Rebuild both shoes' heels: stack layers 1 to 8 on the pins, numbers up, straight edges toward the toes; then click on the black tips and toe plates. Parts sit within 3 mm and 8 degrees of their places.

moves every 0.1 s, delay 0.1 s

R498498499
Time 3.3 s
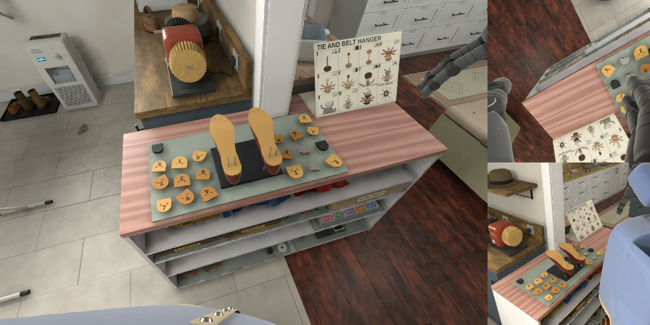C551 R630580368499600500405499530152t500408677i515590678m485590678e665474265

B500502505
B501506519
B502512536
B502517550
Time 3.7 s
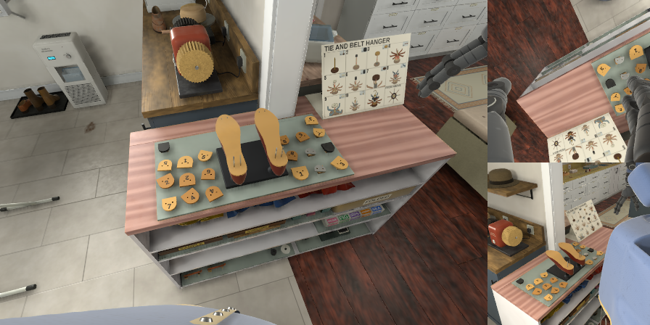C550 R629580369499600500405499530152t500408677i515590678m485590678e665474263

B502520558
B502522562
B502520557
R501498496 B502516548
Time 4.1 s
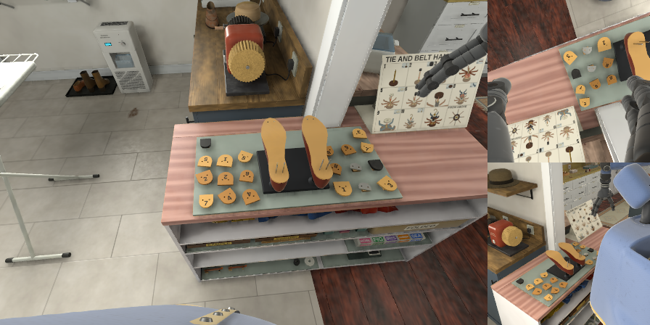C551 R629580368499600499405499530152t500408677i515590678m485590678e666474260

B501511533
B500505515
hold
hold
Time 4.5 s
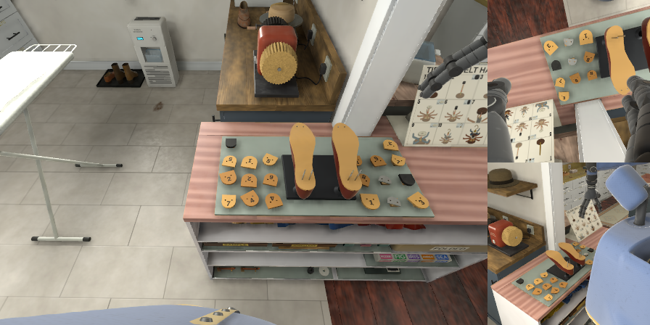C551 R630579367499600500405500530152t500408677i515590678m485590678e666474263

hold
hold
hold
hold
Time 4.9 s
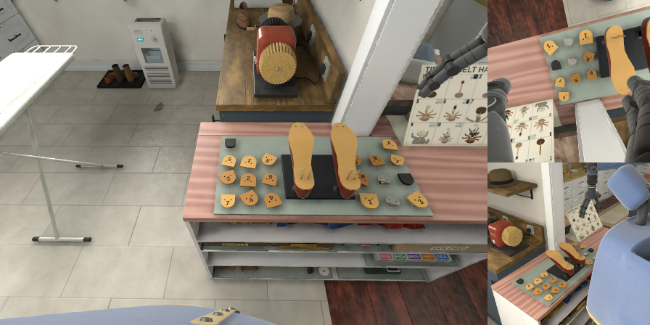C551 R629580368499600500405499530152t500408677i515590678m485590678e664474265

hold
hold
hold
hold
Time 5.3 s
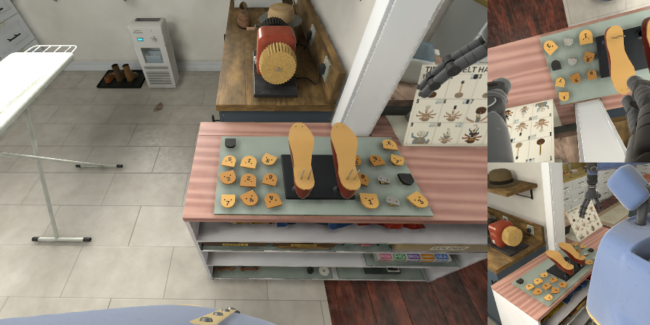C551 R630580368499600500405499530152t500408677i515590678m485590678e665474265

hold
R499498499
hold
R500497498
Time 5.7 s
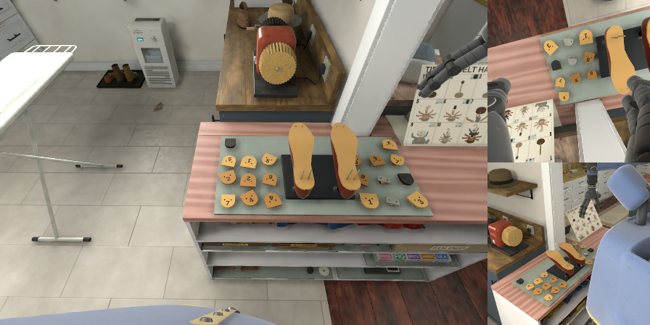C551 R630580368499600500405499530152t500408677i515590678m485590678e665474265

R501496497
R502496497501500500500
R502496497
R502496496
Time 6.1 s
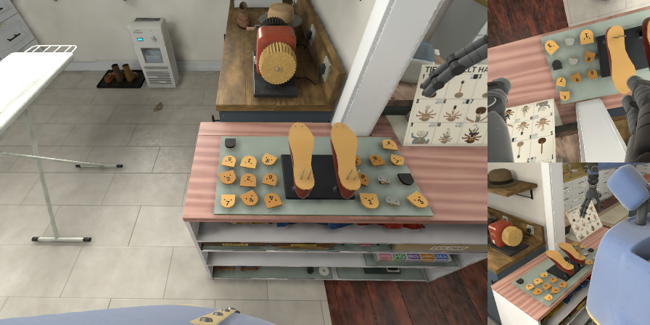C551 R631579367499600501405499530152t500408677i515590678m485590678e665474263

R503496496501500501500e502500494
R504495495
R504494494
R504494494501500500500
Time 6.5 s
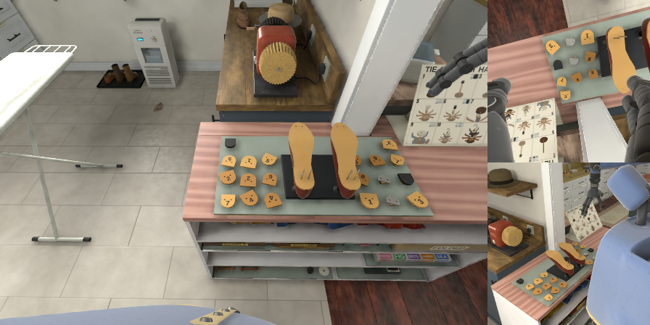C551 R633577366498600502405497530152t500408677i515590678m485590678e666473260

R505494495501500501500e504500490
R506493494501500501500e504499489
R506492493501500501500e504500488
R506493493502500501500e505502488
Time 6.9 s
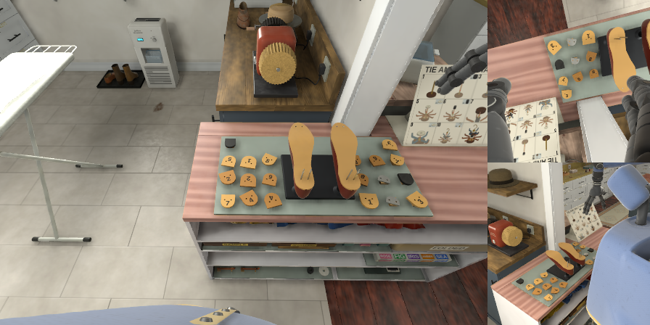C551 R636575363496600503405496530152t500408677i515590678m485590678e667473255

R507493493e505502487
R507492492501500501500e504500487
R507493491502500501500e505501485
R507492491502500501500e506502484
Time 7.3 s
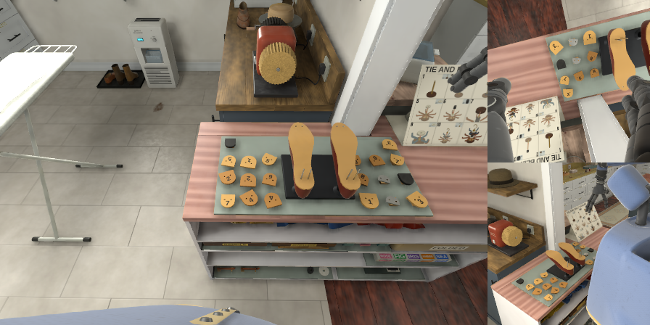C551 R640572360495600506405493530152t500408677i515590678m485590678e669472249

R507492490502500502500e506503484
R507493490502500502500e505503484
R508492490502500501500e505503483
R508492490502500501500e505503483
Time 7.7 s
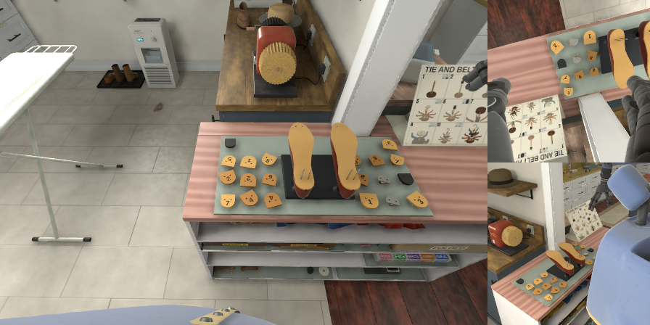C550 R644569357492599509405490530152t500408677i515590678m485590678e671472241

R507492489502499502500e506504482
R507493489502499502500e506505481
R507493488503500502500e506505480
R507492488503500503500e506506479
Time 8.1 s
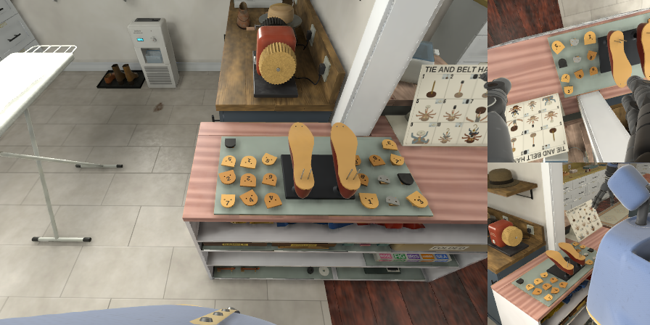C550 R648567352489599513405486528152t500408677i515590678m485590678e673473233

R507493488503499503500e506507480
R506493488503499502500e506508480
R505494488503499502500e506508479
R505494488503498503500e506509479
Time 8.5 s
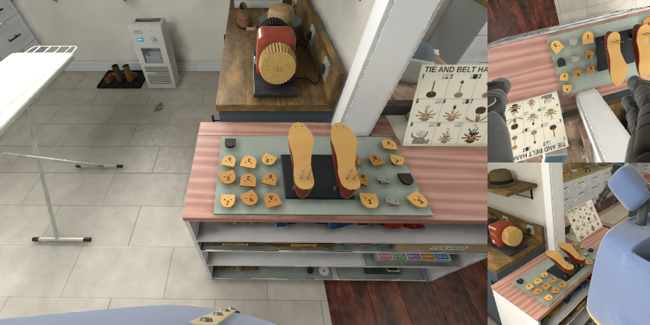C550 R651564347485597517406481527152t500408677i515590678m485590678e675475223

R505494487503498503500e507511478
R505495487504499503500e507512478
R504496488504498503500e506512478
R503495488504498504500e506514479
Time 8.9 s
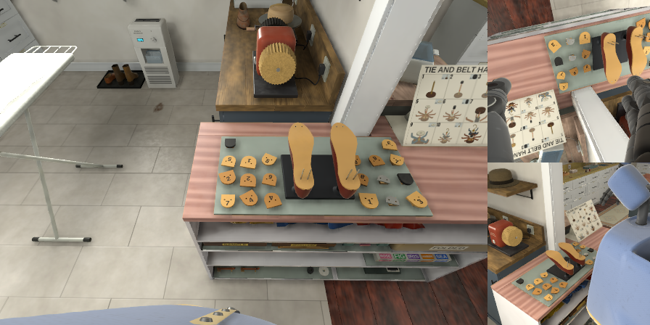C550 R654562342480595522406475523152t500408677i515590678m485590678e677480213

R502496488504498504500e506515479
R501497488504498503500e506516479
R500497489504497504500e507517480
R500497490504497504500e507518480
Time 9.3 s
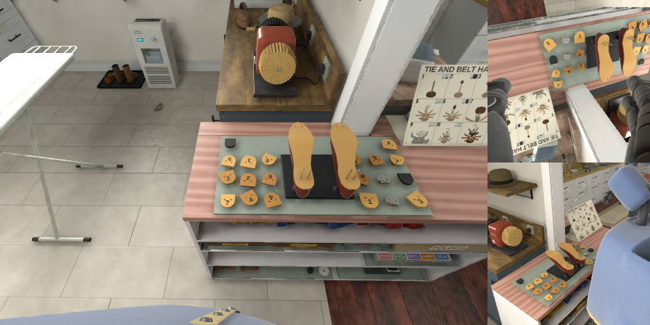C550 R656561338473592527407468518152t500408677i515590678m485590678e679485203

R500497490505497504500e506519480
R498498490505497504500e506520480
R497498491505496504500e506521482
R496499492505496504500e506522483
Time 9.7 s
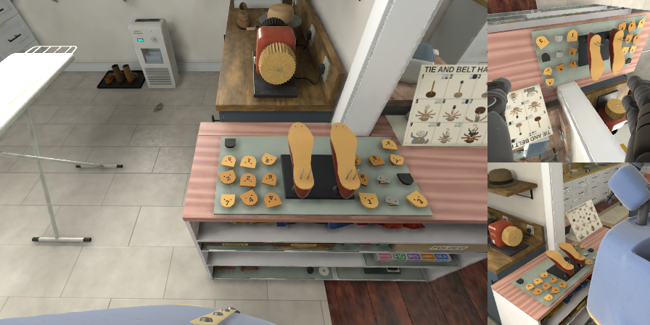C550 R656560334466588533409461510152t500408677i515590678m485590678e682493194

R496500492505496504500e506523483
R496501492505496504500e506523484
R496501493505497504500e506525486
R496502494505497503500e506525487
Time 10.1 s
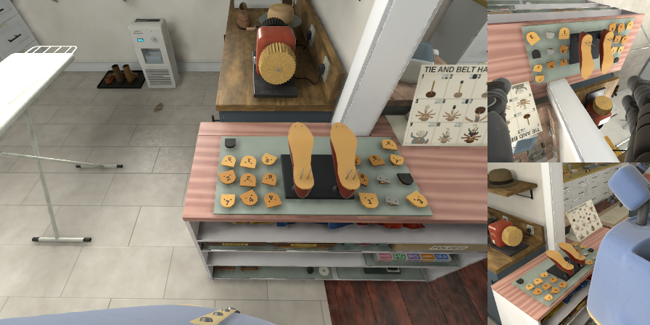C550 R655561331459583538411455502152t500408677i515590678m485590678e684502187

R496504494505496503500e505525488
R497505495504497503500e505525490
R498506495504497503500e505525492
R498507496504497502500e505525492
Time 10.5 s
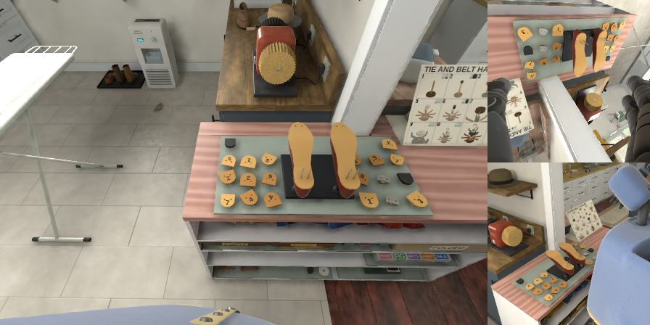C550 R654563328453578542413451494152t500408677i515590678m485590678e686512182

R498509497504497502500e505526494
R498510497503498502500e504524494
R498510498502498502500e504522496
R497511499502498501500e504522498
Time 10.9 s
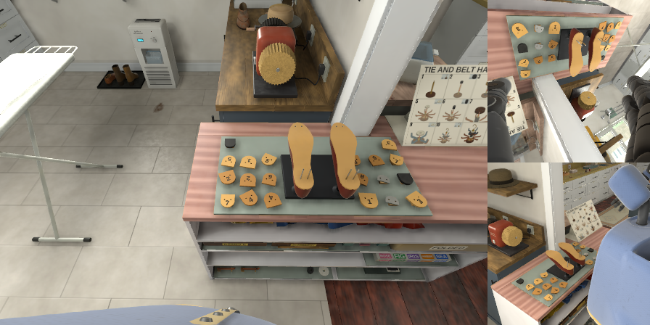C550 R654568327449574544415448488152t500408677i515590678m485590678e688522179

R496512500503497501500e504523498
R496512500503497501500e504524499
R495512501502497501500e504522503
R493512503502497501500e504520503
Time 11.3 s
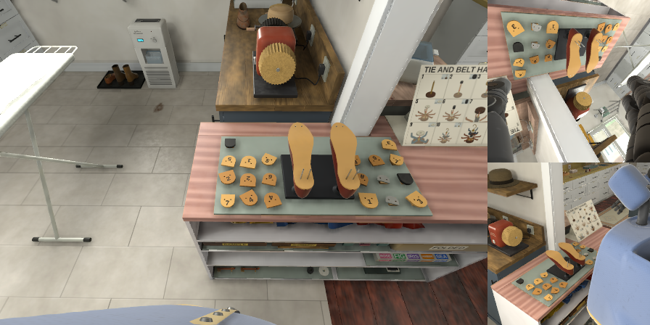C550 R653574327445571545417447482152t500408677i515590678m485590678e689532179

R492512504502497501500e503519505
R490511505503496501500e503518505
R489511505503496501500e503517505
R488511506502496501500
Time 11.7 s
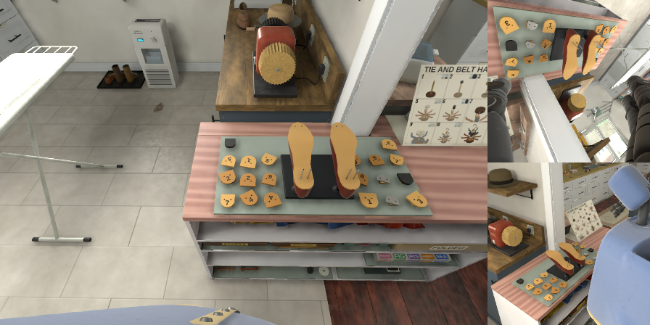C550 R649580329441568544419446476152t500408677i515590678m485590678e691542181

R487511507502495500500
R486511507503495500500
R485510508503495501500
R484509508502495500500e503513512
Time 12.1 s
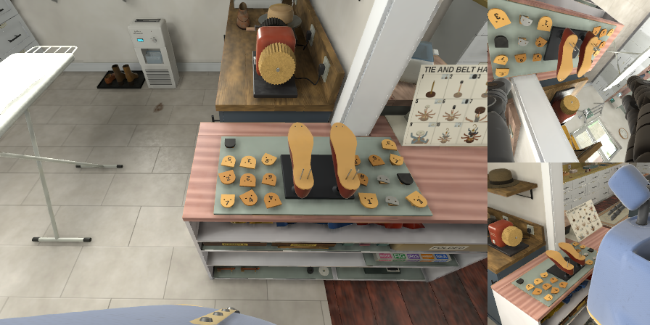C550 R644585332438566543422447468152t500408677i515590678m485590678e693550186

R483509509502494500500e503512515
R481508510503493500500e503513517
R479509511503493499500e503514519
R480507510503494499500e503509516
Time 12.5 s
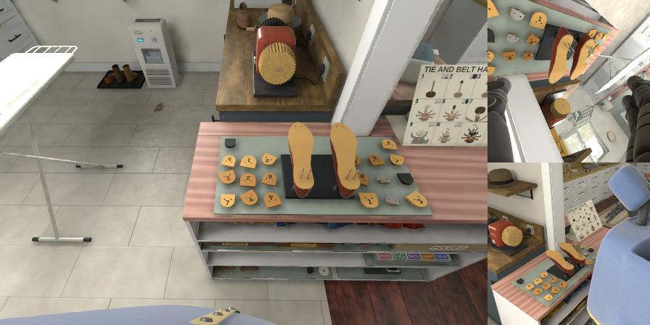C550 R637590337434564539425448459152t500408677i515590678m485590678e694556193

R480506509503494499500e503507516
R479505509503494499500e503506517
R479505510502494499500e502506519
R479505510502493498500e501506521
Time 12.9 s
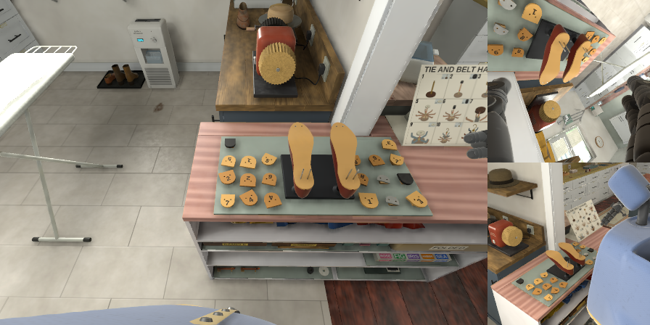C550 R629593341431563535429451450152t500408677i515590678m485590678e695560201

R478504510503493498500e502504521
R479504509503493498500e501502518
R479503508502493498500e501502521
R479502508502493498500e501500522
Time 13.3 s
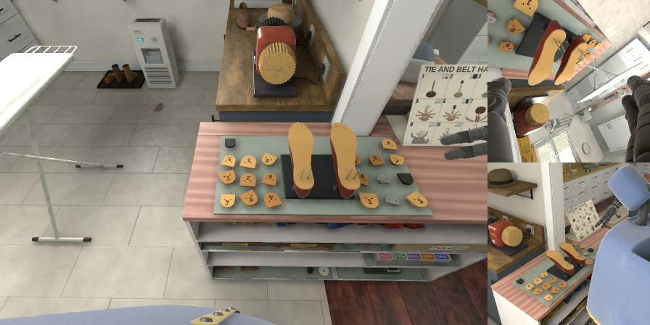C550 R620596345429564530434455440152t500408677i515590678m485590678e696562211

R478502509503493497500e501498522
R479502508503493497500e501496521
R479501507502493497500e500495521
R480501507502493497500e499495520
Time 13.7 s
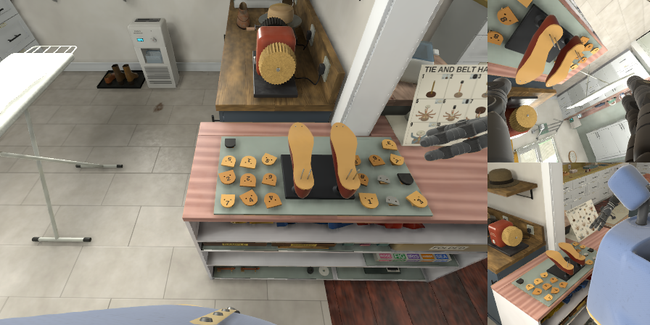C550 R611598349429566525439460432152t500408677i515590678m485590678e696562221

R480501507502493496500e498496521
R481500506502493496500e499493522
R481501505502493496500e499490520
R482501505502493495500e497489519
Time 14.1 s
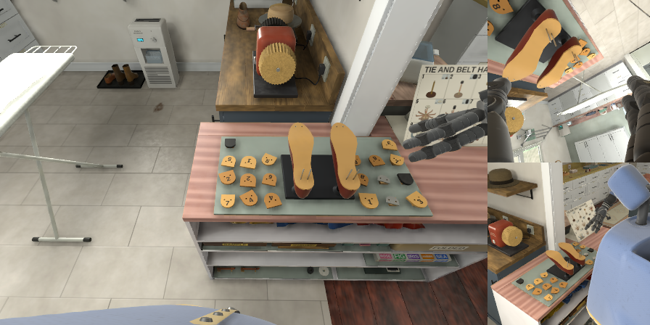C550 R603599352430569519445465424152t500408677i515590678m485590678e696559231

R484500505502493495500e497489520
R484499504502494495500e497489518
R485500503502494495500e498488517
R486500503502493495500e497487518
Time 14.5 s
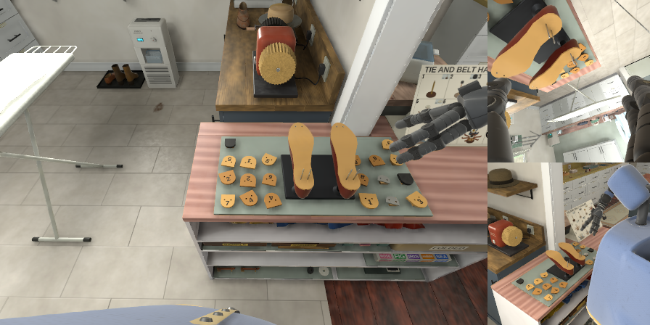C550 R596600354434573514451471418152t500408677i515590678m485590678e695554241

R487499503502493495500e498485517
R487499503502494495500e496482515
R488500502501494495500e496484516
R490499501501494494500e496485516
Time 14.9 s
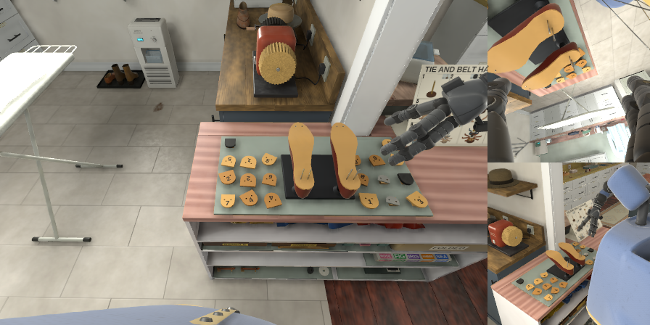C551 R591600356438578510457477413152t500408677i515590678m485590678e693547249

R491499502502494494500e496484514
R492499501502494494500e495482513
R493499501501495494500e495480512
R494499501501495494500e494480512
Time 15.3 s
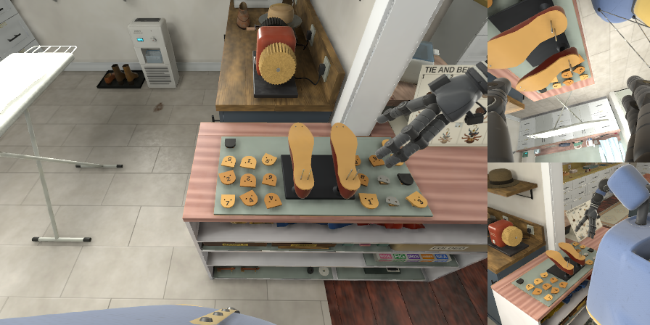C551 R588601356444583506464482408152t500408677i515590678m485590678e691539256

R495499500501495494500e494481511
R497499500501495494500e494482510
R498498500501495494500e494481509
R498498500501495494500e494482509
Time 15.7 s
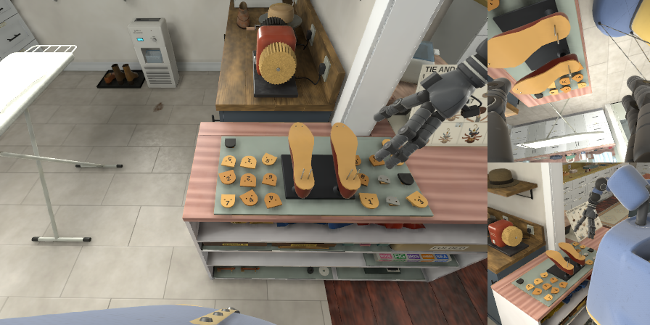C551 R587601357451587503470486406152t500408677i515590678m485590678e688530261

R499498500501496494500e493481508
R499498500501496494500e492479508
R500497499501496494500
R501497499501496494500e493482506
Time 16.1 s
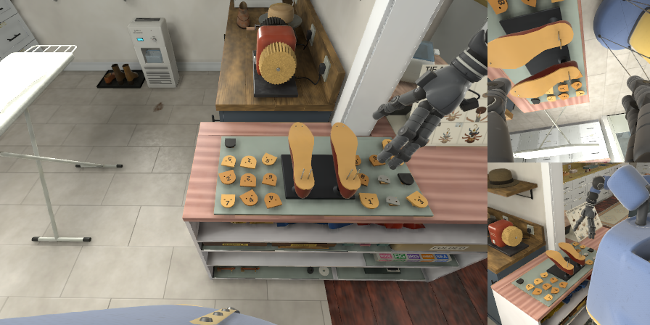C551 R588601357458591502475490404152t500408677i515590678m485590678e685521265

R502497499501496494500e492481506
R503496500501497494500e492481505
R503497500500497494500e493481504
R504497499500497494500
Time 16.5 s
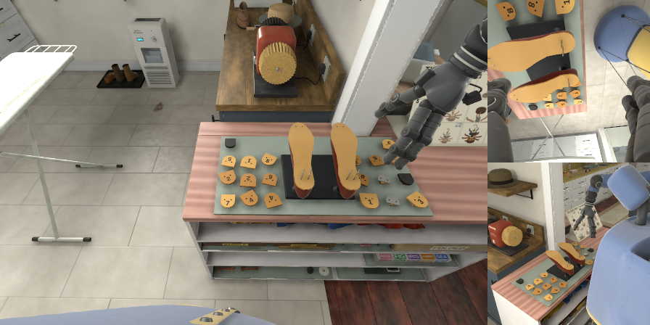C551 R590600357466594501480493402152t500408677i515590678m485590678e682512268

R504496499501497494500e493484503
R505496499501497494500e493481501
R505495499500497495500e493482501
R505495499500498495500e493485502
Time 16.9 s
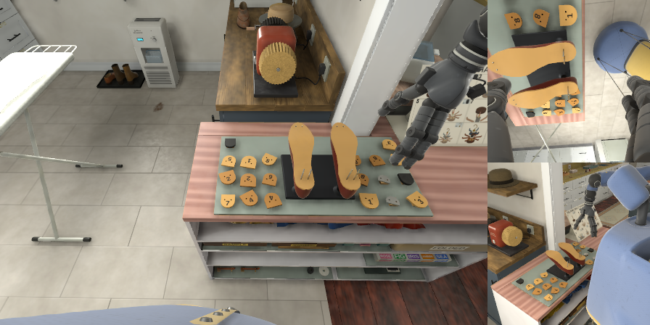C551 R592599357474597500484496401152t500408677i515590678m485590678e679504269

R505496499501498495500e493485501
R505496498501498495500e494486500
R506495498500498495500e494487500
R506495499500498495500e493487501
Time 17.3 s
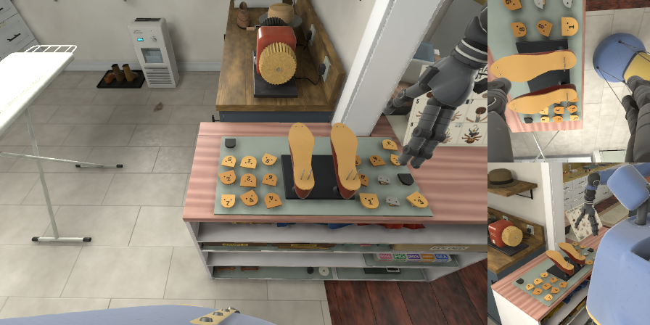C551 R596598357481598500487497401152t500408677i515590678m485590678e676497269

R506495499500499495500e494487500
R505494499500499496500e494488500
R505495498500498496500e495489499
R505495498500499496500e495490499
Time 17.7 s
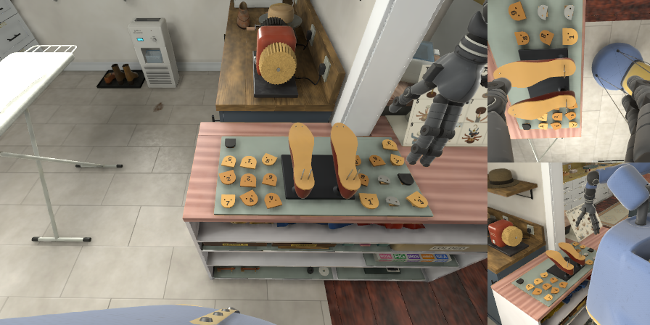C551 R599596357487599500489498401152t500408677i515590678m485590678e672490270

R505495498500499496500e495491499
R505495499501499496500e496492499
R504495499500499497500e496492499
R504495499500499497500e496492499
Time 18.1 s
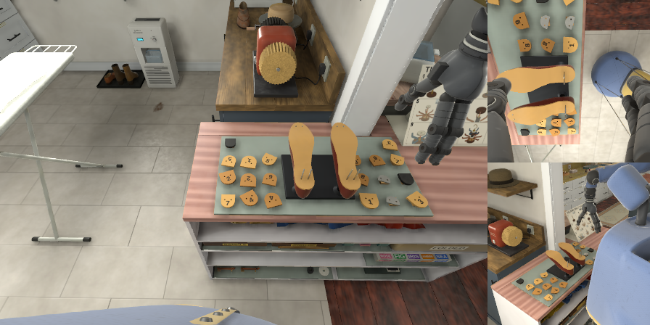C551 R602595356492600500491499400152t500408677i515590678m485590678e670485269

R504496499500499497500e497494499
R503496498500499497500e497494499
R503496499e498495498
R503496499500500498500e499496498
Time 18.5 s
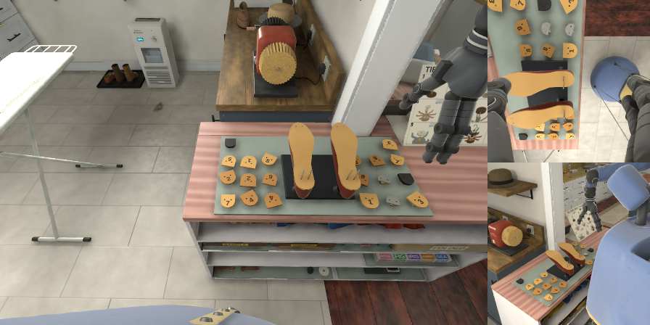C551 R604594356496600500492499400152t500408677i515590678m485590678e668481269

R502496499500500498500e498496499
R501497498500499498500e498497499
R501497499e499498499
R501497499500500499500
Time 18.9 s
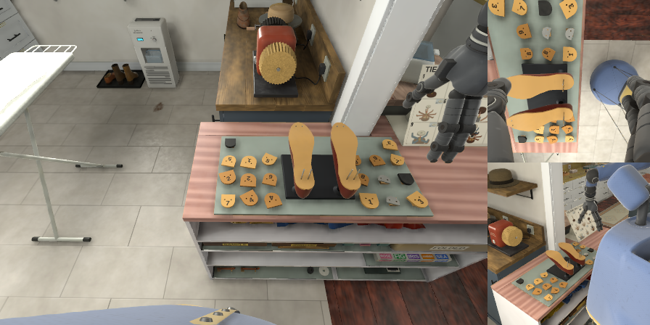C551 R606593356498600500493499400152t500408677i515590678m485590678e666479268

R501497499
R500498499501500499500
R499498499
R498498499500500499500
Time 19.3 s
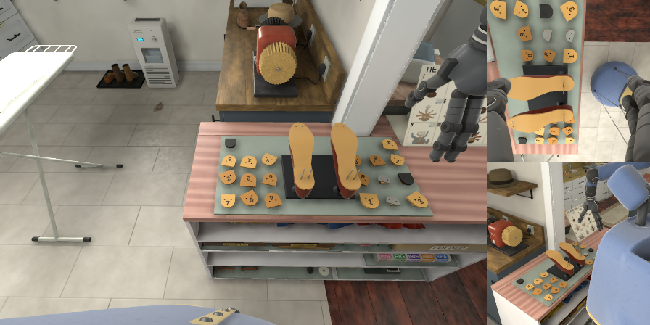C551 R607592356499600500493500400152t500408677i515590678m485590678e666478268

hold
hold
hold
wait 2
R498497498
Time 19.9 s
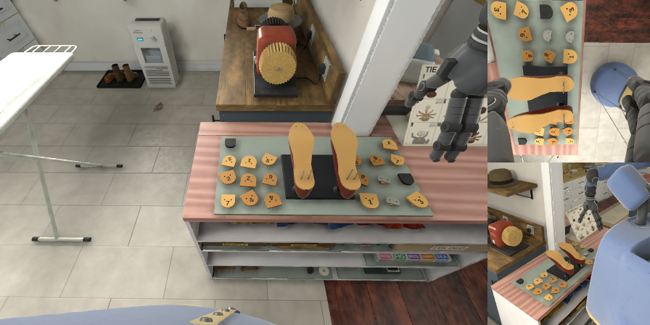C551 R607592356500600500493500400152t500408677i515590678m485590678e666478268

R497497498
hold
hold
hold
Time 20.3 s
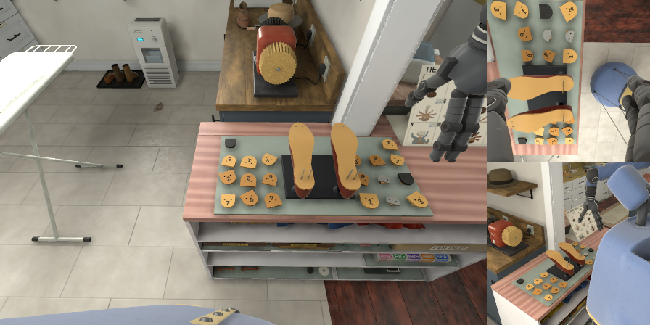C551 R607592355500600500493500400152t500408677i515590678m485590678e666477268

R499507499t500507500i500493500m500493500
R499517499t500512500i500488500m500488500
R498532499t500511500i500489500m500489500e506516510
R498545499t500510499i500490499m500490499e507522514
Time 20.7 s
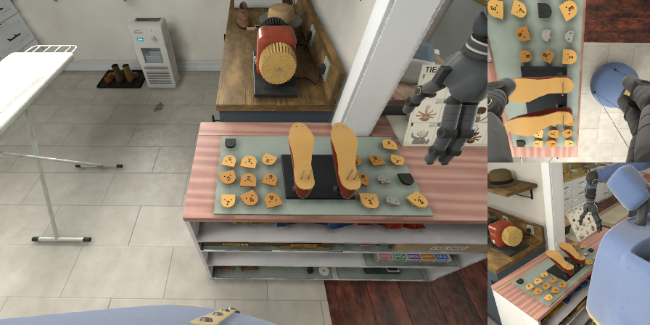C550 R607597356500600500493500400142t500417677i515581679m485581679e667480269

R499555498t500507500i500489500m500489500e509529517
R499558498t500506500i500489500m500489500e509532518
R498559498t500506500i500488500m500488500e508533518
R498559497t500507500i500489500m500489500e507535518
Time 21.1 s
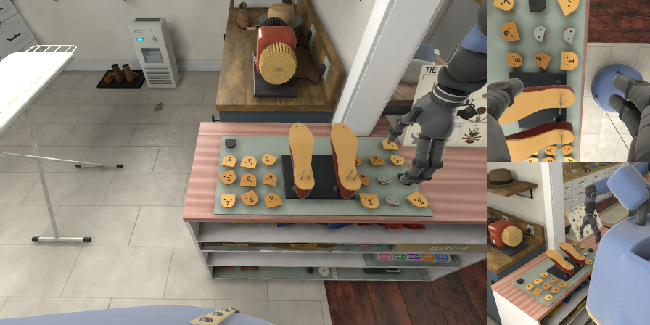C551 R607623355500600499493499400120t500426677i515569678m485569678e669490277

R499559497t500507500i500489500m500489500e507537518
R499558498t500508500i500488500m500488500e505536518
R498555498t500508500i500488500m500488500e504535517
R498549498t500509500i500488500m500488500e503534515
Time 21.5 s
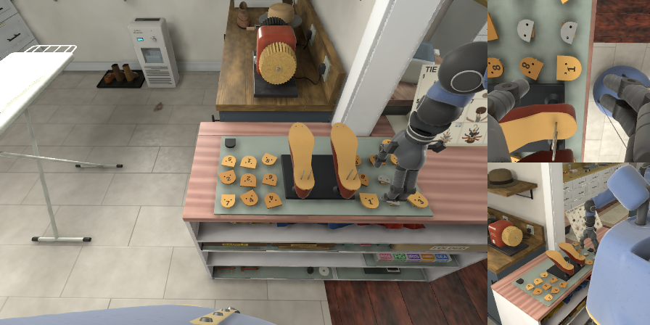C551 R606649354500600499493499400098t500435677i515555678m485555678e670504286

R498535499t500509500i500489500m500489500e507533507
R499521499t500509500i500495500m500495500e510530499
R499508499t500509500i500496500m500496500e509520496
Rt500509500e505509497
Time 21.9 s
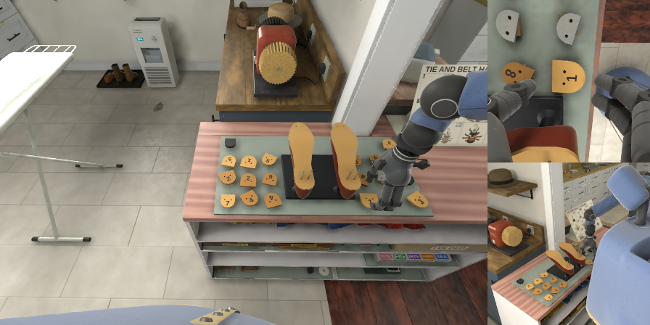C551 R606664353500600500493500400077t500445677i515544678m485544678e672518291

R498499499500499500500t500501500i500498500m500498500
Rt500507499i500492499m500492499
R499498500t500505500i500499500m500499500
hold
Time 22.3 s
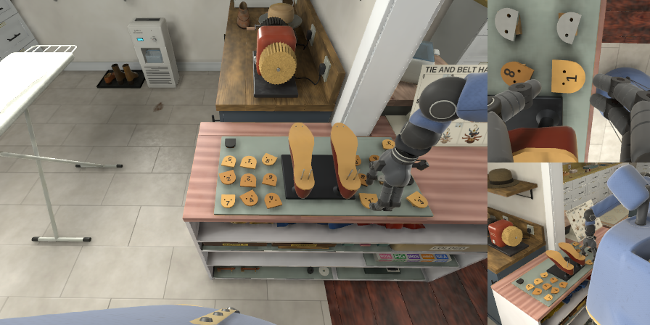C551 R606664354500600500494500400066t500452677i515540678m485540678e673520291

hold
Rt500501500
R499498500
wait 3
R499503499
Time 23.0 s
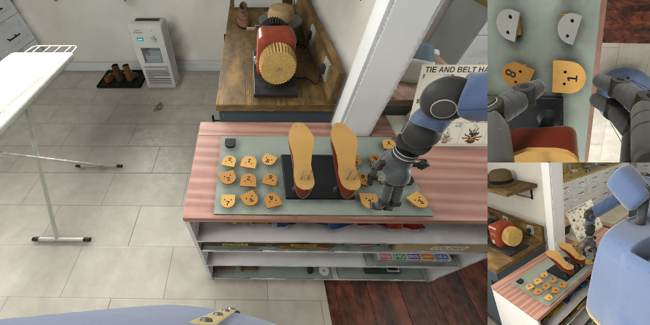C551 R606664354500600500493500400064t500456677i515542678m485542678e673520291

R500508500e505515498
R500515500e508529498
R500520500e509533497
R500517500e507528497
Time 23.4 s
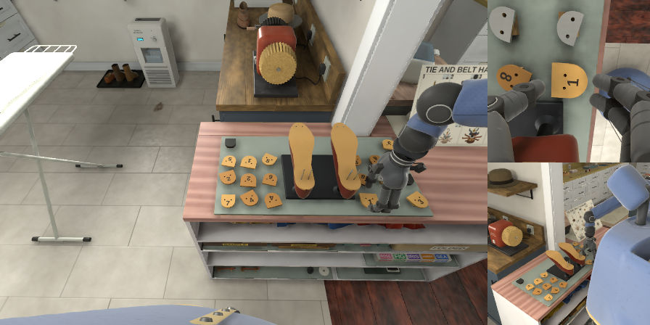C551 R607669354500600500493500400064t500456677i515542678m485542678e674526290

R499511499e505521497
Re503510498
R498500499
hold
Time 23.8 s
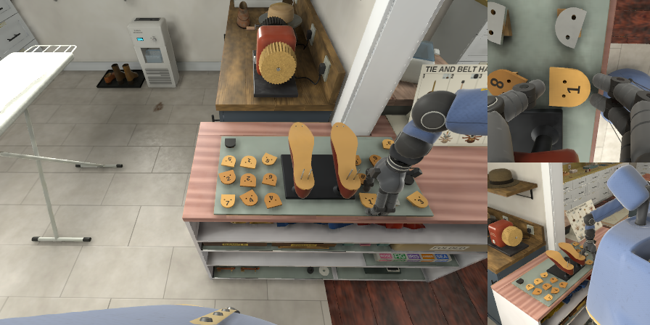C551 R607673354500600500493500400064t500456677i515542678m485542678e676535290

hold
hold
R499500499
R499502499
R499503500
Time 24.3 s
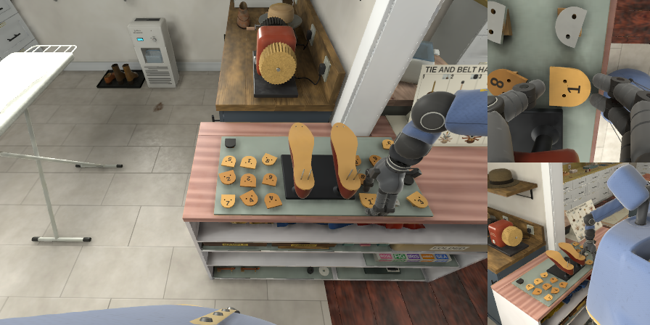C551 R607674354500600500493500400064t500456677i515542678m485542678e676535290

R499502500
R499498499
hold
hold
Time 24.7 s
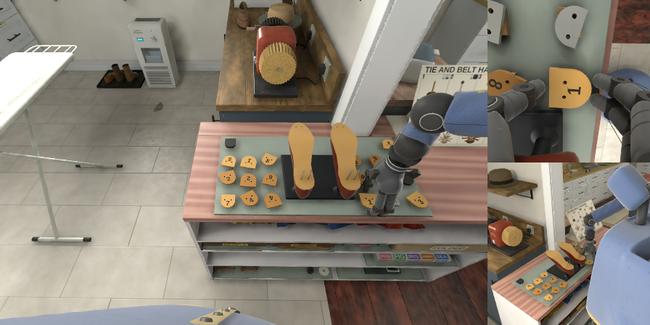C551 R607675354500600499493499400064t500456677i515542678m485542678e676535290

hold
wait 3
R498498500
hold
hold
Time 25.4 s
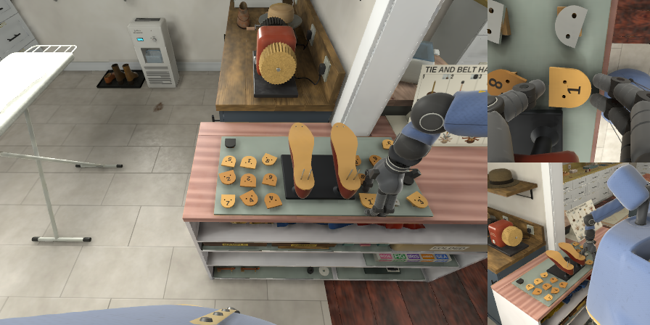C551 R607674354500600500493500400064t500456677i515542678m485542678e676535290

hold
R499499499t500509500i500495500m500495500
Rt500510500
Rt500505500i500495500m500495500
Rt500504500i500495500m500495500
Rt500501500i500499500m500495500
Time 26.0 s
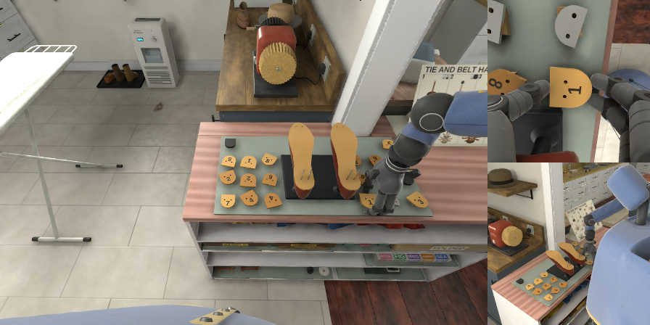C551 R607675354500600500493500400053t500463677i515538678m485538678e676535290

R499496500t500503499i500498499m500499499
R499491500t500508498i500496499m500496499
R499483499t500512497i500492498m500493498
R498468499t500513497i500490498m500491498
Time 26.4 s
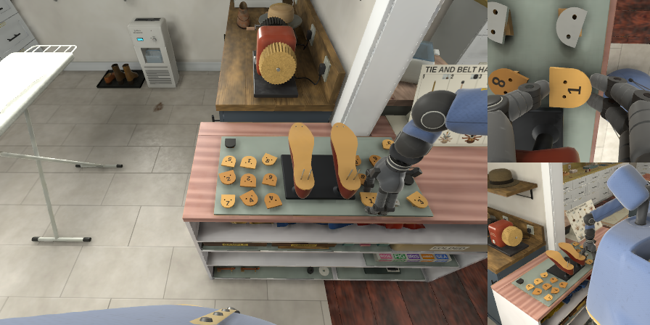C551 R607672354500600500493500400051t500464677i515538678m485537678e676535290

R496454500m500490498e502476490
R492446500500499500500i500490498e499471492
R488442501500498500500e496468494
R482443502
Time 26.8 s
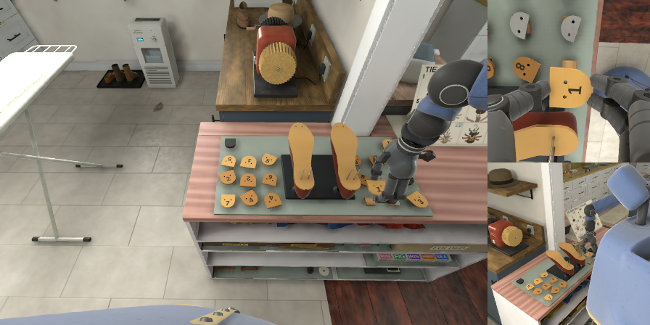C551 R605652354500600501494501400050t500465676i515537678m485537678e676525286

R475447504499499499500
R463458507499498499500
R453470509e475478528
R449487509499498500500e467472533
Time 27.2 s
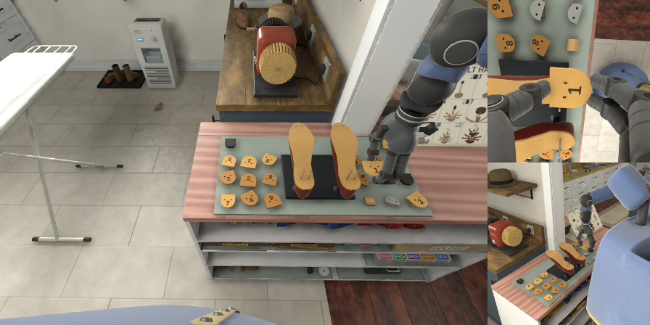C550 R592632357500600500497500400050t500465676i515537678m485537678e671512290

R452500507e467479533
R465504505e479495524
R479504502e491503513
R491502500
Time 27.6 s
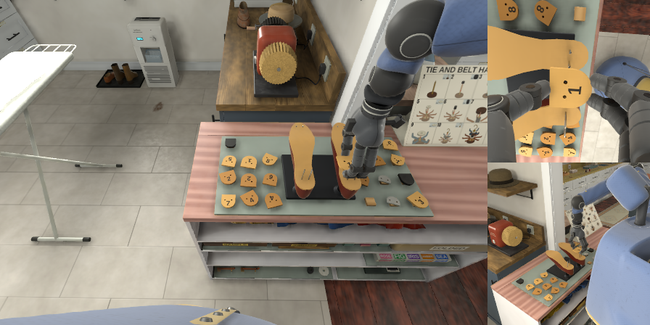C551 R575631360501600499498499400050t500465676i515537678m485537678e658503303

hold
hold
hold
hold
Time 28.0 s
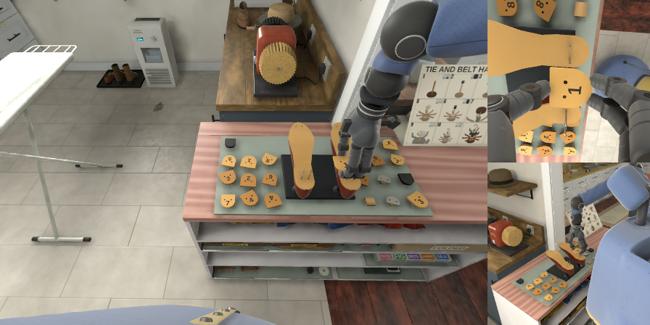C551 R574632360500600500498500400050t500465676i515537678m485537678e656503305

hold
R504499499501500500500
R510501498501500499500
R517503496501500499500
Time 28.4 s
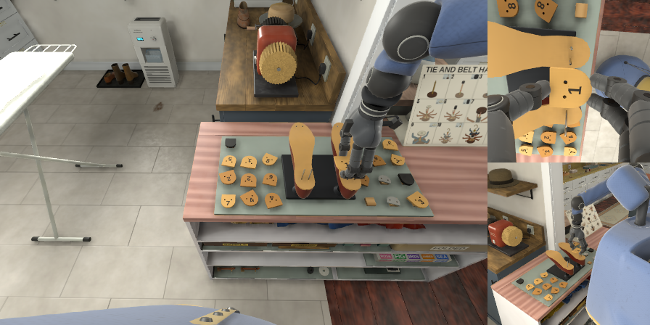C551 R575632360500600500498500400050t500465676i515537678m485537678e657503304

R522505495502500498500
R518506496
R509506498501501498500
R503503499
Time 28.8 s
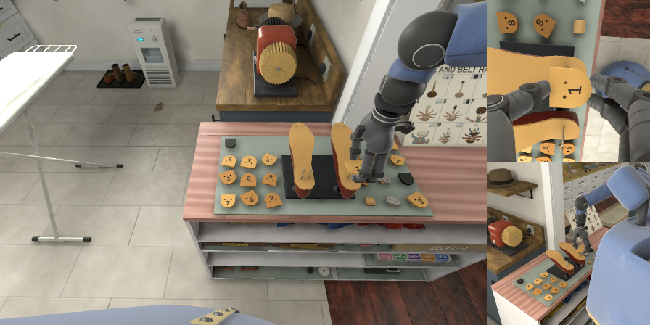C551 R583635359502600502498502400050t500465676i515537678m485537678e662506299

hold
hold
hold
hold
hold
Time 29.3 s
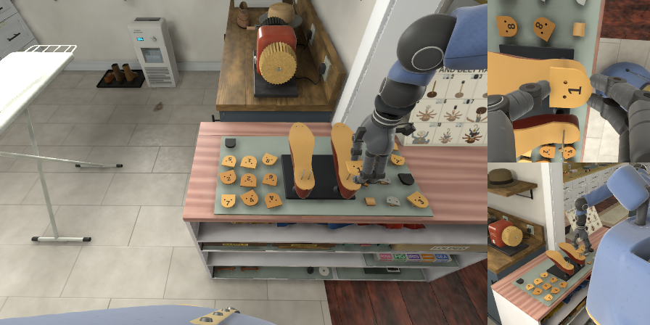C551 R584635358503600502497502400050t500465676i515537678m485537678e662506299

R499502500499499502500
R499504500498498503500
R500505500498499502500
R499505499e502503500
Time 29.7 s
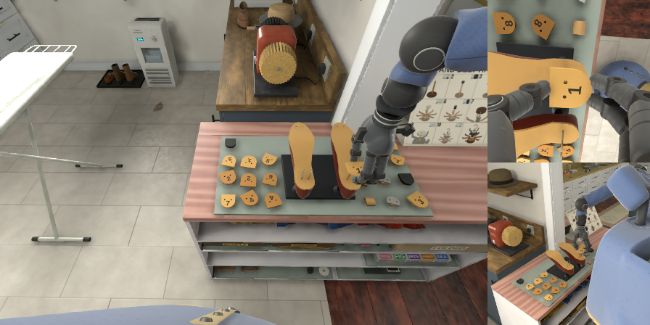C551 R584637359501600501499501400050t500465676i515537678m485537678e663508299

R498505499
R498505499
R498508499
R499511500
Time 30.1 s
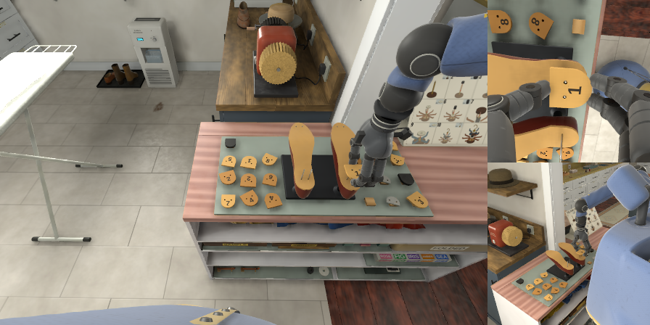C551 R584640358500600500499500400050t500465676i515537678m485537678e663509300

R499512500
R499512499
R498509499
R498506499
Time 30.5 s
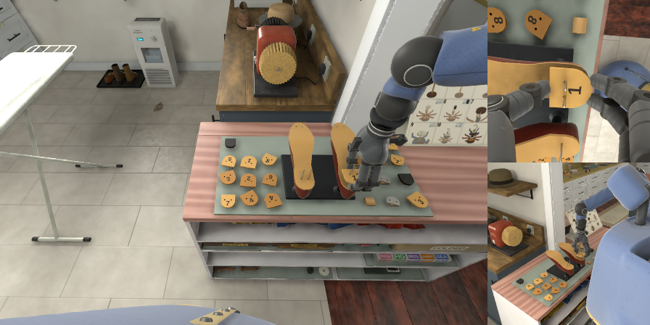C551 R584646358500600500499500400050t500465676i515537678m485537678e663513301

hold
R499500499
hold
hold
Rt500509498i500492499m500493499
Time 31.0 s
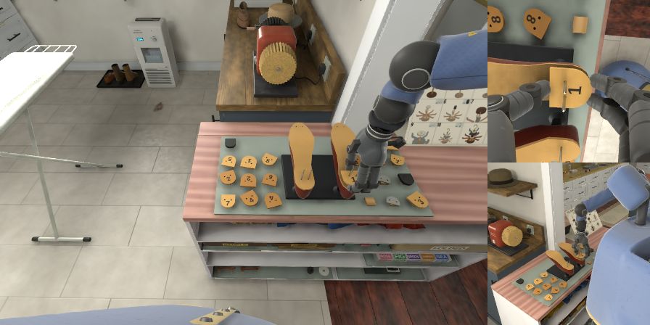C551 R584648358500600500499500400050t500465676i515537678m485537678e663514302

R499498500t500503500i500497500m500498500
R499497500t500499500i500501500m500501500
R498496499t500498500i500502500m500502500
R498493499t500497500i500503500m500503500
R497488500500498500500t500496500i500504500m500504500
R489477504500492500500e494485501
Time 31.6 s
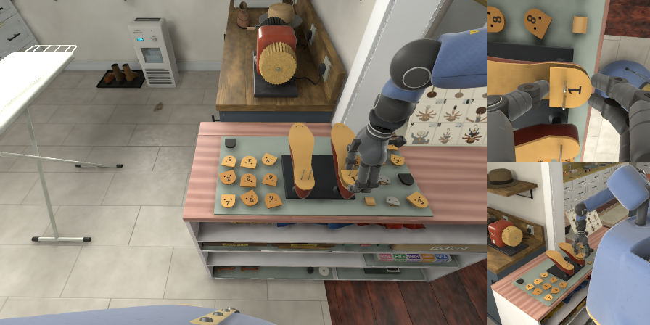C551 R584646358500600500499500400054t500462677i515539678m485539678e663513302

R479468509500483500500t500496500i500501500m500502500e484477508
R467463515499471500500e475473516
R459463519499461500500e467472521
R453469522500456499500
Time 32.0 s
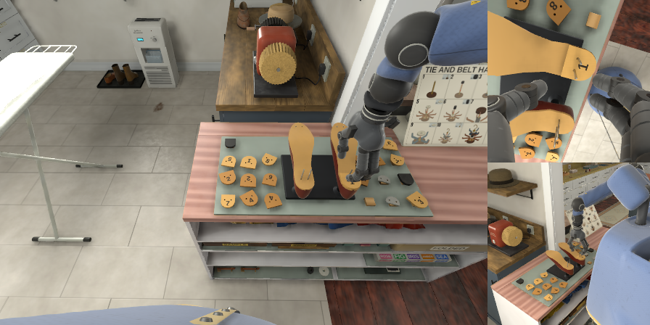C551 R576634363500600500526500403061t500458677i515542678m485542678e656504305

R449476524500456500500
R446485525499456500500e454485531
R445494525499455500500e449488533
R445504525500455500500e450495533
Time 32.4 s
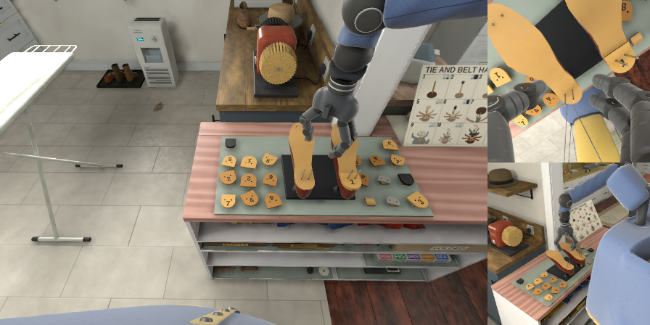C551 R555623373500600500580500441062t500457677i515542678m485542678e637493318

R447511525500456501500e451502531
R448519524500456501500e450507530
R451526523500456500500e450510529
R455533521501456500500e451515528
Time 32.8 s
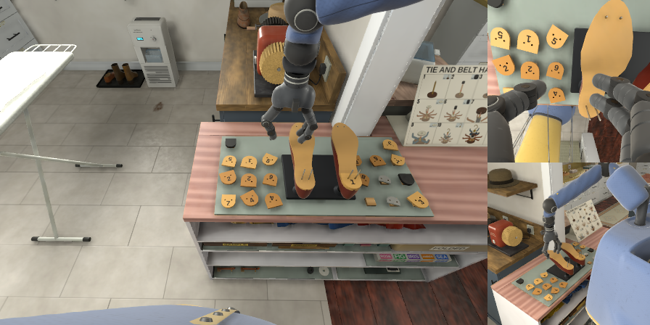C551 R531628385500600499600500506062t500457677i515541678m485542678e613492332

R459539519501456501500e453518525
R464545516500456501500
R470549514500456501500
R479551510501458501500
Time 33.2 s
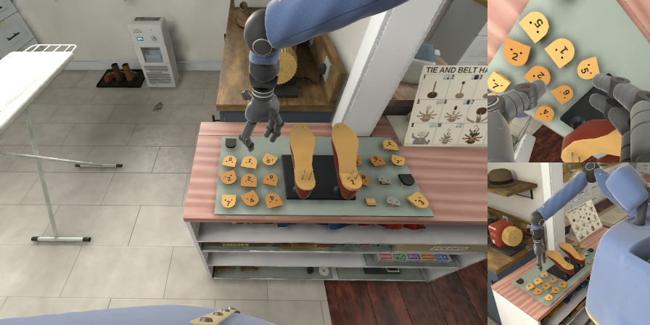C551 R513645393500600499574500567062t500457677i515541678m485542678e590499344

R486549506501462500500
R493537502501474500500e476515509
R498524500501485501500e475499503
R501510500501494501500e483494500
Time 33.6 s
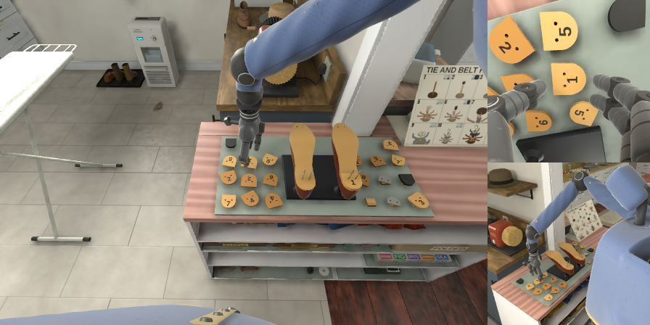C551 R506666397501600499528501596062t500457677i515541678m485542678e575507349

hold
hold
hold
R500500499500500500500
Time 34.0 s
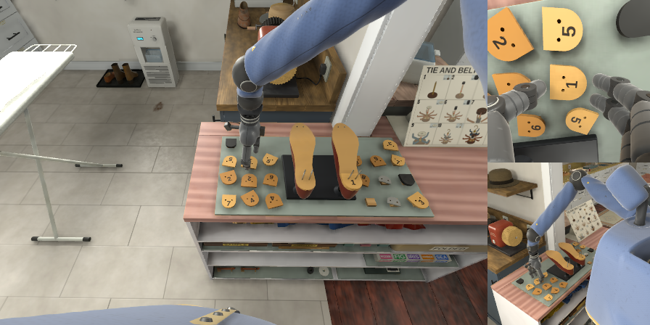C551 R506669397500600500522500597062t500457677i515541678m485542678e571505350

hold
R498502499
R497508499
R497512498
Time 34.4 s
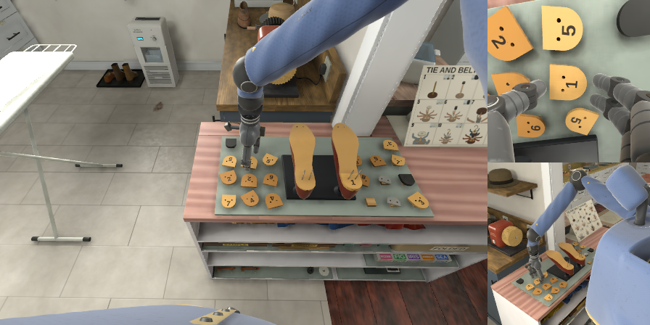C551 R506669397500600500522500597062t500457677i515541678m485542678e571505350

R498511499
R499507500
hold
hold
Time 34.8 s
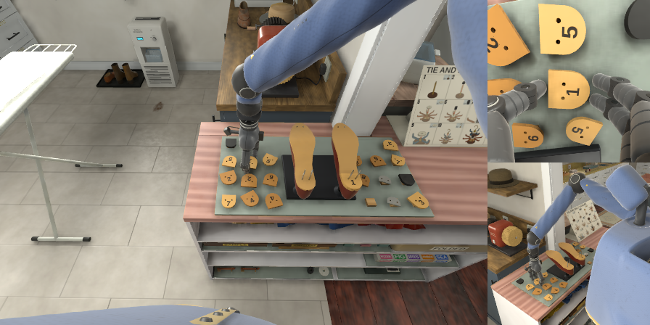C551 R506674397500600500522500597062t500457677i515541678m485542678e570509351

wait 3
R500500499
hold
hold
Rt500504500i500496500m500496500
R499499500t500505500i500495500m500495500
Rt500505500
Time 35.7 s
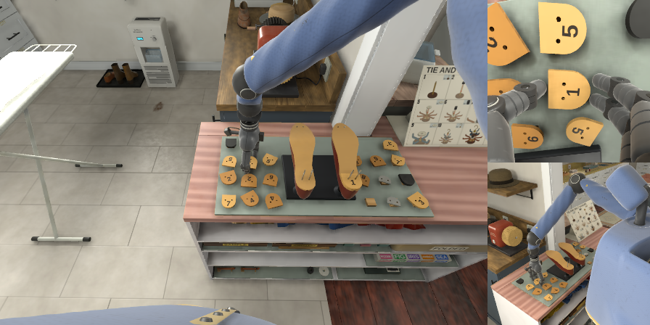C551 R506674397500600500522500597061t500458677i515541678m485541678e570509351

R499500499t500505500i500495500m500495500
R499499498t500501500i500495500m500499500
R499497499t500505499i500497499m500497499
R499492499t500509498i500495499m500493499
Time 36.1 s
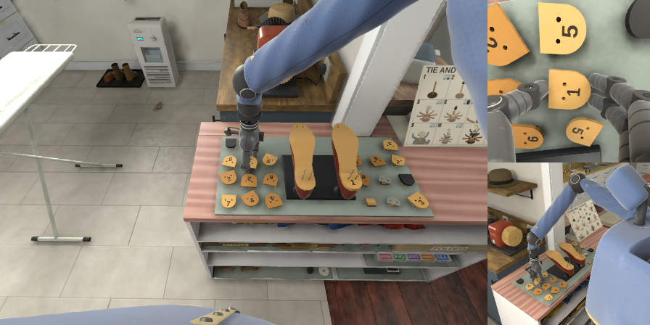C551 R506674397500600500522500597052t500462677i515536678m485538678e570509351

R500485498500503500500t500513497i500493498m500490498
R502478497500516500500e509490496
R504473496501530500500t500512497i500491498m500489498e517492495
R506471494501538500500
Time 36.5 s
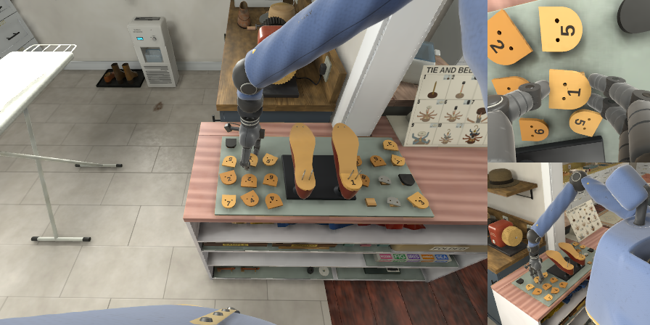C551 R506669396500600500533500595050t500464676i515535678m485537678e572506349

R508471492500541500500
R511471490500542500500
R512472488500542500500
R513474487500542500500
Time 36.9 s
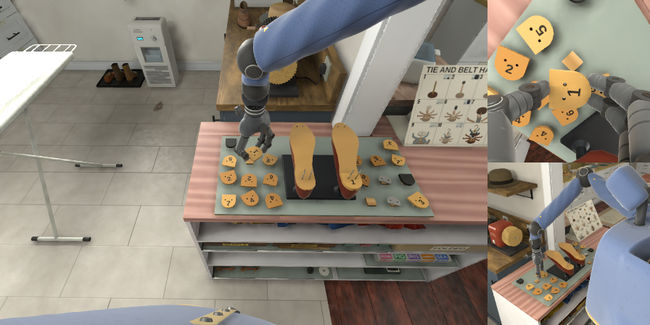C551 R510656393500600501581500558050t500464676i515535678m485537678e585502346

R514475487500543500500
R515477485500543500500e529499491
R517478484500543500500e528498490
R518479484500542500500
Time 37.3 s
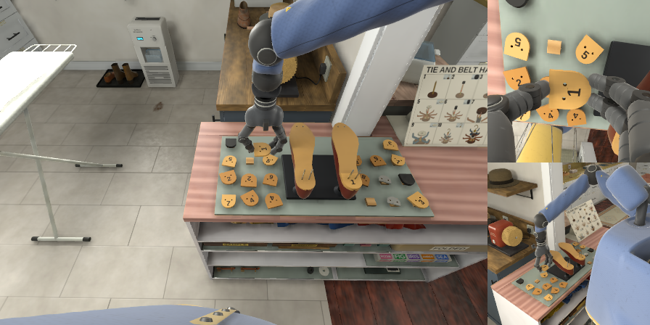C551 R517645387499600501600501497050t500464676i515535678m485537678e599501342

R518481483500542500500
R519483483499542500500
R520484482499542500500e527502488
R520486481500543499500e527501487
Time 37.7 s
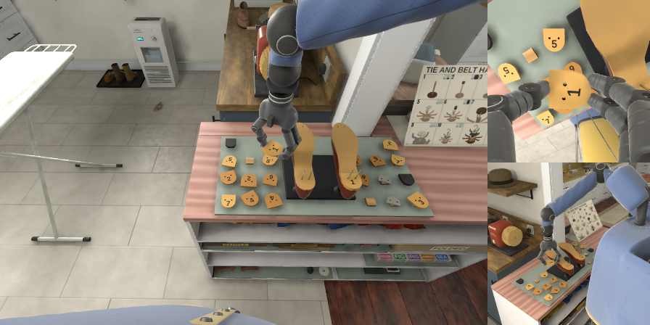C551 R526637380499600500577501436050t500464676i515535678m485537678e613502337

R520488481500542499500e528504487
R520491482500539500500e527506487
R519495483500535500500e525506488
R514498486500525500500
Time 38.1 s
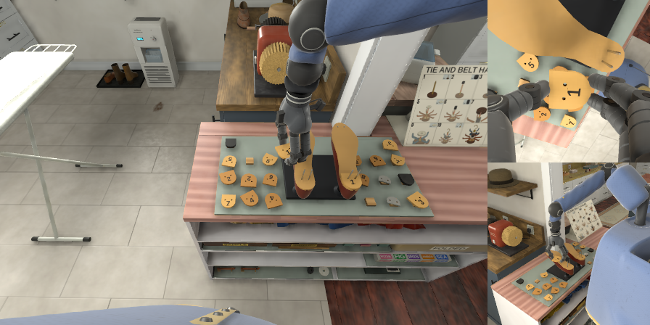C551 R536632372500600501524501403050t500464676i515535678m485537678e626502330

R509499490499514500500
R504500495499506499500
R500499499
hold
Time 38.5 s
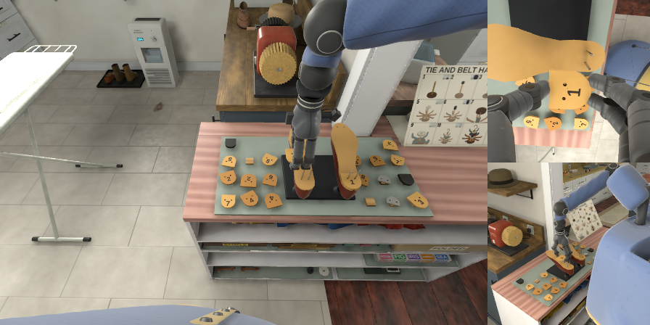C551 R540632368500600500498500400050t500464676i515535678m485537678e631504327

hold
R502500496
R505500493500499500500
R509501489
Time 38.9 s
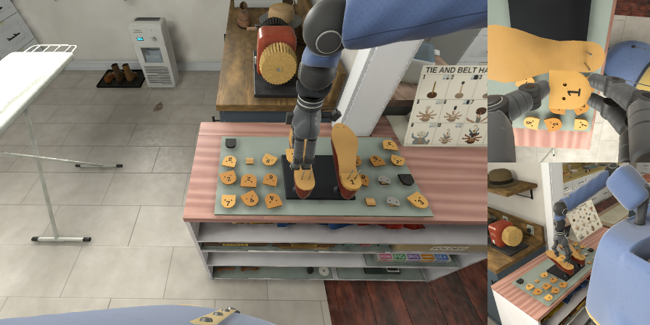C551 R541632367500600500498500400050t500464676i515535678m485537678e632504327

R513503485
R514505483
R514506484
R509505488500499500500
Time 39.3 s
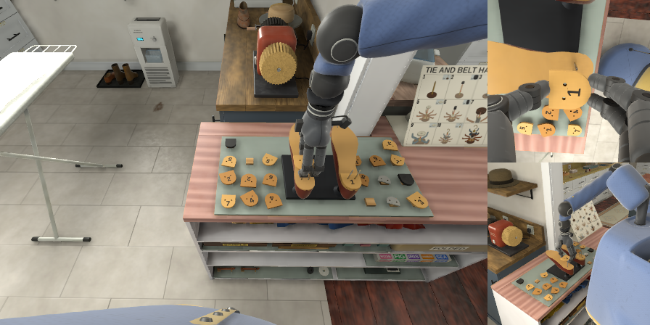C551 R547634362500600500499500400050t500464676i515535678m485537678e638505323

R504504494
R500502498
hold
hold
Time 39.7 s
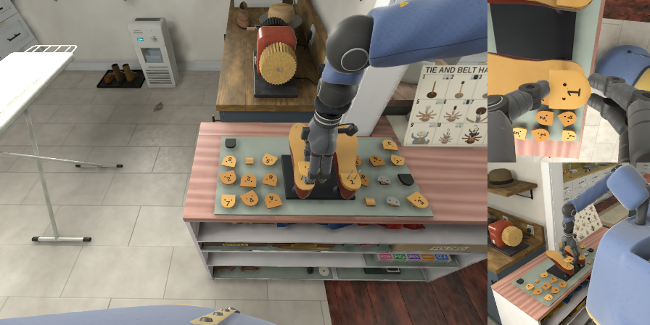C551 R549636359500600500500500400050t500464676i515535678m485537678e641507321

R499501499e501500499
R499503499
R499504499
R499504500
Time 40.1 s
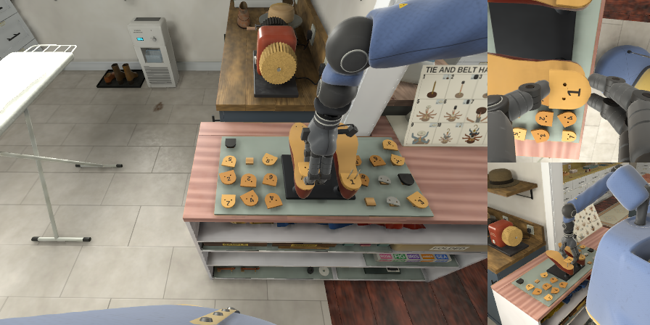C551 R549637358500600500500500400050t500464676i515535678m485537678e641506322

R499505500
R498506499
R498508499
R499511499
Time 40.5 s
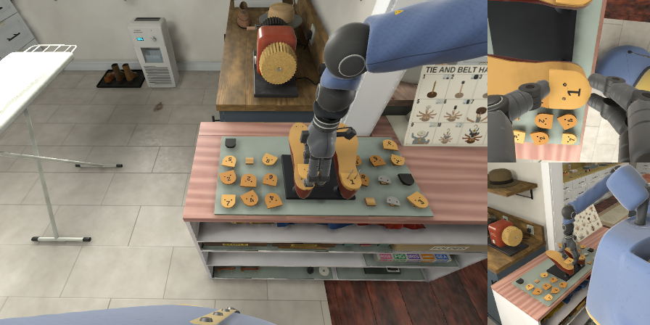C551 R549640359500600500500500400050t500464676i515535678m485537678e640508322

R499513499
R499512499
R498509499
R498506499
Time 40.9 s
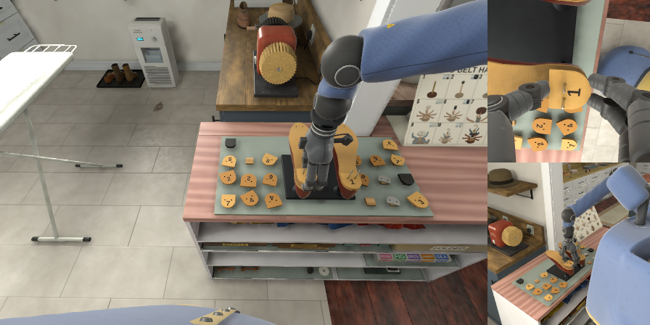C551 R550645358500600500500500400050t500464676i515535678m485537678e640513324

R499503499
hold
hold
hold
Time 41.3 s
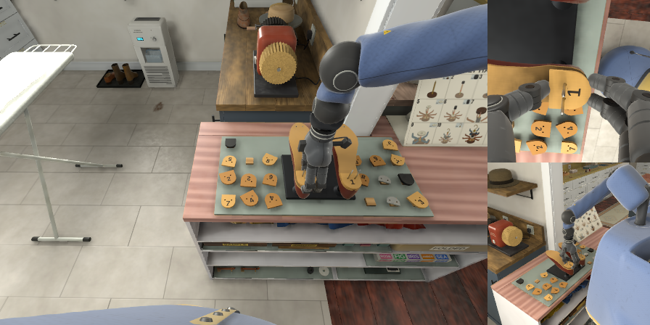C551 R550648358500600500500500400050t500464676i515535678m485537678e640514325

Rt500506499i500496500m500494499
R498498500t500501500i500499500m500499500
R498497500t500498500i500502500m500502500
R499496499t500497500i500503500m500503500
R499493499t500496500i500504500m500504500
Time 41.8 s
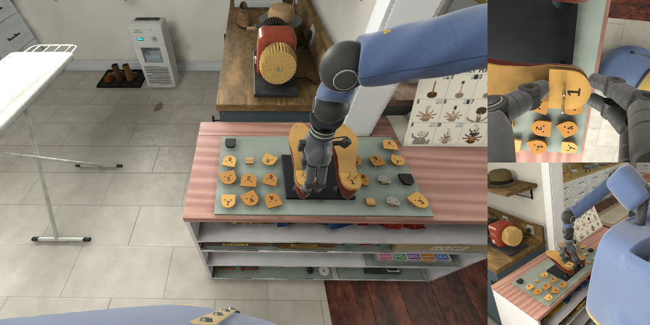C551 R549647359500600500500500400052t500462677i515536678m485538678e640514325

R496490500t500494500i500506500m500506500e500492498
R483492504m500503500
R468496509500501500500m500502500
R456502514500505500500
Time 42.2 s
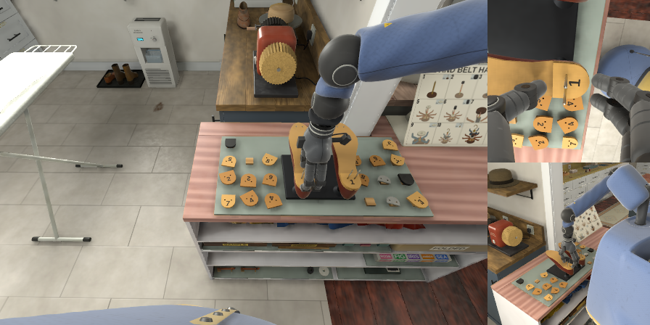C551 R546644359500600500500500400063t500457677i515541678m485543678e637511326

R449508517500510500500e458511530
R447513516500521500500e456517530
R446515516501532500500e456525529
R449519515502537500500e459529526
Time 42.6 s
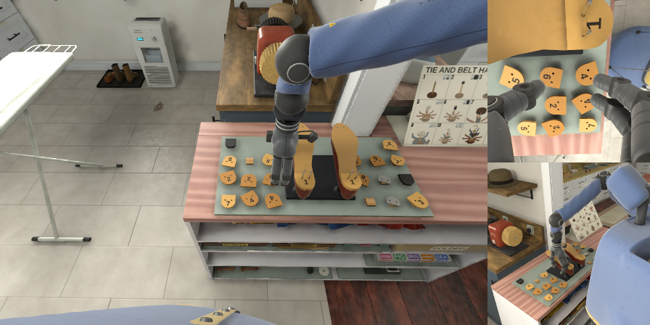C551 R526648366500600499482499402065t500456677i515543678m485543678e619516339

R449521516502538500500
R449523516501538501500
R451524515501537501500e458532518
R455524513501535500500e456514514
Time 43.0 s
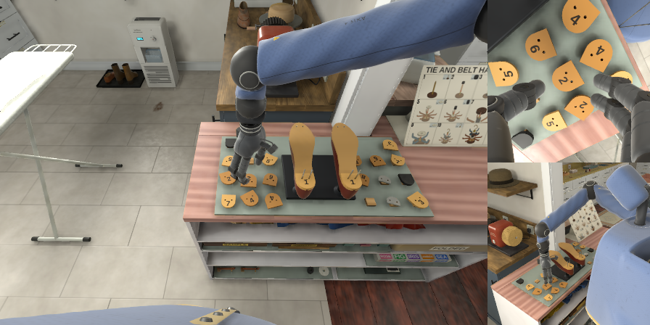C551 R504657374500600499431500428065t500456677i515543678m485543678e600530350

R461522511501531500500e460512511
R473517508502520500500
R484511504502510501500
R494505501501504501500
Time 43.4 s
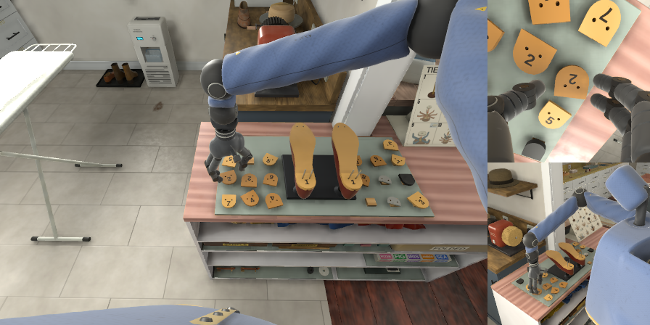C551 R488667379501600499407500464065t500456677i515543678m485543678e583536355

hold
hold
hold
R500505500
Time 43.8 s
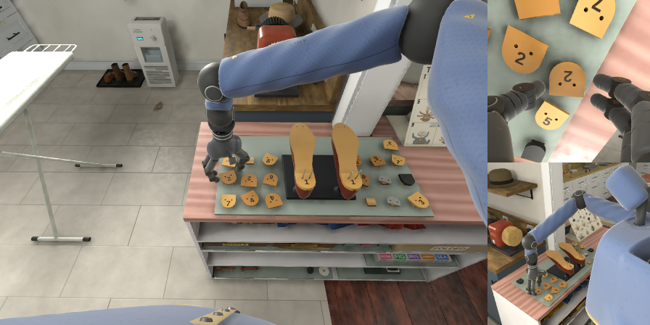C551 R486669379500600500405500468065t500456677i515543678m485543678e581538355

R501512500
R500513500
R500510499
hold
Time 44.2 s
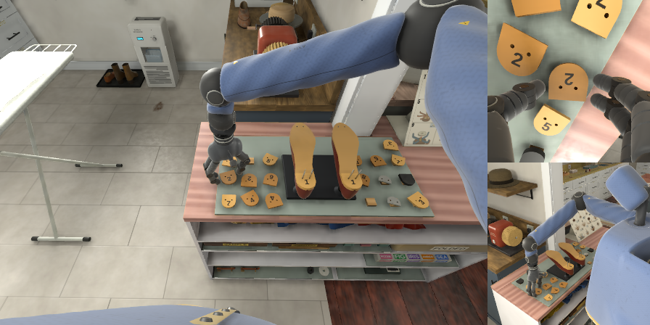C551 R486673380500600500405500468065t500456677i515543678m485543678e581541355

hold
R499499499
hold
Rt500504500i500496500m500496500
Rt500505500i500495500m500495500
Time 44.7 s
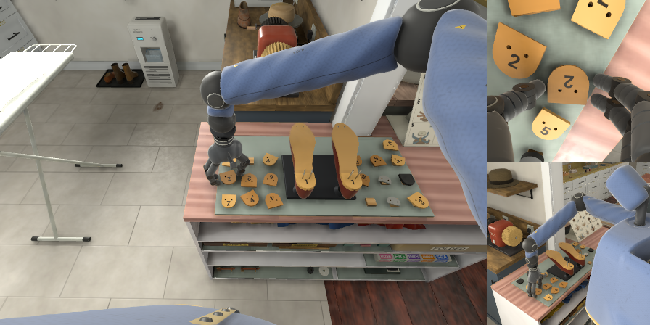C551 R486674379500600500405500468065t500456677i515543678m485543678e581542356

R499499499t500505500m500495500
Rt500505500i500495500m500495500
Rt500505500i500495500m500495500
Ri500495500m500495500
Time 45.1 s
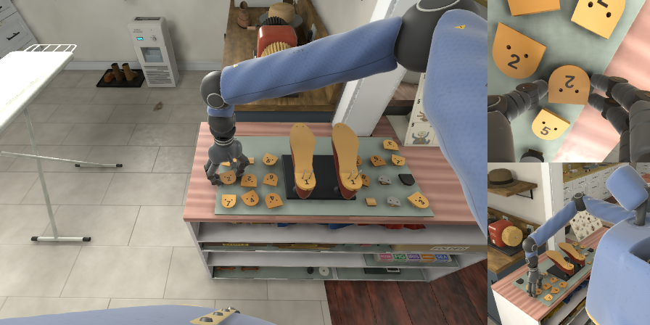C551 R486674379500600500405500468055t500461677i515538678m485538678e581542355

Rt500504499i500498499m500496499
Rt500508498i500495499m500493498
Rt500512497i500492498m500490498
hold
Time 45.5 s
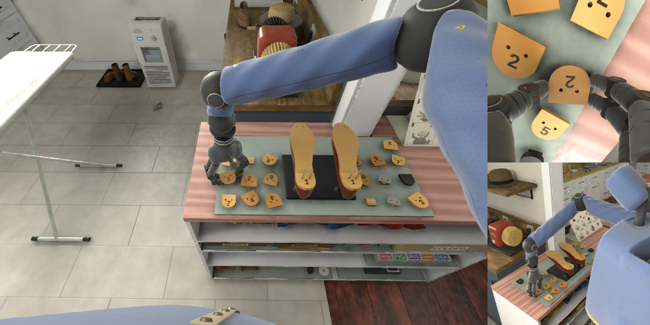C551 R486674379500600500405500468052t500463677i515537678m485537678e581542355

Rt500512497i500490498m500490498
Rt500512497
R500497500
R503492499
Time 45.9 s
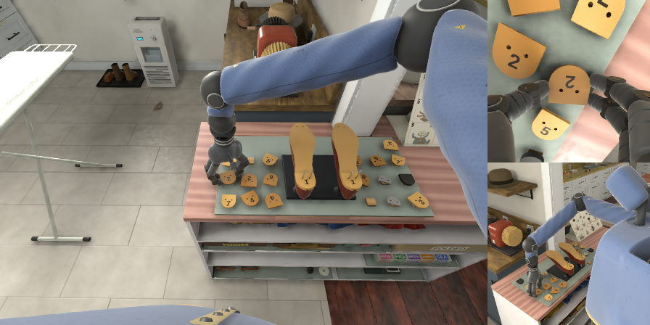C551 R486674379500600500405500468051t500463676i515536678m485537678e581542355

R509486497500501500500
R521476495500504500500e523483494
R532468493500506500500e535476490
R540463492500508500500
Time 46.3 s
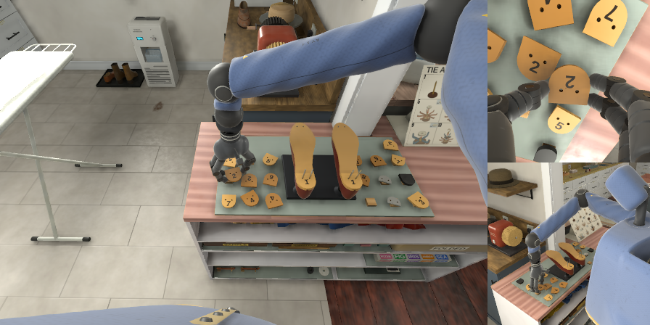C551 R494666378500600500404500472051t500463676i515536678m485537678e587537354

R544462490500509500500
R547462490499509499500
R548463490499509499500e548475477
R547464490499509500500e545477475
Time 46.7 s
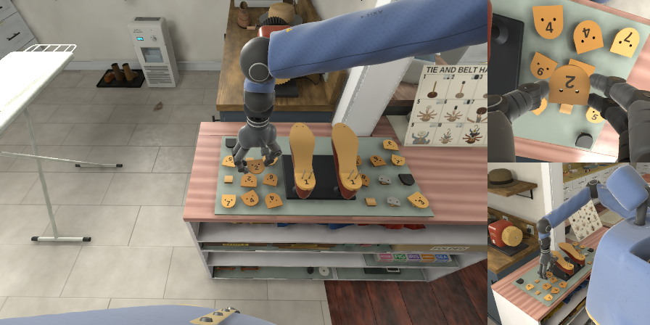C551 R513650374500600501401500484051t500463676i515536678m485537678e607527346

R548464490499509500500e546474471
R546468490499508499500e536462470
R540472491499507499500e529465472
R529480494499505499500e523481479
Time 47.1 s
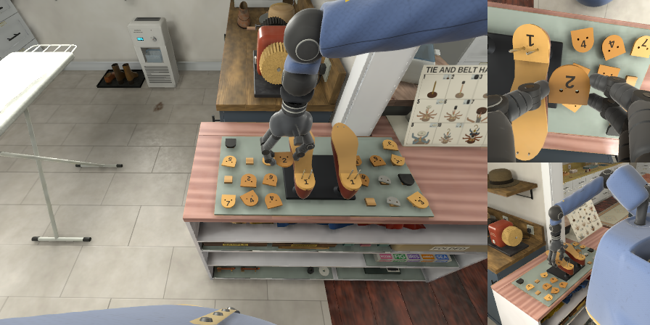C551 R534636370500600501400500497051t500463676i515536678m485537678e626513334

R518489496499503499500
R508495498
hold
hold
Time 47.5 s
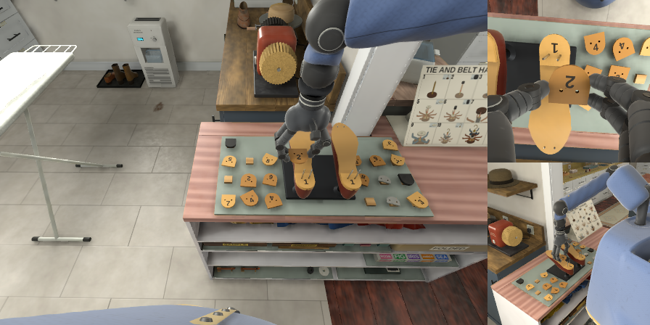C551 R541631369500600500400500501051t500463676i515536678m485537678e633507327

hold
R499499499
hold
R501500497
R504501493
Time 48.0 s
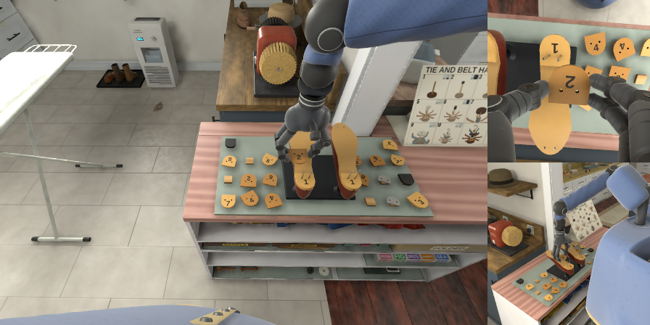C551 R542632369500600500400500501051t500463676i515536678m485537678e633507327

R509503487
R515505481
R516507481500499500500
R510508487
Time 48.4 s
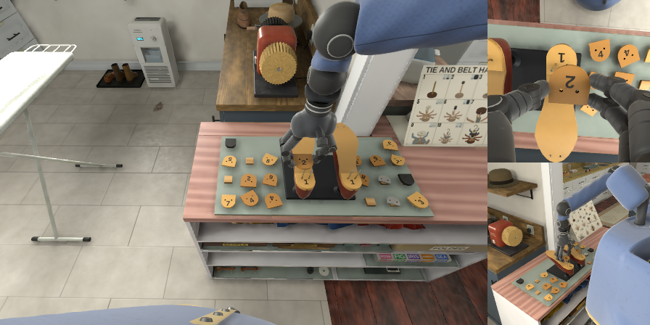C551 R546633363500600500400500501051t500463676i515536678m485537678e638508324

R504505493
hold
R498499499
hold
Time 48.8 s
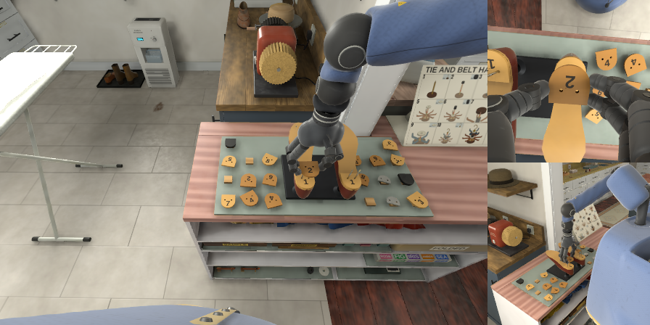C551 R549636360500600500400500500051t500463676i515536678m485537678e641510322

hold
R499501500
R499503500e501502500
R499504500e501502500
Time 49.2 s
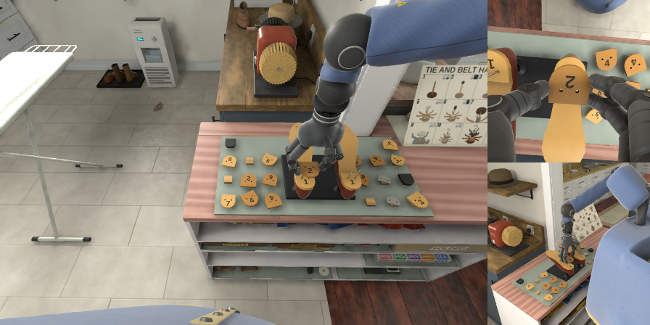C551 R549637360500600500400500500051t500463676i515536678m485537678e641511323

R498504499
R498505499
R499505499
R499507499
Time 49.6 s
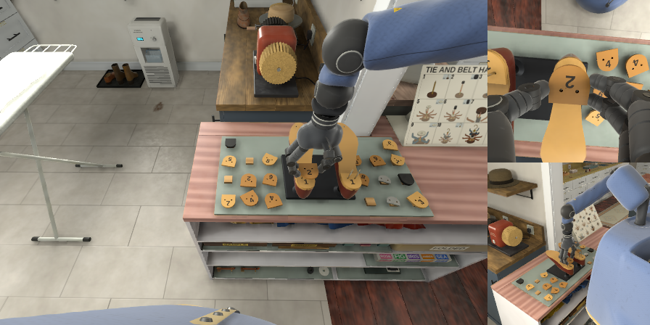C551 R549639360500600500400500500051t500463676i515536678m485537678e641511323

R499510499
R499512500
R499512500
R498511499
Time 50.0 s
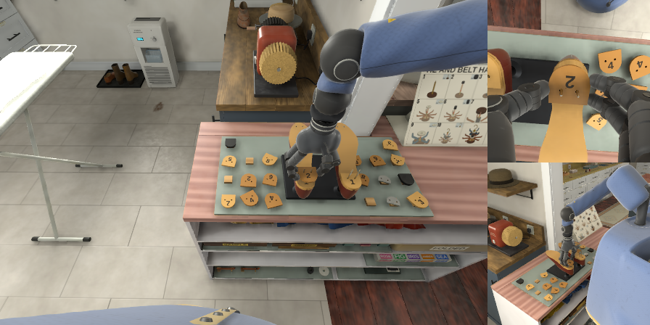C551 R549643360500600499400500500051t500463676i515536678m485537678e641515324

R498510499501500500500
R499508499
R499505499
R499502500
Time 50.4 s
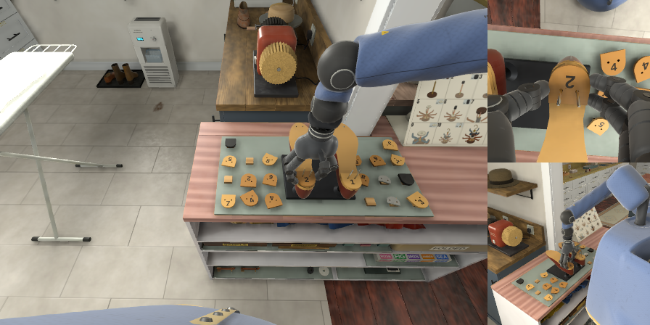C551 R549648360500600500400500500051t500463676i515536678m485537678e641519325

hold
hold
Rt500509499i500493499m500492499e501499499
R499499499t500503500i500498500m500497500
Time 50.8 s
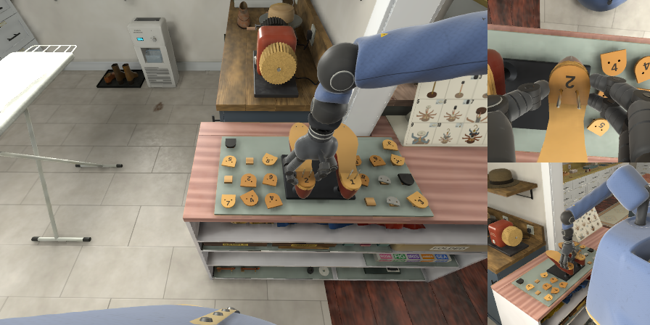C551 R549649360500600500400500500050t500463676i515536678m485537678e641519326

Rt500499500i500501500m500501500
R499498500t500498500i500502500m500502500
R499494500t500497500i500503500m500503500
R498488499t500497500i500503500m500503500
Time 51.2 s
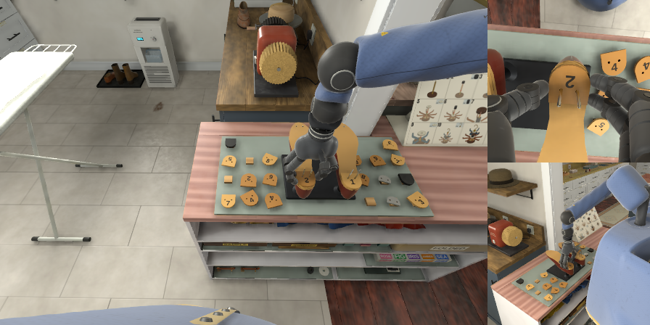C551 R549648360500600500400500500055t500461677i515538678m485539678e641518325

R497476499
R493466500t500498500
R479464505500501500500i500501500e485477503
R464472509499502500500t500499500
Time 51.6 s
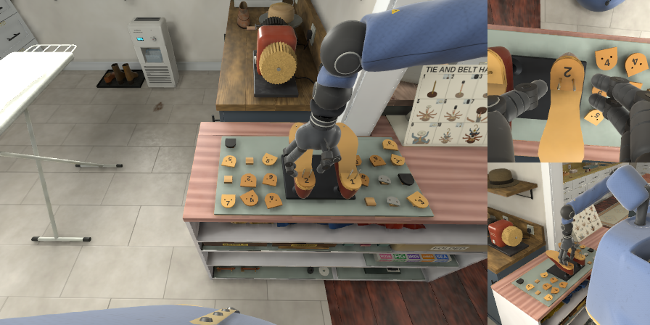C551 R547637360500600501400500500059t500459677i515540678m485541678e641512324

R454494513499502500500t500499500i500501500
R452518514500502500500
R454533514501502500500e458525532
R458538512501502500500e460528529
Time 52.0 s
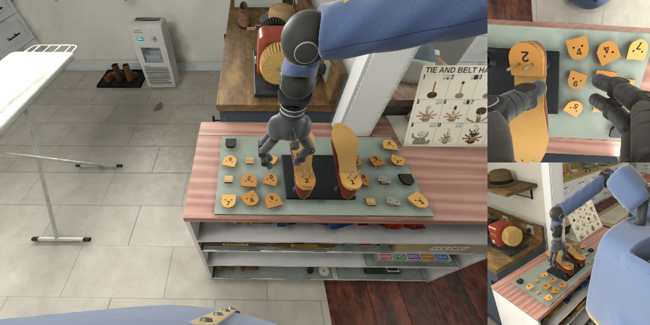C551 R528638366500600500400500504061t500458677i515541678m485541678e625511334

R461541510501502500500e464533526
R464543509501502501500e467535522
R468543508501502501500
R473540507
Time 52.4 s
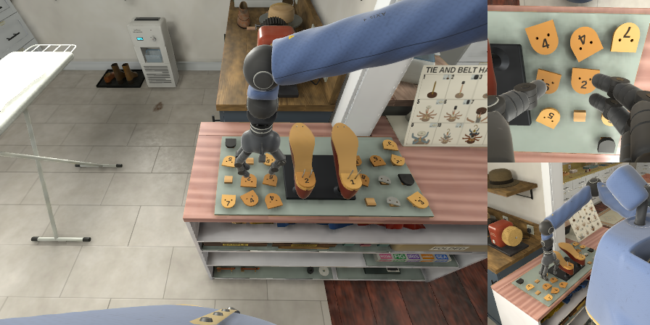C551 R511657371500600499400500507061t500458677i515541678m485541678e608523346

R483530504501501500500
R491519502
R497508500
R499501499
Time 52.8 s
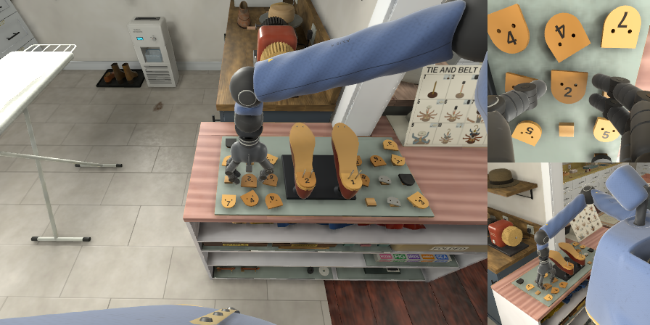C551 R505669373500600500400500508061t500458677i515541678m485541678e599535350

hold
hold
R499506499
R499512499
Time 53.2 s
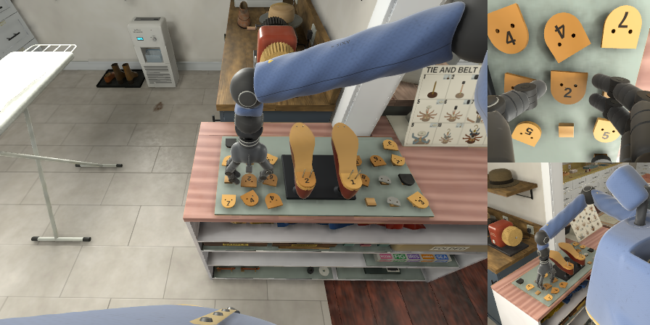C551 R505669373500600500400500508061t500458677i515541678m485541678e599535351

R499512499e499507501
R499509499
R499504499
hold
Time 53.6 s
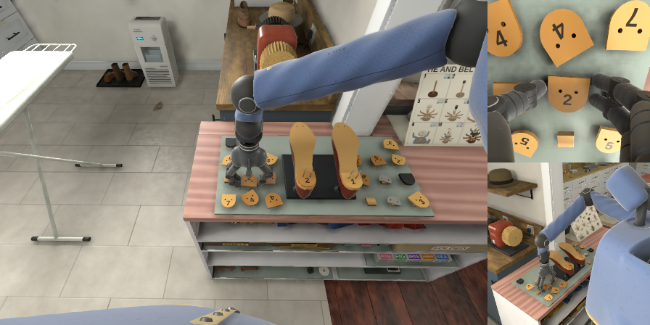C551 R505674373500600500400500508061t500458677i515541678m485541678e598537351

R499499500
hold
hold
hold
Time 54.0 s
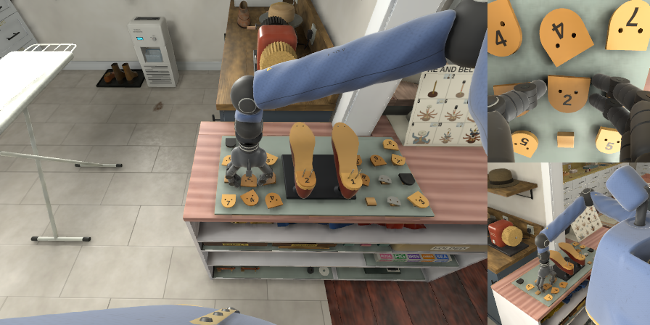C551 R505674373500600500400500508061t500458677i515541678m485541678e598538351

hold
Rt500504500i500496500m500496500
R498499499t500505500i500495500m500495500
Rt500505500m500495500
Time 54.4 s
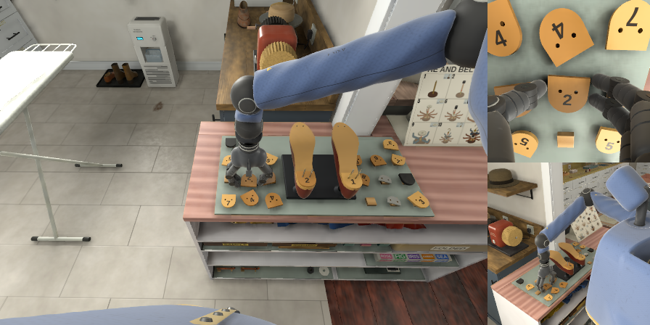C551 R505674373500600500400500508058t500459677i515540678m485540678e598538351

R499499500t500505500i500495500m500495500
R500499500t500503500i500498500m500498500
R500497499t500507498i500495499m500495499
R500491499t500512497i500492498m500492498
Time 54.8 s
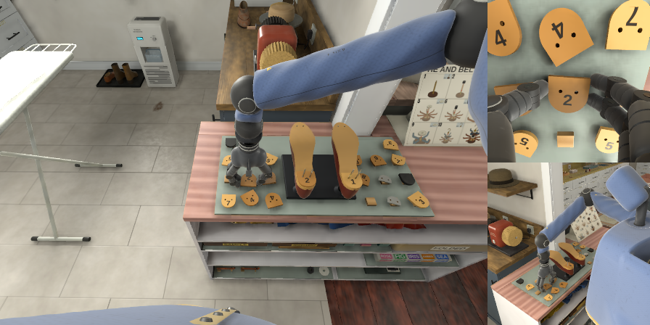C551 R505674373500600500400500508053t500461677i515537678m485537679e598538351

R500484499500497500500t500512497i500491498m500491498
R502474498500484500500t500512497i500490498m500490498
R505466497499471500500t500512497e504467494
R509462497499463499500e507458491
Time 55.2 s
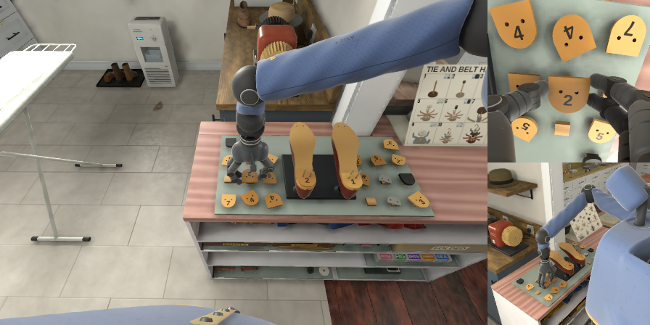C551 R506665372500600500400500491051t500463676i515537678m485536678e600532350

R514461495500459499500i500490498e511458488
R520463494499459499500e519460484
R526464493499458499500e521462481
R530469492499458499500e524466479
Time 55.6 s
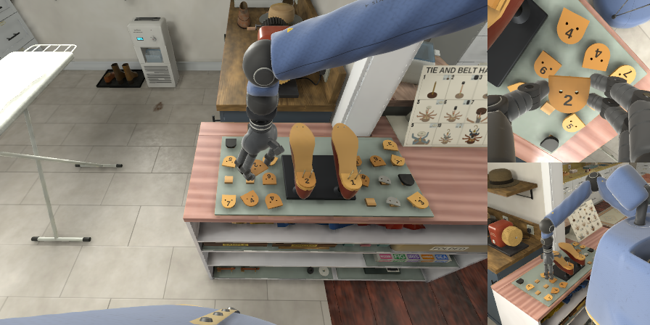C551 R514649371500600501424500435051t500463676i515537678m485536678e605514345

R532473491499458500500e526468477
R534477491499458500500
R536480490499458499500
R538484489499459499500
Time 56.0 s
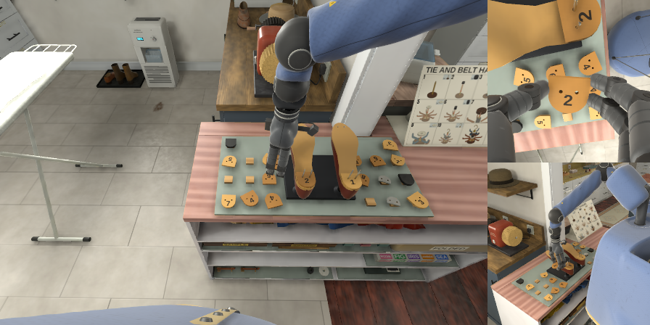C551 R529638367499600501480501402051t500463676i515537678m485536678e616499334

R539486489499458499500e529480473
R539489489499458499500e526481473
R540490489499458499500e526484473
R540493489499459499500e527488473
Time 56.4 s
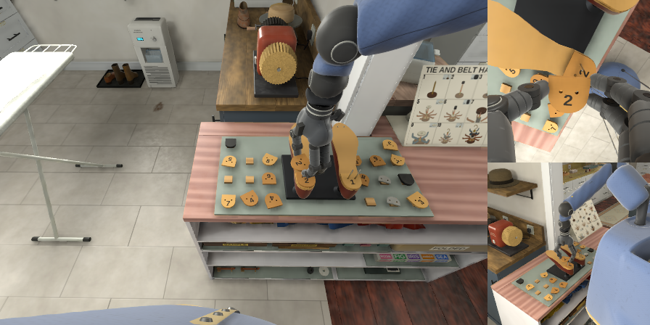C551 R547633362500600500542500409051t500463676i515537678m485536678e628490322

R539495489499459499500e526490473
R538497489499460499500e525493474
R539497489499460499500e526495473
R537499489499462500500e535511474
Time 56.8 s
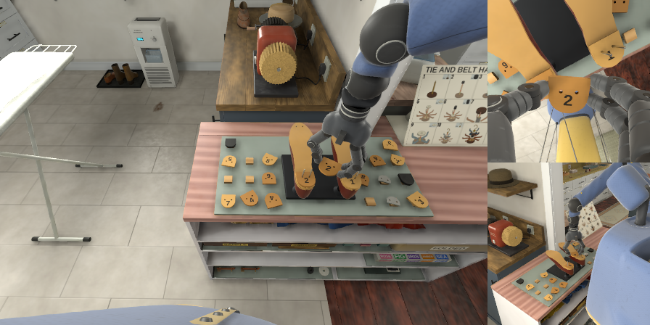C551 R565631358500600500588500452051t500463676i515537678m485536678e640484310

R534500491500464500500e543530476
R527500493500473499500e535528481
R518501495500485499500
R507499497499494499500
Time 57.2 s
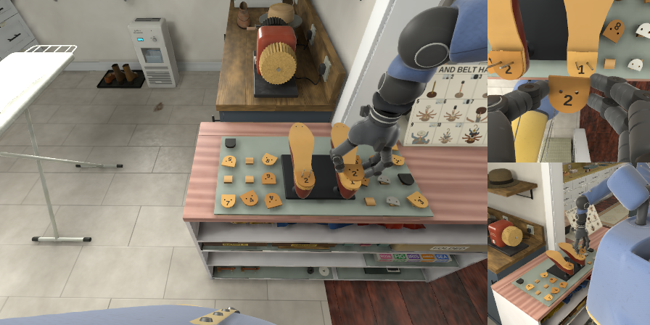C551 R579632354499600500600501496051t500463676i515537678m485536678e655492299

hold
R498499499500500499500
hold
hold
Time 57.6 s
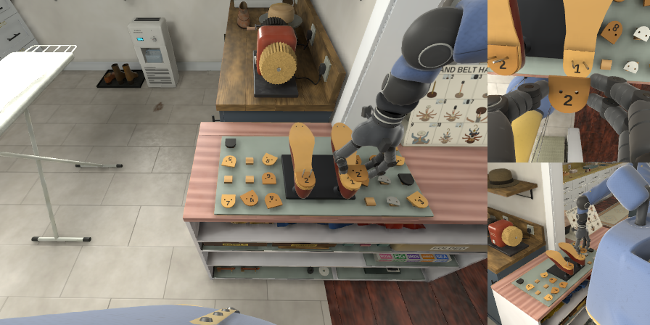C551 R580632354500600500600500499051t500463676i515537678m485536678e657492298

R501499502
R502501506
R505504511
R508506515
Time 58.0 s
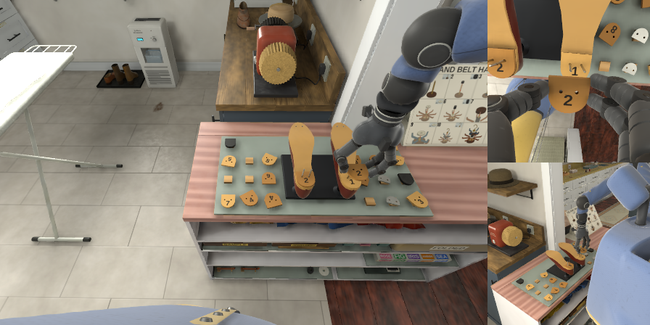C551 R582632356500600500600500499051t500463676i515537678m485536678e657493298

R507507512
R504506507
R501503502
hold
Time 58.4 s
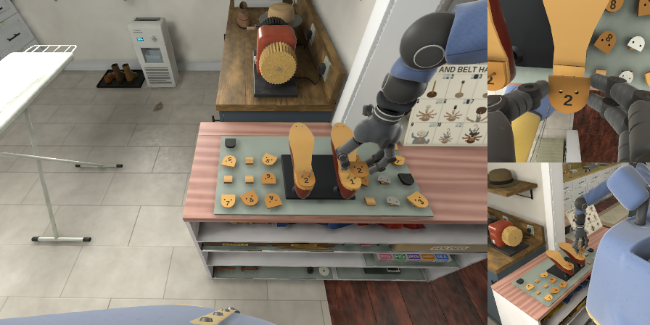C551 R585636360500600500600500499051t500463676i515537678m485536678e657496299

hold
hold
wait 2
R498501500
R498503500
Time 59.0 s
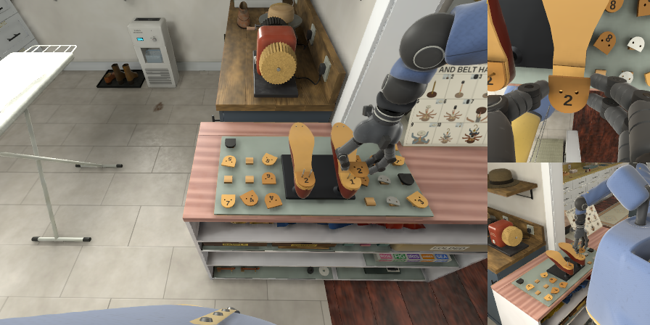C551 R585636360500600500600500499051t500463676i515537678m485536678e657496300

R498504500
R499504499
R499504499
R499505499
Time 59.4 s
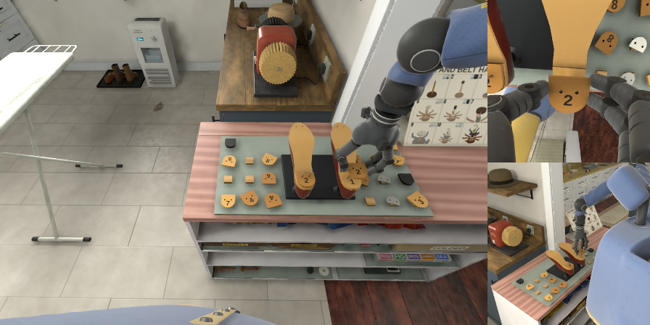C551 R585638360500600500600500499051t500463676i515537678m485536678e657497301

R498507499
R498509499e507516502
R499511500e511525502
R499512500e508522503
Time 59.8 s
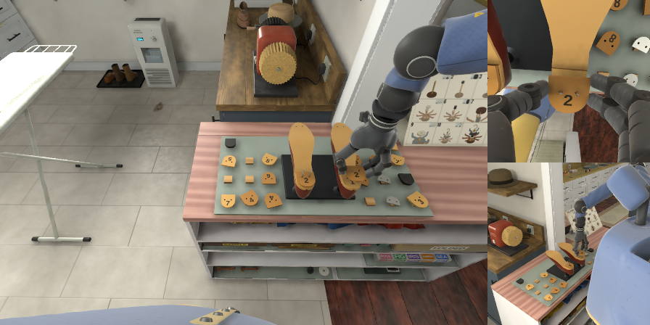C551 R585642360500600500600500499051t500463676i515537678m485536678e658501302

R499512499
R498510499
R498507499
R498505499
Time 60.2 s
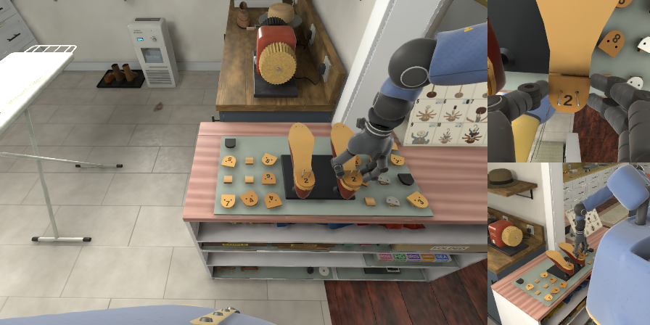C551 R585648360500600500600500499051t500463676i515537678m485536678e659508304

hold
hold
Rt500509498i500492498m500492498
R499499500t500503500i500497500m500497500
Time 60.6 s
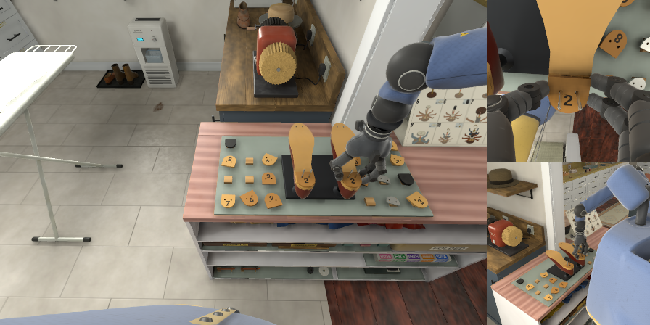C551 R585649360500600500600500499051t500463676i515537678m485536678e659509304

R499498500t500499500i500501500m500501500
R499497499t500498500i500502500m500502500
R499494499t500497500i500504500m500504500
R501488501t500496500i500504500m500504500
R510481510m500504500
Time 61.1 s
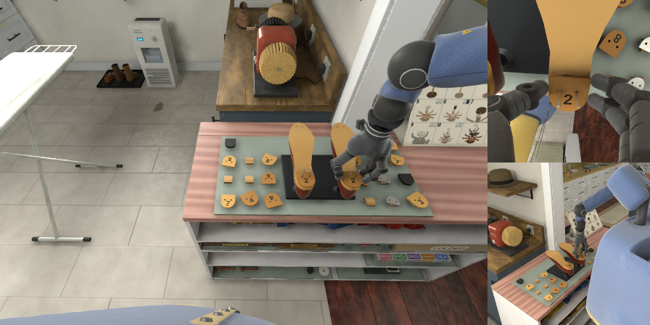C551 R585648360500600500600500499057t500460677i515540678m485539678e660508304

R522478521
R534480531e505492489
R543484538t500499500e503494493
R546492542500501500500e505508498
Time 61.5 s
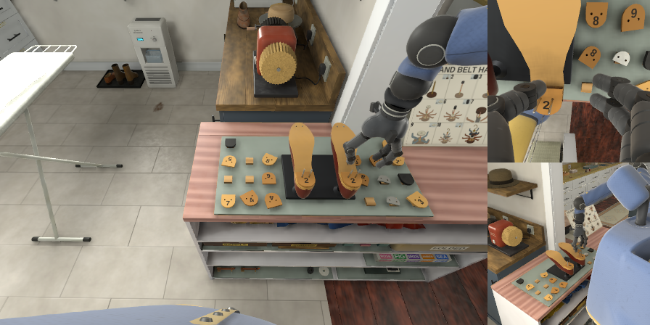C551 R597639372500600500600500499062t500457677i515542678m485542678e661504299

R546501543500502500500e507524504
R545510542500504499500
R545514541501505499500
R543519540501505499500
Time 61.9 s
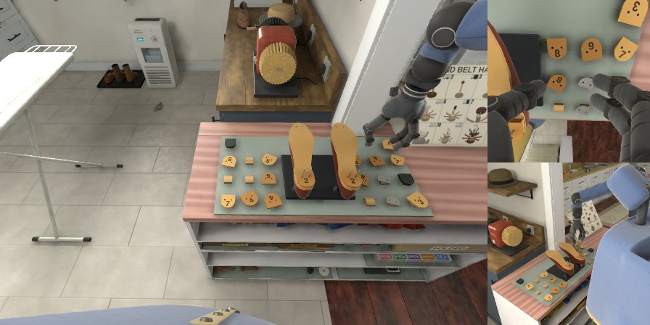C551 R618641390499600499600501495063t500457677i515542678m485542678e663510300

R542523539501505499500
R541528538501506499500
R539532536501506499500
R534536532501505499500
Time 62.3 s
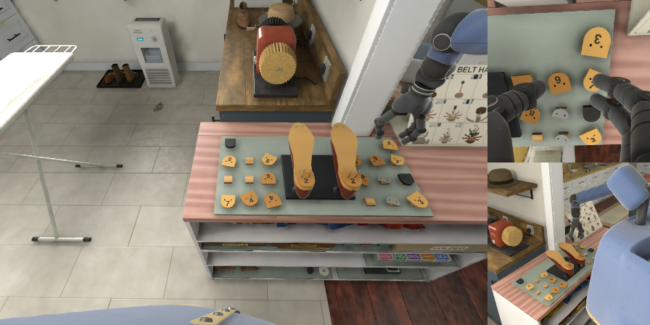C551 R638653408499600498599501486063t500457677i515542678m485542678e659520308

R527537527502504498500
R517531517502503498500
R507521507501502499500
R501509501501501499500
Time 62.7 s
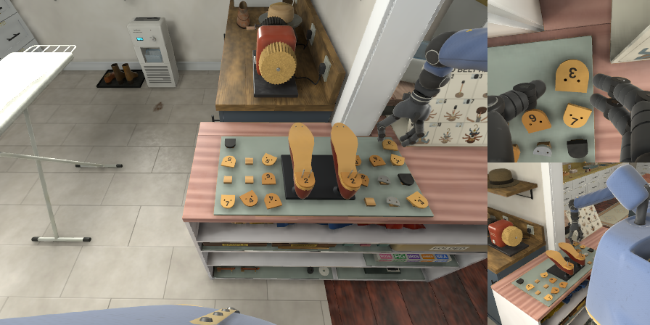C551 R649667417499600499598501481063t500457676i515542678m485542678e653532317

R499502499
hold
hold
hold
hold
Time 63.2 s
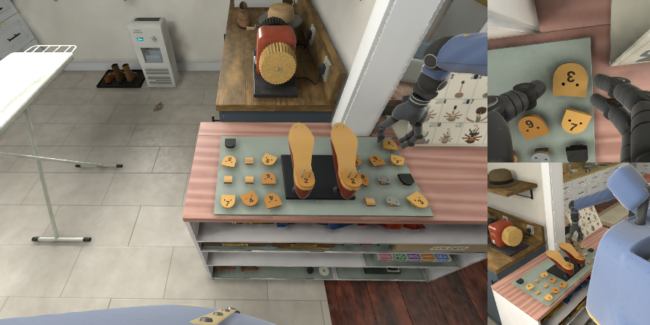C551 R649669418500600500598500480063t500457677i515542678m485542678e653534318

R498498499
hold
R498498499
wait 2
R500500499
R502503499
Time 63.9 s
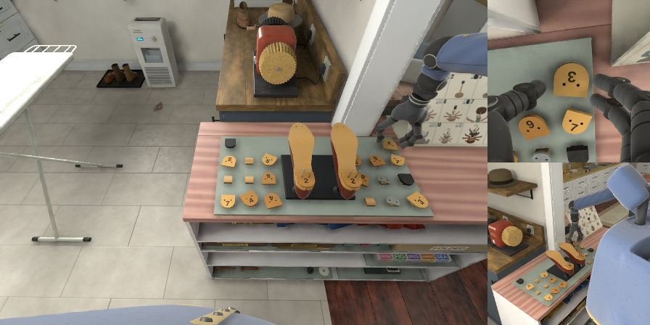C551 R649669418500600500598500480063t500457677i515542678m485542678e653534318

R501506499
R499508499
R499509499
R499508499
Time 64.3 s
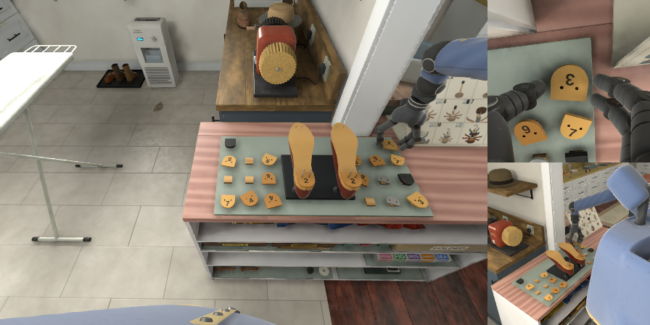C551 R650673418500600500598500480063t500457677i515542678m485542678e653536318

hold
hold
hold
hold
R499499500
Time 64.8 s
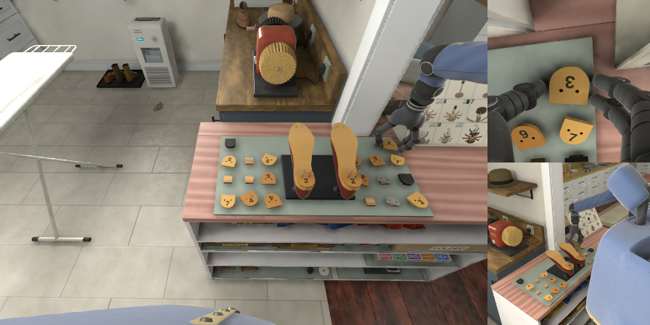C551 R650675417500600500598500480063t500457677i515542678m485542678e653538319

Rt500504500i500496500m500496500
Rt500505500i500495500m500495500
R499498499t500505500m500495500
Rt500505500i500495500m500495500
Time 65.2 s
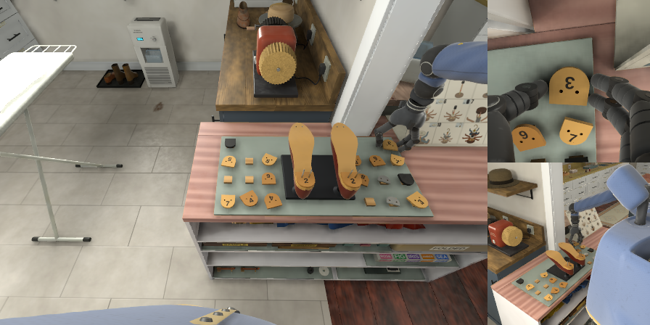C551 R650675418500600500598500480056t500460677i515539678m485539678e653538319

Rt500505500i500495500m500495500
R498498499t500501500i500499500m500499500
R498496498t500504499i500498499m500497499
R495492496t500509498i500495499m500493499
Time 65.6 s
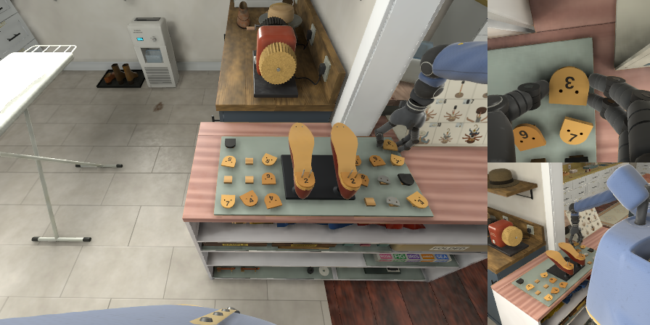C551 R650675418500600500598500480051t500462677i515536678m485537678e653538319

R491486492500504500500t500512497i500492498m500491498
R484480486500517500500m500491498e509493490
R477475479500530500500t500512497i500490498m500489498e515496484
R474472476500536500500e518501481
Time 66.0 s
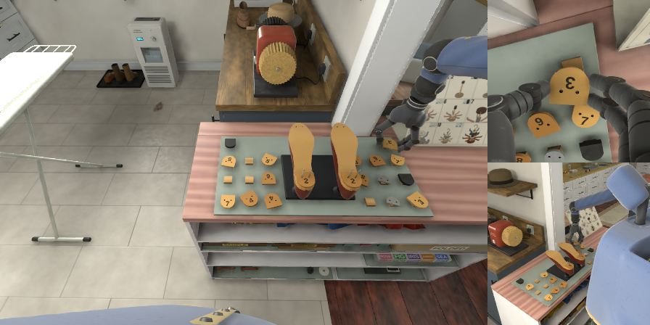C551 R645669413500600500593500463049t500464676i515535678m485536678e656534315

R473473474500539500500
R471474474500539500500m500490498
R470475475500539500500
R471476475499539500500
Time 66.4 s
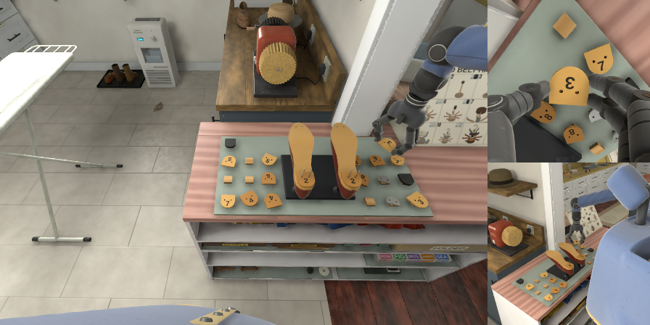C551 R633657402500600501557501418049t500464676i515535678m485536678e664533306

R471477474499538501500
R471478474499538501500e506499492
R471478473499538500500e505498493
R470478474500537500500e505500493
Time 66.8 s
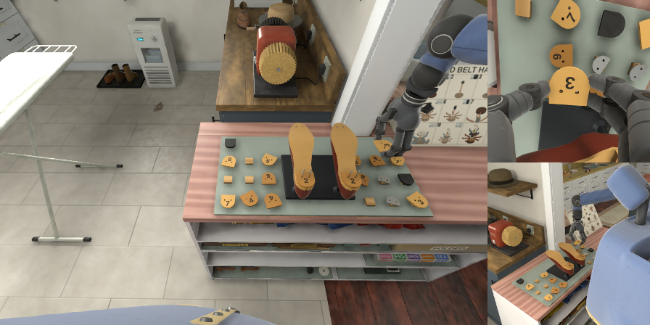C551 R620648391500600501502501400049t500464676i515535678m485536678e669532300

R471481475500536500500e504499494
R472482475499535501500e501491496
R472482476499534501500e498482498
R472483476499534501500e497479498
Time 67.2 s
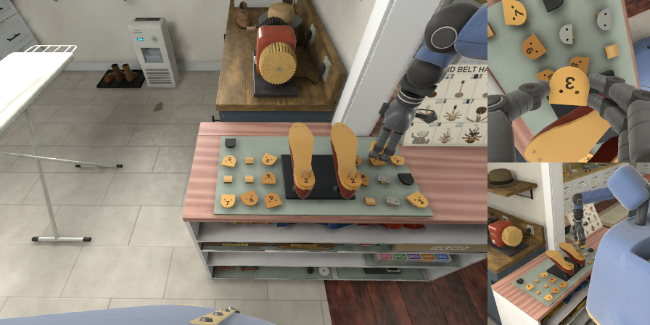C551 R608639381500600501450501414049t500464676i515535678m485536678e671529297

R472484475500534500500e498484498
R472486474500535500500e496481499
R471487474499535501500e496484500
R470492474499534501500e497491501
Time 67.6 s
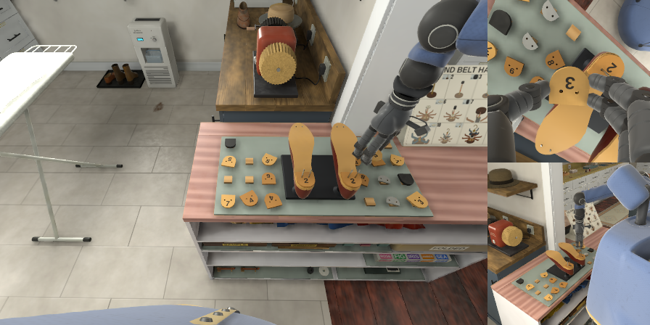C551 R596633370501600501413501451049t500464676i515535678m485536678e669520296

R470500474500535501500e493486503
R476506478500530501500e493489504
R485509487500519501500e494492504
R493510495499510501500e495493503
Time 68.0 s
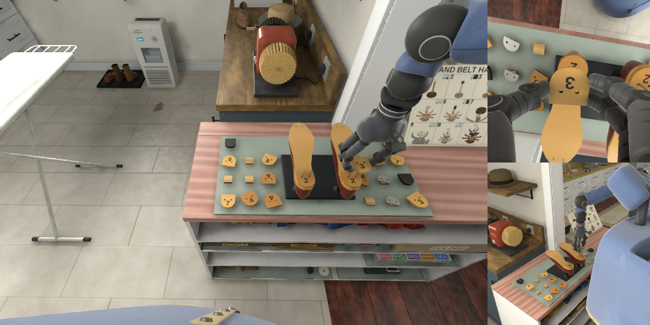C551 R585634360500600501400500496049t500464676i515535678m485536678e666513298

hold
hold
hold
R499499499
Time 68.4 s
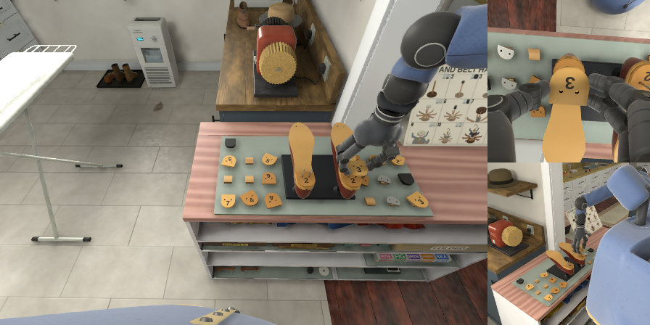C551 R585636360500600500400500501049t500464676i515535678m485536678e664511298

R499500499
R499503499500499500500
R499504499
R499505499500499499500
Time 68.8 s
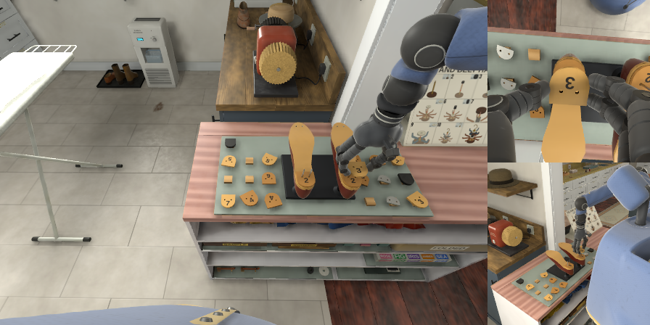C551 R585637359499600500400499501049t500464676i515535678m485536678e665511299

R499505499
R498505499
R498506499
R499509499
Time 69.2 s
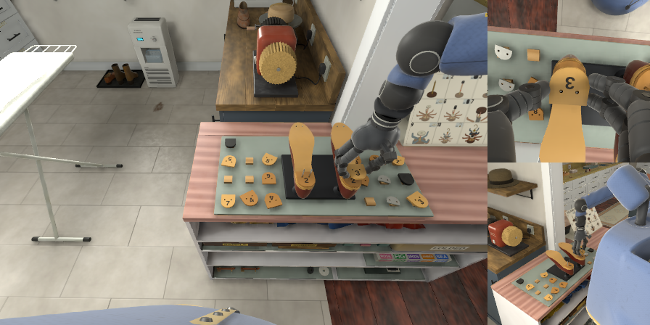C551 R585640359500600500400500500049t500464676i515535678m485536678e664513300

R499512499
R499513499
R498511500
R498508500501500500500
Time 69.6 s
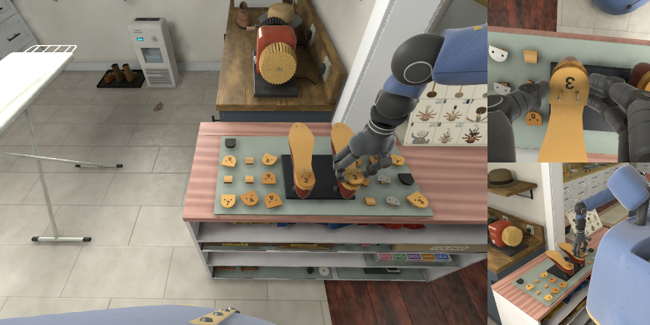C551 R585646359500600499400500500049t500464676i515535678m485536678e664517301

R499505499e502503499
hold
hold
hold
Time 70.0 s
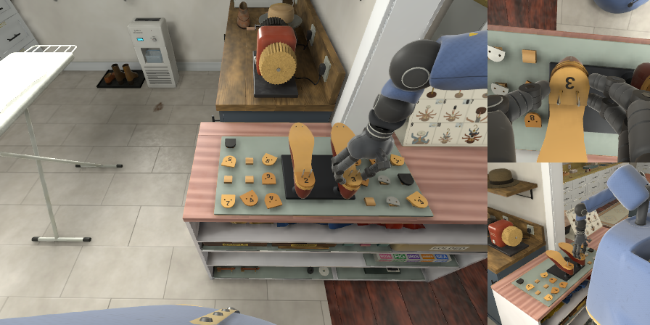C551 R585648359500600500400500500048t500464676i515535678m485536678e665518302

Rt500506499i500495499m500494499
Rt500501500i500499500m500499500
R498499499t500499500i500501500m500501500
R498497499t500498500i500503500m500503500
R499493499t500497500i500504500m500504500
R499488499t500494500i500506500m500506500
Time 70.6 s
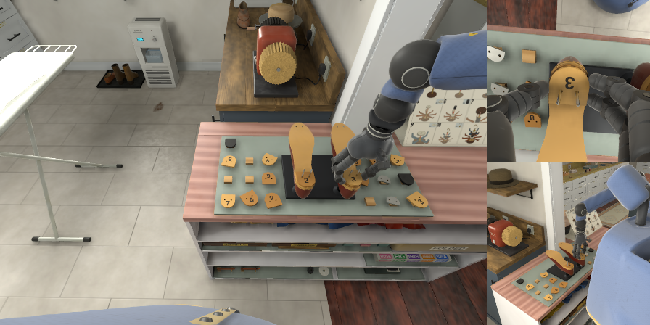C551 R585647359500600500400500500052t500462676i515536678m485537678e664518302

R501476499500498500500m500504500
R506466499500496500500
R521465498499494500500e512482475
R537473497499492500500e518486467
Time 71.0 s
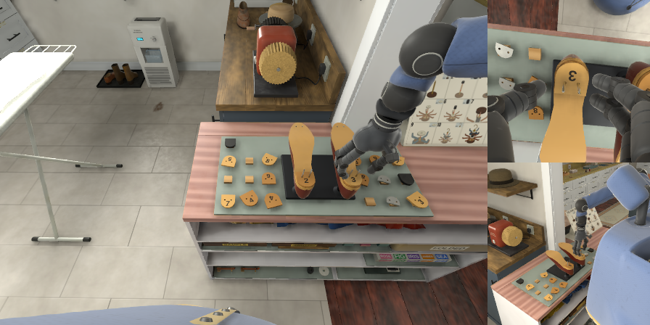C551 R586638359500600500400500497062t500457676i515541678m485542678e666513297

R548492496500490500500e523500464
R551512495500490500500e523512468
R550523497500490499500
R548528497500490499500
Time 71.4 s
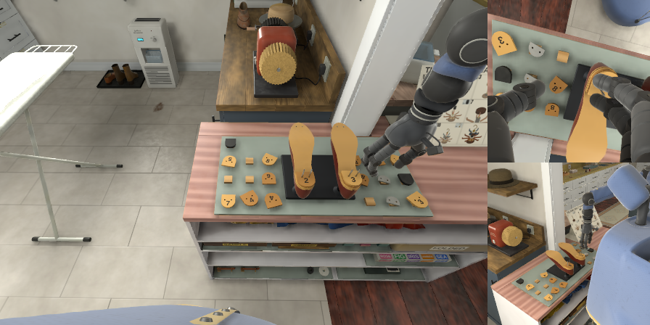C550 R606635358499600500402499483063t500457676i515542678m485542678e675511283

R545532496500490499500
R544534496500490499500e513521483
R542536497500490499500e511518485
R541536496500490499500e510520487
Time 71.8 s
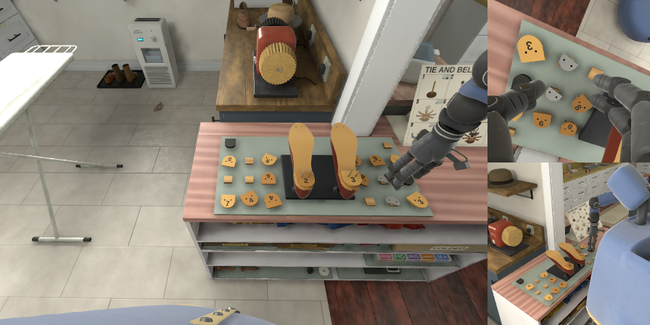C551 R627649357499600500405499467063t500456676i515542678m485542678e682520274

R537535497501491499500e512528485
R532532497501492500500e511532486
R521524498501494500500e506524493
R511514499501497499500
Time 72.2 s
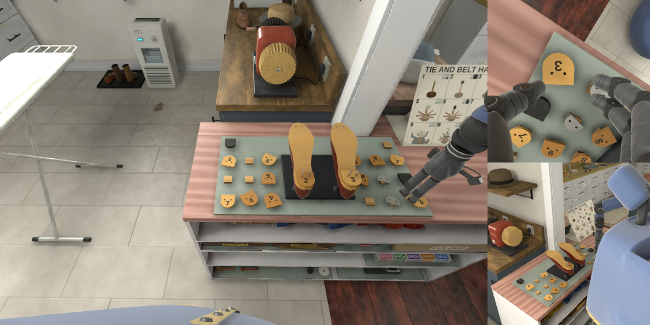C551 R644665355499600499411499454063t500456676i515542678m485542678e686531268

R503504500
hold
hold
hold
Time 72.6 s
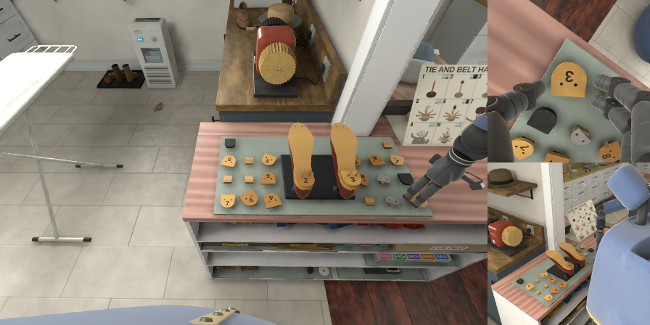C551 R648669355500600500412500452063t500456676i515542678m485542678e687534267

R499505499
R499511499
R499511500
R498508500
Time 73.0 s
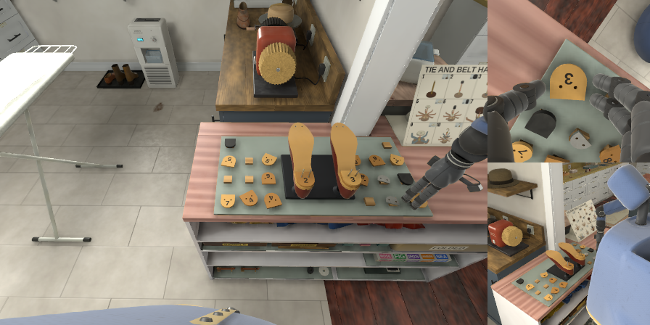C551 R648672355500600500412500452063t500456676i515542678m485542678e687535268

R498504500
hold
hold
Rt500504500i500496500m500496500
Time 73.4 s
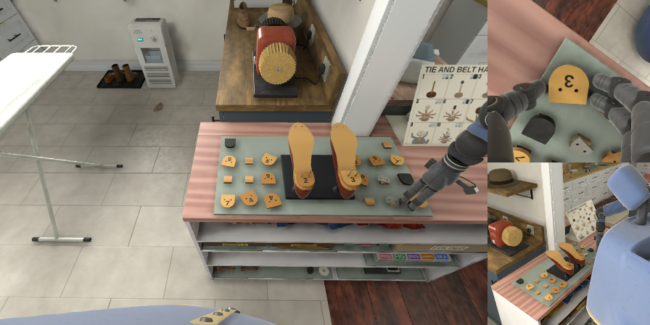C551 R648675355500600500412500452063t500456676i515542678m485542678e687537268

R498498499t500505500i500490500m500495500
Ri500495500
R499499499t500505500i500495500m500495500
R500498499t500505500i500497500m500495500
R499496500t500500501i500500501m500495500
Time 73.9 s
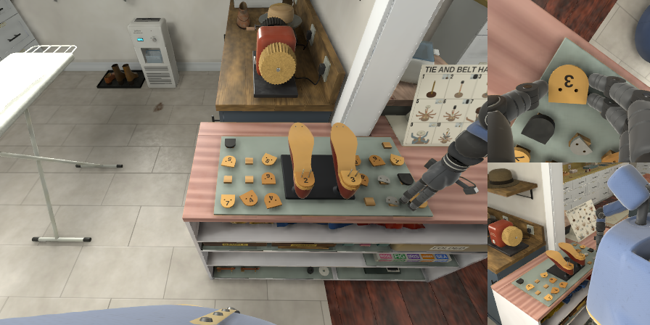C551 R648675355500600500412500452053t500461677i515536678m485538678e687537268

R496492500t500502500i500498500m500499500
R491486500t500507498i500495499m500496499
R480474500500503500500t500513497i500492498m500493498
R470464500500505500500t500513497i500491498m500492498e494484508
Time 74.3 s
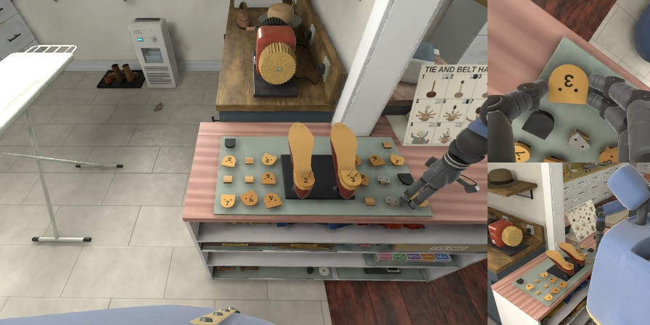C551 R646672355500600500412500452051t500462677i515535678m485536678e687535268

R463459501500507500500t500513497i500490498m500490498
R458458502500507500500
R455459502499507500500
R454460502499508500500e487480520
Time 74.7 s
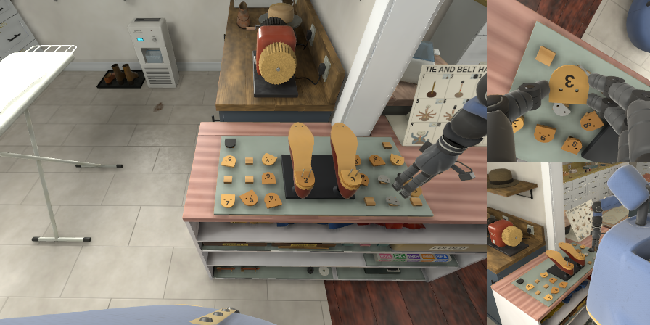C551 R631655356500600501408500461049t500464676i515535678m485536678e684527271

R453463501499508500500e486479521
R450464502500507500500e484481523
R449467502500507500500e482483525
R448469502499508501500e480483526
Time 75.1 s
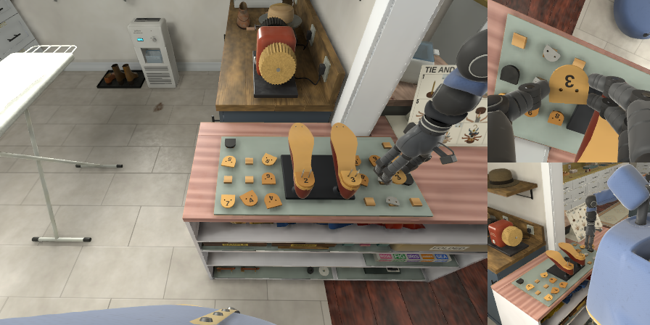C551 R610639357500600501404501472049t500464676i515535678m485535678e678518281

R447473502499508501500e473471528
R445477502500507500500e469468530
R442481502500507500500e469479532
R441488502500507501500e469491534
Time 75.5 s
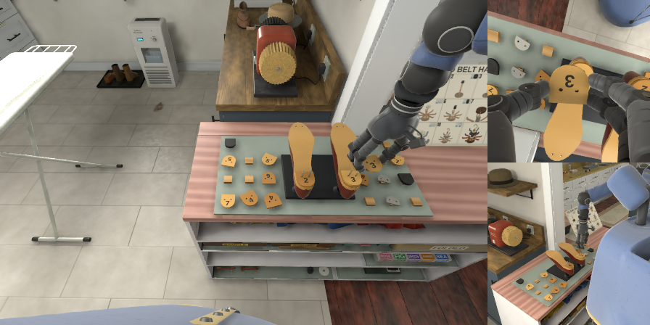C551 R587627358501600500401501483049t500464676i515535678m485535678e665505294

R442499503500507501500e468499537
R444509503500507501500e467506539
R449519502500507501500e470514537
R458524501500506501500e476519531
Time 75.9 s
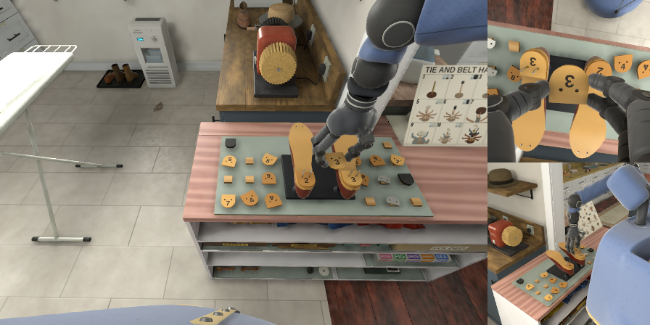C551 R562626360501600500400501494049t500464676i515535678m485535678e650503311

R472521500500504501500
R485513500501502501500
R493505499
R497501498500500500500
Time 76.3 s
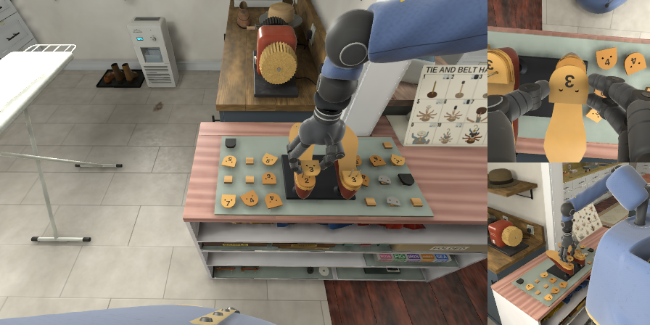C551 R549635360500600500400500501049t500464676i515535678m485535678e641508322

R499499499500500500500
hold
hold
R499501500
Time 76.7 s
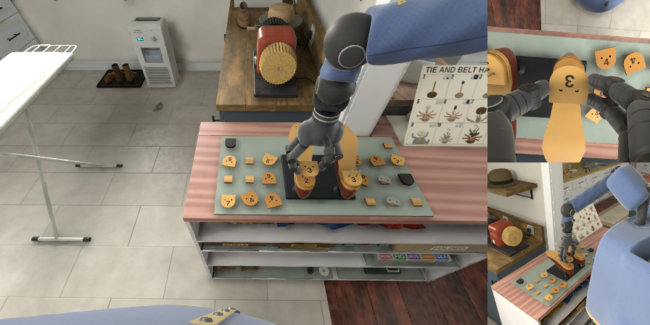C551 R549636360500600500400500501049t500464676i515535678m485535678e641509322

R499504499
R499505499
R499504499
R499504499
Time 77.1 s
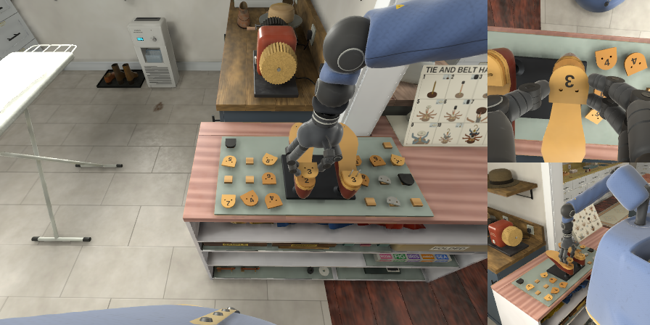C551 R549638360500600500400500501049t500464676i515535678m485535678e641510323

R499506499
R499509500
R499512500
R499513499
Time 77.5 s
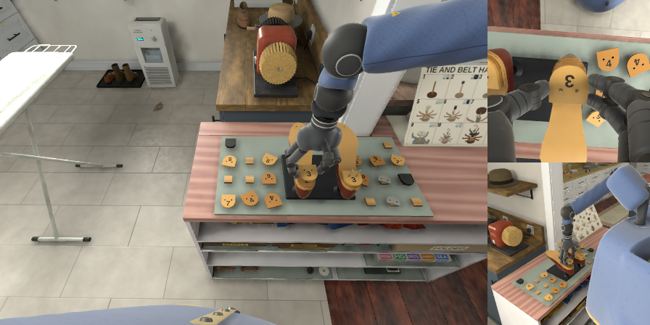C551 R549641360500600500400500501049t500464676i515535678m485535678e641513324

R499512499e499508503
R498509500
R498506500
R499503499
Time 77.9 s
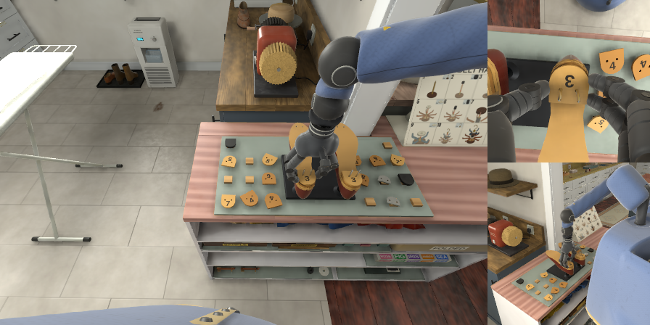C551 R549647360500600500400500501049t500464676i515535678m485535678e640516325

hold
hold
Rt500506499i500495499m500495499
R499499499t500500501i500499500m500499500
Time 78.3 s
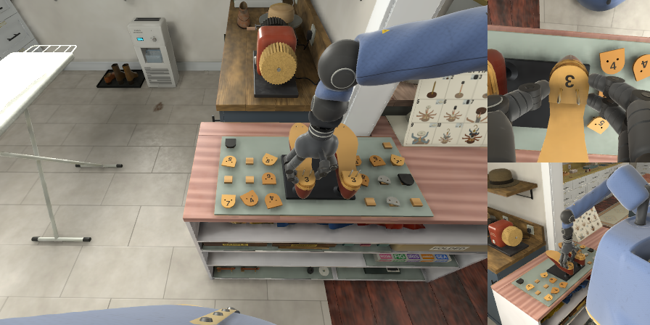C551 R549648360500600500400500501049t500464676i515535678m485535678e641517325

R499498499t500498500i500502500m500502500
R499497499t500497500i500503500m500503500
R499494499t500497499i500504500m500504500
R497488499500501500500
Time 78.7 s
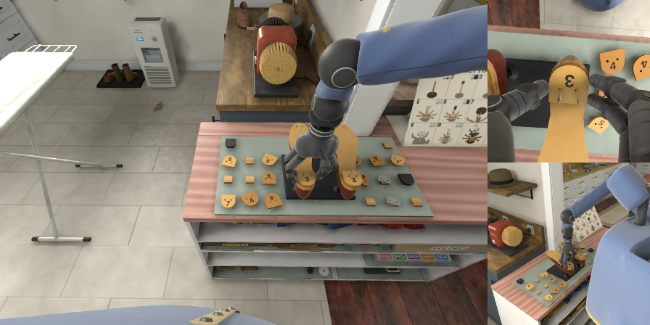C551 R549647360500600500400500501054t500461677i515537678m485538678e641517325

R493478498500506500500t500498500i500503500
R487471497500512500500
R474477495500522500500e485488507
R462491492500532500500
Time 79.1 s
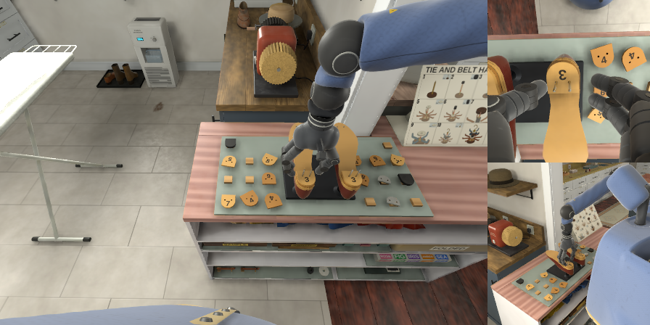C551 R545637359499600500401499515059t500459677i515540678m485540678e640512324

R460512492500537500500
R465532493500539500500
R473544494501538500500e478541524
R478548494501538500500e482542520
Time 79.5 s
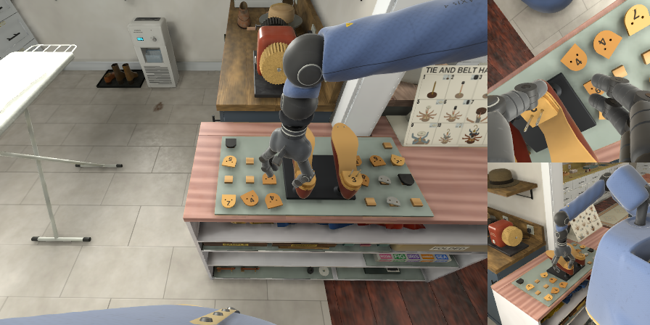C551 R530646356500600499425501566059t500459677i515540678m485540678e628518334

R484545495501536501500e488542514
R490540496501531501500
R497530497501522500500
R501518499501511500500
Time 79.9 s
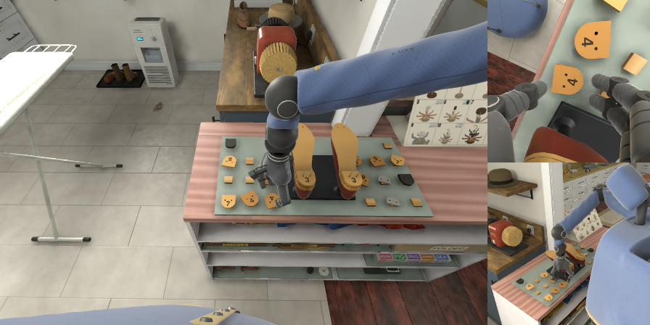C551 R524666354500600499466501594059t500459677i515540678m485540678e622536341

R501507499501504500500
hold
hold
hold
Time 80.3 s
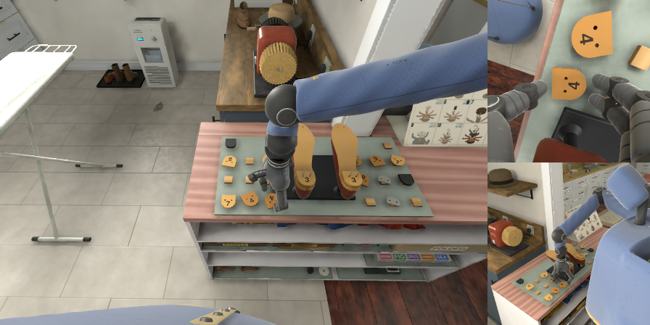C551 R525669354500600500473500596059t500459677i515540678m485540678e622541342

R499506500
R499512500
R499512499
R499508499
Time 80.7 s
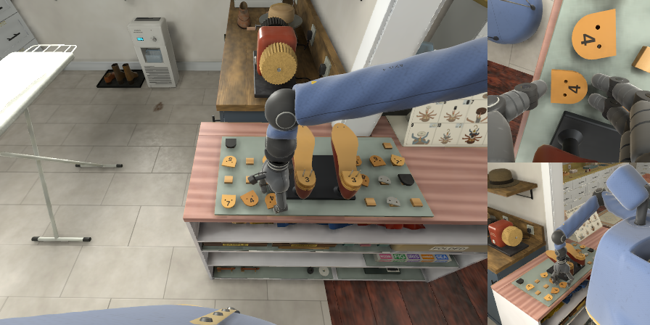C551 R525673354500600500473500596059t500459677i515540678m485540678e622543342

R499504499
hold
hold
R499499500t500504500i500496500m500496500
R499500501t500505500i500495500m500495500
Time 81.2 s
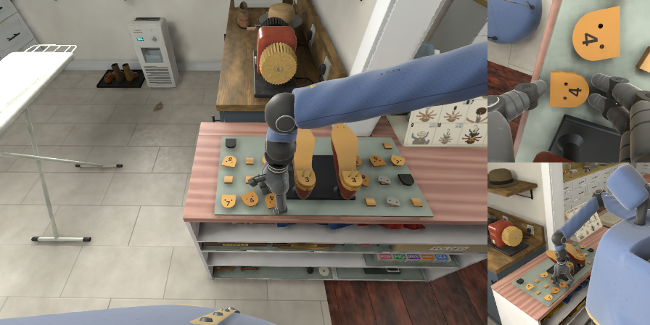C551 R525675354500600500472500596059t500459677i515540678m485540678e621545342

R499500500t500505500i500495500m500495500
Rt500505500i500495500m500495500
R499499498t500505500i500495500m500495500
R499497498t500501500i500495500m500499500
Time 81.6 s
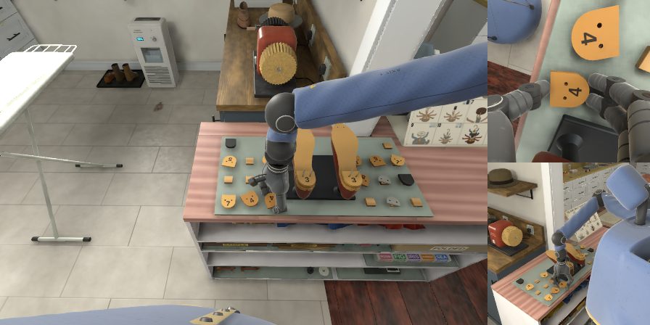C551 R525675354500600500472500596049t500464677i515535678m485535678e622545342

R499491499t500503499i500499499m500497499e501493499
R499484500500497500500t500507498i500497499m500494498e502487498
R500473500500485500500t500513497i500494498m500491498e504477496
R501463499499471500500i500492499m500490498e505468494
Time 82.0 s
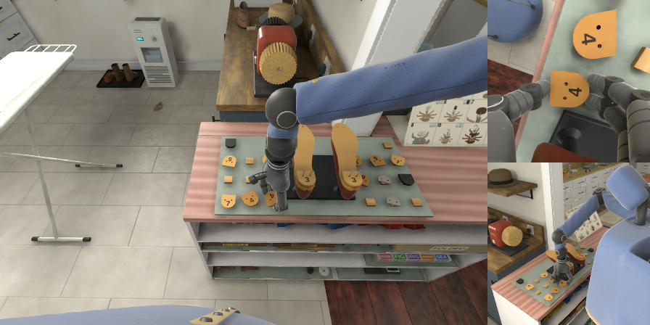C551 R525670354500600500467500595047t500465676i515534678m485534678e622542342

R503457499499463500500t500512497i500492498e506462491
R505454500499460499500m500489498e508460489
R508454500499459499500i500492498e511460486
R512455500499459499500e513461483
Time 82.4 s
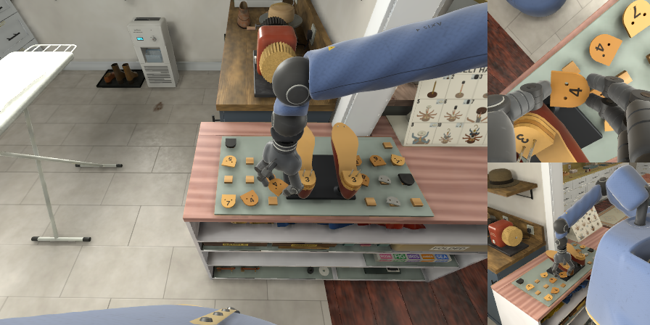C551 R527650354500600500422500562045t500466676i515533678m485534678e624525338

R518457500499458499500e517463479
R523461501499458499500e523466475
R529468502499460500500e526473472
R534475502499461499500
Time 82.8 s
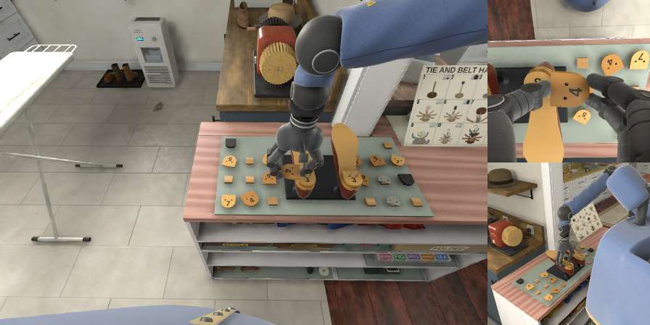C551 R536633355500600500400500503045t500466676i515533678m485534678e631508329

R537485502499461499500
R539493503499462499500e529492473
R540500503499462499500e524486473
R539504502499462499500e521491476
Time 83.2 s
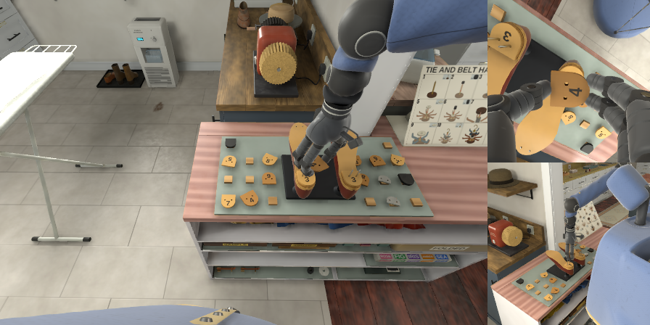C551 R554628356499600500416500446045t500466676i515533678m485534678e643501317

R538507502500462499500e524500477
R539510502500462499500e524504478
R538511502500463499500e522505479
R537510502500464499500e520505480
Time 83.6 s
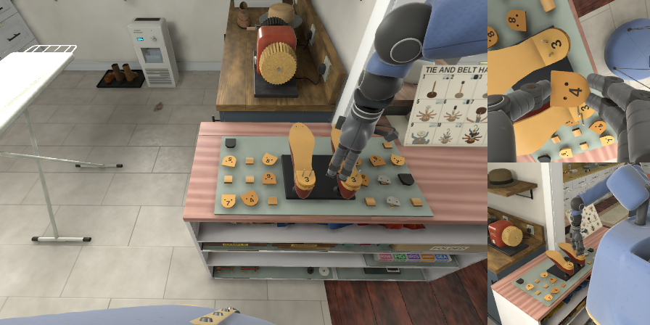C551 R572632358500600500459500409045t500466676i515533678m485534678e653499306

R532508502500469499500e517505483
R522505501500480500500e512504488
R513502500500490500500
R504500500500496499500
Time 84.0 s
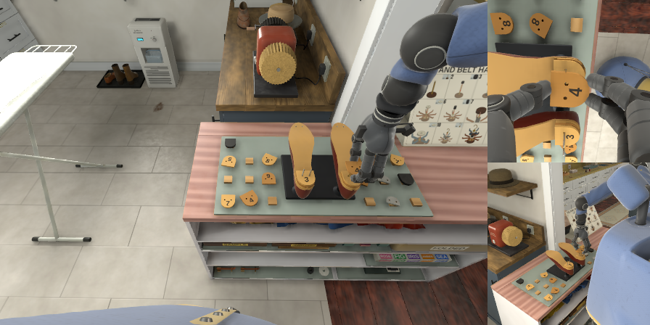C551 R584636359499600500497500400045t500466676i515533678m485534678e660501299

hold
hold
R499498499
hold
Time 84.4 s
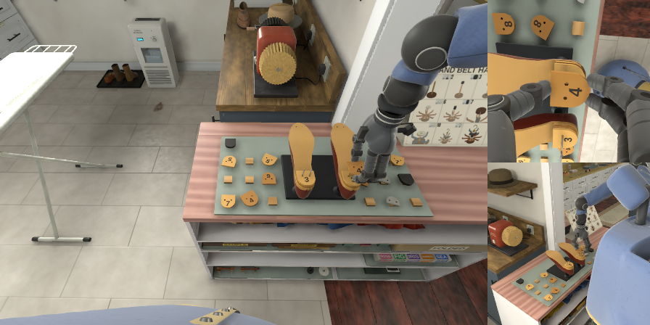C551 R585636359500600500499500400045t500466676i515533678m485534678e660500299

hold
R499501500500499500500
R498504500500498500500
R498505500
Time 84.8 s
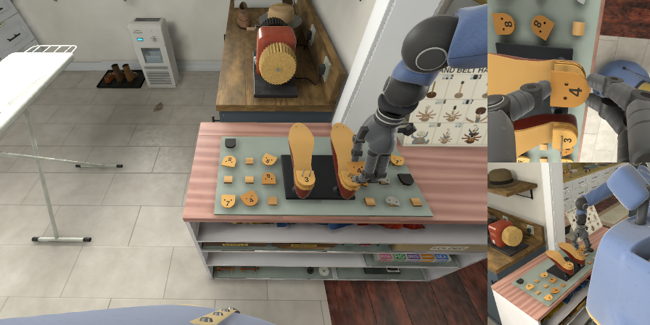C551 R585637359500600500500500400045t500466676i515533678m485534678e660501299

R499504499
R499504499
R499504499
R499506500
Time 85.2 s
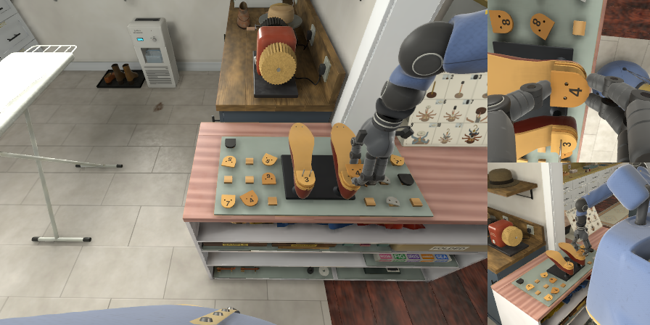C551 R585639359500600500500500400045t500466676i515533678m485534678e660502299

R499509500
R498511499
R498510499
R499508499
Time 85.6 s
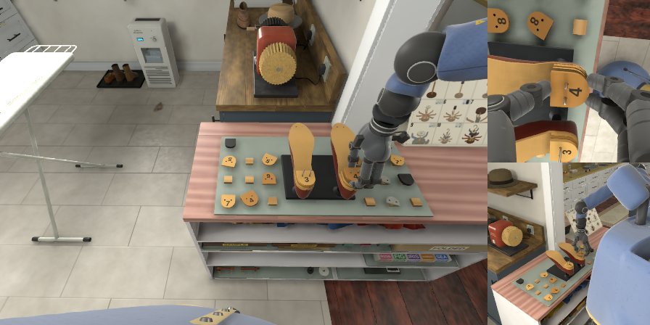C551 R585644359500600500500500400045t500466676i515533678m485534678e660505301

R499505499
R498502499
R498500500
hold
hold
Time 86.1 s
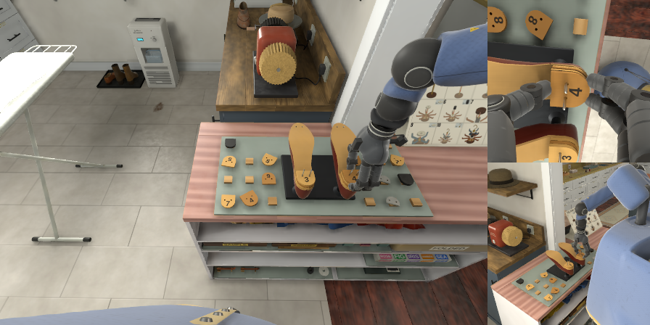C551 R585646359500600500500500400045t500466676i515533678m485534678e660507302

Rt500510498i500494499m500491498
R499499499t500504499i500497499m500496499
R499498499t500499500i500501500m500501500
R498497499t500498500i500502500m500502500
R498494499t500497500i500503500m500503500
R496489499t500496500i500504500m500504500e499493497
R483484499500498500500t500494500i500505500m500505500e491489504
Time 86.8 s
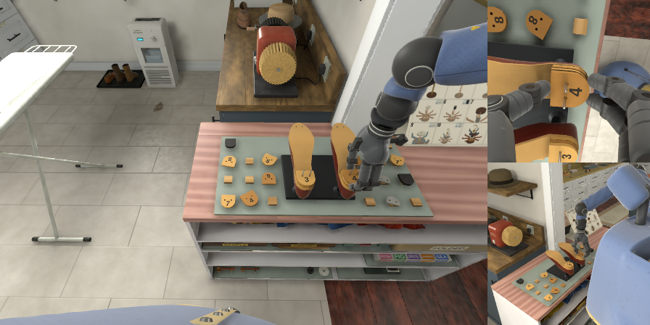C551 R585645359500600500500500400050t500464676i515535678m485536678e660507302

R467482499500496500500m500503500e483489514
R451485499500493500500t500497500e473490525
R442490498500490500500e465493532
R439497498500489500500e462498535
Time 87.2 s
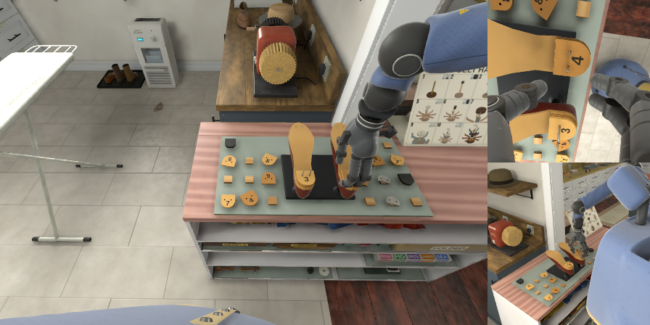C551 R572639359500600500506500400059t500458676i515539678m485540678e652501308

R438503498500489500500e460501536
R439509497500490500500e457507537
R440512497500490500500e456511536
R441518498500489501500e455515535
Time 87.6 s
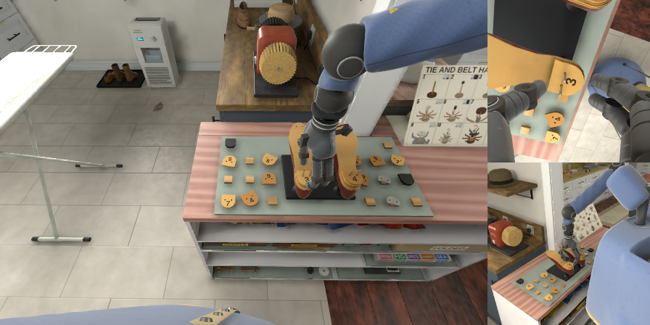C551 R546640358501600500523500403059t500458676i515540678m485540678e633500325

R443522498500489501500e454519533
R446528497500489500500e454524532
R449533498500490501500e455528529
R458538498500490501500
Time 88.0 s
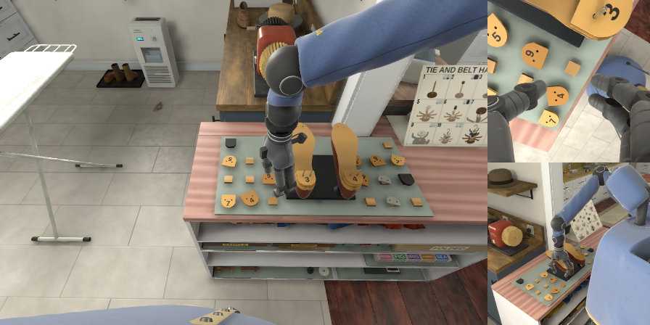C551 R521650357501600499539499408059t500458676i515540678m485540678e611507340

R469539499501491501500
R482530499501494501500
R493519498501497500500
R499509499
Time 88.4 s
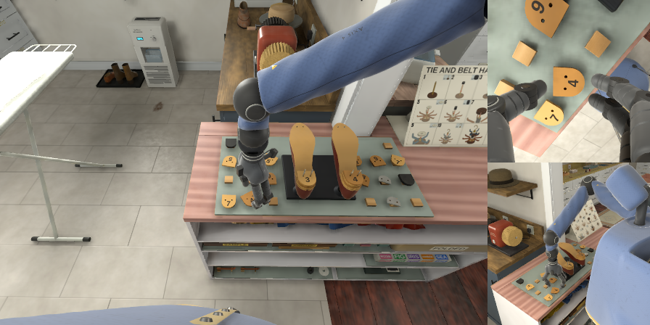C551 R507666356500600499550499413059t500458676i515540678m485540678e597520349

R499502499
hold
hold
R499505500
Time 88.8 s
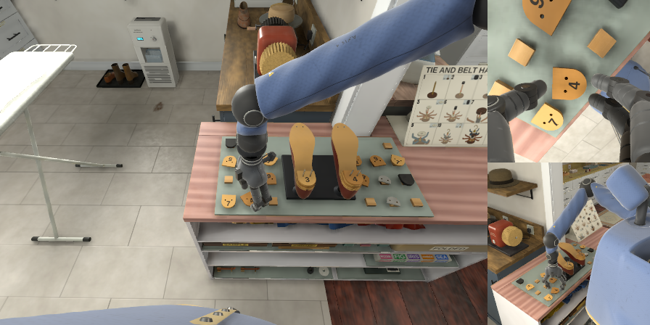C551 R507669356500600500551500414059t500458676i515540678m485540678e596522350

R499511499
R499512499
R499510499
R499505499
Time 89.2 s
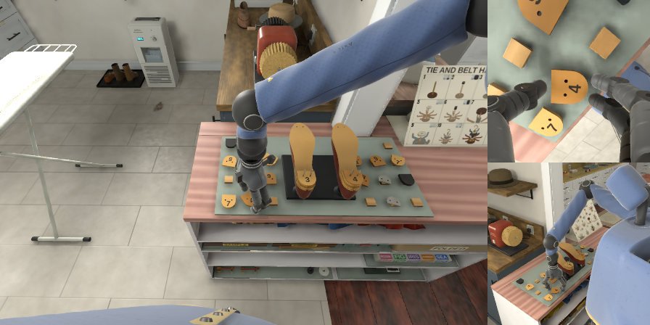C551 R507673356500600500551500414059t500458676i515540678m485540678e595525350

hold
hold
hold
Rt500504500i500496500m500496500
R499499499t500510500m500495500
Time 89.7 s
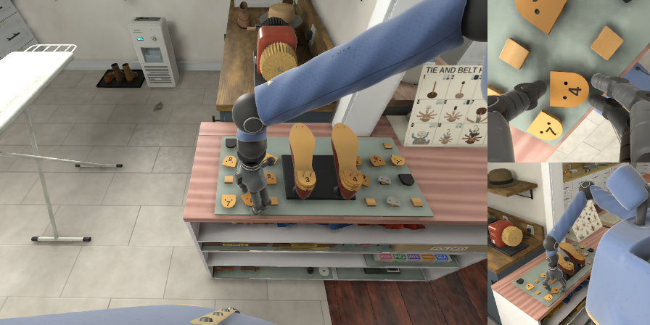C551 R507674356500600500551500414059t500458676i515540678m485540678e595527351

Rt500505500i500496500m500495500
Rt500505500i500496500m500495500
R499499500t500500501i500496500m500499500
R499497500t500501500i500496500
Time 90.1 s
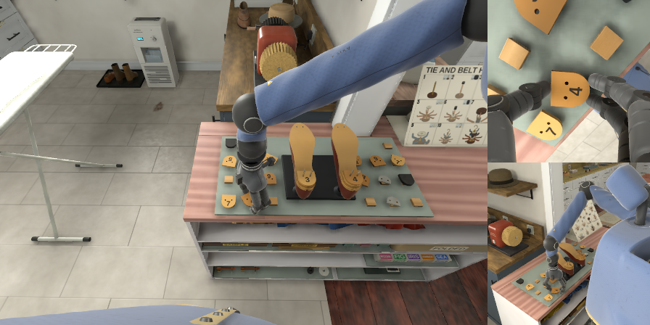C551 R507674356500600500551500414049t500464677i515535678m485536678e595527351

R500493500i500500501m500499500
R503486500500501500500t500506498i500498500m500496499e507489496
R511475500500505500500t500510497i500494498m500492498e516480491
R518464500500509500500t500513497i500491498m500490498e526474486
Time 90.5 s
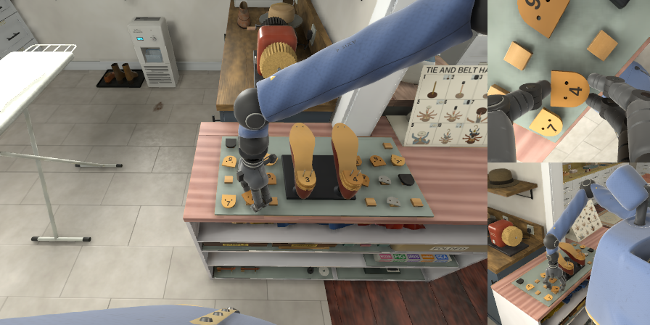C551 R508670356500600500549500413047t500465676i515535678m485535678e596524350

R525457501500513500500i500491498m500490498e533473482
R530455501500514500500e536471478
R533456501500515500500m500490498e538470474
R535457502499515500500i500491498
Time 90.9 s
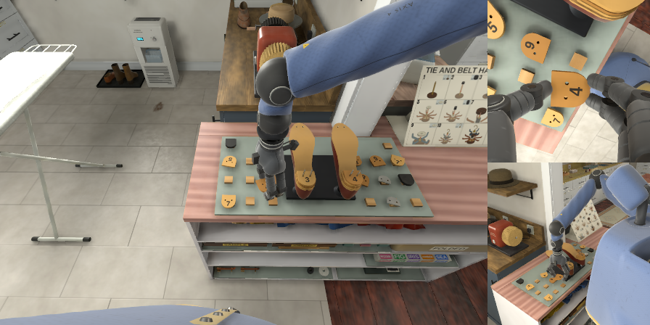C551 R520651357500600501531501405045t500467676i515534678m485535678e610511342

R537460502499514500500
R541465502500515499500
R542478501500514499500e536488472
R539489502499511499500e532495476
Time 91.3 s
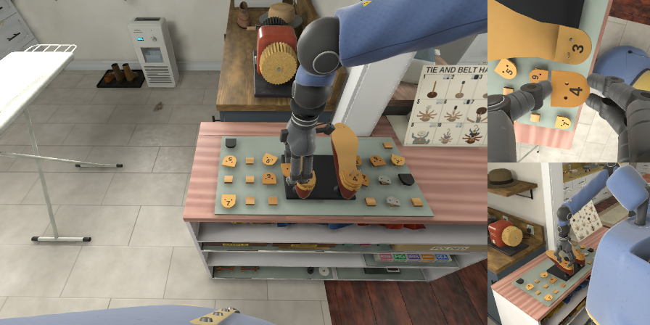C551 R538635358499600501509501400045t500466676i515534678m485535678e627500328

R528499502499507499500e521503486
R515505502500504499500e513506494
R505504501e505505499
R500501499e503502499
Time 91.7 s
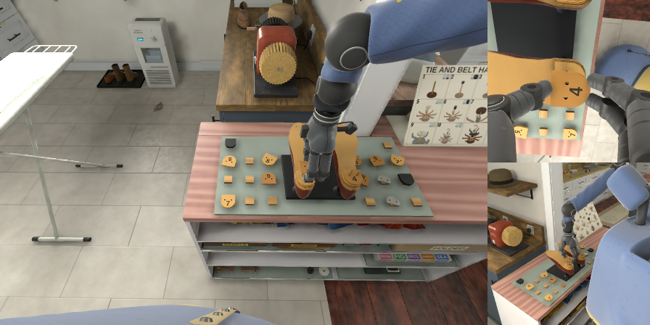C551 R549636359500600500499500400045t500466676i515534678m485535678e637499321

hold
hold
R499501500
R499503501
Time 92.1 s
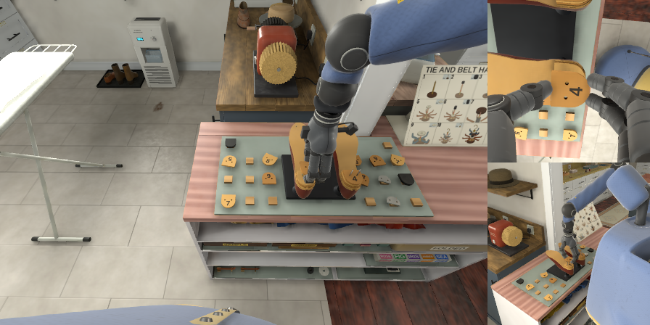C551 R549636359500600500499500400045t500466676i515534678m485535678e637499321

R499504501
R498504500
R498505499
R499506499
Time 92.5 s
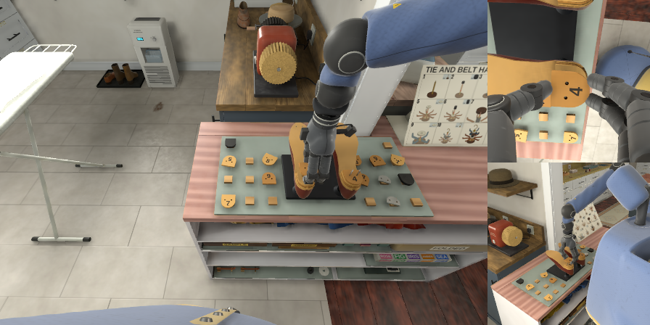C551 R549638359500600500499500400045t500466676i515534678m485535678e637501322

R499507499
R498509499
R498510499
R499510499
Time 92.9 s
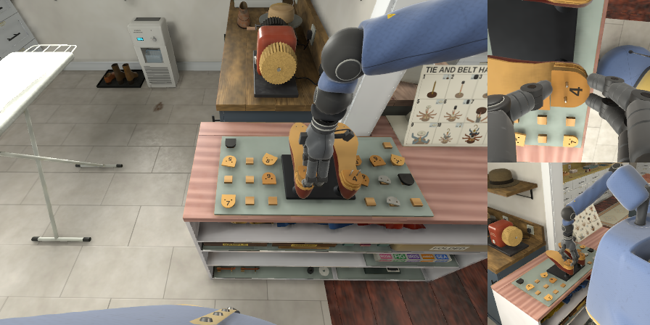C551 R549642359500600500499500400045t500466676i515534678m485535678e637504323

R499508499
R498505499
R498502499
hold
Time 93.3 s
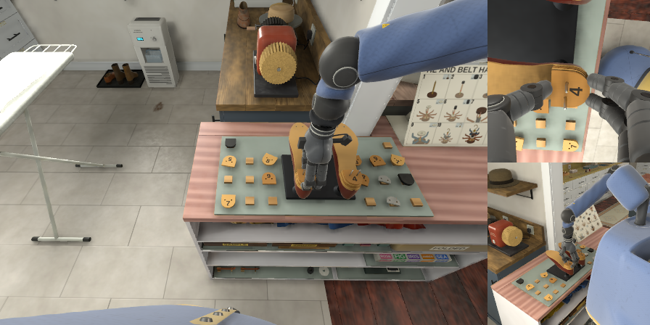C551 R549646359500600500499500400045t500466676i515534678m485535678e637507325

R499499500
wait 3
Rt500506499i500495499m500495499
R499498499t500499500i500499500m500499500
Rt500498500i500502500m500502500
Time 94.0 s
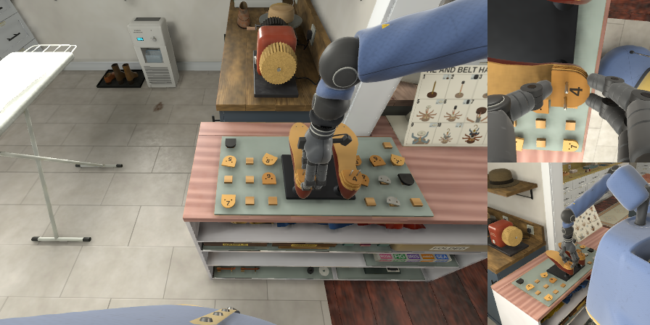C551 R549646359500600500499500400046t500466677i515534678m485535678e637507325

R499497500t500497500i500503500m500503500
R498493500t500497500i500504500m500504500e501496498
R497488500500498500500t500494500i500506500m500506500e501491496
R493479505500491500500m500504500e496486497
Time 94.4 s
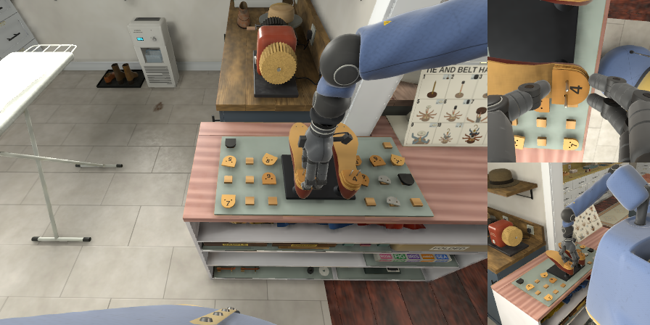C551 R549644359500600500500500400053t500463677i515537678m485538678e637506324

R486472513500483500500t500496500e488481500
R477473521500471500500t500498500e477479506
R469479526499460500500e468484513
R464489529499456499500e460489519
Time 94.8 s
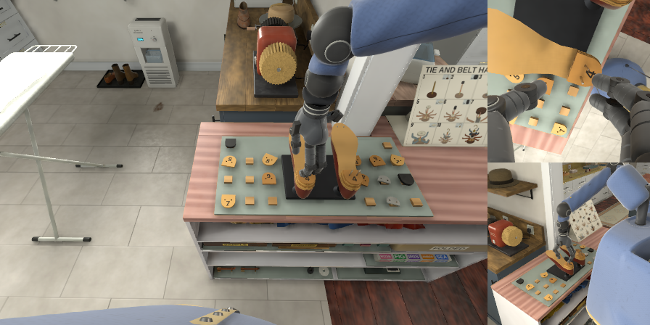C551 R542633367500600500534500406061t500458677i515541678m485541678e630497325

R462501529500455500500e458494521
R463510529500455500500
R465516528500455500500
R468522526500455500500
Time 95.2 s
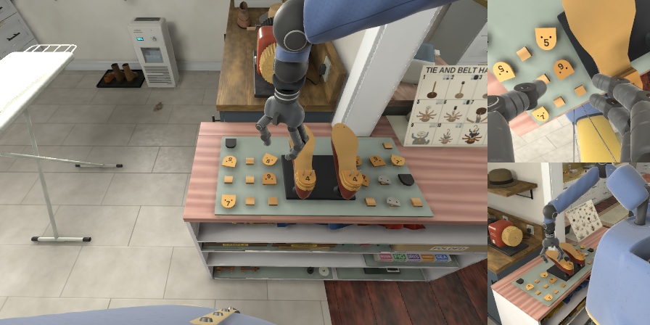C551 R526635380500600499586499449061t500458677i515541678m485541678e612493334

R471527525500456501500e460510519
R476532524500456501500
R481536524501455500500
R492539522501455501500
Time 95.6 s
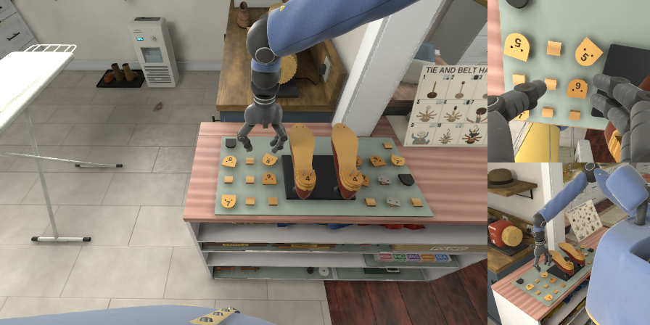C551 R515648391500600499599500516061t500458677i515541678m485541678e592497343

R503540519500455501500e478516511
R517536513501458501500e487510506
R526528507501462500500e496507503
R524517503501473500500e504505501
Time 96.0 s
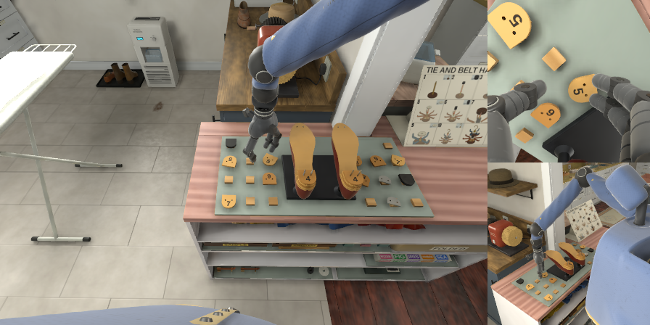C551 R519665399500600499568500573061t500458677i515541678m485541678e582503347

R518509500501485500500e506503500
R509503499500494500500
R502500499500498500500
hold
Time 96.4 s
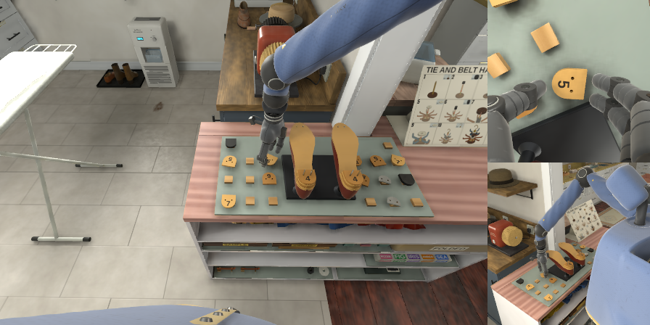C551 R525669399500600500551500586061t500458677i515541678m485541678e583503347

hold
R499505500
R499511500
R498512500
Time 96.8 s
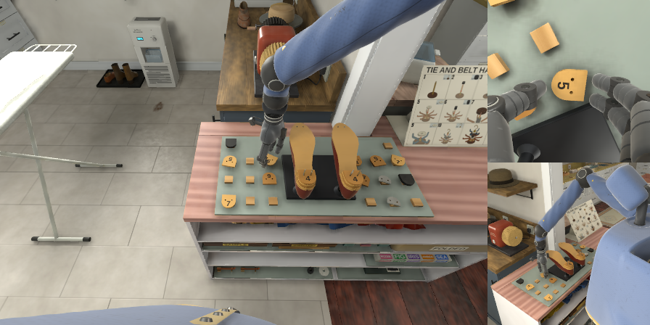C551 R525671399500600500551500586061t500458677i515541678m485541678e583504347

R498509500
R499505499
hold
hold
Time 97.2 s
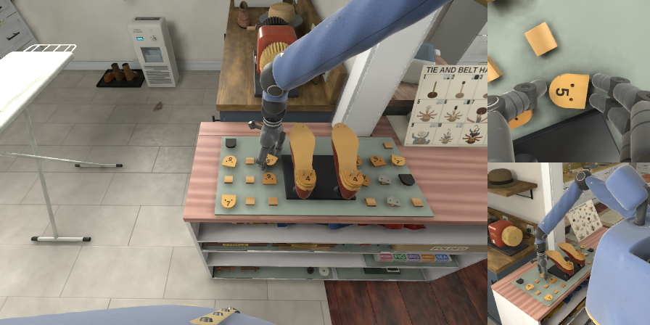C551 R525674400500600500551500586061t500458677i515541678m485541678e582507348

hold
hold
Rt500505500i500492500m500492500
Ri500490500m500490500
Rt500505500i500495500m500495500
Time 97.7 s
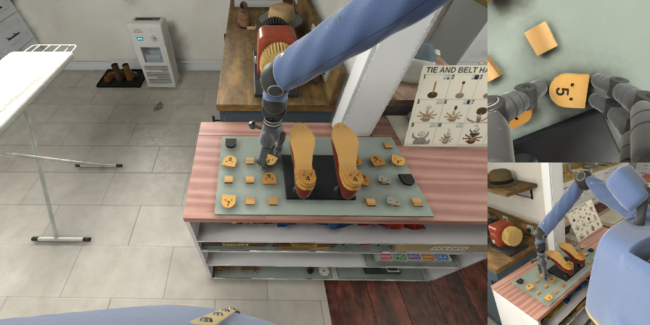C551 R525674400500600500551500586056t500460677i515538678m485538678e582507349

Rt500505500i500495500m500495500
R499498499t500503500i500499500m500499500
R498497499t500507498i500495499m500495499
R494492499500501500500t500511497i500492498m500491498
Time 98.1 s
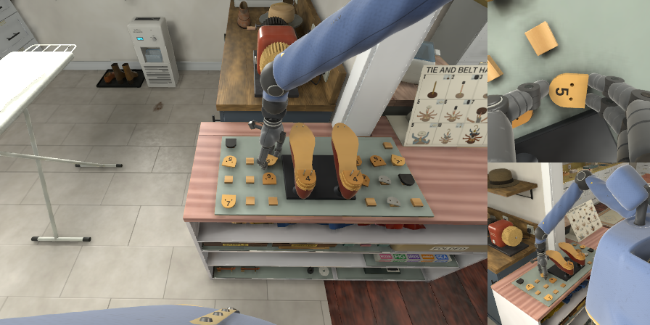C551 R525674399500600500551500586050t500462677i515534678m485534678e582507348

R490487499500504500500t500512497i500491498
R487482499500517500500i500490498m500489498
R485479498501532500500e514509500
R486475497501540500500t500512498e523515500
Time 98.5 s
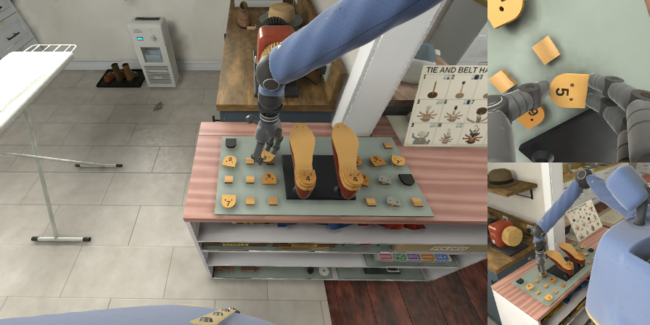C551 R521668399500600500566500575047t500464676i515533678m485533678e583505348

R488473496500543500500t500512497m500490498e520513500
R491471496500544500500
R493472494500543500500
R497472492500543500500
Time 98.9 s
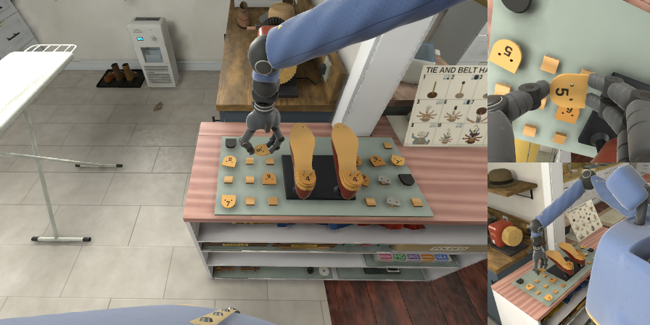C551 R516656398500600500598500518047t500464676i515533678m485533678e592509347

R501472491500544500500
R506473490500544500500
R510474489500544500500e521499492
R513477488500543500500
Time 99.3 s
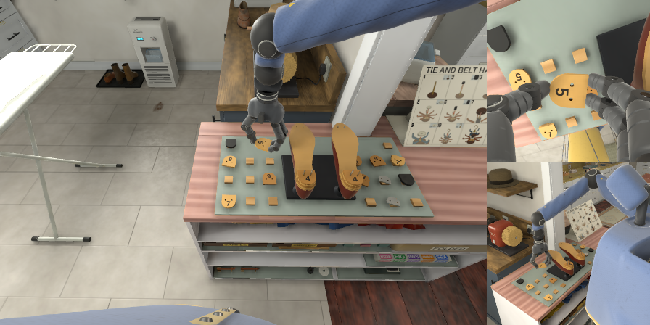C551 R518645394499600500588501453047t500464676i515533678m485533678e601509344

R514479488500543500500e522498491
R517482488500543499500e520494490
R519483487500542499500e522496489
R520485487500543500500e526503489
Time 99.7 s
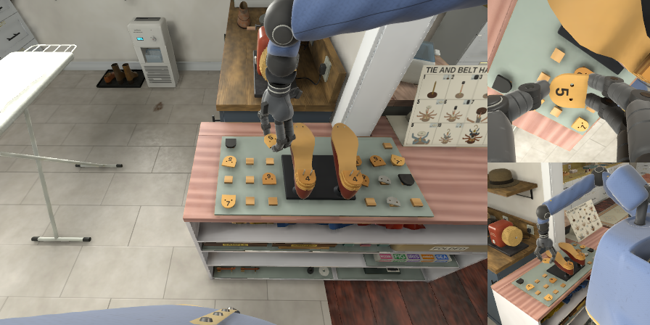C551 R526636389500600501540501409047t500464676i515533678m485533678e611506339

R521486487500544500500e528506488
R523489487500544500500e526506488
R523490487500544500500e524498486
R523491487500543500500e520492485
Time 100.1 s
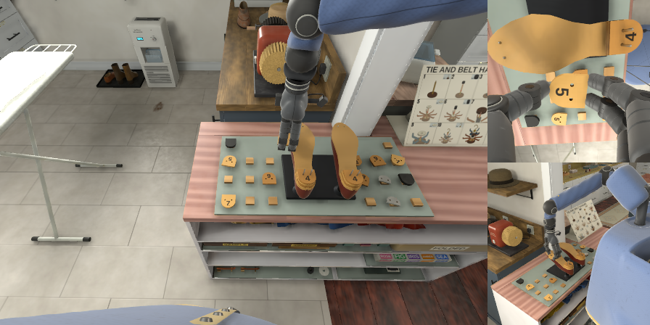C551 R536630383500600501475501403047t500464676i515533678m485533678e623507333

R524492486500544500500e517486483
R524493486500544500500e520492483
R524493487500543500500e525503484
R526496487500544500500e527508484
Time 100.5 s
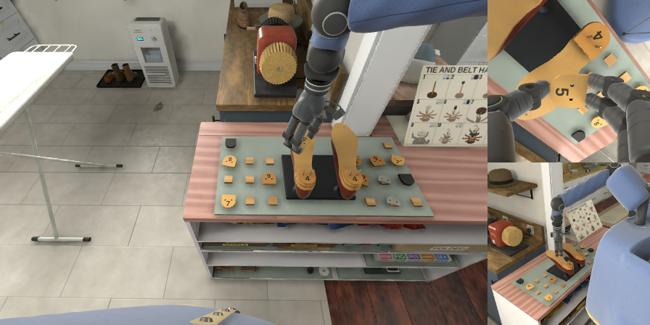C551 R547627378500600501420500440047t500464676i515533678m485533678e633502326

R526497487500544500500e520495482
R525498487500544500500e518492481
R523498487500543500500e522501482
R524500486500544500500e526509482
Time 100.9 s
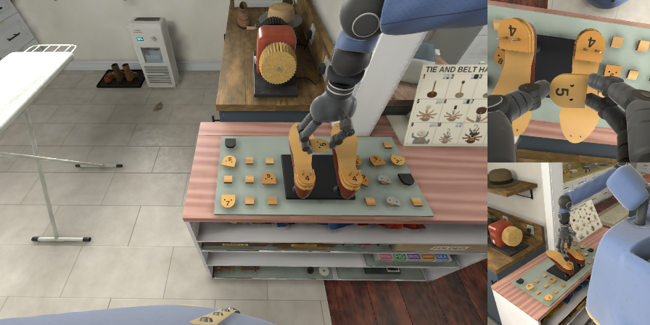C551 R559627372500600500400500504047t500464676i515533678m485533678e642501318

R525502486500544500500e526513482
R525504487500544500500e523509482
R525505487500543500500e516496481
R523506487500543500500e515498482
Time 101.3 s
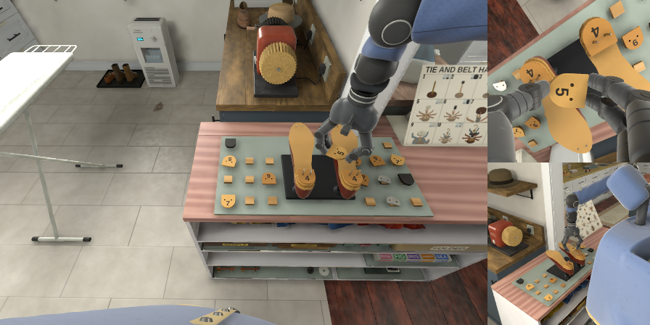C551 R570629366500600500425500566047t500464676i515533678m485533678e652505309

R521508487500543500500e520510483
R521510487500542500500e521516484
R518511488500538499500e520518486
R513510491500527499500e514514490
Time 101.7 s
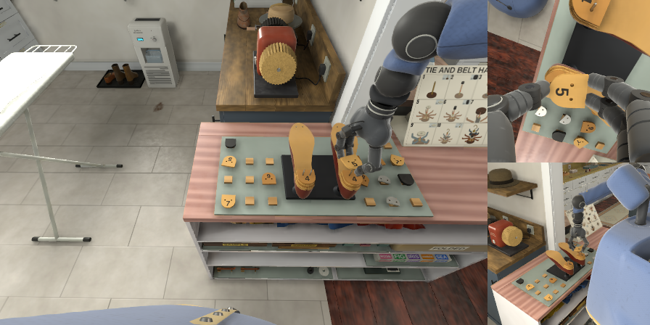C551 R581633361500600500479500598047t500464676i515533678m485533678e660507302

R508507494500516500500e510510492
R503503496501507500500e505505495
R500501498501502499500e503503498
hold
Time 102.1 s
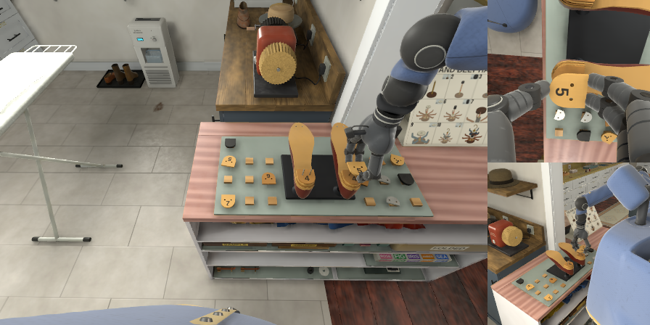C551 R584636359500600500501500600047t500464676i515533678m485533678e664510299

hold
R498500499500501500500
R498502499
R498504500500501500500
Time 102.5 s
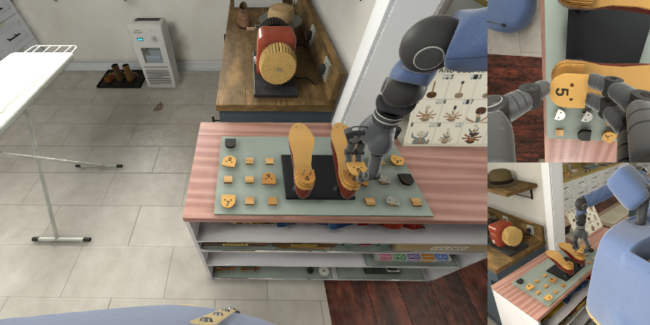C551 R584637359500600500502500600047t500464676i515533678m485533678e664511299

R499505500
R499505499
R499506499
R498508500
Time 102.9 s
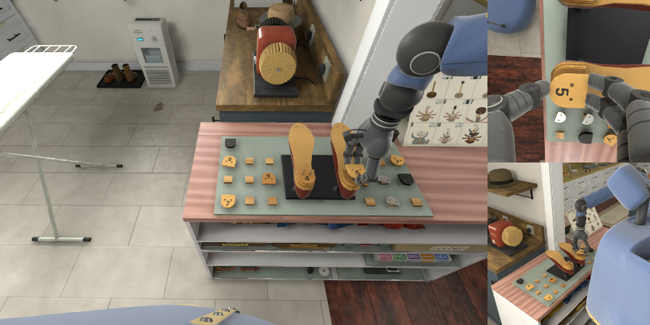C551 R584640359500600500503500600047t500464676i515533678m485533678e664513300

R498510500
R499510499
R499507499
R499503499
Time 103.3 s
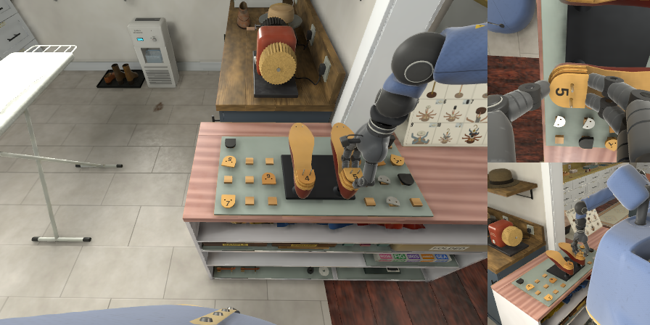C551 R584644359500600500503500600047t500464676i515533678m485533678e664516301

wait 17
R499499499t500506499i500495499m500495499
R499498499t500499500i500499500m500499500
Rt500498500i500502500m500502500
R499497500t500498500i500503500m500503500
R499493499t500497500i500504500m500504500e499494498
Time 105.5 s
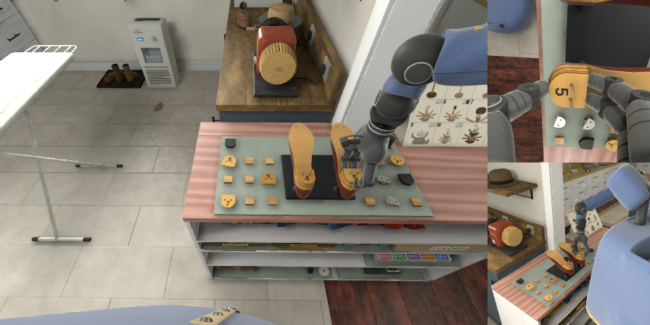C551 R584645359500600500503500600050t500462676i515534678m485534678e664516301

R496488500500499500500t500496500i500505500m500506500e499492498
R485482504500495500500t500497500m500504500e493491505
R473477509500490500500i500503500e482487515
R460477515499481500500e472484525
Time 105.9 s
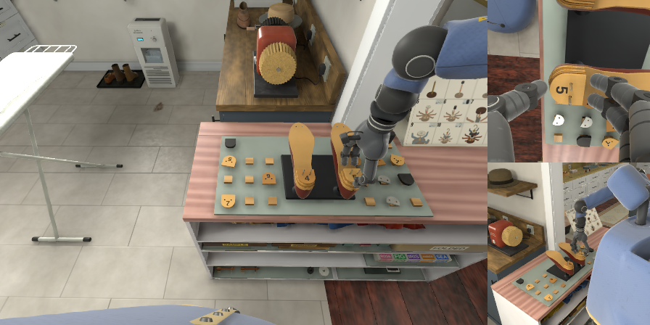C551 R581640360500600500500500600058t500458676i515539678m485539678e662512302

R449480519499474500500e463485533
R444489520500471499500e459490537
R443497521500471500500e457495537
R444504520500471500500e456500536
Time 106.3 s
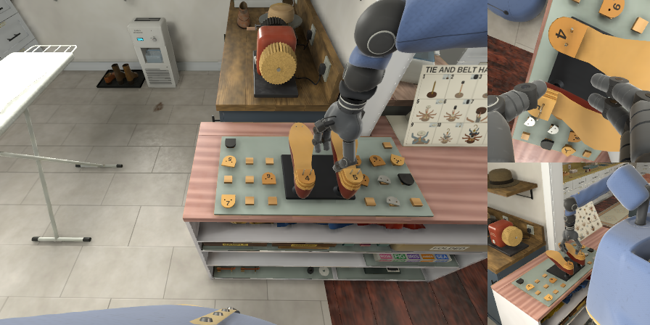C551 R561632368500600500464500593059t500458676i515540678m485540678e646505316

R445510520500470500500e453504536
R445515520500471500500e453507534
R445518520500471501500e452510532
R448521519500471501500e452512529
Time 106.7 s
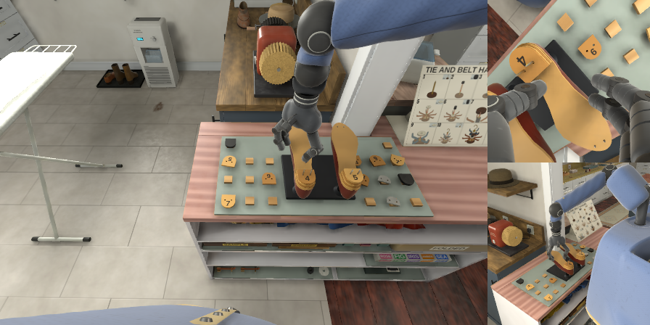C551 R537637377501600499427501568059t500458676i515540678m485540678e624506332

R449524518501471500500e451514527
R449527518501474500500e450517525
R449528518501479501500e451521523
R452530518501489501500e453526521
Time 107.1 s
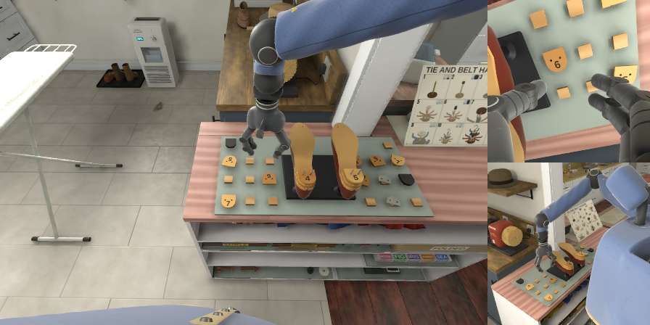C551 R515647385501600499405501531059t500458676i515540678m485540678e601511345

R453531517e455527518
R457531516501500500500
R463529514
R474522509
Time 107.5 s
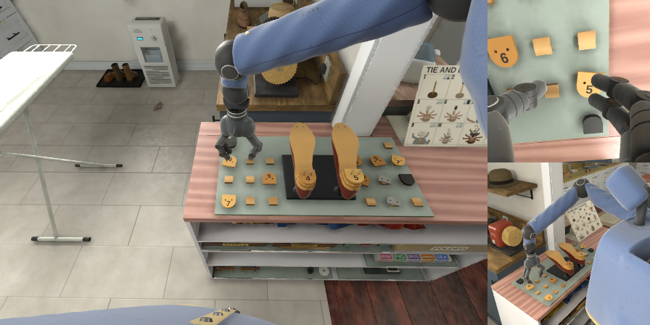C551 R495661393501600499402501521059t500458676i515540678m485540678e580521353

R485514505
R494505502
hold
hold
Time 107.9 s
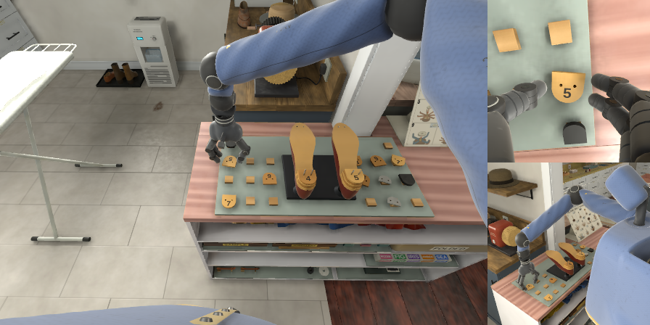C551 R487669396501600499402501521059t500458676i515540678m485540678e572528355

hold
hold
R500500499
hold
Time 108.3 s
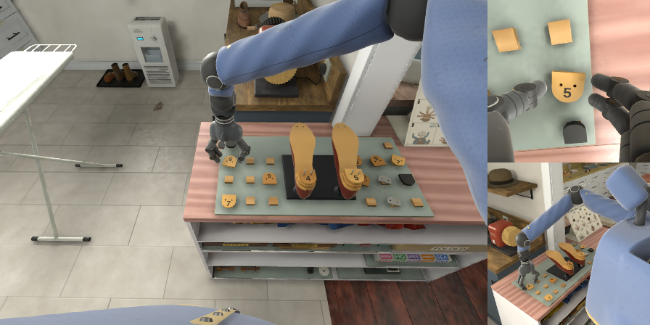C551 R487669396500600500402500521059t500458676i515540678m485540678e572528355

hold
hold
R500505500
R500511500
R500512499
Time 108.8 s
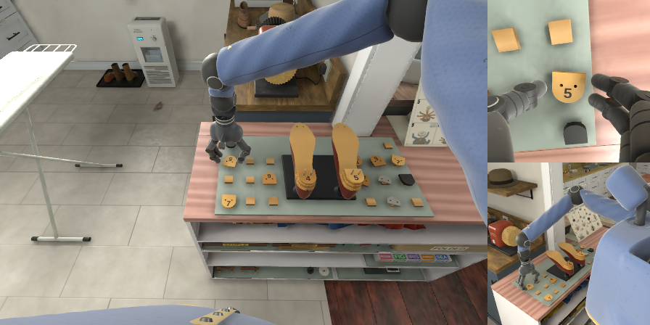C551 R487670396500600500402500521059t500458676i515540678m485540678e572529355

R500509499
R499505499
hold
Rm500501500
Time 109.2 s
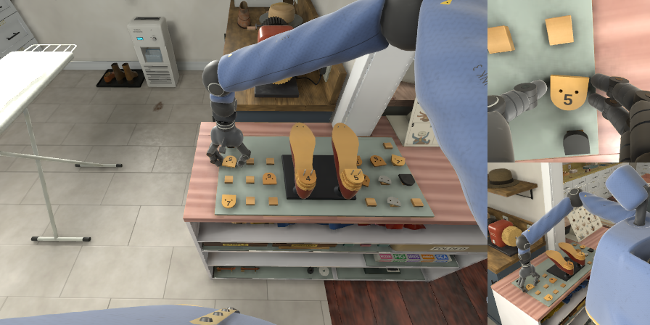C551 R487674396500600500402500521059t500458676i515540678m485540678e572533356

hold
Rt500504500i500496500m500496500
Rt500510500i500495500m500495500
R499499500t500506500
Rt500505500i500501500m500495500
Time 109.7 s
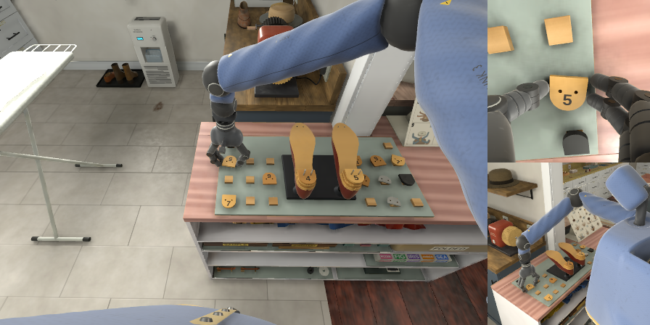C551 R487674396500600500402500521052t500464677i515539678m485537678e572533356

R500499499t500501500i500499500m500499500
R501499499t500505499i500496499m500497499
R501497499t500506499i500494499m500496499
R503492497500499500500t500507499i500492499m500494499e503494499
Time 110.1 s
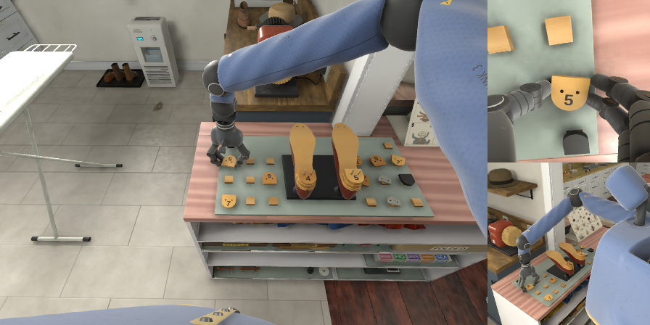C551 R487674396500600500402500521048t500466676i515538678m485535678e572533356

R507487494500496500500t500507498m500493499e508486497
R513481492500483500500t500508498i500494499m500492499
R518477489500469500500t500510498i500493499m500491499
R522475486499461500500m500491498e513465491
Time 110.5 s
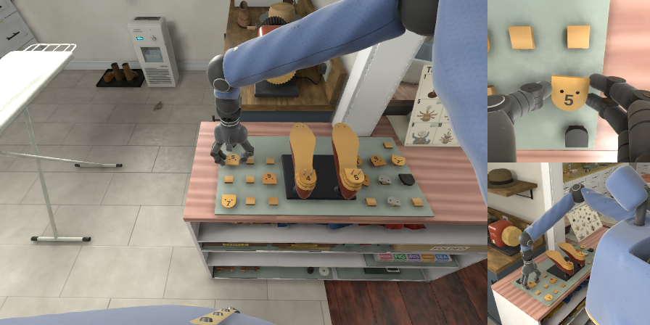C551 R492668394500600500400500503046t500467676i515536678m485535678e575526354

R525475485499458499500t500511497i500492498m500490498e515460488
R525475485499457499500e514461487
R525476484499457500500e514462485
R525477484499457500500e513463484
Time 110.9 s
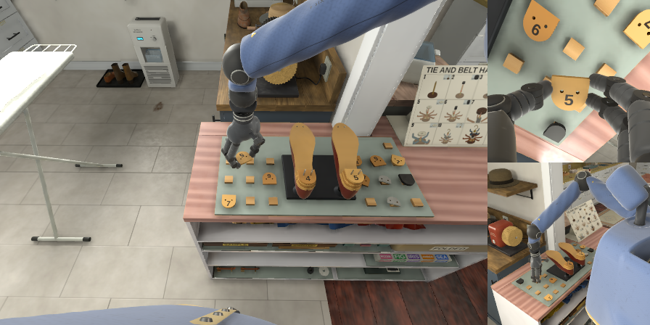C551 R503657387500600500419500442046t500467676i515536678m485534678e582509349

R526477485499457499500e512466484
R526477485499457499500e512465482
R527478484499456499500e512465481
R526478484499457500500e512467480
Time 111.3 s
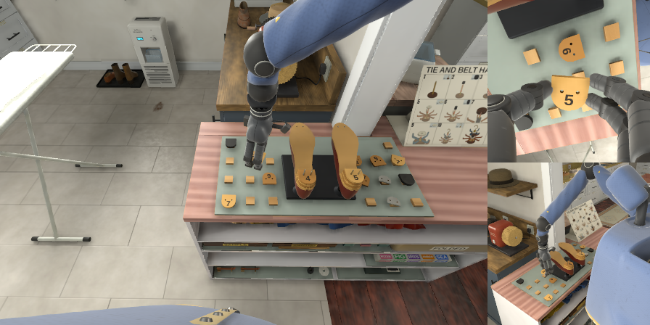C551 R515648381500600501472501404046t500467676i515536678m485534678e587491341

R526479484499457500500e511469479
R527480483499457499500e511471479
R527480483499457499500e511472478
R528481483499456499500e511473477
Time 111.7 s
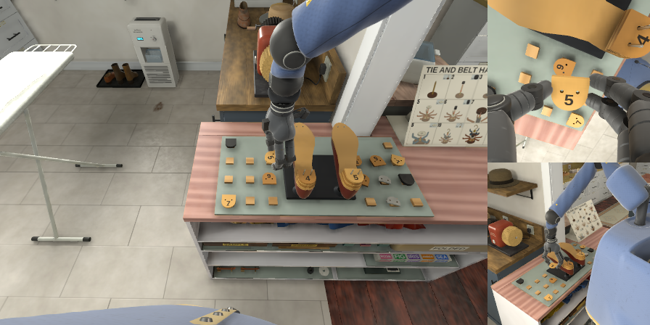C551 R527639373500600501538501407046t500467676i515536678m485534678e593476331

R529483483499457499500e511474477
R529485482499457499500e511476478
R529488482499457499500e515483480
R528496483499459499500e536504488
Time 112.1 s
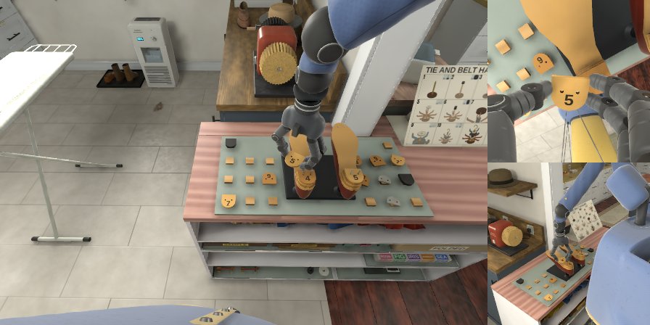C551 R541632366500600501587500451046t500467676i515536678m485534678e597464321

R524504485498463500500e554527497
R516510491498474500500e547534504
R506511496500486499500e528530508
R498506498500494499500e511517507
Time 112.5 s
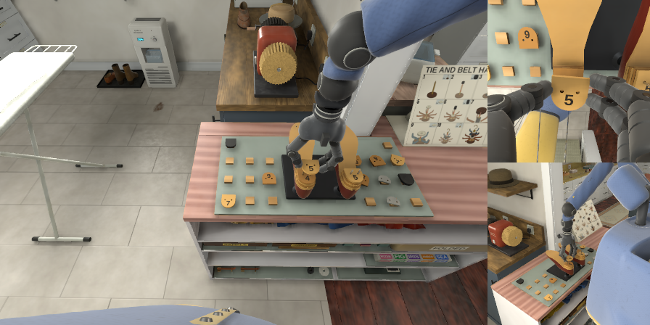C551 R549635361499600500600501496046t500467676i515536678m485534678e615471317

Re503507503
hold
hold
R500501500e506508503
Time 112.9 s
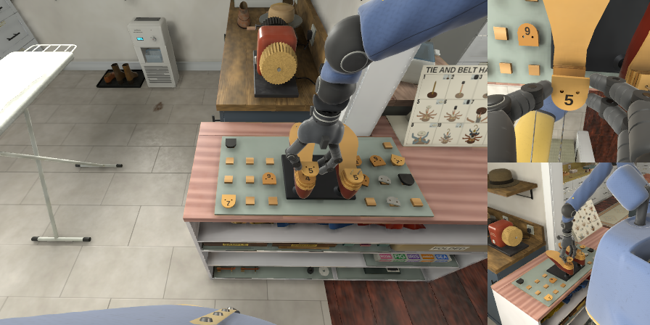C551 R549636361500600500600500499046t500467676i515536678m485534678e618474319

R499504500500499500500e509514505
R498505500e510516505
R497504499e509517505
R498505499e510517505
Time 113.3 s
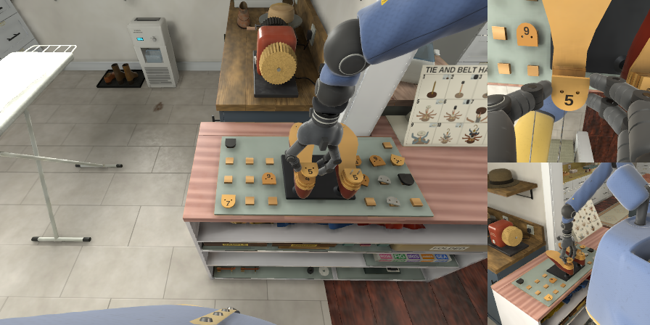C551 R549638361500600500600500500045t500467676i515536678m485534678e621478320

R498507499e511519506
R499511499e511522507
R499512499e508521507
R499510499e506515505
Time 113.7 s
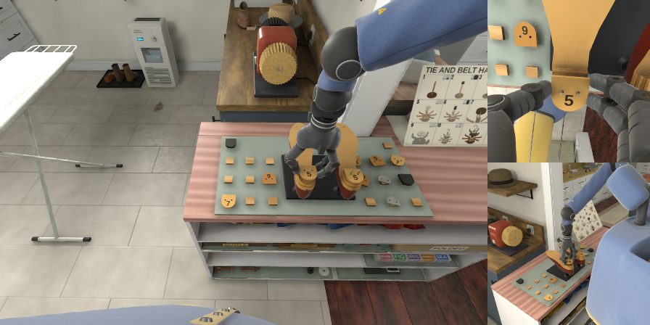C551 R549642361500600500600500500046t500467676i515536678m485534678e625486322

R499506499
R499503499
hold
hold
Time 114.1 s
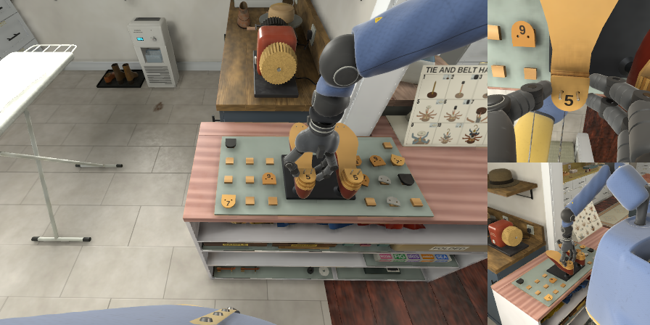C551 R549644361500600500600500500046t500467676i515536677m485534678e626490324

R499499499t500506499i500496500m500495499
Rt500501500i500499500m500499500
R499498499t500498500i500502500m500502500
R499497499t500497500i500503500m500503500
R499494499t500497500i500504500m500504500
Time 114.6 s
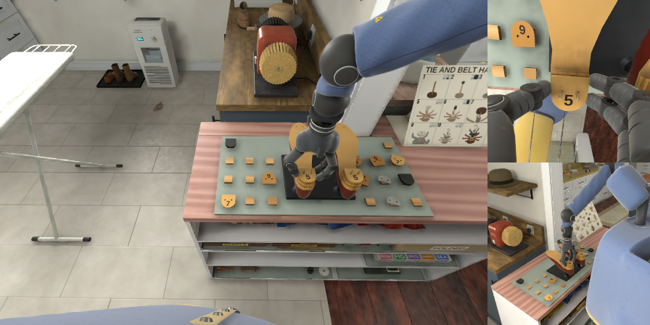C551 R549644361500600500600500500048t500465677i515536678m485535678e626489324

R498489500500501500500
R494483502500508500500i500499500
R490479504501517500500t500497500i500499500
R488480506501530500500
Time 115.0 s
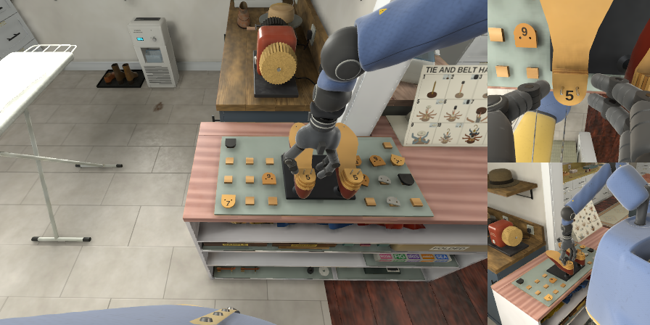C551 R548640361499600500600500495054t500463677i515539678m485538678e626487322

R487483506500540500500e497501502
R486487507500544500500e495503505
R484490508500545500500e496507507
R482495508501545500500e494512510
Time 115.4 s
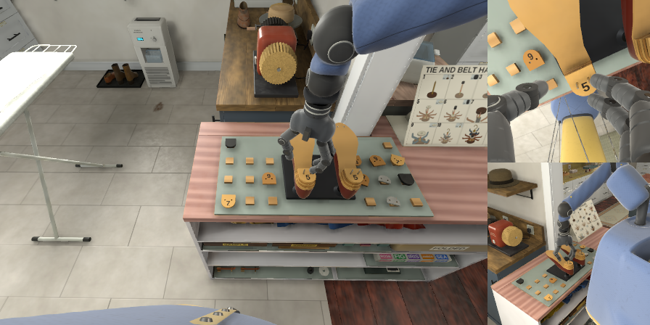C551 R543633364500600500582500443056t500460677i515538678m485539678e624486323

R482498509501545500500e493514512
R483502509501545500500e493516513
R483505508501545500500e493518514
R484508507500545500500e494521514
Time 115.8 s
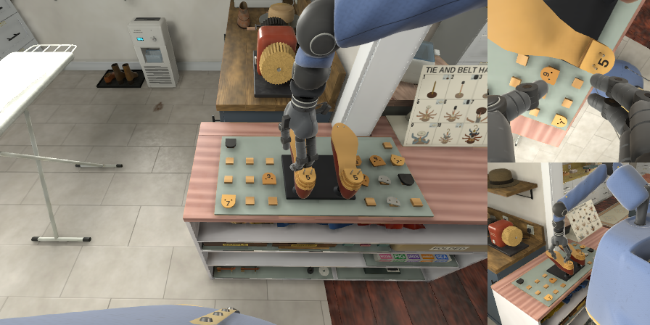C551 R536632368500600500526500403056t500460677i515538678m485539678e621491328

R484509507500544500500e495522514
R486512506501545500500e496524513
R487512506501545500500e496524512
R488514505501544500500e496526512
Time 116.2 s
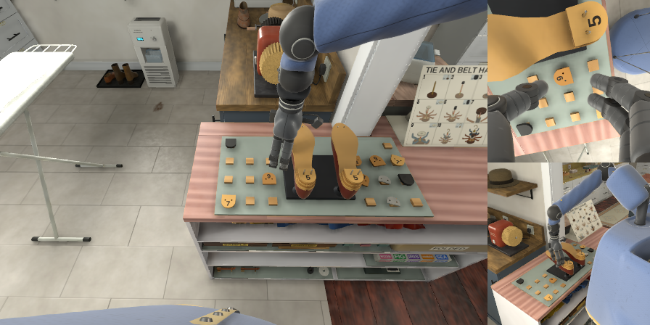C551 R530637372500600500458500409056t500460677i515538678m485539678e618500334

R489515505501544500500e497526511
R490515504501545500500e499526510
R492516504501545500500e500527509
R493517504501545500500e500527508
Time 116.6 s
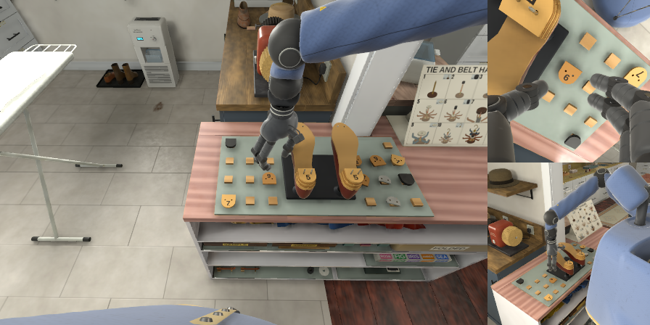C551 R525643374500600500410500456056t500460677i515538678m485539678e616511339

R493517503501545500500e501527507
R494517503501545500500e500528507
R495517502501544500500e501529506
R496518501501545500500e504527504
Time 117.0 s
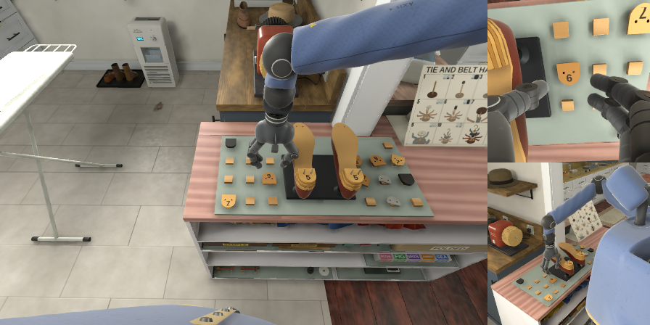C551 R523652376500600500403500524056t500460677i515538678m485539678e616522342

R498518502501545500500
R499518501501544500500
R499518500501544500500e502523502
R499517500501543500500e498506502
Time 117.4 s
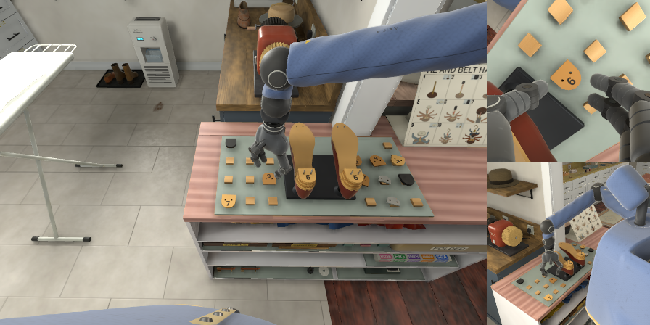C551 R523660377500600500440500580056t500460677i515538678m485539678e617535344

R500515501501539500500e500505501
R501512500501527500500e503513500
R501510499500516500500e503513500
R500505499500507500500
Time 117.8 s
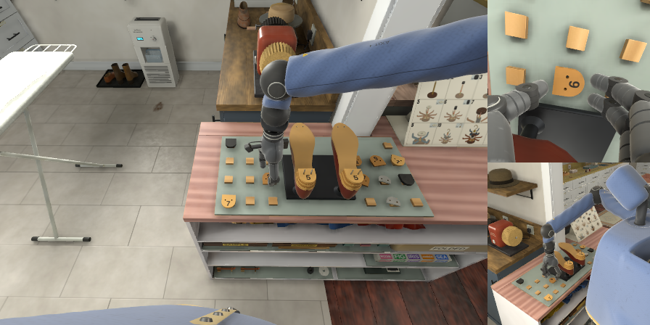C551 R523668377500600500492500600056t500460677i515538678m485539678e616539344

hold
hold
hold
hold
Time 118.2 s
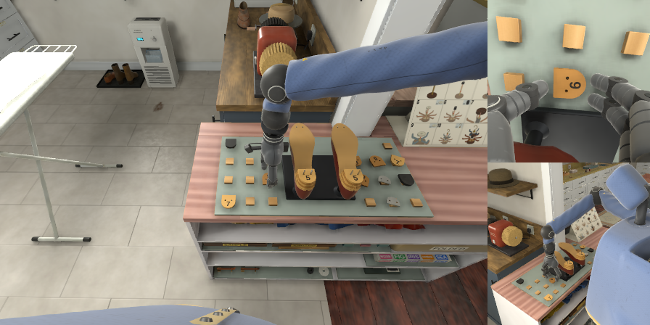C551 R523670377500600500498500600056t500460677i515538678m485539678e616541344

R499505500
R499511500
R499512499
R500509500
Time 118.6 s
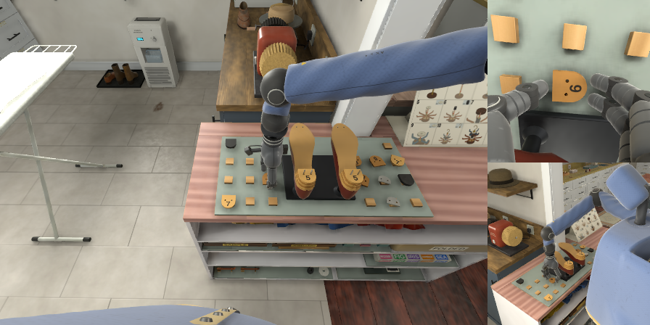C551 R523673377500600499498501600056t500460677i515538678m485539678e616543345

R500505499
R499501499
hold
hold
Rt500504500i500496500m500495500
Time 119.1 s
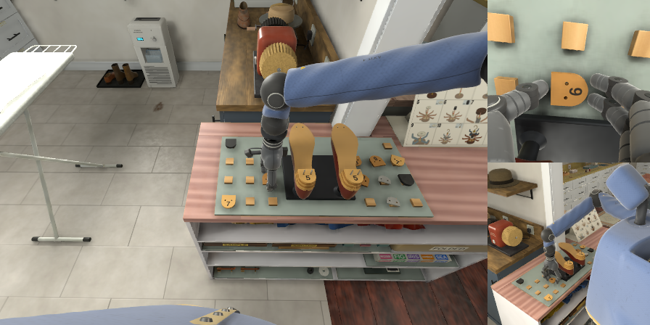C551 R523675377500600500498500600056t500460677i515538678m485539678e616545345

R499499500t500505500i500490500
Rt500505500i500496500m500495500
R499499499t500505500i500496500m500495500
R499498498t500501500i500497500m500495500
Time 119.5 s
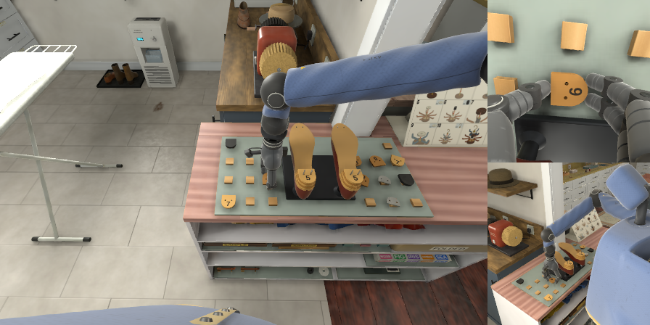C551 R523675377500600500498500600046t500464677i515532678m485534678e616545345

R499497499t500504499m500497499
R498491499500499500500t500508498i500494499m500494498
R497484499500495500500t500513497i500492498m500492498
R497478499500481500500t500512497m500492498e498478499
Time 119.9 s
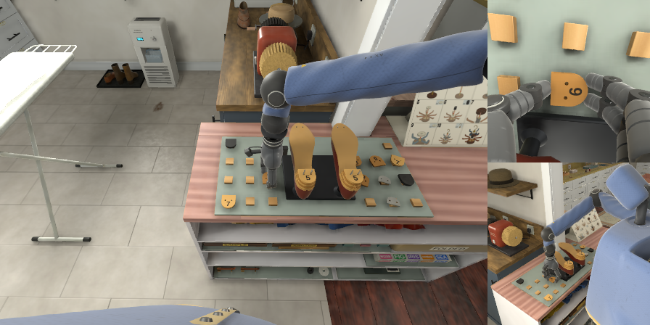C551 R523673377500600500497500600043t500466676i515531678m485532678e616544345

R497475499500467500500t500512497i500491498m500491498
R498473497500460500500i500490498m500490498
R500472496499457500500e498470496
R502472496499456499500e499467495
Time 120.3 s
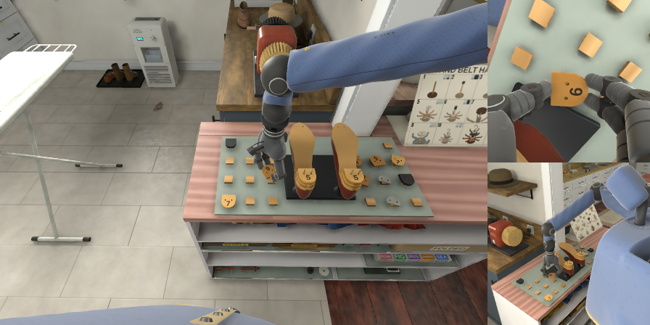C551 R523661376500600500448499586042t500467676i515531678m485532678e616532344

R503472496499456499500e502468493
R505473494499455500500e503470491
R508474492499455500500e506470489
R511475491499456499500e507471488
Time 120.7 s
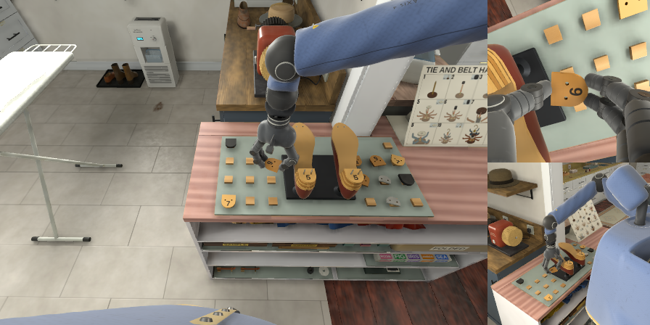C551 R525650374500600500406500533042t500467676i515531678m485532678e616517341

R512477490499455499500e509473487
R514479490499455500500e511475485
R516482488499456500500e513476484
R518484487499455499500e514478483
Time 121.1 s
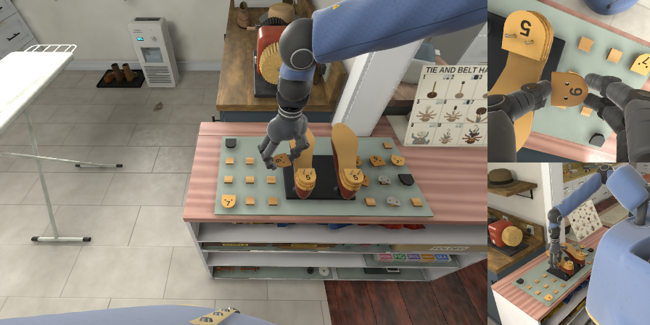C551 R531640370500600500406500466042t500467676i515531678m485532678e619504335

R520487487499456499500e514481483
R521490486499456499500e516483483
R521492486499456500500e516485483
R521496486499458500500e515489484
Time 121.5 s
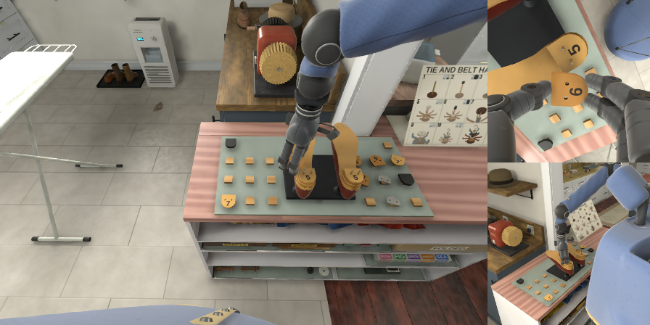C551 R541635364500600500449500414042t500467676i515531678m485532678e625495327

R519499488500462500500e514491485
R514501491500473499500e511498491
R509502493499485499500e508501495
hold
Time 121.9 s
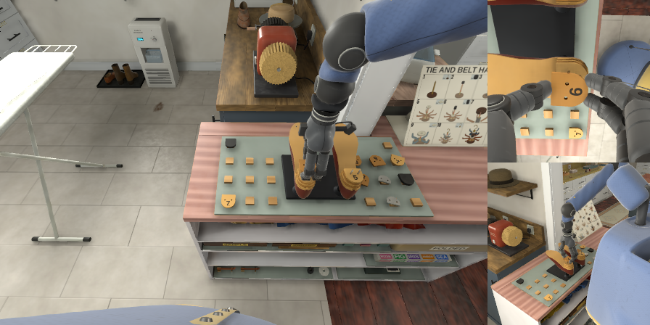C551 R548635360500600500496500400042t500467676i515531678m485532678e631490321

R500499499500499500500
hold
hold
hold
hold
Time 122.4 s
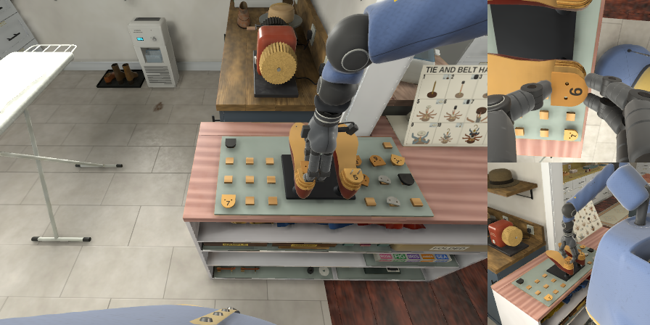C551 R549636359500600500498500400042t500467676i515531678m485532678e632490320

hold
R498499499
hold
R498499500
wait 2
R499501499500499500500
R499504499
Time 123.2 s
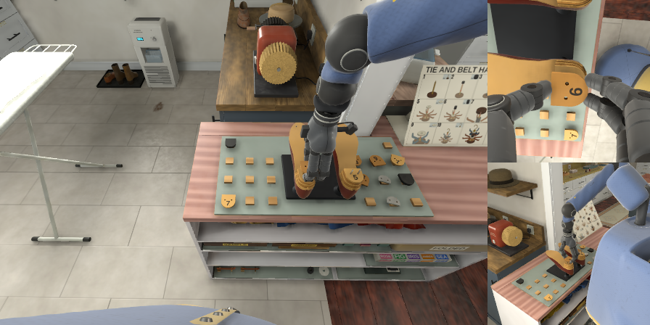C551 R549636359500600500498500400042t500467676i515531678m485532678e632490320

R499505499
R499504499
R499504499
R498505500
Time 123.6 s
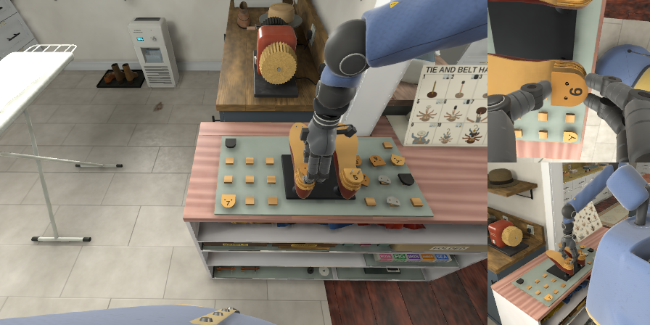C551 R549638359500600500499500400042t500467676i515531678m485532678e632492321

R498506500
R499508499
R499507499
R499505499
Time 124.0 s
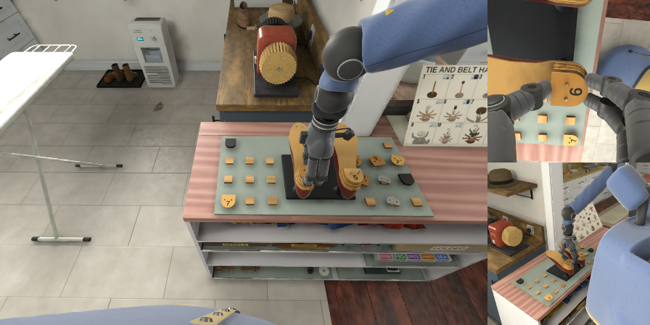C551 R549641359500600500499500400042t500467676i515531678m485532678e632494323

hold
hold
hold
Rt500509498i500493498m500493499
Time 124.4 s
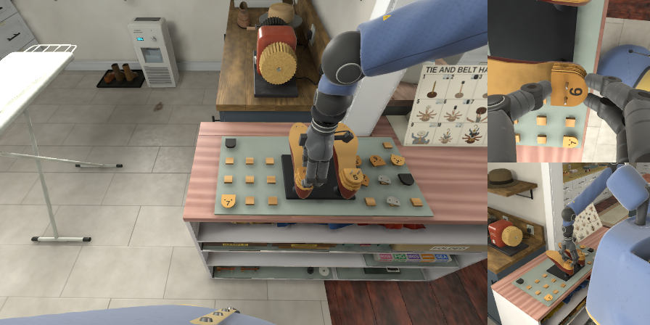C551 R549643359500600500499500400042t500467676i515531678m485532678e632495323

Rt500503499i500498499m500498499
R499498499t500499500i500501500m500501500
R499497499t500498500i500502500m500502500
R498494500t500497500i500503500m500503500
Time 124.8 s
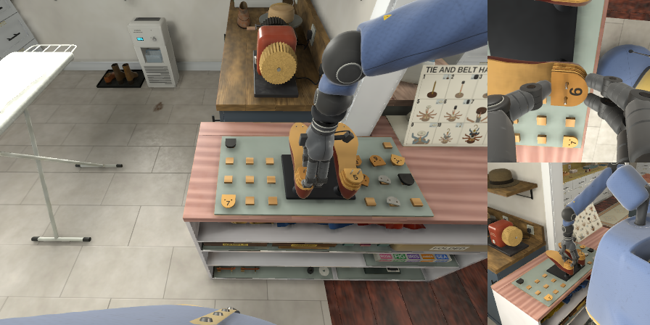C551 R549643359500600500499500400045t500465676i515532678m485533678e632495323

R501489501500501500500t500496500i500504500m500504500
R513484506500508500500t500495500i500506500m500505500e510491488
R526481512500517500500
R538479518501529500500t500498500
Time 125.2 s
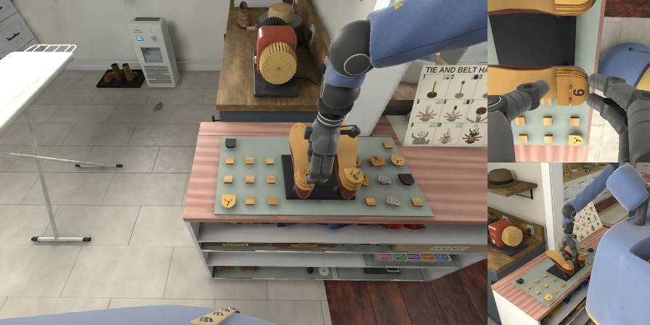C551 R554638361500600500490500400054t500461676i515537678m485537678e634493320

R546480522501540500500
R549483524500544500500e526504478
R549487525500545499500e523506481
R549490525500545499500e522510484
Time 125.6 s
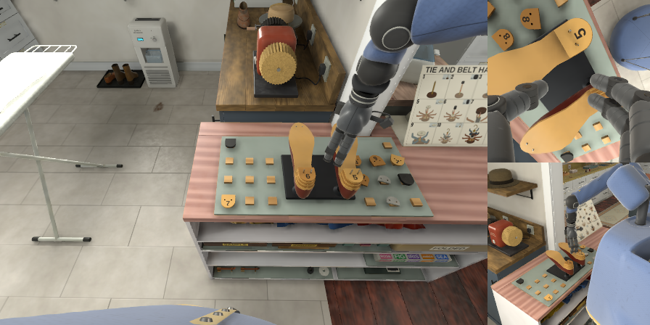C551 R574630372499600500436499423056t500460676i515539678m485539678e646492309

R550494524500545499500e521513486
R550500524501545499500e519517489
R549506524501545499500e517521493
R548511524501544499500e515524497
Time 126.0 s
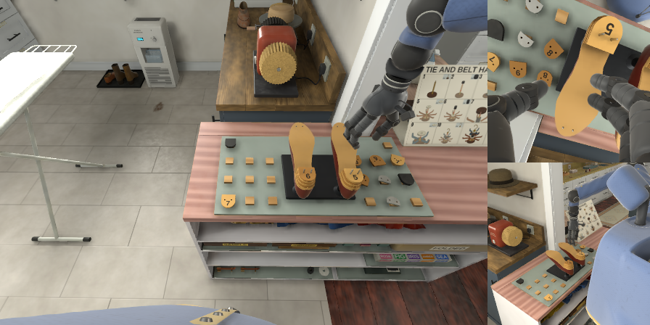C551 R597629383499600500401499483056t500460676i515539678m485539678e655497302

R546517523501544499500e512525500
R543526521501544499500
R538534519501545499500
R530542516501544499500
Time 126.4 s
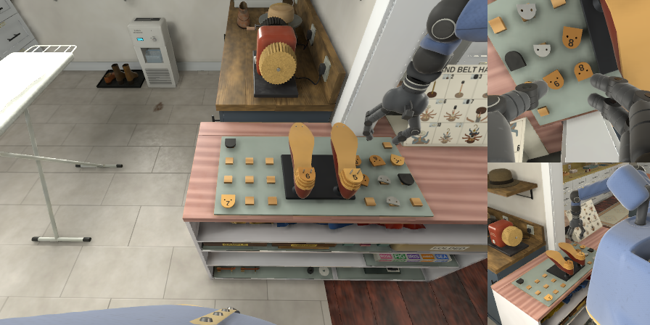C551 R618639393499600499413500549056t500460676i515539678m485539678e661508302

R524548512501544499500e505542510
R515550508501542499500e503542510
R507547505501538499500e502542509
R501536501501527499500e501532506
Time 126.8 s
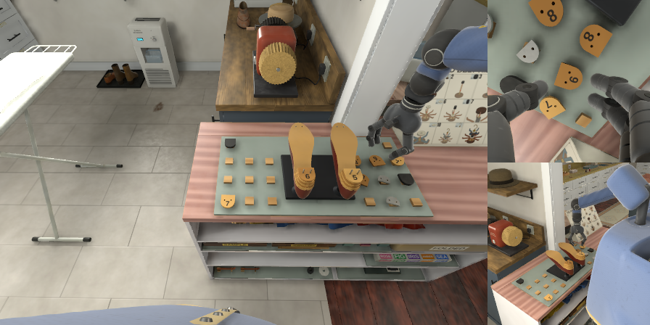C551 R628661397499600499462501592056t500460676i515539678m485539678e663526305

R498522500502515499500
R498509500
hold
R498498499500500500500
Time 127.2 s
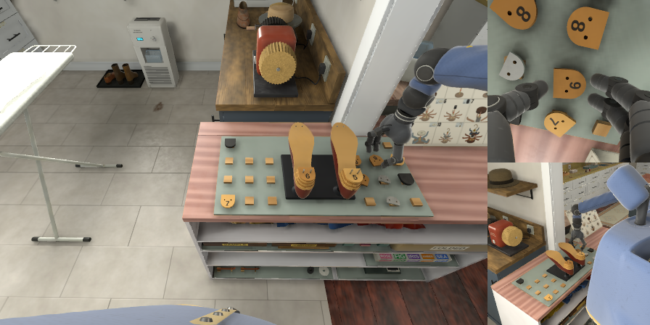C551 R629669398500600500481500598056t500460676i515539678m485539678e664535306

hold
R498500500
R499505500
R499510500
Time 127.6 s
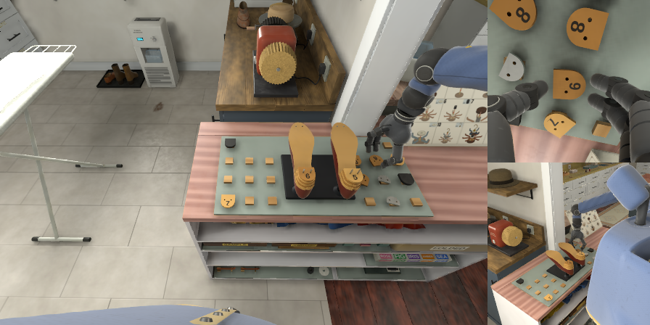C551 R628670398500600500481500598056t500460676i515539678m485539678e664535307

R499511499
R499509499
R499504499
hold
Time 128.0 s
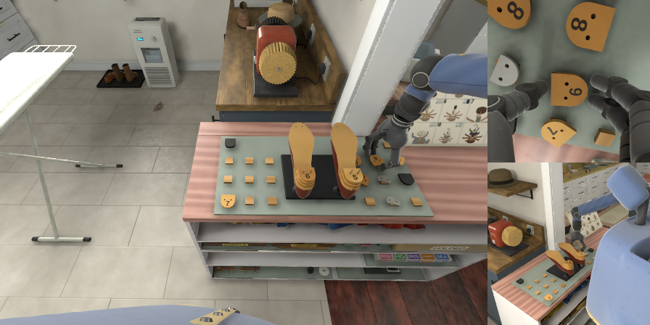C551 R629675398500600500481500598056t500460676i515539678m485539678e664538307

R499499499
hold
Rt500504500i500496500m500496500
R499499500t500510500i500495500m500495500
Rt500505500
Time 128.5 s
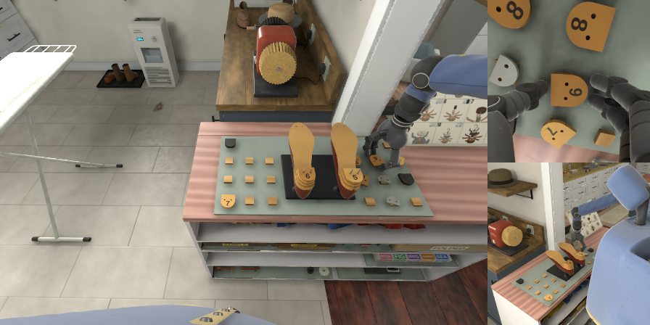C551 R629675398500600500481500598054t500461676i515538678m485538678e664538307

R498499500t500505500i500495500m500495500
Rt500499500i500495500m500499500
Ri500495500
Rt500502500i500499500m500498500
Rt500508498i500497499m500495499
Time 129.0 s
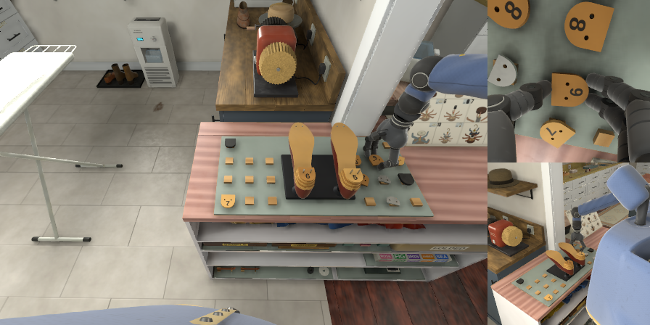C551 R629675398500600500481500598046t500465677i515532678m485535678e664538308

Rt500512497i500494498m500492498
Rt500513497i500492498m500491498
Ri500491498m500490498
hold
R499498498
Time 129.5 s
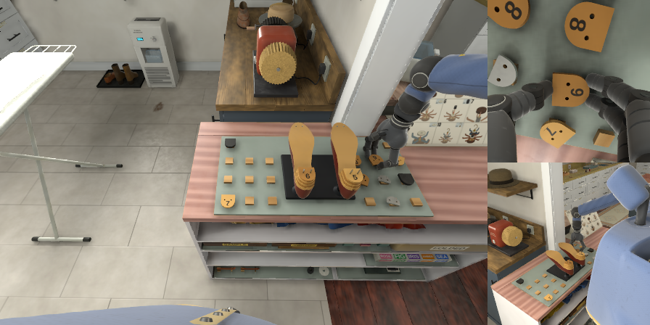C551 R629675398500600500481500598042t500468676i515532678m485534678e664539308

hold
R499497499
R499491499
R498483498500497500500e499491500
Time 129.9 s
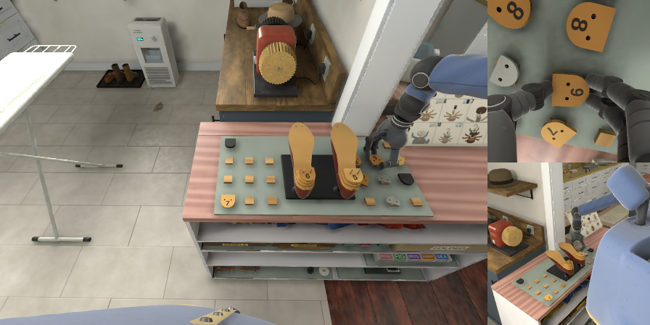C551 R629674398500600500481500598042t500468676i515532678m485534678e664538307

R495475496500484500500e499481498
R492469494500470500500e498477498
R489466491500462500500e498473496
R486465488499458500500e497469495
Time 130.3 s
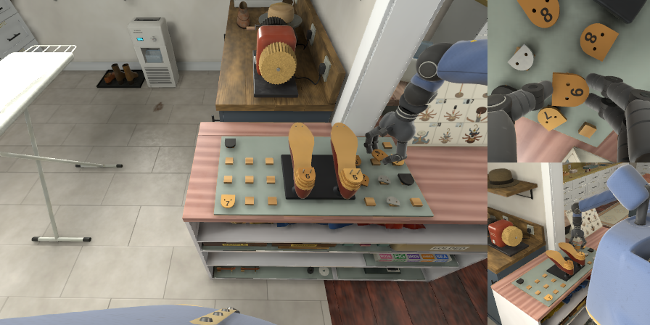C551 R626663396500600500452500587042t500468676i515532678m485534678e664530305

R484467485499457500500e496472496
R482468483499457500500e498475494
R480471482499458500500e503488492
R478473481499458500500e503490492
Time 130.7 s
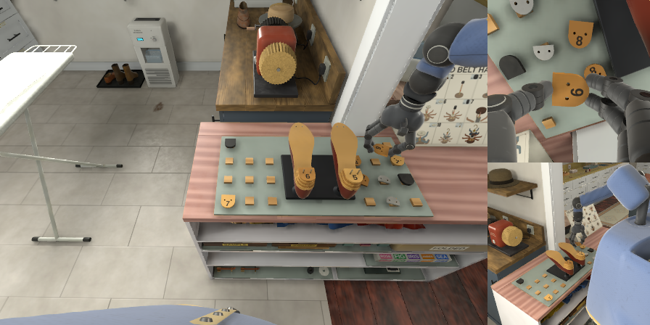C551 R620650390500600500408500540042t500468676i515532678m485534678e664517302

R477475480499457500500e499485494
R476476479499458500500e496479495
R475479478499457500500e495478495
R474481477499457500500e496481495
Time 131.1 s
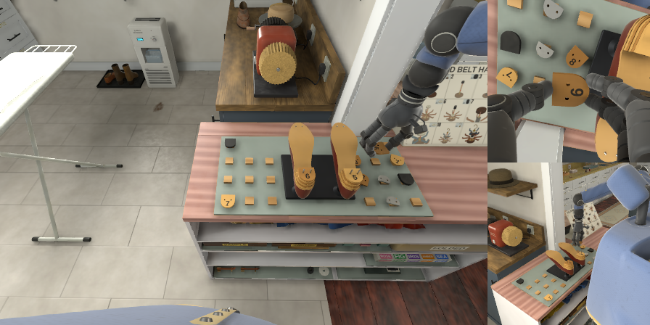C551 R609639381500600500403500475042t500468676i515532678m485534678e664509298

R473484476499458500500e496484496
R472487475499458500500e495483497
R472491475499458500500e494486499
R472495475499458500500e496492500
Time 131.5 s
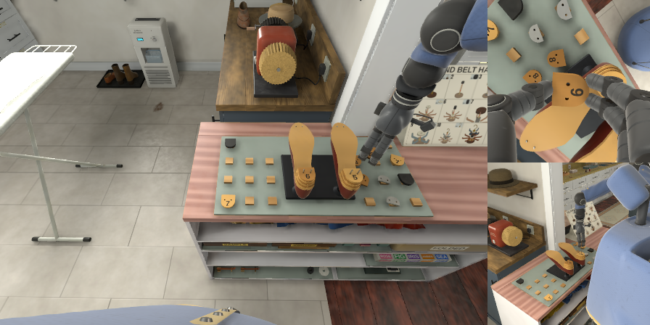C551 R598633370500600501438501421042t500468676i515532678m485534678e662500296

R473501476499460500500e502510503
R476506479499464500500e504515505
R482508484499475500500
R488505490499487500500
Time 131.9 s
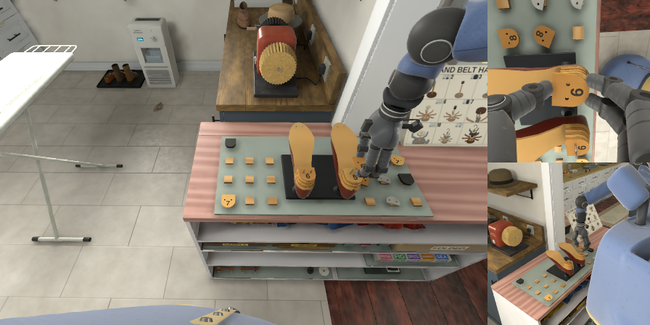C551 R587635361500600500491500400042t500468676i515532678m485534678e661500297

R493503495500495501500
R497500498500499501500
hold
hold
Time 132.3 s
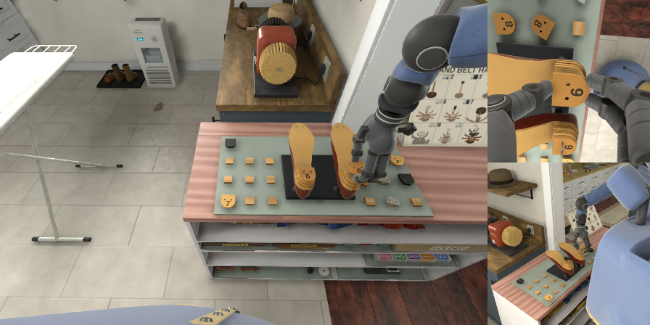C551 R585636359500600500499500400042t500468676i515532678m485534678e661501298

R499501500500500500500
R499504501500499500500
R499505501
R499504500
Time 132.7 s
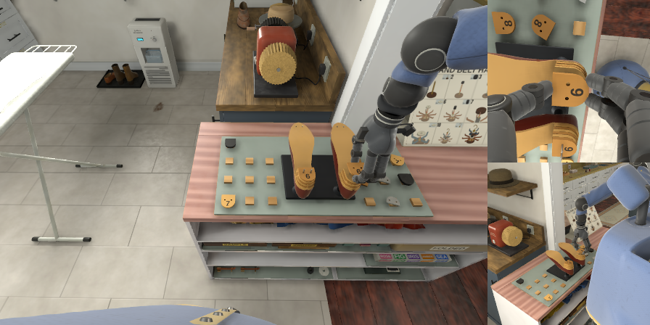C551 R585638359500600500500500400042t500468676i515532678m485534678e661502299

R499504499
R498504499
R498506499
R499508500
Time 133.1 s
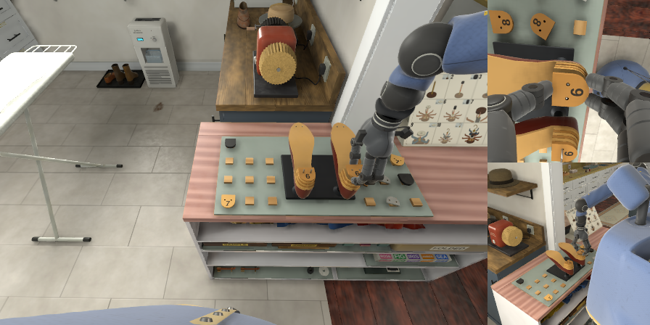C551 R585640359499600500500500400042t500468676i515532678m485534678e661503300

R499507500
R499505499
hold
hold
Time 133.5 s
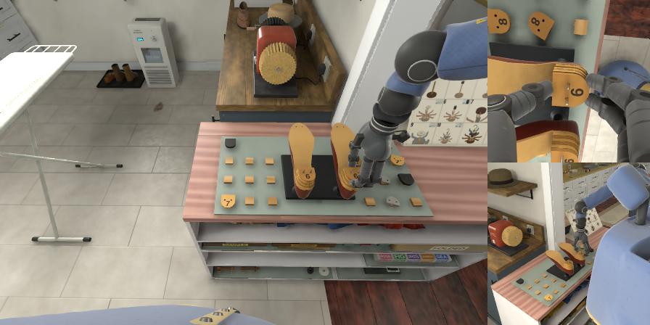C551 R585643359500600500500500400042t500468676i515532678m485534678e661506301

hold
Rt500508498i500494499m500493499
Rt500503500i500498500m500497500
R499498499t500499500i500501500m500501500
R499497499t500498500i500502500m500502500
R498493499t500497500i500503500m500503500e499495498
R500489500t500496500i500504500m500504500
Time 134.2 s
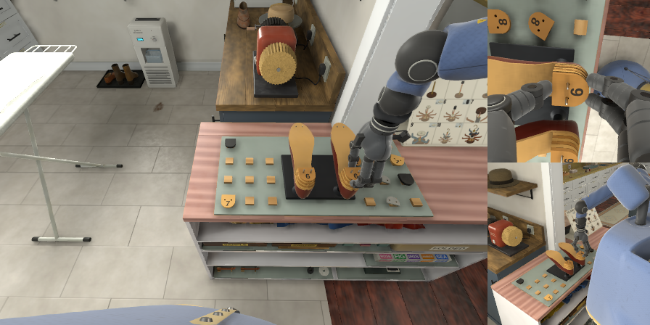C551 R585643359500600500500500400045t500466677i515533678m485535678e661506301

R509483506t500495500i500504500m500504500
R520482513m500501500
R533490520500501500500
R543502526500503499500
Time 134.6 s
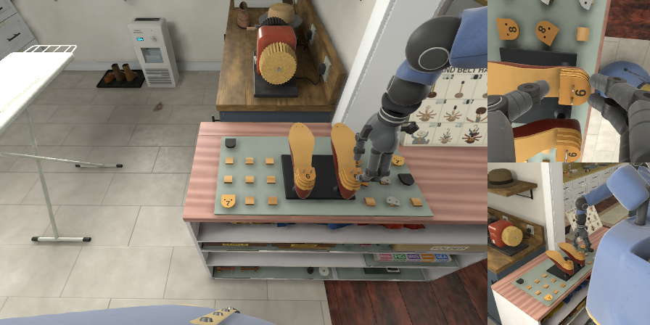C551 R590637362499600500500500400054t500462677i515537678m485539678e662502297

R547510529500507499500e508512496
R547514530500510500500e507513498
R545517529501510500500e506516501
R544519527501511499500
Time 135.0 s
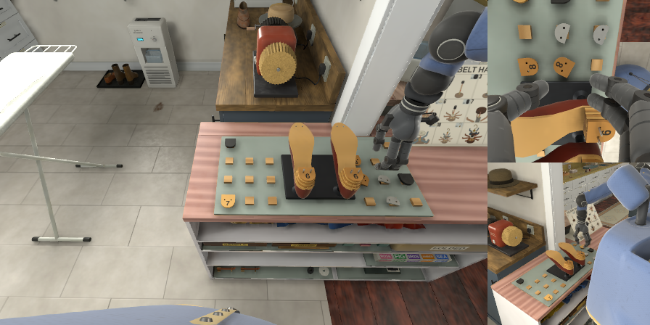C551 R611641375499600499490499401055t500461677i515538678m485538678e665506294

R544522526501511499500
R543524527501511499500
R542526527501511499500
R540529526501511499500
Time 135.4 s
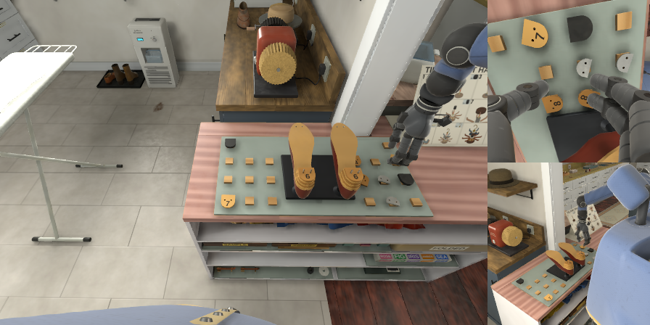C551 R631651387499600499474499403055t500461677i515538678m485538678e667515297

R535530523501510499500e502540511
R528530518501508499500e506549506
R518525511501506499500e504538504
R507516505
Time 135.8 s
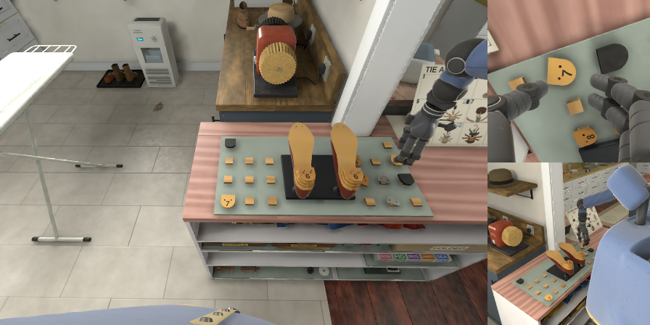C551 R647664397499600499460498408055t500461677i515538678m485538678e668530301

R500506501501501499500
R498501499501501499500
hold
hold
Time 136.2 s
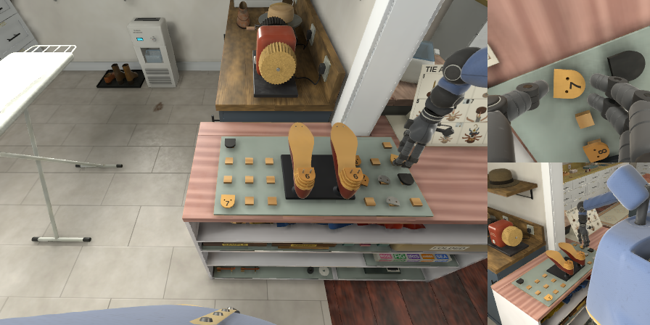C551 R650669398500600499457499410055t500461677i515538678m485538678e668535301

R499505500
R498511500
R498511499
R498508499
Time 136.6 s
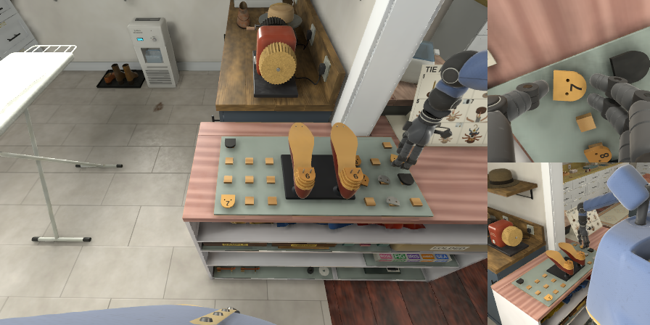C551 R650672398500600500457500410055t500461677i515538678m485538678e668536302

R498504499
hold
hold
Rt500504500i500496500m500496500
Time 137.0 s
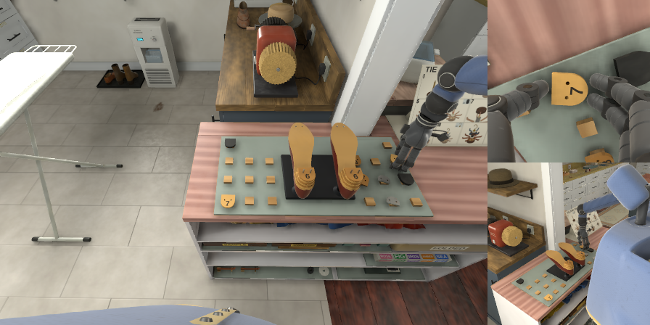C551 R650675398500600500457500410055t500461677i515538678m485538678e668538303

Rt500505500i500490500m500495500
Rt500505500i500495500
Rt500505500i500495500m500495500
R499498499t500502500i500499500m500495500
R499496499t500500499i500499500m500495500
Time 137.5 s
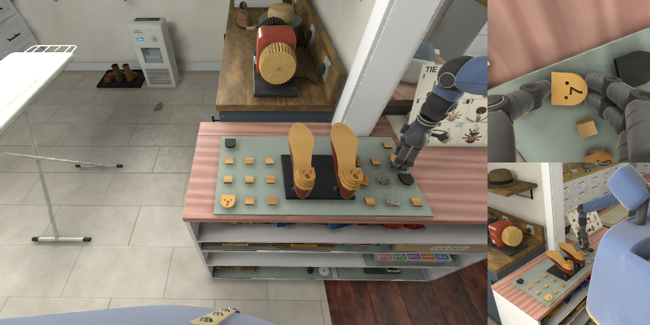C551 R649675398500600500457500410045t500465677i515532678m485533678e668538303

R496491497t500503499i500498499m500499499
R490484494500499500500t500509498i500494499m500496499
R480472487500496500500t500514497i500491498m500494498
R470462481500493500500m500492498
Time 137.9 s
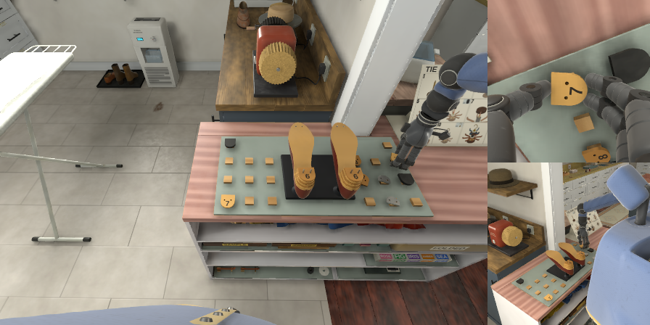C551 R648672397500600500457500409043t500466676i515531678m485532678e668536301

R462458477500491500500i500490498m500491498e503476490
R458458475500491500500e502475490
R456460473499491500500e500476492
R455463472499491500500m500491498
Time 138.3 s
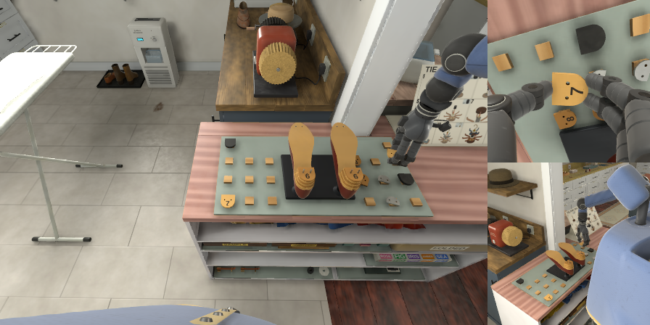C551 R632655388500600501469501405041t500468676i515531678m485532678e671525295

R452465472499490500500
R450468470499490500500
R449473469499491501500
R448479468498491501500e492486505
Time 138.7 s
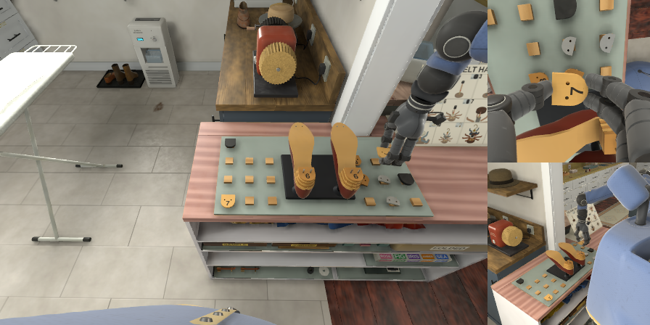C551 R612640376501600501483502401041t500468676i515531678m485531678e670515292

R449488470498491500500e489488511
R452497472499492500500e490496513
R464503479499494501500e493502511
R479505487499497501500
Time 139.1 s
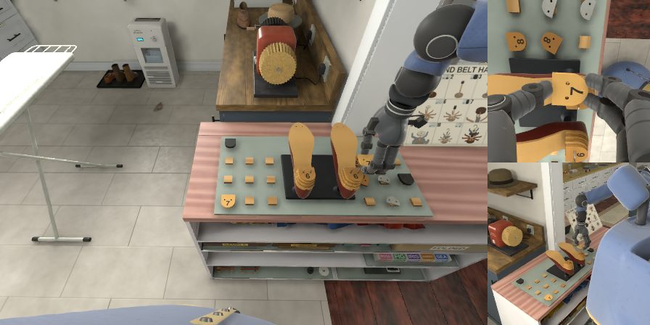C551 R590634363501600501496501400041t500468676i515531678m485531678e666510296

R490503494
R496501497
R498499499
hold
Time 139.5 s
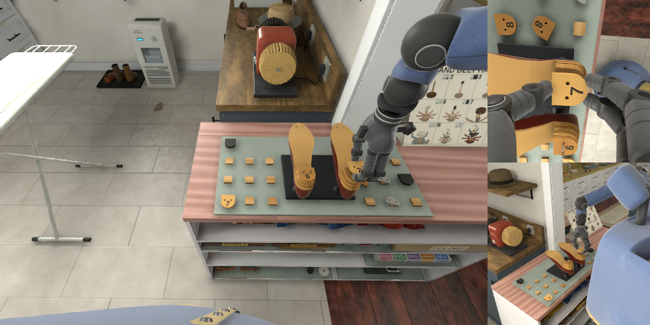C551 R585636359500600500498500400041t500468676i515531678m485531678e665511298

hold
hold
R499501499
R499503499
R498504500
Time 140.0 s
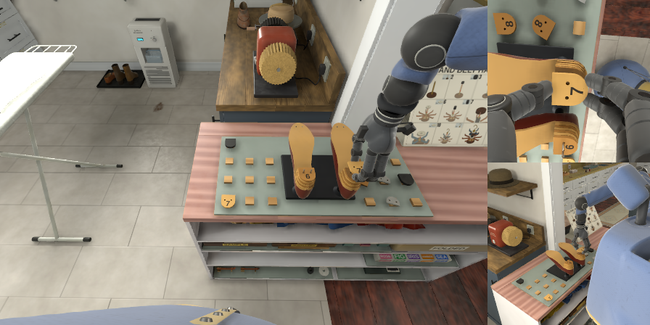C551 R585637359500600500498500400041t500468676i515531678m485531678e665511298

R498505500
R498505499
R499505499
R499506499
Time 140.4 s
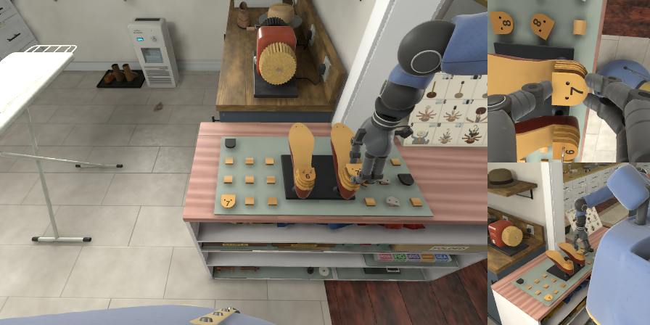C551 R585639359500600500498500400041t500468676i515531678m485531678e665513299

R499506499
hold
hold
hold
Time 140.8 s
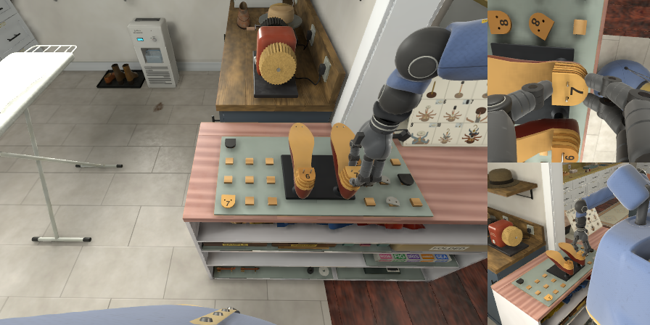C551 R585642359500600500498500400041t500468676i515531678m485531678e665515300

hold
Rt500506499i500495499m500495499
Rt500501500i500499500m500499500
R498498500t500498500i500502500m500502500
R498497500t500497500i500503500m500503500
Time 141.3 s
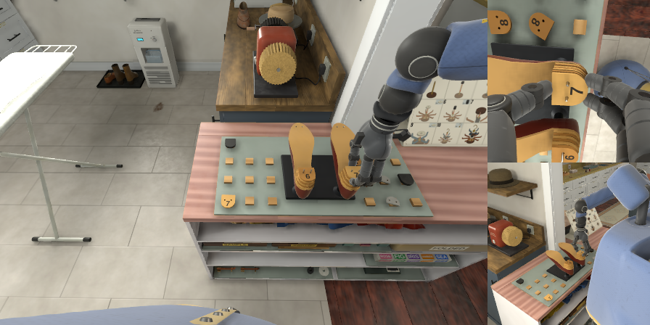C551 R585642359500600500498500400042t500467677i515531678m485532678e665515300

R499493499t500496500i500504500m500504500
R496489499t500495500i500506500m500505500
R483483499
R467480498i500503500e483487515
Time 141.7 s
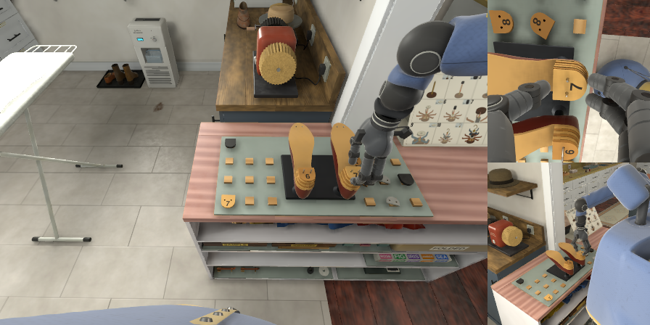C551 R583639359500600500498500400052t500462677i515536678m485536678e665514300

R451483497e473487526
R440489496e466493534
R437497496500501500500e462498537
R438505496e460503538
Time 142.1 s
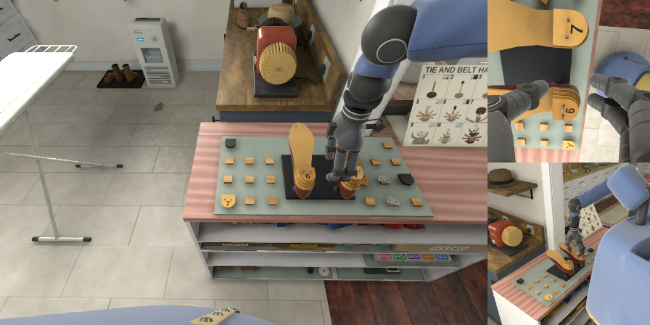C551 R561632358500600500498500400055t500461677i515538678m485538678e653508311

R438511496e458509539
R439515497e457514538
R440519497e456517536
R440523496e453520535
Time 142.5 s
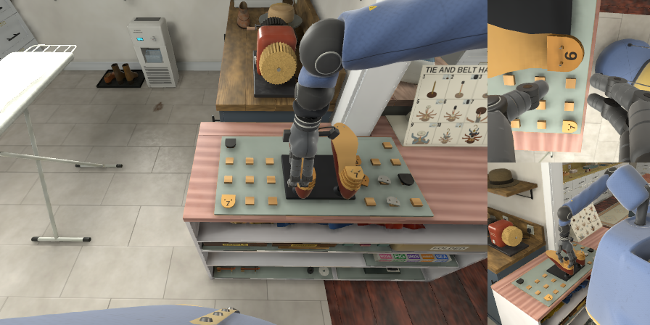C551 R535638357500600500497500400055t500461677i515538678m485538678e633510329

R442526496e454522532
R444527496
R446530496
R447533497
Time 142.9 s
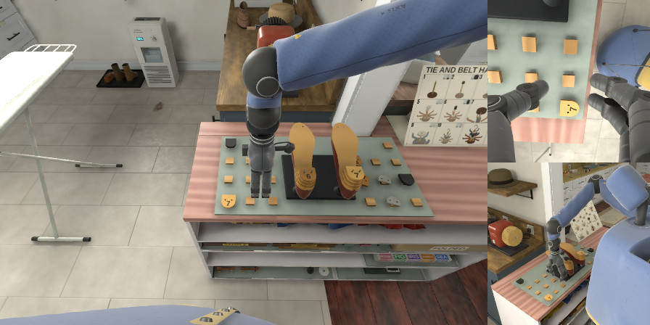C551 R510650355501600499497499400055t500461677i515538678m485538678e610519344

R452534497
R458532497e461528515
R472525497e473520509
R485517498
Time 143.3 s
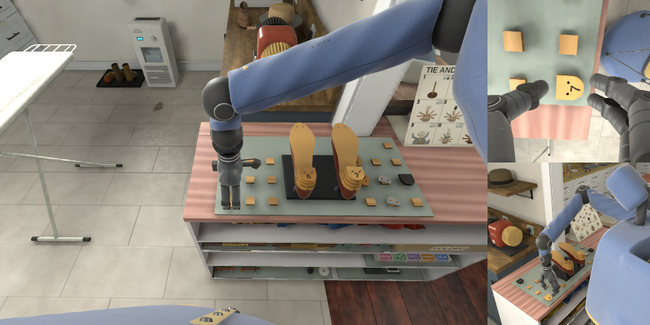C551 R490665354501600499497499400055t500461677i515538678m485538678e589532353

R494508499
hold
hold
hold
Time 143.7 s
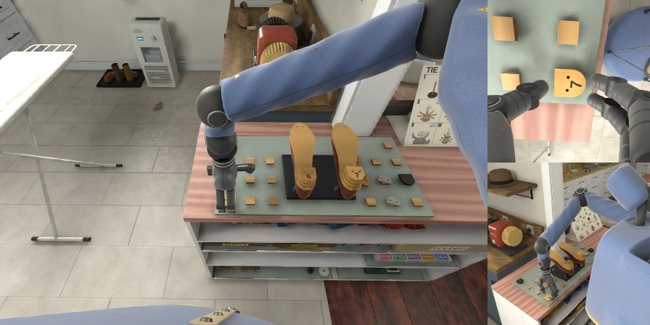C551 R488668354500600500497500400055t500461677i515538678m485538678e584535354

hold
R500506499
R500512499
R499512499
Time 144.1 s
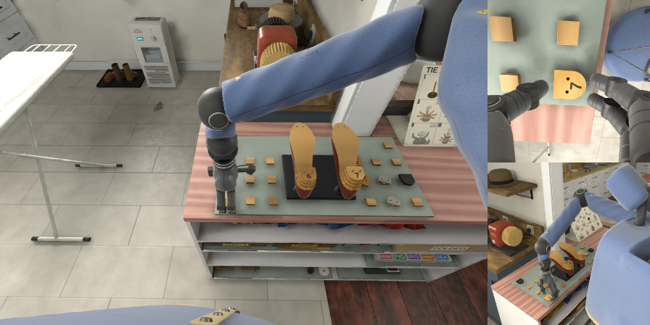C551 R488671354500600500497500400055t500461677i515538678m485538678e585536355

R499509499
hold
hold
hold
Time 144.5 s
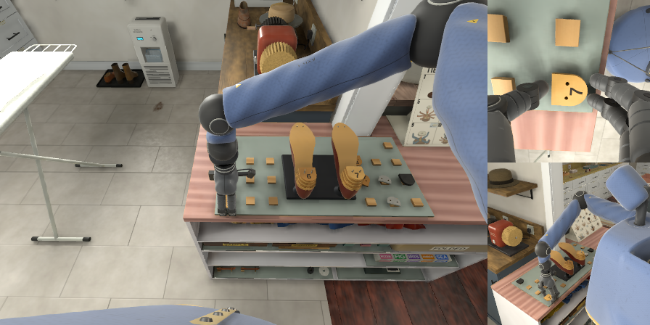C551 R488674354500600500497500400055t500461677i515538678m485538678e584540355

Rt500505500i500495500m500492500
R499500499m500490500
Rt500505500i500495500m500495500
R499499500t500505500i500495500m500495500
Rt500501500i500495500m500501500
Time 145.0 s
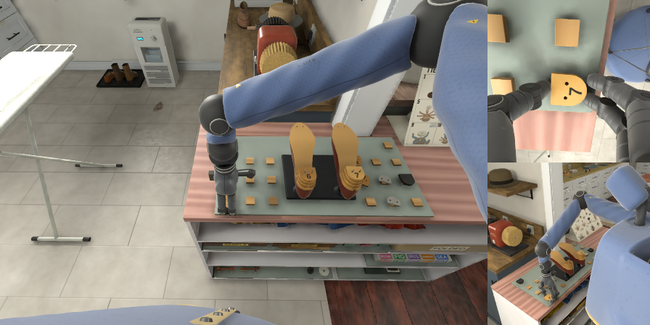C551 R488674354500600500497500400046t500465677i515534678m485531678e584540355

R499497500t500504499i500497499m500496499
R501491500t500508498i500495499m500492498
R506482500t500512496i500493498m500489497
R518469501
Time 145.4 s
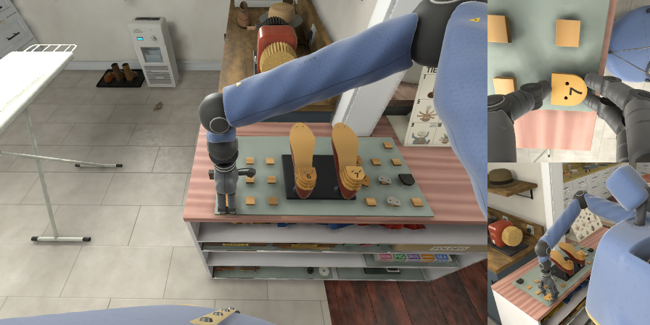C551 R489672354500600500497500400042t500466677i515530678m485532678e585539355

R531460501t500512497i500492498m500488497e536467487
R541457502
R546456503
R550459504
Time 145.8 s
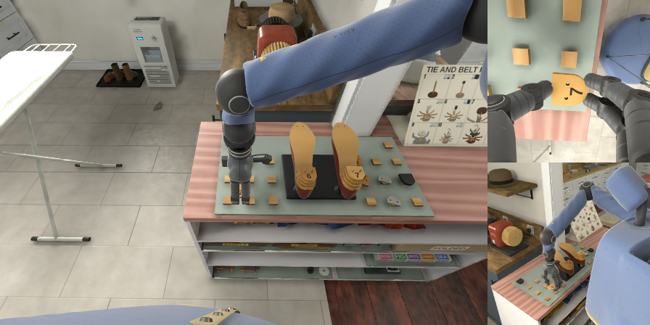C551 R501656355500600500497500400041t500467676i515530678m485531678e599525349

R552463504
R554468505499499499500e551475469
R556472505e550476466
R556479505
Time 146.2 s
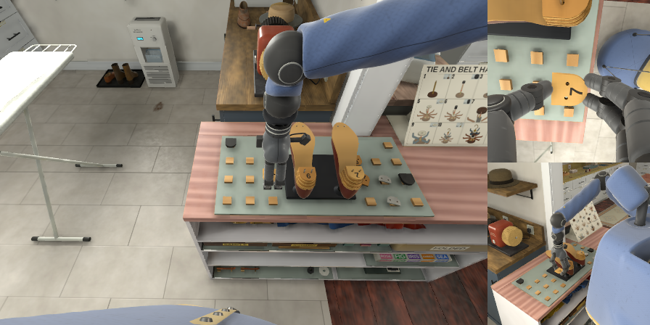C551 R524640357499600500498500400041t500467676i515530678m485531678e622513336

R551488503
R539496503
R523501502
R509502501
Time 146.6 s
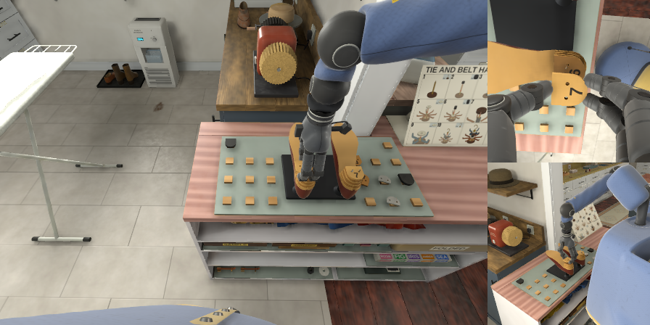C551 R546635359499600500498500400041t500467676i515530678m485531678e640509323

hold
hold
hold
R499501499500498500500
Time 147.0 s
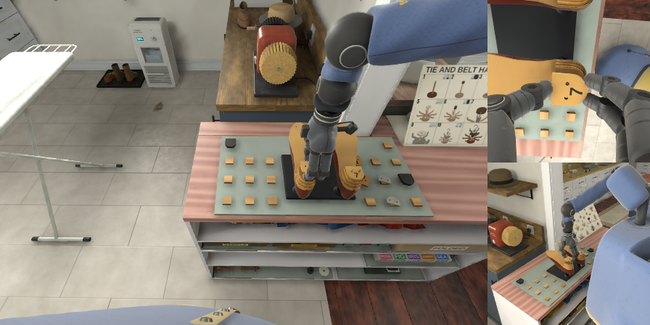C551 R549636359500600500498500400041t500467676i515530678m485531678e642510322

R499504500
R499505500500499500500
R498504499
R498505499e500502501
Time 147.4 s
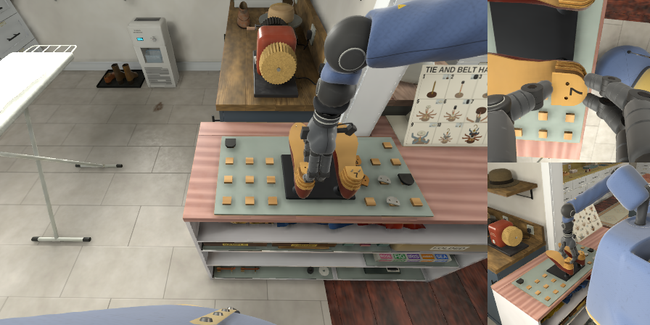C551 R549637360500600500500500400041t500467676i515530678m485531678e642511322

R498506499
R499506499
R499506499
hold
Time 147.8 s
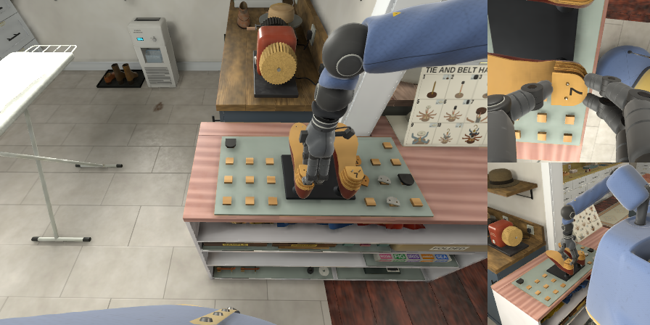C551 R549640359500600499501499400041t500467676i515530678m485531678e641512323

hold
hold
hold
R499499500t500506499i500496499m500494499
R499498500t500501500i500499500m500499500
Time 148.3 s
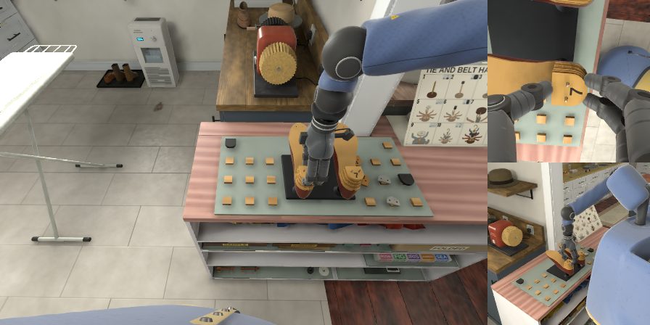C551 R549641359500600499501499400041t500467676i515530678m485531678e641513323

Rt500498500i500502500m500502500
R499497499t500497500i500503500m500503500
R499494499t500496500i500504500m500504500
R500489501t500496500i500506500m500505500
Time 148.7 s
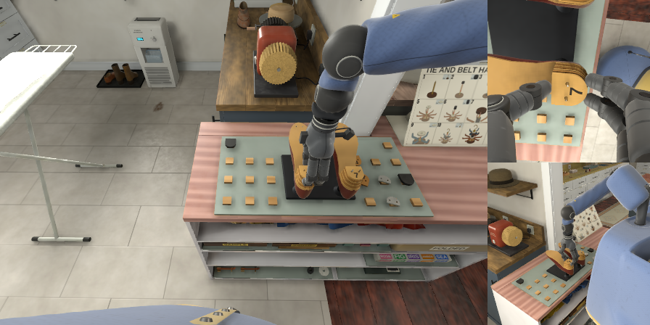C551 R549641359500600500501500400046t500464677i515532678m485534678e641513323

R510483507m500503500
R523480514m500502500
R535478521500499500500
R543479526e520490477
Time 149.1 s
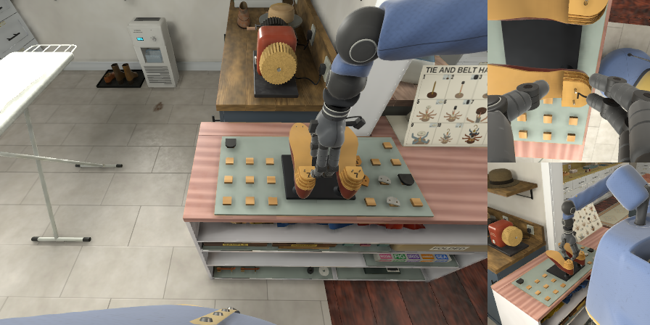C551 R557633364500600500501500400053t500461677i515537678m485537678e645509319

R546483529e518492479
R547488530e517497482
R548495530500499499500e514501486
R548501530
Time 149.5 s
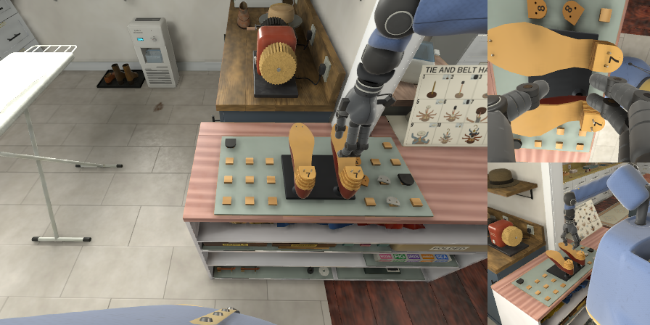C551 R578628377499600499502499400054t500461677i515537678m485537678e653506310

R546509529
R544518528501499499500
R538529526
R532539523e502524508
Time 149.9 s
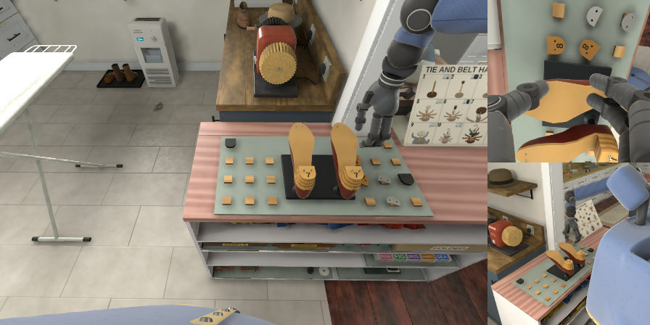C551 R599634391499600499504499400054t500461677i515537678m485537678e657509307

R523547518e499528512
R515552513501499499500e498531513
R506552508
R500547504501499500500
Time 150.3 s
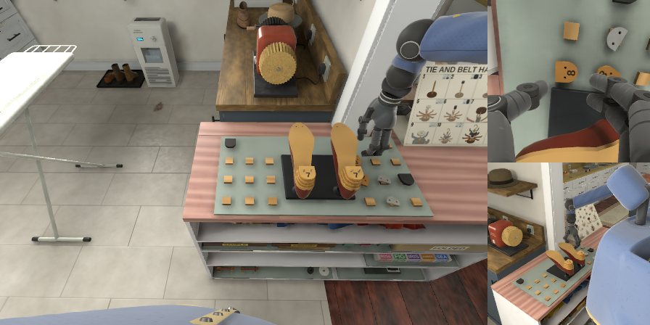C551 R609655398500600499505499400054t500461677i515537678m485537678e657521311

R497535501
R496522499
R496509499
R497501499
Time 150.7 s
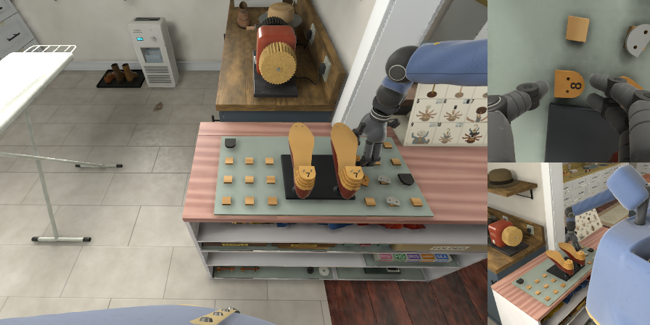C551 R609669398500600499505499400054t500461677i515537678m485537678e656531315

hold
hold
R499505499
R499511499
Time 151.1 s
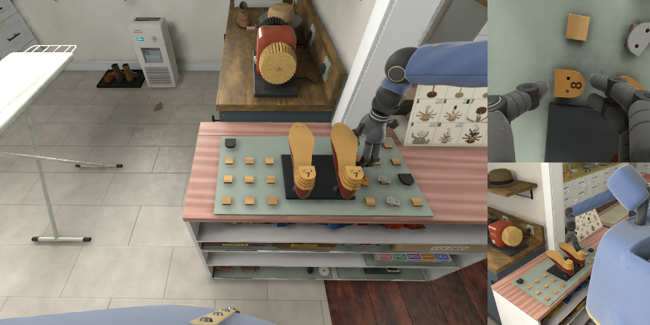C551 R609669399500600500505500400054t500461677i515537678m485537678e656531315

R498512500
R498509500
R499504499
hold
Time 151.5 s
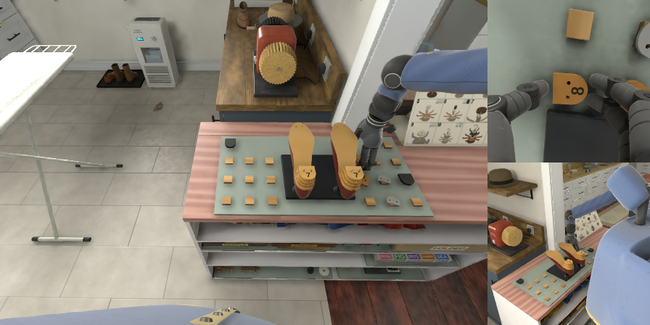C551 R609675398500600499505499400054t500461677i515537678m485537678e655534316

hold
hold
Rt500508500i500492500m500495500
Rt500510500i500490500
Rt500505500i500495500m500495500
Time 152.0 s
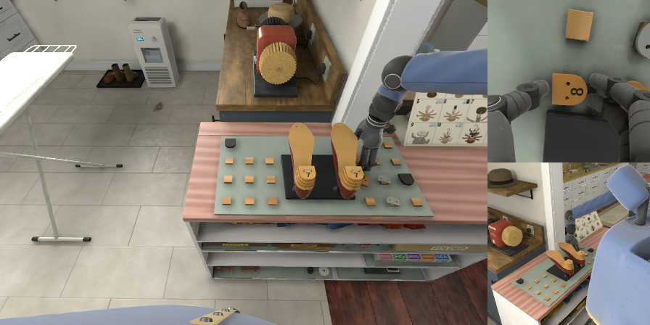C551 R609675398500600500505500400052t500462677i515536678m485537678e656535316

Rt500505500i500495500m500495500
Rt500502500i500499500m500499500
R499497500t500506498i500495499m500497499
R502491499t500511497i500492498m500493498
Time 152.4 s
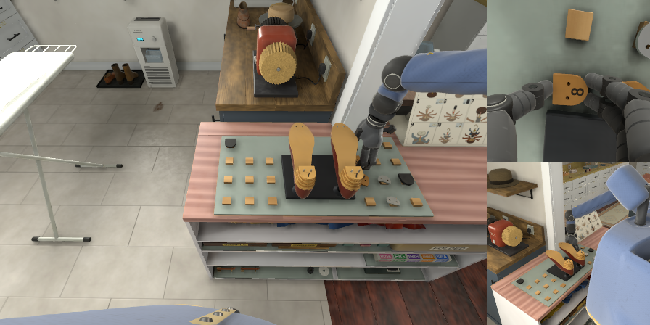C551 R609675398500600500505500400042t500468677i515531678m485533679e656535316

R505482498t500513496i500490497m500491497e503489495
R507467493e507480489
R505453487500501500500m500491498e511476483
R497446479500502500500i500490498e512472479
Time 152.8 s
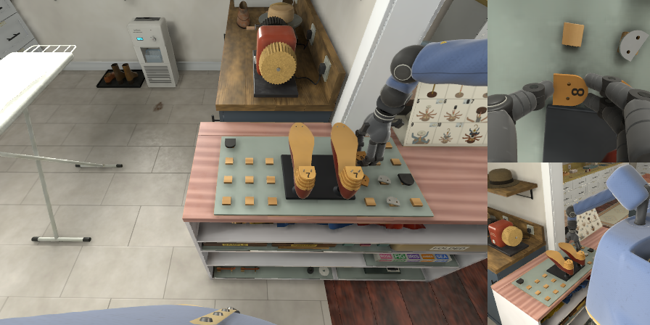C551 R611664396500600500505500400039t500469676i515530678m485532678e658529312

R488446472500502499500e510471479
R479450467e508474481
R472457464499502500500e506477484
R467465460e504482487
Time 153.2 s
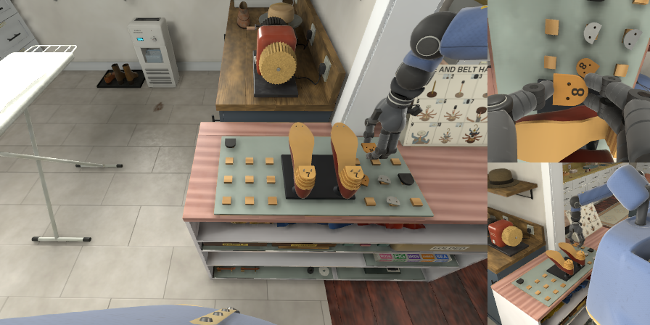C551 R605642384500600501502501400039t500469676i515530678m485532678e663516303

R463473457499501500500e503487490
R463486456499502500500e502494494
R466498460e501500499
R476506470e501505501
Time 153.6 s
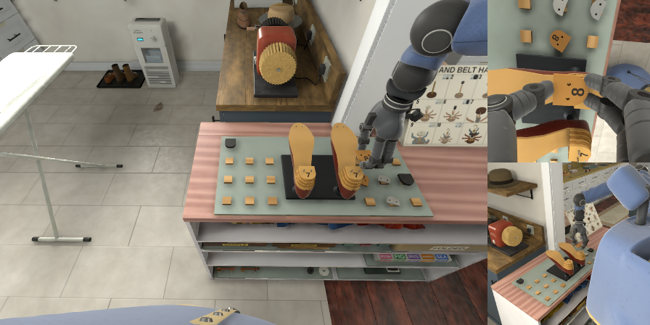C551 R590633366501600501499501400039t500469676i515530678m485532678e665509298

R486508482e501507502
R493506492
hold
R498499499
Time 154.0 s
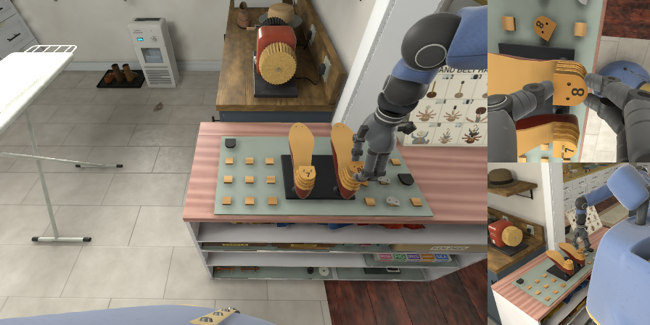C551 R585636360500600500499500400039t500469676i515530678m485532678e664510298

hold
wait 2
R499501500
R499504500
R499505500
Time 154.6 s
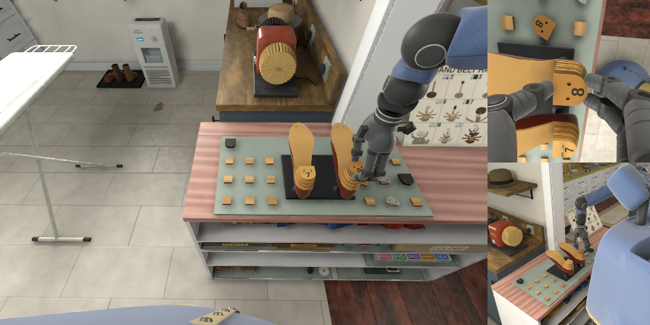C551 R585636360500600500499500400039t500469676i515530678m485532678e664510299

R499504499
R499503499
R498503499
R498503499
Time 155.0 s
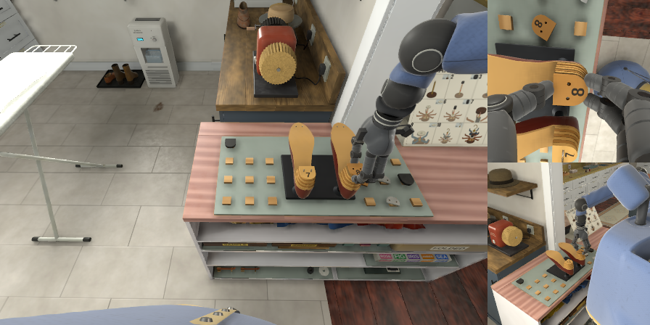C551 R585639360500600500499500400039t500469676i515530678m485532678e664512299

R499502499
R499500500
hold
hold
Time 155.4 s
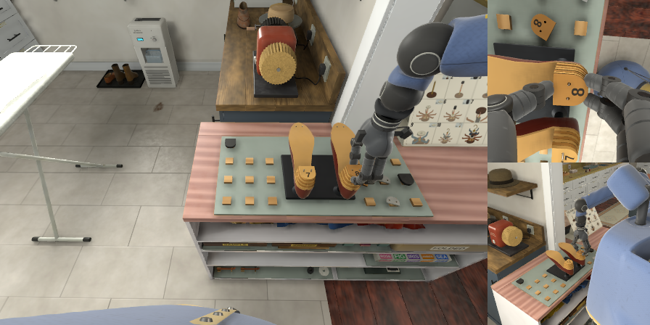C551 R585640360500600500499500400039t500470676i515530678m485532678e665513300

Rt500509498i500492498m500493499
Rt500503499i500497499m500498499
R499498499t500499500i500501500m500501500
R499497499t500498500i500502500m500502500
R499493499t500497500i500503500m500503500
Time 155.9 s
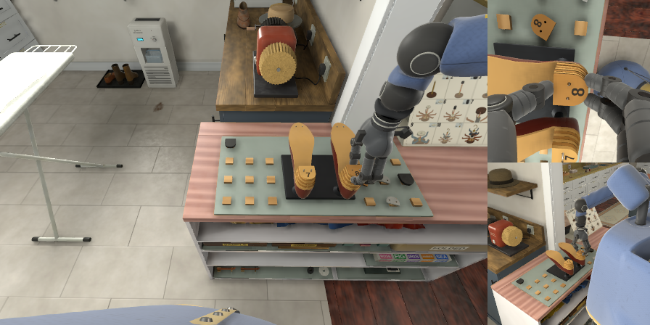C551 R585640360500600500499500400041t500469676i515531678m485533678e665513300

R500488501t500496500i500504500m500504500
R508483506500502500500t500493500i500507500m500506500
R519483513500504500500i500505500m500503500e506493488
R531491521500508500500e507499489
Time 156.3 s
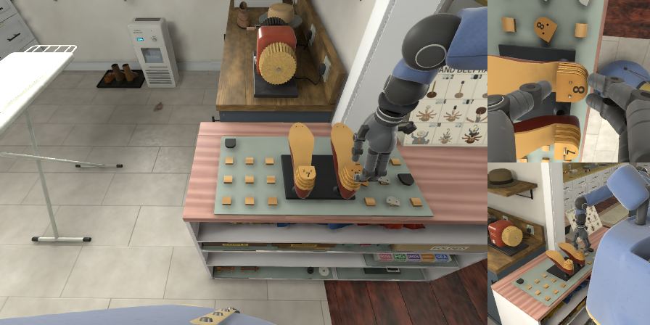C551 R587636361500600500498500400049t500464677i515535678m485537678e665511297

R538503526500511500500e508508493
R535522524500512500500e507518499
R527537519500512499500
R518547513501512499500
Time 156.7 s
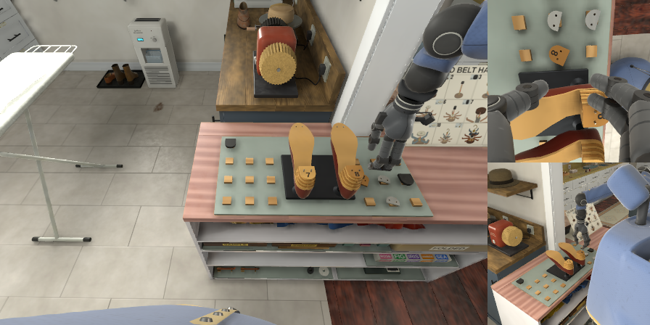C551 R602638371499600499483499401056t500460677i515538678m485539678e668513295

R511550509501512499500
R506548504501511499500e501530509
R502542502501510500500
R500529500501507500500
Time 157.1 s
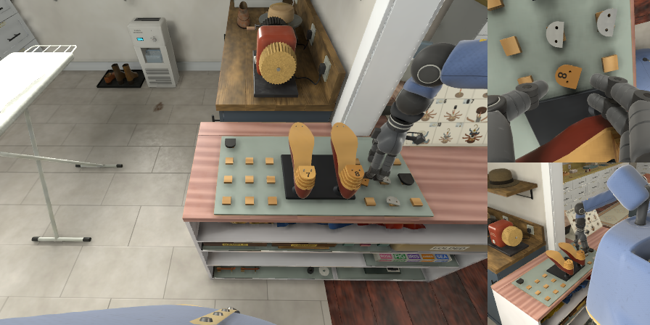C551 R609659376500600499466499406056t500460677i515538678m485538678e668526299

R499518499
R498507499501501500500
R498501499
hold
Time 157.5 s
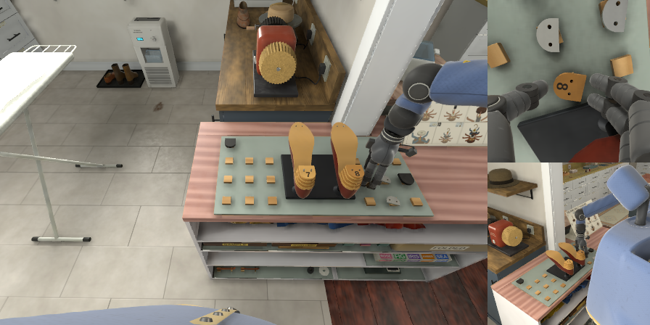C551 R609669376500600499460499409056t500460677i515538678m485538678e668532300

hold
R498505500
R497511500
R497512500
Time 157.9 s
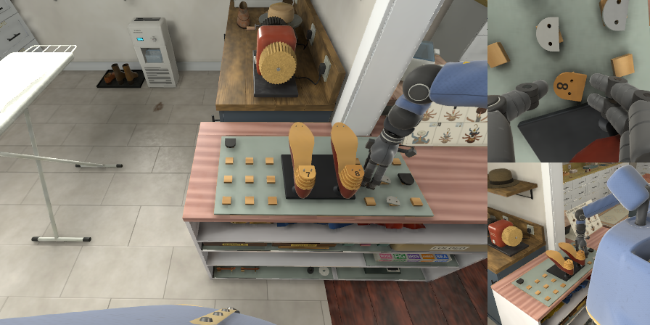C551 R609670376500600500460500409056t500460677i515538678m485538678e669533301

R497509499
R498504499
hold
hold
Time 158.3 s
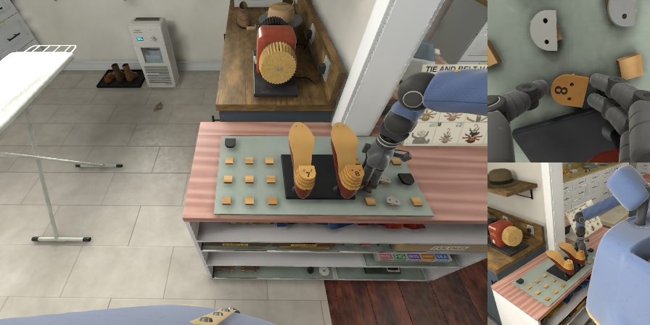C551 R609674376499600500460499409056t500460677i515538678m485538678e668536302

Rt500504500i500496500m500496500
Rt500505500i500495500m500495500
Ri500495500
Rt500505500i500495500m500495500
R499498499t500501500i500499500m500495500
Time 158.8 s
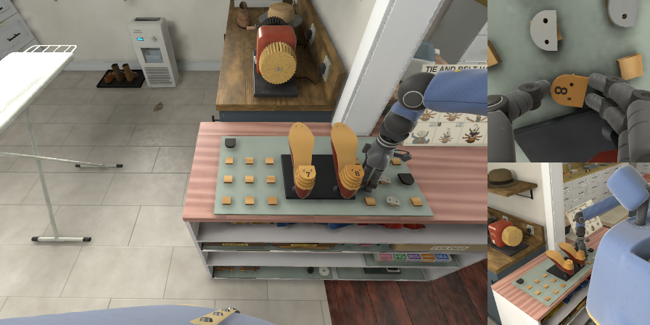C551 R609674376499600500460500409048t500464677i515535678m485535678e668536302

R499496499m500500501
R501490499500501499500t500505499i500496499m500498500
R502482499500504499500t500510497i500492498m500495498e502491496
R503468499501517500500t500513497i500490498m500492498e505485490
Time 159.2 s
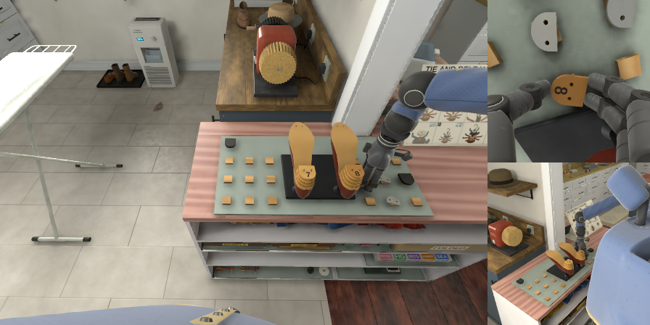C551 R609673376500600500459500409046t500465677i515534678m485533679e668535301

R503457498500532500500t500511497i500490498m500492498
R500449497500541500500t500511497i500489498m500491498
R494447495500543500500
R486450494500542500500e501484494
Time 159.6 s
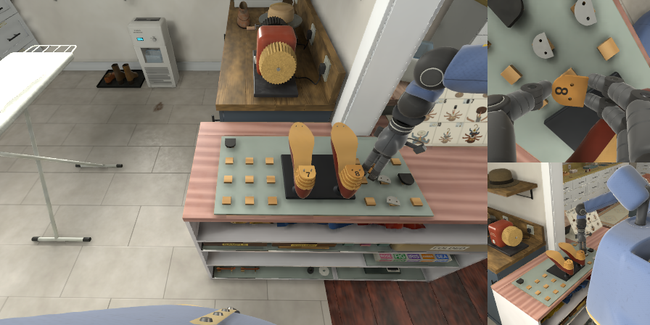C551 R610656375500600500425500434043t500467676i515533678m485532678e671528296

R479455493500541500500e496483500
R472461493499540500500e493486505
R466469491499538500500e491490509
R463476491500536500500e488484511
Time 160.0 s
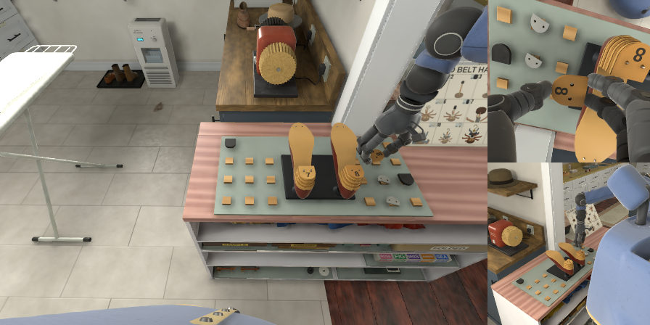C551 R602636373500600501400500491043t500467676i515533678m485532678e670520294

R462483490500535500500e484480514
R460487489500535500500e484487516
R458492490500535500500e486499518
R458497490500535501500e484503520
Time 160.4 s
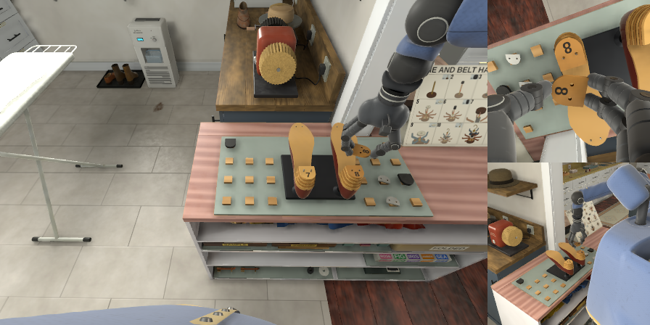C551 R586628368501600501410500544043t500467676i515533678m485532678e664513301

R458500490500535501500e482498520
R458503490500535501500e478490520
R459506490500534501500e478495521
R459509490501535500500e480507523
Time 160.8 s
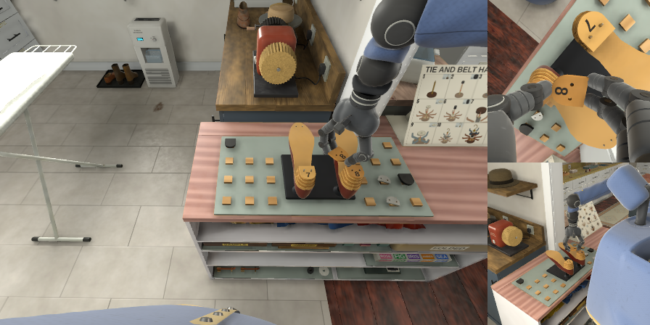C551 R568629364500600500446500584043t500467676i515533678m485532678e654510310

R459514489501536501500e481516524
R466514491500529501500e482511520
R477510494500519501500e484496512
R487506496500509501500e489491505
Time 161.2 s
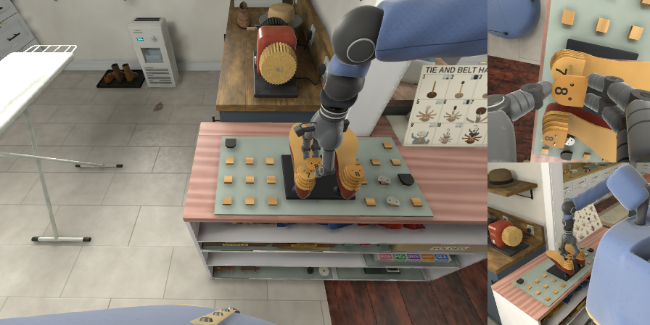C551 R551634360500600500493500600043t500467676i515533678m485532678e644513321

hold
R499499499500500500500
hold
hold
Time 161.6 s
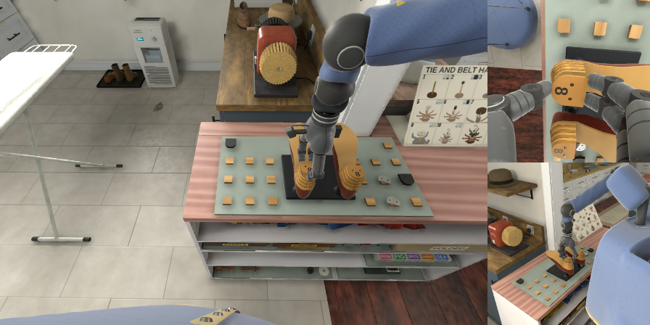C551 R549636359500600500501500600043t500467676i515533678m485532678e641510323

R498500499500499500500
R498502499500496500500
R499503499500496500500
R499504499501498500500
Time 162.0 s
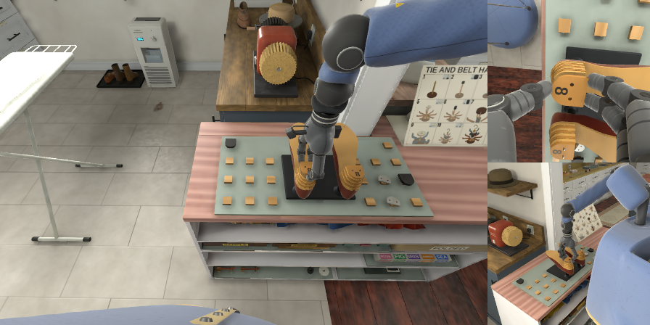C551 R548637359500600500498500600043t500467676i515533678m485532678e641510323

R499504499
R499503499500500500500
R499503499
R498503499
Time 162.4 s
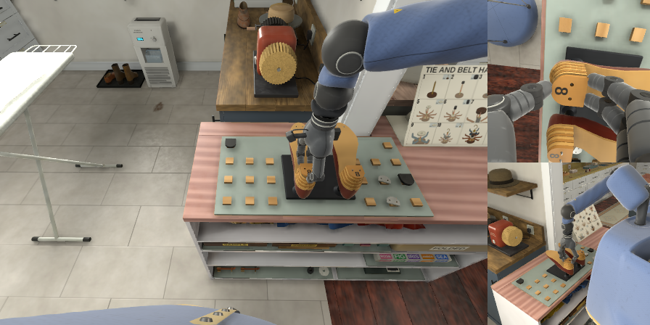C551 R548639359500600500497500600043t500467676i515533678m485532678e641512323

R498502499
hold
hold
R499500499t500508498i500493498m500494499
Rt500502500i500498500m500498500
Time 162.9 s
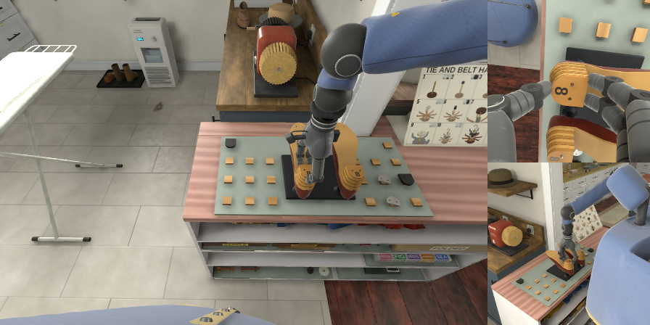C551 R548640359500600500497500600043t500467676i515533678m485532678e641513324

Rt500499500i500501500m500501500
R499498500t500498500i500502500m500502500
R499492500t500497500i500503500m500504500
R499486499t500496500i500504500m500505500
R498480499t500494500i500506500m500507500
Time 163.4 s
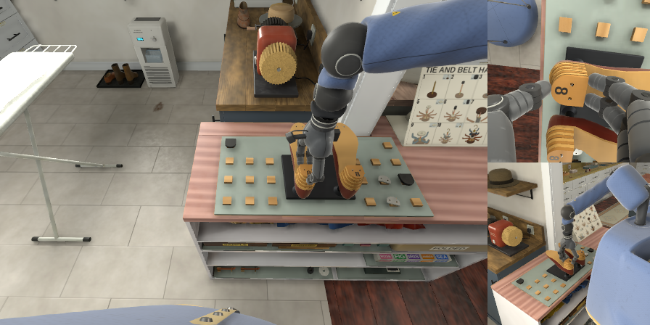C551 R548639359500600500497500600048t500464676i515536678m485534678e641512323

R498478499i500504500m500505500e500486494
R499485499
hold
hold
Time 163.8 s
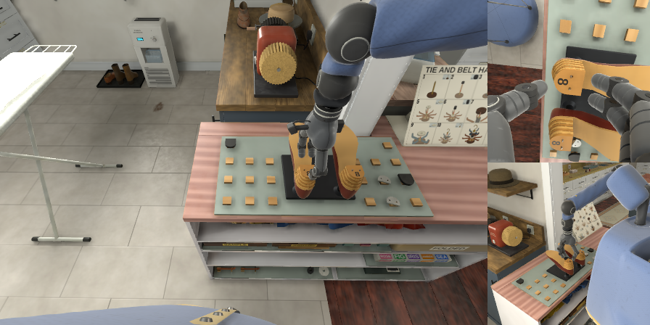C551 R548632359500600500497500600059t500459676i515540678m485540678e641507321

hold
Rt500499500i500501500m500501500
Rt500492503i500508502m500508502
Rt500477505i500523504m500523504
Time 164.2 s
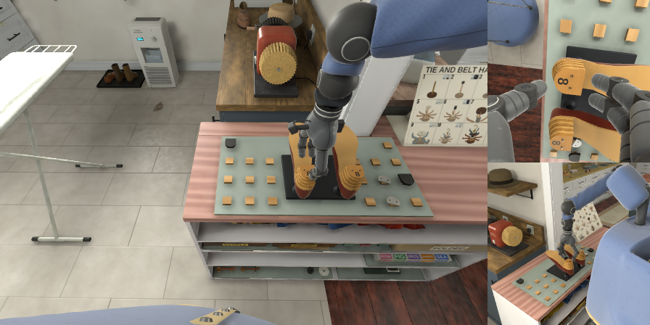C551 R548632359500600500497500600060t500458676i515540678m485540678e641507321

Rt500459503i500539502m500540502
Rt500462499i500540498m500540498
Rt500473496i500526497m500526497
Rt500486495i500515496m500515496
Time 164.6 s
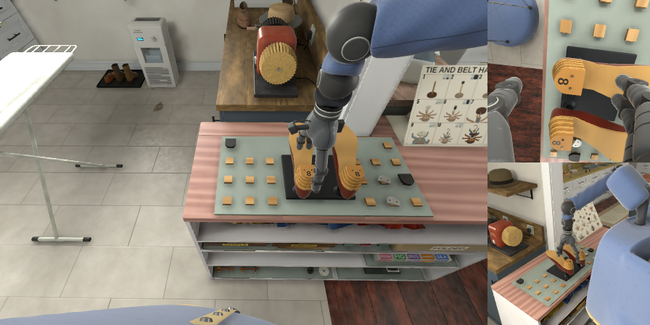C551 R548632359500600500497500600140t500418680i515580681m485581681e641507321

Rt500493497i500507498m500507498
hold
hold
R493497505t500505500i500496500m500496500
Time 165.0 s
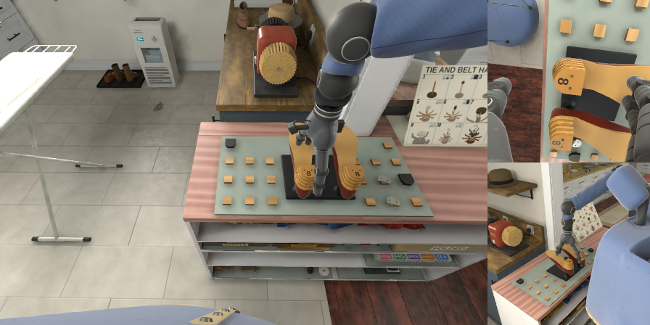C551 R548632359500600500497500600152t500408676i515590678m485590678e641507321

R486495512500498500500t500513500i500488500m500488500
R475497523500489500500t500513500i500488500m500488500
R466500533500480499500t500510500i500489500m500489500e464499525
R460507539500474499500t500507500i500489500m500489500e455500529
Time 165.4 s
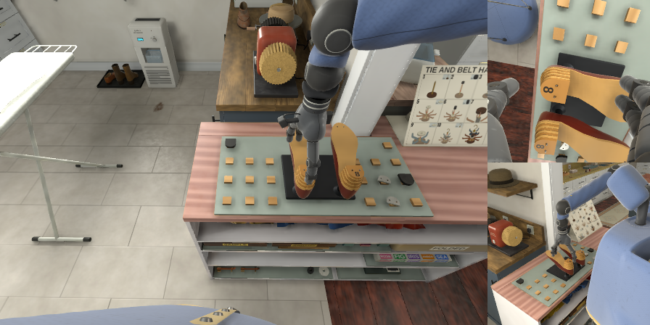C551 R541631367500600500485500599135t500421677i515579678m485579678e635507326

R457513541500472500500t500506500i500489500m500489500e454505529
R458518540500472500500t500505500i500489500m500489500e454511528
R460522539501472500500t500506500i500489500m500489500e452514527
R461526539501472501500t500507500i500489500m500489500e451516525
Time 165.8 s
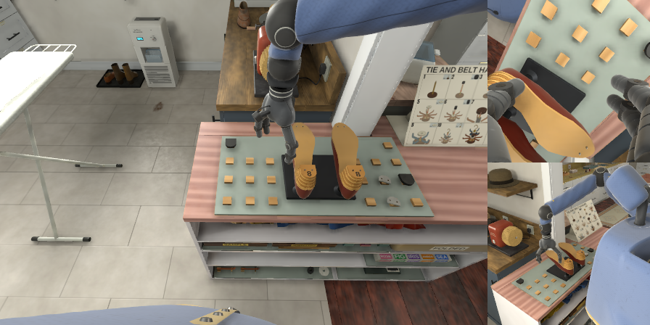C551 R523637385500600499445501584116t500428677i515566678m485566678e614508338

R461527539501472501500t500508500i500489500m500489500e452516522
R461529538501472500500t500509500i500489500m500489500e449519521
R462531537501472500500t500509500i500489500m500488500e446520519
R463533536501471501500t500509500i500488495m500488495e447521516
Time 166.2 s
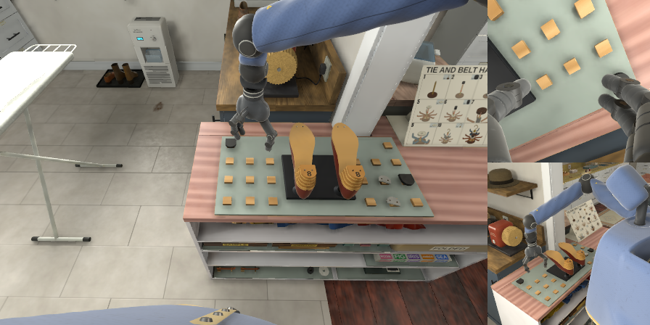C551 R507651403500600498415501553094t500437677i515553678m485553678e591515349

R464534535501472501500t500509500i500488490m500488490e447523513
R467532533502474500500t500509500i500488484m500487483e449527511
R470531529502476500500t500509499i500490486m500490486e459538510
R479523520502483501500t500511492i500497493m500497493e479538507
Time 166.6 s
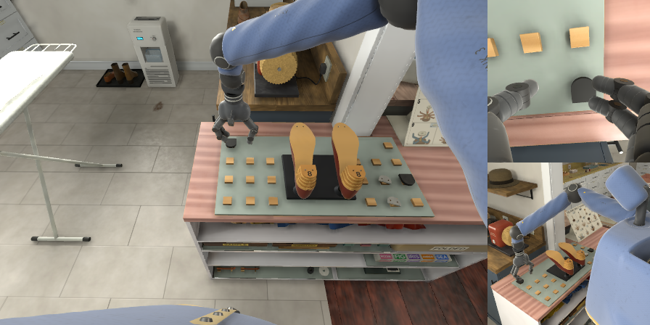C551 R492665418501600499401501514066t500448677i515537666m485536666e567524355

R488516511501491501500t500512487i500497496m500498497e489533505
R496506504501497500500t500512484e498518502
Rt500509492i500499498
R501499499501500500500t500505501i500495498m500495498
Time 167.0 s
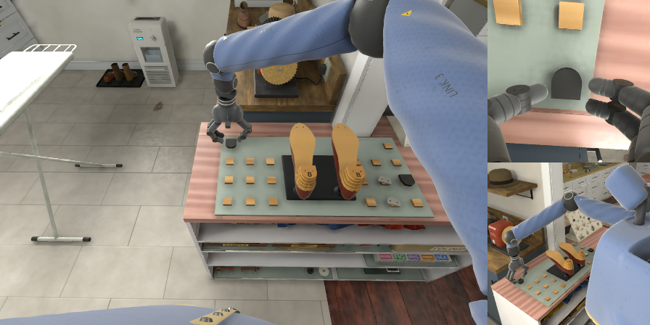C551 R487672422500600499400500501048t500463663i515533660m485533660e560536357

Rt500498502i500500501m500500499
R500500499t500500497i500500501
R500503499t500502497i500498500m500498500
R500506499t500500497i500501500m500501501
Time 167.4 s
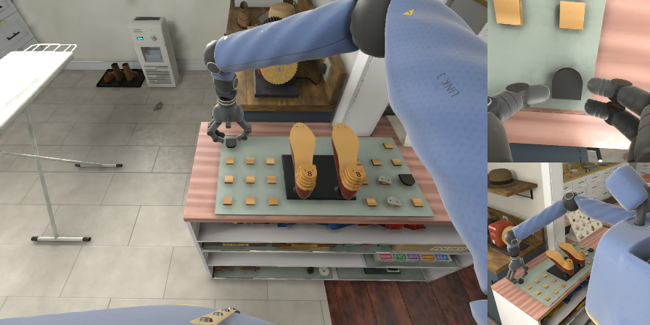C551 R488672423500600500400500501045t500465662i515532660m485532659e561536357

R500507499t500500498
R500507499t500500498
R500505499
hold
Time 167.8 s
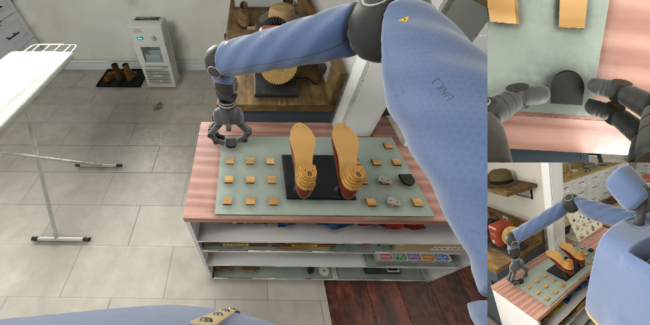C551 R488675423500600500400500501044t500465659i515532660m485532660e561538357

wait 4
R500498499
hold
R500499499
hold
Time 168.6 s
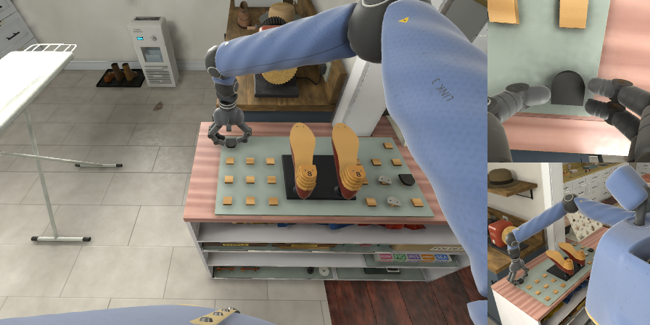C551 R488675423500600500400500501044t500466659i515532660m485532660e561539357

R500499499
Rt500506500i500496500m500496500
Rt500512500i500488500m500488500
R499499499t500504499i500497499m500497499
Rt500498500i500499500m500499500
R500500499t500504496i500497497m500496497
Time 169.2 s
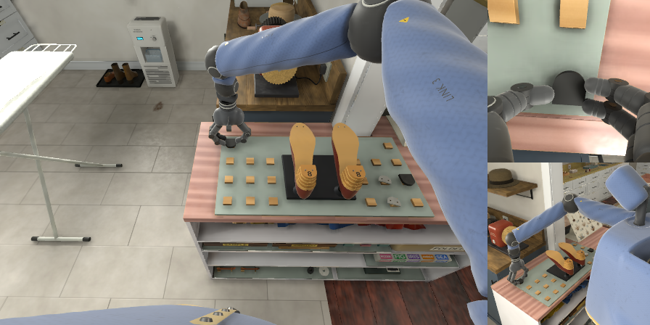C551 R488675423500600500400500501036t500470660i515528661m485528661e561539357

Rt500510495i500492497m500492497
R501497498t500509496i500493497
R503491496t500510496i500492497m500492497
R507485492i500491497m500491497
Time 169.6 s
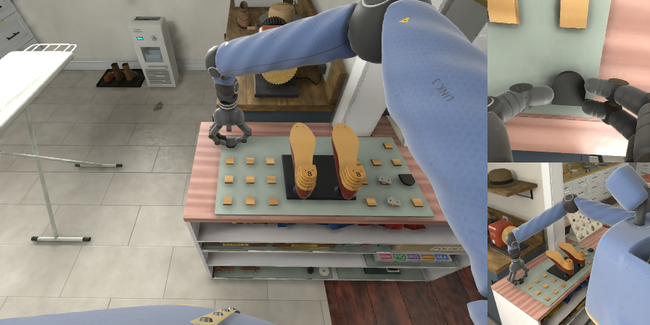C551 R488675422500600500400500501036t500470659i515528660m485528660e561539357

R515475482t500511495
R524467474t500512495m500490497
R531462468e544467490
R534462465t500513494i500490496m500490496
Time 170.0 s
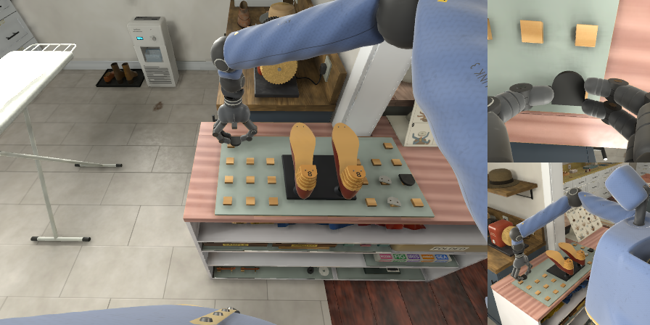C551 R495665416500600501400500502036t500470659i515528660m485528660e573530355

R536464463
R537466461t500514493i500489495m500489495
R538468461e546473480
R539470460
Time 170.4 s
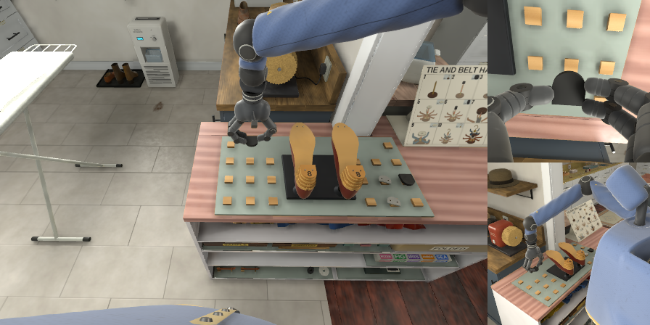C551 R510650400500600501400500502036t500470659i515528660m485528660e595516348

R539473459
R539476458e545482474
R540480457e544483472
R540486457e544488471
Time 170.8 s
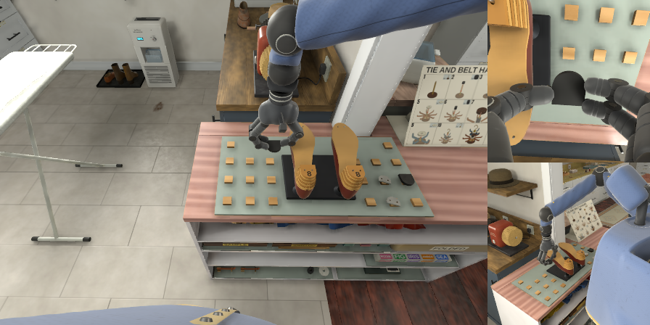C551 R528638382499600501400499502036t500470659i515528660m485528660e616505337

R539494459e542495472
R536500463e538500475
R526504473
R514505483
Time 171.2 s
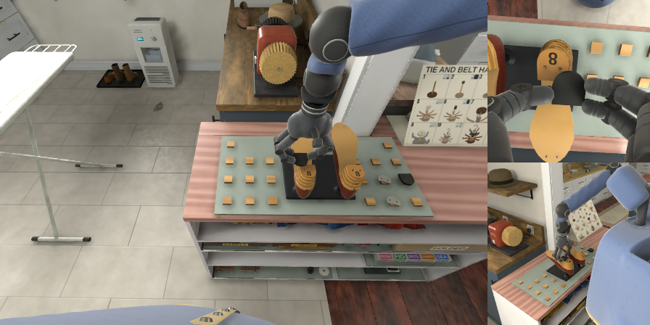C551 R545635365499600501400499502036t500470659i515528660m485528660e634502324

R505504492
hold
hold
hold
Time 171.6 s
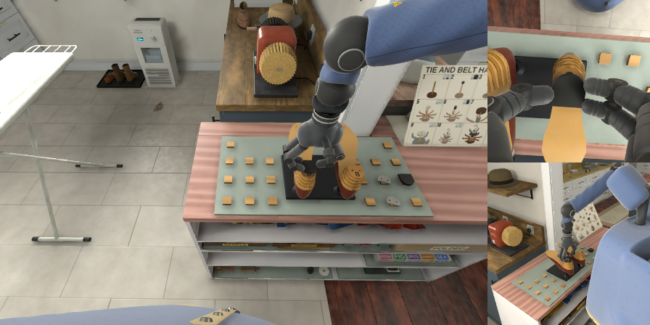C551 R549637360500600500400500502035t500470659i515527660m485528660e638503322

R500498497
R501499496501500500500
R500501497
R499503498
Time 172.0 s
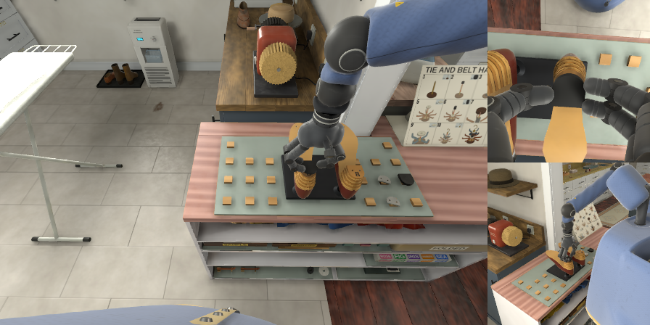C551 R549637360500600500400500502035t500470659i515527660m485528660e639503321

R498504500
R498504500
R499504499
R499504499
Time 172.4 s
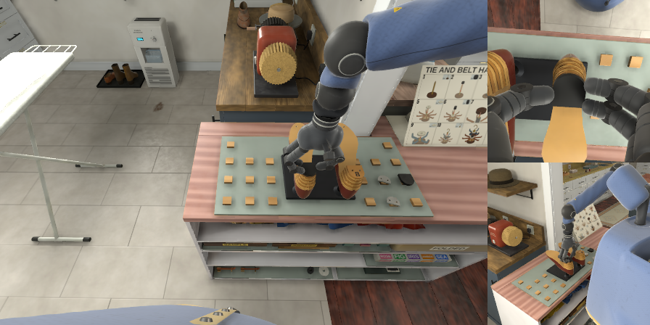C551 R549639360500600500400500502035t500470659i515528660m485529660e639504322

R499507499
R499511499
R500513500
R500514500
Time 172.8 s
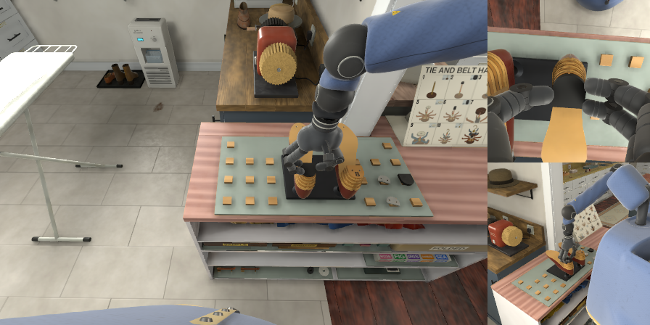C550 R549640360500600501400500502036t500470658i515528659m485529659e639506323

R500514500
hold
hold
R500504499e498500501
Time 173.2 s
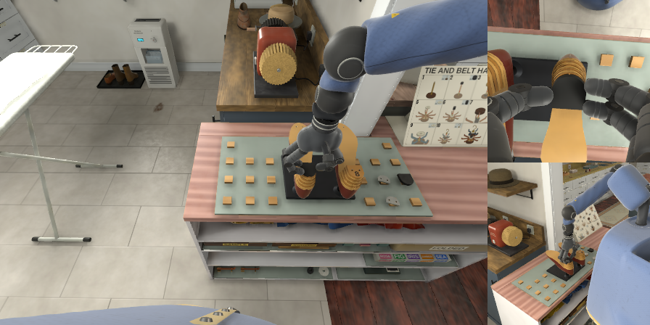C550 R549641361499600501400499502037t500469657i515528658m485529657e639506324

R500497499
R500496499
R499497499500500499500
hold
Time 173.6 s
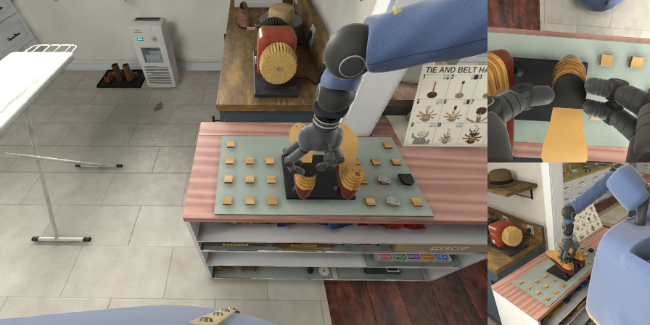C551 R549640359499600501400499502035t500471659i515528660m485530659e639505322

hold
R499497500t500510495i500491496m500490497
Rt500503498i500497499m500497499
R499496500t500499500i500501500m500501500
R499495500t500498500i500502500m500502500
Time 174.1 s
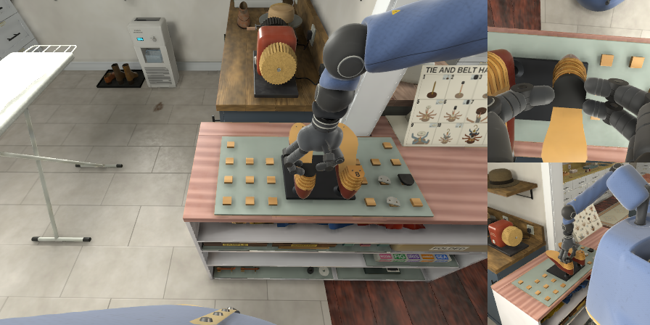C551 R549640359500600501400500501035t500471659i515528660m485529659e638504322

R499492499t500496500i500504500m500504500
R501489499500499500500t500495500i500505500m500504501
R513485501500494500500t500495500m500502500
R528482504500488500500t500497500m500501500
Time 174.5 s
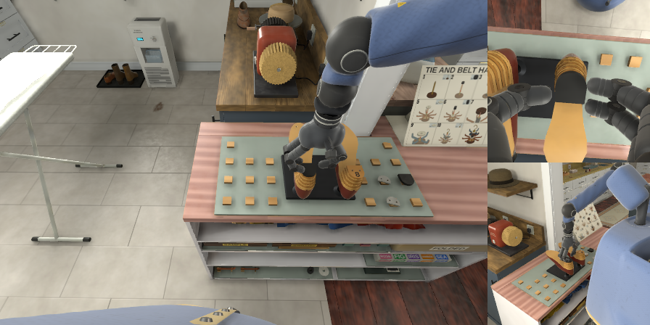C551 R551636360500600501400500500043t500467659i515532660m485533660e639503321

R542485506499479500500e527489470
R552489508499470499500e529490467
R555497508499467499500e529497469
R556503509499466499500e528502471
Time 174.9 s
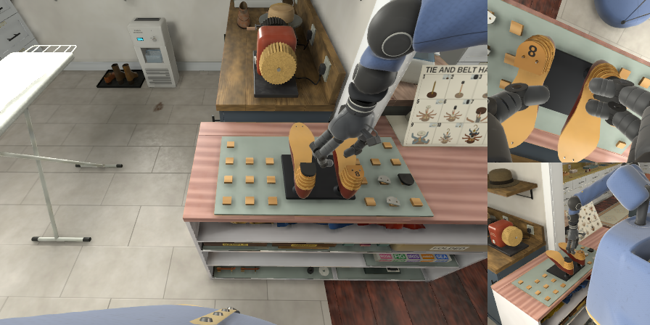C551 R571630363499600501407500464046t500465659i515534660m485533660e650498309

R555510509500466499500e524506475
R554514509500466499500e521507478
R553517508500466499500e518509482
R552520508500466499500e516510485
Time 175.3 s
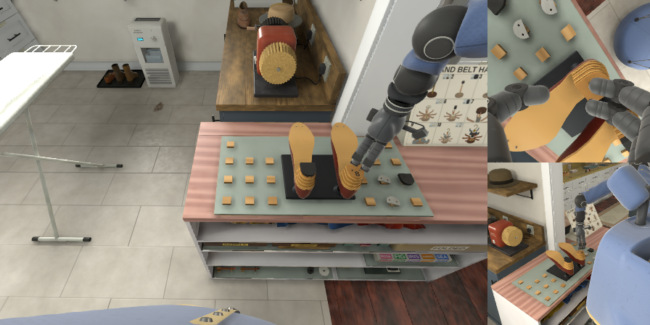C551 R596636367499600500437499422046t500465659i515534660m485533660e660499297

R551523508500466499500e514511488
R550525508500467499500e514516490
R548527508501471499500e522536488
R547529508501478499500e530554483
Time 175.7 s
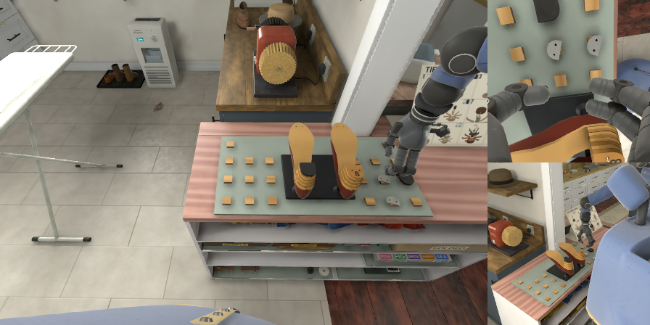C551 R619647371499600499483499401046t500465659i515534660m485533660e667504291

R546531506500488499500e525553486
R542530506500496499500e515538492
R537530506e512536493
R532530506e510535494
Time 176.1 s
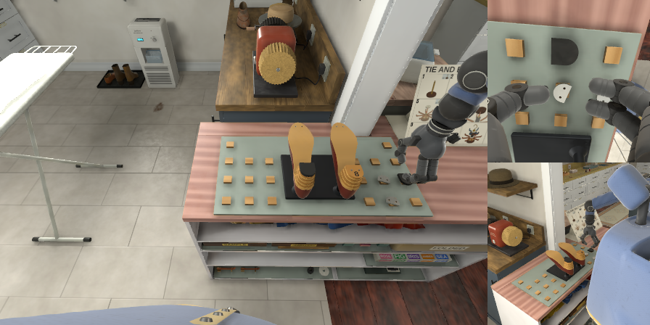C551 R639661374499600499499499400046t500465659i515534660m485533660e676523286

R524526504e506525497
R513517503e501514502
R504508501
hold
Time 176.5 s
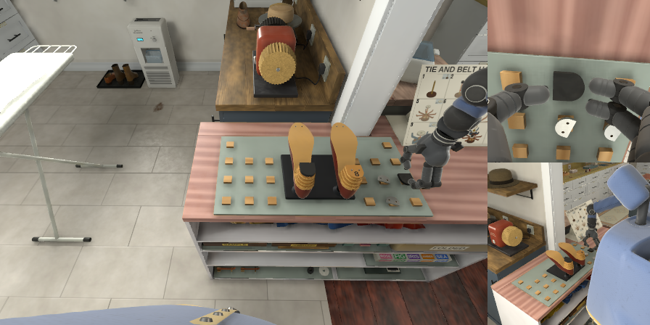C551 R649672376500600499499499400046t500465659i515534660m485533660e678533285

hold
hold
hold
hold
R497498500
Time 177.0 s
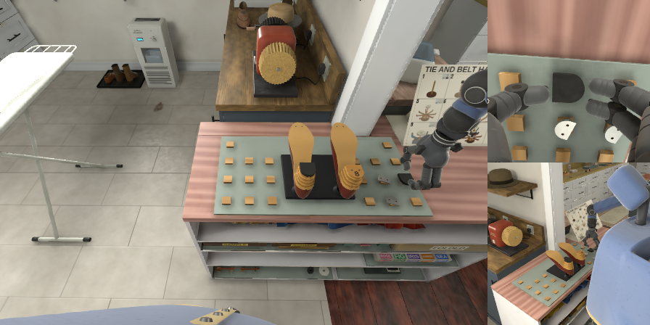C551 R649672376500600500499500400046t500465659i515534660m485533660e679534285

hold
hold
hold
R499502499
R499505499
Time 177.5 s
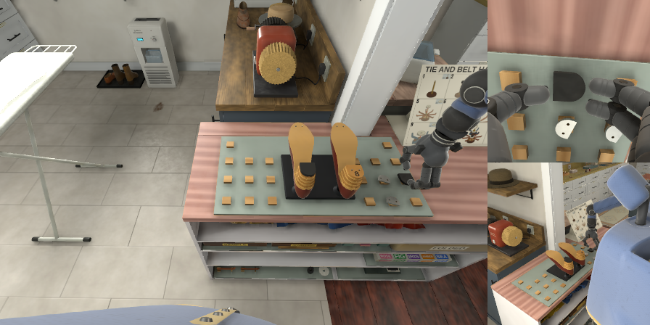C551 R648672376500600500499500400046t500465659i515534660m485533660e679534285

R499507499
R499507500
R499504500
hold
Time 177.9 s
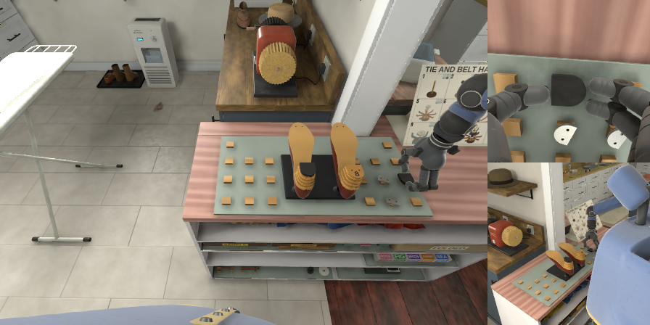C551 R648675376500600500499500400046t500465659i515534660m485533660e678536286

hold
Rt500503500i500496500m500496500
R499499498t500511500i500488500m500489500
R499499499
Rt500505500i500495500m500495500
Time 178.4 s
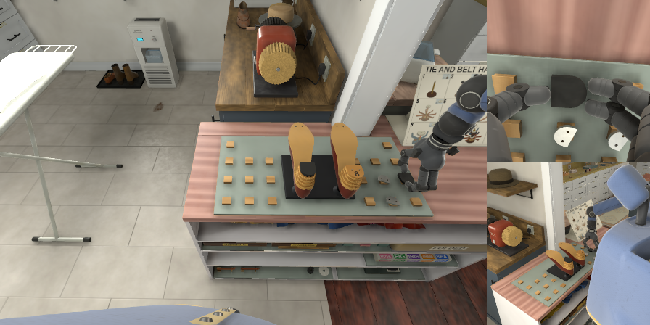C551 R648676375500600500499500400040t500468659i515530660m485530660e679536285

R499498500t500502498i500497498m500498498
R498498500t500507495i500493496m500494496
R496493499t500512493i500489494m500490494
R491486497t500514493m500489495
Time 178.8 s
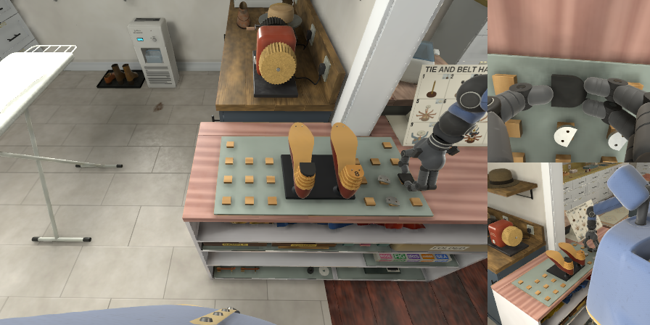C551 R648675376500600500499500400037t500469659i515528661m485529660e678536286

R481475494t500515493i500488494m500488495
R471466492i500488495e499484498
R464462490e497481500
R458461489e496480501
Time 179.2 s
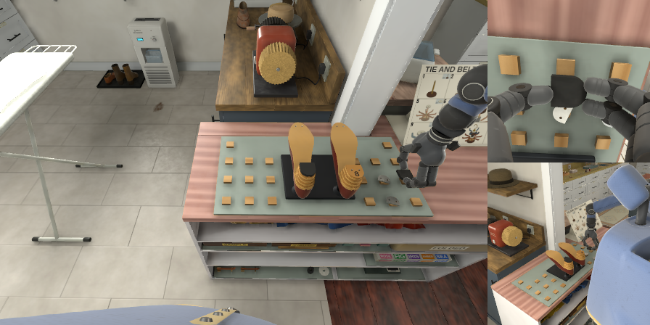C551 R641666374500600500499500400037t500469659i515528661m485528660e678531284

R455463488
R454464488
R452466487
R451469486e490484511
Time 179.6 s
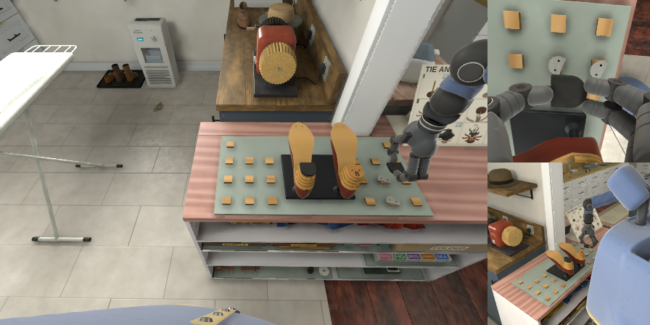C551 R622650369500600501499501400037t500469659i515527661m485528660e677522285

R449472487e487485515
R448477487e486487517
R449485487e486491518
R454491488e487495518
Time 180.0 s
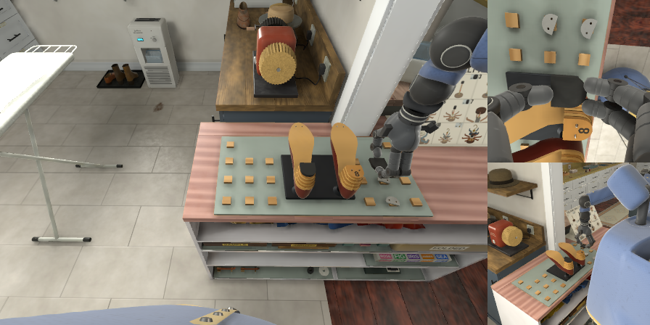C551 R600638363500600500499500400037t500469659i515527661m485528660e671515291

R466497491e490500515
R480501495e494502509
R491501497
R496499498
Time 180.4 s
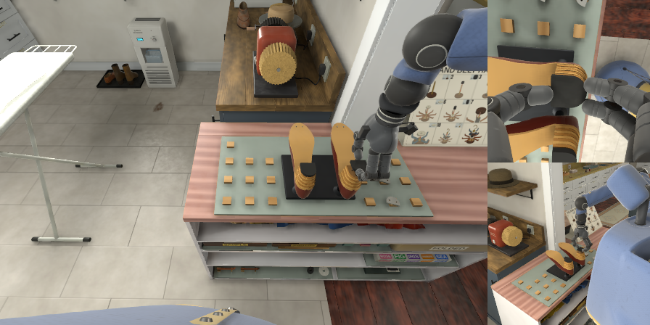C551 R586637359500600500499500400037t500469659i515527661m485528660e666513298

hold
hold
R498502500
R498504500501500500500
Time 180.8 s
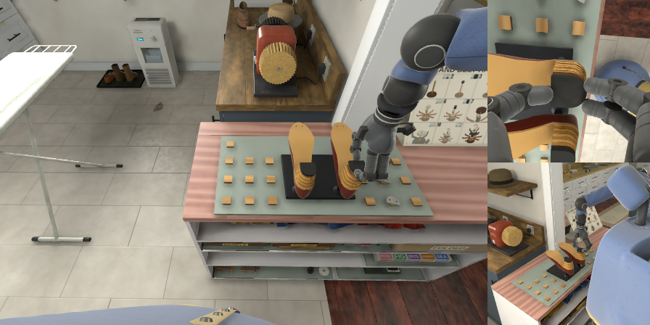C551 R585637359500600499499499400037t500469659i515527661m485528660e665513299

R499504499
R499504499
R499504499
R498504499
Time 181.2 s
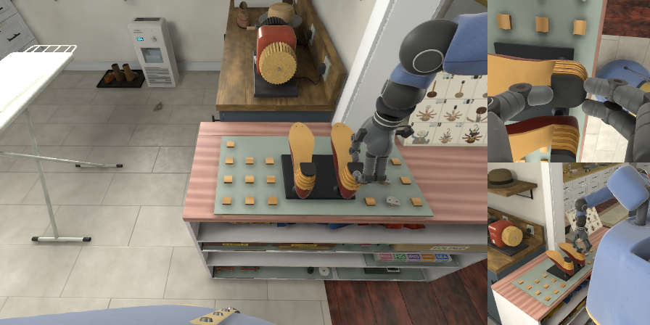C551 R585639359500600500499500400037t500469659i515527661m485528660e665514299

R498507499
R498510499
R498512499
R498515499
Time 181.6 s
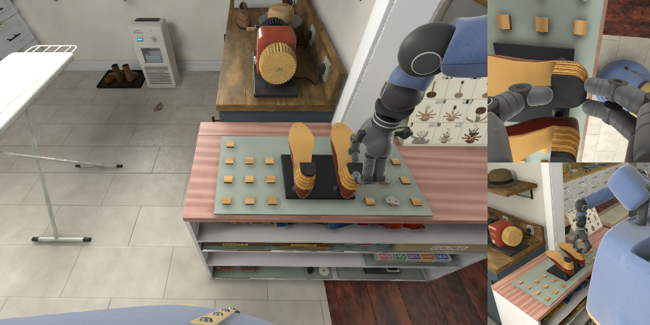C550 R585640360500600501499501400037t500469658i515528660m485529659e666515300

hold
hold
R498504499
R498497499
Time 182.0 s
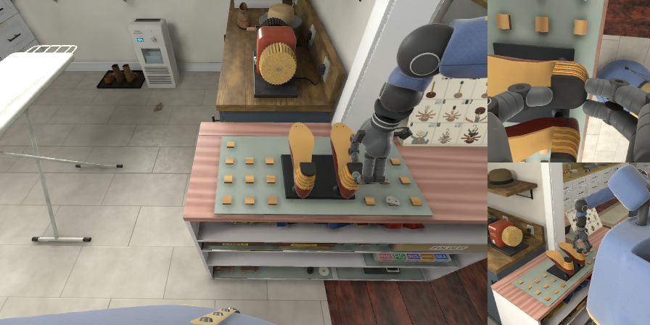C550 R585640360500600500499500400038t500469657i515528658m485529658e666516301

R498496499
R498496498
hold
hold
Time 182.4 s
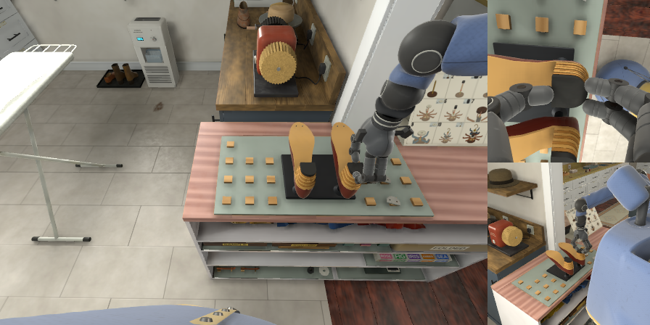C551 R585639359500600500499500400037t500470659i515528661m485529660e666515299

Rt500511495i500490496m500490496
R498496499t500504499i500497499m500497499
Rt500499500i500501500m500501500
R498495499t500498500i500503500m500503500
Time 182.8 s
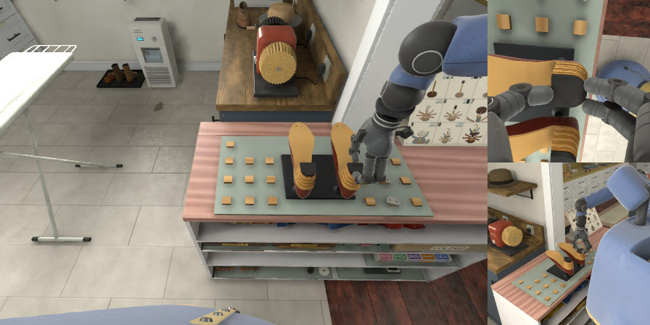C551 R585639359500600500499500400037t500469659i515528661m485528661e666515299

R498492499
R501490500m500502500
R514490506500501500500e506496490
R529494512500503500500t500500499i500500499e510498485
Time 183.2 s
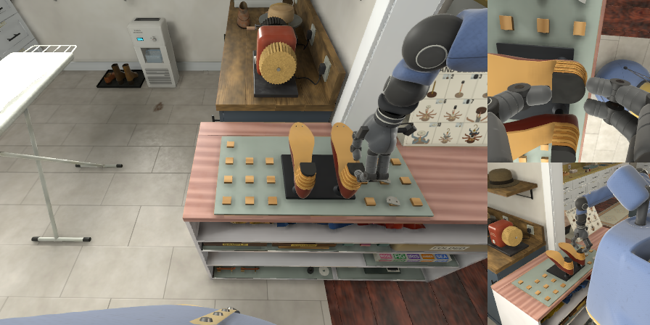C551 R586636360500600500499500400041t500467659i515530661m485531661e666514298

R541507515500506500500t500501499
R546521517500509500500
R545531518500510500500
R542536517500510499500e509524496
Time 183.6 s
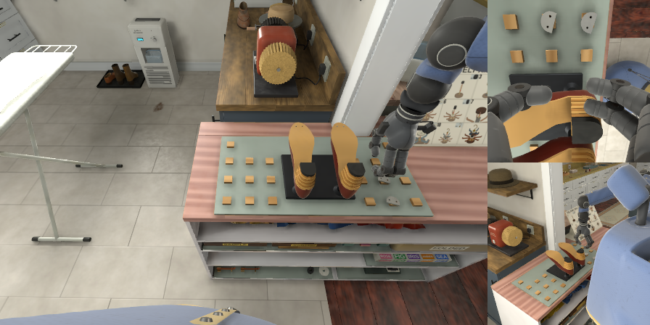C551 R605642367499600500488500401040t500468658i515530660m485531661e671517292

R538540515501510499500e507524498
R535542514501510499500e506527500
R531543512501509499500e505528501
R525540510501508499500e502527504
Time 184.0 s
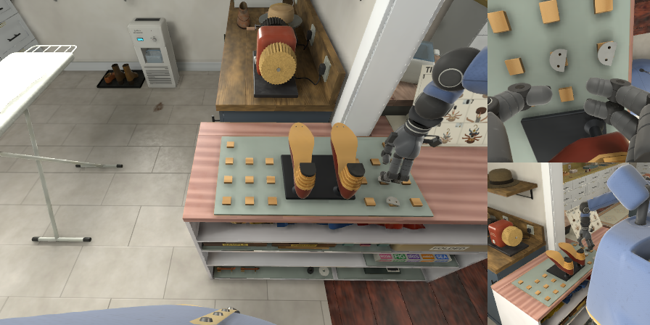C551 R622660374499600499473499404040t500468658i515530660m485531661e674527291

R516530506501506499500e502521502
R506518502e501512501
R500508500501501499500
hold
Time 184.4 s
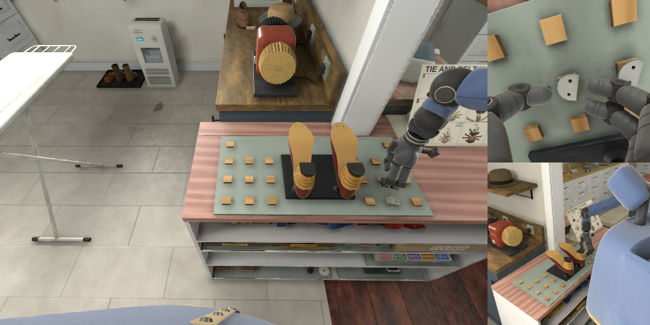C551 R628672376500600499467499406040t500468658i515530660m485531661e674535292

hold
hold
R500502499
R500505499
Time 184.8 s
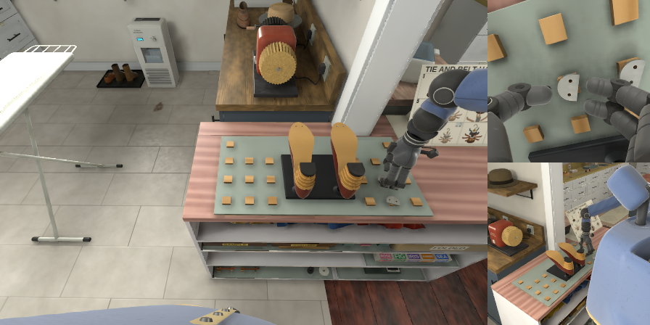C551 R628673376500600500466500406040t500468658i515530660m485531661e675535292

R499507499
R498507500
R499504500
R499500499
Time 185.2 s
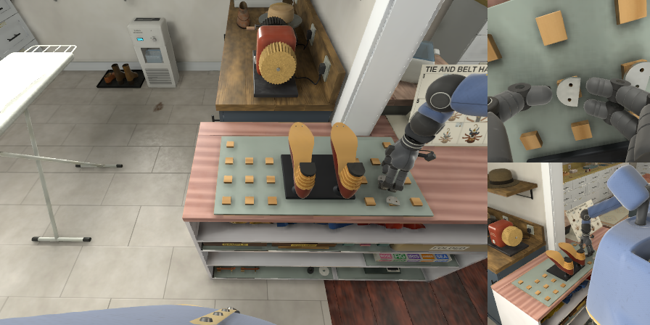C551 R628676376500600500466500406040t500468658i515530660m485531661e674537293

hold
hold
Rt500504500i500496500m500495499
Rt500512500i500488500m500487499
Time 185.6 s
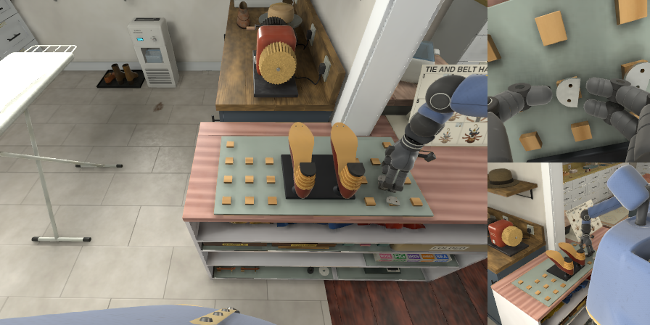C551 R629676376500600500466500406040t500468658i515530660m485531661e674538293

hold
Rt500509500i500488500m500488500
Rt500499500i500499500m500500501
R499497499t500500497i500496497m500497497
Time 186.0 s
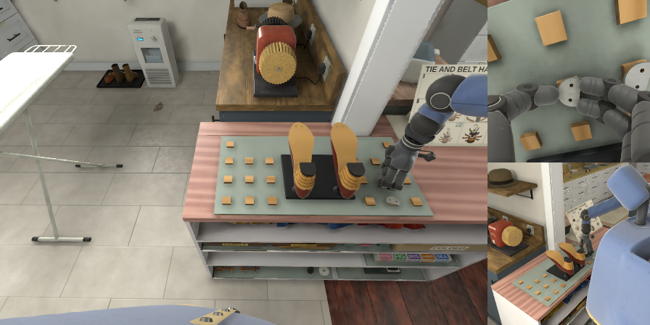C551 R629676376500600500466500406022t500476660i515521661m485521661e674538293

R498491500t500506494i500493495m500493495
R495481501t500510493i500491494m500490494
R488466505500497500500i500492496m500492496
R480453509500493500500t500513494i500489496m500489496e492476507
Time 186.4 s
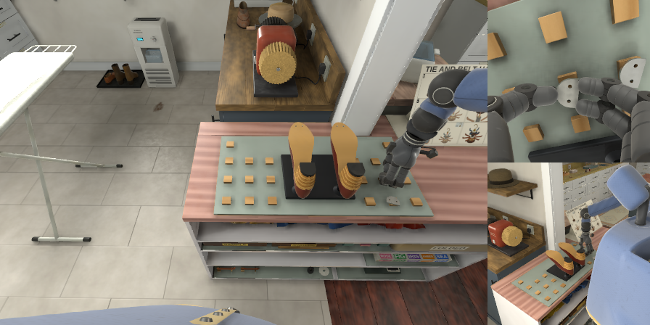C551 R627671376500600500467500406022t500475658i515520659m485520659e674536292

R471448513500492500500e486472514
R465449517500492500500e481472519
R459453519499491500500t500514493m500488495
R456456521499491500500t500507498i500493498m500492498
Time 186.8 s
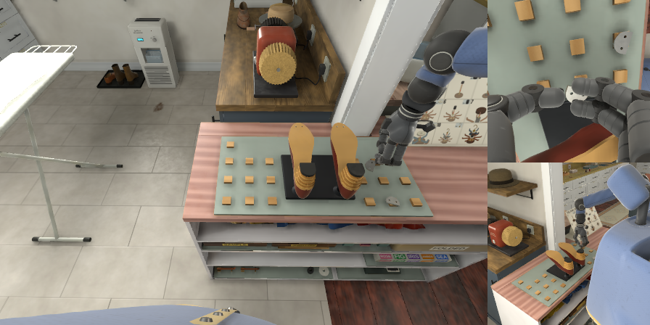C551 R614649384500600501479501402003t500486653i515511656m485511656e669524297

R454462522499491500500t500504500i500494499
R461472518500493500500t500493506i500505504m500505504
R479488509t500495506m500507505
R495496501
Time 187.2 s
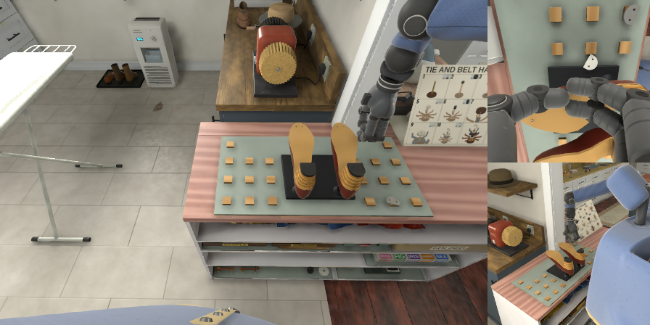C551 R597635392500600500490500400000t500487655i515509657m485509657e659515308

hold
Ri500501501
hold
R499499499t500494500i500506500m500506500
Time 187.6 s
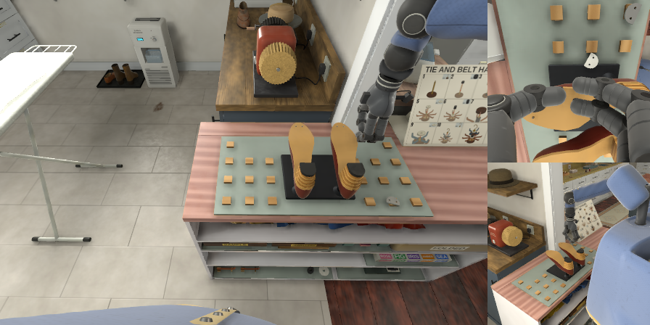C551 R597635392500600500490500400006t500485658i515514660m485513660e657515308

R502500496500501502500t500490501i500510500m500510500
R507503491499503505500t500491500
R515506485499506509500m500506500
R521510481499508513500
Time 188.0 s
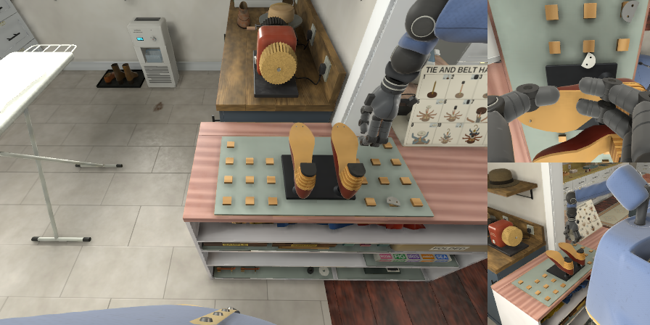C551 R600637389494600499487499401024t500476659i515522660m485522660e661516305

R524512477499509515500t500499500
R523514477498510516500
R518521478498510516500
R510527482498509515500e523532467
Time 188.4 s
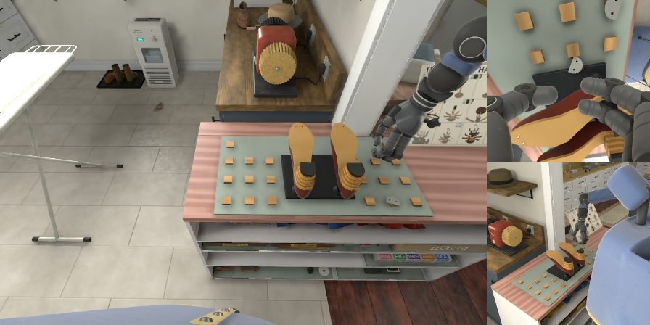C551 R609643380472596499474492404026t500475658i515524660m485523660e676528288

R500531489499508513500e515529478
R491532495499506510500e507529491
R485532498
R483531500
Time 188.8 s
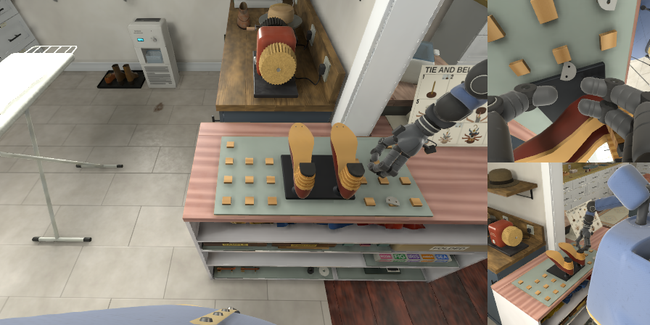C551 R608657376456590501466484407026t500475659i515524660m485523660e683540278

R483529500
R486525499
R491517499
R494509499
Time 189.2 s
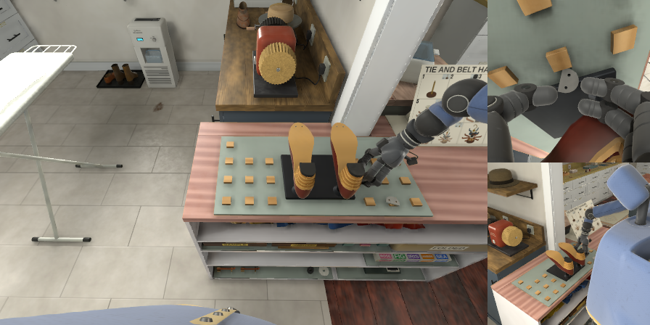C551 R602670376456590501466484407026t500475659i515524660m485523660e681548282

hold
R498499499
hold
hold
R499503499500500499500
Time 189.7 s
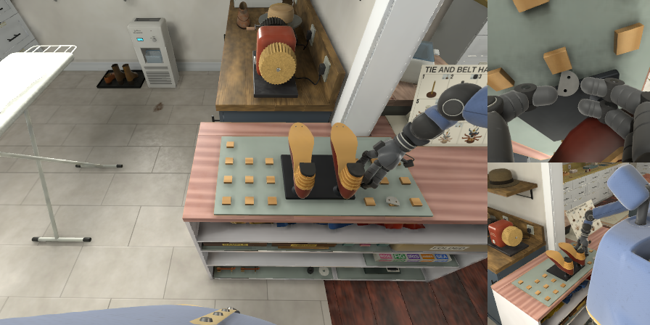C551 R601671376456590501466485407026t500475659i515524660m485523660e681550283

R498506499500500498500
R496507499
R495507500
R496506500
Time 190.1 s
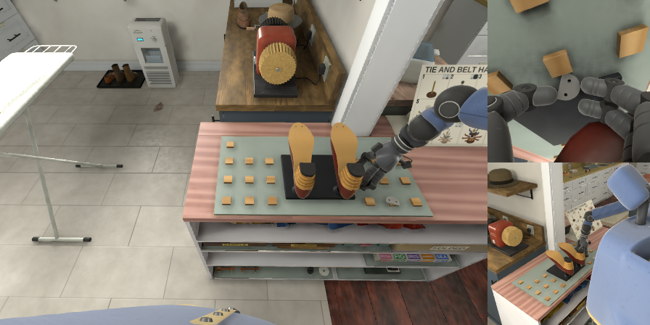C551 R601674376458591501466485407026t500475659i515524660m485523660e680551284

R497504500
hold
R498499499
Re500497503
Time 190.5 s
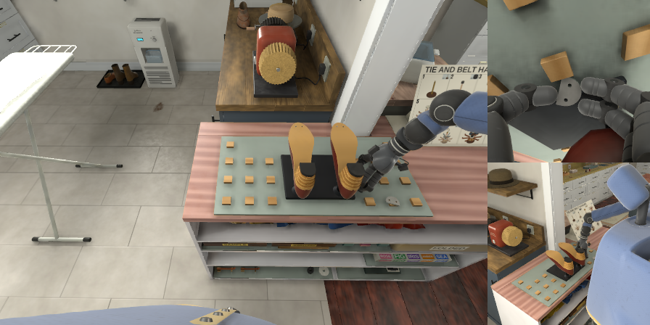C551 R600677376458591501466485407026t500475659i515524660m485523660e680552285

hold
R499498500
hold
hold
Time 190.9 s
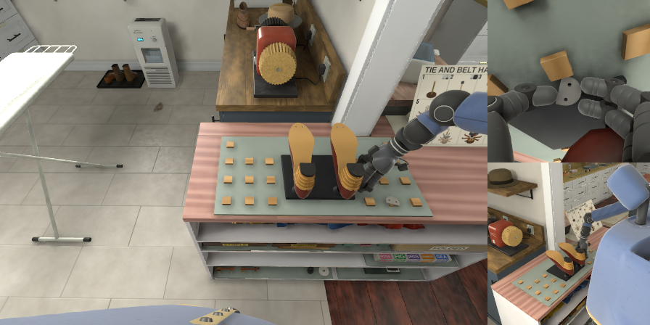C551 R600677376458591501466485407026t500475659i515524660m485523660e680551285

hold
R500499499
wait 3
Rt500509500i500492500m500492500
R498498498t500502499i500499499m500499499
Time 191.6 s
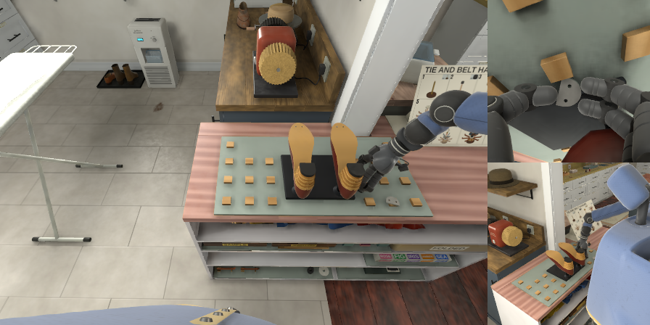C551 R600677376458591501466485407026t500475659i515524660m485523660e680552285

Rt500506497i500496498m500496498
R499499500t500509494i500494496m500492495
Rt500510495i500493497m500491496
R499497500t500508496m500492496
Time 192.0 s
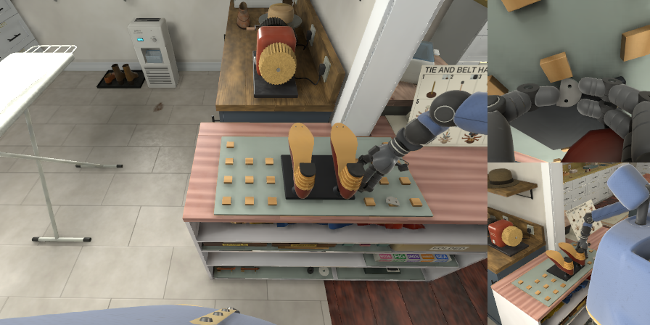C551 R600677376458591501466485407021t500478658i515521659m485522660e680552285

R499495499500500501500
R499493499500500503500
R499492499500500503500t500509496m500492497
R500490499500500503500
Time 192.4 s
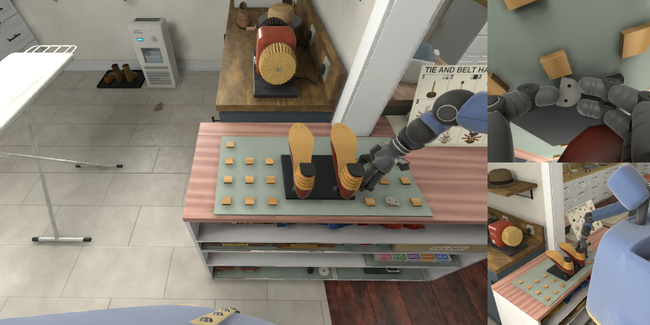C551 R600675376455590501466484407021t500478659i515521659m485522660e680551284

R503487500
R507484500
R510480499499500499500
R513477499499500496500
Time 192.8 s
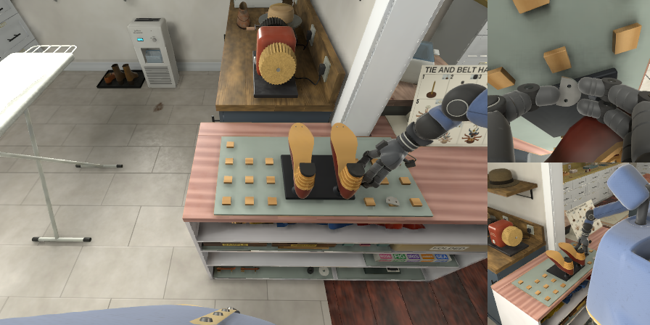C551 R603669376454589501467484407021t500478659i515521659m485522660e681550282

R513476499500500494500
R511479499500500494500t500510494m500491496
R506487499500500496500t500509495i500494498m500492497
R501495499
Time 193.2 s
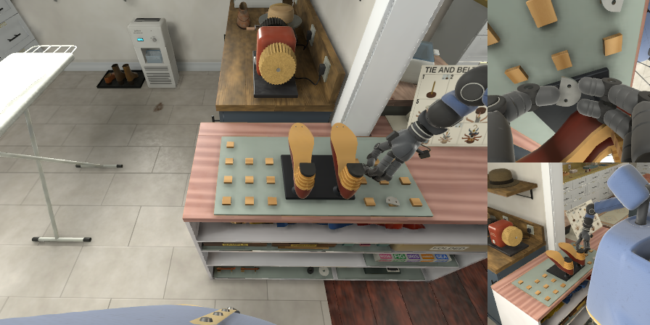C551 R608660376460592501465486407021t500478659i515521659m485522660e682543280

hold
Rm500492496
hold
hold
hold
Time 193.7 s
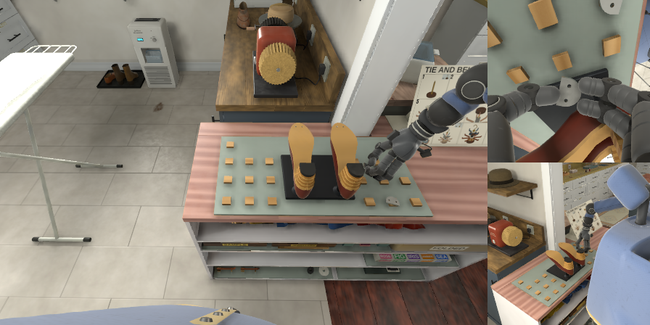C551 R609660376461592501465486407021t500478659i515520660m485522660e682543280

R498498500
hold
R498499499
hold
hold
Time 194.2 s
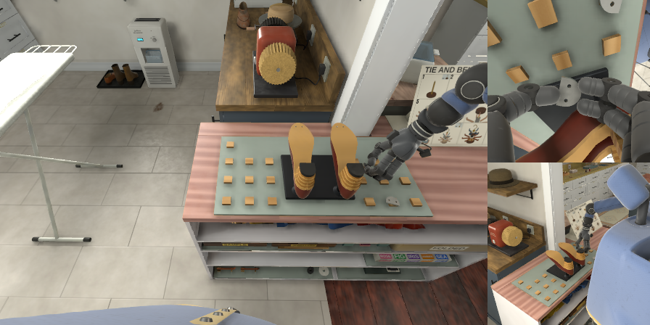C551 R608660376461592501465486407021t500478659i515520660m485522660e682543280

R499491500500500499500
R498483500499503498500
R497479501494516496500e497489504
R497478502489529495500e496489506
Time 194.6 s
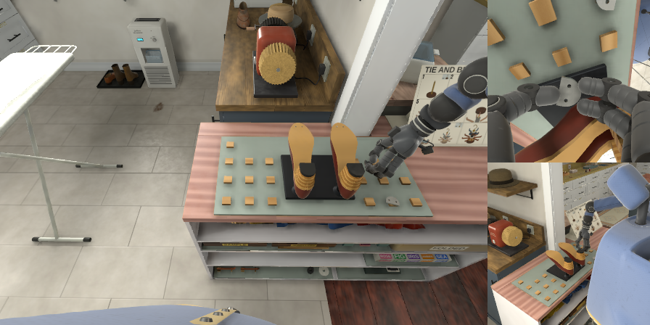C551 R608656376463593501460485410021t500478659i515520660m485522660e682541280

R495476505487536494500t500510494i500493497m500491496
R494477507486539494500t500512493i500492496m500490495
R493477510487541494500i500491496m500489495
R492479511489542494500t500513493e490492516
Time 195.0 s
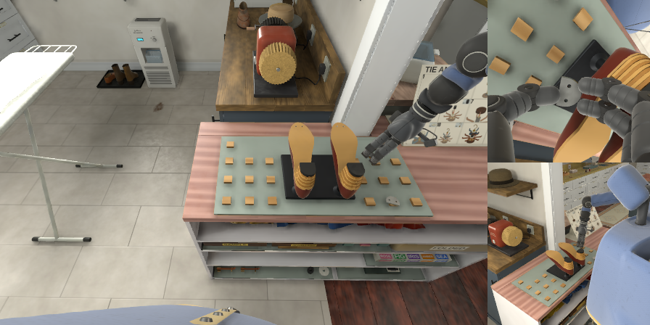C551 R607646379471596501417475449021t500478659i515520660m485522660e680536284

R491481513490542493500t500514492i500490495m500487494
R490482515490542493500
R489485517491542494500
R489488518493542494500
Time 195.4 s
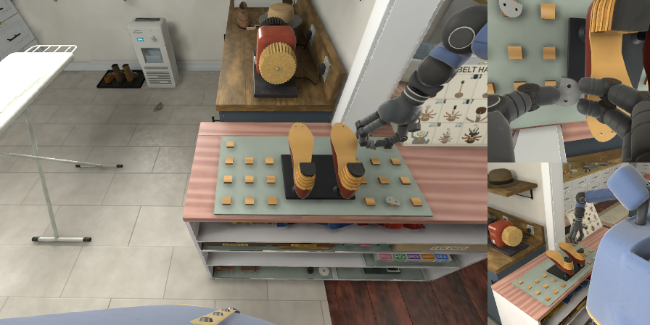C551 R604638385481598500403481513021t500478659i515520660m485522660e675533292

R488491519494542494500e480491526
R487492519495541494500e475474527
R488493519496541493500e473472527
R488495519497541494500i500492497e473480526
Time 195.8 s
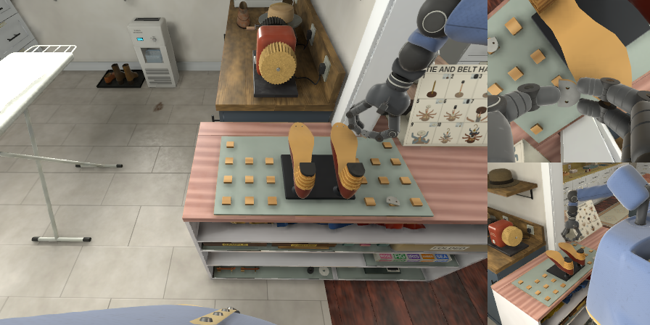C551 R599635394490599500429493570020t500478659i515519659m485522660e665527303

R488498518498540494500e470474525
R490500517499537494500e471477523
R491499515500527496500e479491518
R493501510500516497500e485496513
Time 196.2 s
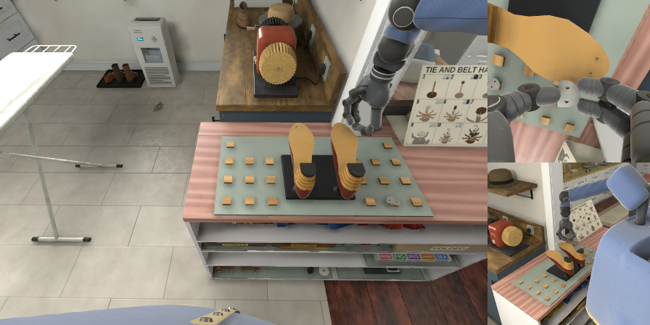C551 R595635402498600499479500598020t500478659i515519659m485522660e653516314

R496500505501507498500e491496507
Re497499502
Rt500511493i500495498m500489495
Rt500510494i500496499m500490496
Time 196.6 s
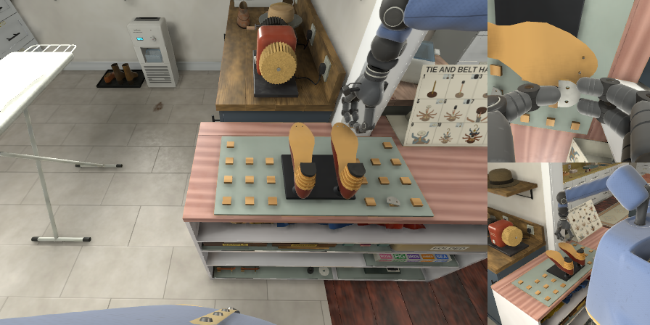C551 R594636404500600500489500599020t500478659i515519659m485522660e649514317

R498498499500500500500
R495499501500501500500
R491499503500503500500
R484499505500506499500
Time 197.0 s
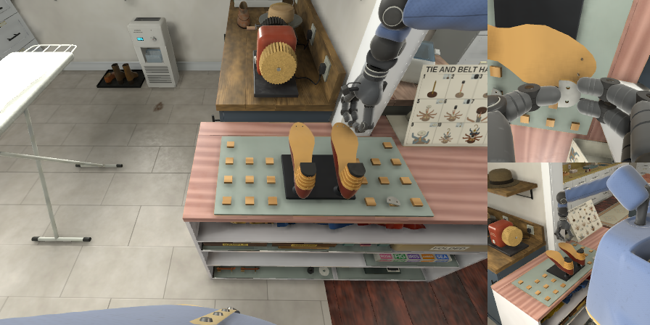C551 R593636405500600500490500599020t500479659i515519660m485522661e648514317

R477500507500508498500
R480503506500508498500
R487504503500506499500t500510494i500495498m500489494
R494502500
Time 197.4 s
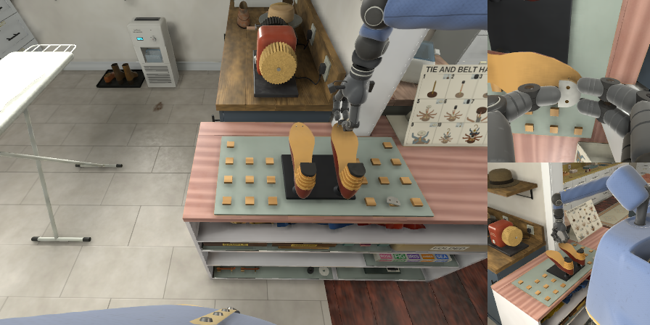C551 R586637407502600499501501600020t500479659i515519660m485522661e643516323

hold
hold
hold
R498501500501500500500
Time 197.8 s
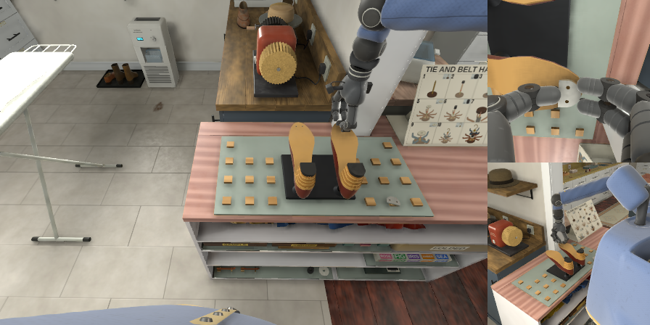C551 R585637408502600499502501600020t500479659i515519660m485522661e642516324

R498503500
R499504499501500500500
R499503499e500502501
R499503499
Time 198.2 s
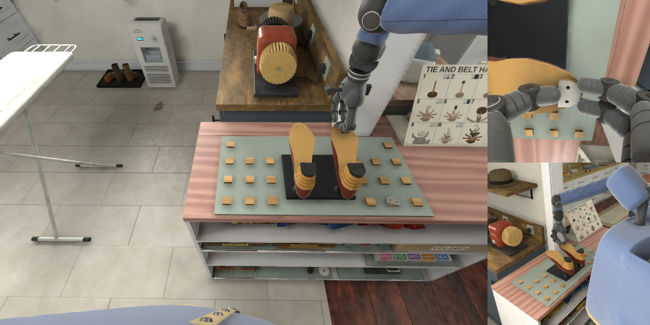C551 R585639408502600501502499600020t500479659i515519660m485522661e643518323

R499504500
R499506499
R499508499
R499511499t500512494i500494498m500488495
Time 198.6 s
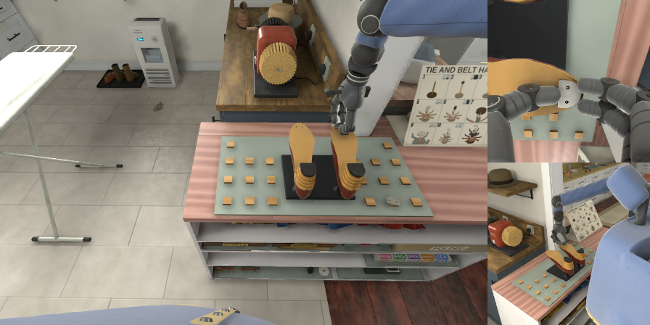C551 R585641408502600501502499600020t500478658i515519659m485522660e643518324

R499513499t500513494i500492496
R499511499i500491496
hold
hold
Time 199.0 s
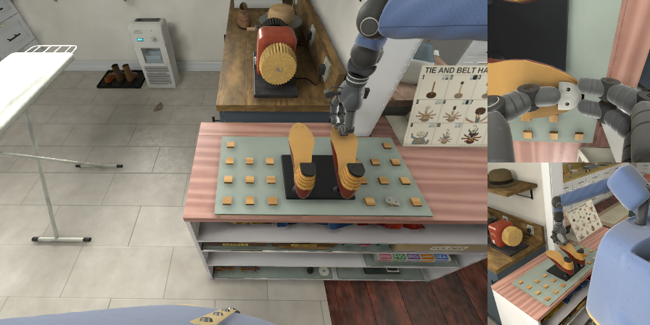C550 R585642409502600501502499600020t500478657i515519659m485522659e643519325

R500513499
R500515499
R499515499
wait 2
R499506499
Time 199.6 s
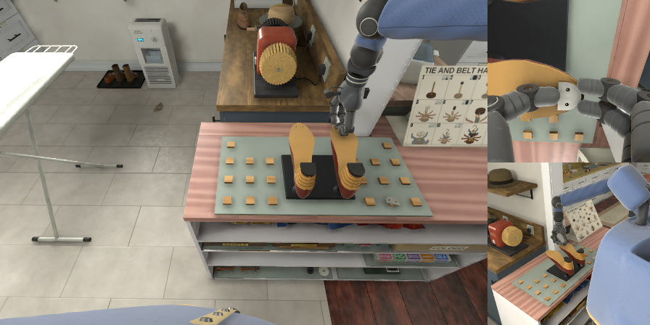C550 R585642409502600501502499600020t500478656i515519658m485522658e643520326

R499499499
R499498499
R499498499
hold
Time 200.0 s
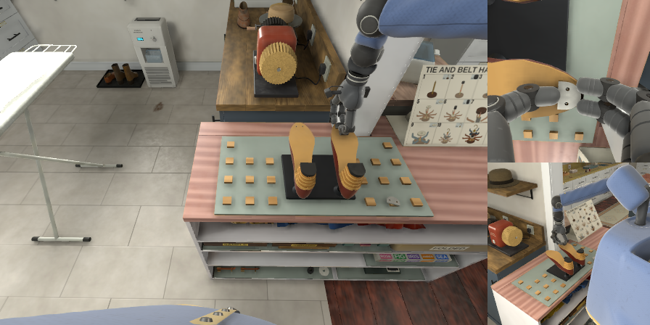C551 R585641408502600500502500600019t500478658i515518659m485521660e643519324

hold
hold
R499497499
R499495499
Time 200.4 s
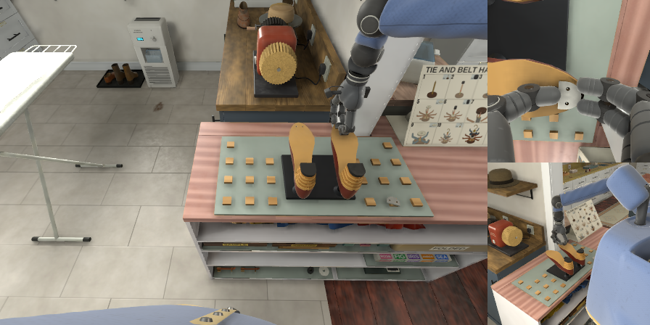C551 R585641408502600501502499600019t500478658i515519659m485522660e643519324

R499493499t500512494i500492496e498495500
R499493499t500509495i500494497m500491496e498495500
Re499501501
hold
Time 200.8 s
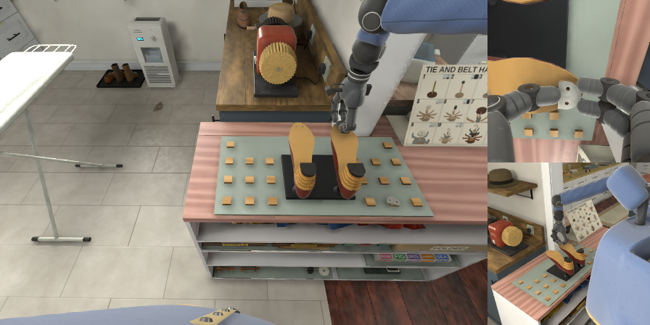C551 R585639408502600501502499600019t500479659i515519659m485522660e643516323

R499499500
hold
R498499499500499500500
R498498499500495500500
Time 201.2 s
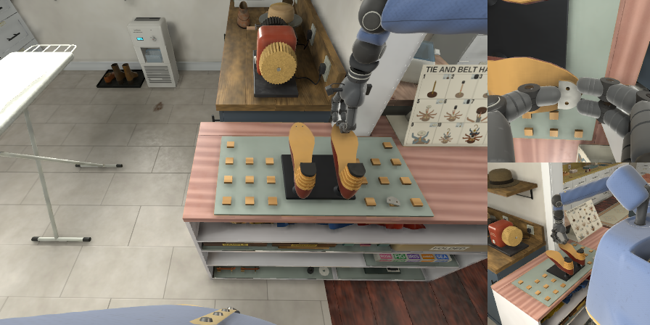C551 R585639408502600501502499600019t500479659i515519659m485522660e643517323

R499496499500489500500
R500495498499480500500
R501494498499473500500t500510494e497492500
R501495497500468500500t500512494i500493497m500490496e498488498
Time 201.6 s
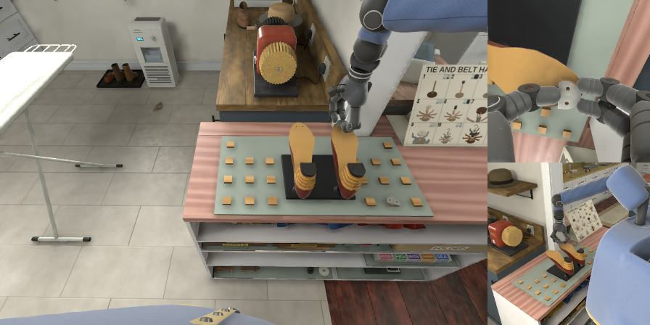C551 R585638407502600500479500598019t500479659i515519659m485522660e643515323

R502496495500467500500t500513493i500492496m500489495
R503498494499466499500t500513492i500491496m500488495
R504498494499466499500
R503499495499467500500e499491497
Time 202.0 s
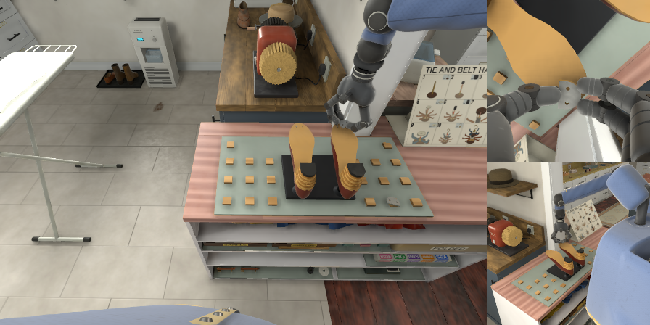C551 R587637406502600501433500575019t500479659i515519660m485522660e642510321

R504499495499467500500e498489497
R503498495499466500500e498490497
R503498494499466500500e499492497
R503498494500467500500e499492497
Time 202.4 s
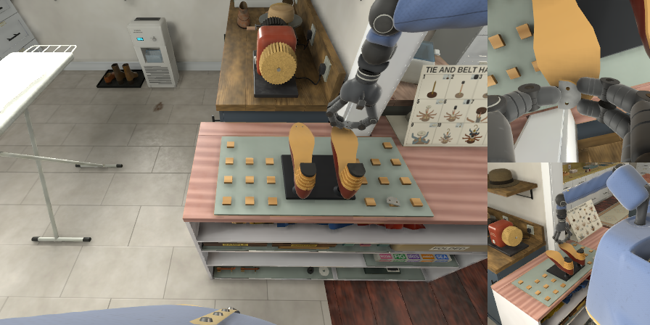C551 R589637404501600501405500532019t500479659i515519660m485522660e642505319

R504499494500466500500e505501496
R504499495500466499500e508508497
R504499495500467499500
R502499495499467500500e506504497
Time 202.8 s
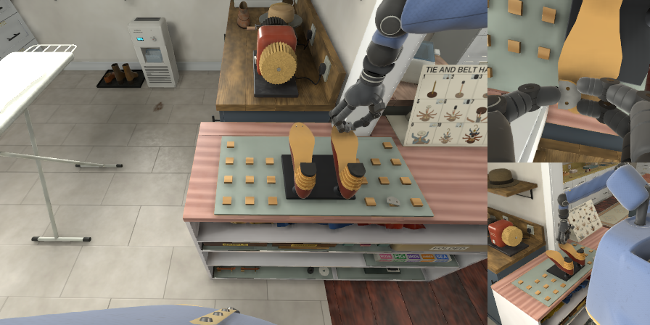C551 R591637402501600502402501480019t500479659i515519660m485522660e644503317

R502498494499466500500e508508497
R503498494500466499500
R504499495500466499500
R503499495499466500500e507508497
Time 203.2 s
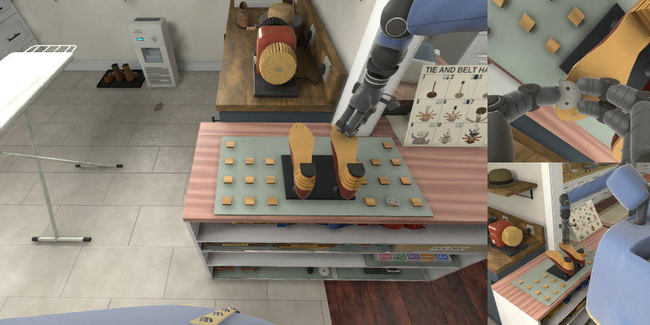C551 R593637399500600502425501434019t500479659i515519660m485522660e646503315

R503498494499466500500e509509496
R504499494500467500500e503499496
R503499495500467499500e504502497
R501500495500468499500e507510498
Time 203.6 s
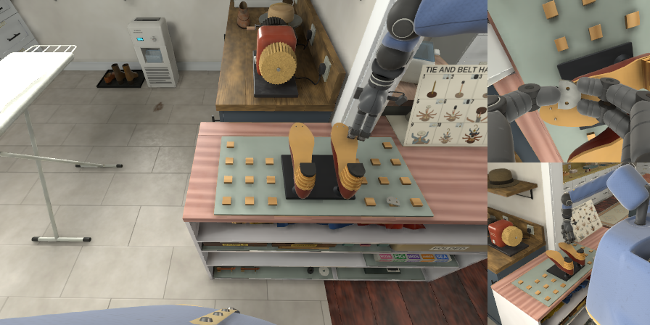C551 R595637397499600502468501405019t500479659i515519660m485522660e648503313

R502502497500469500500
R501503498500477500500
R499501499500486500500
R498499499500493500500
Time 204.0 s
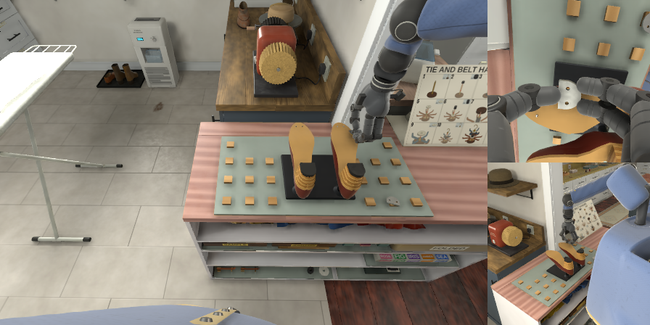C551 R596638396499600502507502400019t500479659i515519660m485522660e650504312

Ri500493496m500490496
Rt500510494i500495497m500492497
hold
hold
R499501499
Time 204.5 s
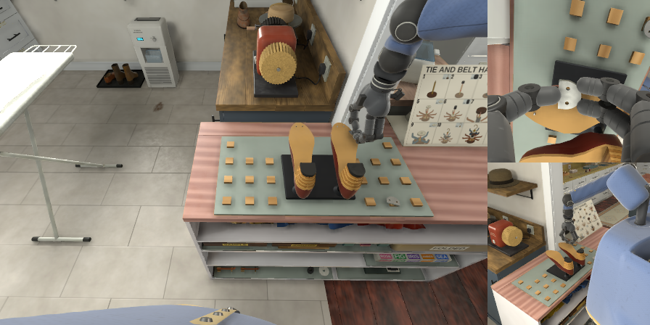C551 R596638396499600502511502401019t500479659i515519660m485522660e650504312

R499503498
R499503498
R498502498500499500500
R498502499
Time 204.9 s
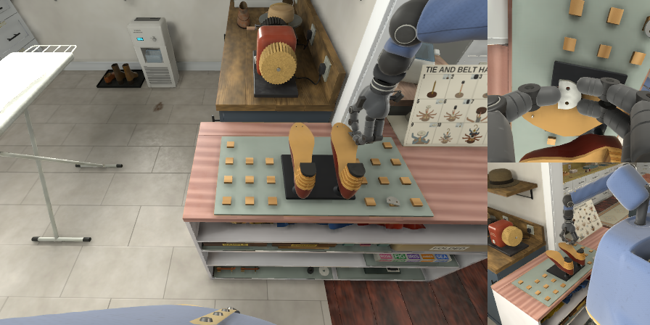C551 R596640396499600502511502401019t500479659i515519660m485522660e650505312

hold
R499501499
R499501499
R499498499t500511494i500493497m500490497
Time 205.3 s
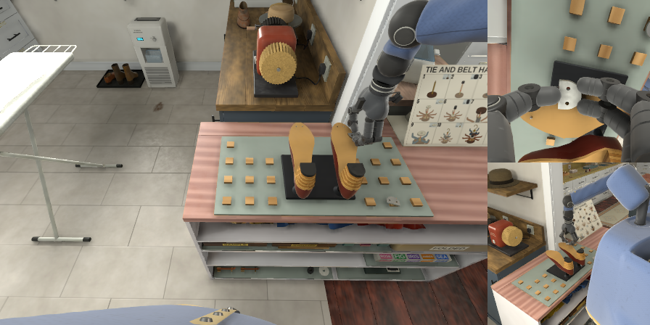C551 R596641396499600502512502401019t500479658i515519660m485522660e650506312

Rt500512493
Rm500490496
hold
Ri500492496
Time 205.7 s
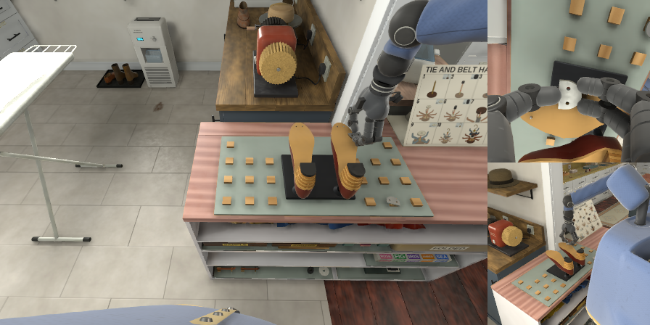C551 R596641396499600501512502401019t500479658i515519660m485522661e650506312

hold
Rt500510494i500493496m500491496
Rt500504498i500497499m500496499
R499500499t500499500i500501500m500501500
Rt500498500i500502500m500502500
R499498499t500496500i500504500m500504500
R499494500t500495500i500505500m500505500
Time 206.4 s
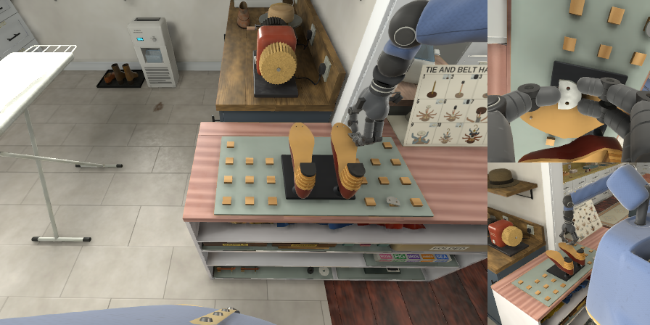C551 R596641396499600502512502401020t500478658i515519660m485523660e651506312

R498488500i500505500m500503500
R498482499t500497500m500501500
R498480499
R498485499
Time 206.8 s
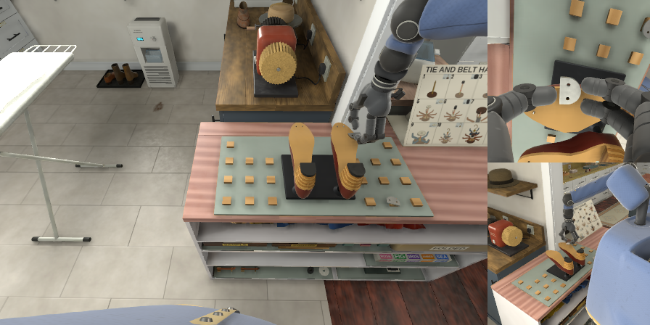C551 R596637396499600502512502401030t500474658i515525660m485527661e650503311

hold
hold
hold
R500499500499503502500t500504500i500498500m500497499
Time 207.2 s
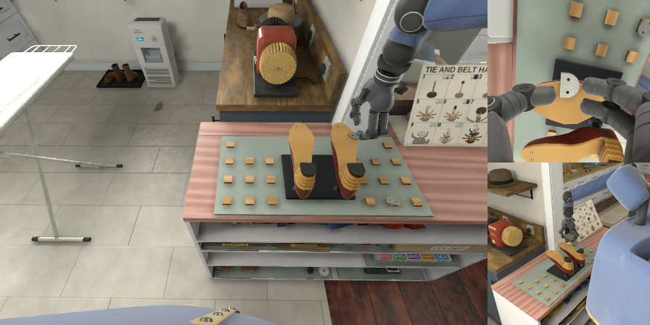C551 R596633396499600502512502401031t500473658i515525660m485526661e651502310

R501498500499506505500t500506500i500495500m500494499
R503498500499508508500
R504498499498509509500i500495500m500495500
R503498500497510510500t500502500m500496500
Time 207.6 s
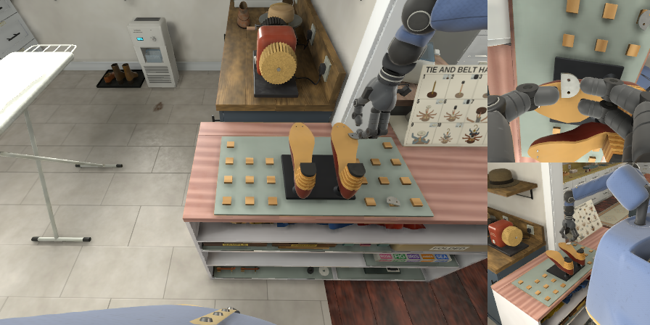C551 R597633396492600500504501400022t500478658i515522660m485522660e654505307

R503499501497511512500t500499500i500499500m500499500
R504499501495514514500t500503498i500496498m500497498
R505498500493516516500t500499500i500499500m500499500e519524487
R507499500491517518500t500503499i500497499m500497499
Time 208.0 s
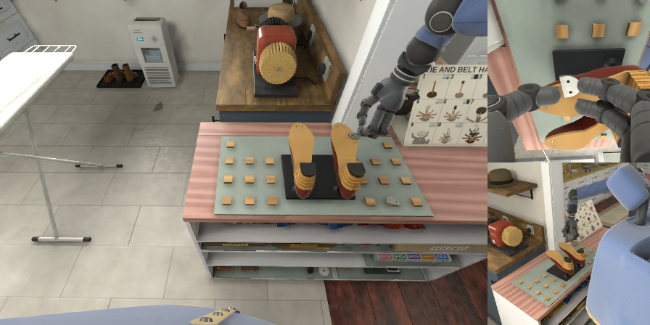C551 R598633396474597498487494401018t500479658i515519660m485519659e662513302

R507499501490518519500t500500501i500500501m500501501
R508499502487519520500t500503500i500498500m500498500
R508500501484520522500t500500501i500501501m500501501
R507502501482519523500
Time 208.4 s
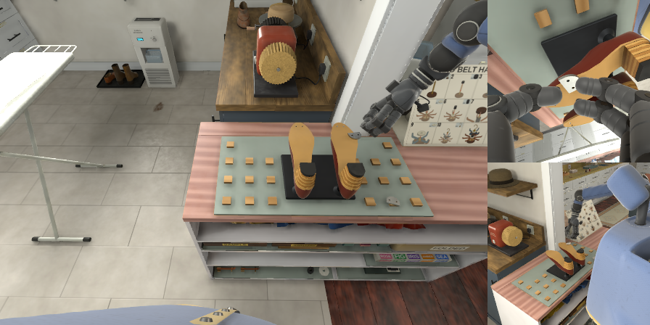C551 R602633397447585493465471411015t500480658i515517660m485518659e670525297

R508503501480518523500
R506505501478516522500
R504508501478514521500
R501510501478512520500
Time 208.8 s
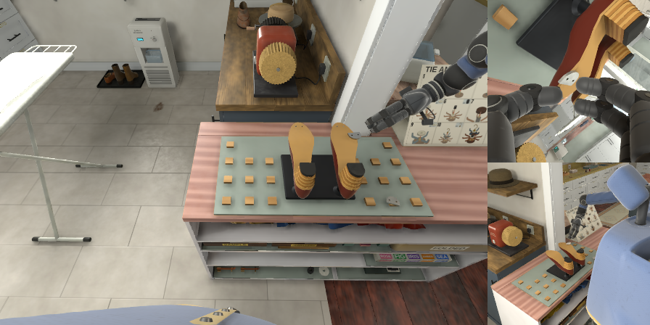C551 R605634398420559490460434437015t500481658i515518660m485518660e673544295

R499510499478510519500
R497509499479507518500
R496508499481505516500
R495506500484504513500
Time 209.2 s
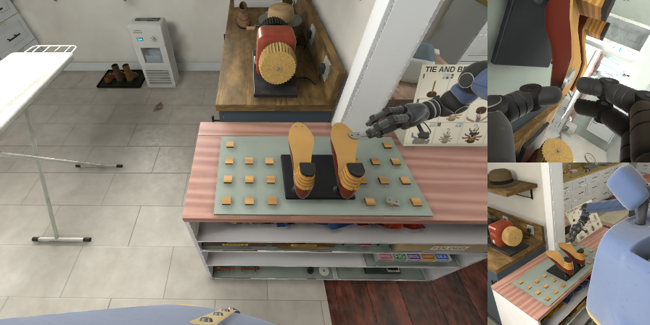C551 R606637398405530488475409468015t500481658i515518660m485518660e670560299

R494505499486502512500
R494503498488501510500
R493502499489501508500
R494502498491501507500
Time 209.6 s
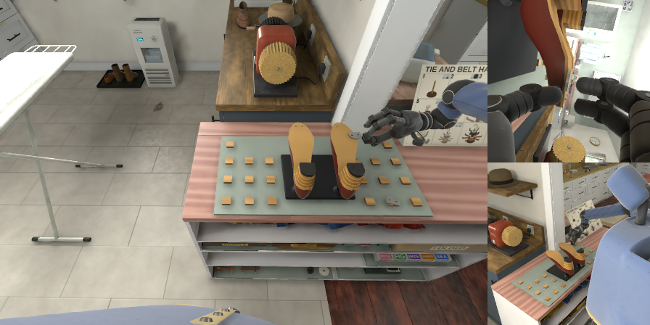C551 R605640398401510487491401490015t500481658i515518660m485518660e665568305

R495501498493500506500
R496499499496500503500
R495499499
R496499498500500500500
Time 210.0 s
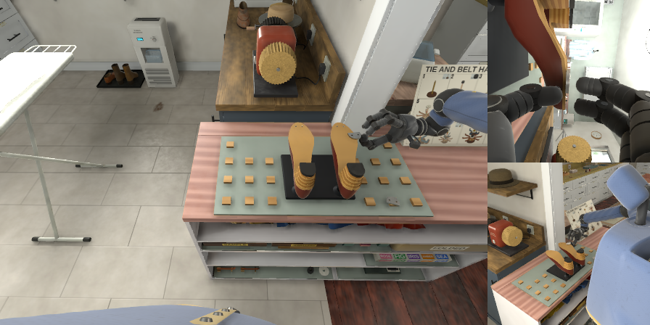C551 R603640398401500487500400501015t500481658i515518660m485518660e662571307

hold
hold
hold
R497499498
R495499497
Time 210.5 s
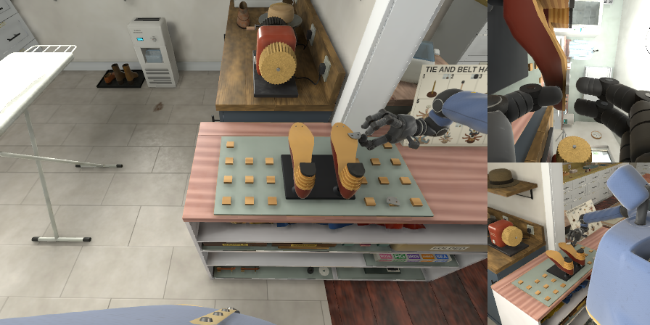C551 R603640397401500487500400501015t500481658i515518660m485518660e662572307

R494499496
R493499497
R493499498
R492499499
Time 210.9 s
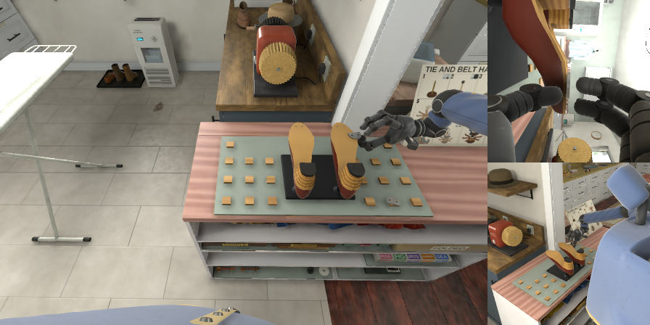C551 R601641397401500487500400501015t500481658i515518660m485518660e663573306

R492498499
R492498498
R493499497
R494498498
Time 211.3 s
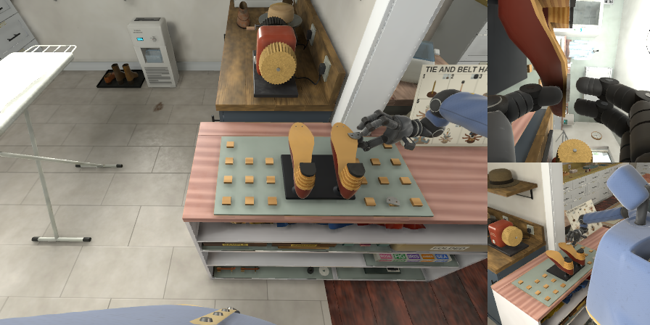C551 R599641396401500487500400501015t500481658i515518660m485518660e663575306

R494498499
R494498499
R495498498e500501500
R496499498e501502498
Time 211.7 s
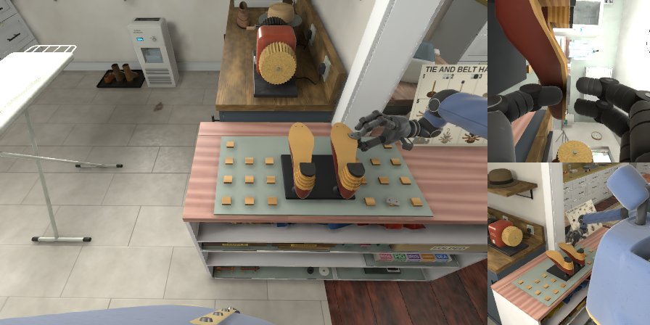C551 R597641396401500487500400501015t500481658i515518660m485518660e663577305

R496499498e500502499
R495498498e499502501
R498498499t500499501e497498505
hold
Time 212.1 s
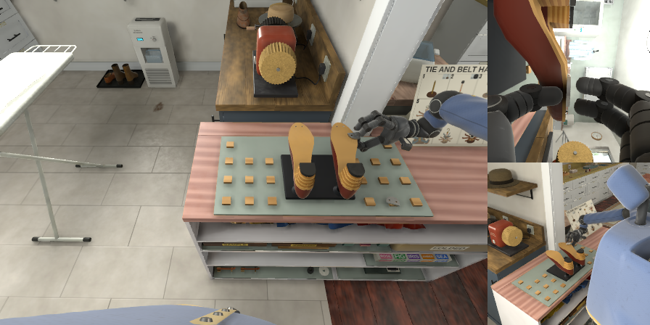C551 R596641396401500487500400501015t500481658i515518660m485518660e664578303

Rt500499501
Rt500499501
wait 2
R498499498t500503501i500496500m500496500
R498499497t500505500i500495500m500495500
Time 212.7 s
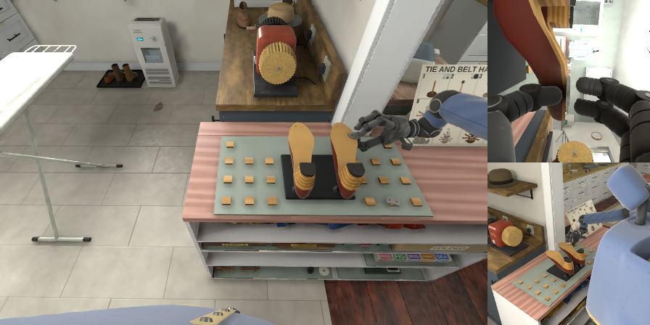C551 R597641396401500487500400501015t500480658i515518660m485518660e664578304

Ri500495500
Rt500504500i500495500m500495500
Rt500503500i500495500m500495500
Rt500503500i500495500m500495500
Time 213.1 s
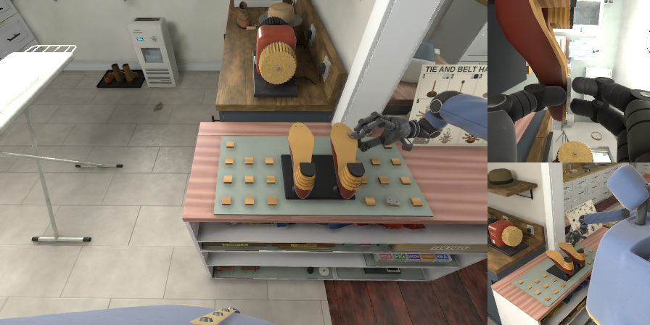C551 R597641396401500488500400501004t500485658i515512660m485512660e664578303

Rt500503500i500495500m500495500
Rt500501499i500499499m500499499
Rt500504497i500496497m500497497
R498497499t500507495i500494495m500495496
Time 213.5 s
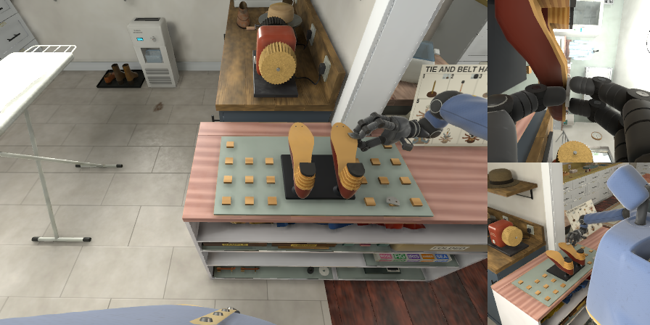C551 R597641396401500488500400501001t500486658i515510661m485510660e664578303

R500495499
R501492499t500507496i500493496m500493497
R500490499t500507497i500494497
R500487499
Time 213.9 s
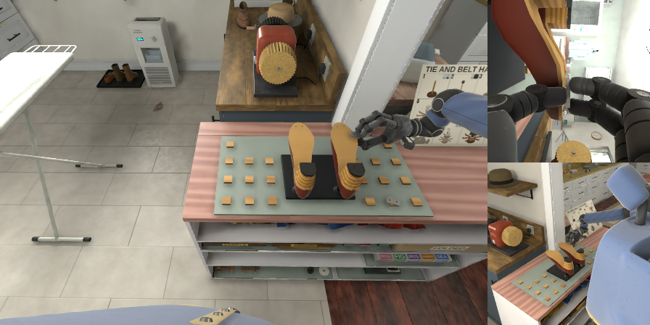C551 R598639396401500488500400501000t500488657i515509659m485509659e665577303

R500486499501500500500
R499489499505500501500
R498493499510500502500
R498495499513500502500
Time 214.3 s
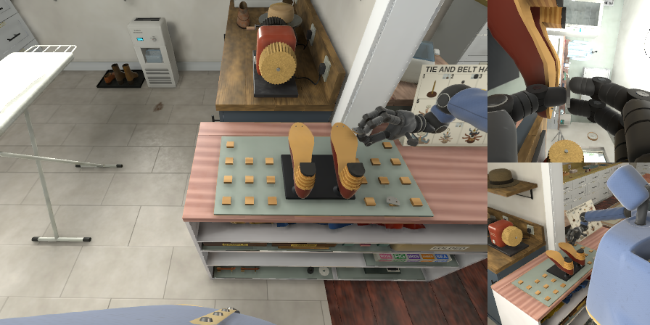C551 R598635396401500488501400496000t500488657i515509659m485509660e666575301

R499496499515500502500
R499496499518500502500
R499496499521500503500
R498497499524501503500
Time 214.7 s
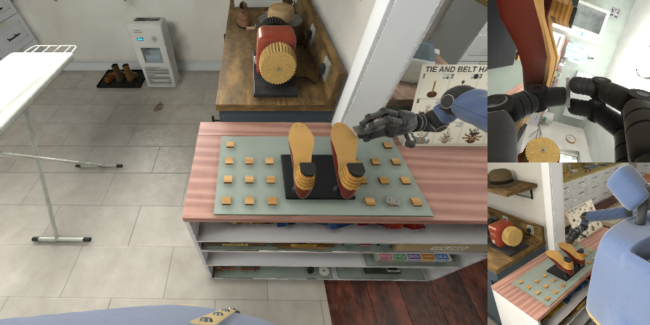C551 R598633396401500487504404471000t500488657i515509659m485509660e668575299

R498498499528501504500
R499499499532500504500
R498499499535500505500
R498498499538501505500
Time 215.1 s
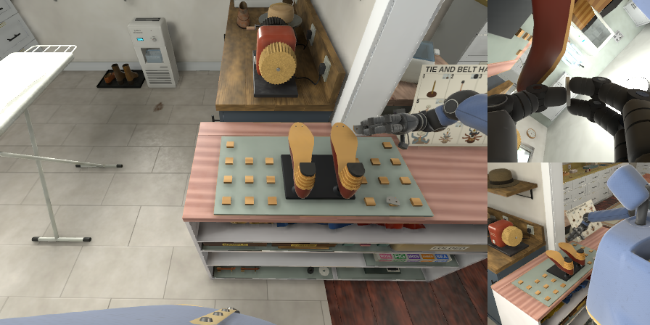C551 R598633396401500487509428431000t500488658i515509659m485509659e671575295

R499499499541501506500
R500499499543501506500
R498499499544501506500
R498498500545501506500
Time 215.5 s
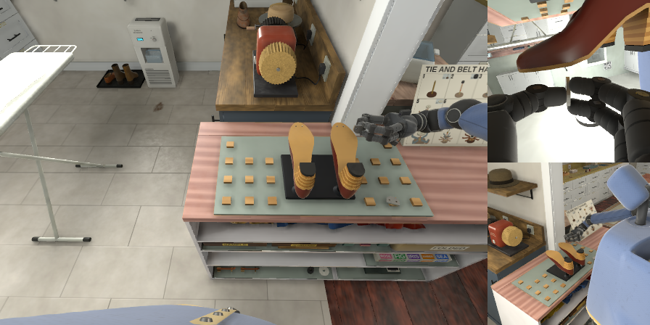C551 R598633396401500487513485402000t500488658i515509659m485509659e674575290

R499498500545500506500
R499499499544500506500
R499499499542501506500
R499498499539501506500
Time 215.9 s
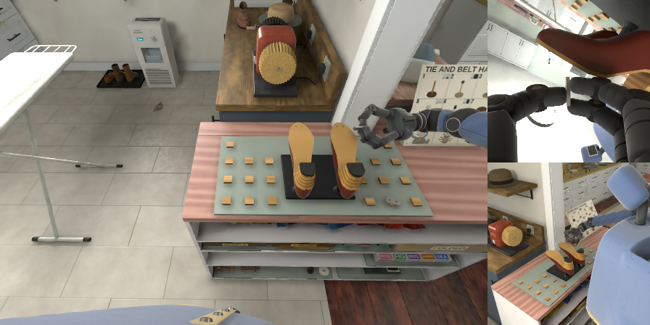C551 R598633396401500487511551415000t500488658i515509659m485509660e675574288

R498498499536500505500
R498500500532500505500
R498500500529500505500
R498502499525500504500
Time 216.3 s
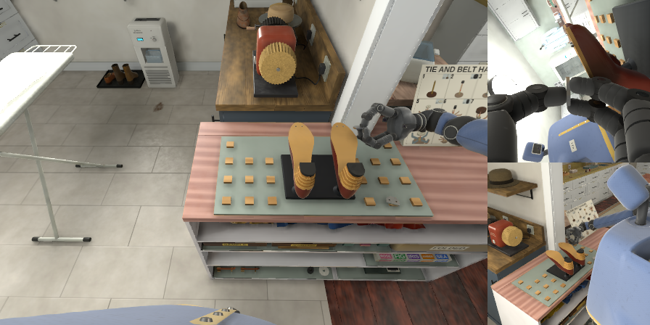C551 R598634396401500487506588454000t500488658i515509659m485509660e675575288

R498503499522501503500
R498504499518501503500
R498503499516500503500
R498503499514500502500
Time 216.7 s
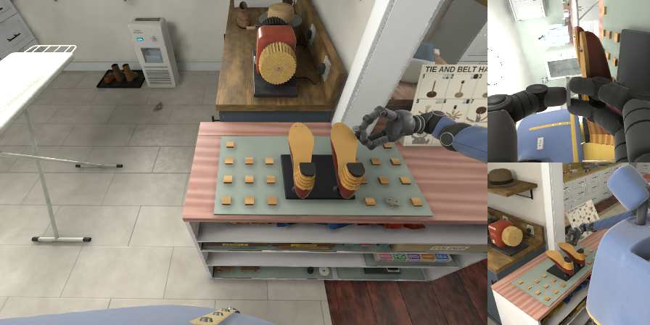C551 R598635396401499487501599484000t500488658i515509659m485509660e675577288

R498504500511500501500
R498505499506500501500
R497506499
R498504499
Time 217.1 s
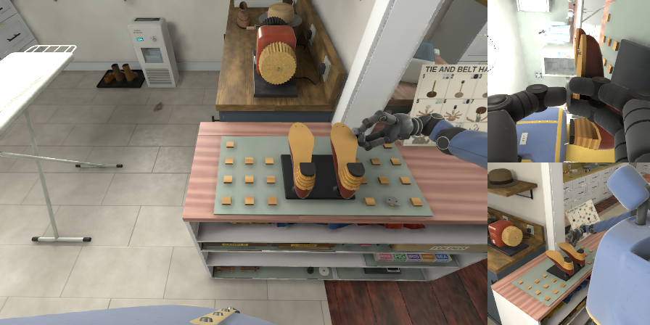C551 R598638396401499487500600498000t500488658i515509659m485509660e674579289

hold
hold
R498498499501500499500
hold
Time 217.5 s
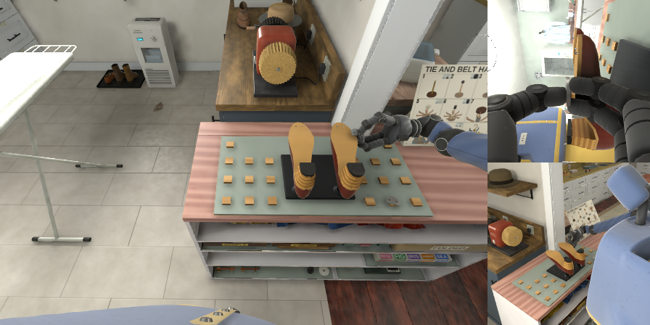C551 R598639396401499487500600498000t500488658i515509659m485509660e673580289

hold
hold
R498499499
R497500499
R496500499
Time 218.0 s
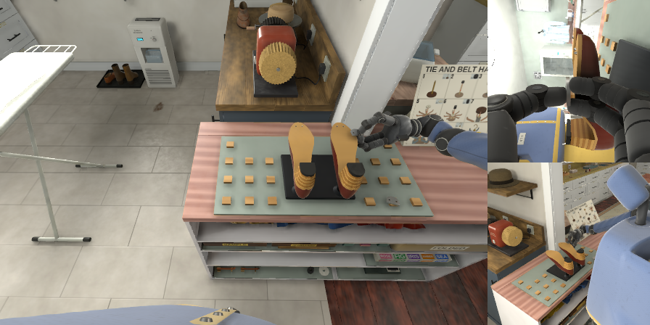C551 R597639396401500487500600499000t500488658i515509659m485509660e673579290

R496499499
hold
R499498499
hold
hold
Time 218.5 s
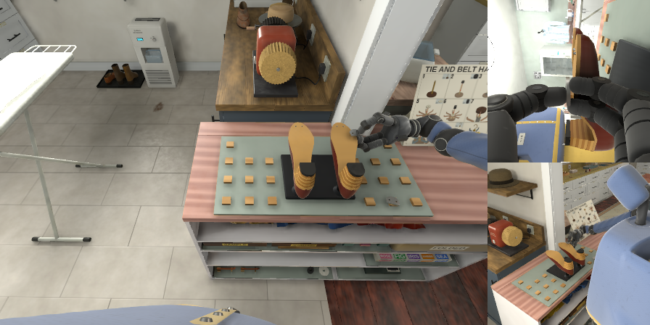C551 R597640396401500487500600499000t500488658i515509659m485509660e673579290

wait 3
R498499500
R499500500i500494498m500493496
R499499499
hold
hold
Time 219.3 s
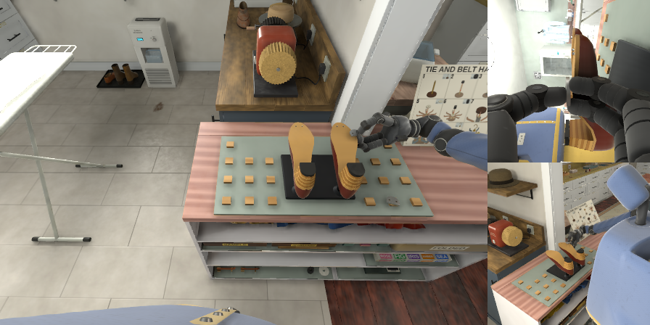C551 R597640396401500487500600499000t500488658i515509660m485509659e673580290

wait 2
R499500499
hold
R498500499
R498500500
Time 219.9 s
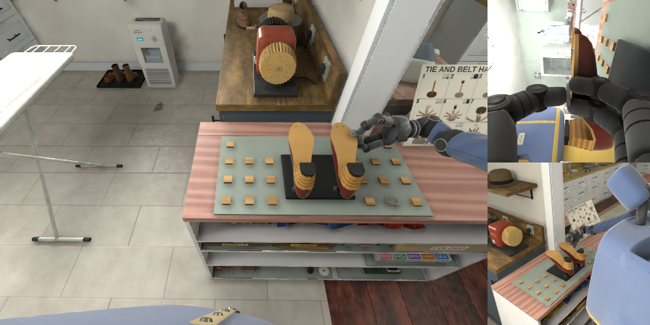C551 R597640396401500487500600499000t500488658i515509660m485509659e673580290

hold
R499499499
hold
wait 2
R498498498500500499500
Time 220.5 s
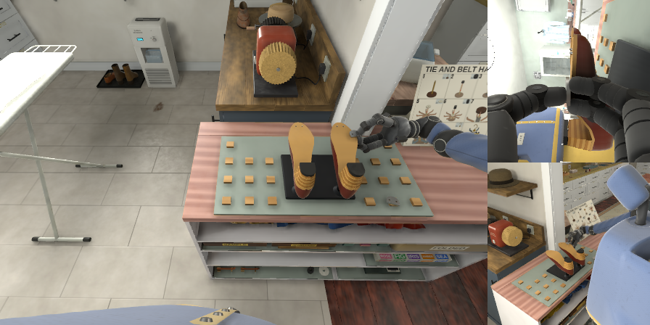C551 R597641396401500487500600499000t500488658i515509660m485509659e673580290

R499498497500500497500
R499498496500500496500
R498497496501500496500
R498498496501500497500
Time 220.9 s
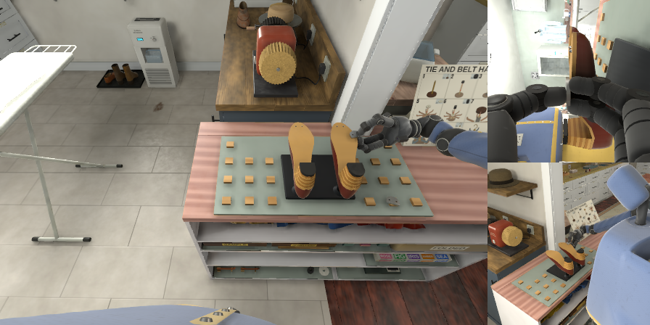C551 R597641395401503487503600499000t500488658i515509660m485509659e674576290

R498498498500500497500
hold
hold
hold
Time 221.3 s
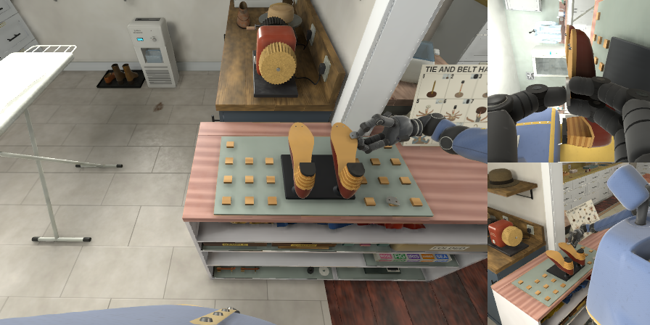C551 R597641394401507487507600499000t500488658i515509660m485509659e674571291

Rt500504498i500497499m500497498
Rt500501500i500499500m500499500
Rt500498500i500502500m500502500
Rt500497500i500503500m500503500
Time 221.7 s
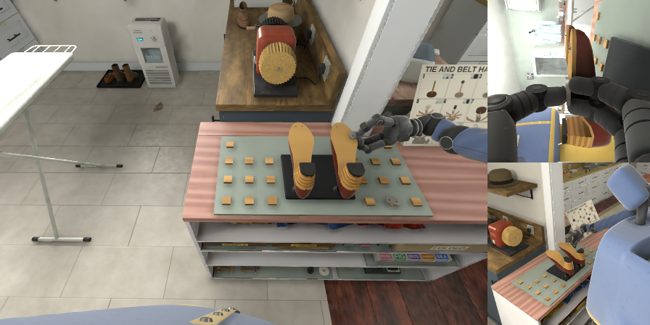C551 R597641394401507487507600499000t500487658i515509660m485509660e674571291

Rt500496499i500505500m500504499
Rt500493500i500509501m500508500
Rt500496500i500510500
Rt500497501i500506501
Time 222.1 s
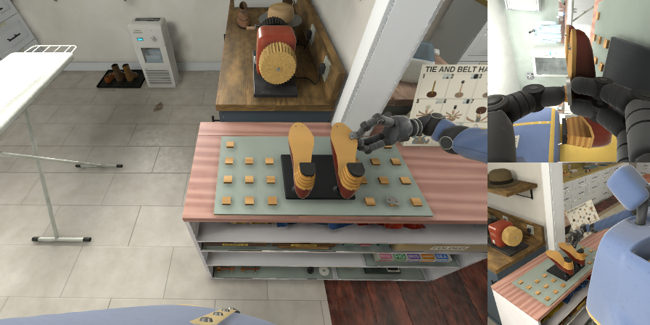C551 R597641394401507487507600499008t500483658i515513660m485514659e674571291

Ri500502500
hold
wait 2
R500499499t500494500i500506500m500506500
R501499499
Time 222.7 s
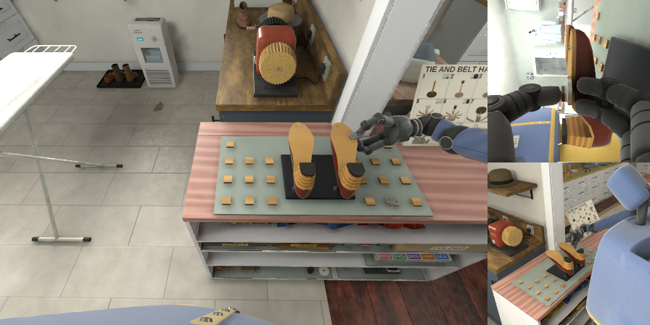C551 R597641394401507487507600499017t500480659i515519660m485519660e674571291

R501498499
R502498500
R502498500
R502498500499500498500
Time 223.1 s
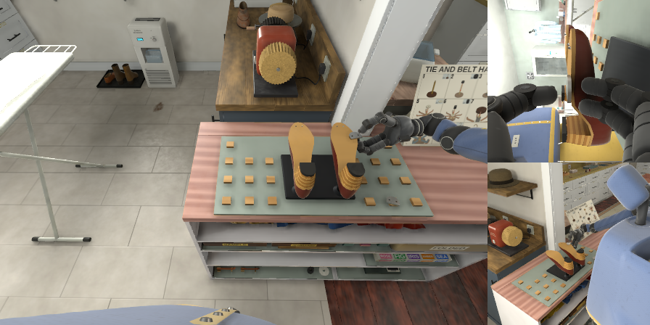C551 R598641394401507487507600499028t500474659i515525660m485524660e674572291

R503498500497500496500
R504497500495500494500
R504497500494501492500
R505497500494501490500
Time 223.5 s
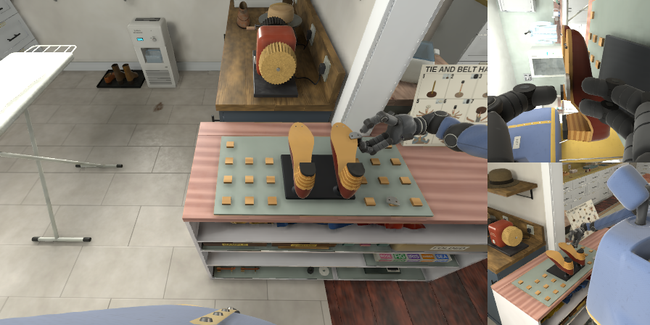C551 R600641395401511487512599495029t500474659i515525660m485525660e674567292

R505497500493502488500
R506496500491503486500
R506493499489503484500
R506490500488504482500e492450508
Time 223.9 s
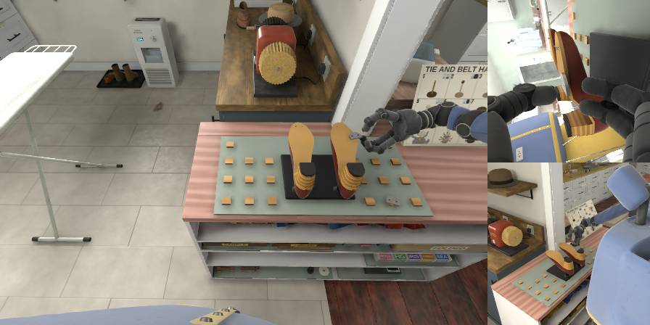C551 R603641395404526488528595482029t500474659i515525660m485525660e674551294

R503488500487506480500e490447506
R500487498486508478500e488446505
R498486498486510477500e487450504
R497486499486511475500e486456504
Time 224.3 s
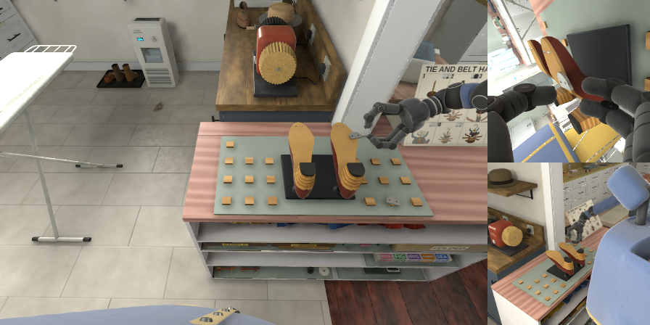C551 R605637395413549489549578461029t500474659i515525660m485525660e671527296

R495488499487513474500e487465504
R492490499488514474500e489476505
R489493500489516475500e490488508
R487497501490517475500e491498511
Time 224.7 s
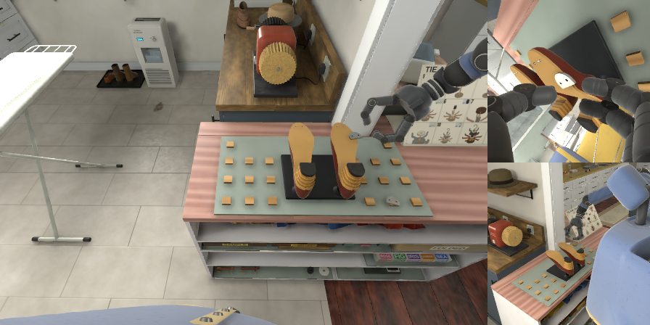C551 R604633395434575493561547436029t500474659i515525660m485525660e667512295

R488500501492517477500e493508513
R488500501494517478500e491507516
R489501500496516480500
R489501500497515482500
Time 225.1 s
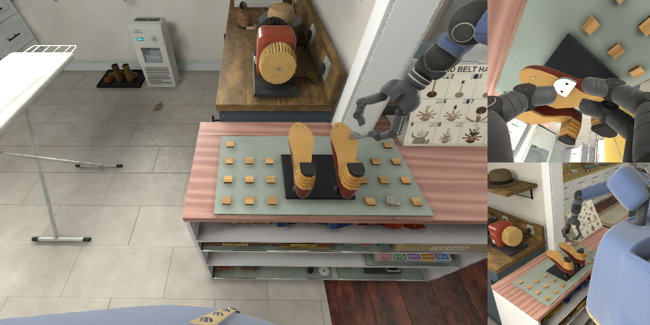C551 R600634396462592496551517416029t500474659i515525660m485525660e665512299

R490501500498514485500
R491501500499512487500
R493501500500510488500
R493501499500509490500
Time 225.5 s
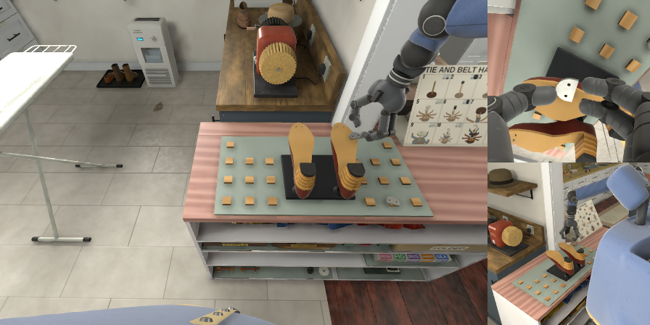C551 R598635396483599498535504406029t500474659i515525660m485525660e658508306

R494500499501508491500
R495500500501507493500
R495500499500505495500
R496501499500503496500
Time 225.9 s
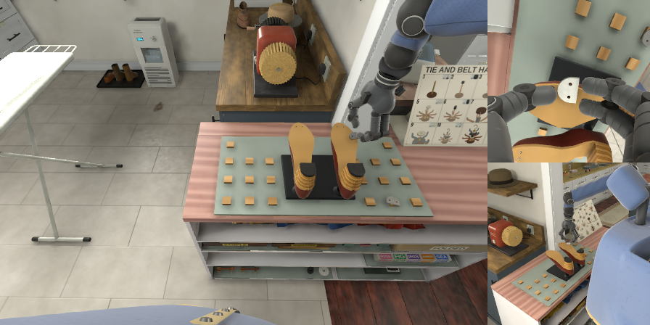C551 R596636396496600500523501403029t500474659i515525660m485525660e652506310

hold
hold
hold
R498502499
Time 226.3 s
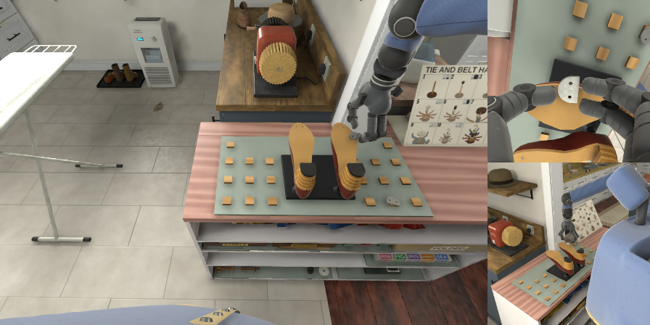C551 R596637396500600500520500402029t500474659i515525660m485525660e650506312

R497505499
R497507499
R498507500
R499504499
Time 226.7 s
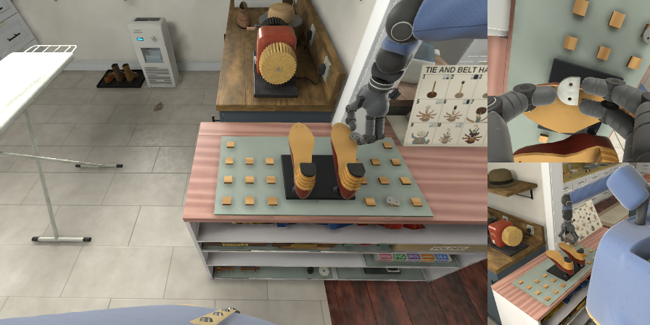C551 R595640396500600500520500402029t500474659i515525660m485525660e650507313

hold
R498499499
hold
hold
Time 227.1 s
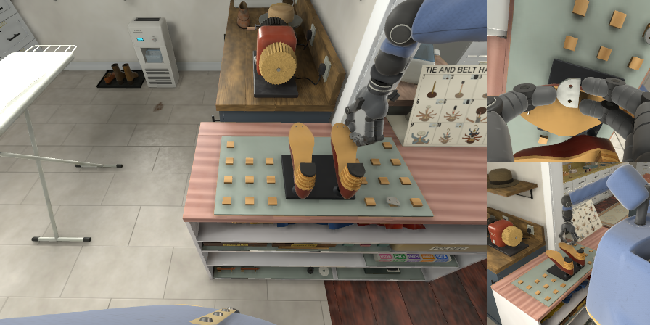C551 R595641396500600500520500402029t500474659i515525660m485525660e650508313

hold
Rt500506500i500491500m500492500
R499498498i500489500m500489500
Rt500506500i500493500m500494500
R499499500t500502498i500499498m500499498
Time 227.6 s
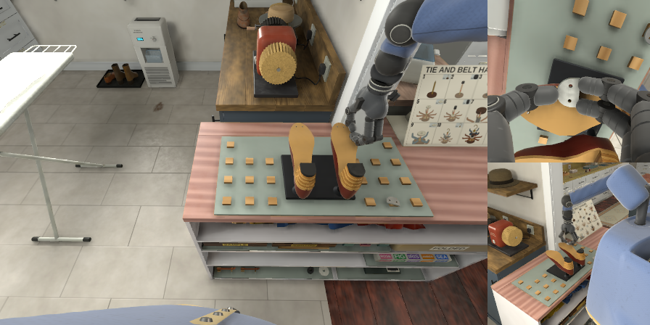C551 R595640395500600500520500402022t500475660i515520661m485520661e650508313

Rt500509494i500496496m500496496
R498498500t500513492i500491494m500492494
R495492500500501500500t500514493i500489495m500490495
R489486502500503500500t500514493m500488495
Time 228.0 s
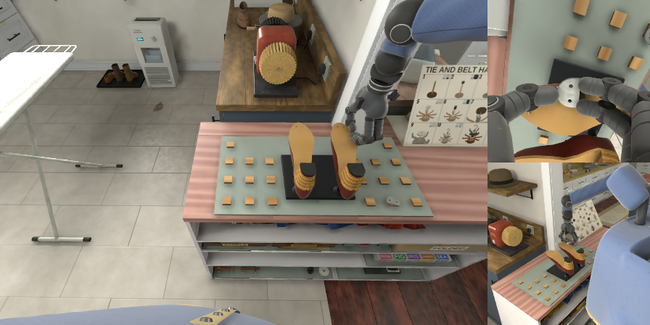C551 R595640396500600500520500402022t500476659i515521660m485521660e650508313

R476485506500510500500e486496511
R466487510500517499500t500514492i500488495
R469494509500514499500
R479501505500508500500
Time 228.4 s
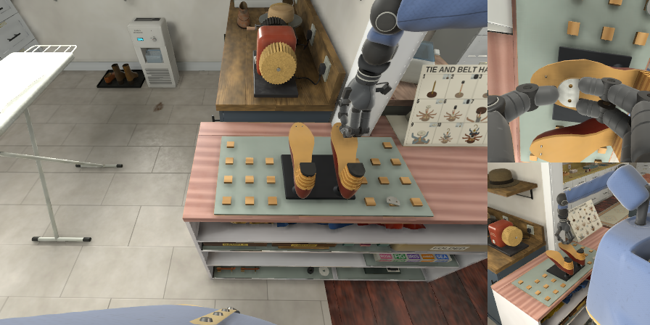C551 R584635399500600500503500400022t500476659i515521661m485521660e645506317

R490502501500504500500
hold
R499498499501500501500
hold
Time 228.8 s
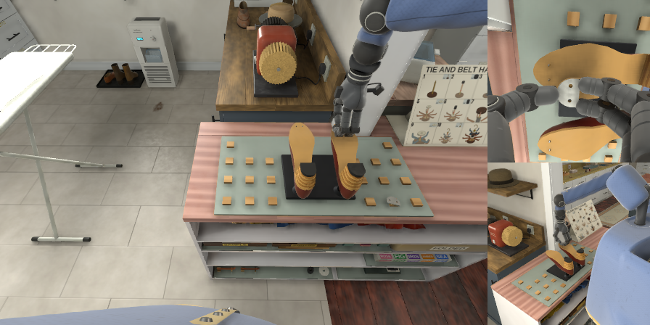C551 R581636400500600500498500400022t500476659i515521661m485521660e642507320

hold
hold
R499499500
hold
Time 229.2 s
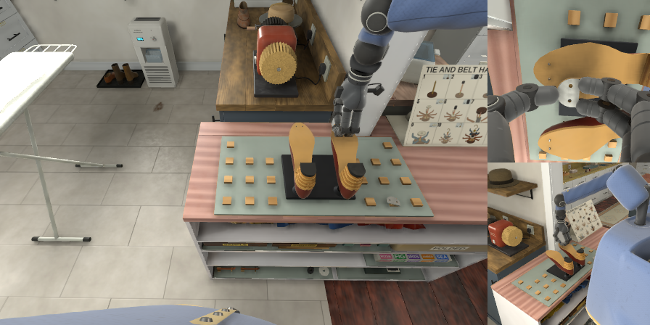C551 R581636400499600500498500400022t500476659i515521661m485521660e643507320

R500499500
hold
hold
hold
R501499503
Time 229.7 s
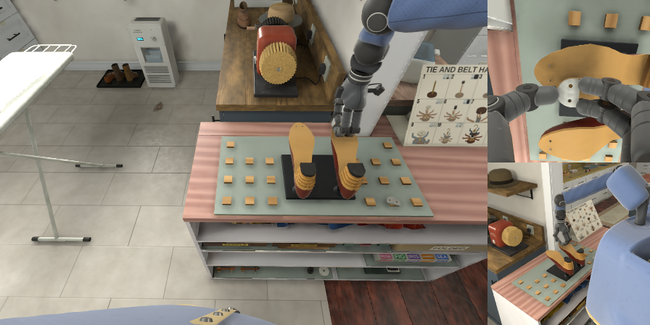C551 R581636400499600500498500400022t500476659i515521661m485521660e643507320

R504499507500501499500
R508500512
R510501516
R508502513
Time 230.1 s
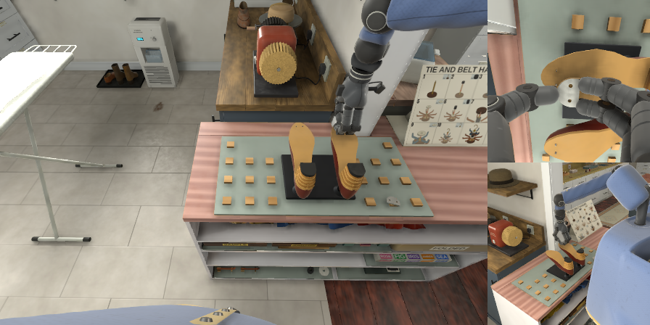C551 R584636404500600500497500400022t500476659i515521661m485521660e642508321

R504503507
R501502503
hold
hold
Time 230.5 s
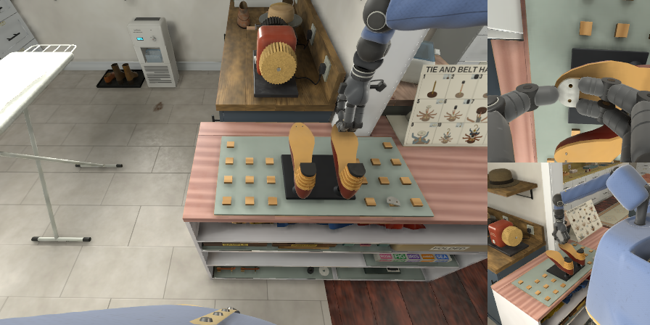C551 R586638408500600500497500400022t500476659i515521661m485521660e641510322

R499499499500501500500
R499499499
hold
hold
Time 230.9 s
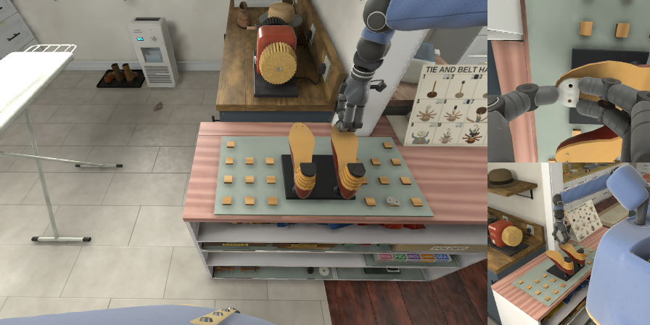C551 R586638408500600500496500400022t500476659i515521661m485521660e641510322

hold
R498498499
R498498498
R498498499
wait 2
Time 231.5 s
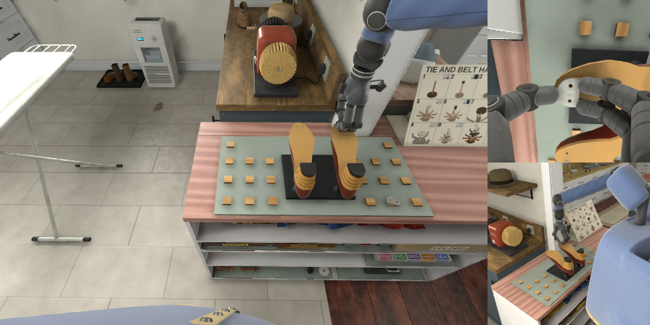C551 R586638408500600500496500400022t500476659i515521661m485521660e641510322

hold
R499501499
R499503499e499501501
R499504499e498502502
R498503499
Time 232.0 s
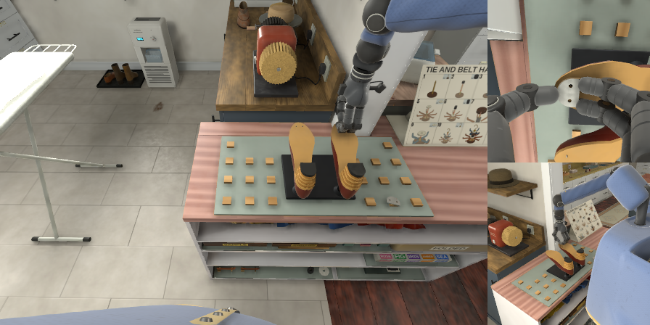C551 R586639408500600500496500400022t500476659i515521661m485521660e640510322

R498503499
R499504499
R499507499
R499510499
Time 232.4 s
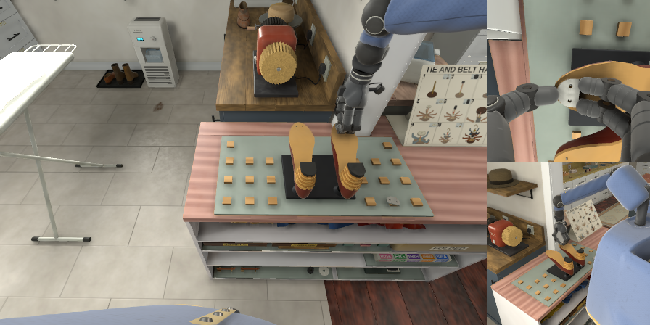C551 R586640408500600500496500400022t500476659i515521661m485521660e641510323

R499513499
R499515500
hold
R498514499
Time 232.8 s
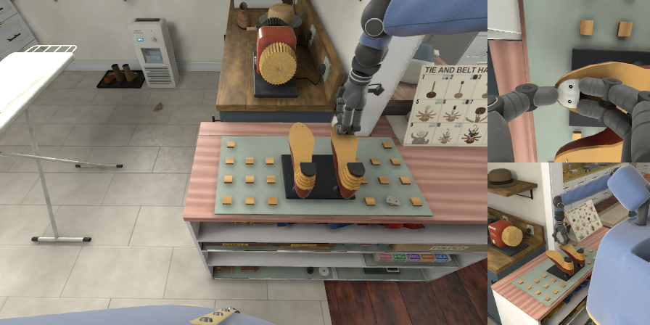C550 R587641409500600500496500400023t500476658i515521659m485521659e641511324

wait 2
R499504499
R498497499
R498496499
hold
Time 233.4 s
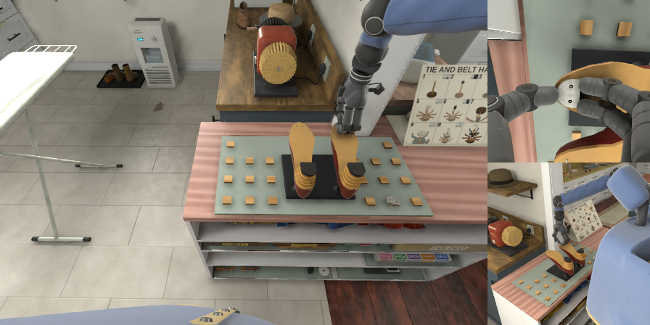C551 R587640408500600500496500400022t500477658i515521660m485521660e640511324

hold
R498496499
R498496499
hold
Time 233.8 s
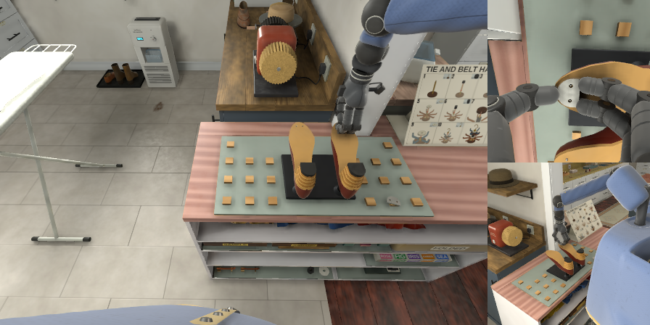C551 R586640408500600500496500400022t500477659i515521661m485521661e640510323

hold
R498495499t500507496i500494497m500494497
Rt500500499i500499500m500499500
Rt500498500i500502500m500502500
R498494499t500497500i500503500m500503500
R499492499t500495500i500505500m500505500
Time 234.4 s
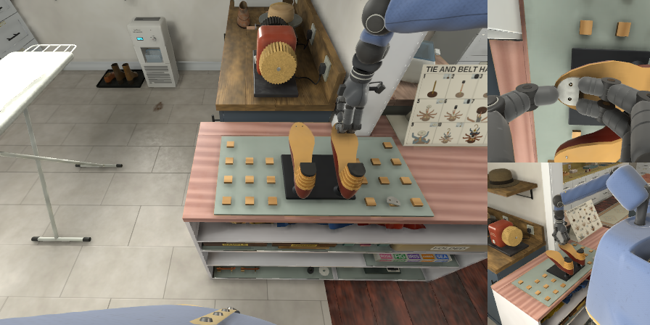C551 R586639408500600500496500400023t500476659i515521661m485521661e641510322

R501491497i500505500
R510491486500501500500t500498499i500503499m500503499
R521494472500502500500t500500499
R530502459500504500500e534500469
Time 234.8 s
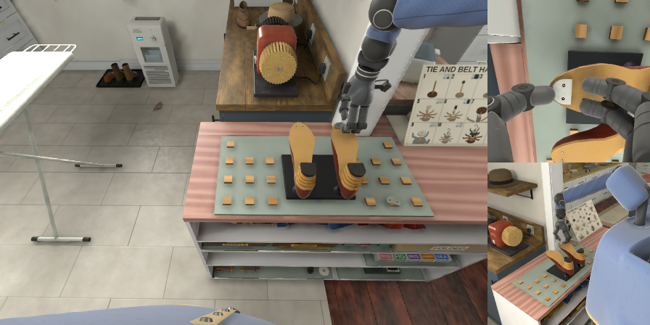C551 R590636403500600500495500400031t500472659i515526661m485525661e643508319

R534512453500507500500t500501500e537506466
R533520454500507500500e538515466
R532526456499507500500e535519468
R531531457499507500500e532521469
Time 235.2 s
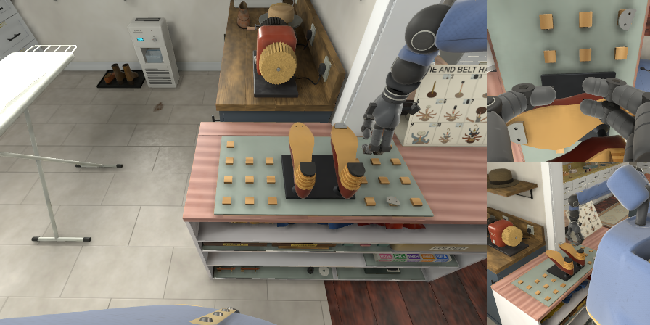C551 R604642384500600501486501401031t500473659i515526660m485526660e659510305

R530532459500507500500e529521469
R529534460500507500500
R527535461500506500500
R526537463499506500500e528539467
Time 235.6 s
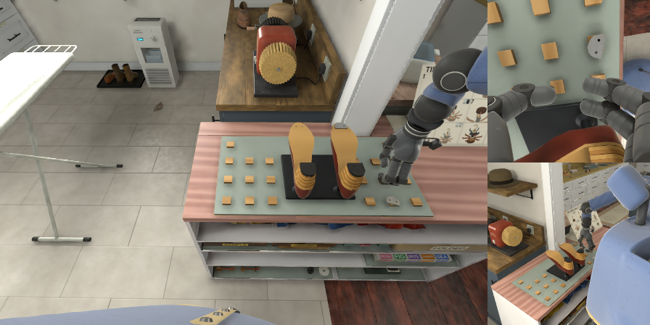C551 R618658366500600501475501403031t500473659i515526660m485526660e673519290

R523533469500506500500e523541471
R516525477500504500500e516533478
R507515487500502500500e510526486
R502507494e505518493
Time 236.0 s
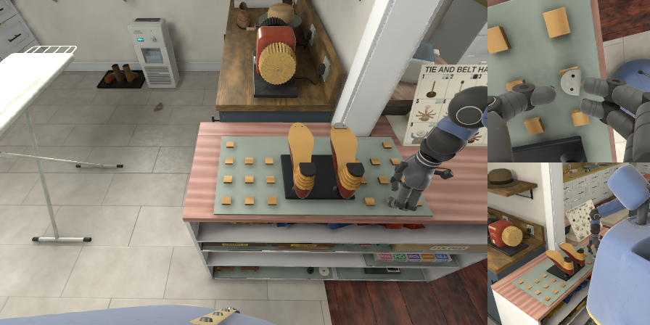C551 R626672355499600500468500405031t500473659i515526660m485526660e682534278

hold
hold
hold
R499502500
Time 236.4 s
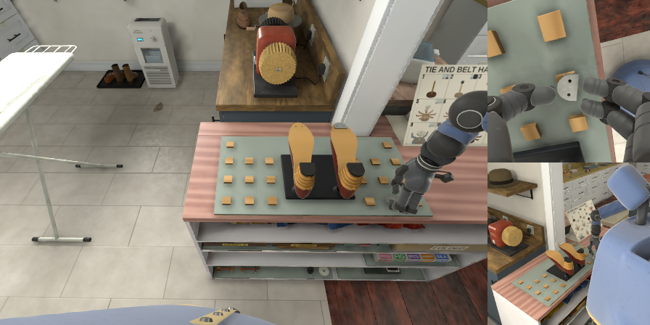C551 R627673354499600500468500405031t500473659i515526660m485526660e684537276

R499505500
R499507499
R499507499
R499504500
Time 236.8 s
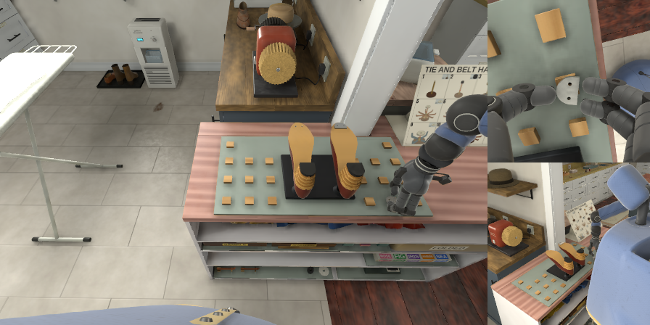C551 R627676354499600500468500405031t500473659i515526660m485526660e684539276

hold
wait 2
Rt500508500i500491500m500492500
R499499499t500512500i500488500m500488500
Rt500501500i500499500m500499500
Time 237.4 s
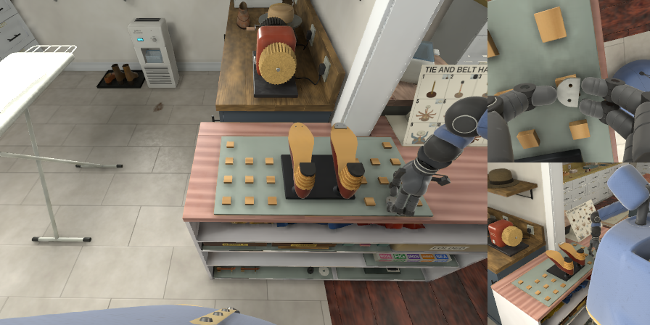C551 R627677354499600500468500405024t500476659i515522660m485523660e684540276

Rt500504497i500497498m500497498
R499499500t500509493i500493495m500493495
R499496500t500513493i500490495m500490495
R498489500t500512493i500490495
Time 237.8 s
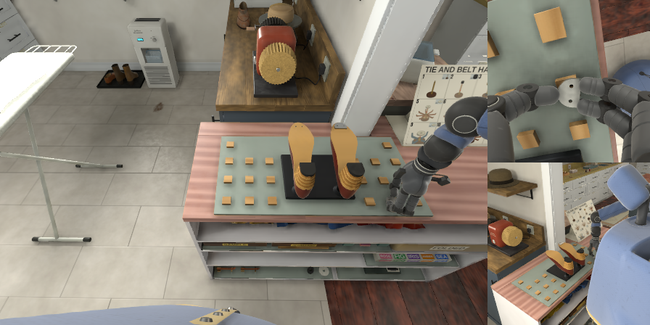C551 R627677354499600500468500405022t500477659i515521660m485522660e684540276

R497480500t500514493i500488495m500489495
R492464502500498499500
R486451506500496499500e496475502
R477446512500496500500t500514492e490471511
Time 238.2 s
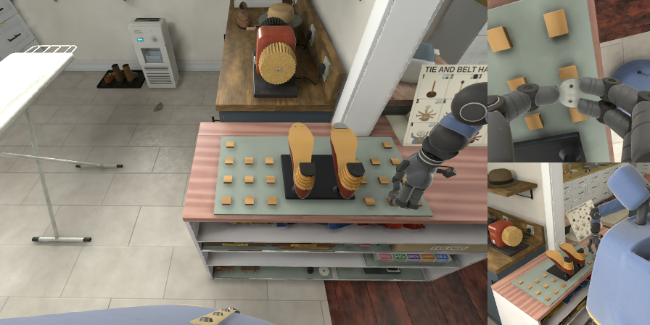C551 R625665355500600501470501405022t500477659i515521661m485522660e683536275

R468447517499496500500e486471519
R461453521499495500500
R456460524499495499500
R451467527500495500500
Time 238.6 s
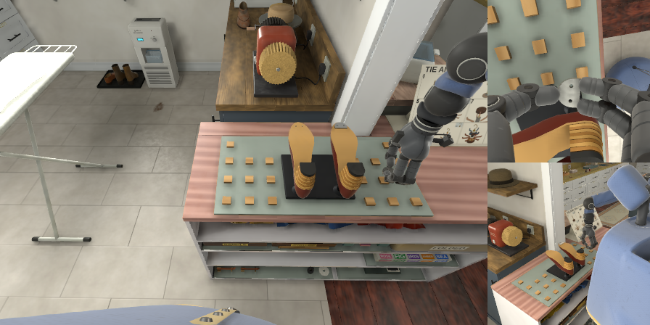C551 R611643363500600501476500403022t500477659i515521661m485522660e678522283

R448472528500495500500e469483540
R446478529500495500500e464484543
R445482530500495500500e462488543
R444488530500495500500e461494542
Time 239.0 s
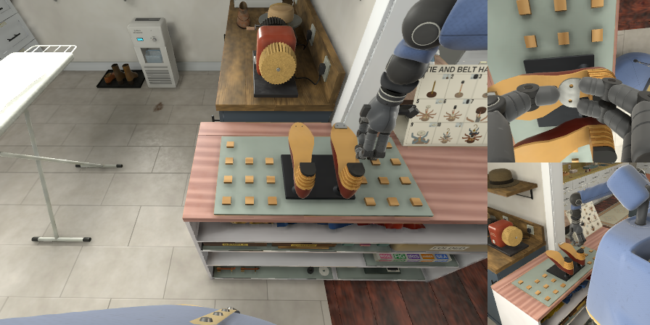C551 R588632376500600500484500401022t500477659i515521661m485522660e663514302

R443492530500495500500e459498541
R443498530500495500500e458502540
R444502530501495501500e456500537
R446506529501495501500e450490534
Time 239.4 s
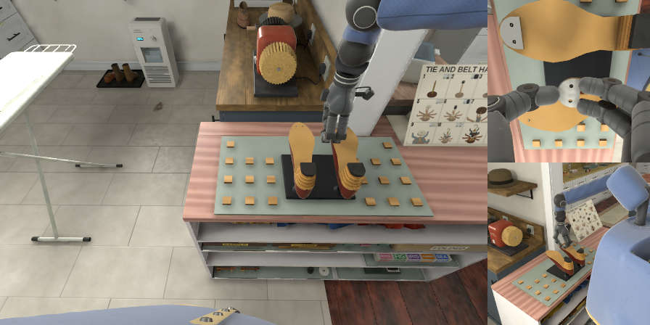C551 R564630390500600499492499400022t500477659i515521661m485522660e644512320

R452510526501496500500e452494530
R465509518501497500500e468504521
R480507510e484508512
R492503504
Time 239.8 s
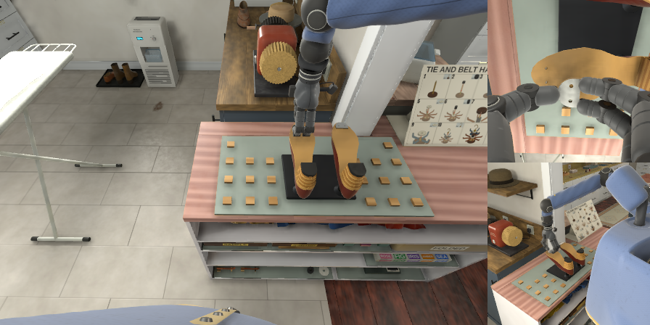C551 R546634400500600499497499400022t500477659i515521661m485522660e625509333

hold
hold
hold
R501499503
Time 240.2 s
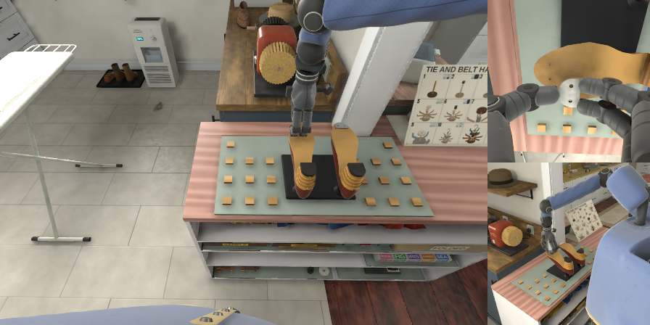C551 R545635401500600500497500400022t500477659i515521661m485522660e622510335

R505499508
R509500513500501500500
R511502516
R509503513500501500500
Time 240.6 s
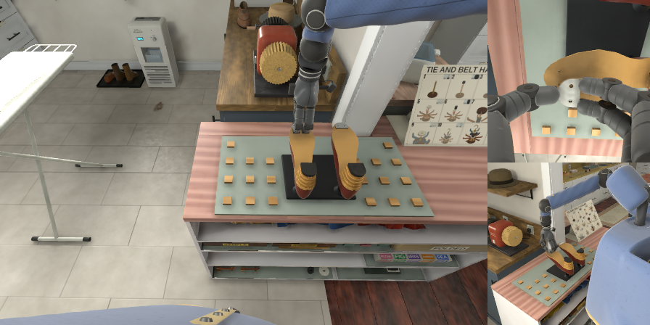C551 R548636405499600500496500400022t500477659i515521661m485522660e623511335

R504503508
R501502503
hold
hold
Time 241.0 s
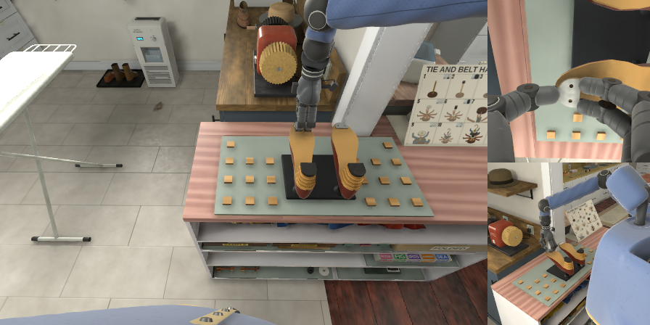C551 R550637408499600500496500400022t500477659i515521661m485522660e622512336

hold
R499501500
R498503500
R498504499
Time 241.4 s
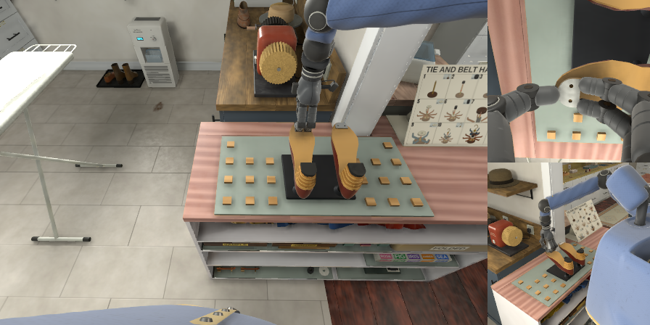C551 R550638408499600500496500400022t500477659i515521661m485522660e622513336

R499503499
R499503499
R498504499
R498506499
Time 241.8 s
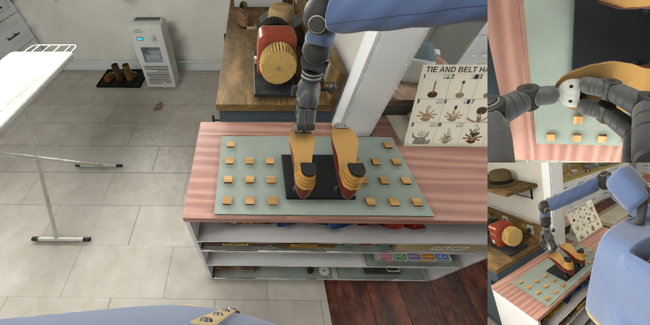C551 R550640408499600500496500400022t500477659i515521661m485522660e622514336

R498510499
R498513499
R499515499
R499515499
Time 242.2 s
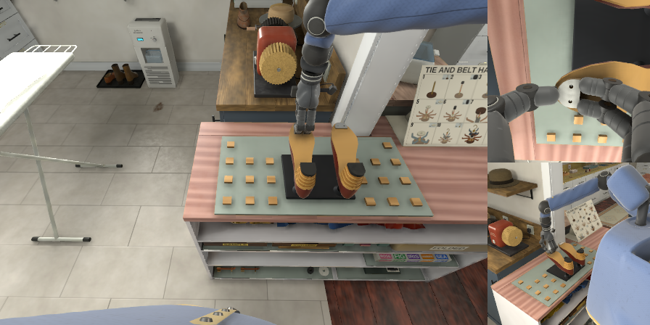C550 R551640409499600500496500400023t500477658i515521659m485522659e622515337

hold
hold
R498504499
R498497499e498496500
R498496499
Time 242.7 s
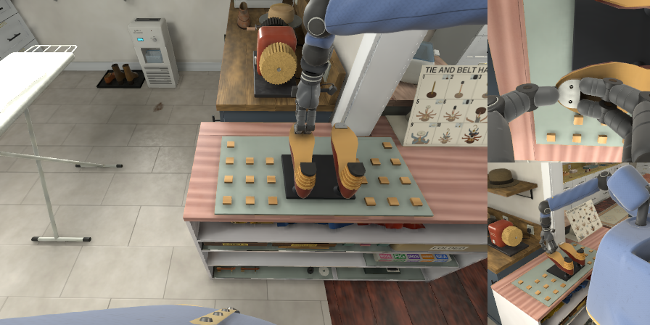C550 R551640409499600500496500400022t500477658i515522659m485522659e622515337

hold
hold
Rt500507496i500494497m500494497
R498498499t500500499i500501500m500501500
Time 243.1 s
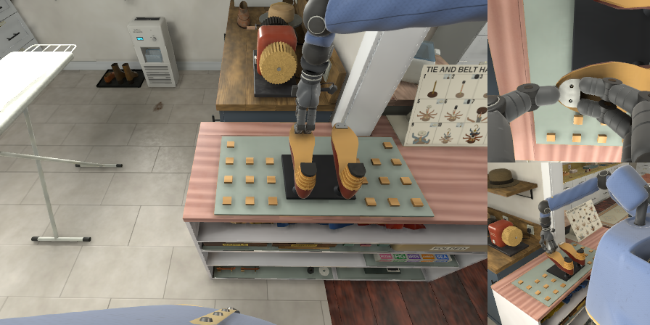C551 R550640408500600500496500400022t500477659i515522661m485522660e622514336

Rt500499500i500502500m500502500
R498497499t500497500i500504500m500504500
R498493499t500496500i500505500m500505500
R499488499t500491500i500508500m500508500
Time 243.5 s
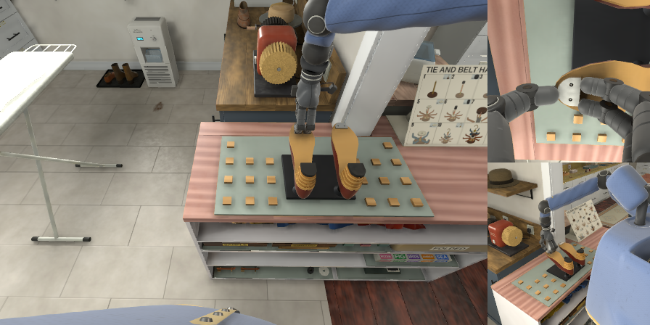C551 R550639408499600500496500400026t500476659i515524661m485524660e622513336

R499477499t500487503i500515506m500515508
R499467497t500484512i500517516m500521518
R499459490t500479517i500516514m500519516
R499455483i500509509e504471486
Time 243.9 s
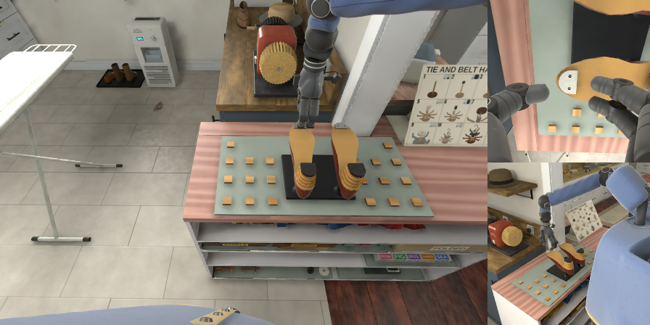C551 R550628407499600500496500400059t500461666i515541671m485543673e623508334

R499458474i500508504m500504502e503459480
R498463466e506462478
R498467464e511474479
R499471467i500501501
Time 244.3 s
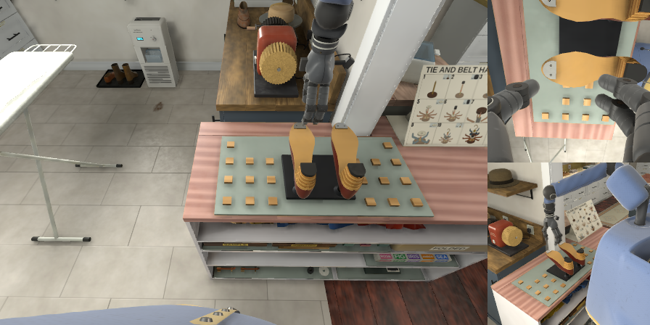C551 R550611396500600501496501400080t500448677i515550678m485550678e626492325

R499478475
R498486485499501500500
R498493493
hold
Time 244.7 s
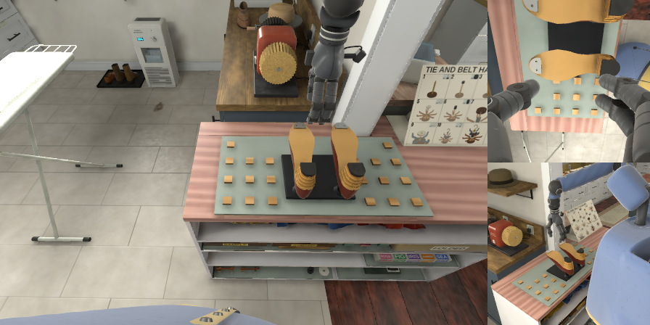C551 R550602387499600501495501400080t500448677i515551678m485550678e630485318

hold
hold
hold
hold
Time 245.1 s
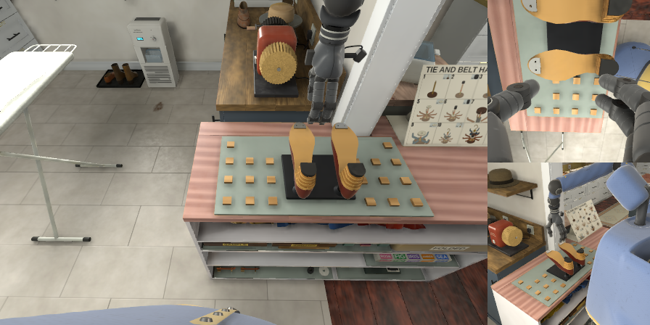C551 R550602386499600500495500400080t500448677i515551678m485550678e630485318

hold
hold
hold
hold
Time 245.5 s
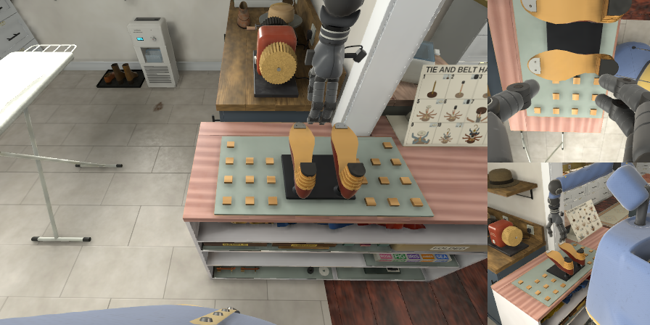C551 R550602386499600500495500400080t500448677i515551678m485550678e630485318

hold
hold
hold
hold
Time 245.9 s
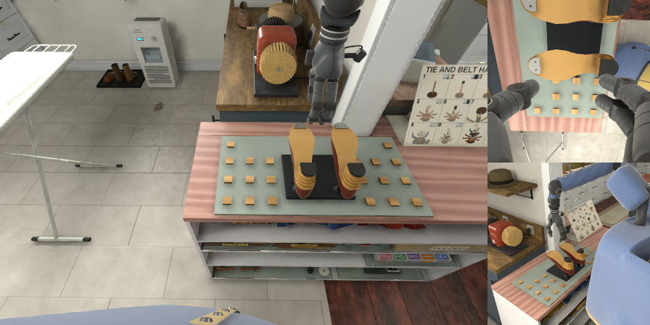C551 R550602386499600500495500400080t500448677i515551678m485550678e630485318

done
